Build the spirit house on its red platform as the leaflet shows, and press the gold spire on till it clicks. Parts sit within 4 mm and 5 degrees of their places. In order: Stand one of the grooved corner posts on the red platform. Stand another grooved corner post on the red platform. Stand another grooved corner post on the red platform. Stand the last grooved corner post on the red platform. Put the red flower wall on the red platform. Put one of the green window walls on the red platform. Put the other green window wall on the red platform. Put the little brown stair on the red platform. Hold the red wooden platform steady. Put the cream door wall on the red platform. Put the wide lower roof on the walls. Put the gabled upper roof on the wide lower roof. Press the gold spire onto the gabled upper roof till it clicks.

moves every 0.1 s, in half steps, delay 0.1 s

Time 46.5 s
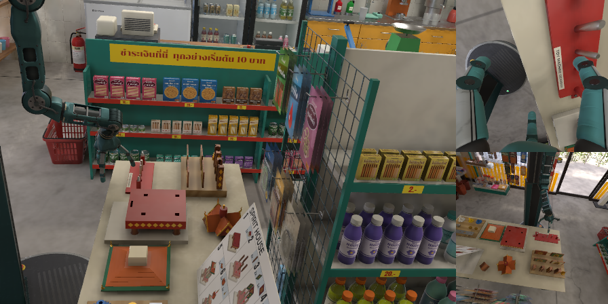C528 R403727630512599501576492436148t500416653i573542653m427542653e352645598

hold
R502494496499498498500t500506500i495497500m505497500
R507484493495494496500t500512500i490494500m510494500
R519472481491486494500t500511500i490494500m510494500
R534462467488478489500t500509500i491495500m509495500
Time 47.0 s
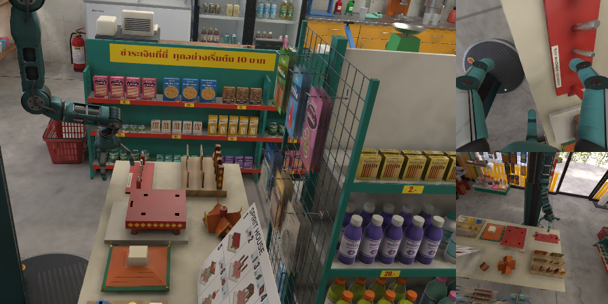C528 R405724628515599499579488440130t500426653i564537653m436537653e351645598

R549460453487474487500t500506500i491495500m509495500
R557462443484470486500t500505500i491495500m509495500
R561468438485468488500t500505500i491495500m509495500
R562472437485468488500t500507500i491495500m509495500
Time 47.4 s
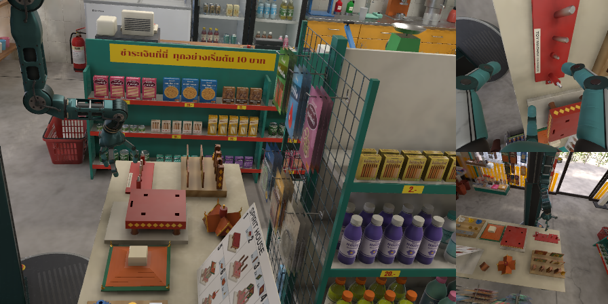C528 R417716617525597494588475459110t500434653i553531653m447531653e354645599

R564476436487468487500t500508500i491495500m509495500
R567476437487466487500t500508500i490494500m510494500
R564478436485466488500t500508500i490494500m510494500
R564478436484468489500t500508500i490494500m510494500
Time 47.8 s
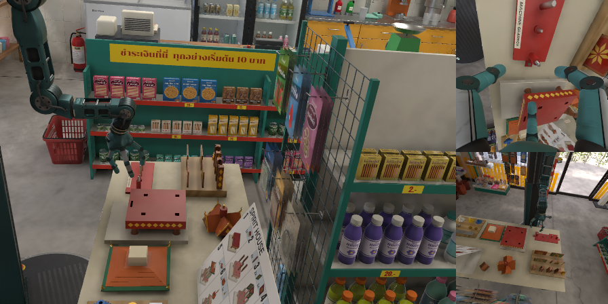C528 R430711604535593493592464484086t500444653i542524653m458524653e361645599

R566478435483468492500t500508500i490494500m510494500
R566478435483468492500t500509500i489494500m511494500
R566476435481468493500t500512500i489494500m511494500
R565476434480468494500t500512500i495497500m505497500
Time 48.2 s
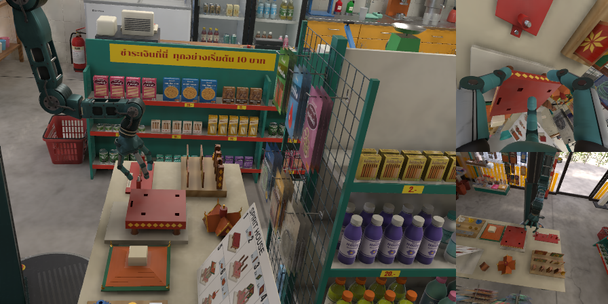C528 R444707590542590491591459510059t500455653i530517653m470517653e370644598

R566476433478470495500t500513500i495497500m505497500
R566476433478470495500t500503499i497498499m503498499
R566474433477472498500t500511496i483490493m517490493
R565472431474474500500t500504500i499500500m501500500
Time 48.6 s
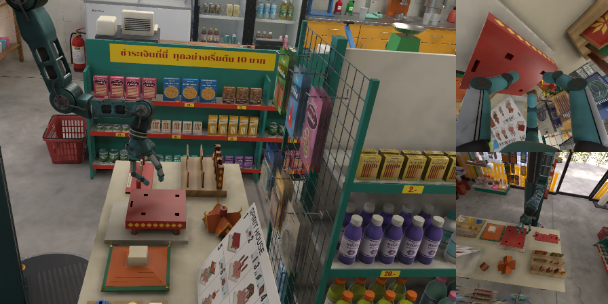C528 R458702576547587488584460535041t500466652i522513651m477513651e380641596

R564472432473476503500
R564474432472476504500t500498501i505503502m495503502
R553480441476480503500t500501500i504502501m496502501
R539486457482486504500
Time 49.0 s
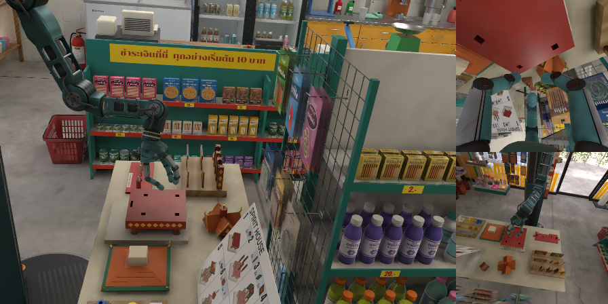C528 R471696562548585480577470556040t500469652i524514652m476514652e392636593

R522492475489494502500
R510496489496498500500
hold
hold
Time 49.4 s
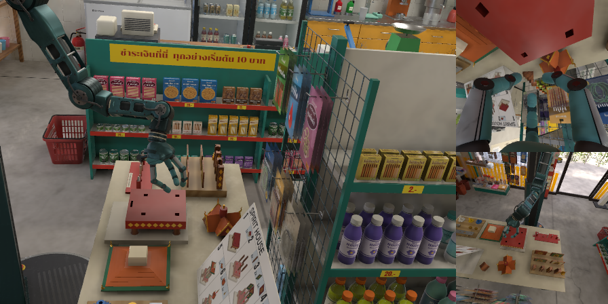C528 R474695558548585477576473560042t500471652i525515653m475515653e395634592

hold
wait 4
B500500499
B500500492
B500500478
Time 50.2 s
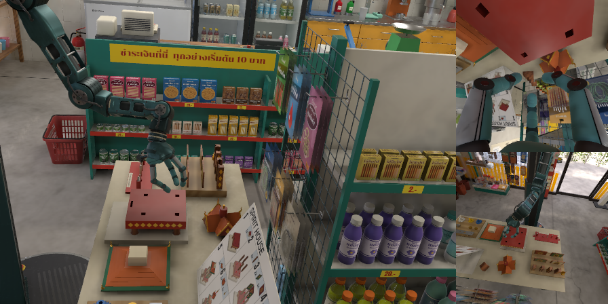C528 R474695558548585477576473559042t500471652i525515653m475515653e395634592

R499500498 B500500462
R500500496 B500500448
B500500438
B500500430
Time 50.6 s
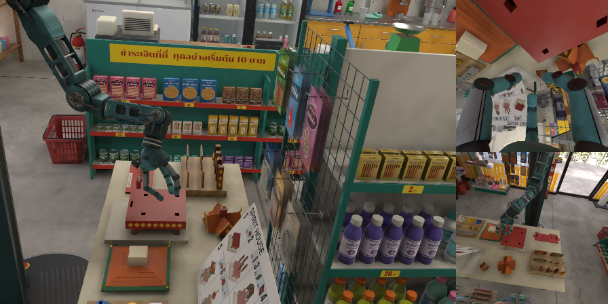C528 R468695539544585471584473548042t500471652i525515653m475515653e394634584

B500500426
B500500423
B500500425
B500500429
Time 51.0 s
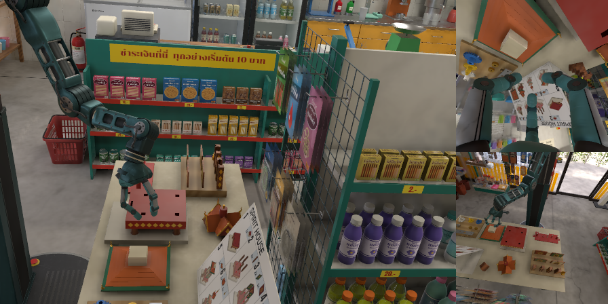C528 R454695511537585462592473529042t500471652i525515653m475515653e392634571

B500500437
B500500447
B500500459
B500500474
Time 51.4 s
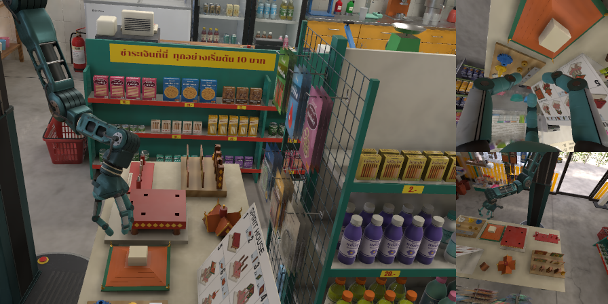C528 R440695494530585457595473514042t500471652i525515653m475515653e388634562

B501500489
R502500503 B509500499
B523500501
R506502501498500501500 B538500500
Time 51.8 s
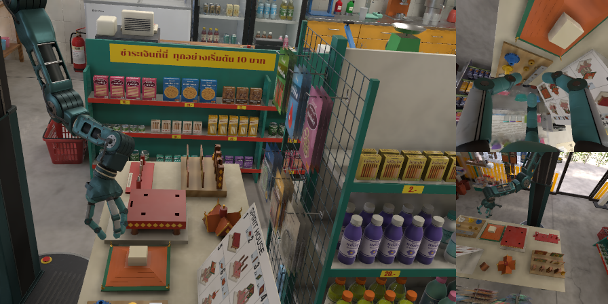C528 R441695492530585456595473512042t500471652i525515653m475515653e391634561

B550500500
B557500500
B559500499
B554500499
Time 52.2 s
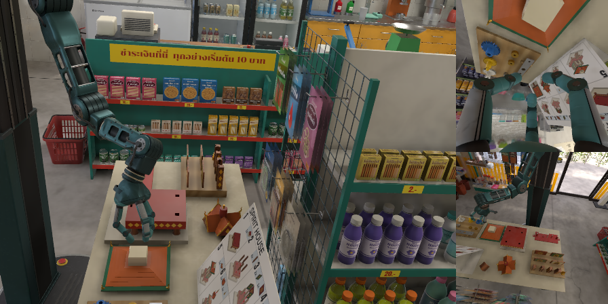C528 R465696490529585456596474512042t500471652i525515653m475515653e414634559

B542500499
B527500499
B511500500
B501500505
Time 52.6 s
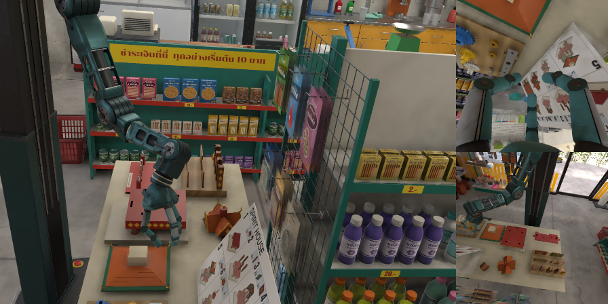C528 R478696488529585455596474512042t500471652i525515653m475515653e427634558

B498500514
B499500525
R504500502 B500500535
B500500543
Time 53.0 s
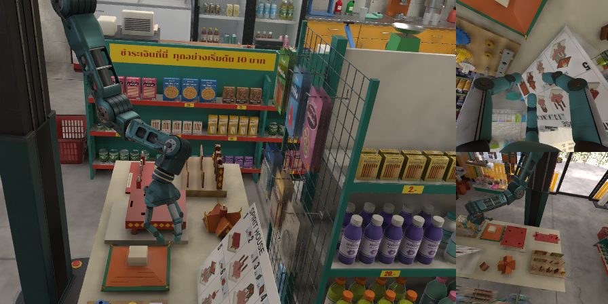C528 R482695495532585457595473518042t500471652i525515653m475515653e427634562

B501500551
B501500559
R497498502 B500500566
B499500571
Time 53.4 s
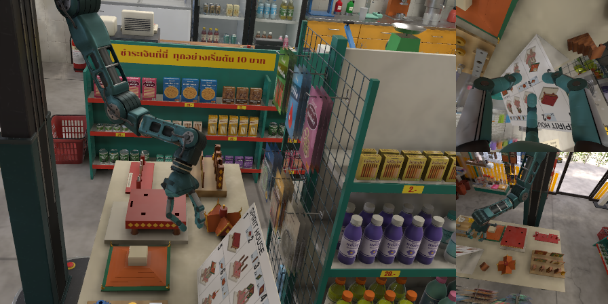C528 R496695514538585463591474533042t500471652i525515653m475515653e431634571

B500500576
R503500501 B500500580
B500500584
R501500502 B500500585
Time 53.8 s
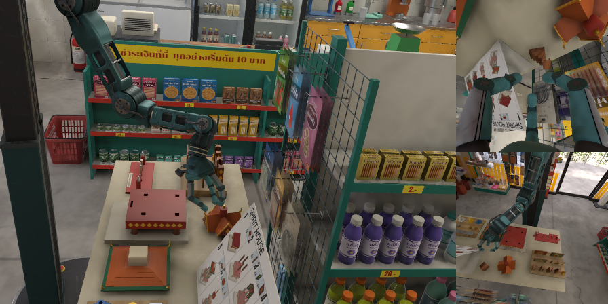C528 R509695544546585473581474553042t500471652i525515653m475515653e433634584

B500500585
B500500585
B500500583
B500500581
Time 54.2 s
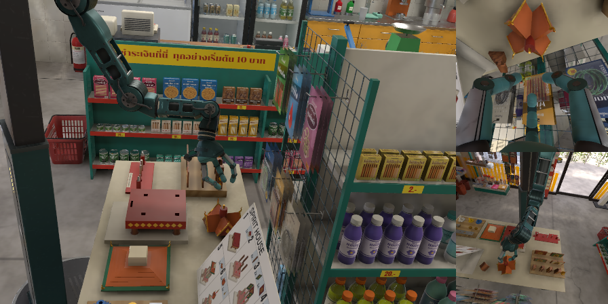C528 R515695578551585484566474571042t500471652i525515653m475515653e432634599

B500500577
B500500572
B500500565
B500500558
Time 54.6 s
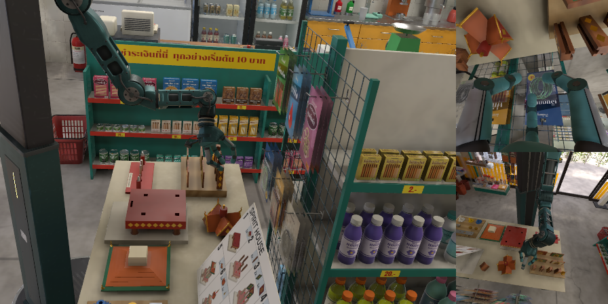C528 R514695608553585495549474583042t500471652i525515653m475515653e428634610

B500500551
R501500497 B500500543
B500500533
B500500523
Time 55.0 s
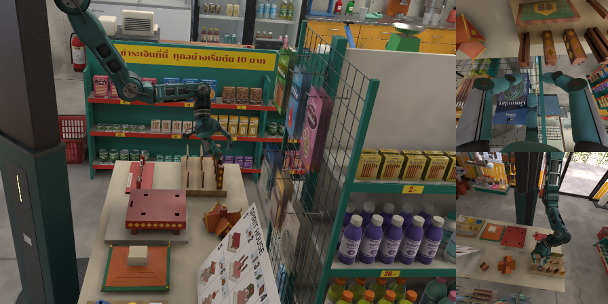C528 R510695625553585502538474589042t500471652i525515653m475515653e425634617

B500500514
R501500497
hold
hold
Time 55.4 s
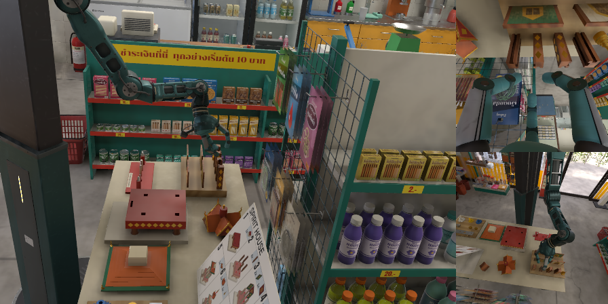C528 R509695628553585504536474590042t500471652i525515653m475515653e424635618

hold
hold
R500504507
R500510512500498500500
R501520516500496500500
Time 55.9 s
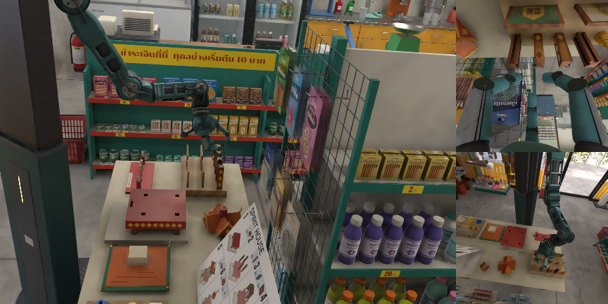C528 R509696629553585504536474590042t500471652i525515653m475515653e424634619

R501530516500496500500
R500528512
R501520506
R501512502
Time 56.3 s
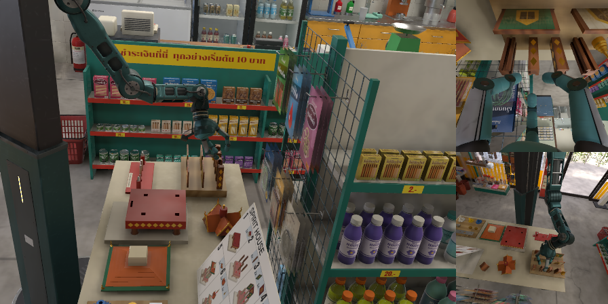C528 R509701632553585505534474590042t500471652i525515653m475515653e426633620

R500508500
hold
hold
R500500500
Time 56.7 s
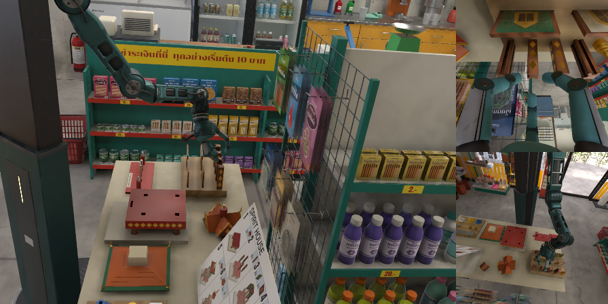C528 R510703632553585505534474590042t500471652i525515653m475515653e426633620

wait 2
R501504502
R501512502
R500524504501498502500
R500534504
R502542503
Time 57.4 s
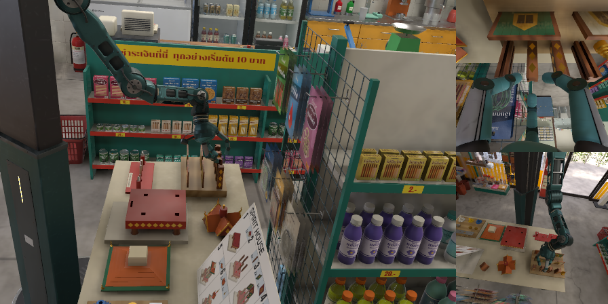C528 R510707633552585506533473590042t500471652i525515653m475515653e428631621

R501542502t500502500i497499500m503499500
R500530500t500504500i496497500m504497500
R498518501
Rt500504500i495497500m505497500
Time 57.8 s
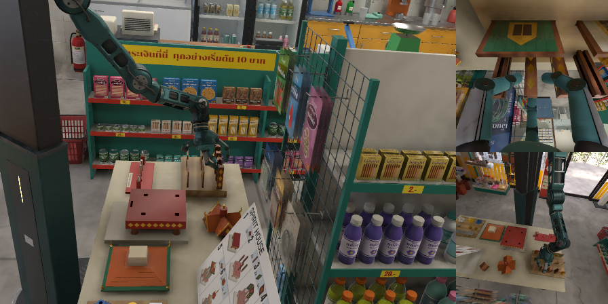C528 R510714633552585506533473590036t500473652i523513653m477513653e432628623

Rt500504500i495497500m505497500
R500500500t500504501
Rt500504501i495497500m505497500
Rt500505500i495497500m505497500
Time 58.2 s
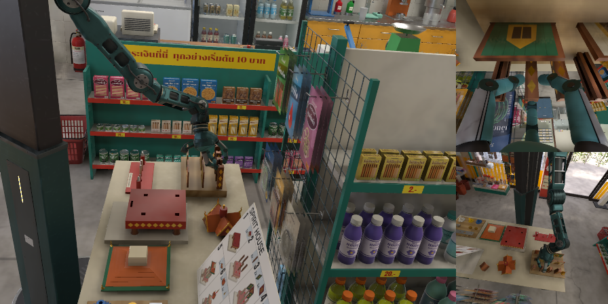C528 R510714633552585506533473590026t500478653i518510653m482510653e433628623

Rt500502499i498499499m502499499
Rt500503498i497498498m503498498
hold
Rm502499499
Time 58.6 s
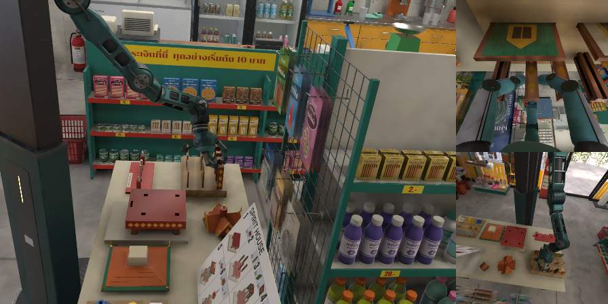C528 R510714633552585506534473590023t500479653i517510653m484509653e433628623

R500496500t500502499
R500488500
R500476500
R500464500
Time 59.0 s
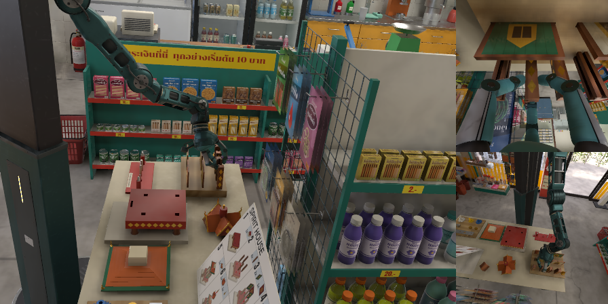C528 R510713633552585506534474590024t500479652i517510653m484509653e431630622

R500464500
R499472498
R500484500
hold
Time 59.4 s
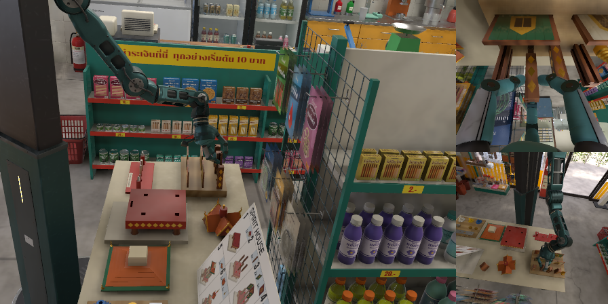C528 R510706633552585506533473590023t500479652i517510653m484509653e428632621

hold
hold
R499484498
R494464494
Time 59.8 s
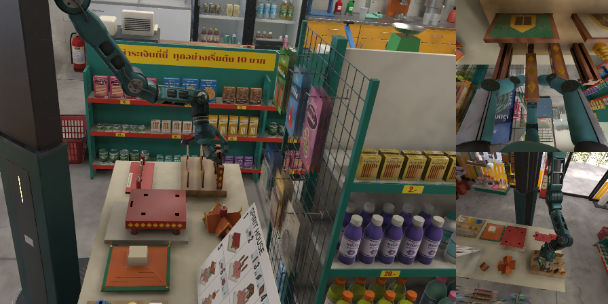C528 R510704633552585506533474590023t500479652i517510653m484509653e427632621

R483442485
R469426472501500502500
R453422459
R438430447501500502500
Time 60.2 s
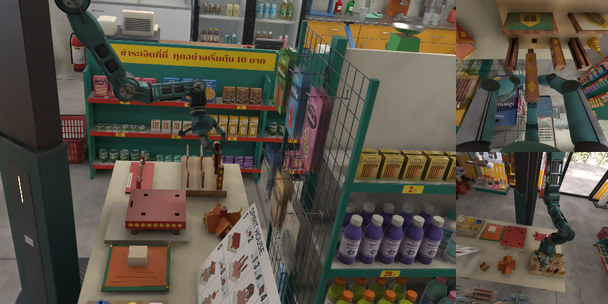C528 R504691627552585506534473590023t500479652i517510653m484509653e418637616

R429446439499500503500
R423458433499500503500
R420470429499500503500
R419482428
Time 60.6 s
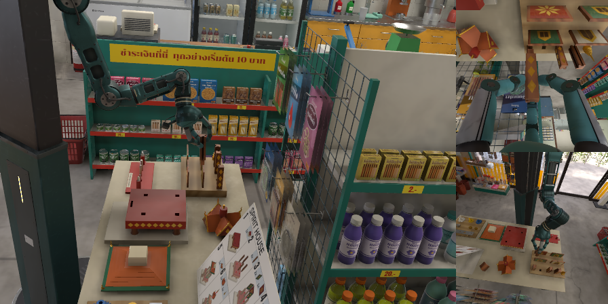C528 R488682614550586506534474590023t500479652i517510653m484509653e404643608

R417494427499500503500
R417502427
R417510427499500503500
R418518426
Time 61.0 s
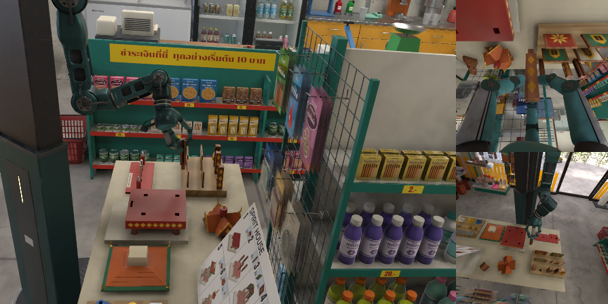C528 R469682597548587507534474590023t500479652i517510653m484509653e386645603

R418524429501502502500
R420526429501502502500
R423530433499500503500
R429530439
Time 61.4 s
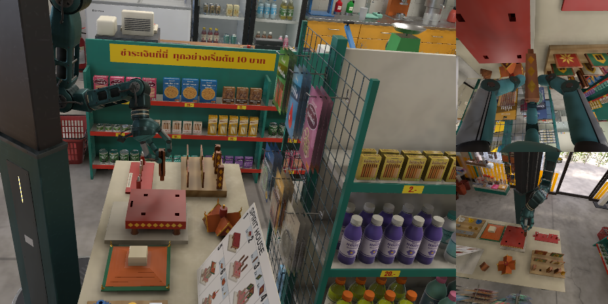C528 R454687584547588508535474590023t500479652i517510653m484509653e369644606

R445524454
R468516471
R484510486
R493504493
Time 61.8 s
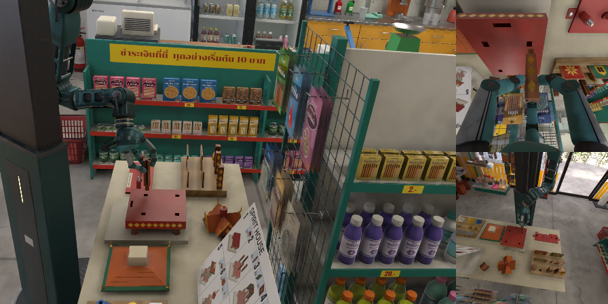C528 R446691577547588507535474590023t500479652i517510653m484509653e363642611

hold
hold
R500500500
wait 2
R500504500501500502500
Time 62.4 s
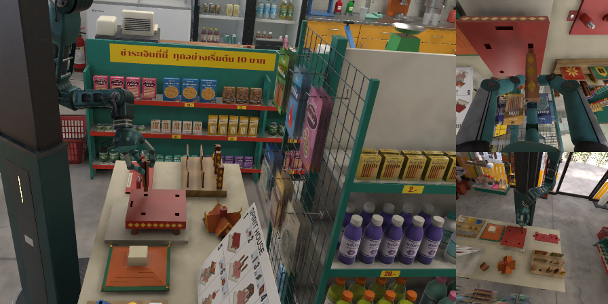C528 R446691576547588507535474590023t500479652i517510653m484509653e363642611

R500508500
R502514499
R502516499501502502500
R500518500
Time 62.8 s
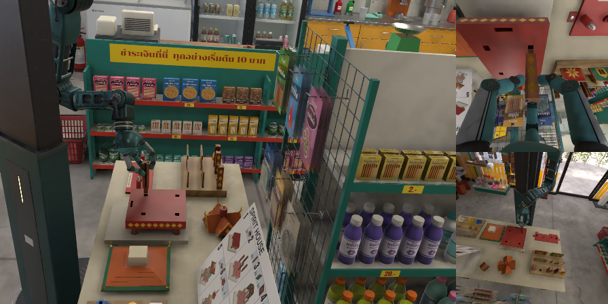C528 R446694576546588507535474590023t500479652i517510653m484509653e364642611

R500516500
R500516500
R500512500
R500508500
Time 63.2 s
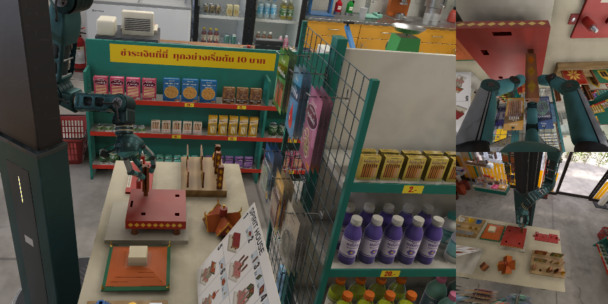C528 R446697576546589507536474590023t500479652i517510653m484509653e364642611

R500506500
hold
hold
hold
R500504500
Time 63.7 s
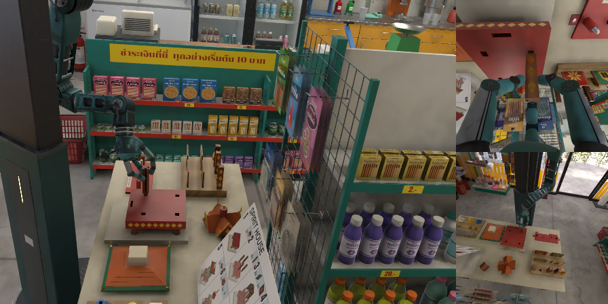C528 R446698576546589507536474590023t500479652i517510653m484509653e364642611

R500510500
R500514500
R500516500
R500512500
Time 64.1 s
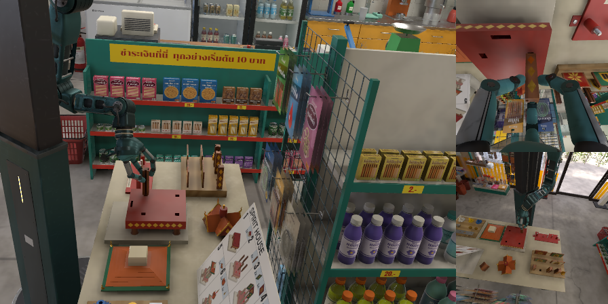C528 R446700576546589507536474590023t500479652i517510653m484509653e364642611

R500508500t500502500i498498499
R500504500t500501500i499499500m501500500
R500504500t500499500i501500500m499500500
Rt500498500i501501500m499501500
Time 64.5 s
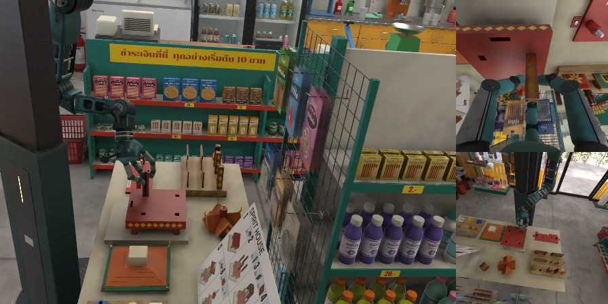C528 R446701576546589507536474590024t500478653i518510653m484510653e364642611

Rt500498500i502501500m498501500
Rt500497500i502501500m497502500
Rt500496500i505503500m494503500
Rt500497500
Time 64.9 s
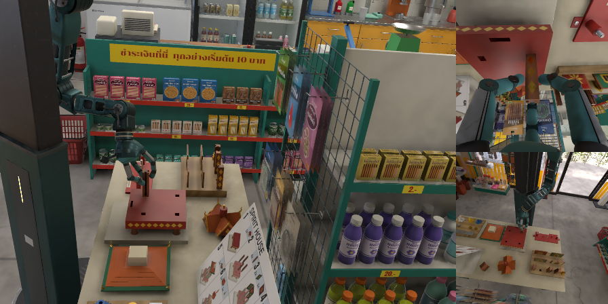C528 R446702576546589507536474590031t500475653i520512653m480511653e364642611

hold
R498498501
R498490501
R500478500
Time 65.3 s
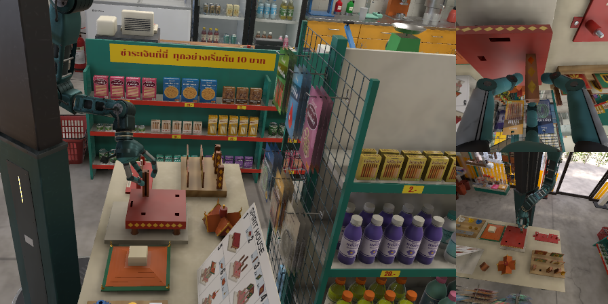C528 R446701576546589507536474590037t500473653i523513653m477513653e364642611

R501458502
R504442502t500498500i502501500m498501500
R513438518
R529446536m498501500
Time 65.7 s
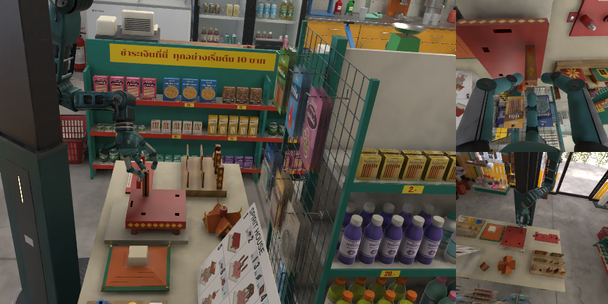C528 R447690578546589507536474590040t500472653i525514653m476514653e365642610

R549468559499498498500
R562488577
R569502587499500498500
R569506591501500497500
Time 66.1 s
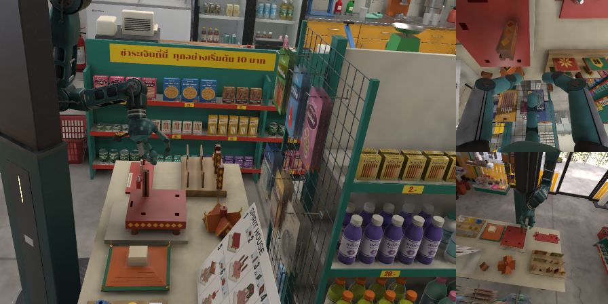C528 R459686592547588506536475590041t500471653i525515653m475514653e373644603

R567508592
R567506592501500497500
R567506592
R566508593501500497500
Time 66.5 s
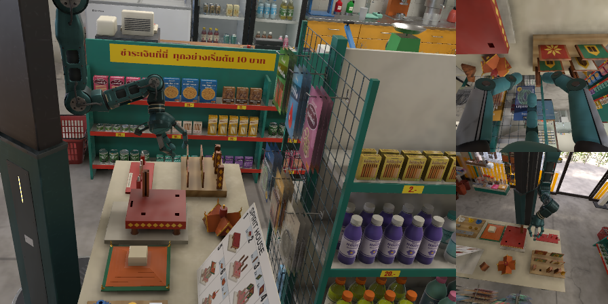C528 R473688612548587505535475590041t500471653i525515653m475514653e389645604

R566508593501498497500
R564506595
R564504595501498497500
R564504595501500497500
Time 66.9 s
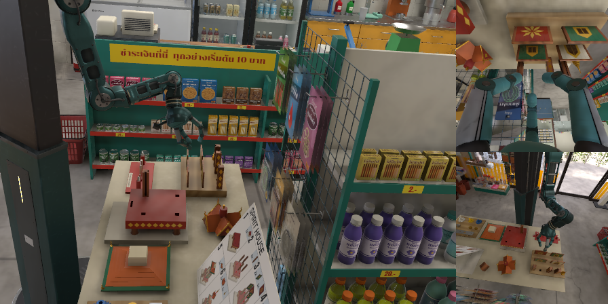C528 R488689634550586505534474590041t500471653i525515653m475514653e405642614

R564504595501500497500
R567502595501500497500
R564502592
R560502585501500497500
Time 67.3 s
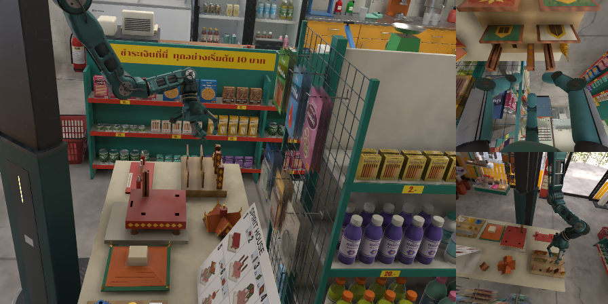C528 R501690653552585505534474590041t500471653i525515653m475514653e421634627

R545504564
R528502541
R513502518500498500500
R503500505
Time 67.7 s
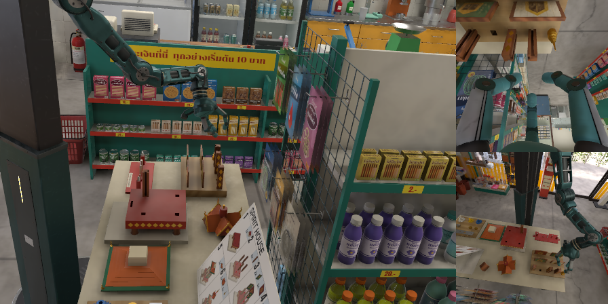C528 R507690661553585505534474590041t500471653i525515653m475514653e430625635

hold
hold
R500502500
R500512500e500510500
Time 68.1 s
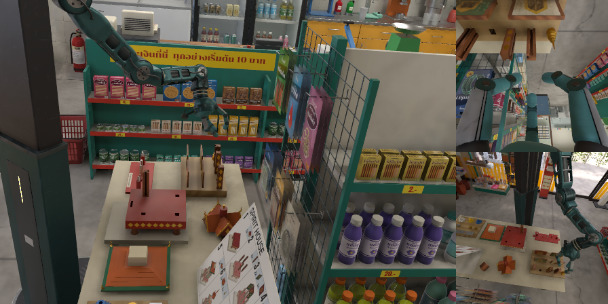C528 R507691661553585506533473590041t500471653i525515653m475514653e430625635

R500526500e500528500
R500542500e500542500
R500548500e500546500
R500546500e500544500
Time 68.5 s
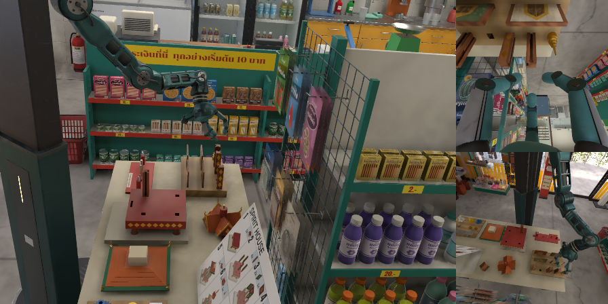C528 R507698661553585506533474590041t500471653i525515653m475514653e430632636

R500534500e499540498
R500518500e500524500
hold
hold
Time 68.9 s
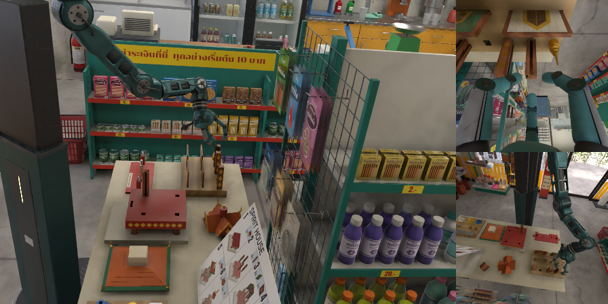C528 R507703661553585505533474590041t500471653i525515653m475514653e430638635

hold
R500500500
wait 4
R500506500
R500516500
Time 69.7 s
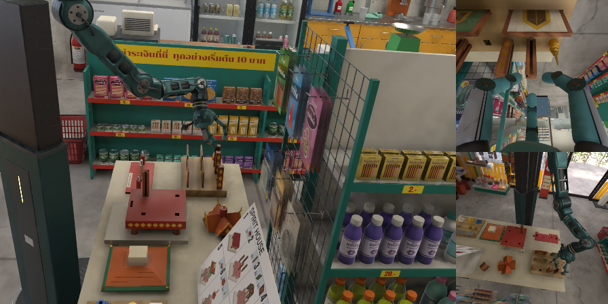C528 R507703661553585506533473590041t500471653i525515653m475514653e430637636

R500530500
R500538500
R500540500
R500538500t500504500i496498500m503498500
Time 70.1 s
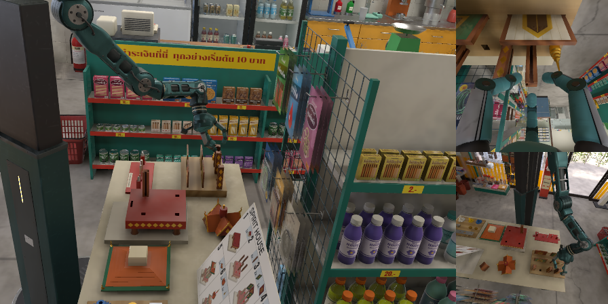C528 R507709661553585505533474590041t500471653i525515653m475514653e432635637

R500528500t500506500i494497500m505497500
R501514502t500506500
Rt500506500i494497500m505497500
R500500500t500506500i494497500m505497500
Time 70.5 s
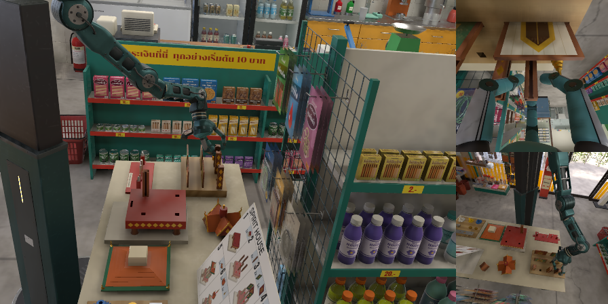C528 R507714661553585505533474590030t500477653i520512653m479512653e434633639

Rt500506500i494497500m505497500
Rt500502499i497498498m502499499
Rt500502498i496498497m503498498
hold
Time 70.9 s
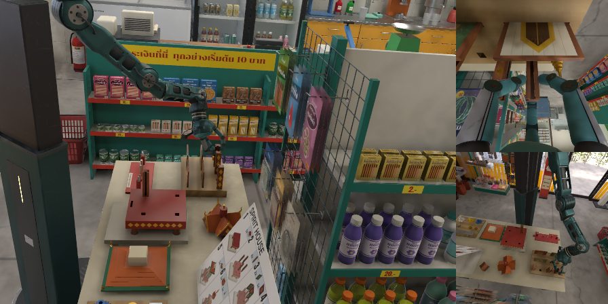C528 R507714661553585506533473590025t500480653i518510654m481511653e434633638

Rm502499499
Ri497498499
hold
R500496500
R500490500
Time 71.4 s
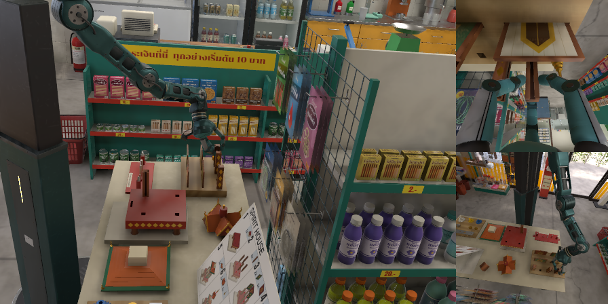C528 R507714661553585506533473590025t500480653i518510653m482510652e434633638

R500476500
R500464500
R499464498
R500472500
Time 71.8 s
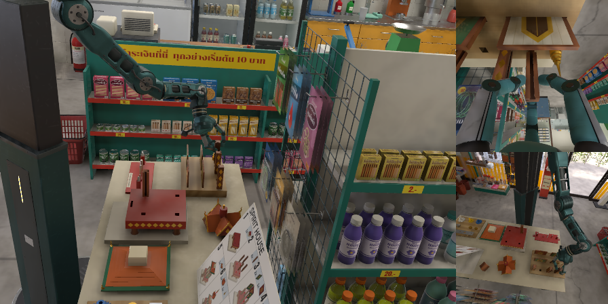C528 R507708661552585506533473590025t500480653i518510653m482510652e431636636

R500486500
R500494500
hold
hold
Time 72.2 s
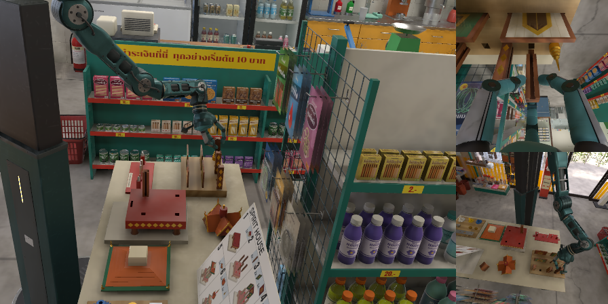C528 R507706661552585506533474590024t500480653i518510653m482510652e430637636

R500484500502500496500
R498466497506500491500
R491440489509500485500
R486420481513500480500
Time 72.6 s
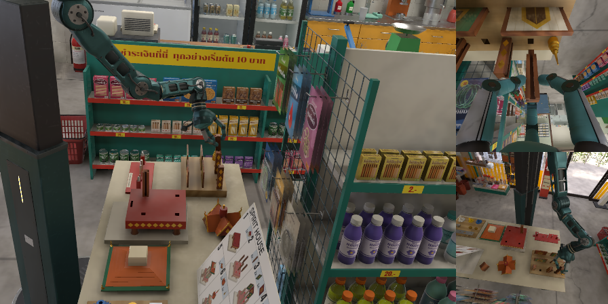C528 R507699660557582509532468589024t500480653i518510653m482510652e426642632

R478408469514500482500t500503499i497497498
R472410456511500484500i497497498
R466422439507500489500i497497498
R461440423504500491500i497497499m501499499
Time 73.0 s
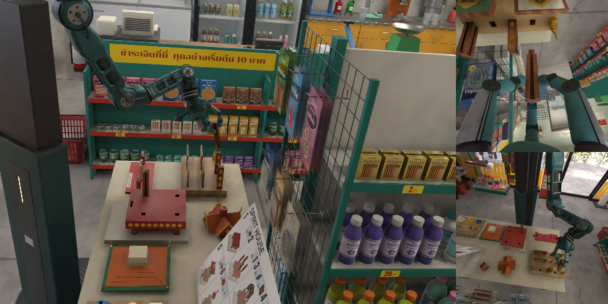C528 R501681652566574515527458586024t500480652i518510652m482510652e415650623

R458464411500500496500
R457482404497500499500
R459500401495500503500
R461512400494500506500
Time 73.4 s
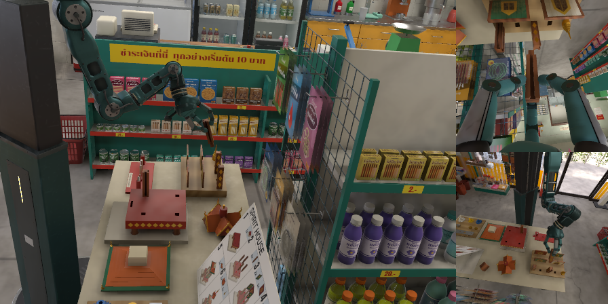C528 R492676632567573515526458587024t500480652i518510653m482510652e405655613

R463522400492500510500
R465526402490500511500
R466530401491500513500
R466532401493500516500
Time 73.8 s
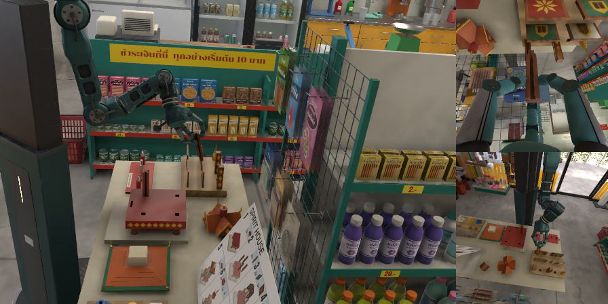C528 R485681611561579511529465589024t500480652i518510653m483510652e396657606

R465532399494502518500
R466530401494502518500i497497498m500499500
R467526402493500516500
R469524409495500515500
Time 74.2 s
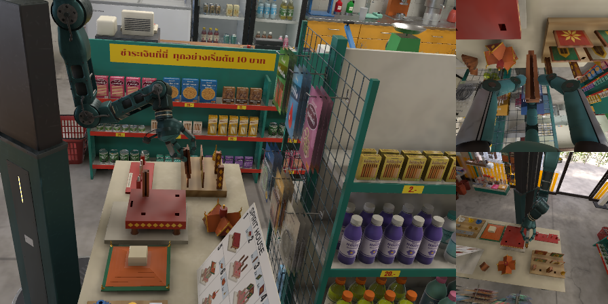C528 R478688590551586508533472590024t500480653i518510653m482510652e393657603

R474518429497500511500
R484512456498500508500
R492506476
R498502489
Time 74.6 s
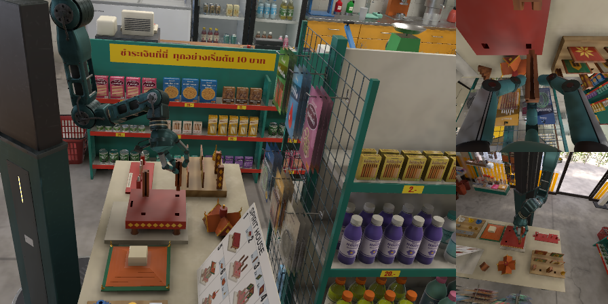C528 R474691579545589508534475591024t500480653i518510652m482510652e392657602

hold
hold
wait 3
R500502500
R500508500498502501500
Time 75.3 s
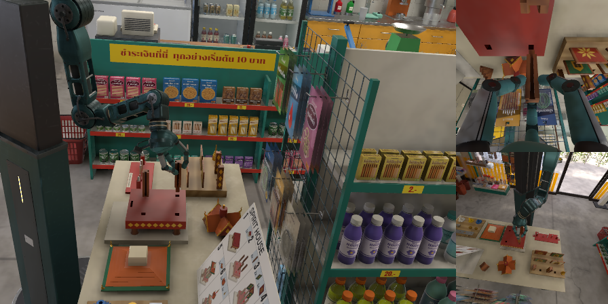C528 R474691579545589507534475591024t500480653i518510652m482510652e392657602

R501514502
R501516502498502501500
R500516500498502501500
R500516500
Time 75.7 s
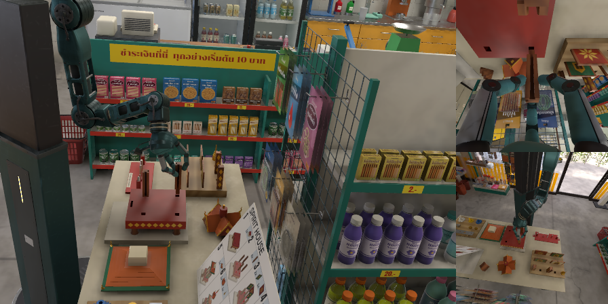C528 R474694579544590505536477590024t500480653i518510652m482510652e392657602

R500514500
R500514500
R498510501
R500506500
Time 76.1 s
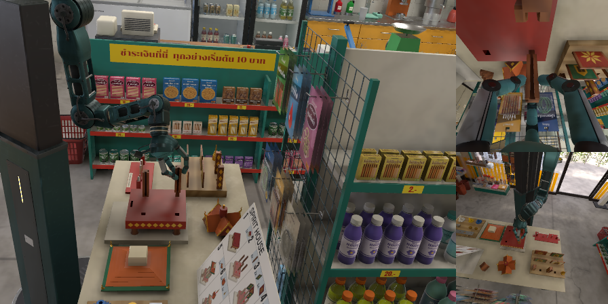C528 R474697579544590505536477590024t500480653i518510652m482510652e391657602

hold
hold
hold
R500504500
R500510500
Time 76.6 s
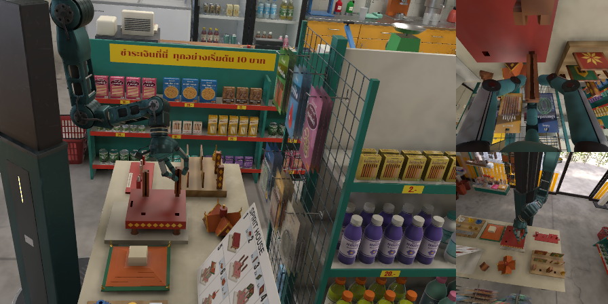C528 R474697579544589505536477590024t500480653i518510652m482510652e391657602

R498514501
R498516501
R500512500
R500508500t500502499i498498499m500499500
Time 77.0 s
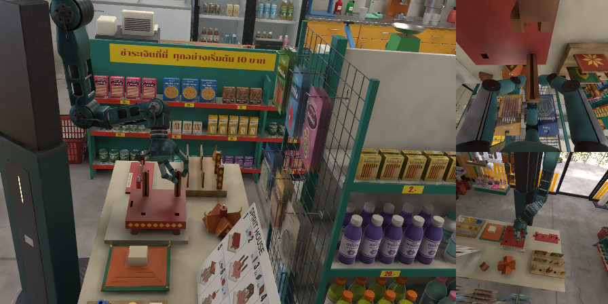C528 R474701579544589505536477590024t500480653i518510652m482510652e390657602

R500504500t500501500i499499500
R500504500t500499500i501500500m499500500
Rt500499500i501501500m499501500
Rt500498500i502501500m498501500
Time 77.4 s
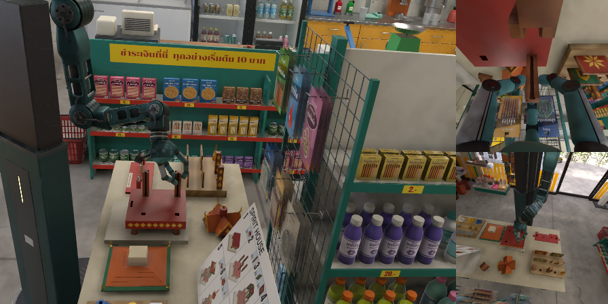C528 R474701579544590505536477590026t500479653i518511653m482510652e390657602

Rt500497500i502501500m497502500
Rt500495500i504502500m496502500
hold
hold
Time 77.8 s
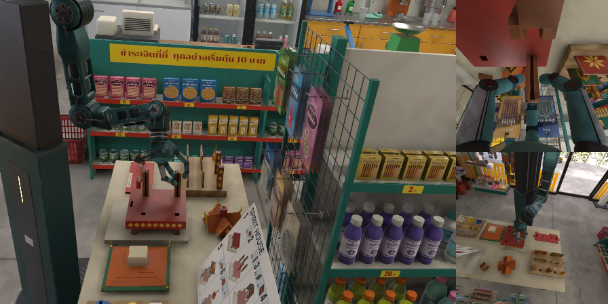C528 R474702579544590505536477590035t500474653i522513653m478513652e390657602

R500488500m499501500
R500476500
R501458502
R506444506t500498500i502501500m498501500
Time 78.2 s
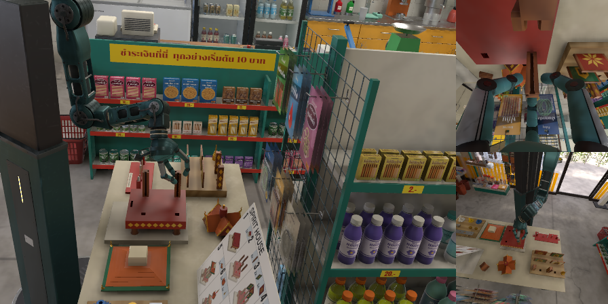C528 R474697579544589505536477590036t500473653i523513653m477513652e391657602

R522438517m497501500
R542446530t500498500i502501500
R562470551502500499500
R573498568501500497500
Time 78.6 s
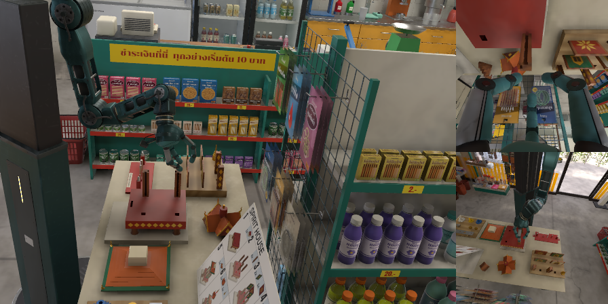C528 R482686585545589505536477590041t500471653i525514653m475515652e401656602

R573520579500500496500
R569532584501500494500
R566540583501500494500
R565544582500500493500
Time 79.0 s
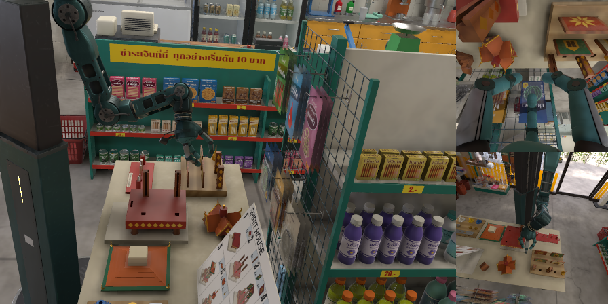C528 R496692602547588505535476590042t500471653i525514653m475515652e412653607

R565546577500498493500
R562544570502498492500
R548534550
R531522530500500496500
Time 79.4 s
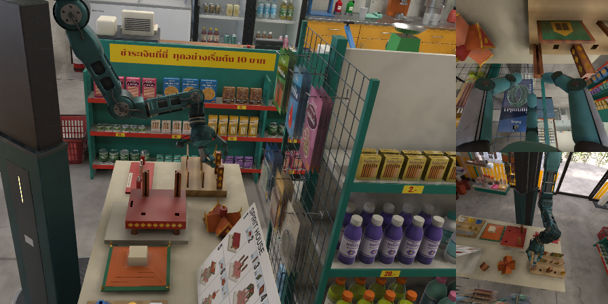C528 R509701616551586505534474590042t500471653i525514653m475515652e421649612

R516510514
R506504506
R503502501502500499500
hold
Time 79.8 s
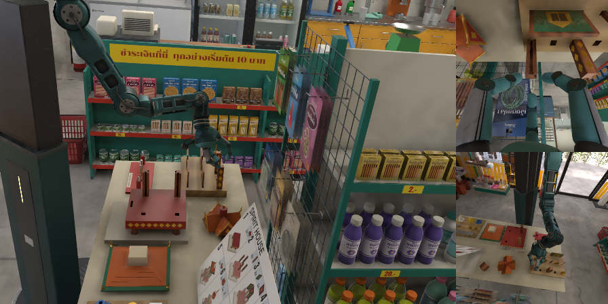C528 R511703618553585505533474591042t500471653i525514653m475515652e423648614

hold
hold
hold
R498506501
R500514500
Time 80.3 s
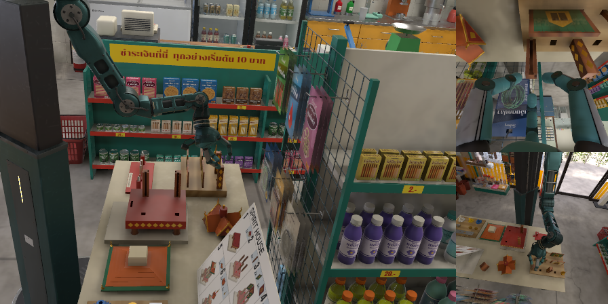C528 R511703618553585506533473590042t500471653i525514653m475515652e423648614

R500528500
R500538500
R500542500
R500538500t500504500i497498500m502499500
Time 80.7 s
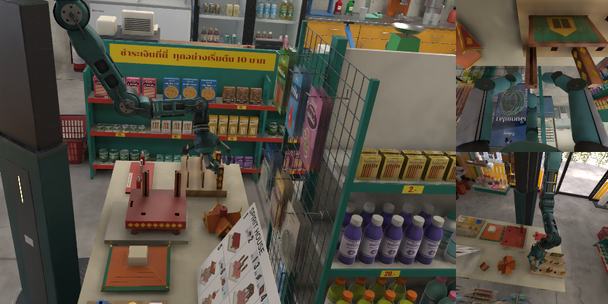C528 R511710618553585506533473590042t500471653i525514653m475515652e424648614

R500526500t500506500i495497500m504498500
R500514500t500506500
R500504500t500506500i495497500m504498500
R500502500t500506500i495497500m504498500
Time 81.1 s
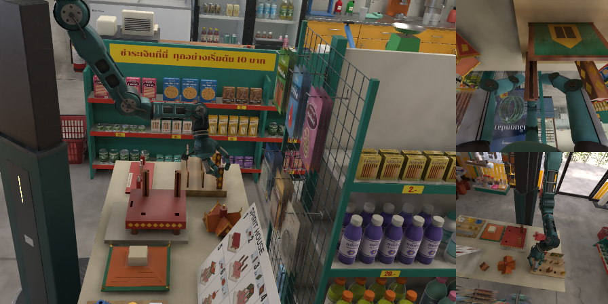C528 R511714618553585506533473590031t500478653i520512653m478513652e424647614

Rt500506500i495497500m504498500
Rt500501499i499499499m504498500
Rt500503498i496498498m503499499
hold
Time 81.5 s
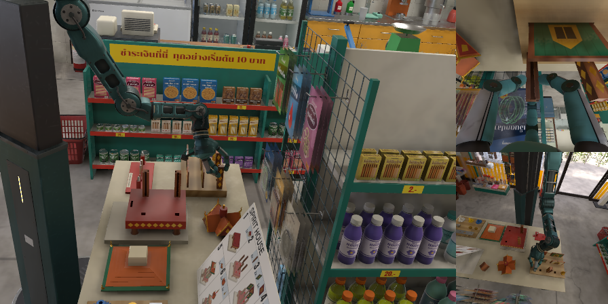C528 R511714618553585506533473590026t500480653i519511653m481511653e424647614

Rm501499499
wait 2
R500496500
R500488500
R500476500
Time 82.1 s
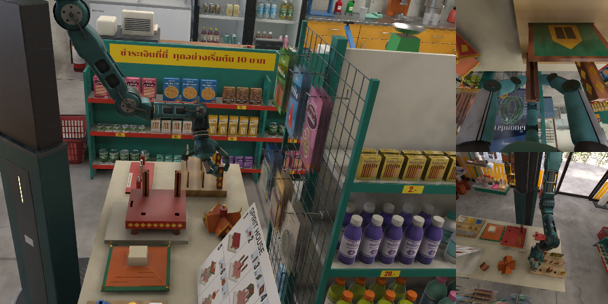C528 R511713618553585506533473590026t500480652i518511653m481511652e424647614

R500464500
R500464500
R498472501
R497486499
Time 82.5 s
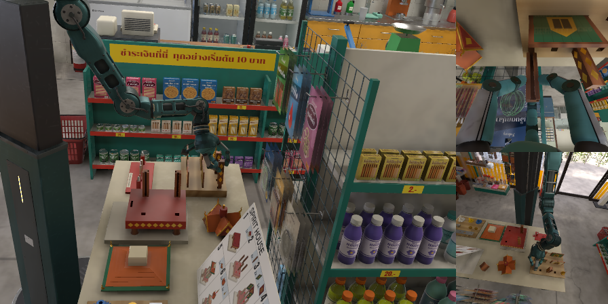C528 R511707618553585506533473590025t500480652i518511653m481511652e423648614

hold
R500500500
hold
hold
hold
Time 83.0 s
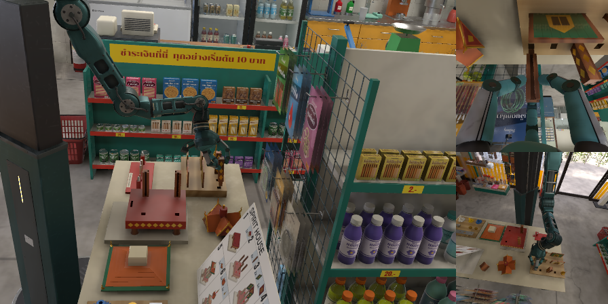C528 R511706618553585506533473590025t500480652i518511653m481511652e423648614

R494490487
R488478470
R475464445501500502500
R465456425
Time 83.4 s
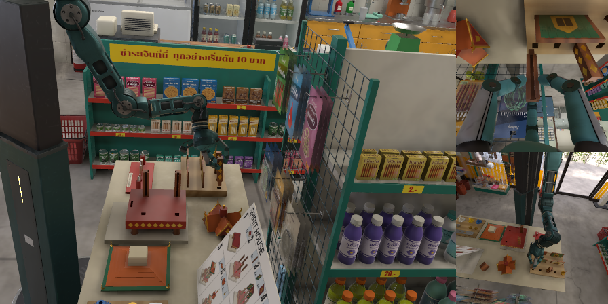C528 R509702613552585506534473590025t500480652i518511653m481511652e420650611

R457456409
R454462404500498500500
R452468400
R451476399499500503500
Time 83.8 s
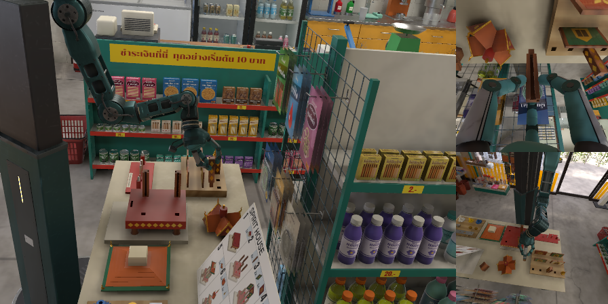C528 R499694593552585507533473591025t500480652i518511653m481511652e411654604

R449482400
R446484399499500503500
R446488399
R446492399499500503500
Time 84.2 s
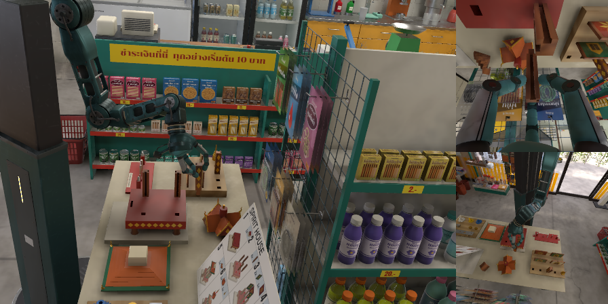C528 R489690572551586507533473591025t500480652i518511653m481511652e404655599

R444500403500500504500
R448502412500500504500
R459504434
R473504458499500503500
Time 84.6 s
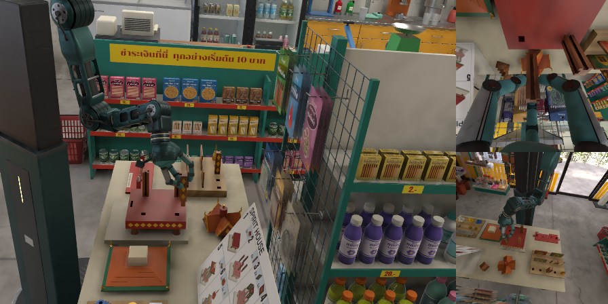C528 R478691554548587508533473590025t500480652i518511653m481511652e400656595

R486504478
R495502492
R499500498
hold
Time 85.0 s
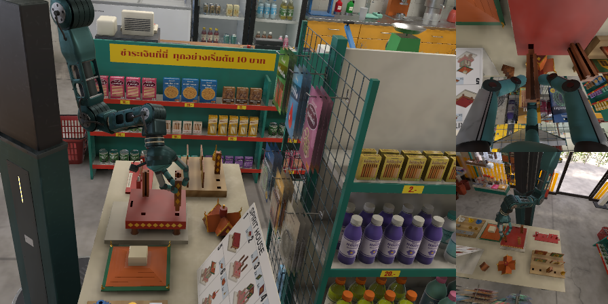C528 R476691551547588508533474591025t500480652i518511653m481511652e400656594

hold
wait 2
R500504500
R500508500
R500512500498498501500
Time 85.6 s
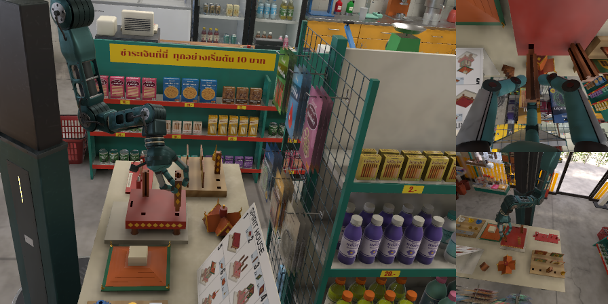C528 R476692551547588508533474591025t500480652i518511653m481511652e400656594

R500516500
R501516502
R500516500
R498514501
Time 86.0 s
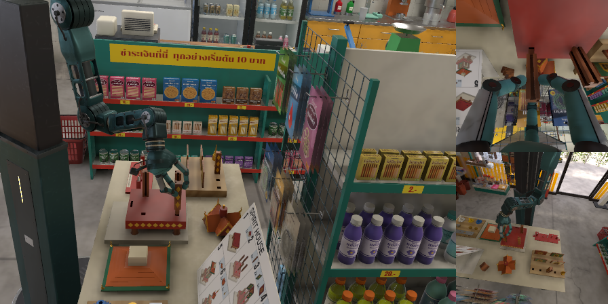C528 R476695551547588508533475591025t500480652i518511653m481511652e399656595

R500514500
R500510500
R500506500
hold
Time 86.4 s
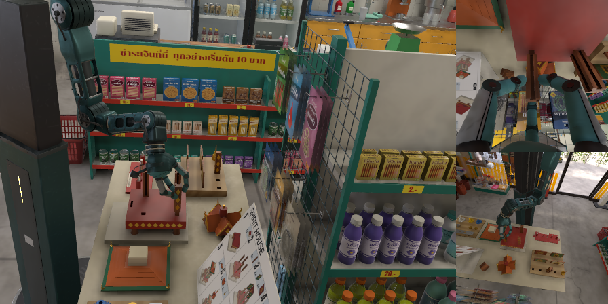C528 R476697551547588508533474591025t500480652i518511653m481511652e399656595

hold
hold
R500504500
R500510500
R500514500
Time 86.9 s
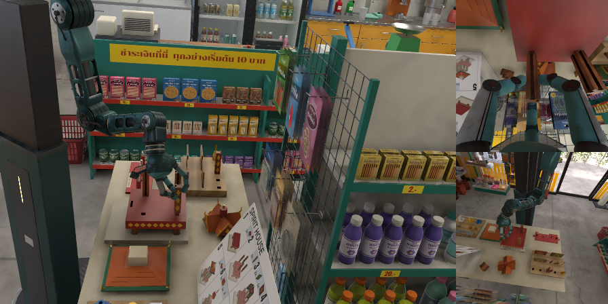C528 R476698551547588508533475591025t500480652i518511653m481511652e399656595

R500516500
R500512500
R500508500t500502500i498497499
Rt500501500i499499500m501500500
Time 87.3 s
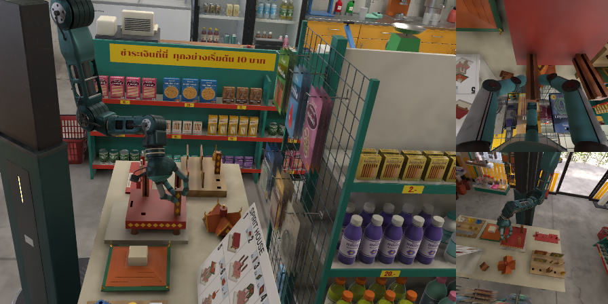C528 R476701551547588508533475591025t500480653i518511653m481511652e398656595

R498504501t500499500i501500500m499500500
Ri501501500m499501500
Rt500498500i502501500m498501500
R500500500t500497500i502501500m497502500
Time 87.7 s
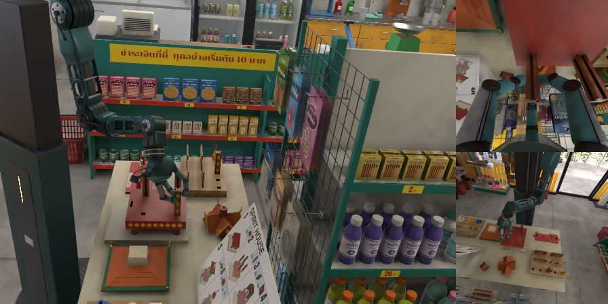C528 R476701551547588508533475591028t500479653i520511653m480512652e398656595

Rt500495500i504502500m496502500
Rm498501500
hold
R500498500
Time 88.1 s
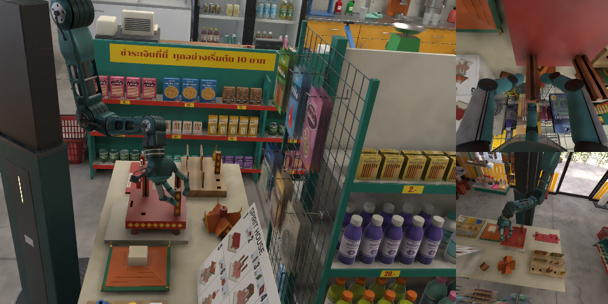C528 R476701551547588508533475591036t500474653i523513653m477513652e398656595

R500490500i500500499
R500478500t500499500
R500458500
R503444505t500498500i502501500m498501500
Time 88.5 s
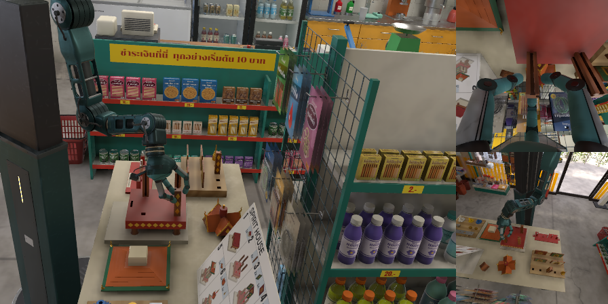C528 R476697551547588508533475591037t500473653i523513652m477513652e399656595

R509438522t500498500
R518446543i502501500m498501500
R527466570502500499500
R534486592501500497500
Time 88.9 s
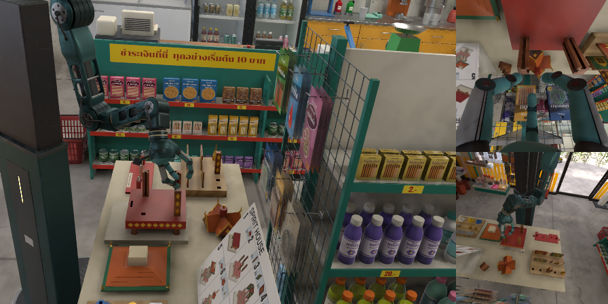C528 R479686559547588508533474591041t500471653i525514652m475514652e402656596

R534502604
R534510606501502497500
R534516606
R534518606501500497500
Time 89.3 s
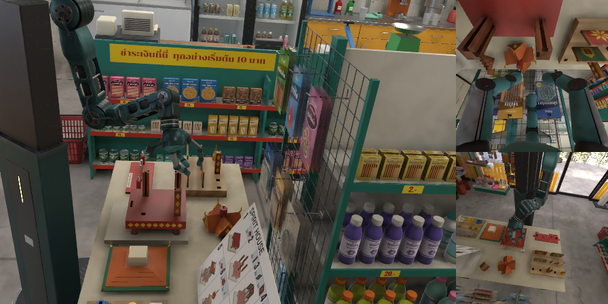C528 R486688581549587507534474591041t500471653i525514652m475514652e403656601

R534518606
R534518606501500497500
R532520605
R532520607501500497500
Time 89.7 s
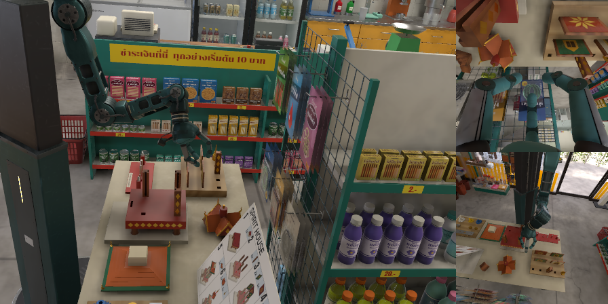C528 R493692603550586506533474591041t500471653i525515652m475514652e407655606

R532522605
R534522606501500497500
R535524605
R537524604
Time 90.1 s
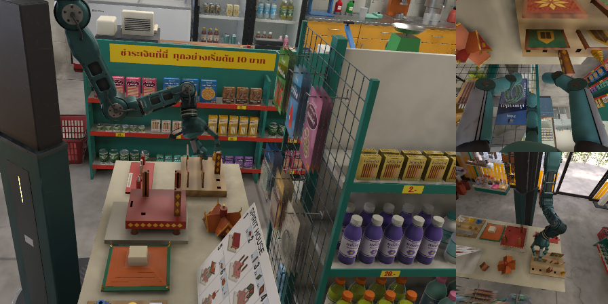C528 R501697628552585505533474591041t500471653i525515652m475514652e415651615

R537526600502500499500
R533526590
R524522568500500500500
R517514542500500500500
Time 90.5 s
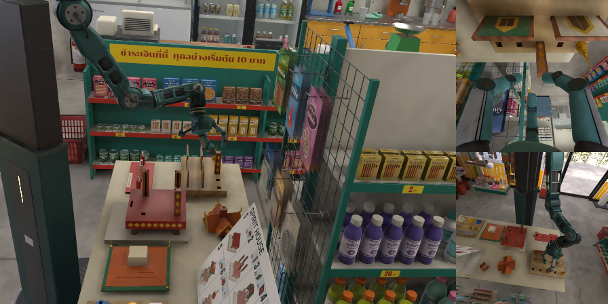C528 R507702644552585505534474590041t500471653i525515652m475514652e425645625

R508508521
R504504510
hold
hold
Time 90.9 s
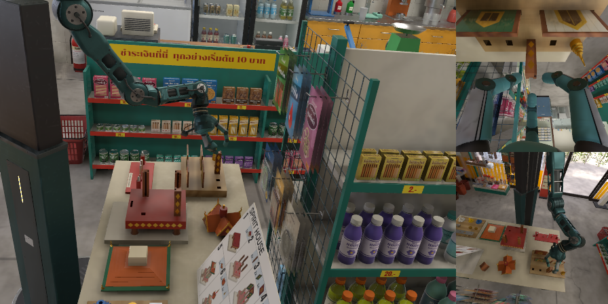C528 R508703647552585505534473590041t500471653i525515652m475514652e427643627

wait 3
R500506500
R500514500
R500528500
R500540500
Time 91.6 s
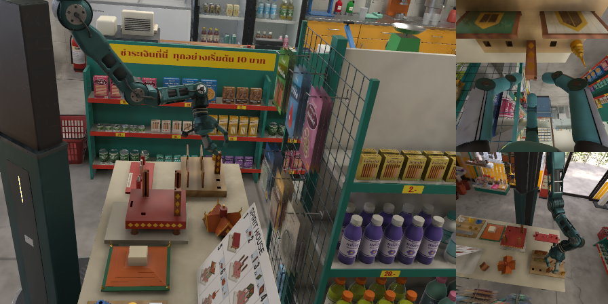C528 R508705647552585506534473590041t500471653i525515652m475514652e427642627

R500542500
R500538500t500504500i498499500m502499500
R500526500t500506500i496498500m504498500
R500514500t500506500
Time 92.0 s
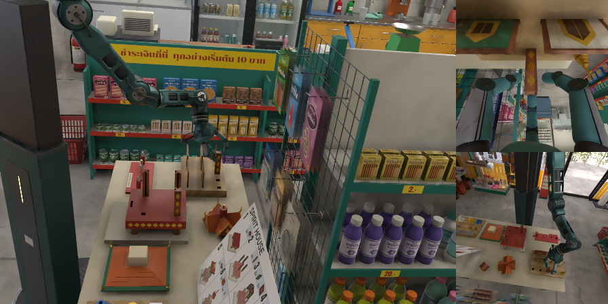C528 R508713647552585505534474590039t500473653i524514652m476514652e429641628

Rt500506500i496498500m504498500
R500502500t500506500i496498500m504498500
Rt500506500i496498500m504498500
Rt500506500i496498500m504497500
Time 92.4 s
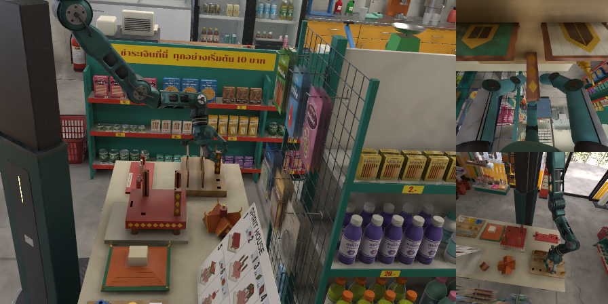C528 R508714647552585506534473590027t500481653i520512652m480511653e429641628

Rt500502499i499499499m502499499
Rt500503498i497498498m503498498
hold
Rm502499499
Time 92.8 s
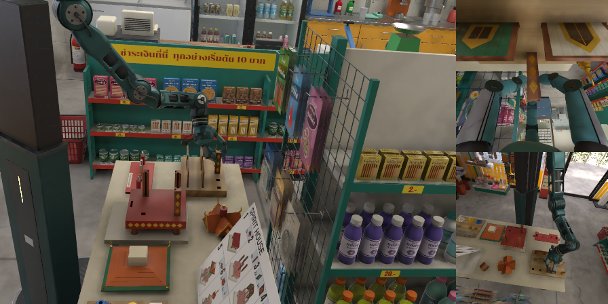C528 R508714647552585505534474590025t500482653i520511652m481511652e429641628

R500498500
R500494500
R500490500
R500476500
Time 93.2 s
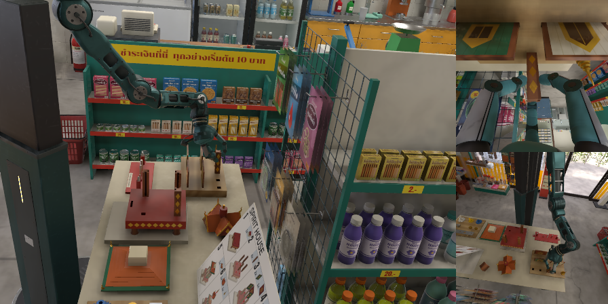C528 R508713647552585506534474590025t500482653i520511652m481511652e429641628

R500464500
R500462500
R500472500
R500486500
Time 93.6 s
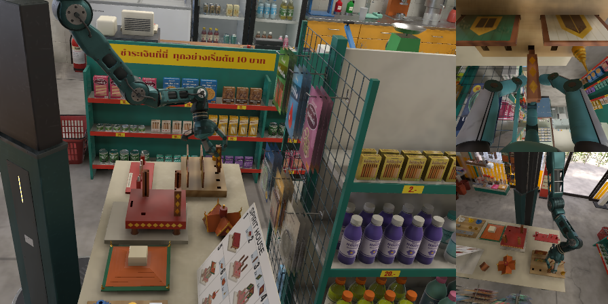C528 R508707647552585506533473590025t500482653i520511652m482511652e427642627

hold
hold
R500486500
R500470500
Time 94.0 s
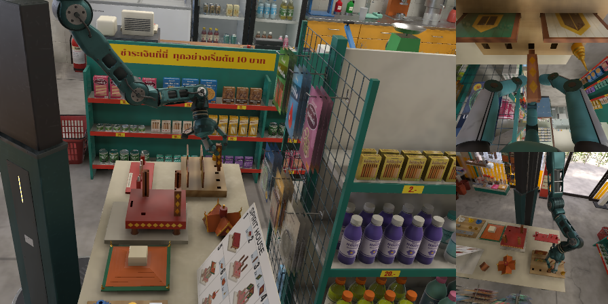C528 R508704647552585506534473590025t500482653i520511652m482511652e427643627

R500448500
R500434500
R500440500
R500458500
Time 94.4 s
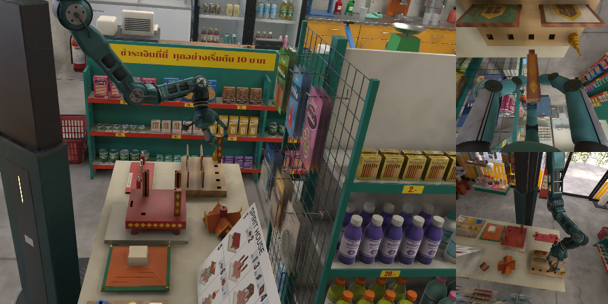C528 R508694647552585506534473590025t500482653i520511652m482511652e427643627

R500480500
hold
hold
hold
Ri498498499m501500500 B495500492
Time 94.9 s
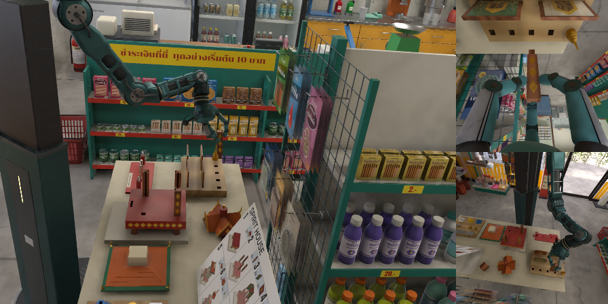C528 R508691647552585505534474590025t500482653i520511652m482511652e427643627

B486500476
R501498497 B476501458
R499496491 B468502444
B462502435
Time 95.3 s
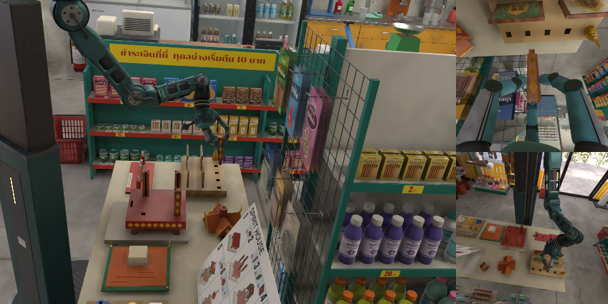C528 R509691621553585498545474585025t500482653i520511652m481511652e426643614

R496498493 B459503430
R497498499 B459503429
B461502433
B467502444
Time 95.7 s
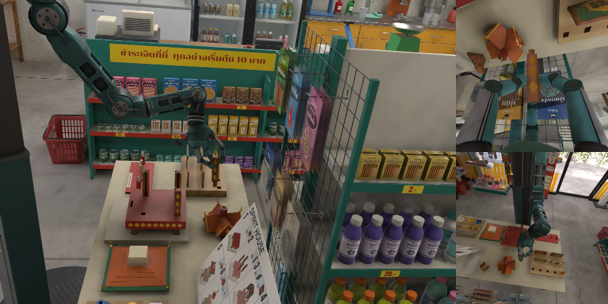C528 R503691584552585490559473576025t500482653i520511652m481511652e420643590

B475501456
B484501471
R503502505 B493500487
R503502508 B499500486
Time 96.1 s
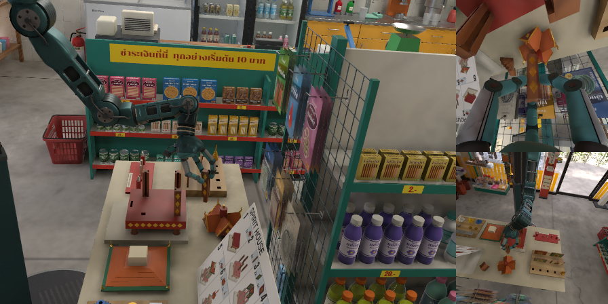C528 R498691565551585485566473570025t500482653i520511652m481511652e415643580

B501500472
R503502501 B500500455
B500500451
B500500461
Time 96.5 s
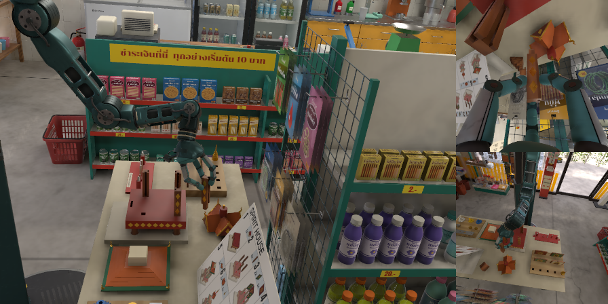C528 R498691551548585479573474563025t500482653i520511652m481511652e417643573

B500500480
hold
R501500509
hold
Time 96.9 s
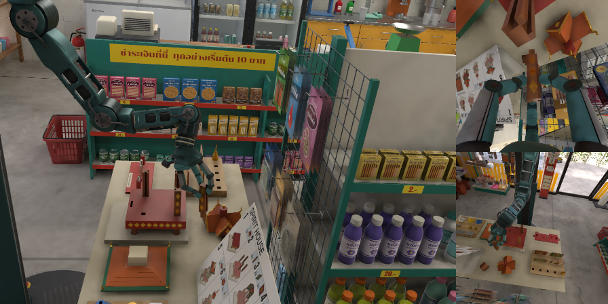C528 R497691546548585478575473560025t500482653i520511652m481511652e417643571

hold
hold
R486496490503496501500
R468492482503488501500
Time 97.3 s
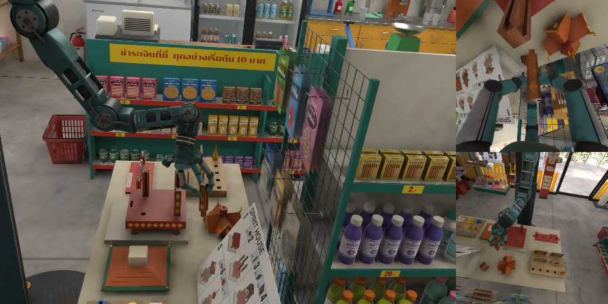C528 R496691546548585479575473561025t500482653i520511652m481511652e416643571

R440490472504480502500
R417488462505474504500
R401490465508468505500
R395496479505466504500i498497499m501501499
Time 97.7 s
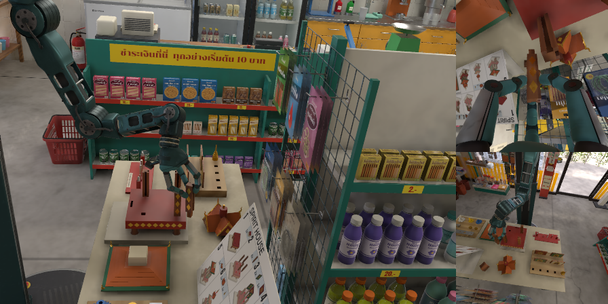C528 R481689540549587491563472572025t500482653i520511652m481511652e401651567

R394502505502466503500i498497499m501501499
R399506528500466504500i498497499m501501500
R402508540499468503500i498497499m501501500
R408510538497470502500i498497499m502501500
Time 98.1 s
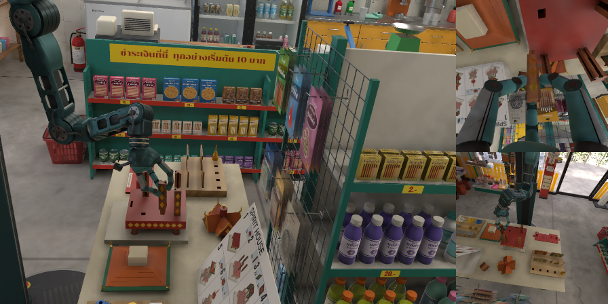C528 R460690543547588503545473585025t500482653i520511652m481511652e380657570

R430510527498476501500
R455506514498484501500
R477504505
R492504503
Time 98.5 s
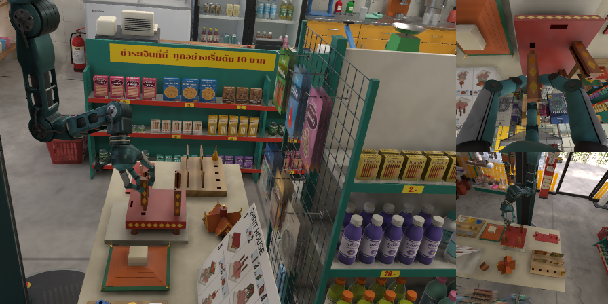C528 R448691547546589508534474590025t500482653i520511652m481511652e367658572

R501502502500498500500
hold
hold
hold
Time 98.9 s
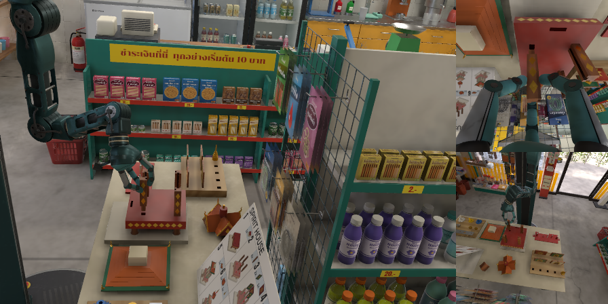C528 R449691548546589508533474591025t500482653i520511652m481511652e367658572

hold
R500500500
hold
hold
R498502501
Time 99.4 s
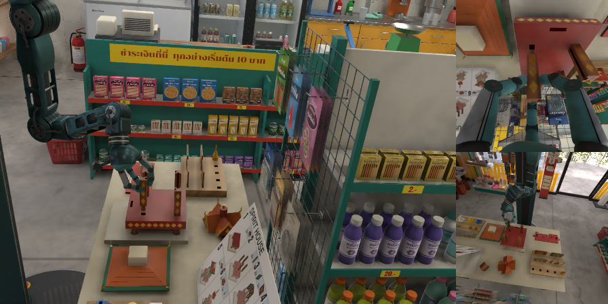C528 R449691548546589508533474591025t500482653i520511652m481511652e367658572

R498506501501502502500
R498512501
R500516500
R500518500
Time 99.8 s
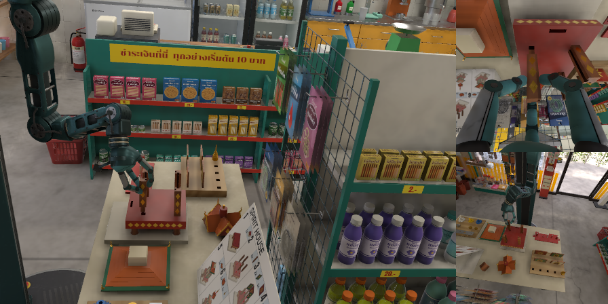C528 R448694548545589508534474590025t500482653i520511652m481511652e367657572

R500516500
R498514501
R500512500
R500510500
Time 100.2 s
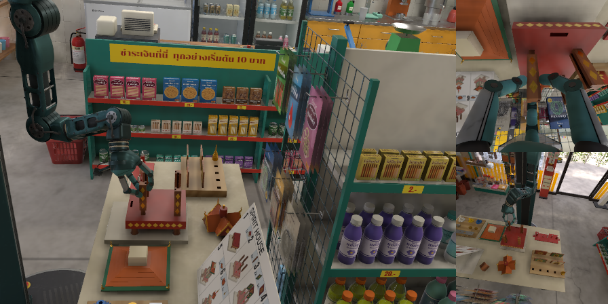C528 R448697548545589508534474590025t500482653i520511652m482511652e366657573

R500506500
hold
hold
R500504500
R500510500
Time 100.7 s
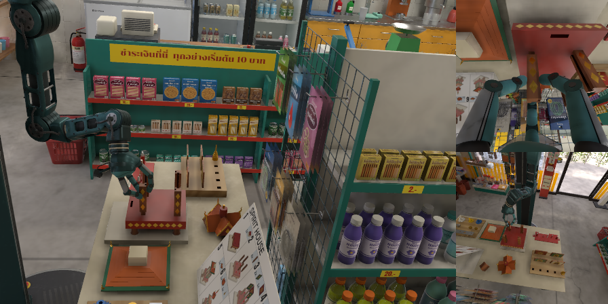C528 R448697548545589508534474590025t500482653i520511652m482511652e365657573

R500514500
R500516500
R500512500
R500508500t500502499i498498499m501500500
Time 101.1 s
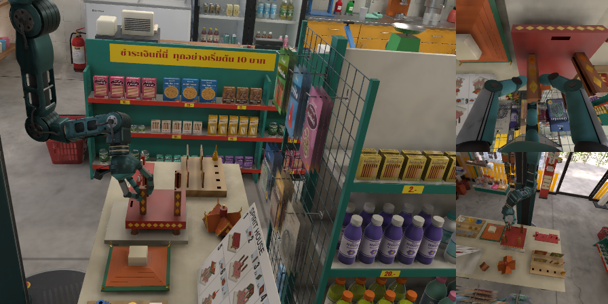C528 R448701548545589508534474590025t500482653i520511652m482511652e365657573

R500504500t500501500i499499500
R500504500t500499500i501500500m499500500
Rt500499500i501501500m499501500
Rt500498500i502501500m498501500
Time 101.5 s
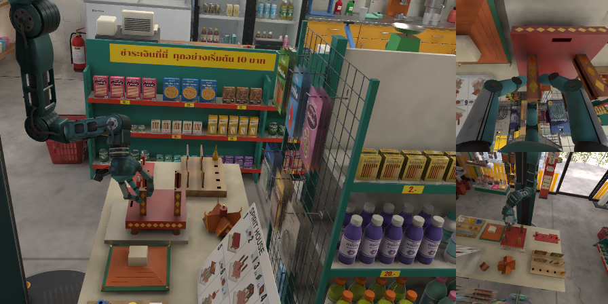C528 R448701548545589508534474590026t500481653i521512652m481511652e365657573

Rt500497500i502501500m497502500
Rt500493500i504503500m495503500
Ri503502500m497502500
Ri501501500
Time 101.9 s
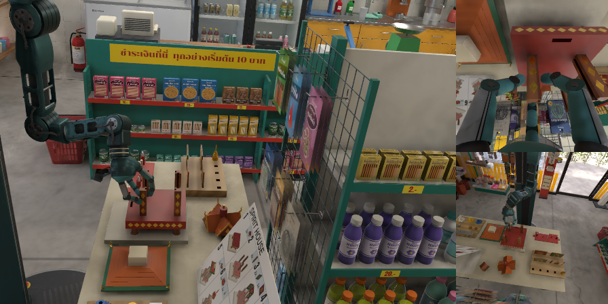C528 R448701548545589508534474590037t500475653i524514652m477513652e365657573

Ri499499500
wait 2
R500498500
R500490500
R500480500
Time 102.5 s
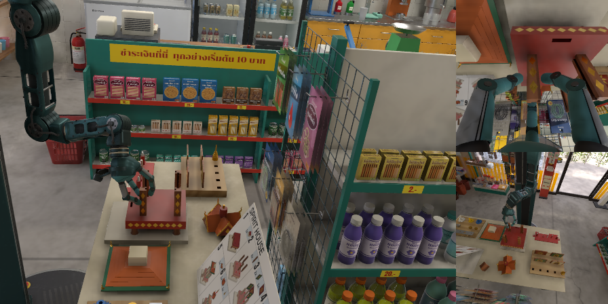C528 R448701548545589508534474590037t500473653i523513652m477513652e365657573

R501462502
R500448504t500503499i498499500m502499500
R505440516503494501500i498499499m502499499
R508442532504486502500t500503499i498499499m502499499
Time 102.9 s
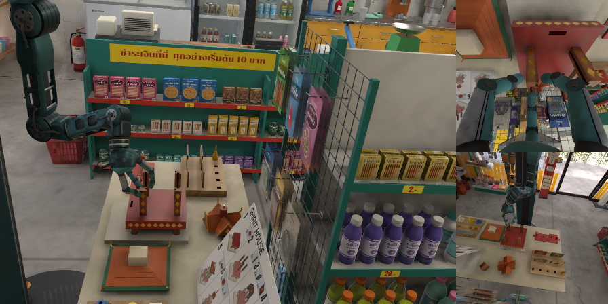C528 R449691549545589509533474591034t500475652i522513652m478513652e367658572

R516454559506476506500t500501500i499500500m501500500
R521472579509468506500t500501500i498499500m501499500
R524490591509464506500
R526502595509464506500i499500501m501500501
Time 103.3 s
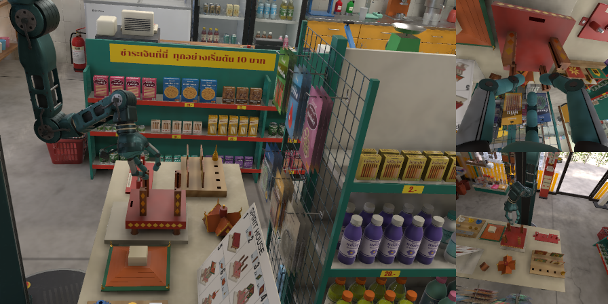C528 R452685564538590522515470594030t500477652i520512652m479512652e374657572

R529512595509464506500t500501500i499499500m501499500
R530518592509464506500
R533522590508464505500t500499500i501500500
R536526591509464504500i501500500
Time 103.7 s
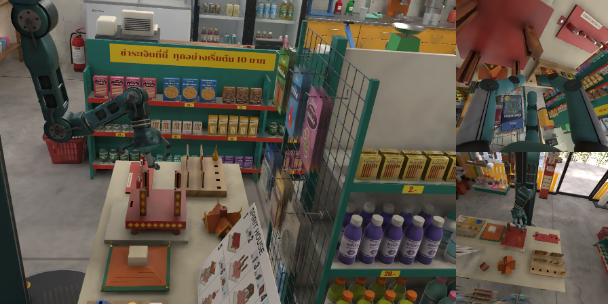C528 R458688584527590535492466594029t500477652i520511652m480512652e381657573

R539530589510464505500
R541532585509464506500
R545536583509464506500
R547540579508464505500
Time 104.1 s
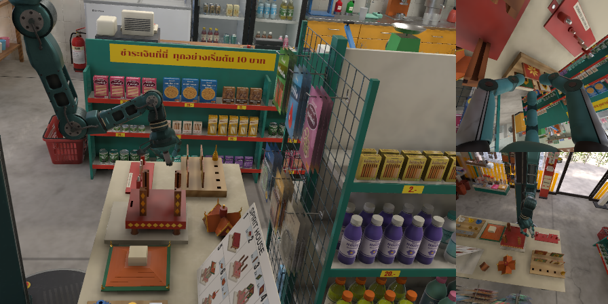C528 R466695603512588546470459586030t500476652i520512652m480512652e392654577

R549542578509464504500
R551542574509466504500
R552544571508466505500
R548542562508470505500
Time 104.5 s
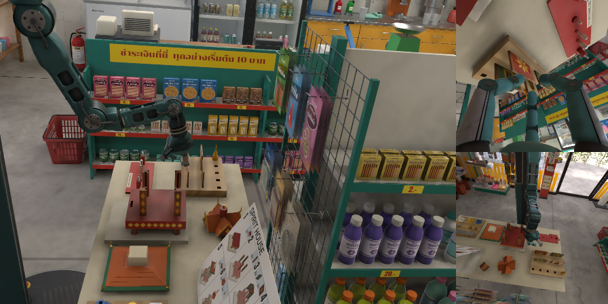C528 R476704619496585552451453573030t500476652i520512652m480512652e406648583

R538534545505478504500
R523522526503486501500
R512512511502492499500
hold
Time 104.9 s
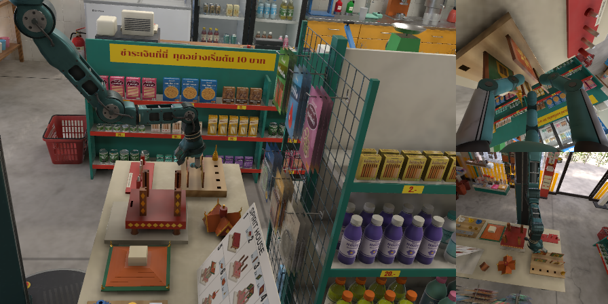C528 R481709626487584553443450565030t500476652i520512652m480512652e416642587

R501502502
hold
hold
hold
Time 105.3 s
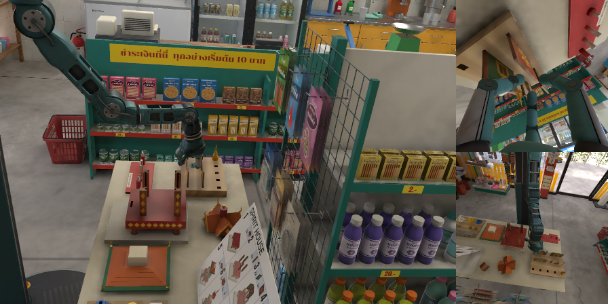C528 R481709626487584553443450565030t500476652i520512652m480512652e416642587

hold
R499504498
R499512498
R496524498
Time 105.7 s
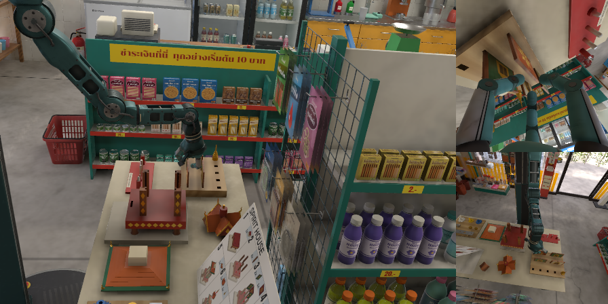C528 R481711626487584553443450565030t500476652i520512652m480512652e416642587

R497534499
R499538498
R500534500t500502500i498499500m501499500
R500524500t500504500i496498500m503498500
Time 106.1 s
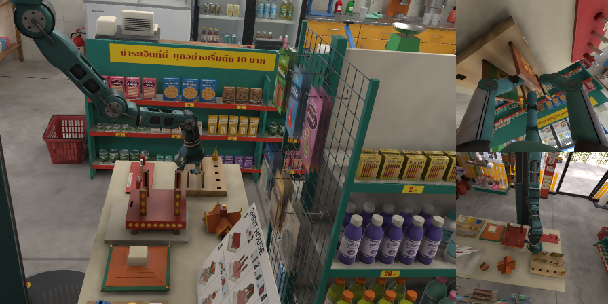C528 R481717626487583554443450565030t500477652i520512652m480511652e418640587

R500514500
R500506500t500504500i496498500m503498500
Rt500504500i496498500m503498500
Rt500504500i496498500m503498500
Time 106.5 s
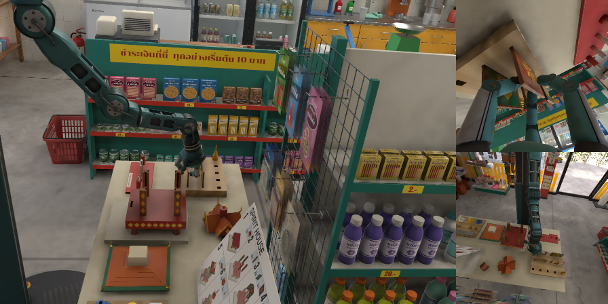C528 R481719626488584554443450565020t500482652i516509652m484509652e419640588

Rt500504500i496498500m503498500
Rt500504500i496498500m503498500
Rt500504500i496498500m503498500
Rt500504500i496498500m503498500
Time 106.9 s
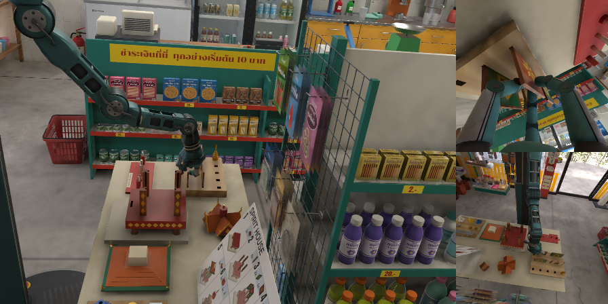C528 R481719626488584553443450565011t500487652i512507653m487507652e419640588

Rt500499500i499500500m504498500
Rm504498500
Ri500500499m504498500
Rm505497500
Rt500501500i497498499m502499499
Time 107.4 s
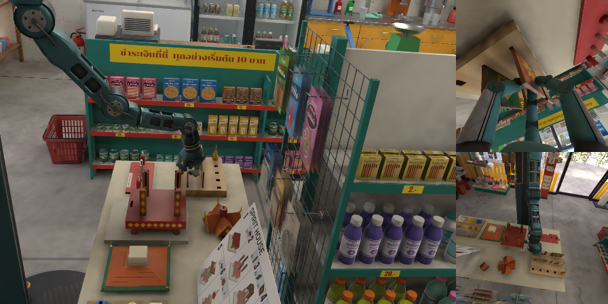C528 R481719626488584553443450565010t500485652i513507653m491505653e419640588

Rt500505498i491495496m506497496
Rt500509496i486492493m510494493
Rt500510495i485491491m513493491
hold
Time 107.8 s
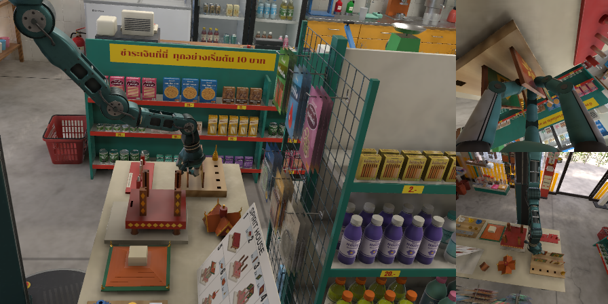C528 R481719626488584553443450565003t500491650i511506653m493504651e419640588

R500498500
R500494500t500505497m511494493
R500486500
R500478500
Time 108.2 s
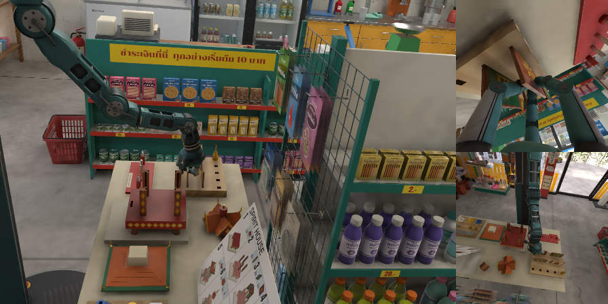C528 R481718626488584553443450565003t500491650i511506653m493504651e418640587

R500470500
R500466500
R500470500
R500478500
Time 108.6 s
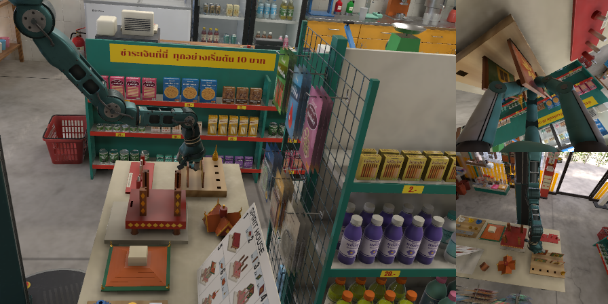C528 R481712626488584553443450565003t500491650i511506653m493504651e416642587

R500488500
R500496500
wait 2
R501488494
R503474486
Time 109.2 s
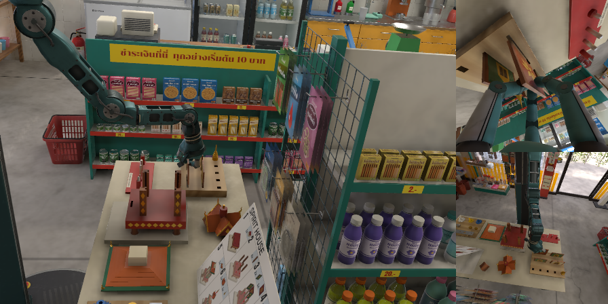C528 R481710626488584553443450565003t500491650i511506653m493504651e416642587

R509454469
R511440450
R514432435
R513432426
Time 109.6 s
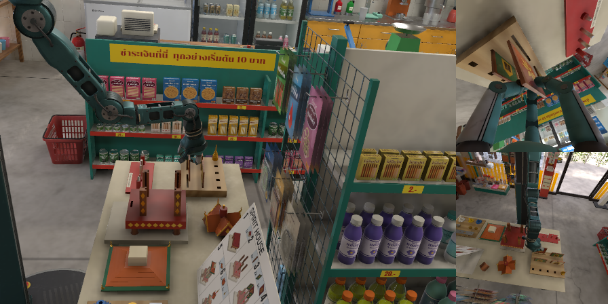C528 R483700618488584553443450565003t500491650i511506653m493504651e416643582

R511432423
R507434420500502500500
R500438417
R497440417
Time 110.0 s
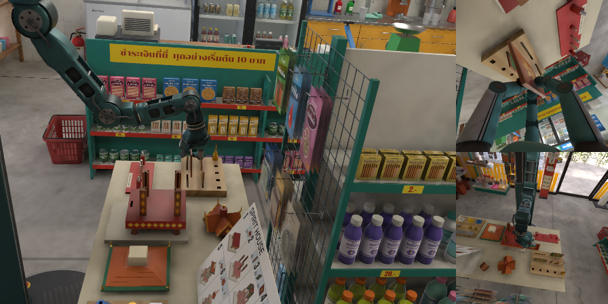C528 R485686602489584554444450566003t500491650i511506653m493504651e417643576

R494442414
R490446412499500503500
R483454409499500506500
R480460411499500506500
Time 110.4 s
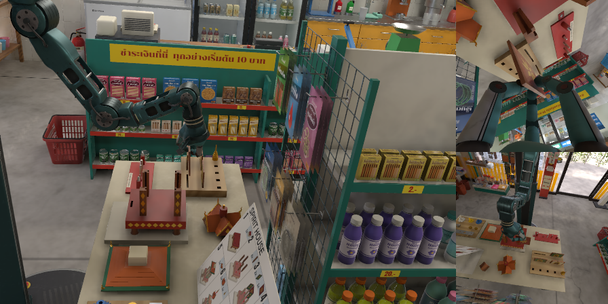C528 R483675584488584553444450566003t500491650i511506653m493504651e419641568

R477474415499500506500
R478490427
R484502451499500503500
R491508475499500503500
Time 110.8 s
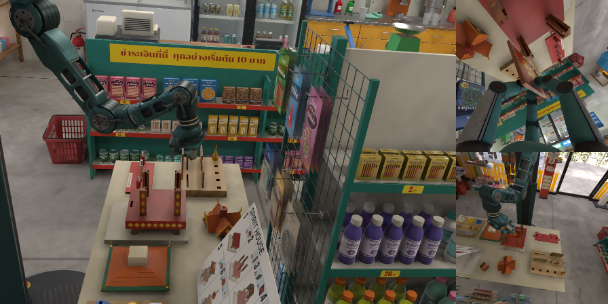C528 R478670567486584553446449567003t500491650i511506653m493504651e418641561

R496508490
R498506497
hold
hold
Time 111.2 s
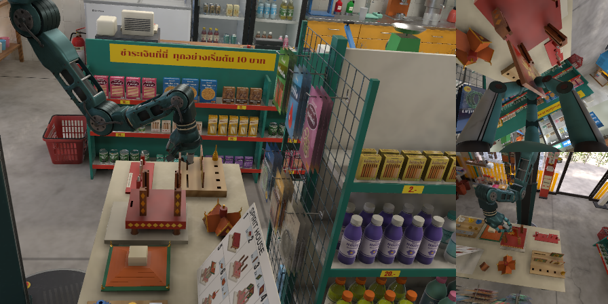C528 R477672565485584553447448567003t500491650i511506653m493504651e418641560

hold
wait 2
R500502500
R500506500
R497512499
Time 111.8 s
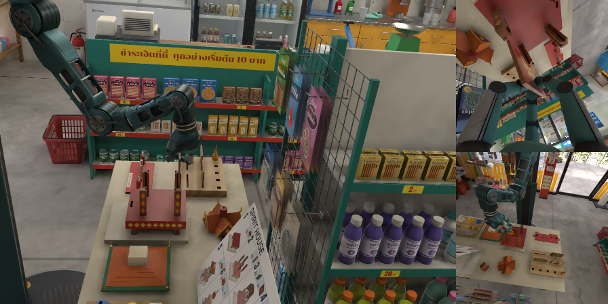C528 R477672565485584553447448567003t500491650i511506653m493504651e418641560

R497514499
R498516501
R500516500
R500516500
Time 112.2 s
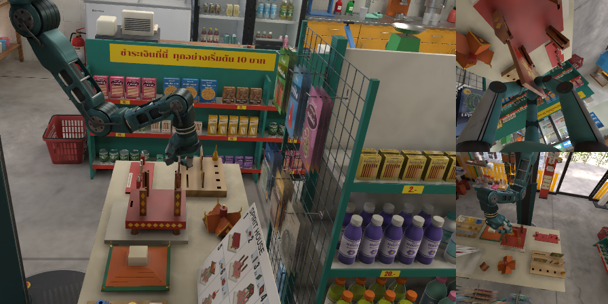C528 R477675565485584553447448567003t500491650i511506653m493504651e417642561

R500514500
R500510500
R500506500
hold
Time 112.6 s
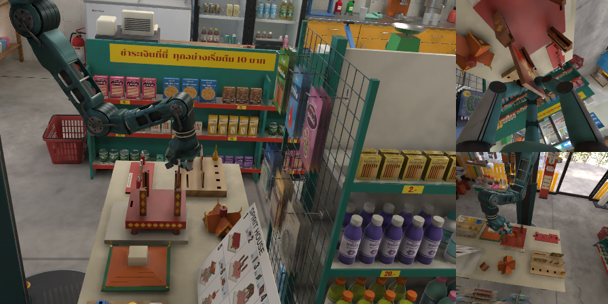C528 R477678565485584553447448567003t500491650i511506653m493504651e416643561

hold
hold
R500506500
R500516500
R498530501
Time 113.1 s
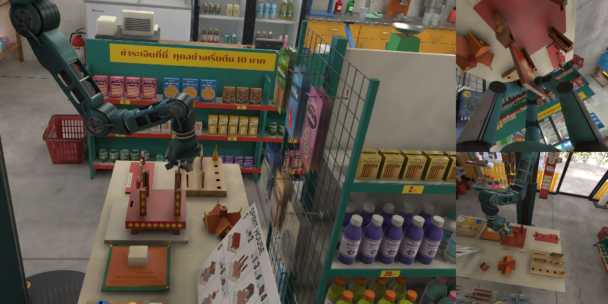C528 R477679565485584553447448567003t500491650i511506653m493504651e416643561

R500540500
R500548500
R500550500
R498552501
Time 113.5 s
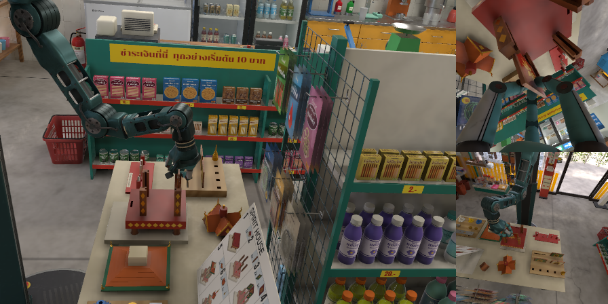C528 R477689565485583553447448567003t500491650i511506653m493504651e414644561

R500552500
R500544500
R500536500
R500524500
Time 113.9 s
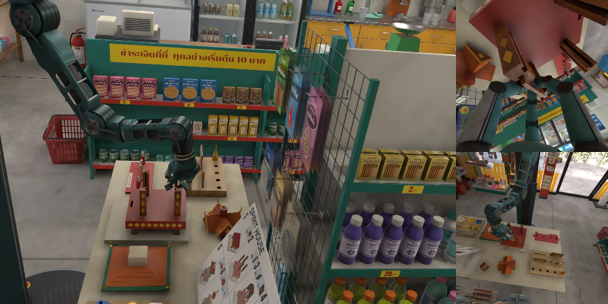C528 R477698565485583553447448567003t500492650i511506653m493504651e412645562

R500514500
Rt500501499i490494494m505497496
R500502500t500493502i500500498m496502500
Rt500488503i506504500m489506502
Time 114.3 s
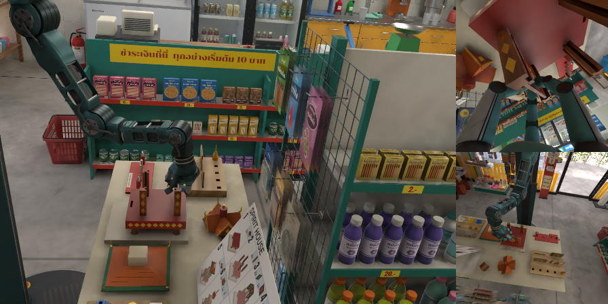C528 R477700565485584553447448567007t500488651i512507652m492505650e412645562

Rt500488503i507504500m488507502
Ri507504501m489506502
R500500500i503502500m495503500
Rm499501500
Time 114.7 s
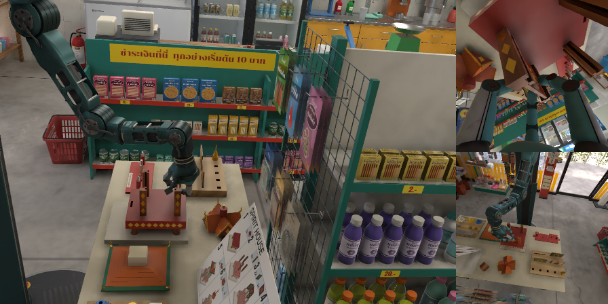C528 R477700565485584553447448567027t500478653i519511653m481511653e412645562

hold
R500498500
R500490500
R500480500
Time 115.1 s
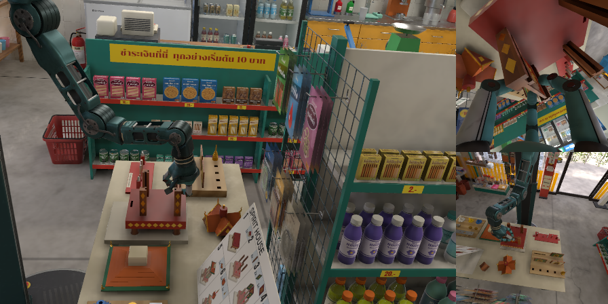C528 R477699565485584553447448567027t500478653i519511652m481511652e412645562

R500464504500498500500
R505454511499494498500t500499499i502501500m499501500
R512454530497488492500
R516462549497480488500t500499500
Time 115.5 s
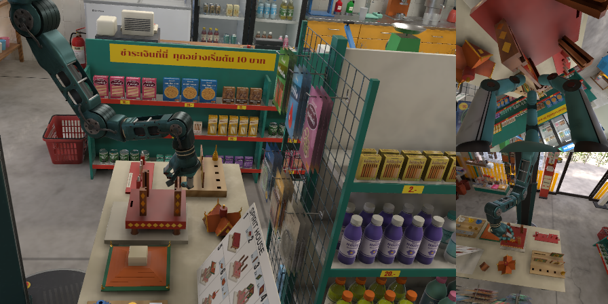C528 R478691567485585551443450565029t500478652i520511652m480511652e413645563

R523476566498474482500
R526488576497470480500
R525498578496470479500
R525506578496470479500
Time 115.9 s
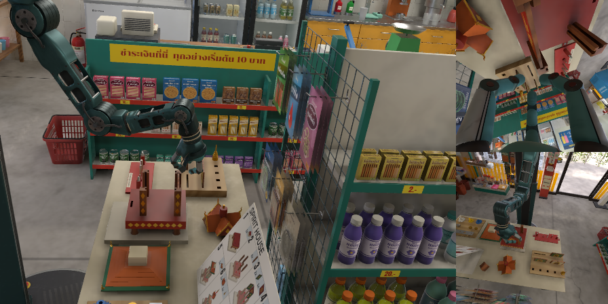C528 R483688582486588546425461553030t500477653i520512652m480512652e413645569

R523514578498470478500
R521520579498470478500
R519526575495470477500
R519530575495470477500
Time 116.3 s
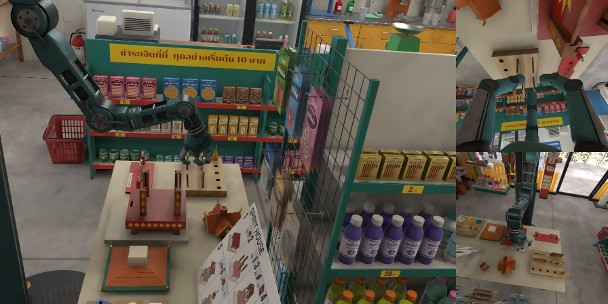C528 R488692598491591541410475535030t500477653i520512652m480512652e412646575

R516534575498470478500
R515538573498470478500
R513542570496470479500
R513542570495470477500
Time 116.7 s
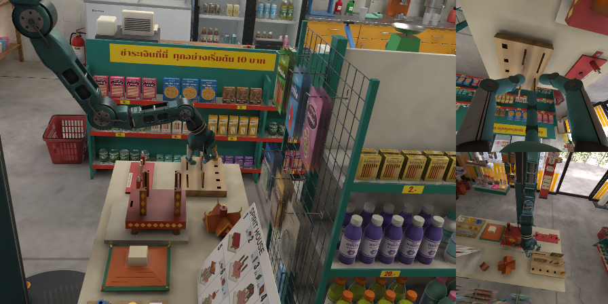C528 R491700613496593537402490514030t500477653i520512652m480512652e411646581

R511544566498470478500
R509542560499474479500
R506532543498480485500
R504520528498488489500
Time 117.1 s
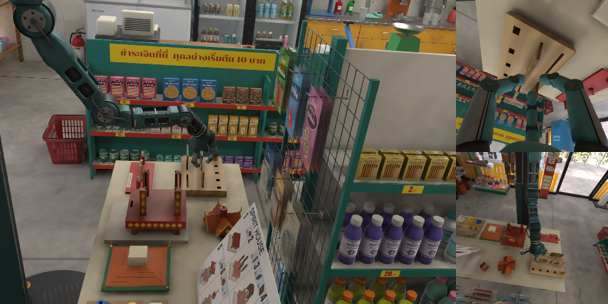C528 R493708625502594535400504496030t500477653i520512652m480512652e412645585

R502510515501494494500
R501504506501498497500
hold
R500500500
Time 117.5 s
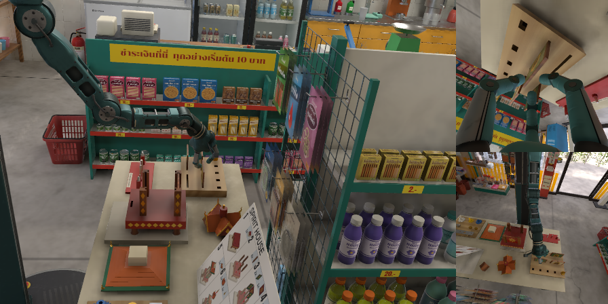C528 R494710627504594534400506493030t500477653i520512652m480512652e412644586

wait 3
R500506500
R499514498
R499524498
R501532497
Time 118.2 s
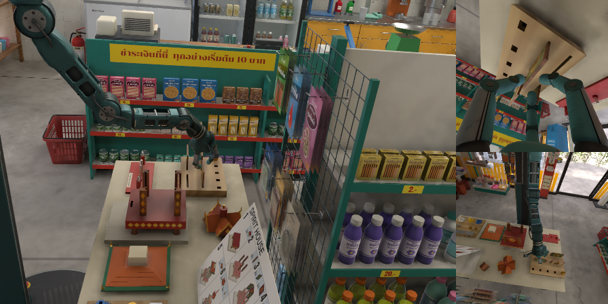C528 R494712627503594535400506493030t500477653i520512652m480512652e413644586

R502534499
R500530500t500503500i498499500m502499500
R500522500t500505500i496498500m504498500
R500512500t500505500
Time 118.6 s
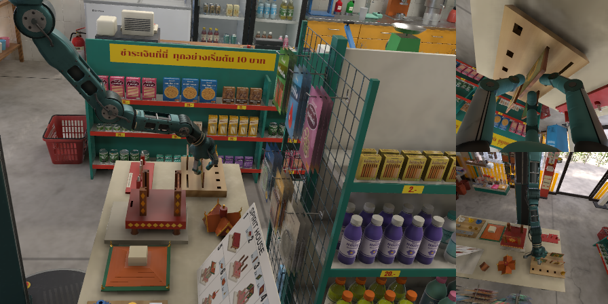C528 R494718627503594535400506493028t500478653i520511652m481511652e415642587

R500504500t500505500i496498500m504498500
Rt500505500i496498500m504497500
Rt500505500i496498500m504498500
Rt500505500i496497500m504497500
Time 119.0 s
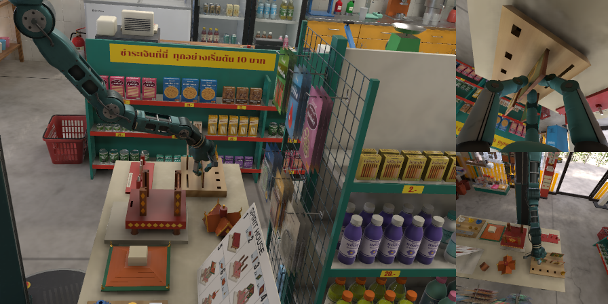C528 R494719627504594534400506493016t500485653i515509652m485508653e415642587

Rt500505500i496497500m505497500
Rt500501500i496497500m505497500
Ri500500499m505497499
Ri500500499m506496499
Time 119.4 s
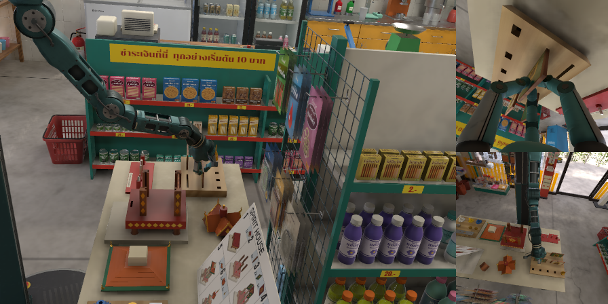C528 R494719627504594535400506493009t500487654i511507653m489506654e415642587

Rm506496499
hold
Rt500507497i495497498m506497496
Rt500511495i490494495m510494493
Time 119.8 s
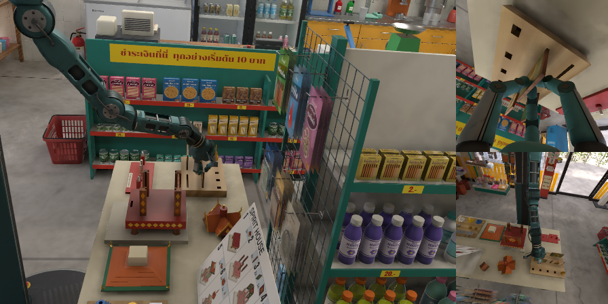C528 R494719627504594535400506493008t500486654i512507652m492505654e415642587

Rt500514493i487493493m514492490
R500498500i491495494
R500494500i493496495
R500486500i493496496m512493492
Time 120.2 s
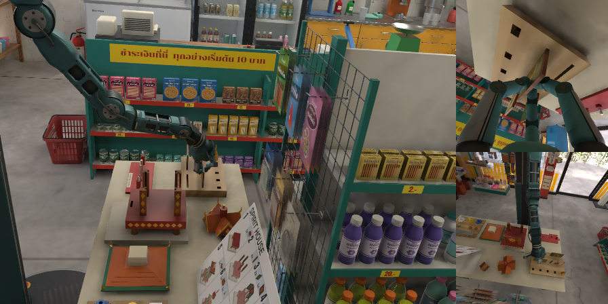C528 R494719627503594534400506493002t500487653i507504650m494504652e415643587

R500476500
R500468500
R500464500
R500470500
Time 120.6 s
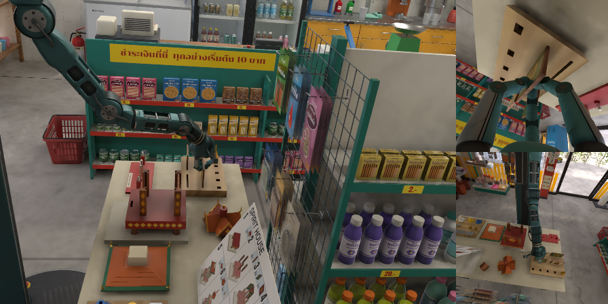C528 R494714627504594534400507493002t500487653i507504650m494504652e413644586

R500480500m511492492
R501490502m511492492
Rm511492492
Rm510492493
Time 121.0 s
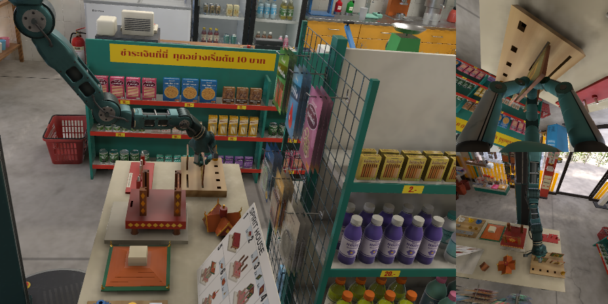C528 R494710627504594534400506493002t500487653i507504650m494504652e412644586

Rm510492493
R499498498t500514493m510491493
R494492494500504500500i494496496m510491493
R487482487500510500500i494496496m510491493
R473466476500522500500i494496496m510491493
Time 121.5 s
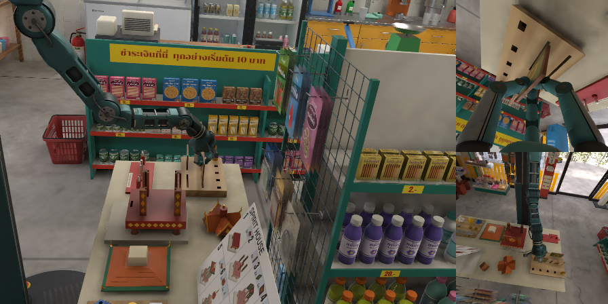C528 R493709626504594534400506495002t500487653i507504650m494504652e410646585

R462456465500530500500t499514493i494496496m510491493
R455448458500536500500t499514493i494496496m509491493
R455446455500536500500t499514493i494496496m509491493
R458446451500538500500t499514493m509490493
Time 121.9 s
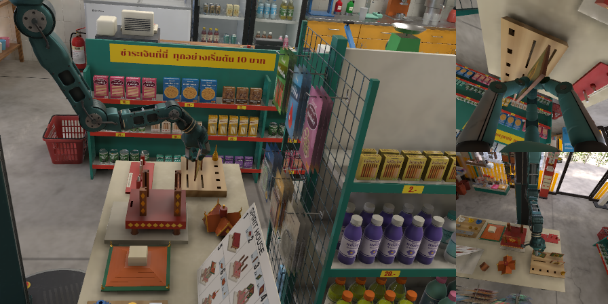C528 R485700619512594533402507517002t500487653i507504650m494504652e397652581

R462446451498538501500t499514493m509490493
R464446450498538501500t499514493m509490493
R465444448498536501500m509490493
R469446446498536501500i494496497m509490493
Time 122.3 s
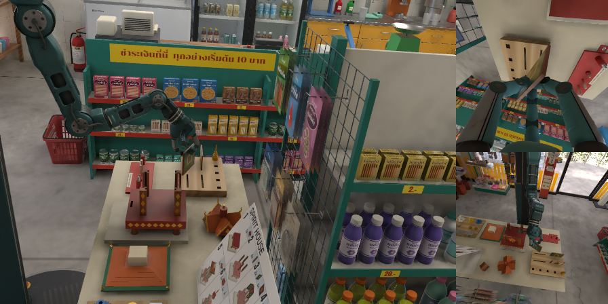C528 R478688608521594528410507542002t500487653i507504650m494504652e389655579

R471446443498538501500t499515492i495496497m509490493
R475446440498538501500t499515492i495496497m509490493
R478448438498538501500t499515492i495496497m509490493
R480452435498538501500t499515492m508490493
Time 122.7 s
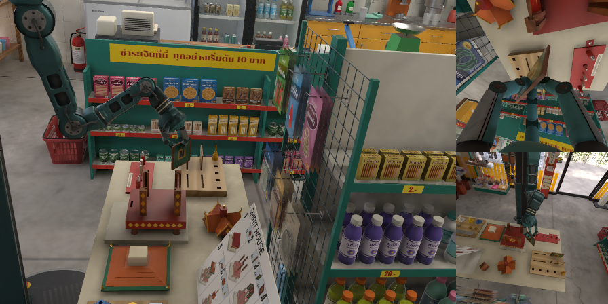C528 R472676595529594520426508567002t500487653i507504650m494504652e387655578

R481458432499538503500t499515492m508490493
R483462428499536503500t499515492i495496497m508490493
R485468427498536501500t499515492i495496497m508490493
R487476423498538501500t499515492i495496497m508490493
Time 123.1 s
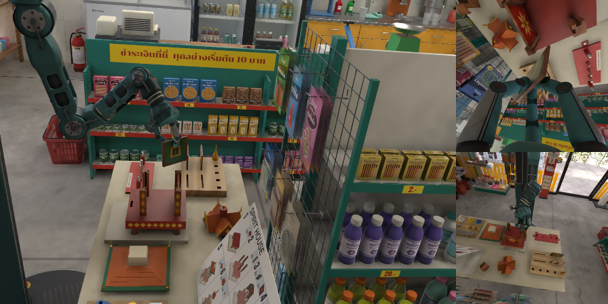C528 R468668582532594513444507582002t500487653i507504650m494504652e389655576

R486486421498538501500t499515492i495496497m508490493
R486496421498538501500t499515492i495496497m508490493
R486506421498536501500t499515492i495496497m508489493
R486516424498536501500t499515492i495496497m508489493
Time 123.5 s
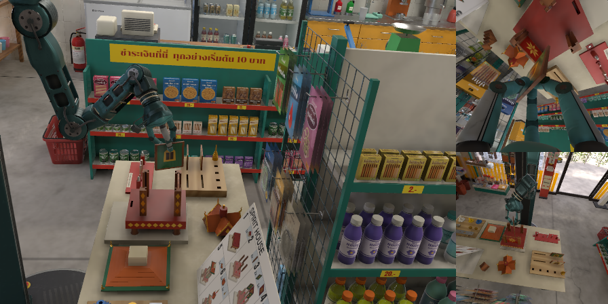C528 R465666565534594504468508595002t500487653i507504650m494504652e390655574

R484522432498534501500t499515492i496497497m508489494
R486522452497526499500t499515492i496497497m508489494
R492516472497516499500t499515492i496497498m508489494
R497508488500508500500t499515492i496496498m507489494
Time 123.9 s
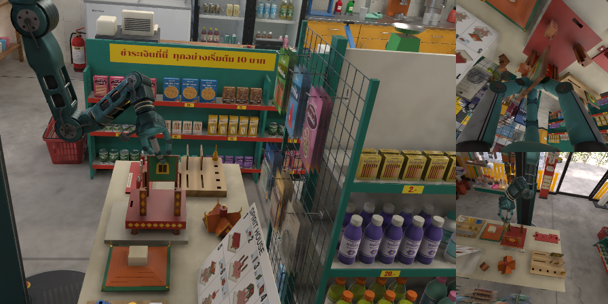C528 R463670553534594496489508599003t500487653i507504650m494504652e387656572

R499502494500504500500t499515492i496496498m507489494
Rt499515492i495496497m508489493
Rt499515492i495496497m508489493
Rt499515492i496496497m508489493
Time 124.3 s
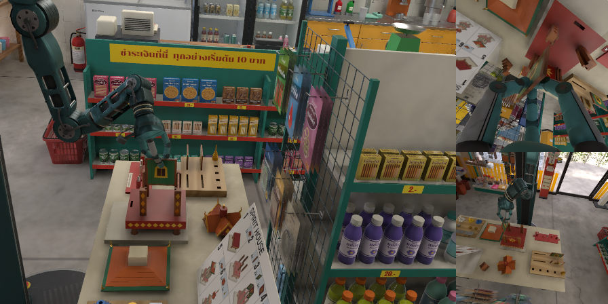C528 R462671551534594495492508599002t500487653i507504650m494504652e387656572

R500500500t499515492i496496497m508489493
Rt499515492i496496497m507489493
Rt499515492i496496497m507490493
Rt499515492i496496497m507490494
Rt499515492i496496497m508489493
Rt499515492i496496498m508489494
R500504500t499515492i496496498m508489494
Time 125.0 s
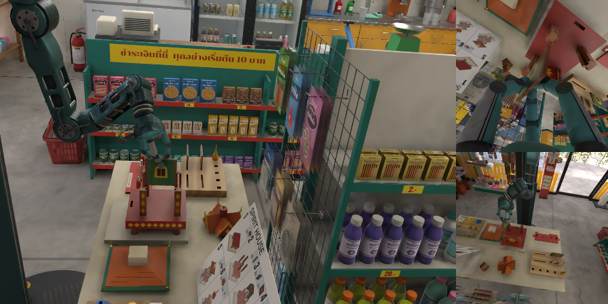C528 R462671551534594495492508599003t500487653i507504650m493504652e387656572

R500508500t499515492i496496498m508489494
R500512500501498502500t499515492i496496497m508489493
R500516500t499515492i496496497m508489493
R500518500t499515492i496496497m508489493
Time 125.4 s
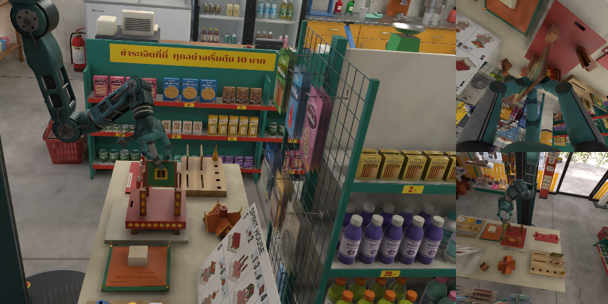C528 R462673551533594496491508599002t500487653i507504650m494504652e386656572

R500516500t499515492i496496497m507490494
R500514500t499515492i496496497m507490494
R500514500t499515492i496496497m507490493
R500512500t499515492i496496497m508489493
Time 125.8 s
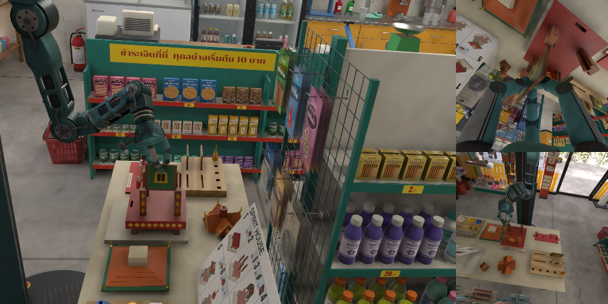C528 R462677551533594496491508599003t500487653i507504650m494504652e384656572

R500508500t499515492i496496498m508489494
Rt499515492i496496498m508489494
Rt499515492i496496498m508489494
Rt499515492i496496497m508489493
Rt499515492i496496497m508489493
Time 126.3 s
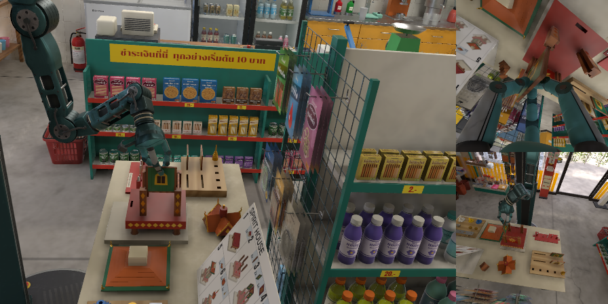C528 R463678551533594496491508599002t500487653i507504650m494504652e384656572

Rt499515492i496496497m508489493
R500506500t499515492i496496497m507490493
R500514500t499515492i496496498m507490494
R500528500t499515492i496496498m507490494
R500540500t499515492i496496497m508489493
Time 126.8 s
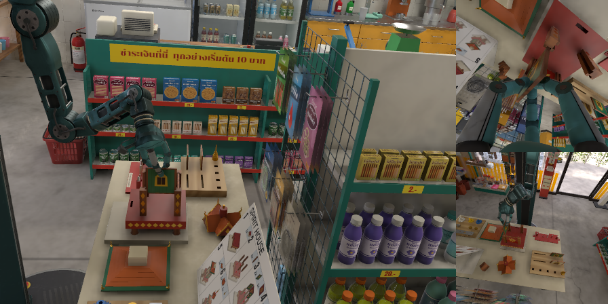C528 R463681551533594496491508599003t500487653i507504650m493504652e383656572

R498548501t499515492i496496497m508489493
R498552501t499515492i496496497m508489493
R498554501t499515492i496496497m508489493
R500552500t499515492i496496497m508489493
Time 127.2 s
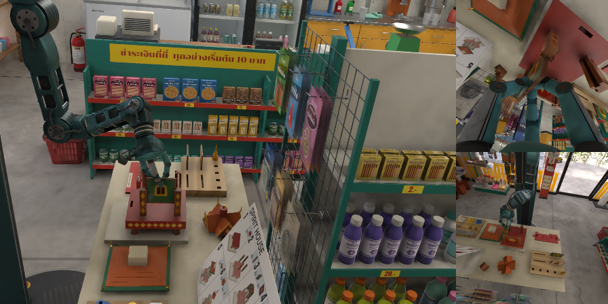C528 R462691551533594496491508599003t500487653i507504650m493504652e378657572

R500544500t499515492i496496498m508489494
R499536498t499515492i496496498m508489494
R499522498t499515492i496496498m508490494
R500512500t499511494i497497498m506493495
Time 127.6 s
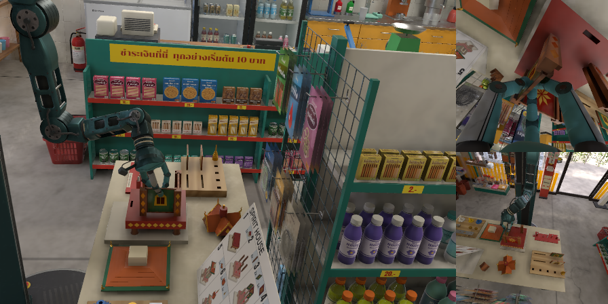C528 R462699551533594496491508599003t500487653i507504650m494504652e377657572

Rt500504498i499499499m502497498
R500502500t500499500i501500500m499500500
R500502500t500499500i501501500m499501500
Rt500499500i502501500m498501500
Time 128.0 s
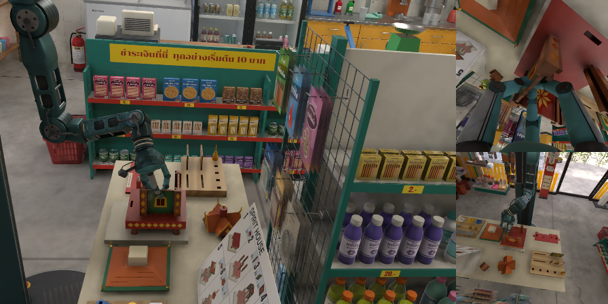C528 R462700551533594495491508599006t500485653i508505650m492504652e376657572

Rt500498500i503502500m498501500
Rt500495499i506504500m493504500
Rt500492499i509505501m489506500
Rt500495499i507504502m491505500
Rt500498500
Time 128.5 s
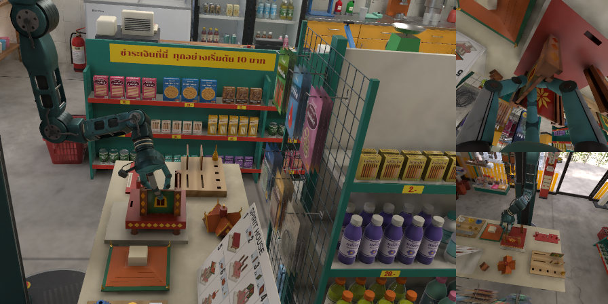C528 R462700551533594496491508599021t500478653i515509651m485509652e376657572

R500498500t500501500
R500490500
R500478500t500499500i503501500m498501500
R502458503502498499500
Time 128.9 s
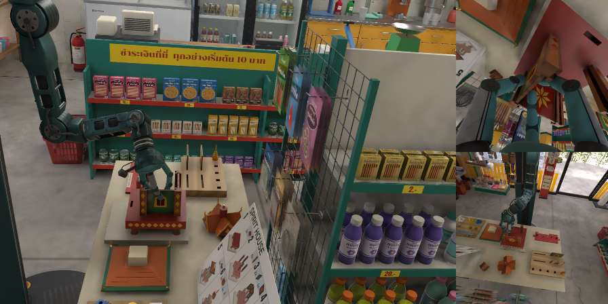C528 R462698551533594496491508599026t500478653i518510652m481511652e377657572

R502444511502494499500
R504442528502486499500
R506450551503476498500
R507468571505468497500
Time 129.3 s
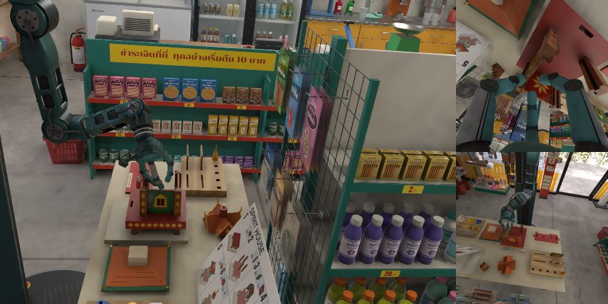C528 R463688555534594499484507598030t500477653i520512652m480512652e378657572

R508484585505464497500
R511498592505462497500
R510502595507462496500
R509508593507462496500
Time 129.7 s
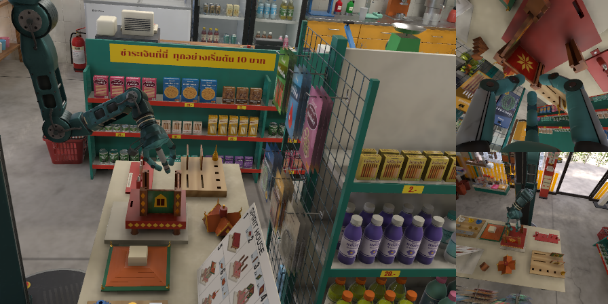C528 R465685573535593511460505591030t500477653i520512652m480512652e377657573

R509510593507462496500
R509512593507460496500
R510512595507460496500
R510516595507462496500
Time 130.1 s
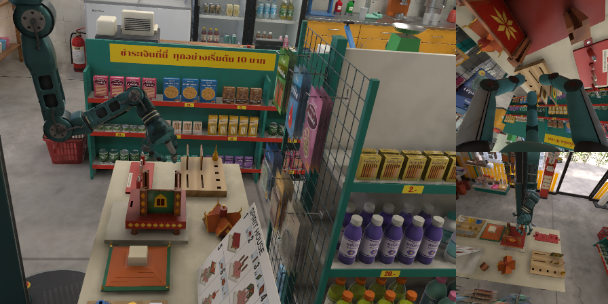C528 R467687593533591524436503577030t500477653i520512652m480512652e377657575

R510518595507462496500
R512520594507462496500
R512520591507462496500
R512524591507462496500
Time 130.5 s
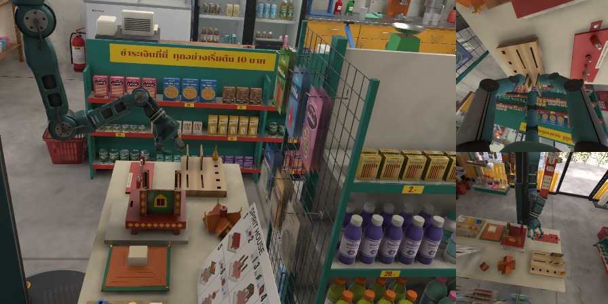C528 R469691613527589536418502557030t500477653i520512652m480512652e381657577

R513526593507460496500
R513530593507460496500
R515532592507462496500
R515536592507462496500
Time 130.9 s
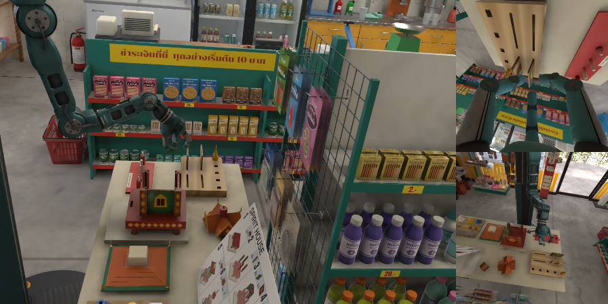C528 R471696633517587546405502531030t500477653i520512652m480512652e388655582

R516538589506462494500
R517542584506464494500
R517542577505466497500
R514534557503474498500
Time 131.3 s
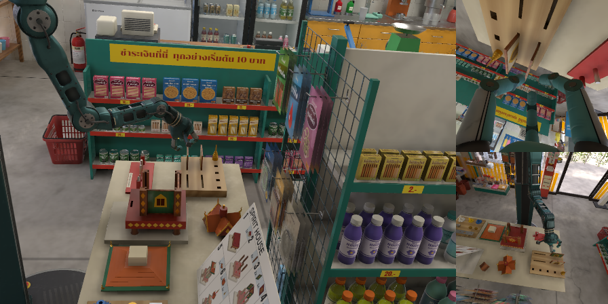C528 R474706654505585553400505502030t500477653i520512652m480512652e398651589

R510522534503484498500
R505512516502492499500
R501504506502496499500
R501500502
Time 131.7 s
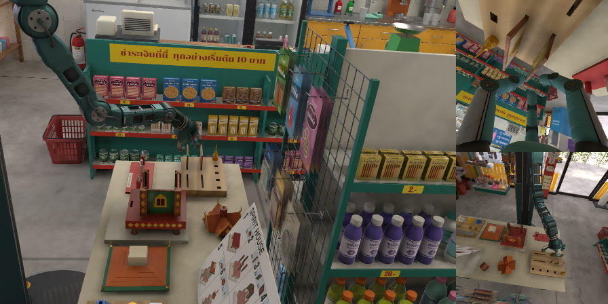C528 R475709659501584555400506494030t500477653i520512652m480512652e402648592

hold
hold
hold
hold
R500506500
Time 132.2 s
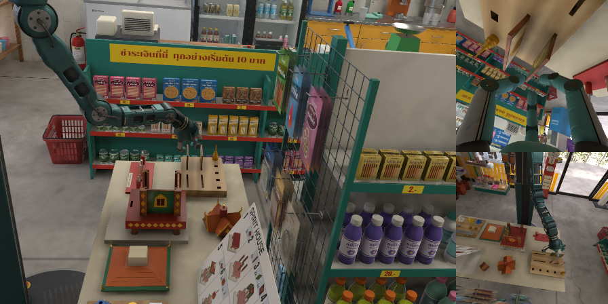C528 R475709659501584555400506494030t500477653i520512652m480512652e402648592

R500514500
R500526500
R500538500
R502542499
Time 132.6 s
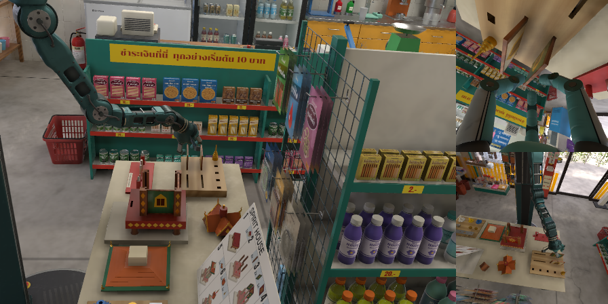C528 R475714659501584555400506494030t500477653i520512652m480512652e403648593

R502536499t500503500i498499500m502499500
R500524500t500505500i496498500m504498500
R499514498t500505500
R500506500t500505500i496498500m504498500
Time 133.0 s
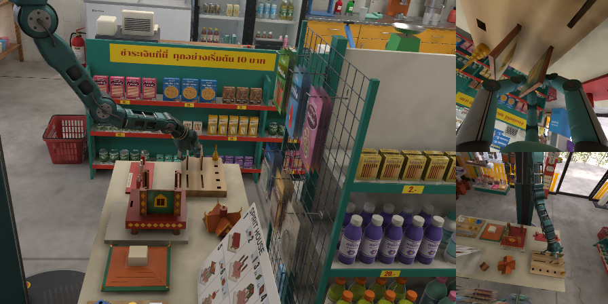C528 R475720659501584555400506494023t500481653i517510652m483510652e405646594

Rt500505500i496498500m504498500
Rt500505500i496498500m504498500
Rt500505500i496498500m504498500
Rt500505500i496498500m504498500
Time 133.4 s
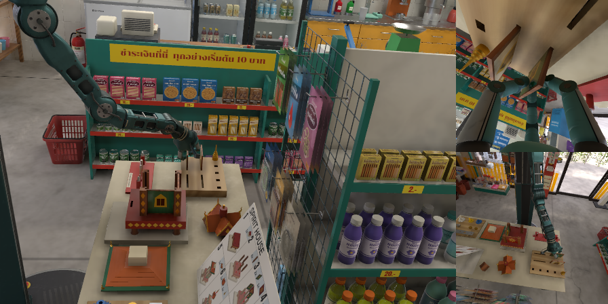C528 R476720659501584555400506494013t500487653i513508652m487508652e406646594

Rt500501500i496498500m504498500
Ri501500500m505497500
Rt500500499m505497500
Rt500505498i496498498m503498498
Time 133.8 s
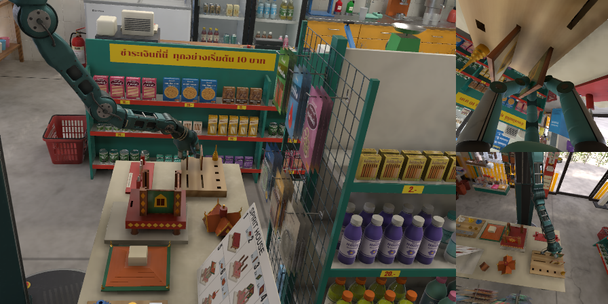C528 R476720659501584555400506494010t500486653i513507653m490506653e406646594

Rt500510496i491495496m507496495
Rt500513494i486492493m511493492
Rt500513493m512493492
hold
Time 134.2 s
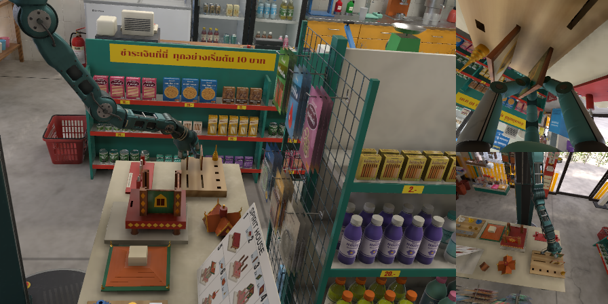C528 R476720659501584555400506494004t500488653i508504651m492504651e406646594

R500496500i492495495m509494495
R500494500i492494495m508494495
R500486500i492494495m508494495
R500476500i492494495m508493495
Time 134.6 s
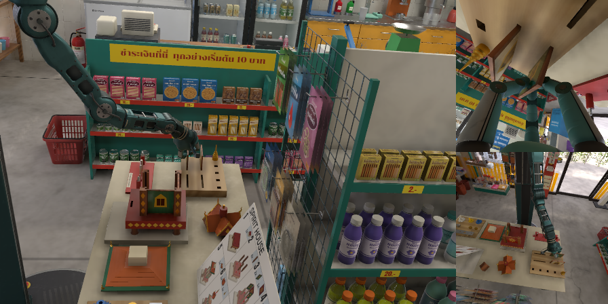C528 R476719659501584555400506494003t500487653i508504651m493504651e405646594

R500468500i492494495m507493495
R499466498i493494495m507493495
R500470500i493493495m507493495
R500480500i493493495m507492495
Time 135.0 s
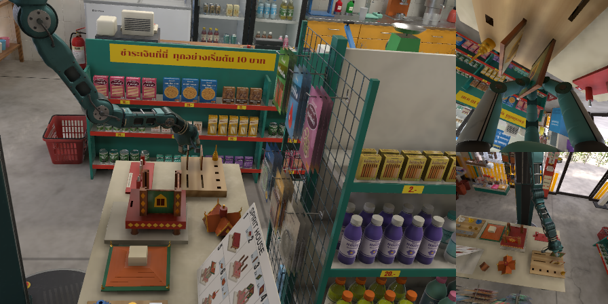C528 R476712659502584555400506494003t500487653i508504651m493504651e403648593

R500490500t500514493i493493495m506492495
Ri493493495m506492495
Ri493492495m506492495
Ri494492495m506491495
Ri494492495m505491495
R497494492500506500500i494492495m505491495
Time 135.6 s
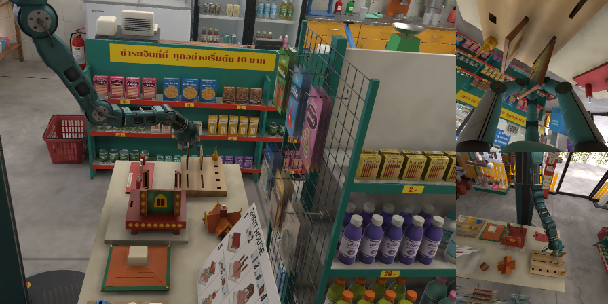C528 R476711659501584555400506494003t500488653i508504651m493504651e402648592

R494486480500512500500i494492495m505491495
R488476462500522500500i494492496m505491496
R487466449500530500500i495492496m505491496
R486460440500536500500i495492496m504491496
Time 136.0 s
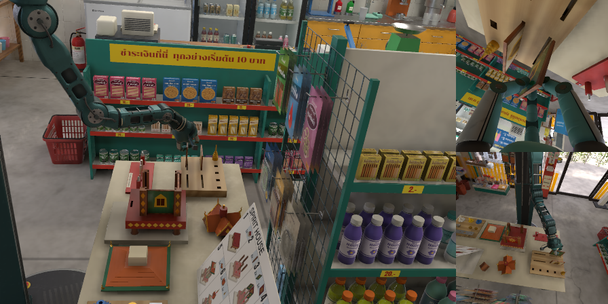C528 R474707653508584554400506505003t500488653i508504651m493504651e395652588

R487458437500536500500i495492496m504491496
R484460437500536500500i495492496m504491496
R485460439500538500500i495492496m504490496
R487458437498538501500i496491496m504490496
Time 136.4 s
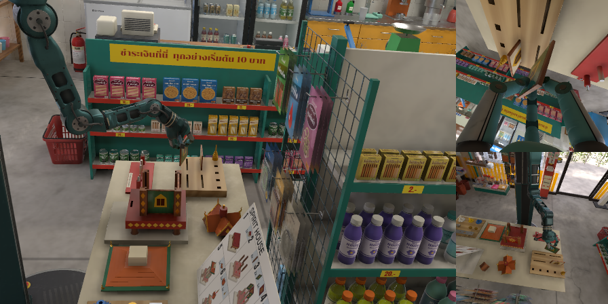C528 R472699640522583551405506531003t500488653i508504651m493504651e385655582

R487456437498538501500i496491496m504491496
R487458437498538501500i496491496m504491496
R486458440500538500500i496491496m504491496
R486460440500536500500i496491496m504491496
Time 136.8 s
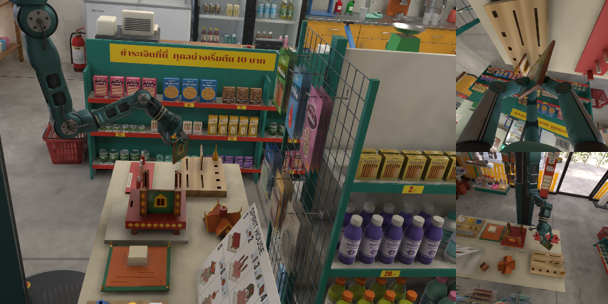C528 R469690627535584543417506556003t500488653i508504651m493504651e379657578

R488458439498536501500t500515492i496491496m504491496
R487460437498538501500i496491496m504491496
R487462437498538501500i497490496m504491496
R487464437498538501500i497490496m504491496
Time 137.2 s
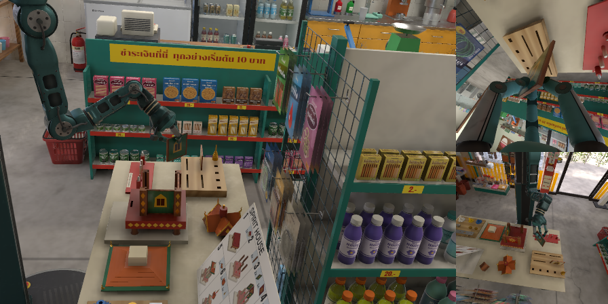C528 R467681613545583532435506576003t500488653i508504651m493504651e376657576

R486466436498536501500i497490496m504491496
R485468434498538501500i497490496m504491496
R486472433498538501500i497490496m504491496
R486476433499538498500i497490496m504491496
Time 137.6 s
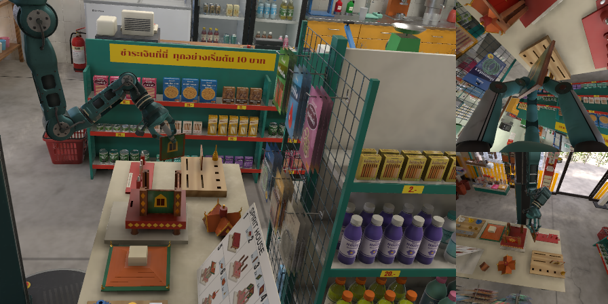C528 R464674599551584518458506591003t500488653i508504651m493504651e376657576

R485484431499536498500i497490496m504491496
R484492432498536501500i497490496m504491496
R484498437498534501500i497491496m504491496
R489504455498526501500i497491496m504491496
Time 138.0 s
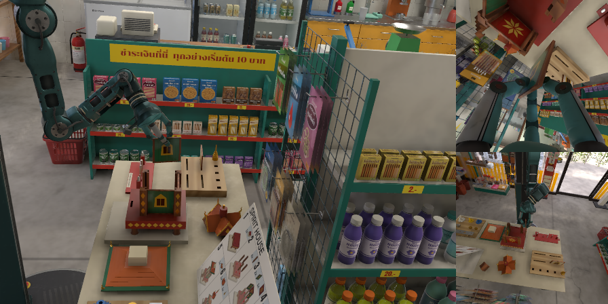C528 R461671585555584504483507598003t500488653i508504651m493504651e375657575

R492506472500516500500i497491496m504491496
R496504486500508500500i497491496m504491496
R499502494i497491496m504491496
R501500497498502501500i497491496m504491496
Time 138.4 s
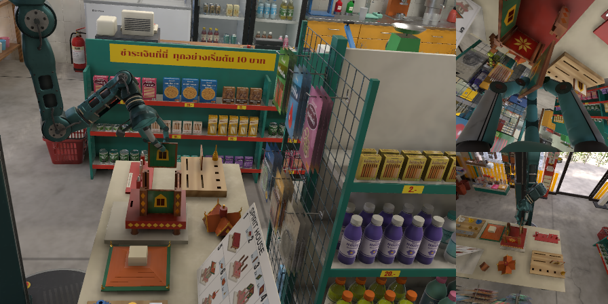C528 R460672579555584498493507600003t500488653i508504651m493504651e374657574

Ri497491497m504491496
Ri497491497m504491496
Ri497491497m504491496
Ri497490496m504491496
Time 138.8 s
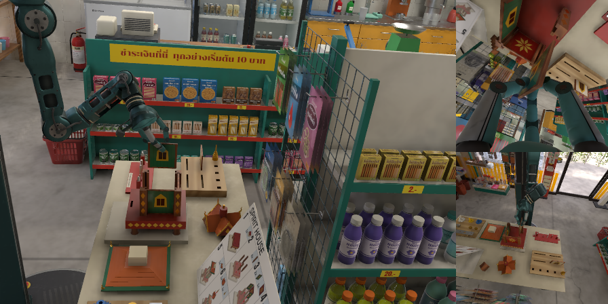C528 R460672579555584497494507600003t500488653i508505651m493504651e375657575

Ri497491496m504491496
Rt499516492i497491496m504491496
Ri497491497m504491496
Ri497491497m504491496
R500504500i497491497m504491496
R500508500502500499500i497491496m504491496
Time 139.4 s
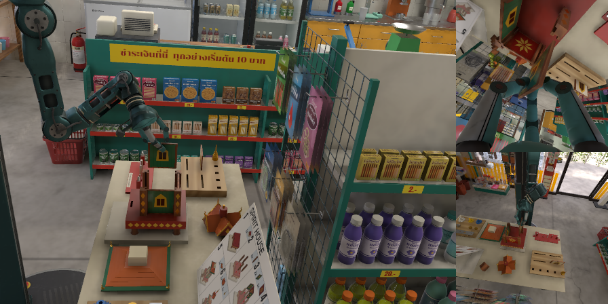C528 R460672579555584497494507600003t500488653i508505651m493504651e375657574

R497512499i497490496m504491496
R497514499i497490496m504491496
R500516500i497491496m504491496
R500516500i497491496m504491496
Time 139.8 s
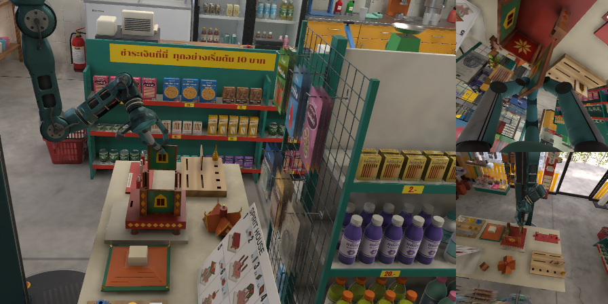C528 R459675579555584498494507600003t500488653i508505651m493504651e373657574

R500516500i497491496m504491496
R500514500i497491496m504491496
R500510500i497491497m504491496
R500506500i497491497m504491496
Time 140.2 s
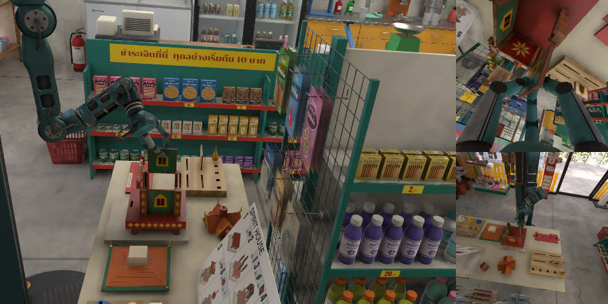C528 R460678579555583498494507600003t500488653i508505651m493504651e372657573

Ri497491497m504491496
Ri497490496m504491496
Ri497490496m504491496
Ri497490496m504491496
R500500500i497491496m504491496
R500506500i497491496m504491496
R500516500i497491496m504491496
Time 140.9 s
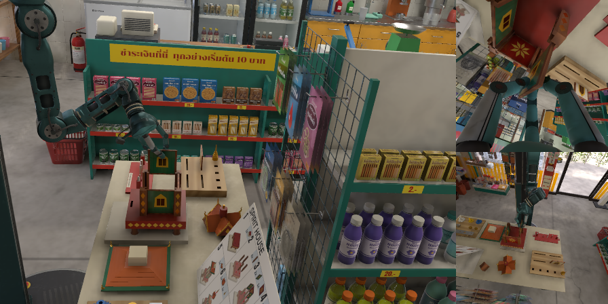C528 R460679579555583498494507600003t500488653i508505651m493504651e371657573

R500528500i497491496m504491496
R500540500i497491497m504491496
R500548500i497491497m504491496
R497552499i497491497m504491496
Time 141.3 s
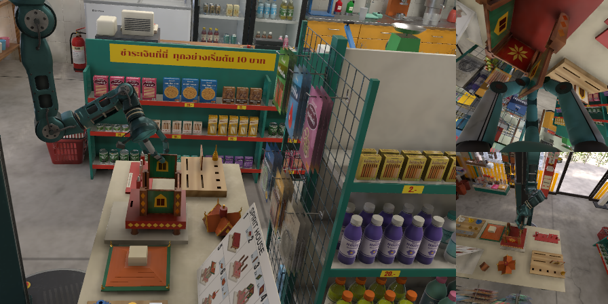C528 R460685579555584498494507600003t500488653i508505651m493504651e369658572

R497552499i497491496m504491496
R500550500i497490496m504491496
R500544500i497490496m504491496
R500536500i497491496m504491496
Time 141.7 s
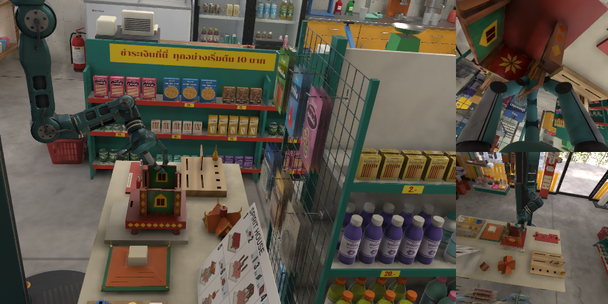C528 R460696579555583498494507600003t500488653i508505651m493504651e367658571

R500524500i497491496m504491496
R500514500t500512494i497494497m503494497
Rt500504498i499498499m501498499
R500502500t500499500i501500500m499500500
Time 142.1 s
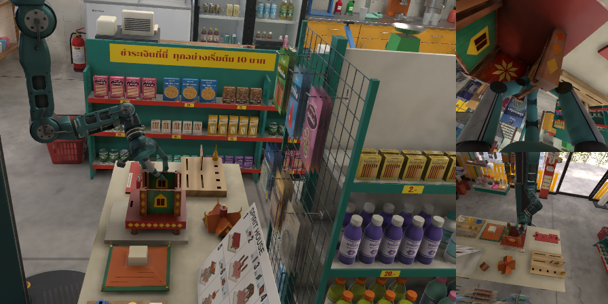C528 R460700579555583498494507600004t500488653i508505651m492504651e367657571

Rt500499500i501501500m499501500
R500502500t500499500i502501500m498501500
Rt500498499i503502500m497501500
Rt500495499i506504500m494504500
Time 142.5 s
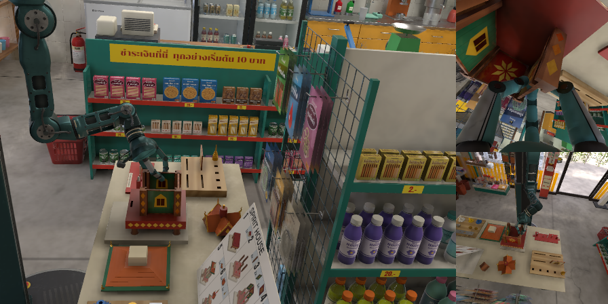C528 R459700579555583498494507600009t500485653i510506651m491505651e367657571

Rt500492499i509505501m492505501
Rt500495499m493504501
Rt500498500
R500498500
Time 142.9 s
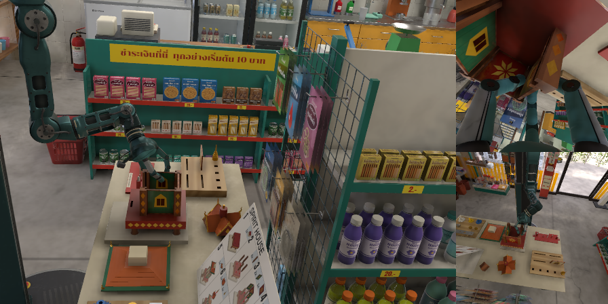C528 R459700579555584498494507600025t500478652i518510652m483510652e367657571

R500490500m499501500
R500478500i500500501
R500460504500498500500
R503446512501496502500t500497500i503502501m497502501
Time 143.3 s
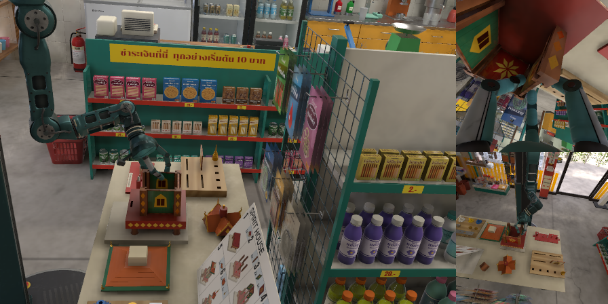C528 R459694579555584498493506600026t500478653i519511653m482510652e367658571

R509448537503490508500t500491500i507504500m492505500
R516460563505486516500t500486500i512507500m488507500
R522476588506480520500t500486500i513507500m487508500
R526490602508476524500
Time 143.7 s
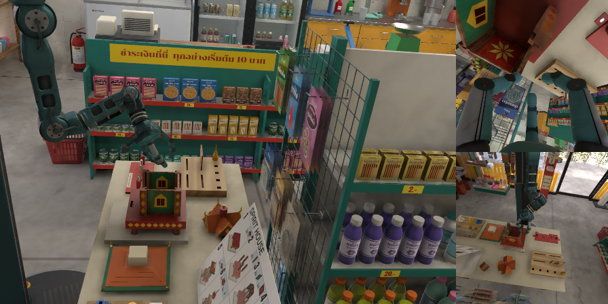C528 R462688591547588505484503599051t500465653i529517653m471517652e376657576

R526494606508474524500
R524494598508476524500
R517496577506482520500
R510498550504488514500
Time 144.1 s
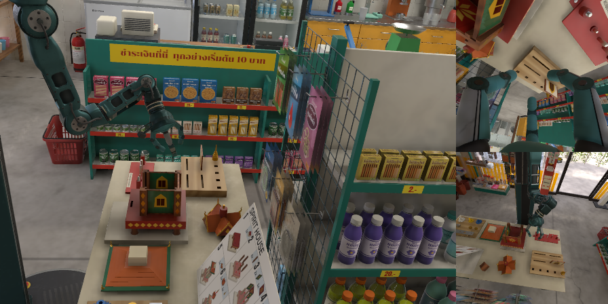C528 R466687611530594516468494595061t500461653i534519653m466519653e390654585

R506500525503492505500
hold
hold
R499500498
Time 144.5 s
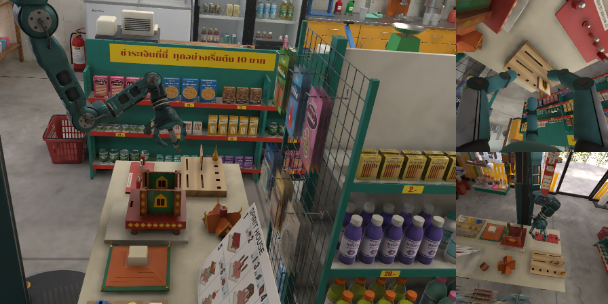C528 R467687614527594518465492593061t500461653i534519653m466519653e392653587

B500500499
B503500494
B508500484
B513500471
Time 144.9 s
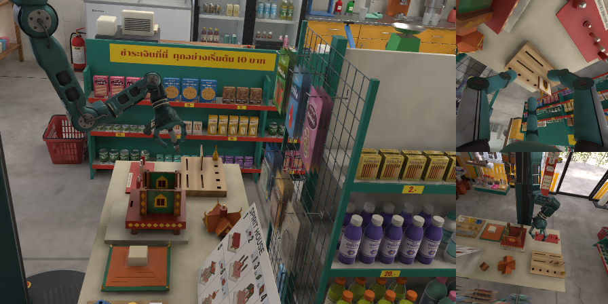C528 R469687612528594517468492594061t500461653i534519653m466519653e394653587

R504502500 B518499459
B523499448
R503500498 B528498439
R502500499500502500500 B532498432
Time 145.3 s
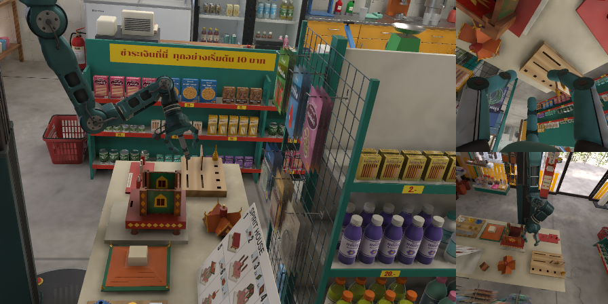C528 R483687599530594513480492598061t500461653i534519653m466519653e405653584

R501500497 B535498426
B536498423
B537497418
B537497417
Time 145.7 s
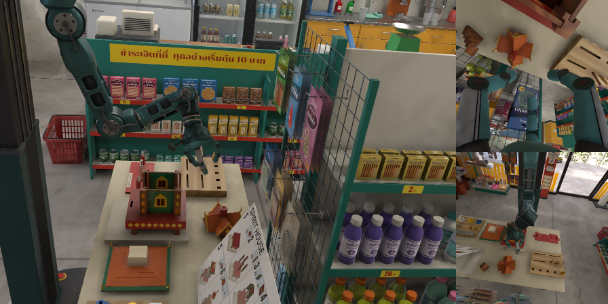C528 R502687573533594506503493600061t500461653i534519653m466519653e422653576

R501500497 B537497420
B536497424
B533498429
B530498435
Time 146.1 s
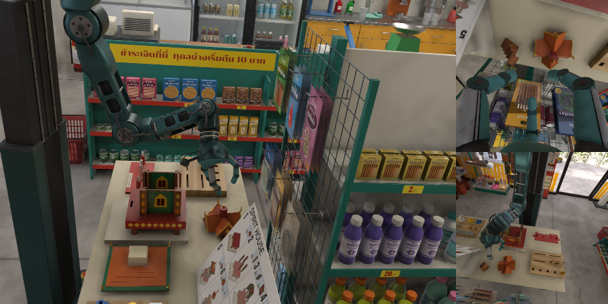C528 R514687544533594499526492596061t500461653i534519653m466519653e437653564

B526498443
R497498502 B522499452
B517499464
B512499475
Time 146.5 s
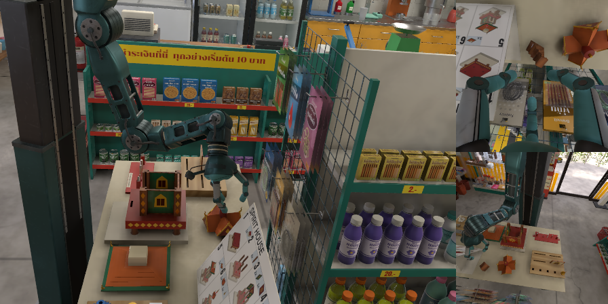C528 R519687524532594494539492592061t500461653i534519653m466519653e445653556

R499498503 B506499486
R500498504500498500500
hold
R498500501500500500500
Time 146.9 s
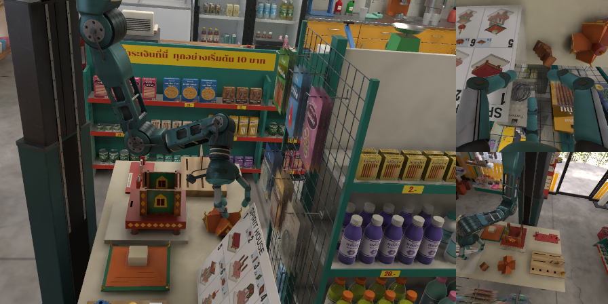C528 R519687522532594494541492591061t500461653i534519653m466519653e447653554

hold
hold
hold
hold
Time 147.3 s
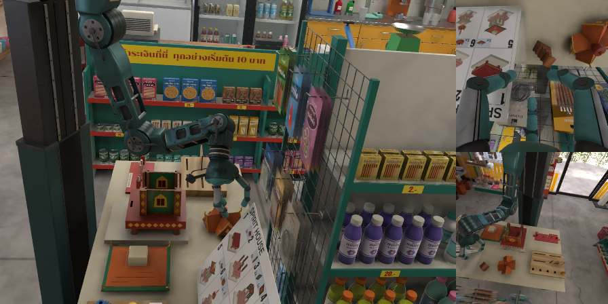C528 R519687521532594493541492591061t500461653i534519653m466519653e447653554

R498498501
hold
hold
R501504509 B500500500
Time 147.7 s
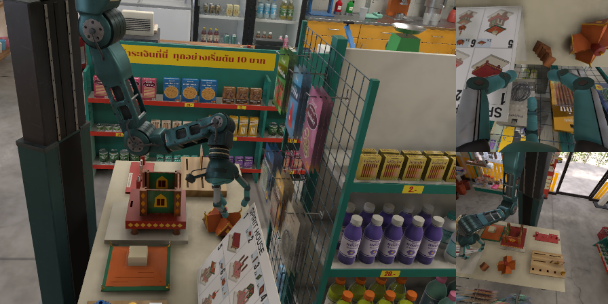C528 R519687521532594493541492591061t500461653i534519653m466519653e447653554

R501512521501498502500
R507530541504498502500
R515552554505498504500
R525572555506496506500
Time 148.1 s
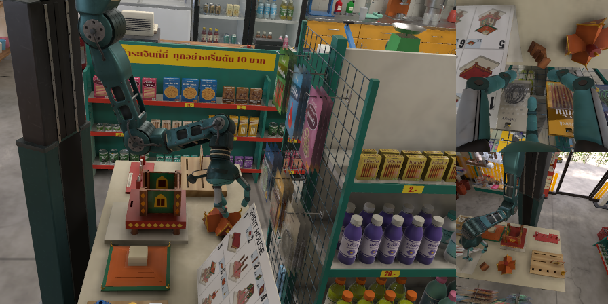C528 R520693529531595495540491591061t500461653i534519653m466519653e447653556

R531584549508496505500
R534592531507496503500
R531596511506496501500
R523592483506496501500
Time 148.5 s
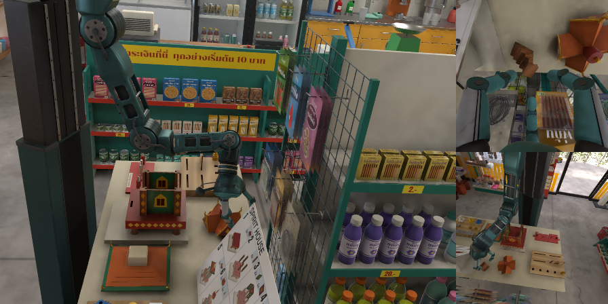C528 R527714536528596501537488592061t500461653i534519653m466519653e452651557

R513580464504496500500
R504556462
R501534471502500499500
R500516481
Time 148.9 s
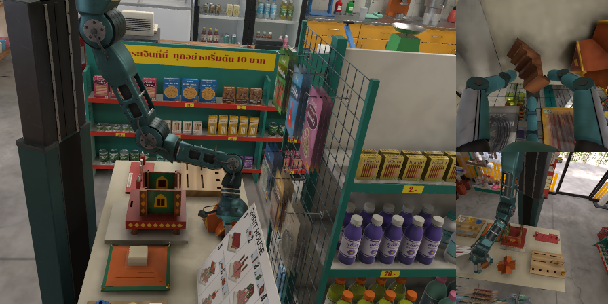C528 R529724529528596503536486592061t500461653i534520653m466519653e456649554

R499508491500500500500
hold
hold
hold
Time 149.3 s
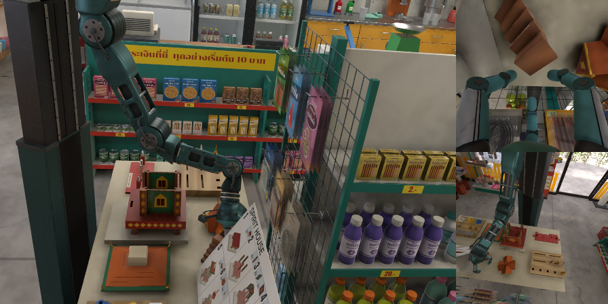C528 R529725528528596504536486592061t500461653i534520653m466519653e456649553

hold
hold
R506492513
R511482529501502502500
R509464544503506501500
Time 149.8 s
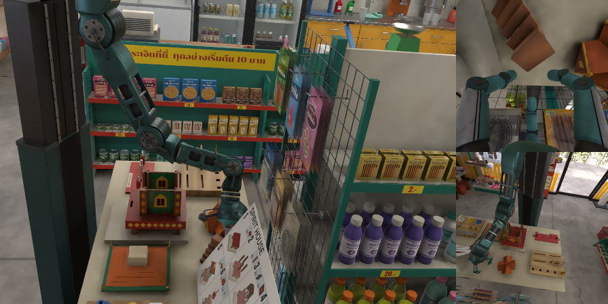C528 R529724531527596503537486592061t500461653i534520653m466519653e457649554

R497448552504508502500
R470440531507510503500
R444442497507514503500
R425464462508518502500
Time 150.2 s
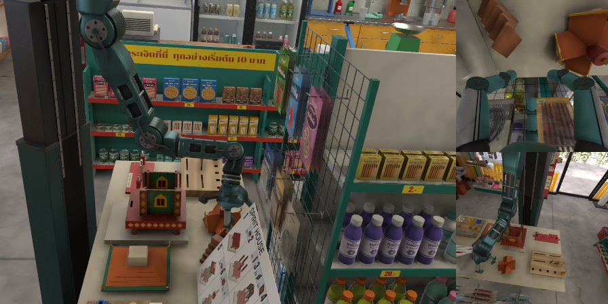C528 R524712537526596505544484588061t500461653i534520653m466519653e451651556

R421490441509520504500
R430524437511522503500
R451546444510522501500
R471550461507518500500
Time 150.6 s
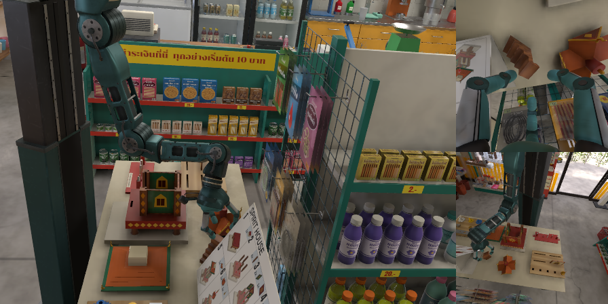C528 R510715525526596508557478579061t500461653i534520653m466519653e442654553

R487538480504512500500
R497522492502506499500
R498510497
hold
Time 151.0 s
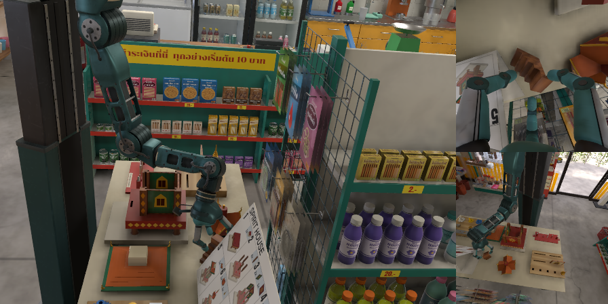C528 R509721522527596508561476576061t500461653i534520653m466519653e442654552

hold
hold
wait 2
R502508499
R502518499
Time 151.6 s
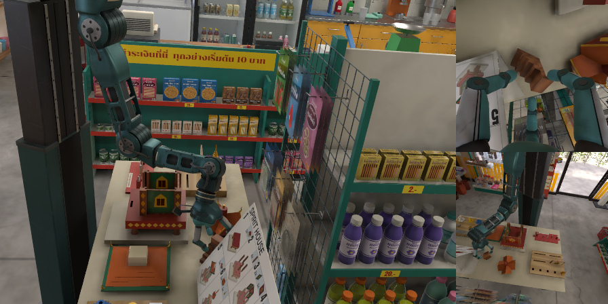C528 R509722522527596508561476576061t500461653i534520653m466519653e442654552

R503532501
R503542501501500502500
R501546502
R500542500
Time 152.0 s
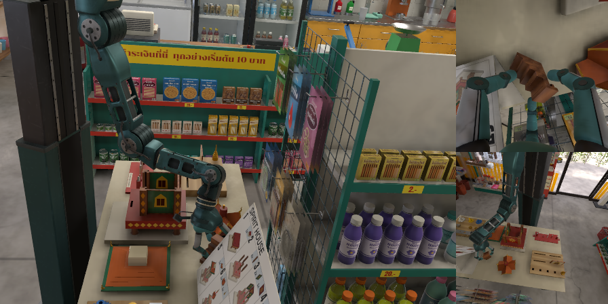C528 R509729522526596509561476576061t500461653i534520653m466519653e444654551

R500530500
R500516500
Rt500502500i497498500m503499500
R498508501t500504501i495497500m504497500
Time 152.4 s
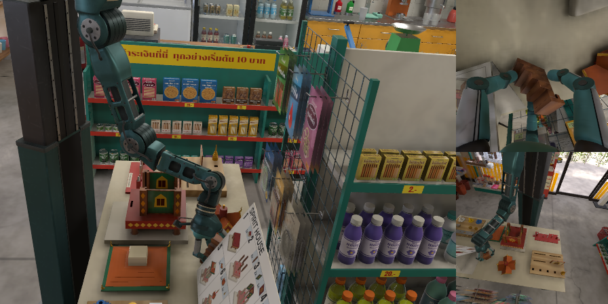C528 R509733522526596508561477576060t500463652i533519653m467519653e446653551

hold
Rt500504501i495497500m504497500
Rt500501500i499500499m504497500
Rt500498500m504497500
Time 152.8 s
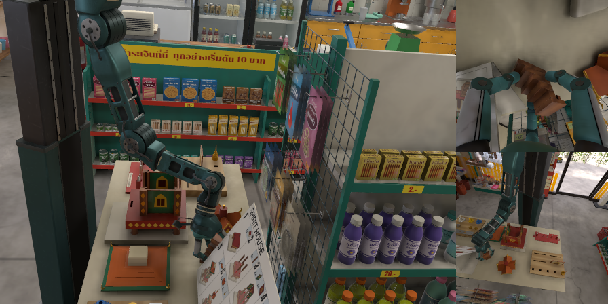C528 R509733522526596508561477576049t500468652i529517653m472516653e445653551

Rm504497500
Rt500503500i494496499m504498499
Rt500508499i488493497m509495497
Rt500512497i484491495m513492494
hold
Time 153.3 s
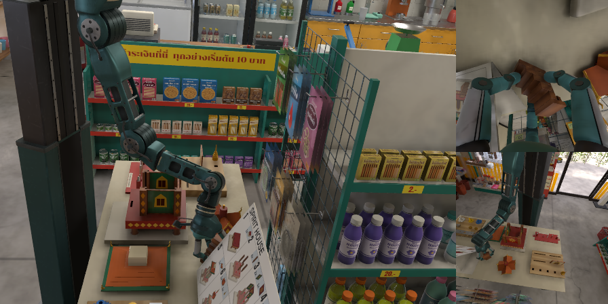C528 R509733522526596508561477576044t500471651i528516652m474515652e445653551

Rt500509497
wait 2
R501500502
R501494502
R501480502
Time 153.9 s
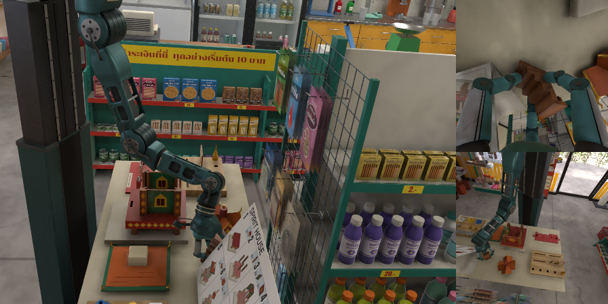C528 R509733522526596509561477576044t500471651i528516652m474515652e445653551

R498466501
R498464501
R500472500
R500484500
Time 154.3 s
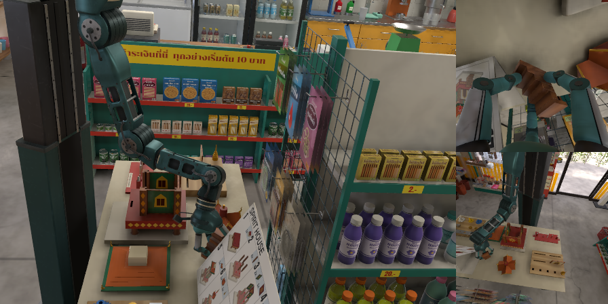C528 R509726522527596509561476576044t500471651i528516652m474515652e443654552

hold
hold
hold
R500484500
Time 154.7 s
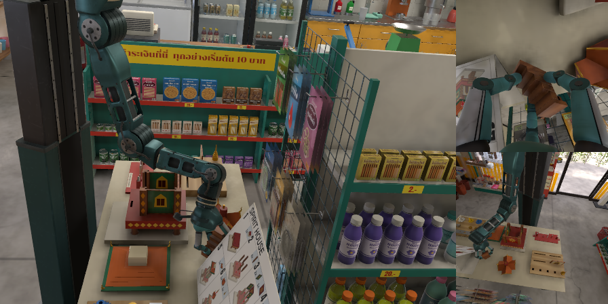C528 R509726522526596509561476576044t500471651i528516652m474515652e443654552

R500464500
R492436498500502500500
R482420497500504500500
R457422492499508498500
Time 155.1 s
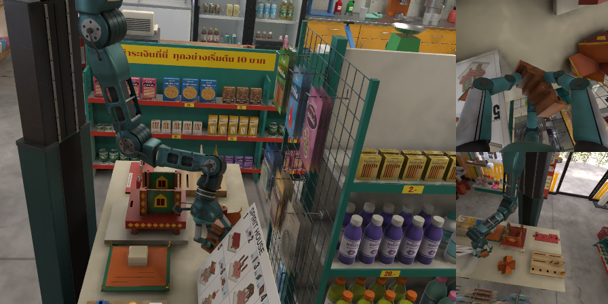C528 R507714522527596508562476575044t500471651i528516652m474515652e441655552

R430438487499512498500
R405462484500518500500
R394478481500522500500
R390490482501526502500
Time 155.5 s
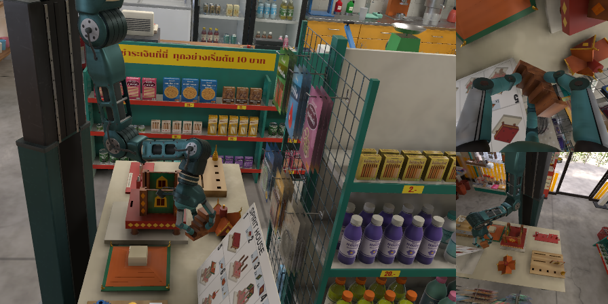C528 R490705519528596504570476567044t500471651i528516652m474515652e427657556

R389494485501530502500
R390498486501534502500
R393500487502536503500
R398502488502538503500
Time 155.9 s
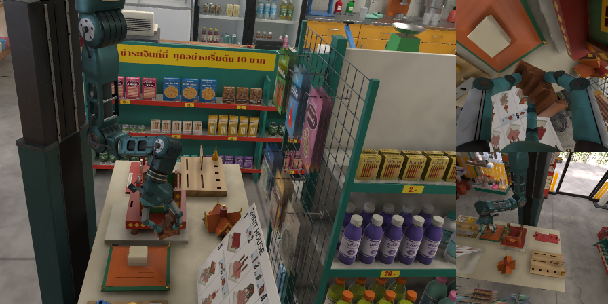C528 R467704515528596499584476548044t500471651i528516652m474515652e414657564

R403504488501538502500
R408504492501540502500
R413504493501540502500m513494495
R419502494501538502500
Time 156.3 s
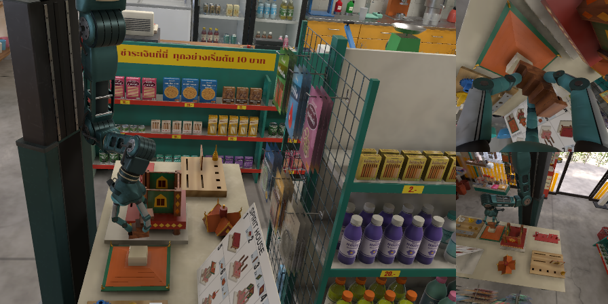C528 R448705513526596493594476523044t500471651i528516652m474515652e409656573

R422502497500538500500m513494495
R425502497498538501500m513494495
R428502498498540501500m513494495
R433500499498538501500m513494495
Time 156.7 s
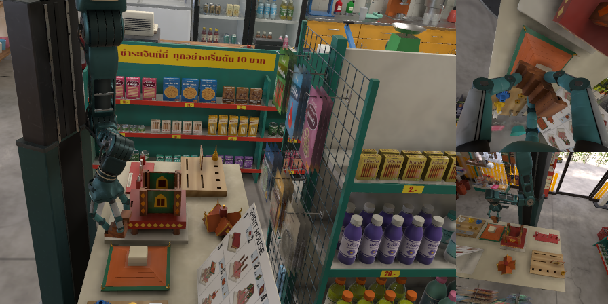C528 R432705512524596486597475496044t500471651i528516652m474515652e411654581

R434500501497538499500m513494495
R437500502497538499500m513494495
R438500503496540500500m514494495
R440498502496540500500m514494495
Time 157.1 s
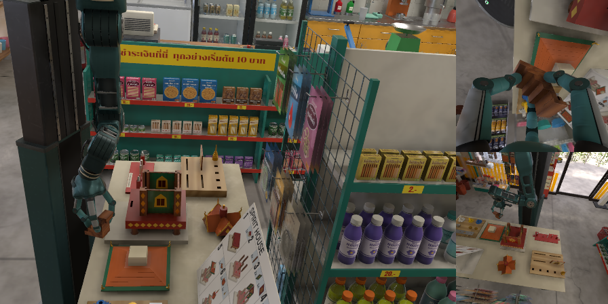C528 R418705512520595477592474470044t500471651i528516652m474515652e417654585

R441498504496538500500m514494495
R444496504494538501500m514494495
R448496507494538501500m514494495
R448496507494538501500m514494495
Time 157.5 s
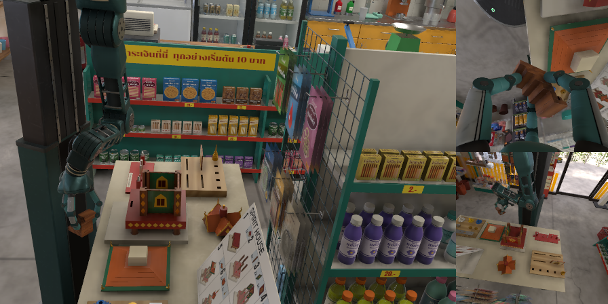C528 R406704513512594469580472447044t500471651i528516652m474515652e424653586

R449496506493538504500m514494495
R450494507493538504500m514494495
R451492509493538504500t500508498i486491495m514494495
R454492510492538505500m514494495
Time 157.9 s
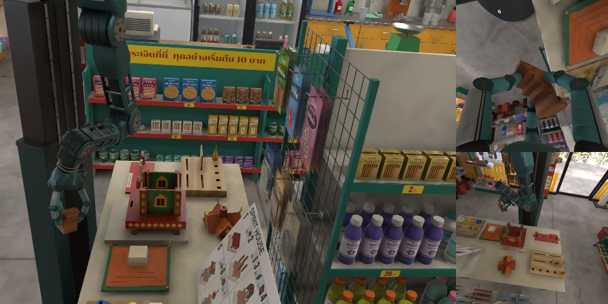C528 R394703515499592462561470427044t500471652i528516652m474515652e429653585

R457492510492538505500m514494495
R458490512492538505500m514494495
R458488512492536505500m514494495
R461490513491536508500m514494495
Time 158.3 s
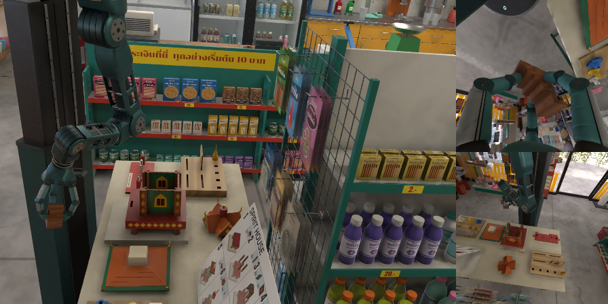C528 R386701517487590458544467416044t500471652i528516652m474515652e432653583

R464490513493534507500m514495495
R474492511493526504500m514495495
R483494506495518503500m514495495
R493498504m514495495
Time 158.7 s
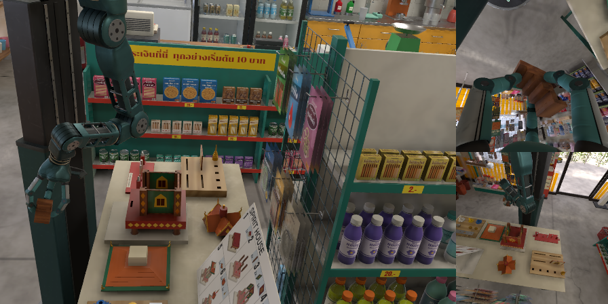C528 R380700519476587457528464411044t500471652i528516652m474515652e434653583

Rm514495495
Rm514495495
R500500500m514495495
Ri486491495m514495495 B499500500
Ri486491495m514495495 B492500500
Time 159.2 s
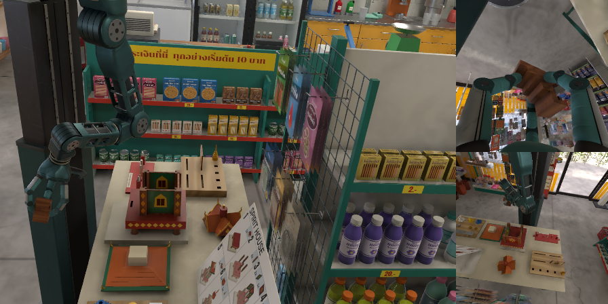C528 R380700519475587458527464411044t500471652i528516652m474515652e434653583

Ri486491495m514495495 B478500500
Ri486491495m514495495 B462500499
Ri486491495m514495495 B450500499
Ri486491495m514495495 B442500499
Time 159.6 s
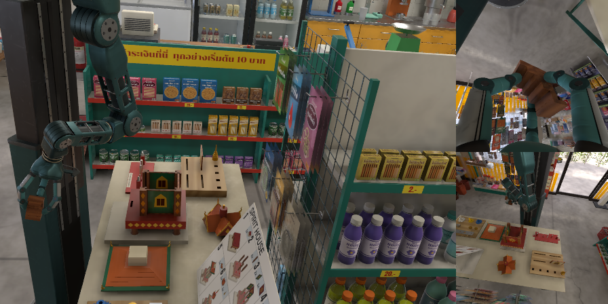C528 R365700524475587458527465411044t500471652i528516652m474515652e422653587

Ri486491495m514495495 B440500499
Ri486491495m514495495 B444500499
Ri486491495m514495495 B455500499
Ri486491495m514495495 B468500499
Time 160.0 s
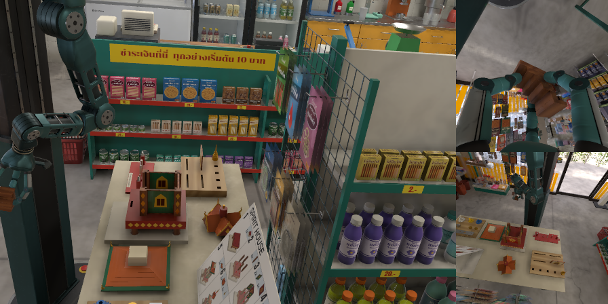C528 R344700531475587457527464411044t500471652i528516652m474515652e400653594

Ri486491495m514495495 B484500499
Ri486491495m514495495 B496500502
Ri486491495m514495495 B502500508
Ri486491495m514495495 B502500517
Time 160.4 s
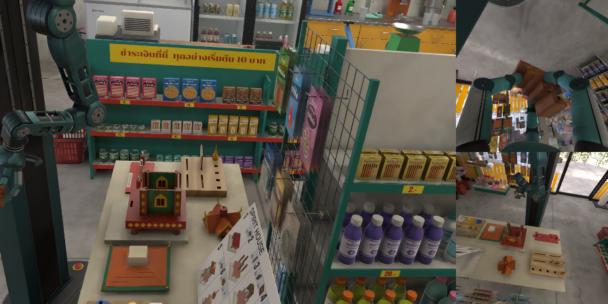C528 R342700532475587457528464411044t500471652i528516652m474515652e396653596

Ri486491495m514495495 B502500526
Ri486491495m514495495 B502500533
Ri486491495m514496495 B503500540
Ri485491494m514496495 B504500546
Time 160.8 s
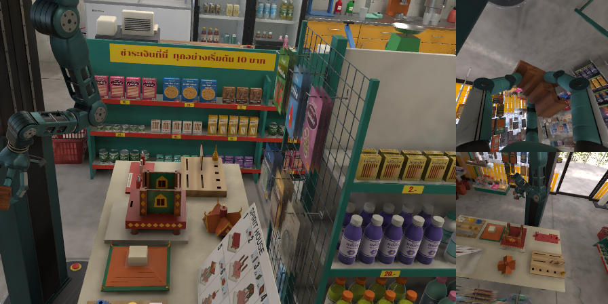C528 R347700530479587455535464414044t500471652i528516652m474515652e395653599

Rm514496495 B504500553
Rm514496495 B505500559
R502500499m514496495 B505501565
Rm514496495 B506501570
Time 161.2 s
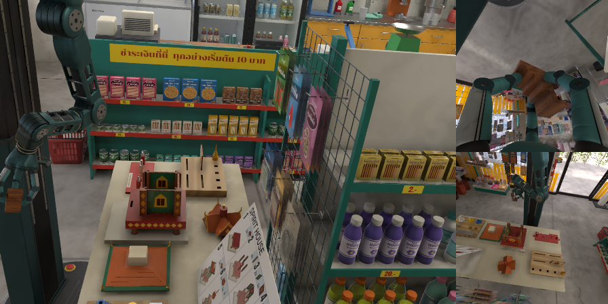C528 R359700527488587452551464422044t500471652i528516652m474515652e394653603

Rm514496495 B506501574
Rm514496495 B507501578
Rm514496495 B507501581
Rm514496495 B507501584
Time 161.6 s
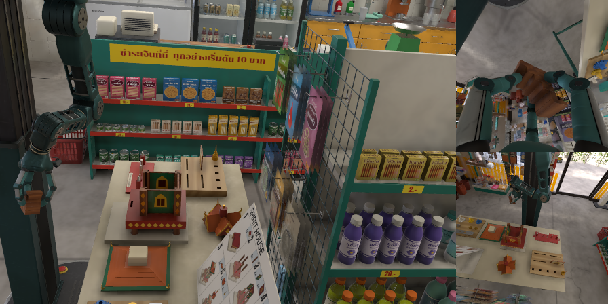C528 R372700527497587451565464433044t500471652i528516652m474515652e390653609

Rm514496495 B507501587
Rm514496495 B507501588
Rm514496495 B507501588
Ri485491494m514496495 B507501587
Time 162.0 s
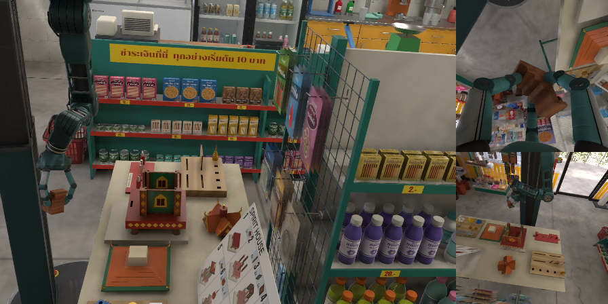C528 R389700531511587452582464455044t500471652i528516652m474515652e385653614

Ri485491494m514496495 B507501586
Ri485491494m514496495 B507501585
Ri485491494m514496495 B507501583
Ri485491494m514496495 B507501580
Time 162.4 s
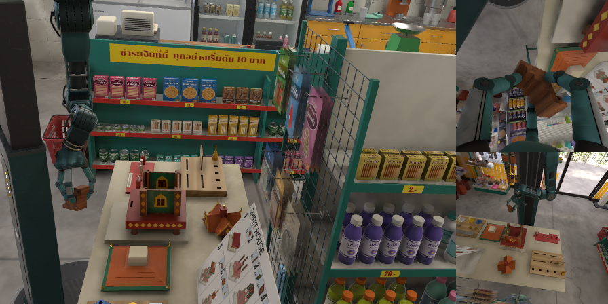C528 R402700538521587456589464473044t500471652i528516652m474515652e379653618

Ri485491494m514496495 B506501576
Ri485491494m514496495 B505501571
Ri485491494m514496495 B505501567
Ri485491494m513496495 B505501561
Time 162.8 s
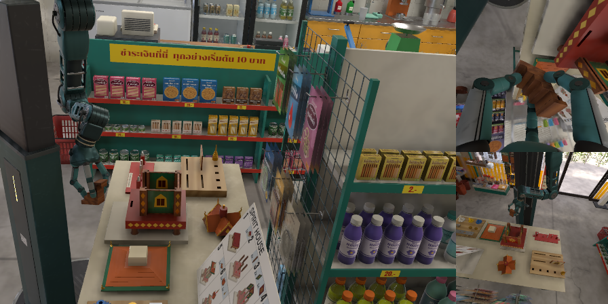C528 R412700546530587461593464492044t500471652i528516652m474515652e373653620

Ri485490494m513496495 B505501556
Rm513496495 B504501549
Rm513496496 B503501542
Rm513496496 B502501535
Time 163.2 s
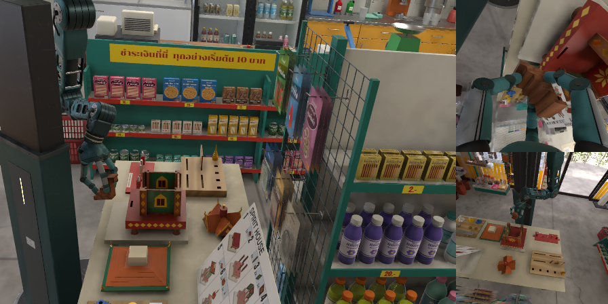C528 R418700553535587466593464506044t500471652i528516652m474515652e368653621

Rm513497496 B502501529
Rm514496495 B502501521
Rm514496495 B501501512
R500500500m514497496
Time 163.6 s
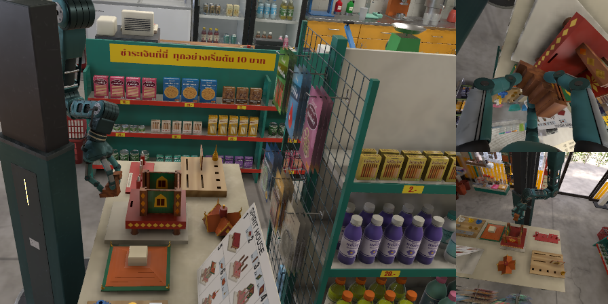C528 R420700557538587468593464512044t500471652i528516652m474515652e366653621

Rm514497496
Rm514497496
Rm514497495
Rm514497495
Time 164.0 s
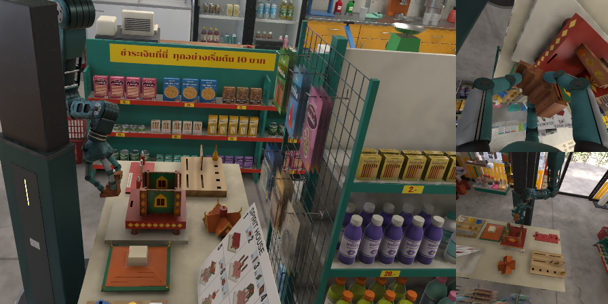C528 R420700557538587468593464512044t500471652i528516652m474515652e366653621

Rm514497495
Rm514497496
Rm514497496
Rm514497496
Rm514497496
Rm514497495 B500500500
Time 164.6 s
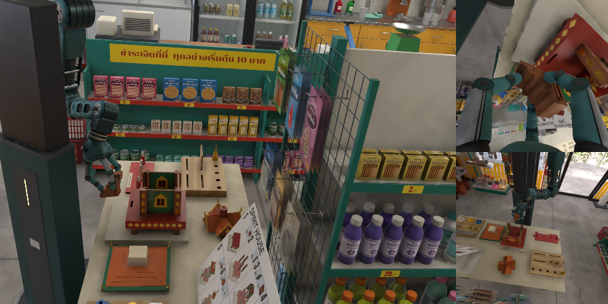C528 R420700557538587468593464512044t500471652i528516652m474515652e366653621

R501506502501500502500m514497495
R502518503505498504500m514497495
R506538506510496508500t501508497m514497496
R507560507516496511500m514497496
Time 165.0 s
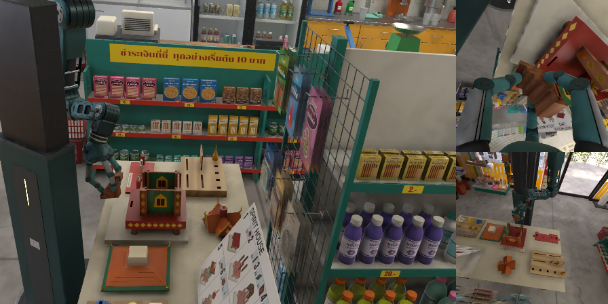C528 R421704557536589472593467512044t500471652i528516652m474515652e368654619

R511574510521494515500m514497496
R511576510522494517500m514497496
R509562506517494515500m514497495
R503542505511496510500m514497495
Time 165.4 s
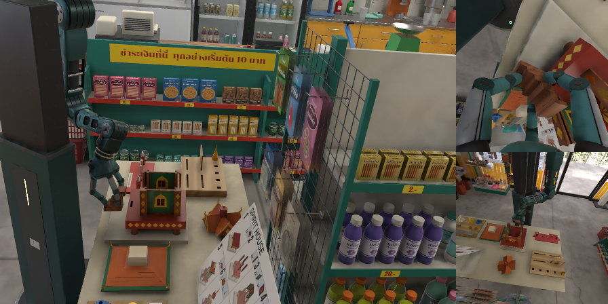C528 R422719559526595486596475512044t500472652i528516652m474515652e374656613

R502522503m514497495
R499510503504500502500m514497495
R500504500m514497496
Rm514497496
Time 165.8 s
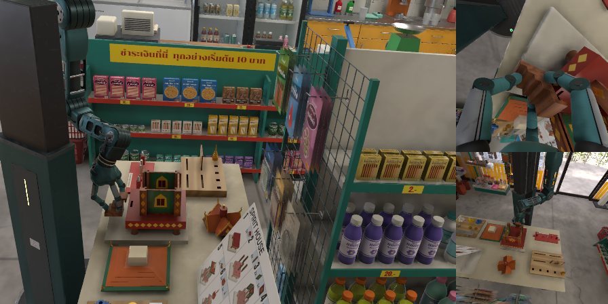C528 R423722560524596489597477512044t500472652i528516652m474515652e376656612

Rm514497496
Rm514497496
Rm514497495
Rm514497495
Rm514497495
Rm514497496
Rm514497496
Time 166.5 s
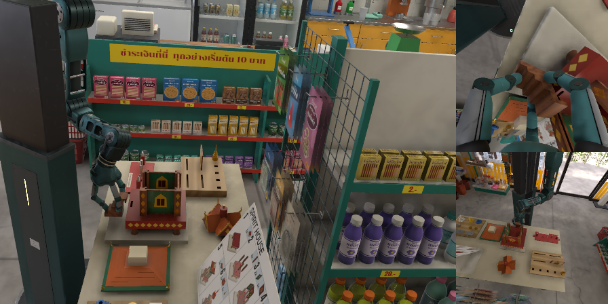C528 R423722560524596489597477512044t500472652i528516652m474515652e376656612

R503500501m514497496
R506502501m514497495
R510506501500498500500m514497495
R517508501m514497495
R520510502502498499500m514497496
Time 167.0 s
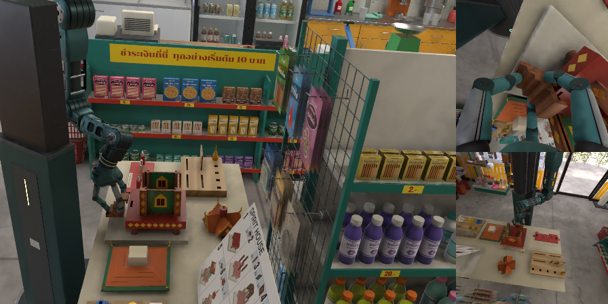C528 R425723560524596489597477513044t500472652i528516652m474515652e377657610

R515512502m514497496
R509512499m514497496
R504512500500498500500m514497496
R503510501i487493495m514497495
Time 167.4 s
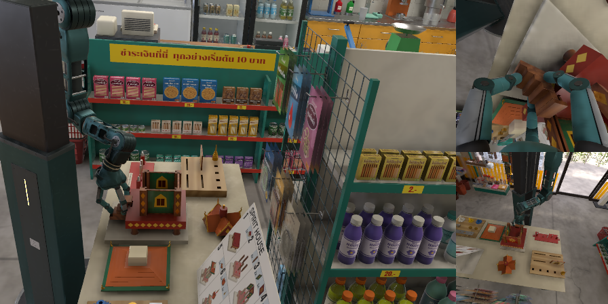C528 R427726560524596490596477513044t500472652i527516652m474515652e378657609

R503508501i485492495m514497496
R503506501m514497495
R503504501501500502500i486492495m514498496
Rm514498496
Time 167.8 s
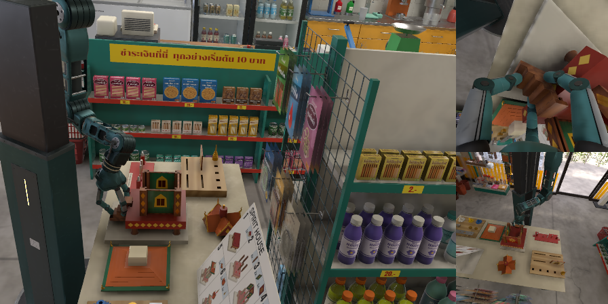C528 R427727560524596490596477513043t500472651i528516652m474515652e379657609

Ri486493495m514498495
Ri487493495m513496496
R503502501t500503499i494497498m507499498
R503504501t500499500i500500501m499500500
Ri501500500
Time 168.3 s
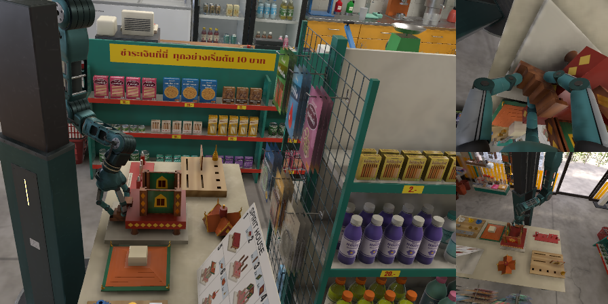C528 R427727560524597490596477513045t500472651i528516653m473515652e379657609

Rt500498500i501501500m499501500
Rt500498500i502501499m498501500
Rt500497500i503502500m497502500
Rt500494500i505503499m494504500
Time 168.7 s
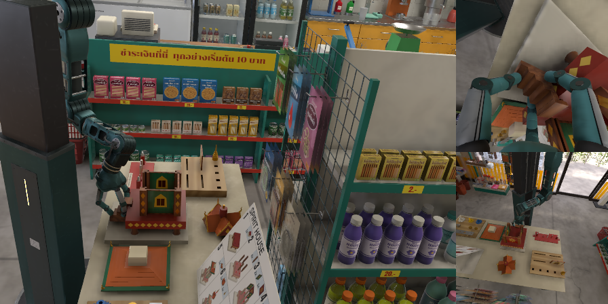C528 R426727560524597490596477513048t500469651i529517652m472516652e379657609

Rt500494501i506503500m493504501
Rt500495501i506503500m492505501
Ri506503501m492505501
Rm492505501
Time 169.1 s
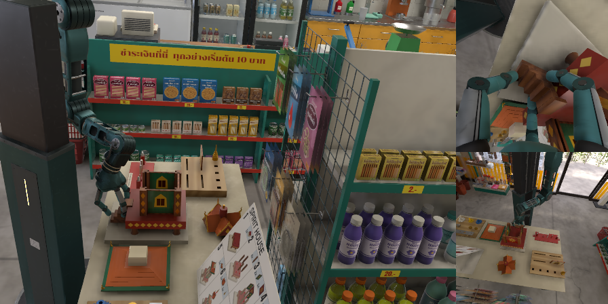C528 R426727561524597491597477513058t500463652i533519652m469518652e379657609

R506492499t500499500m492505501
R508482497i504502500
R508464497m493504500
R507446500498500497500
R505436511497504492500m499500500
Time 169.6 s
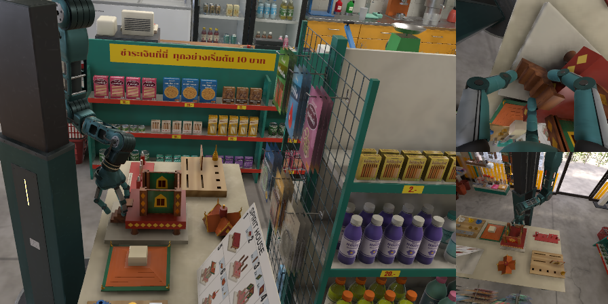C528 R426723560524597490596477513064t500462652i534520652m463521653e378657610

R500436526497508483500i500500501m501499500
R497450549499514475500i498499500m504498500
R499468574501518471500i499500500m501500500
R509486593505522471500t500506500i495497500m504498500
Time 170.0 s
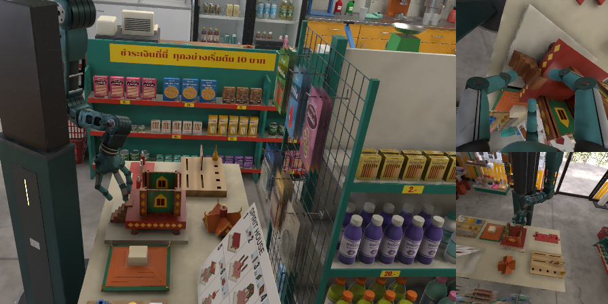C528 R427711568536592487593465507063t500462652i535520653m464521652e367654616

R523498601511524472500t500511500i491495500m508495500
R536502603517526478500t500512500i490494500m510494500
R545502602520526483500t500507500i489494500m510494500
R554500601524526490500t500505500i495497500m509495500
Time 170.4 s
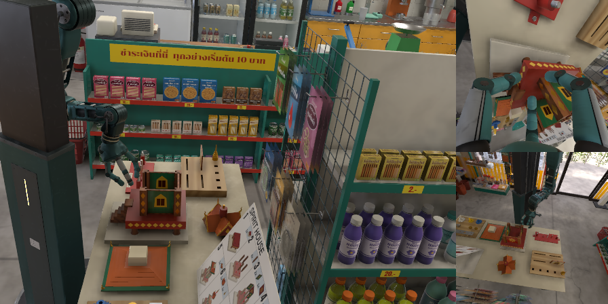C528 R432710588549586485585450487043t500473652i527515653m472516653e355651609

R558498600526528496500i495497500m504497500
R564496599524528501500t500500501i499499500
R568496597521528508500t500504499i494497498m504498498
R571496595521528511500t500501500i499499500m502499500
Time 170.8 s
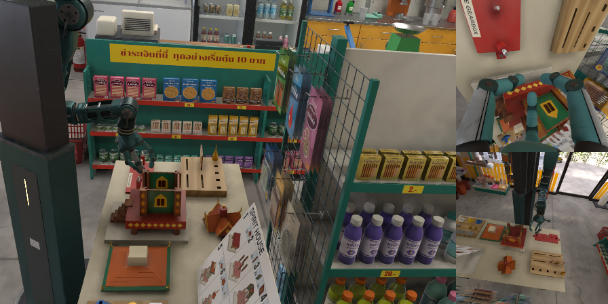C528 R444709608548587489579452463033t500476653i522512653m478513653e368655600

R574494593520528513500
R575494590518526517500
R578494588517524520500
R580496587515524521500
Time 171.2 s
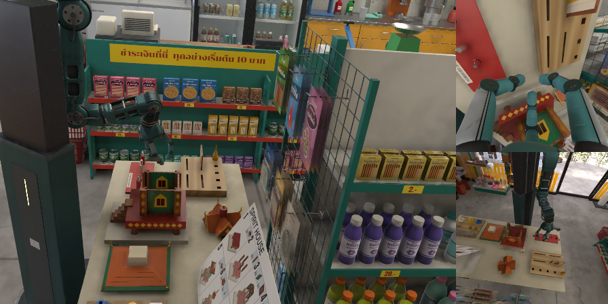C528 R458708627536593491574466443030t500477652i520512653m480512652e391657604

R581498584514524522500
R581500584513522520500
R580500582513522520500
R578504579510520520500
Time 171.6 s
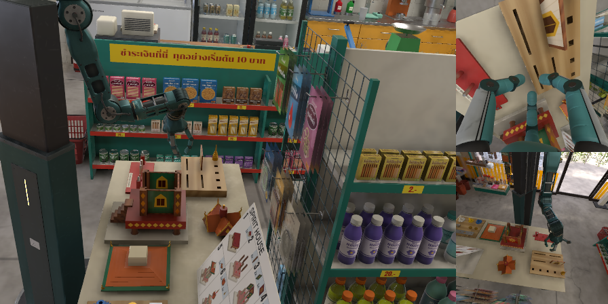C528 R475709645521598495567482428030t500477652i520512653m480512652e416652614

R577508574511518517500
R563512560508514514500
R541512538508508509500
R519510519505504504500
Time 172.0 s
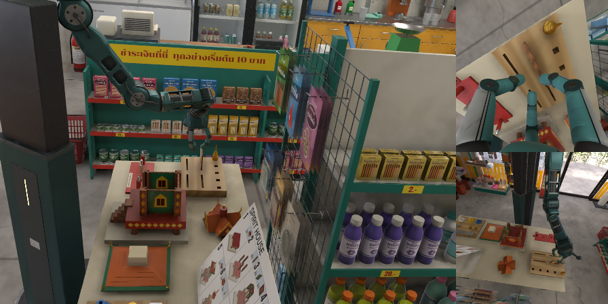C528 R489710659508600499559494420030t500477652i520512653m480512652e435640622

R507506507
hold
hold
R500500500
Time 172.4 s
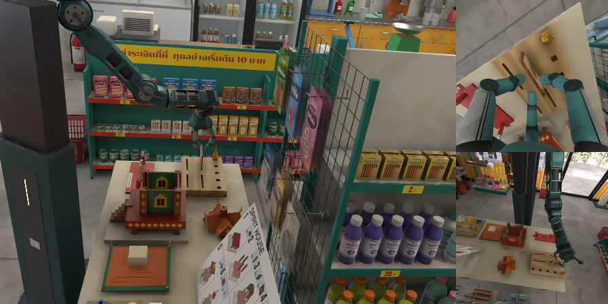C528 R490711661507600501558496419030t500477652i520512653m480512652e437638623

hold
hold
hold
R500508500
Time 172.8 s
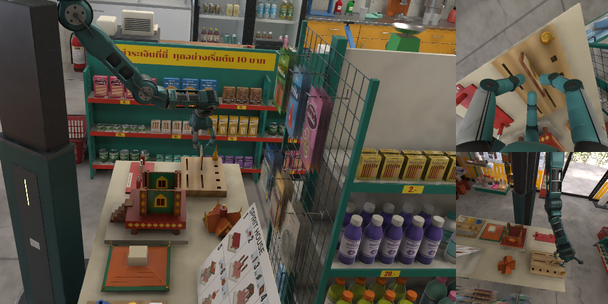C528 R490711661507600501558496419030t500477652i520512653m480512652e437639623

R502516499
R502524499
R503528501t500503500i497499500m502499500
R500526500t500505500i496497500m504497500
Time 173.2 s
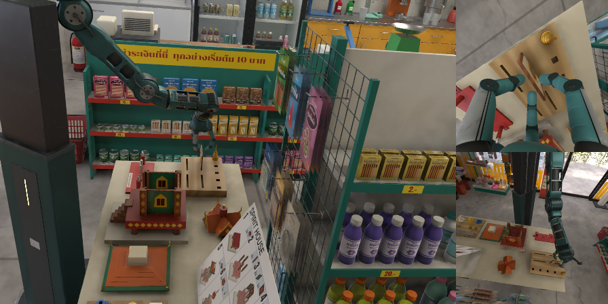C528 R491716661507600501558496419029t500478653i520511653m480512653e439637623

R500516500t500505500i495497500
R500506500t500505500i495497500m505497500
Rt500505500i495497500m505497500
Rt500505500i495497500m505497500
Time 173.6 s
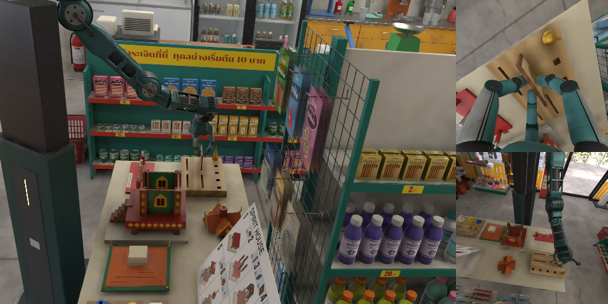C528 R491718661507600501558496419016t500484653i514508653m485509653e440636624

Rt500505500i495497500m505497500
Rt500505500i495497500m505497500
Rt500501500i499499500m505497500
Rt500499500i499500499m506497500
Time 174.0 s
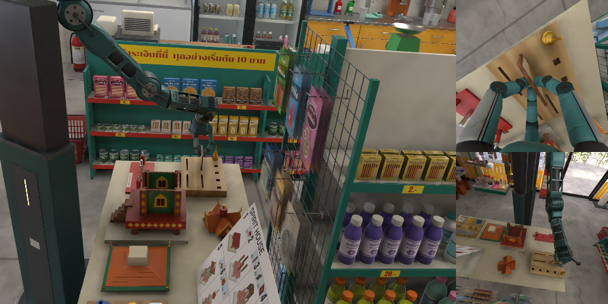C528 R491718661507600501558496419008t500489653i512507654m490506653e440636624

Rm506496499
Rt500504498i493496497m505497497
Rt500509496i487493493m509495493
Rt500512494i482490490m513492490
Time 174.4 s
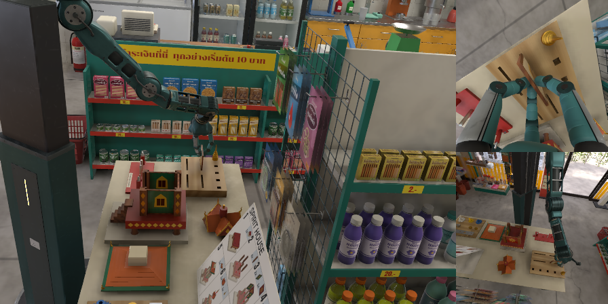C528 R491718661507600501558496419004t500491652i512507654m493504653e440636624

Rt500510495
hold
R500498500i483490490
R500494500
R500486500
R500476500
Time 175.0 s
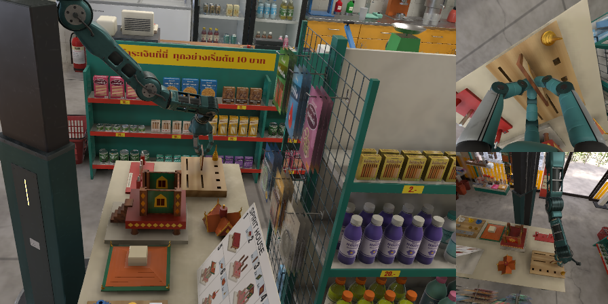C528 R491717661507600501558496419002t500492651i511507653m494504652e439636623

R500468500
R500464500
R500470500
R500480500
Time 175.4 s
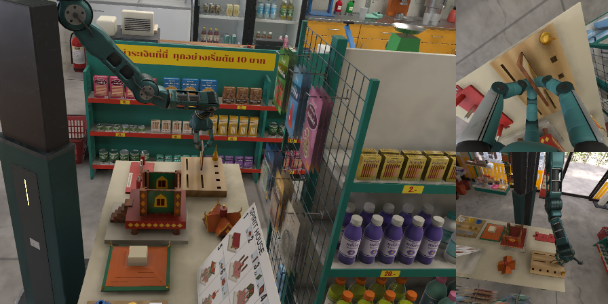C528 R491711661507600501558496419002t500492651i511507653m494504652e437638623

R500490500
hold
hold
hold
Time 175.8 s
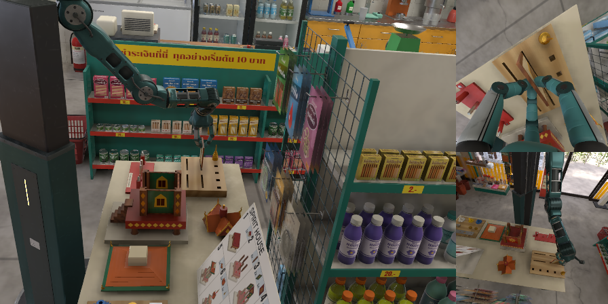C528 R491709661507600501558496419002t500492651i511507653m494504652e436639622

R499498498501496497500
R497494492500490493500
R496490486500482486500
R493488481501476478500
R492486479500472474500
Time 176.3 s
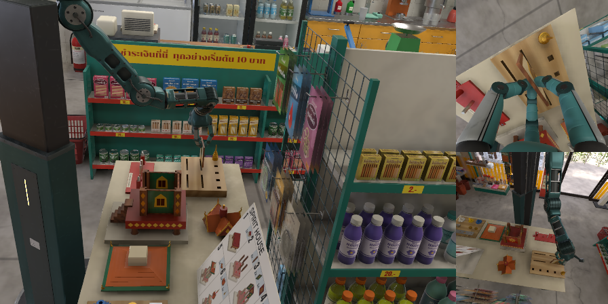C528 R491707659514599502565492425002t500492651i511507653m494504652e431643620

R492484476500472474500
R492484476500470474500
R493486474501470476500
R494486475500470477500
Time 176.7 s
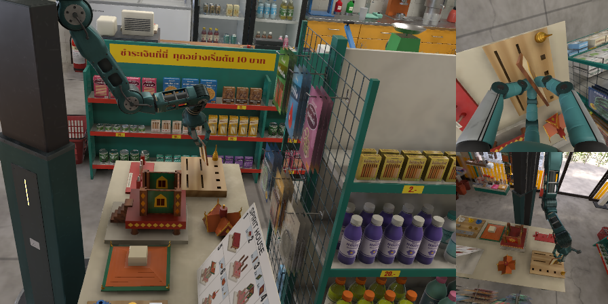C528 R489704655532594508577479440002t500492651i511507653m494504652e422649616

R494486475499470475500
R492486476497468476500
R491486475497468476500
R493484474495468477500
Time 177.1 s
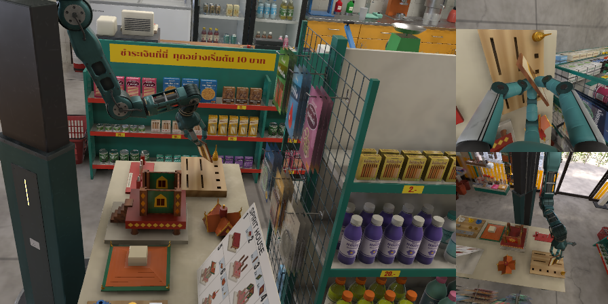C528 R488701650545588516584465458002t500492651i511507653m494504652e414652612

R495486473495468477500
R495486473495468477500
R495484473496468479500
R493484474494468480500
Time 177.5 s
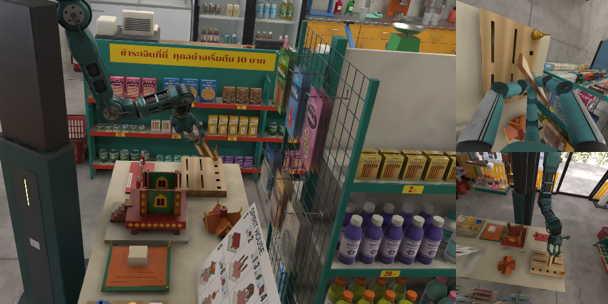C528 R487698644554580525584450479002t500492651i511507653m494504652e408655608

R493484474493468478500
R493484474492468479500
R494482471492468479500
R495482473490468480500
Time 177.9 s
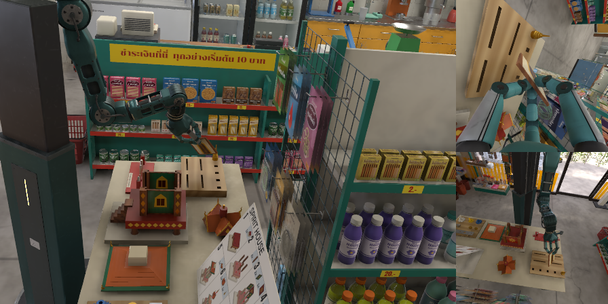C528 R486694639559573535578437501002t500493651i511507653m494504652e403656606

R494484471490466480500
R494482471488466481500
R494482471488468481500
R494482471487468482500
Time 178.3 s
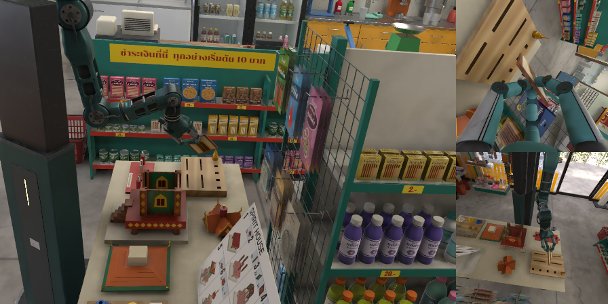C528 R485690633559568544566428523002t500493651i511507653m494504652e399657604

R494480471487468482500
R493480469485468483500
R492480468485468483500
R492480468483466485500
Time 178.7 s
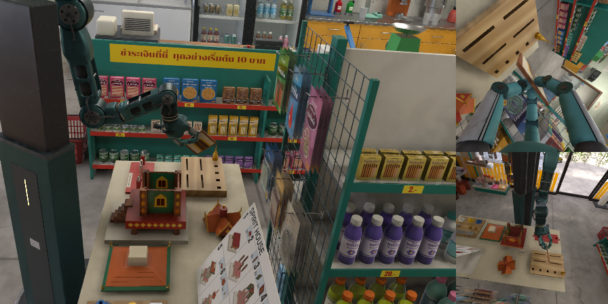C528 R483686627556565551549424544002t500493651i511507653m494504652e397657603

R493478469483468485500
R492478468482468486500
R490478466480468487500
R490478466478468488500
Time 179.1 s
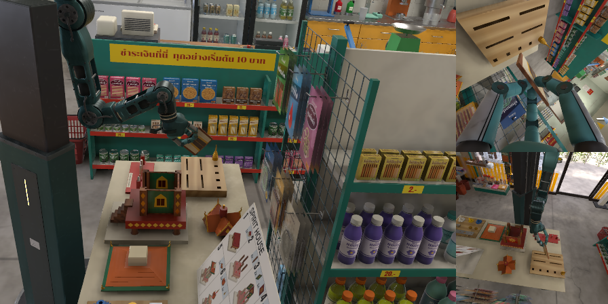C528 R481682620550566555528427562002t500493651i511507653m494504652e397657602

R490478466478470488500
R488478462478470490500
R486476462476470492500
R486476462476470492500
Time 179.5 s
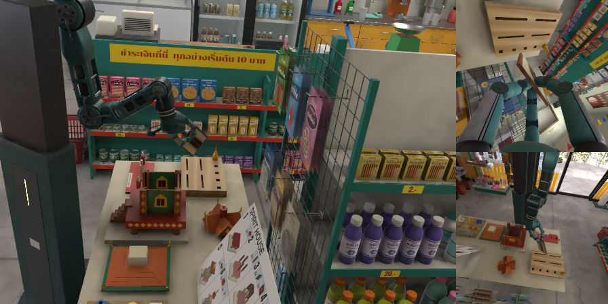C528 R479677612543572555507437577002t500493651i511507653m494504652e398657601

R486478462474472493500
R483476458472472494500
R482476457472472496500
R481478455470474497500
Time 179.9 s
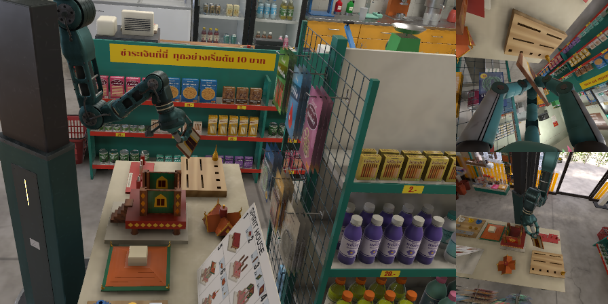C528 R475672604536579549487452587002t500493651i511507653m494504652e400656600

R480478453471474499500
R478480453471476502500
R474482450469476503500
R471484450468476506500
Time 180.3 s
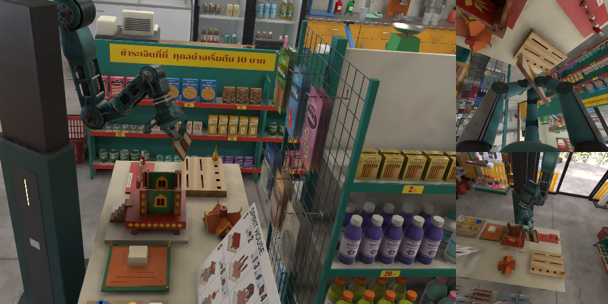C528 R471668594528589537471471591002t500493651i511507653m494504652e401656599

R469486446468478508500
R465490444468480513500
R461494442470480516500
R459498438472480520500
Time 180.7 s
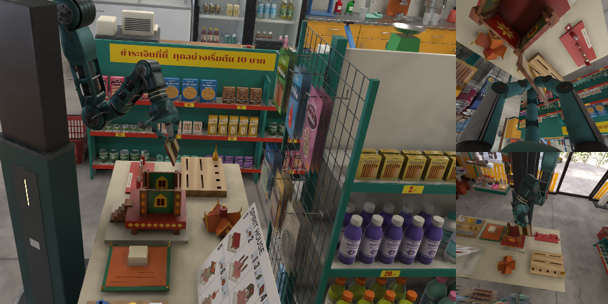C528 R464666582517597519458490590002t500492651i511507653m494504652e402656598

R456504438474482523500
R455512439478484525500
R455518443482484528500
R465516456488488522500
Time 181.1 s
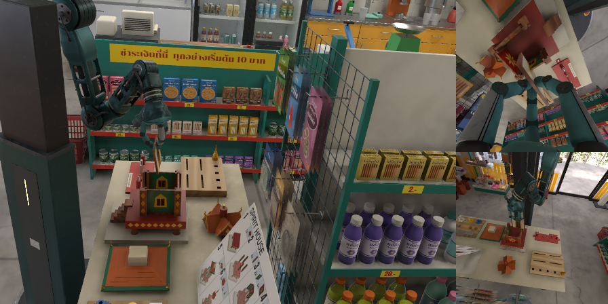C528 R454667568500600504447496585002t500492651i511507653m494504652e401656597

R479512473492492514500
R490508487497496507500
R496504493498498504500
hold
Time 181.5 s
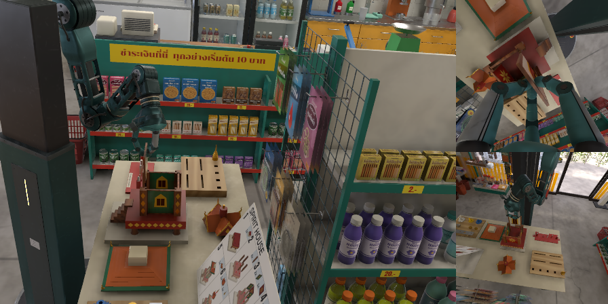C528 R450670563490599499443495582002t500492651i511507653m494504652e401656597

R500500500
hold
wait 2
R500502500
R497506499501502502500
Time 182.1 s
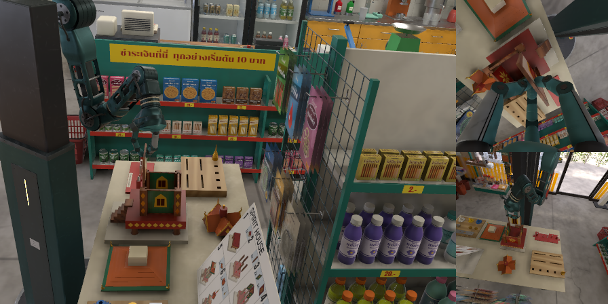C528 R450670563490599498443495582002t500492651i511507653m494504652e400656597

R497512499
R497516499
R498518501
R498516501
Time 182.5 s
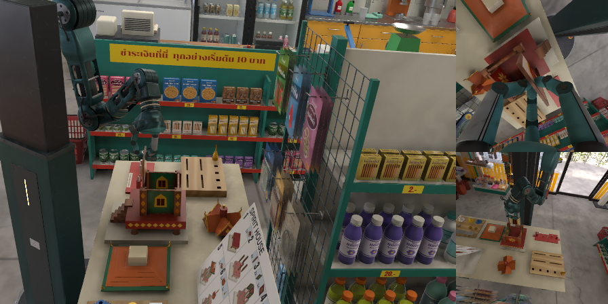C528 R449673563489599499444494583002t500492651i511507653m494504652e399657598

R500514500
R502514499
R500510500
R500506500
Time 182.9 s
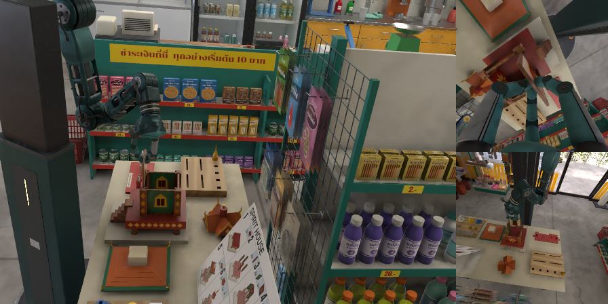C528 R449676563489599499444494583002t500492651i511507653m494504652e397657598

R500504500
hold
hold
hold
R500506500
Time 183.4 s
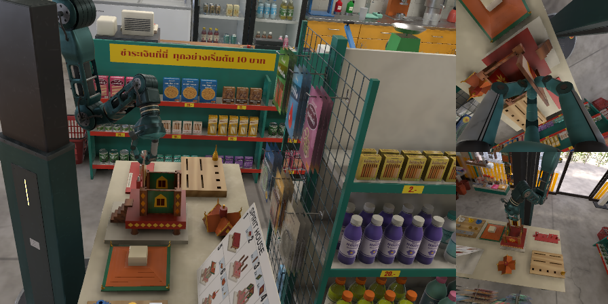C528 R449676563489599499444495583002t500492651i511507653m494504652e396657598

R500514500
R498528501
R500538500
R498548501
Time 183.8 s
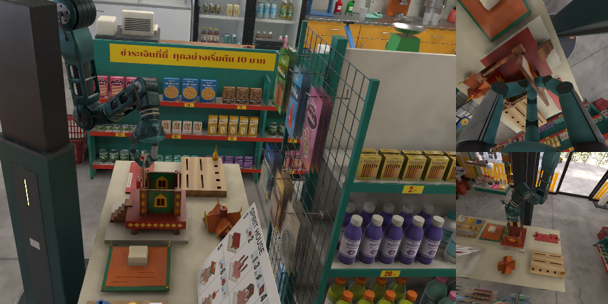C528 R449682563489599499444494583002t500493651i511507653m494504652e393657600

R500552500
R500554500
R500550500
R500544500
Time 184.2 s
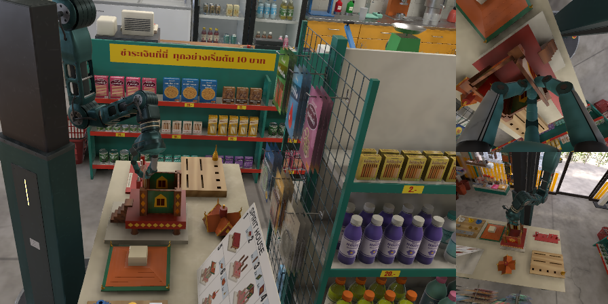C528 R449693563489599499444494583002t500493651i511507653m494504652e389657602

R500536500
R500524500
R500512500
R500506500t500503498i489493493m506496495
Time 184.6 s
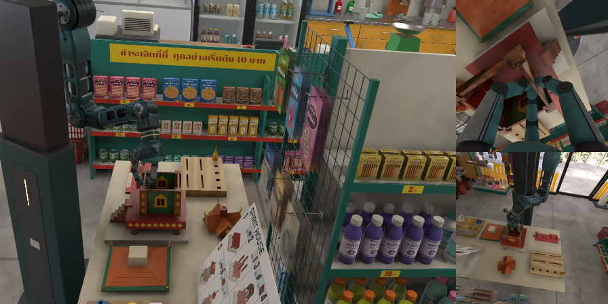C528 R449698563489599499444494583002t500493651i511507653m494504652e387658602

Rt500493500i499499497m496502499
Rt500487502i506503499m489506501
Rt500486502i507504499m488507501
Ri507504500m488507501
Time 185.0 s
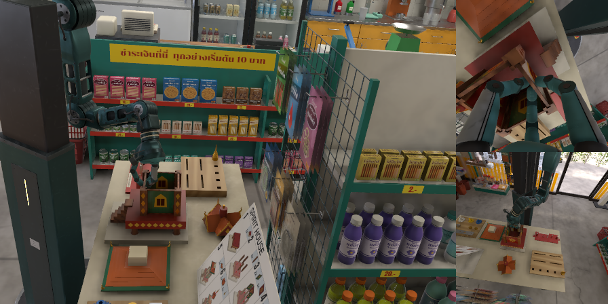C528 R449699563489599499444495583019t500481652i515509652m486508652e387658602

Rt500497500i504502500m495503500
Ri501501501m499501501
Rt500501500
hold
R500490500
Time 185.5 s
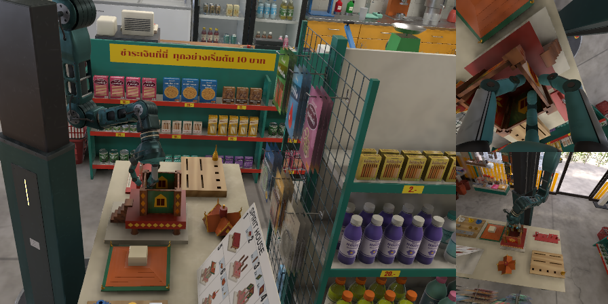C528 R449698563489599499444495583027t500479652i519511653m481511653e387658602

R500478500t500497500i502501500m498501500
R500460493499502498500t500491500i507504500m493504500
R502448480498506497500t500486500i512507500m488507500
R506450456495510496500t500484500i515509500m485509500
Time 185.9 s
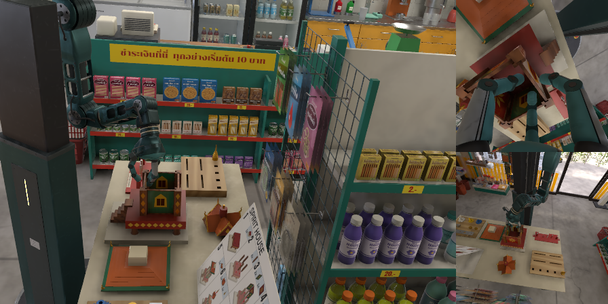C528 R449690560491600498446497584046t500468653i527515653m473515653e389657601

R510462433492514495500t500483500i516509500m484509500
R511486413491518494500
R509506402489522493500
R507526401489522493500
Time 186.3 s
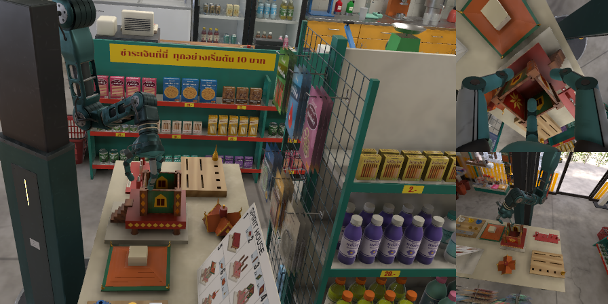C528 R451687544494600494456503590074t500454653i539523653m461523653e396657596

R505540407489522493500
R504554412487520491500
R501566419486520492500
R500574425486522492500
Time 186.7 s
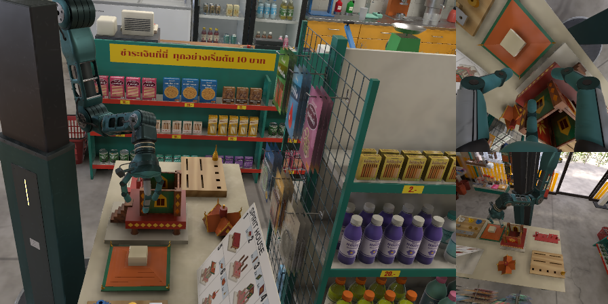C528 R452698525497599487470512595076t500454653i540523653m460523653e399656592

R500578429485522491500
R501578433486520490500
R499574442486516490500
R500554458487512491500
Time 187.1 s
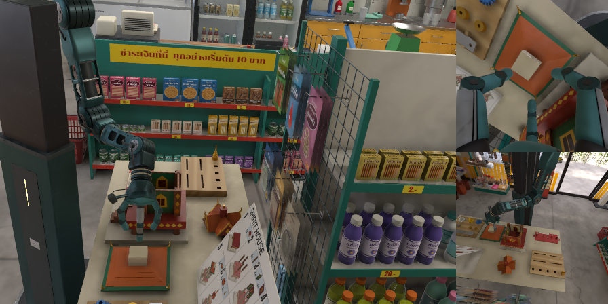C528 R452713511501598478485521597076t500454653i540523653m460523653e402655587

R500534474491508494500
R501518487
R501510494497502499500
R500504500
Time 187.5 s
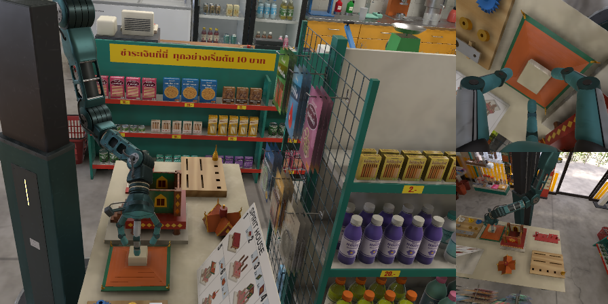C528 R452718507503597475490526596076t500454653i540523653m460523653e404654585

hold
hold
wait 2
R500506500
R500514500
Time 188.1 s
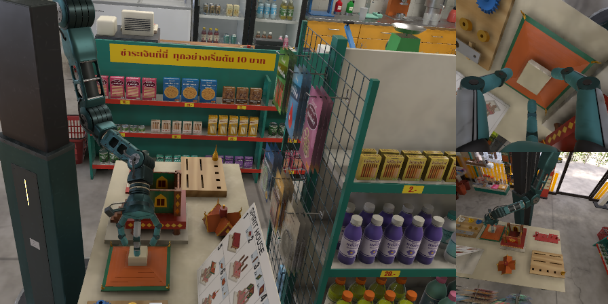C528 R453718507503597474490526596076t500454653i540523653m460523653e404654585

R499524498
R499532498
R499534498
R500530500
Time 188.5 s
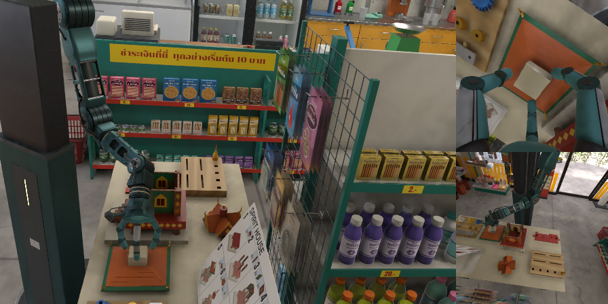C528 R452724507502597474490526596076t500454653i540523653m460523653e405653584

R500520500
R499510503
R499508503
hold
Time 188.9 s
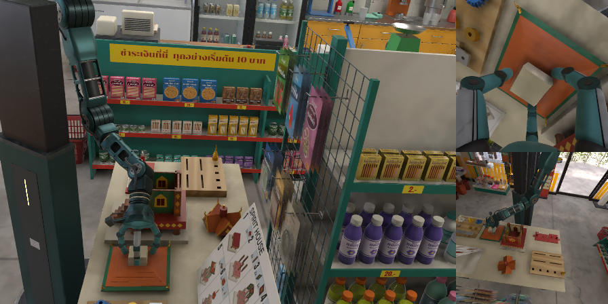C528 R453726507503596474490526596076t500454653i541523653m460523653e406653583

Rt500503500i497498500m503498500
Rt500505500i496497500m504497500
Rt500505500
Rt500505500
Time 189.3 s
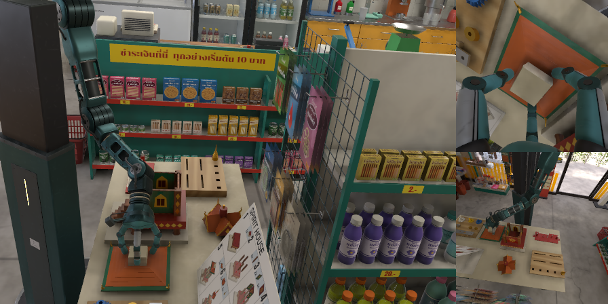C528 R453726507503597474490526596074t500458653i541523653m460523653e406653583

Rt500505500
Rt500505500
Rt500505500i499500500m501500500
Rt500501500
Rt500507498i491495498m509495498
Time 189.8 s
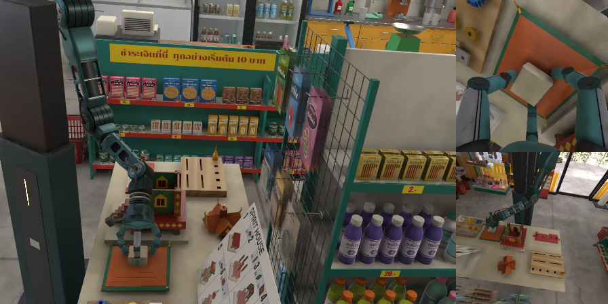C528 R453726507503597474490526596070t500463653i541524652m460523652e406653583

Rt500513496i483490496m517490496
Rt500518494i477487494m523487494
Rt500514495
Rt500516495i481489495m518489495
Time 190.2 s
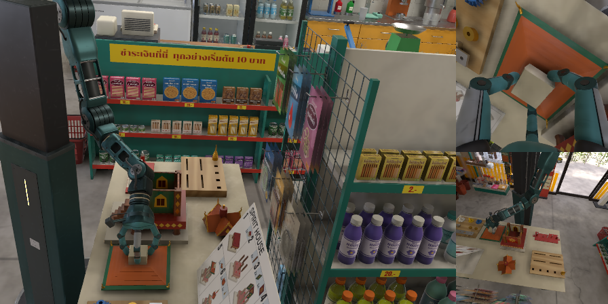C528 R453727507503597474490526596055t500468651i533519651m468519651e406653583

hold
hold
R498500501m518490494
R498494501
R498480501
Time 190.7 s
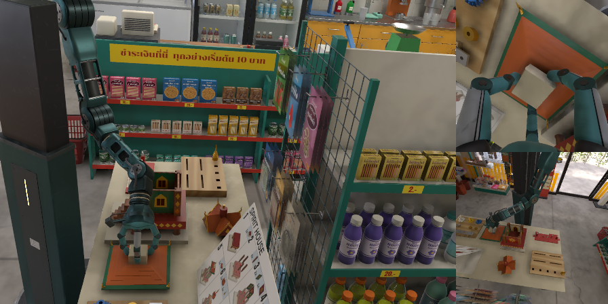C528 R453727507502597474490526596054t500470651i533519651m468519651e406653583

R500464500
R500462500t500510497i480489493m520489493
R500468500
R500482500
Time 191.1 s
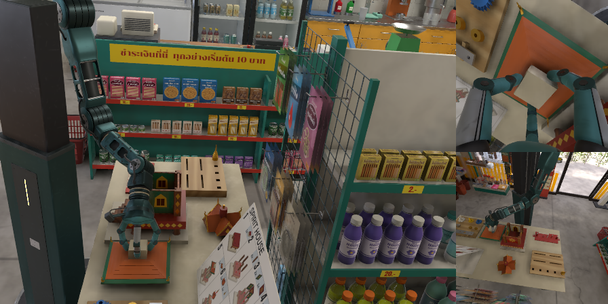C528 R452721507502597474490526596052t500473651i533519652m468518651e404654585

R500492500i480490493m520490493
Ri479490493m520490493
Ri479490493m520490493
R500496500i479490493m520491493
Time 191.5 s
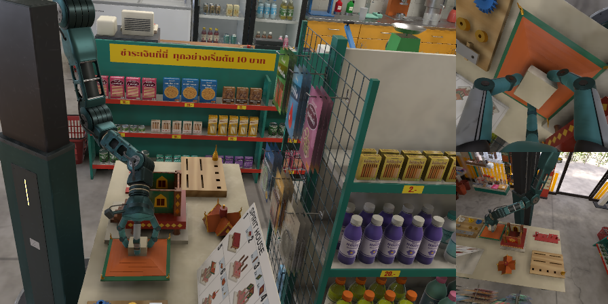C528 R452720507502597474490526596052t500473651i533519652m468518651e404654585

R500484500i479491493m521491493
R501466502i479491493m521491493
R501440502i479491493m521491493
R503418505i478491493m521492493
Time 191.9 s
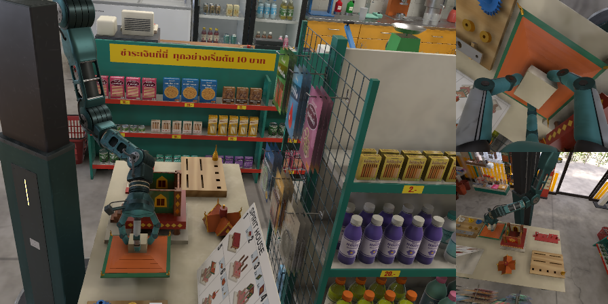C528 R453711507503597474490526596052t500473651i533519652m468518651e403654586

R507402507i478491493m521492493
R508398514503500501500t500509497i478492493m521492493
R512396519i478492493m522492493
R514400526i478492493m522492493
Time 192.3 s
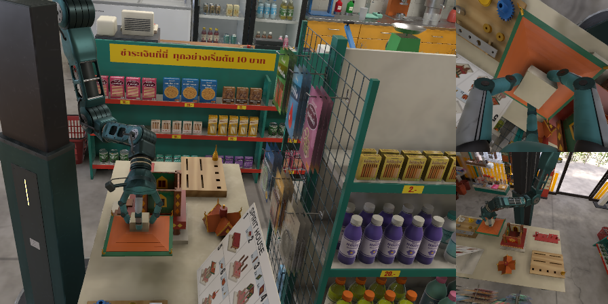C528 R454693510503597475490525596052t500473651i533519652m468518651e404654586

R518408540i478492493m522493493
R519420557i478493493m522493493
R518438574i477493493m522493493
R516454589i477493493m522493493
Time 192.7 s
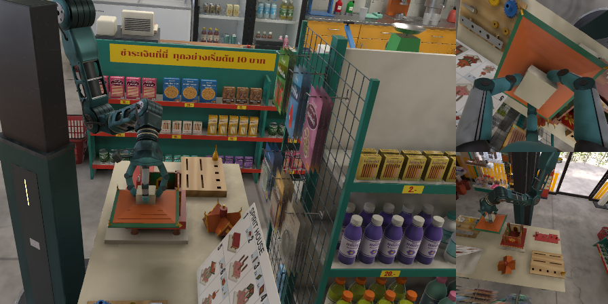C528 R458676521503597475490525596052t500473651i533519652m468518651e407654588

R512474599503502501500i477493492m522493493
R510490602i477493492m522493493
R510500602t500508497i477493492m523494493
R508504603503500501500i477493492m523494492
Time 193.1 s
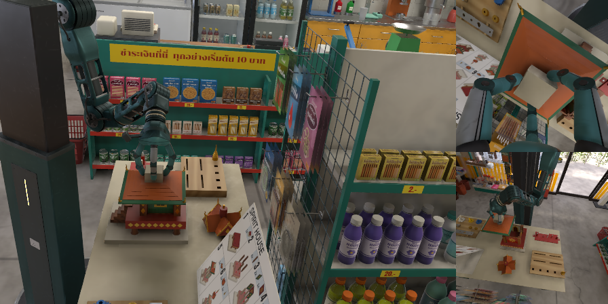C528 R460673542502597475490525596052t500473651i533519652m468518651e405655595

R509510601i477493492m523494492
R508514592i476493492m523494492
R506512567i476494492m523494492
R505508542i476494492m523494492
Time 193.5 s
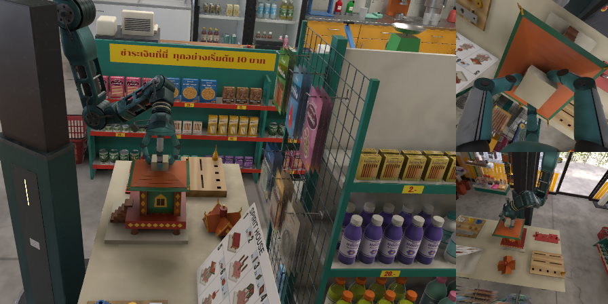C528 R462675560502597476490524597052t500473651i533519652m468518651e402656600

R504504521t500507497i476494492m524494492
R502500511i476494491m524494492
R499500503503500501500i476494491m524494492
Rt500507498i476494492m524494492
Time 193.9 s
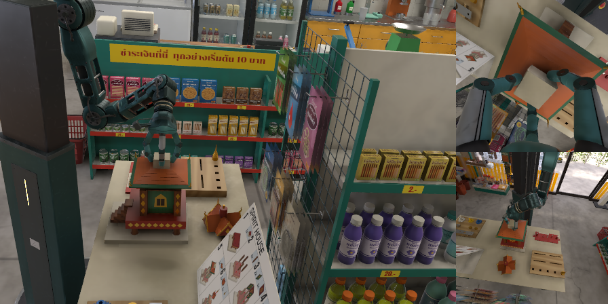C528 R462676563502597477490523597052t500472651i533519651m468518651e402656601

R500498500i477495493m523494493
Ri477495492m524494492
Ri476495492m524494492
Ri476495492m524494492
Rt500506498i476495492m524495492
Ri476495492m524495492
Ri476495492m524495492
R500502500i476495492m524495492
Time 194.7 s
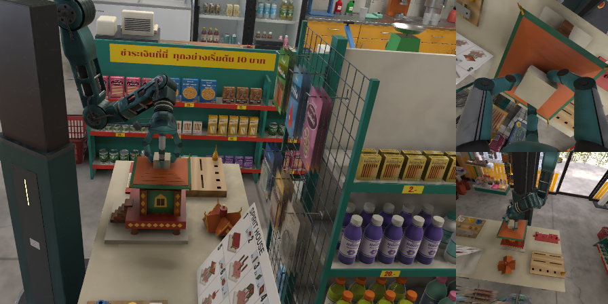C528 R462676563502597477490523597052t500472651i533519651m468518651e402656601

R499506498497500499500i476495492m524495492
R497512499i476495492m524495492
R497516499i476495492m524495492
R498518501499500498500i476495492m524495492
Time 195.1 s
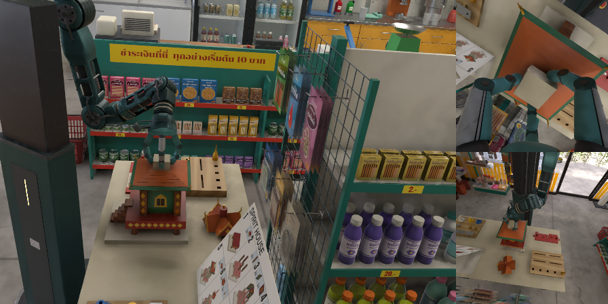C528 R462678563502597476490524597052t500472651i533519651m468518651e400656601

R500516500t500505498i476495492m524495492
R500514500i476495492m524496492
R500512500i476495492m524496492
R500510500i476495492m524496492
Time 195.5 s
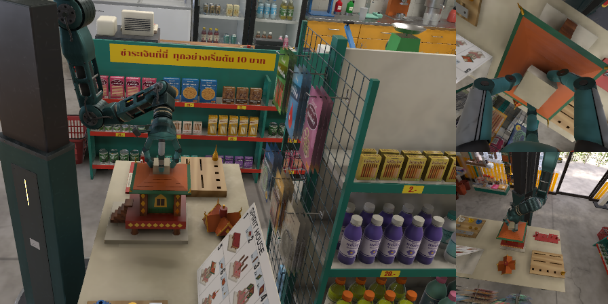C528 R462682563503597476491524596052t500472651i533519651m468518651e399657601

R498506501i476496492m524496492
Ri476496492m524496492
Ri476496492m524496492
Ri476496492m524496492
Ri476496492m524496492
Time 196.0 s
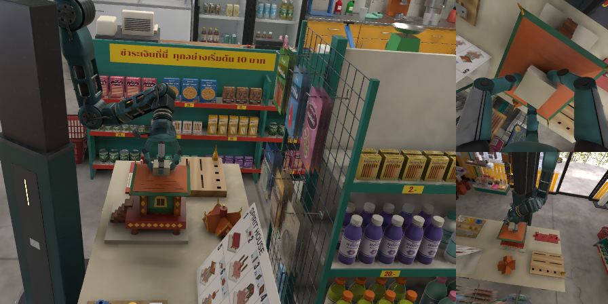C528 R462683563503597476491524597054t500471652i534520651m467519652e398657601

R500500500t500504499i482496495m518497495
Rt500501500i494499499m506499499
R500502500t500499500i501500500m499500500
Rt500499500
Rt500498500i501501500m499501500
Rt500497500i501501500m498501500
Rt500492500i505503500m495503500
Rt500487501i509505501m491505501
Rt500488501i511506501m490506501
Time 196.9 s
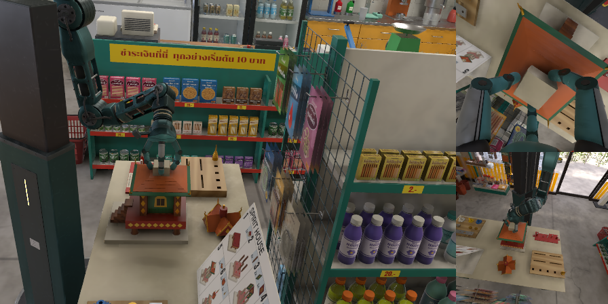C528 R462683563503597476491524597062t500465652i536521651m464521651e398657601

Ri511506502m491505501
R500502500i510506501
R498494501m502499500
R498480501m505497500
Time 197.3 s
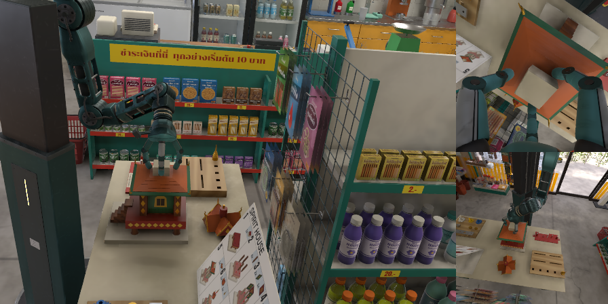C528 R462683563503597476490524597083t500455653i545526653m455526653e398657601

R503454501500498500500i497498500m506497500
R508436502501494502500i493496500
R527432502504486502500i492495500
R549446503508478505500i494496500
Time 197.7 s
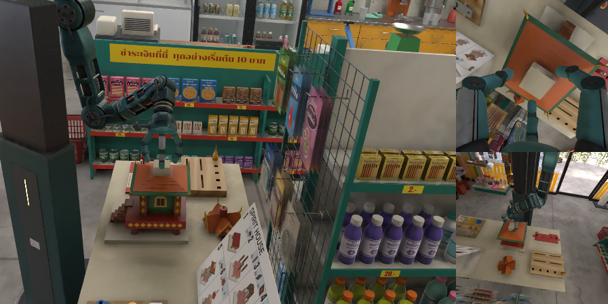C528 R464671563503597477486523596077t500455653i543525653m460523653e405655600

R575482503508474505500
R591520502510472505500t500503500m503499500
R597548501510470505500t500509500i494497500m507496500
R595560502509470504500t500512500i490494500m511494500
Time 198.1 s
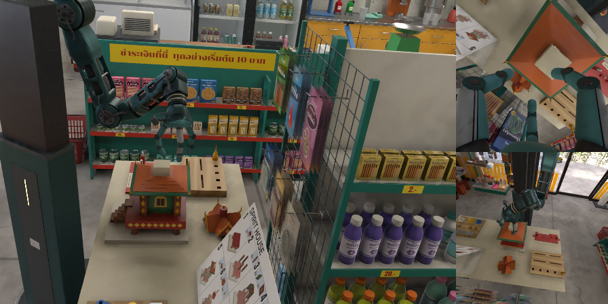C528 R479671564503599484469516593072t500457653i539523653m461522653e417652598

R592568504508468502500t500512500i489494500m511494500
R590572505510468501500t500506500i490494500m505497500
R587576507511466503500t500504500i495497500m505497500
R585578508511466503500t500502499i498499499m503498499
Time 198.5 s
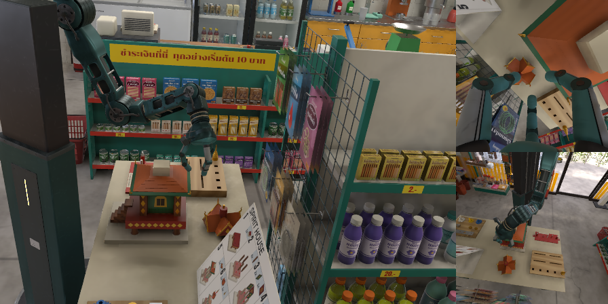C528 R498685565502600491448509585047t500469653i528516653m472516653e426647595

R581578508511468503500t500508498i493496497m509495497
R572576509510470501500t500501500i499499500m501499500
R552562508507476500500t500499501
R532544506504484500500
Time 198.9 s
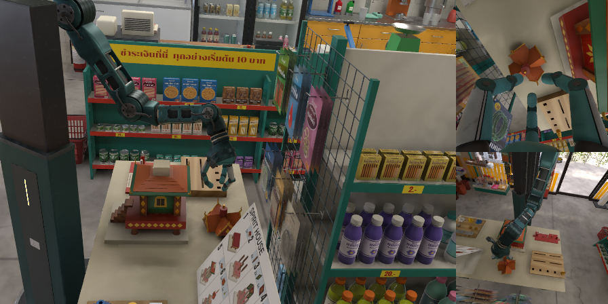C528 R513700567500600498430501571037t500474652i524514652m477513652e437640593

R514524503
R504508502502498499500t500499500
hold
hold
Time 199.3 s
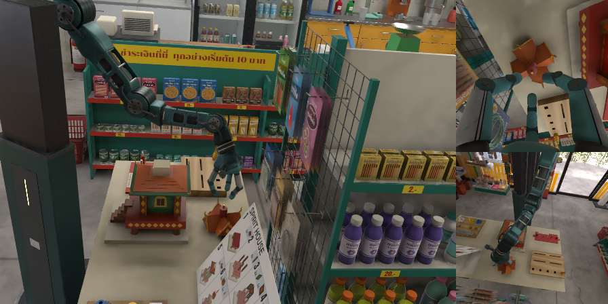C528 R516705567500600500426500568041t500471653i525515652m475514652e439639592

R498502501
R500512500e498512501
R500526500e498528501
R500540500e498542501
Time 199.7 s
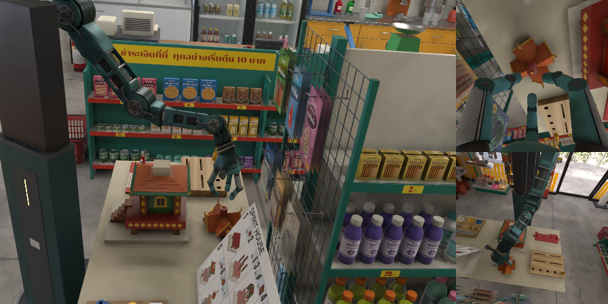C528 R516707567500600500426500568042t500471653i525515652m475514652e439641592

R500542500e498544501
R500534500e498536501
R500518500e498520501
hold
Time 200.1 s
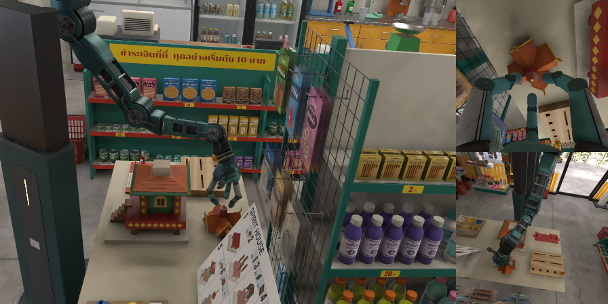C528 R516714567500600500427500568042t500471653i525515652m475514652e439648592

hold
hold
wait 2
R500506500
R497514499
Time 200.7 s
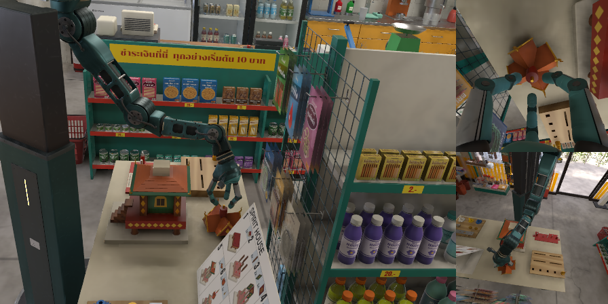C528 R516714567500600500427500568042t500471653i525515652m475514652e439648592

R497524499
R499532498
R499534498
R499530498
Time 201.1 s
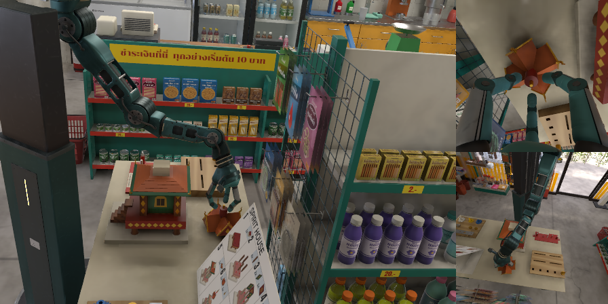C528 R516720567500600500426500568042t500471653i525515652m475514652e440647592

R500522500
R500512500
hold
hold
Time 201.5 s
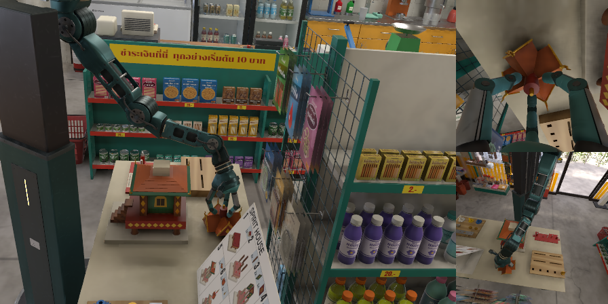C528 R516724567500600500427500568042t500471653i525515652m475514652e441647591

Rt500503500i498499500m502499500
Rt500505500i496498500m504498500
Rt500505500
Rt500505500i496497500m504497500
Rt500505500i496497500m504497500
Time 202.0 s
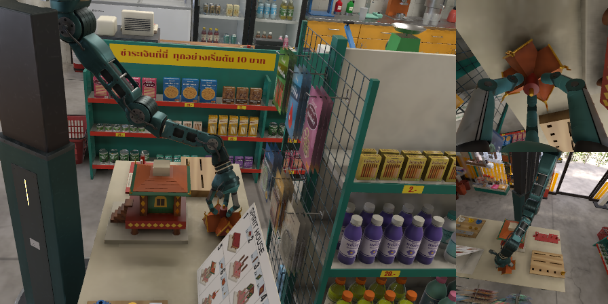C528 R516724567500600500427500568033t500476653i522513652m478513652e441647591

Rt500505500i496498500m504497500
Rt500505500i496497500m504497500
Rt500500499i496497500m501500500
Ri495497500
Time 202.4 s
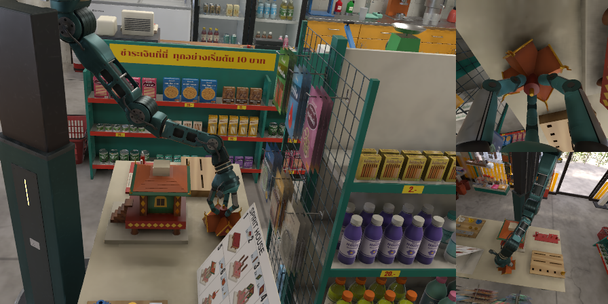C528 R516723567500600500427500568025t500480653i518510653m481511653e441647591

Rt500508497i493496496m509495496
Rt500514495i488493493m515491492
Rt500514495i487493492m517490491
hold
hold
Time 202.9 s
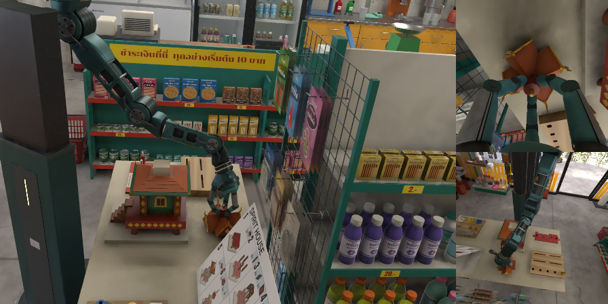C528 R516724567500600500427500568022t500481652i516509652m482511653e441647591

R500496500
R500490500m516490492
R500478500
R500466500
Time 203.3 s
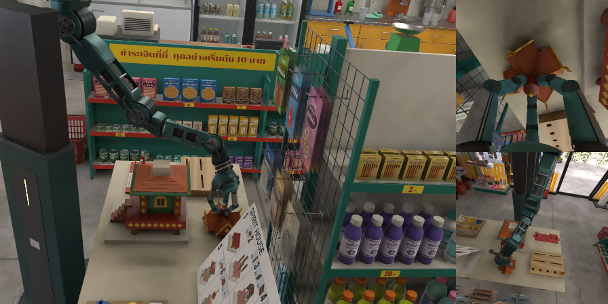C528 R516722567500600500427500568022t500481652i516509652m482510653e440647592

R500464500
R500470500t500514494i485492492m518489491
R500484500t500516493i483491490m519488489
Rt500517492i482490489m521487487
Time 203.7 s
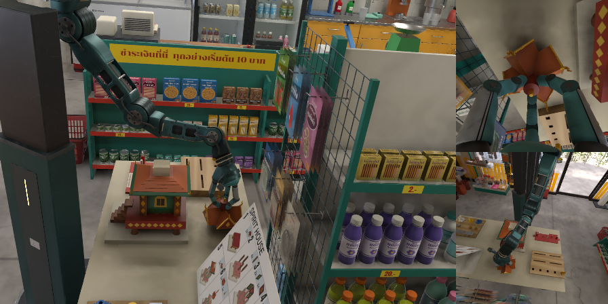C528 R516716567500600500427500568022t500481652i516509652m482510653e439648592

Ri482490489m521486487
Ri482490489m521486487
R500496500m521486487
R500488500m521486487e500492500
R500474500m521486487e500476500
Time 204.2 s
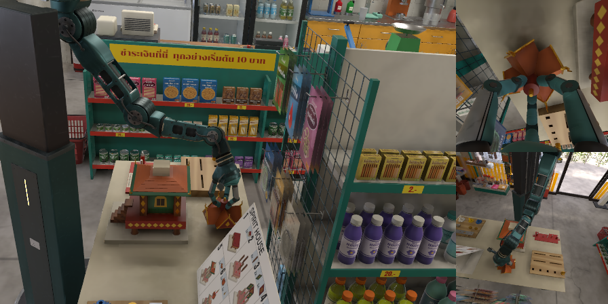C528 R516716567500600500427500568022t500481652i516509652m482510652e439648592

R498458501m521486487e498462501
R498446501m521486487e497456499
R498446501m521486487e498456501
R500452500m521486487e500456500
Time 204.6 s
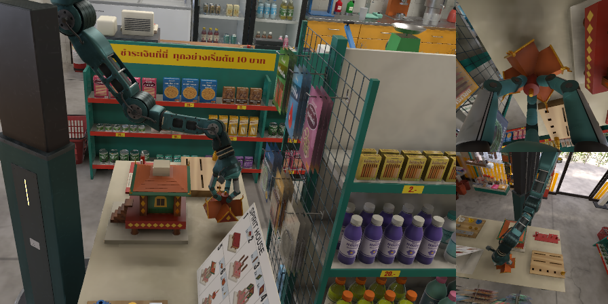C528 R516706567500600500427500568022t500481652i516509652m482510652e439640592

R500458500m521486487e500458500
R500460500m521486487e500458500
R500460500m521486487e500458500
R500470500m521486487e502456499
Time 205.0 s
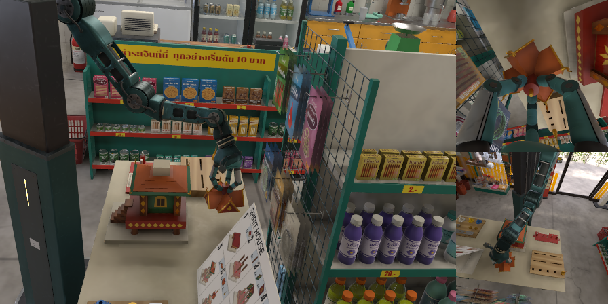C528 R516698567500600500427500568022t500481652i516509652m482510652e439631592

R500484500m521486487e502472499
Rm521486487e500490500
Rm521485487
Rm521485487
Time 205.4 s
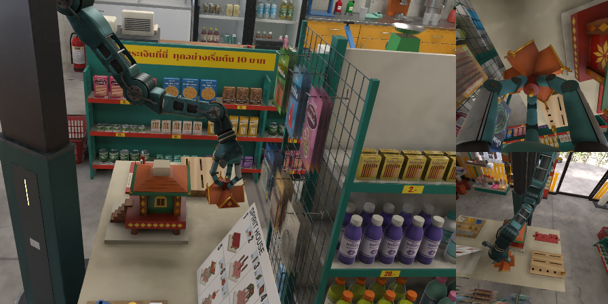C528 R516695567500600500426500568022t500481652i516509652m482510652e439627592

Rm521485487
R498496501m520485487
R494482499m520485487
R489466497500502500500t499517492m521485487
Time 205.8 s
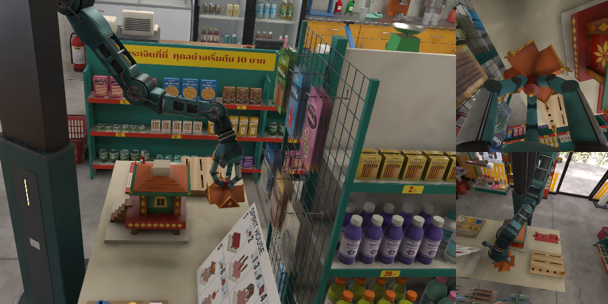C528 R516693567500600500427500568022t500481652i516509652m482510652e438628592

R478440495500504500500t499517492m521485487
R464420495500506500500t499517492i482490490m520485487
R449410494500508500500t499517492i482490490m520485488
R439412496500508500500t499517492i482490490m520485487
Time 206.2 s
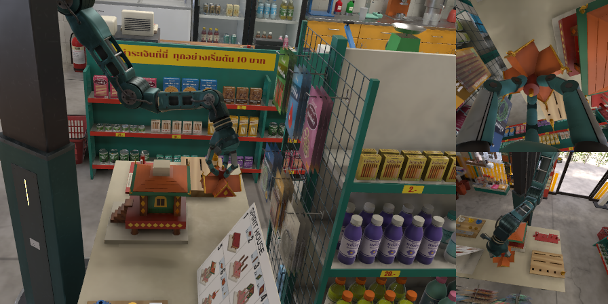C528 R508677566501600500430501571022t500481652i516509652m482510653e432632592

R429418495500508500500t499517492i482490490m520485487
R420424496501508502500t499517492i482490489m520485487
R411434497501508502500t499517492i482491489m520485487
R406444497501508502500t499517492i482491489m520485487
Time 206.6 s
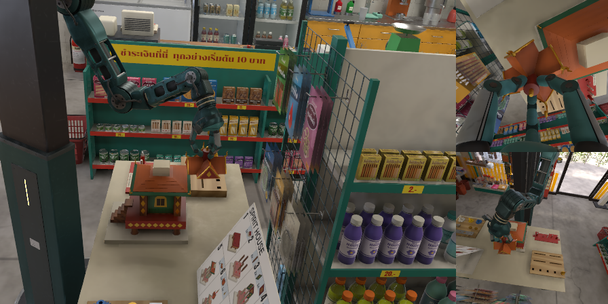C528 R493663565502600500434501575022t500481652i516509652m482510652e424637593

R399456497501508502500t499517492i482491490m520485487
R396466496501510502500t499517492i482491490m520485487
R396482496500510500500t499517492i482491490m520484487
R405496496500508500500t499517492i482491490m520484487
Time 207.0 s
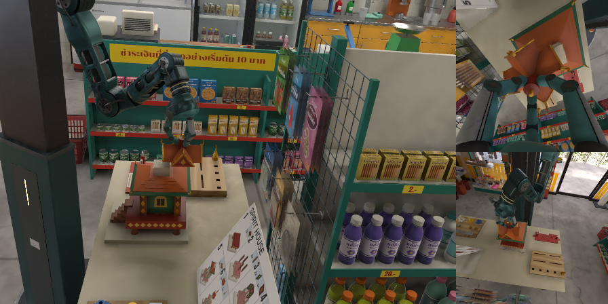C528 R472656564503600500438501579022t500481652i516509652m482510652e412642594

R430504497500506500500t499517492i482491490m520484487
R456508497t499517492i482491490m520484487
R477506498t499517492i482491490m520484487
R490504499t499517492i482491490m520484487
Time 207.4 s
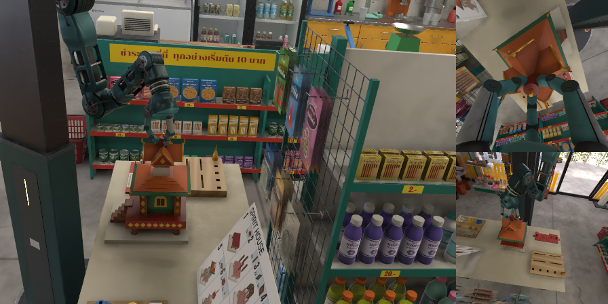C528 R461657564503600500441502580022t500481652i516509652m482510652e404644596

Rt499517492i482491490m520484487
R500500500t499517492i482491490m520484487
Rt499517492i482491490m520484487
Rt499517492i482491490m520484487
Rt499517492i482491490m520484487
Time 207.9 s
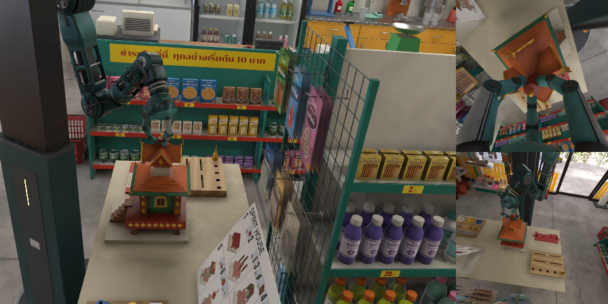C528 R461658564503600500441501580022t500481652i516509652m482510652e403644596

Rt499517492i482491490m520484487
Rt499517492i482491490m520484487
Rt499517492i482491490m520484487
Rt499517492i483491490m520484487
R500502500t499517492i483491490m520484487
R500506500497500499500t499517492i483491491m520484487
R500512500t499517492i483491491m520484487
R500516500499500498500t499517492i483492491m520484487
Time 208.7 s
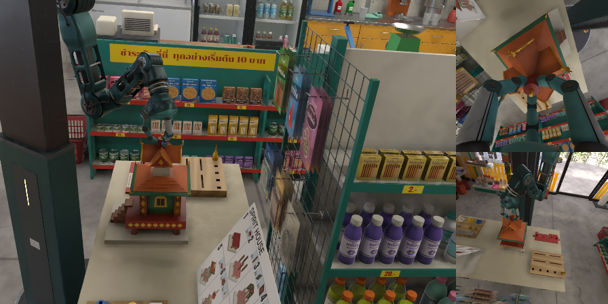C528 R461659564503600499441502580022t500481652i516509652m482510652e402644597

R500518500t499517492i483491491m520484487
R500516500499500498500t499517492i483491491m520484487
R500514500t499517492i483492491m520484487
R500512500t499517492i483492491m520483487
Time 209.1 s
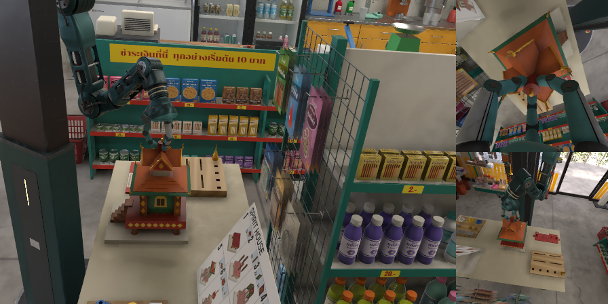C528 R461663564504600499441503580022t500481652i516509652m482510652e399645598

R500510500t499517492i483492491m520483487
Rt499517492i483492491m520483487
R500502500t499517492i483492491m520483487
Rt499517492i483492491m520483487
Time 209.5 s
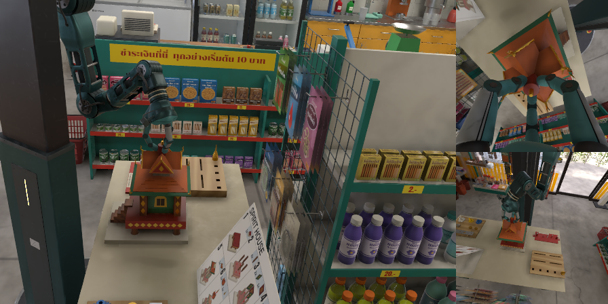C528 R462664564504600499441503580023t500481653i516509652m481511653e399645598

Rt499517492i483492491m520484487
Rt499517492i483492491m520484487
Rt499513494i487494493m515488491
R500502500t500504498i495498498m505495497
R500504500t500499500i501500500m499500500
Rt500499500
Rt500498500i502501500m499501500
R500502500t500498500i502501500m498501500
Rt500494500i505503500m495503500
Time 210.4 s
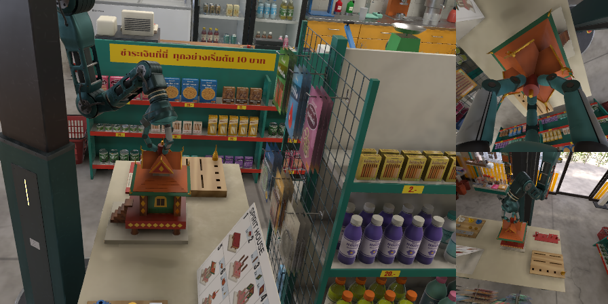C528 R461665564504600499441503580027t500478653i518510652m480512653e398645598

Rt500494500i507504501m495503500
Ri508505501m497502500
Ri507504501
R500498500m501500500
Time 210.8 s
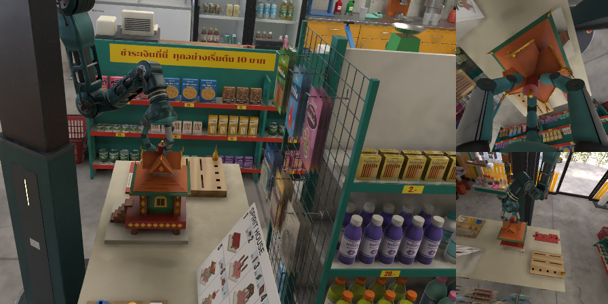C528 R461664564504600499441503580039t500473653i524514652m475514653e398645598

R500492500i504503501
R500480500t500499500m500500499
R501462506i499499500
R506450517499496498500m499500500
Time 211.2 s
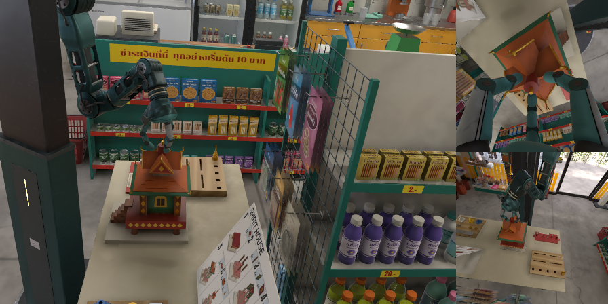C528 R461660564504600499441503580042t500472653i527516653m476514652e401645597

R514454541497488495500i497498500
R523468566495482492500
R529490588495478489500
R532506600494476487500
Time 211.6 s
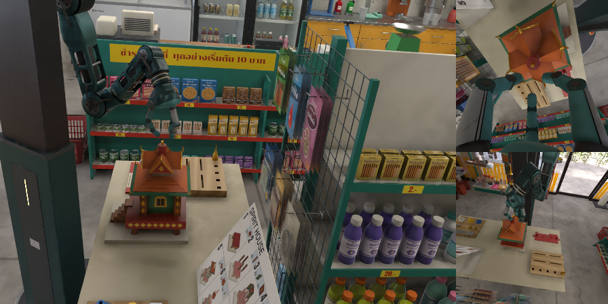C528 R467654579511599496431511571040t500472653i524514653m475514653e402645600

R533518602494474487500
R535524601494474487500
R537528600496476486500
R535530598496476486500
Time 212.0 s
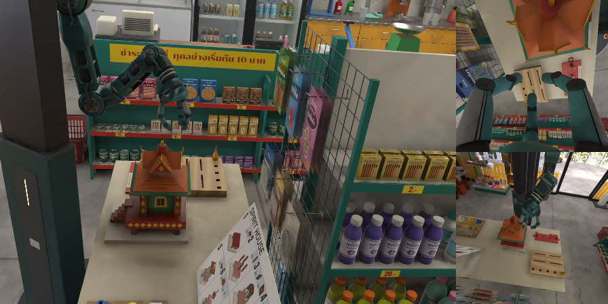C528 R474659600521598494421521557040t500472653i524514653m475514653e397646604

R537530597495474484500
R537532597493474485500
R537536597495476484500
R537536597496476486500
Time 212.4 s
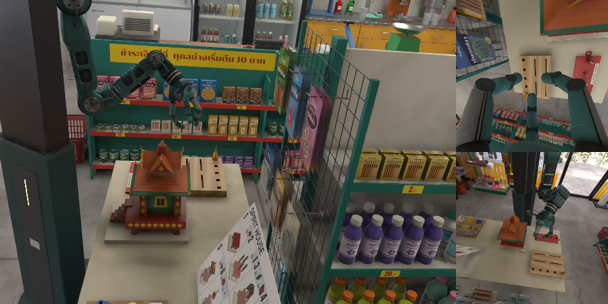C528 R482666620532594494415532541040t500472653i524514653m475514653e395646606

R536538595496474486500
R538538594495474484500
R538542592495476484500
R539542593496476486500
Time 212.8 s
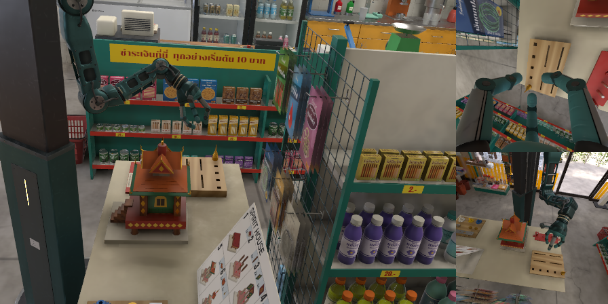C528 R489673637541591496413541526040t500472653i524514653m475514653e397645609

R538544592494476487500
R538546592494476487500
R537546590496476486500
R538548587496476486500
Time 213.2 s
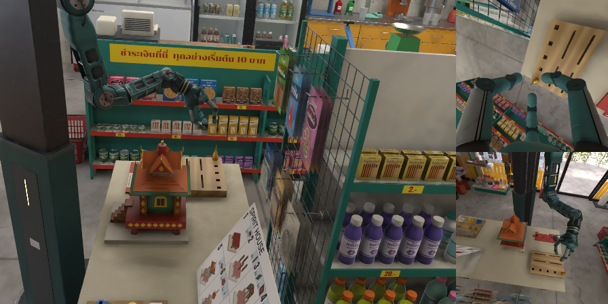C528 R497682657550587500414550509040t500472653i524514653m475514653e403643616

R536550584494476487500
R533548576495478489500
R526540557496482490500
R518528536499490494500
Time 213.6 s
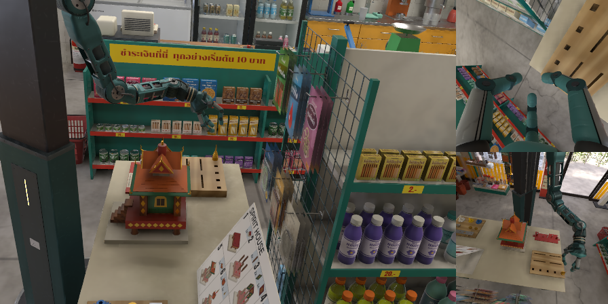C528 R504692672556583505418556494040t500472653i524514653m475514653e410640624

R509514518499494498500
hold
hold
hold
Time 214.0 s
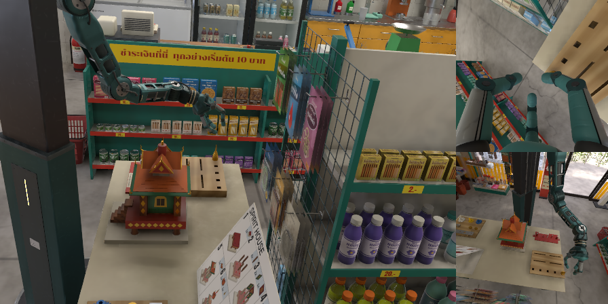C528 R505693675557582506418557491040t500472653i524514653m475514653e412639626

hold
hold
R500504500
R500516500e500516500
R500532500e500534500
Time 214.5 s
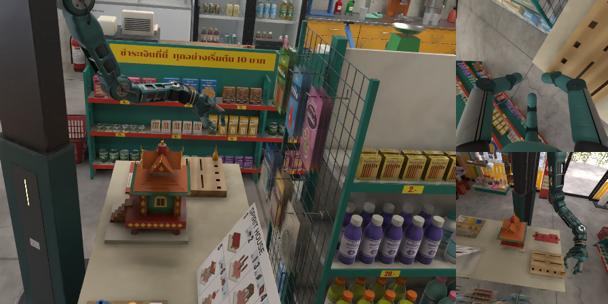C528 R505695675557582506418557492040t500472653i524514653m475514653e412640626

R499548498e500546500
R500554500e501544502
R500552500e501542502
R501544502e501542502
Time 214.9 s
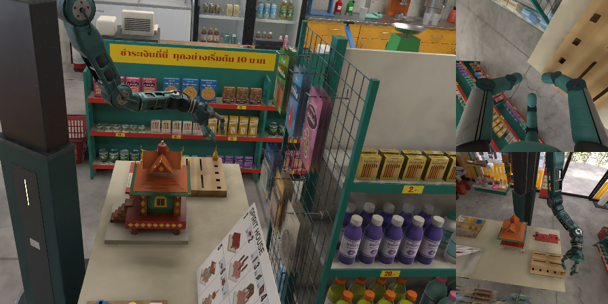C528 R505705675557582506418557492040t500472653i524514653m475514653e412649627

R500542500e500542500
R500540500e500544500
R500534500e496546498
R500520500e496534498
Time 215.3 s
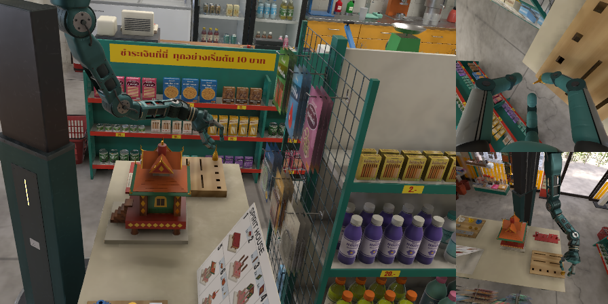C528 R505714675557582506418557492040t500472653i524514653m475514653e412658626

hold
hold
hold
hold
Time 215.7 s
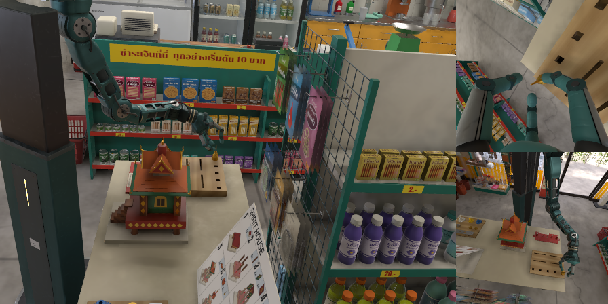C528 R505714675557582506418557492040t500472653i524514653m475514653e412660626

R500500500
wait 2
R500508500
R500516500
R500530500
R502542499500502500500
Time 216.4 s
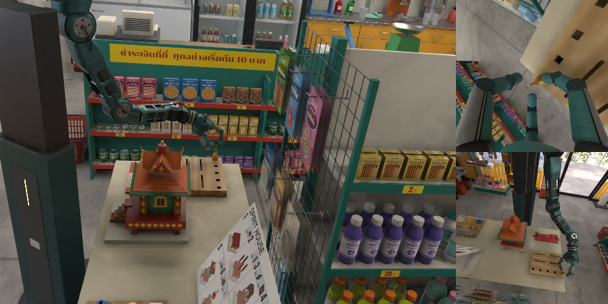C528 R505718675557582506418557492040t500472653i524514653m475514653e412659627

R502546499
R501540502
R498528501
R500516500
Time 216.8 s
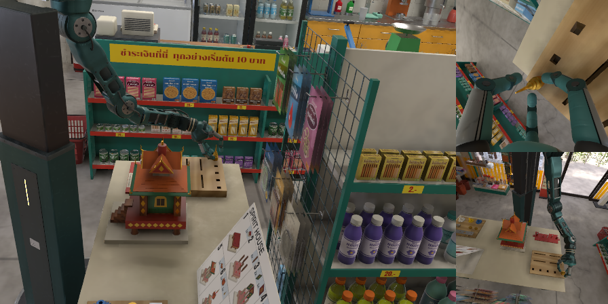C528 R505726675557582505418557492040t500472653i524514653m475514653e416657630

R500506500
hold
hold
Rt500506500i495497500m504497500
hold
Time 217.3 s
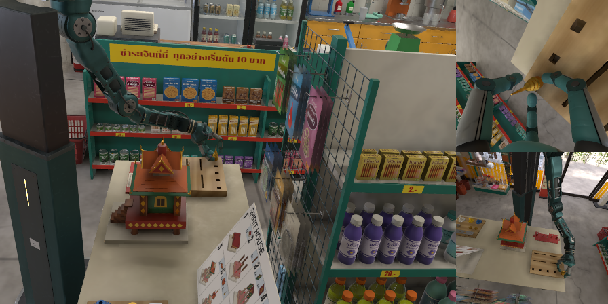C528 R505726675557582505418557492040t500472653i524514653m475514653e417656631

Rt500506500i495497500m505497500
Rt500506500i495497500m505497500
Rt500506500i495497500m505497500
Rt500506500i495497500m505497500
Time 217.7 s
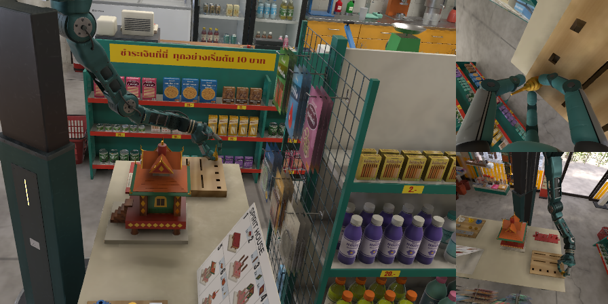C528 R505726675557582505418557492024t500481653i517510653m482511653e417656631

Rt500501499i498499499m501499499
Rt500510495i486492492m513493493
Rt500520489i475486483m524486484
Rt500526484i468482476m531482477
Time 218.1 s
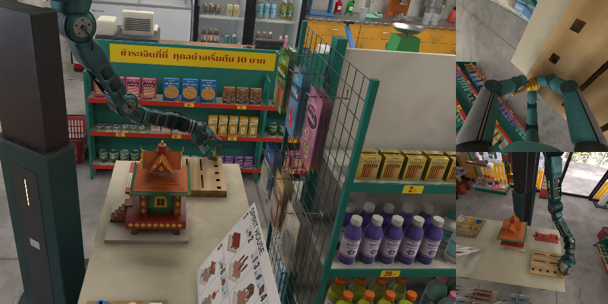C528 R505726675557582505418557492019t500483652i515509652m484509652e416656631

Ri470483478
Rt500523486
Rt500522487i470483478
hold
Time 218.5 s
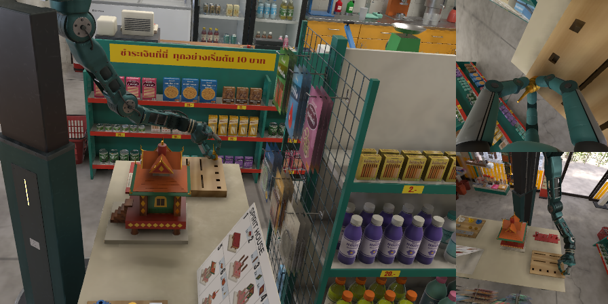C528 R505726675557582505418557492016t500486651i514508651m484509651e416657631

Rm530483479
hold
R502500499
R502488499
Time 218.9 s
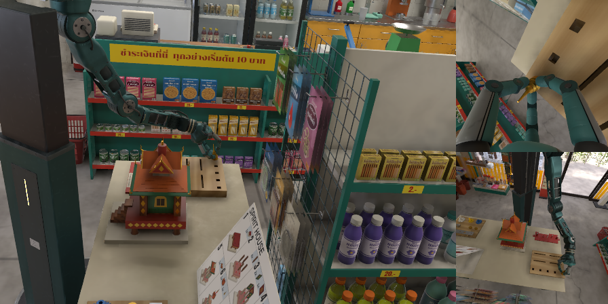C528 R505726675557582505418557492016t500486651i514508651m484509651e416657631

R503472501
R503464501501500497500
R500468500
R499478498t500521488i470484478m531483478
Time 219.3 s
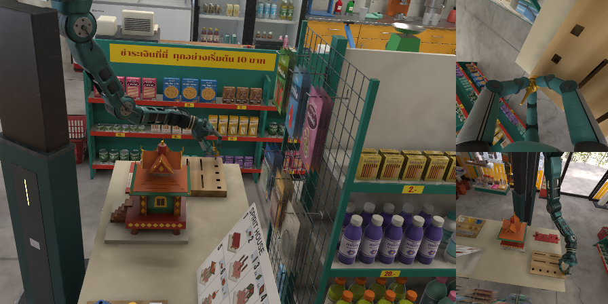C528 R505720675557582505419557492015t500486650i514508651m484509651e413659628

hold
R500498500
Ri470484478m531483478
Ri470484478m531483478
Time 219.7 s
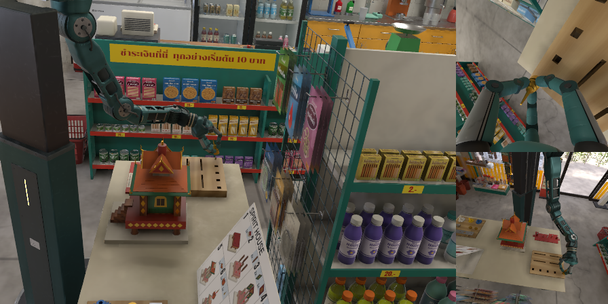C528 R505719675557582505419558492015t500486650i514508651m484509651e413659627

R497496495499502498500t500520488i470484478m531483478
R492488486500506496500i469484478m531483478
R480476472497514492500i469484478m531483478
R471460454497522488500i469485477m531484477
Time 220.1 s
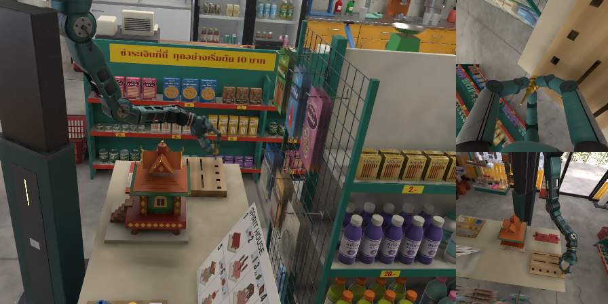C528 R504716672560580502420560496015t500486650i514508651m484509651e410660626

R465450440498530485500i469485477m531484477
R465448432498532485500i469485477m531484477
R469446428498534485500i469485477m531484477
R473444427498536485500i469485477m531484477
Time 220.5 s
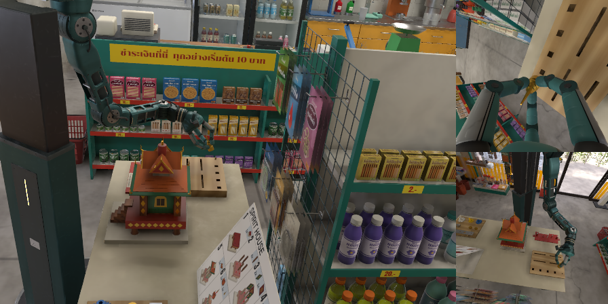C528 R497705658567573487428568512015t500486650i514508651m484509651e402664619

R476444428497536488500i469485477m531484477
R479444428498536489500i469485477m531484477
R480444427499538491500i469485477m531484477
R484444425499538491500i469485477m531484477
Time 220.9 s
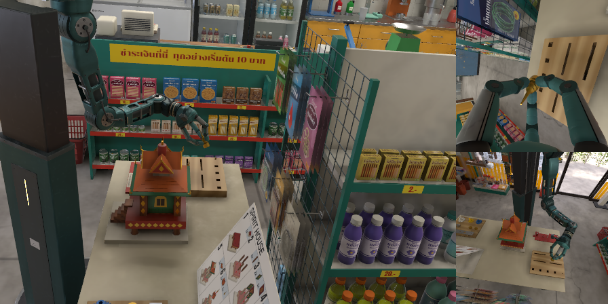C528 R492694642567568470438573529015t500486650i514508651m484509651e399665616

R486442424500538493500i469485477m531484477
R487440423503538493500i469486477m532484477
R487440423505538497500i469486477m532484477
R488438420506538499500i469486477m532484477
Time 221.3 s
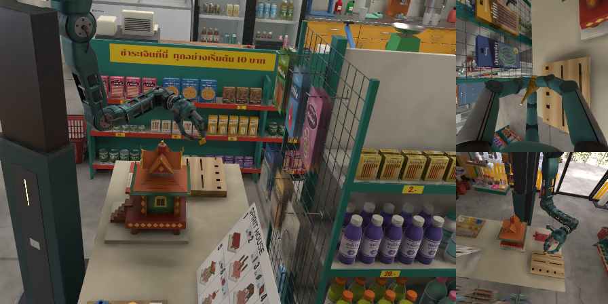C528 R489681626559566454451575545015t500486650i514508651m484509651e399665615

R488438420507536500500i469486477m532484477
R487438419507536500500i468486477m532484477
R486438417509536504500i468486477m532484477
R485438415512536504500t500520489i468486477m532484477
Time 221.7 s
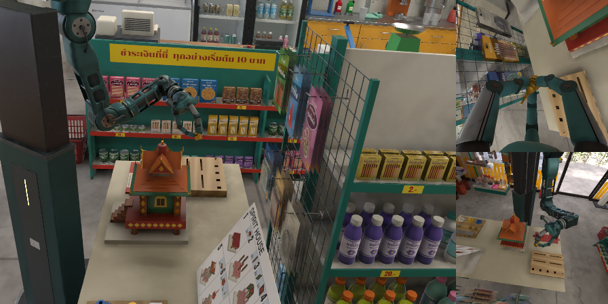C528 R486669608545570445464571561015t500486650i514508651m484509651e403664615

R484438414513534506500i468486477m532484477
R480440411514532508500i468486477m532484477
R473442411518528510500i468486477m532484477
R467444410521526511500i468486477m532484476
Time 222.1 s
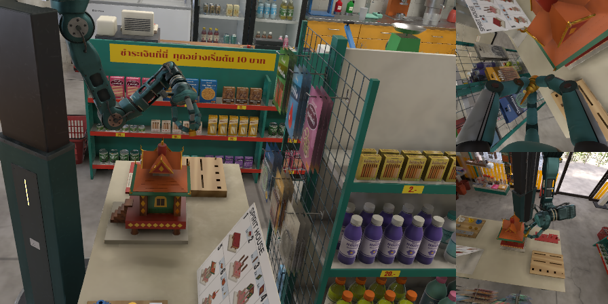C528 R481656590529579446476561576015t500486651i514508651m484509651e412662614

R459450412521524511500i468486477m532484476
R451458415522522512500i468486477m532484476
R445470419525520513500i468487477m532484477
R440486427527516514500i468487477m532484476
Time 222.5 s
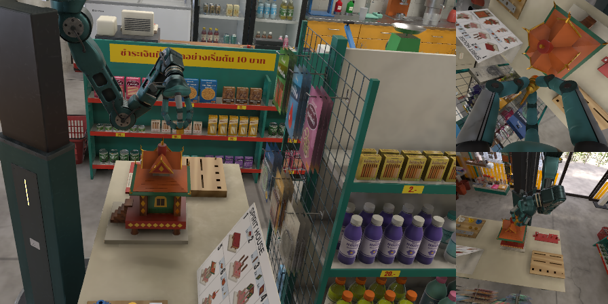C528 R471648573514589457485545588015t500486651i514508651m485509651e423659608

R446498444524512511500i468487477m532484476
R462506465514508508500i468487477m532484476
R478508483508504505500i468487477m533484476
R489508493t500519489i468487477m533484476
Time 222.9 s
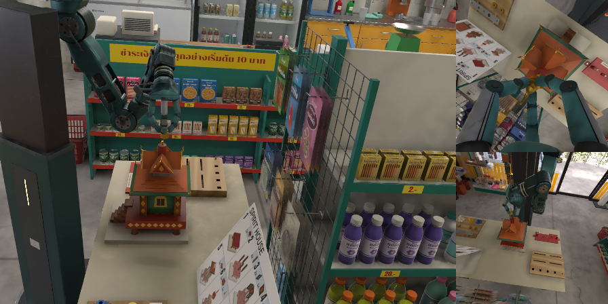C528 R462649564506595468488532594015t500486651i514508651m485509651e425658601

Ri468487477m533484476
R500500500498502501500i468487477m533484476
Ri468487477m533484476
R500500500500500500500i468487477m533484476
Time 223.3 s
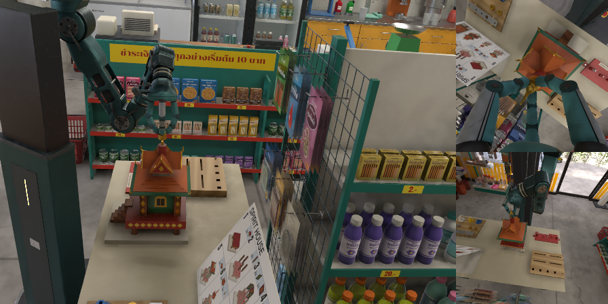C528 R462649564505595468489532594015t500486651i514508651m485509651e425658601

Ri468487477m533484476
Ri468487477m533484476
R500500500i467487476m533484475
Ri467487476m533484475
Ri467487476m533484475
Ri467487476m533484475
Ri467487476m533484475
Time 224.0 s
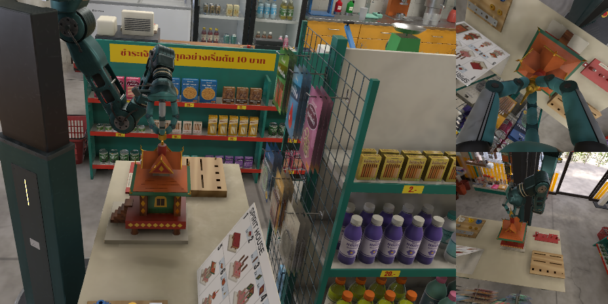C528 R462649564505595468488532594015t500486651i514508651m485509651e424658601

R500502500i467487477m533484475
R500504500i467487477m533484475
R500508500503500501500i467487477m533484475
R498512501t500519490i467487477m534484475
R498514501i467487477m534484475
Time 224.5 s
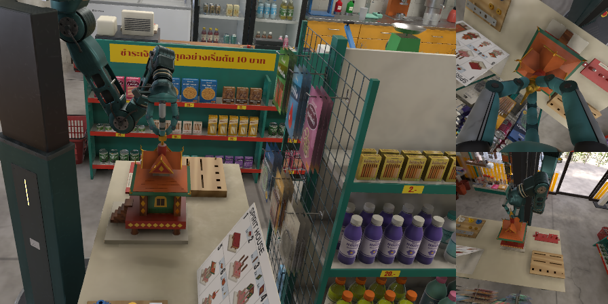C528 R462651564505595469488531594015t500486651i514508651m485509651e423659600

R498512501i467487477m534484475
R501510502i467487477m534484475
R501506502i467487477m534484475
Ri467487476m534484474
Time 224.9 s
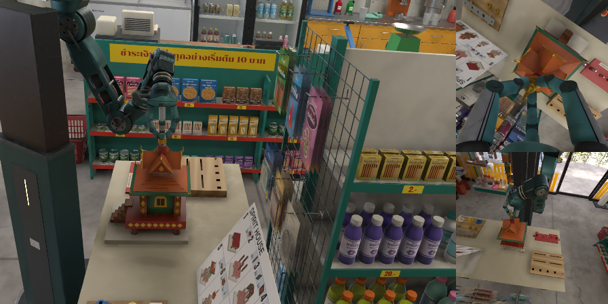C528 R462653564505595469488531594015t500486651i514508651m485509651e421660601

Ri467487476m534484474
Ri467487476m534485474
Rt500518490i467488477m534485475
Ri467488477m534485475
R500502500i467488476m534484474
R500506500i467488476m534484474
R499512498i467488476m534484474
R499514498i467488477m534485475
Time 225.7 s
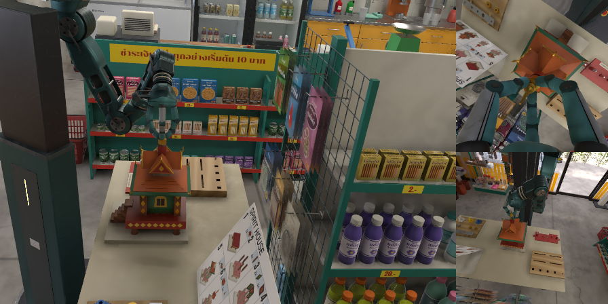C528 R462654564505595469488531594015t500486651i514508651m485509651e420660601

R499514498i467488477m533485475
R502518499i467488477m532486476
R501520497i468488478m532486477
R501522497t500522486m529483479
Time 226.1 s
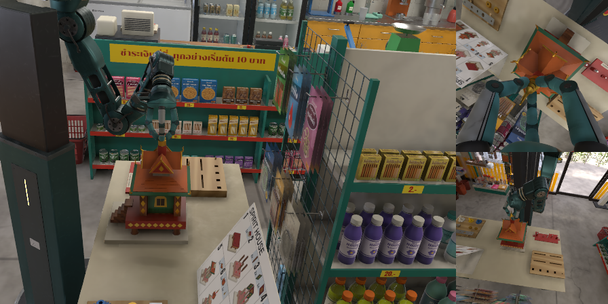C528 R461655564506595469489532594015t500486651i514508651m485509651e419660601

hold
hold
R502516499
R502510499
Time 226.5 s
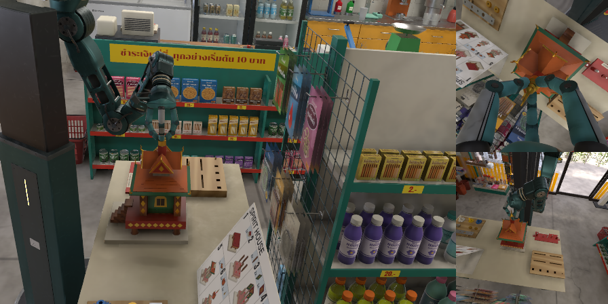C528 R461655564506595469489532594015t500486650i514508651m485509651e419660601

R502502499
R501494502
R501490502
R500490500
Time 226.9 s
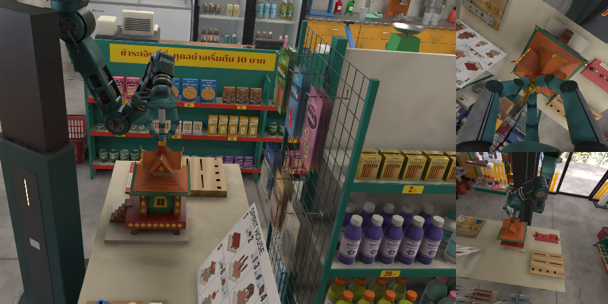C528 R462654564505595469488531594015t500487650i514508651m484509651e421660601

R498494501
hold
hold
hold
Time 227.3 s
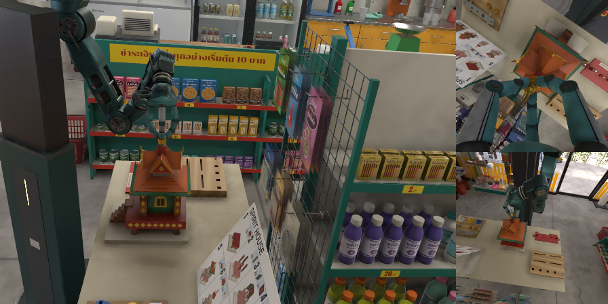C528 R461653564505595469488531594015t500487650i514508651m484509651e421660601

hold
R500502500
R499504498
R499510498
R501514497
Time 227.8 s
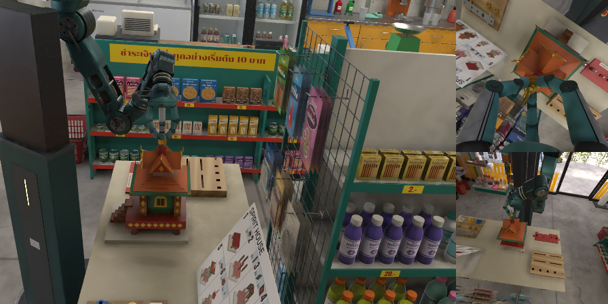C528 R461654564505595469488531594015t500487650i514508651m484509651e420660601

R502516499
R502516499
R501522497
R502526496
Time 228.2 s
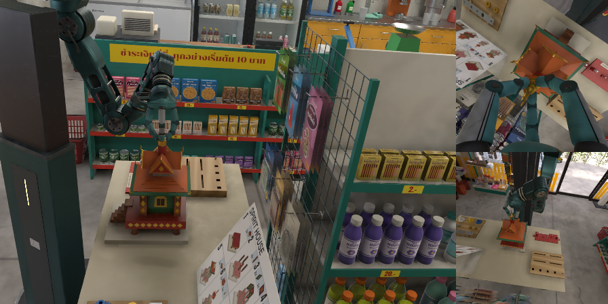C528 R461655564506595469489532594015t500486650i514508651m484509651e419660601

R502526496
R502526496
hold
R501522497
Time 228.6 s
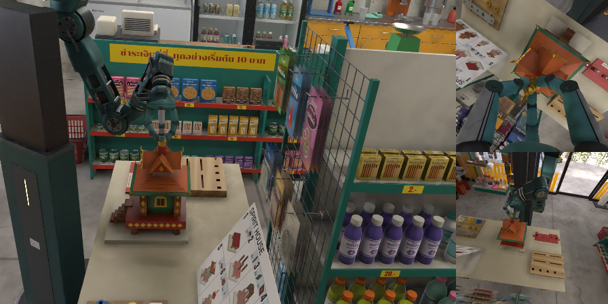C528 R461655564506595469489532594015t500486650i514508650m484509650e419661601

R502516499
R502508499
R502500499
R501492502
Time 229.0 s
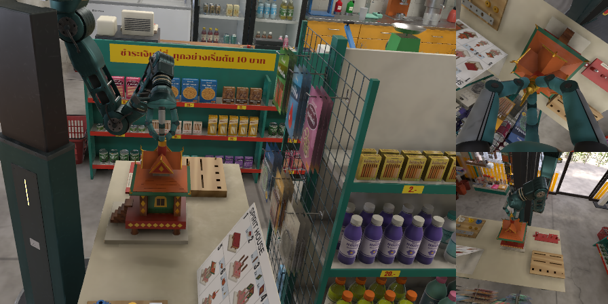C528 R462655564505595470488531594015t500486650i514508651m484509651e420660600

R501488502
R498488501
R498492501
hold
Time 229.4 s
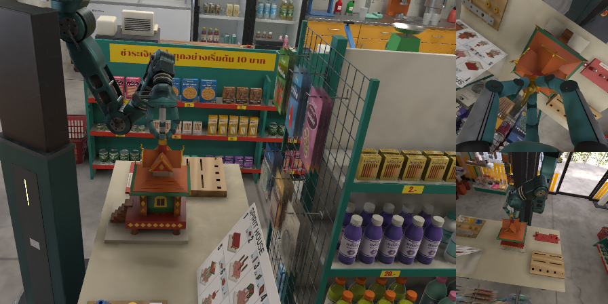C528 R462653564505595469488531594015t500487650i514508651m484509651e421660601

hold
hold
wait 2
R499502498
R499504498
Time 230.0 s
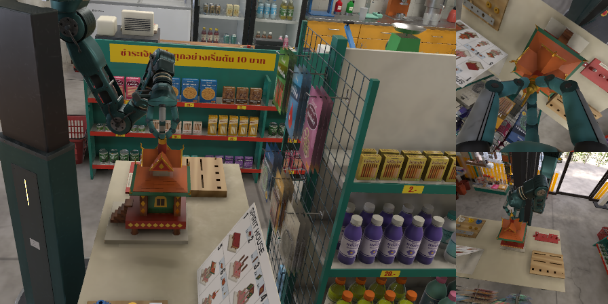C528 R462653564505595469488531594015t500487650i514508651m484509651e421660601

R500506500
R500506500
R500504500t500516491i477487485m523487485
R500502500t500506497i492495496m509495496
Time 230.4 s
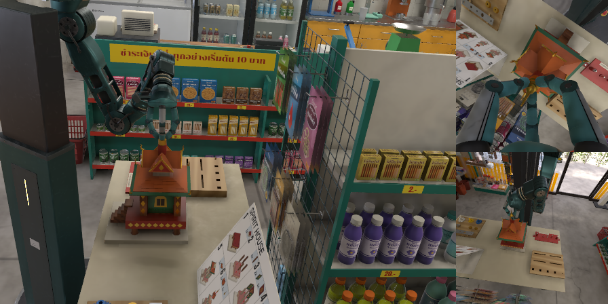C528 R462655564505595469488531594015t500486650i514508651m484509651e420660601

R500502500t500499500i501500500m500500501
Rt500499500m499500500
Rt500499499i501501499m499501499
Rt500499499i501501499m498501499
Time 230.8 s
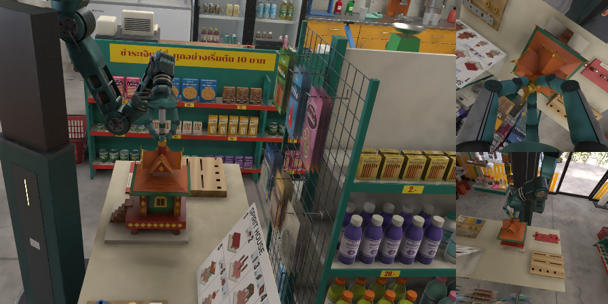C528 R462655564505595469488531594020t500484650i516509651m482510651e420660601

Rt500497500i503502500m497502500
Rt500496500m497502500
Rm499501500
R500498500t500497500i502501500
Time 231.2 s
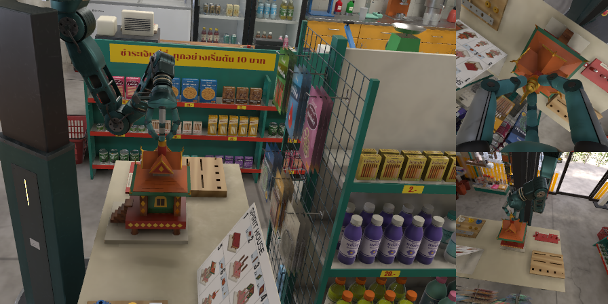C528 R462655564505595469488531594027t500480650i519511651m480512651e420660601

R500490500t500497501i502501501m500500501
R498478501t500494502i505503501m497502501
R498464501497502495500t500489502i509505501m492505501
R500452500494502490500t500485501i512507501m488507501
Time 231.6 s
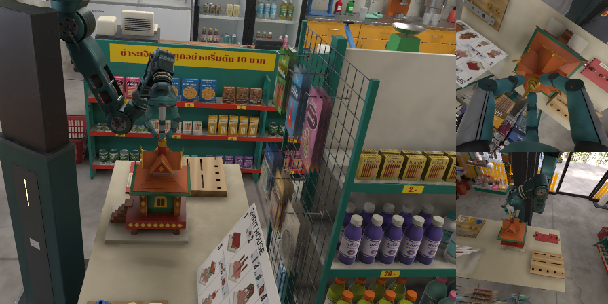C528 R461651564506595468489532594037t500473652i523513652m477513652e423659601

R500448500491504482500i510506500
R499444498487508475500
R501438490486510474500
R507430477488514477500
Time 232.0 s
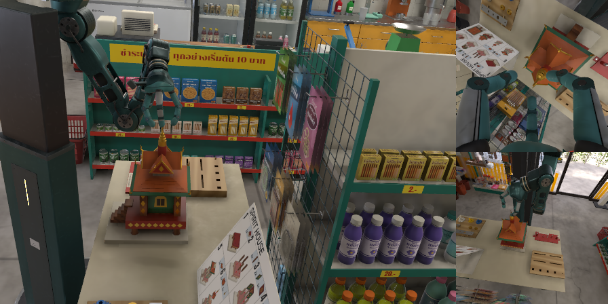C528 R462639563519590460499541591059t500462652i533519652m468519653e428656602

R511444450493516488500
R513466426497518499500
R497496412501518506500
R477516415504518507500
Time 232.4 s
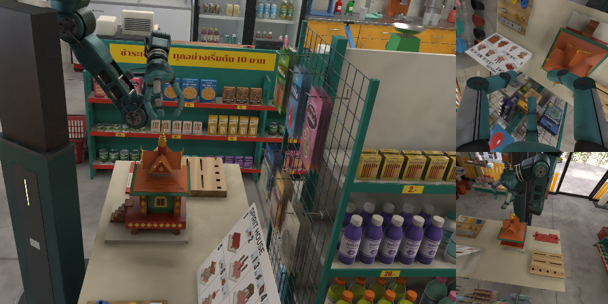C528 R463632547515588456513542590059t500462652i533519652m467519653e436651594

R466524439503514505500
R469518465501508502500
R481510488
R493504497
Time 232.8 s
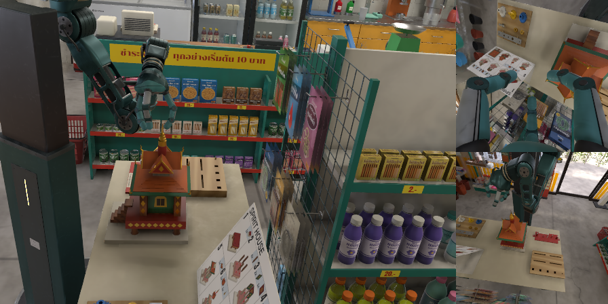C528 R457635541512589456517541589060t500462652i533519652m467519653e432653588

hold
R502500499500502500500
hold
hold
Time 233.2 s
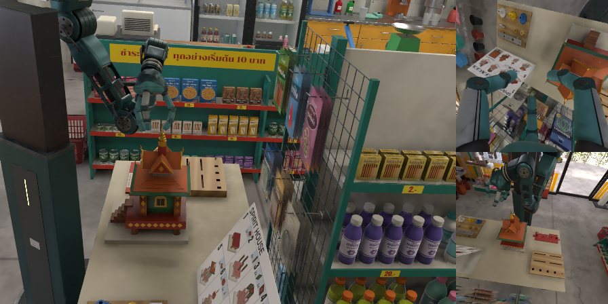C528 R458635540512589456518542589060t500462652i533519652m467519653e432653588

hold
hold
hold
hold
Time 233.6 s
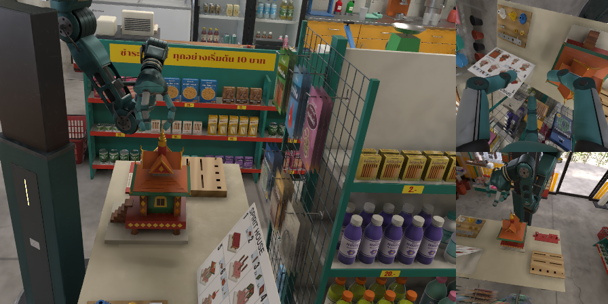C528 R458635541512589456518542589060t500462652i533519652m467519653e432653588

hold
hold
hold
hold
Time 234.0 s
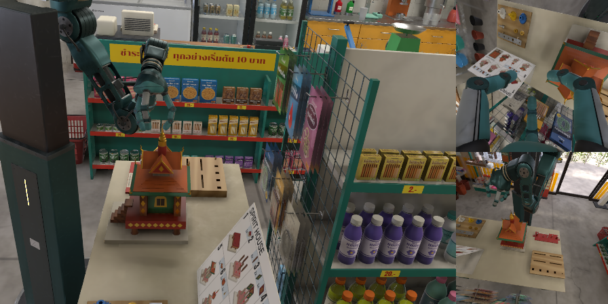C528 R458635540512589456518542589060t500462652i533519652m467519653e432653588

hold
hold
hold
hold
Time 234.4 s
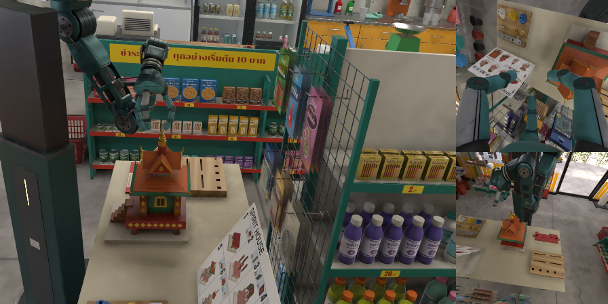C528 R458635540512589456518542589060t500462652i533519652m467519653e432653588

done
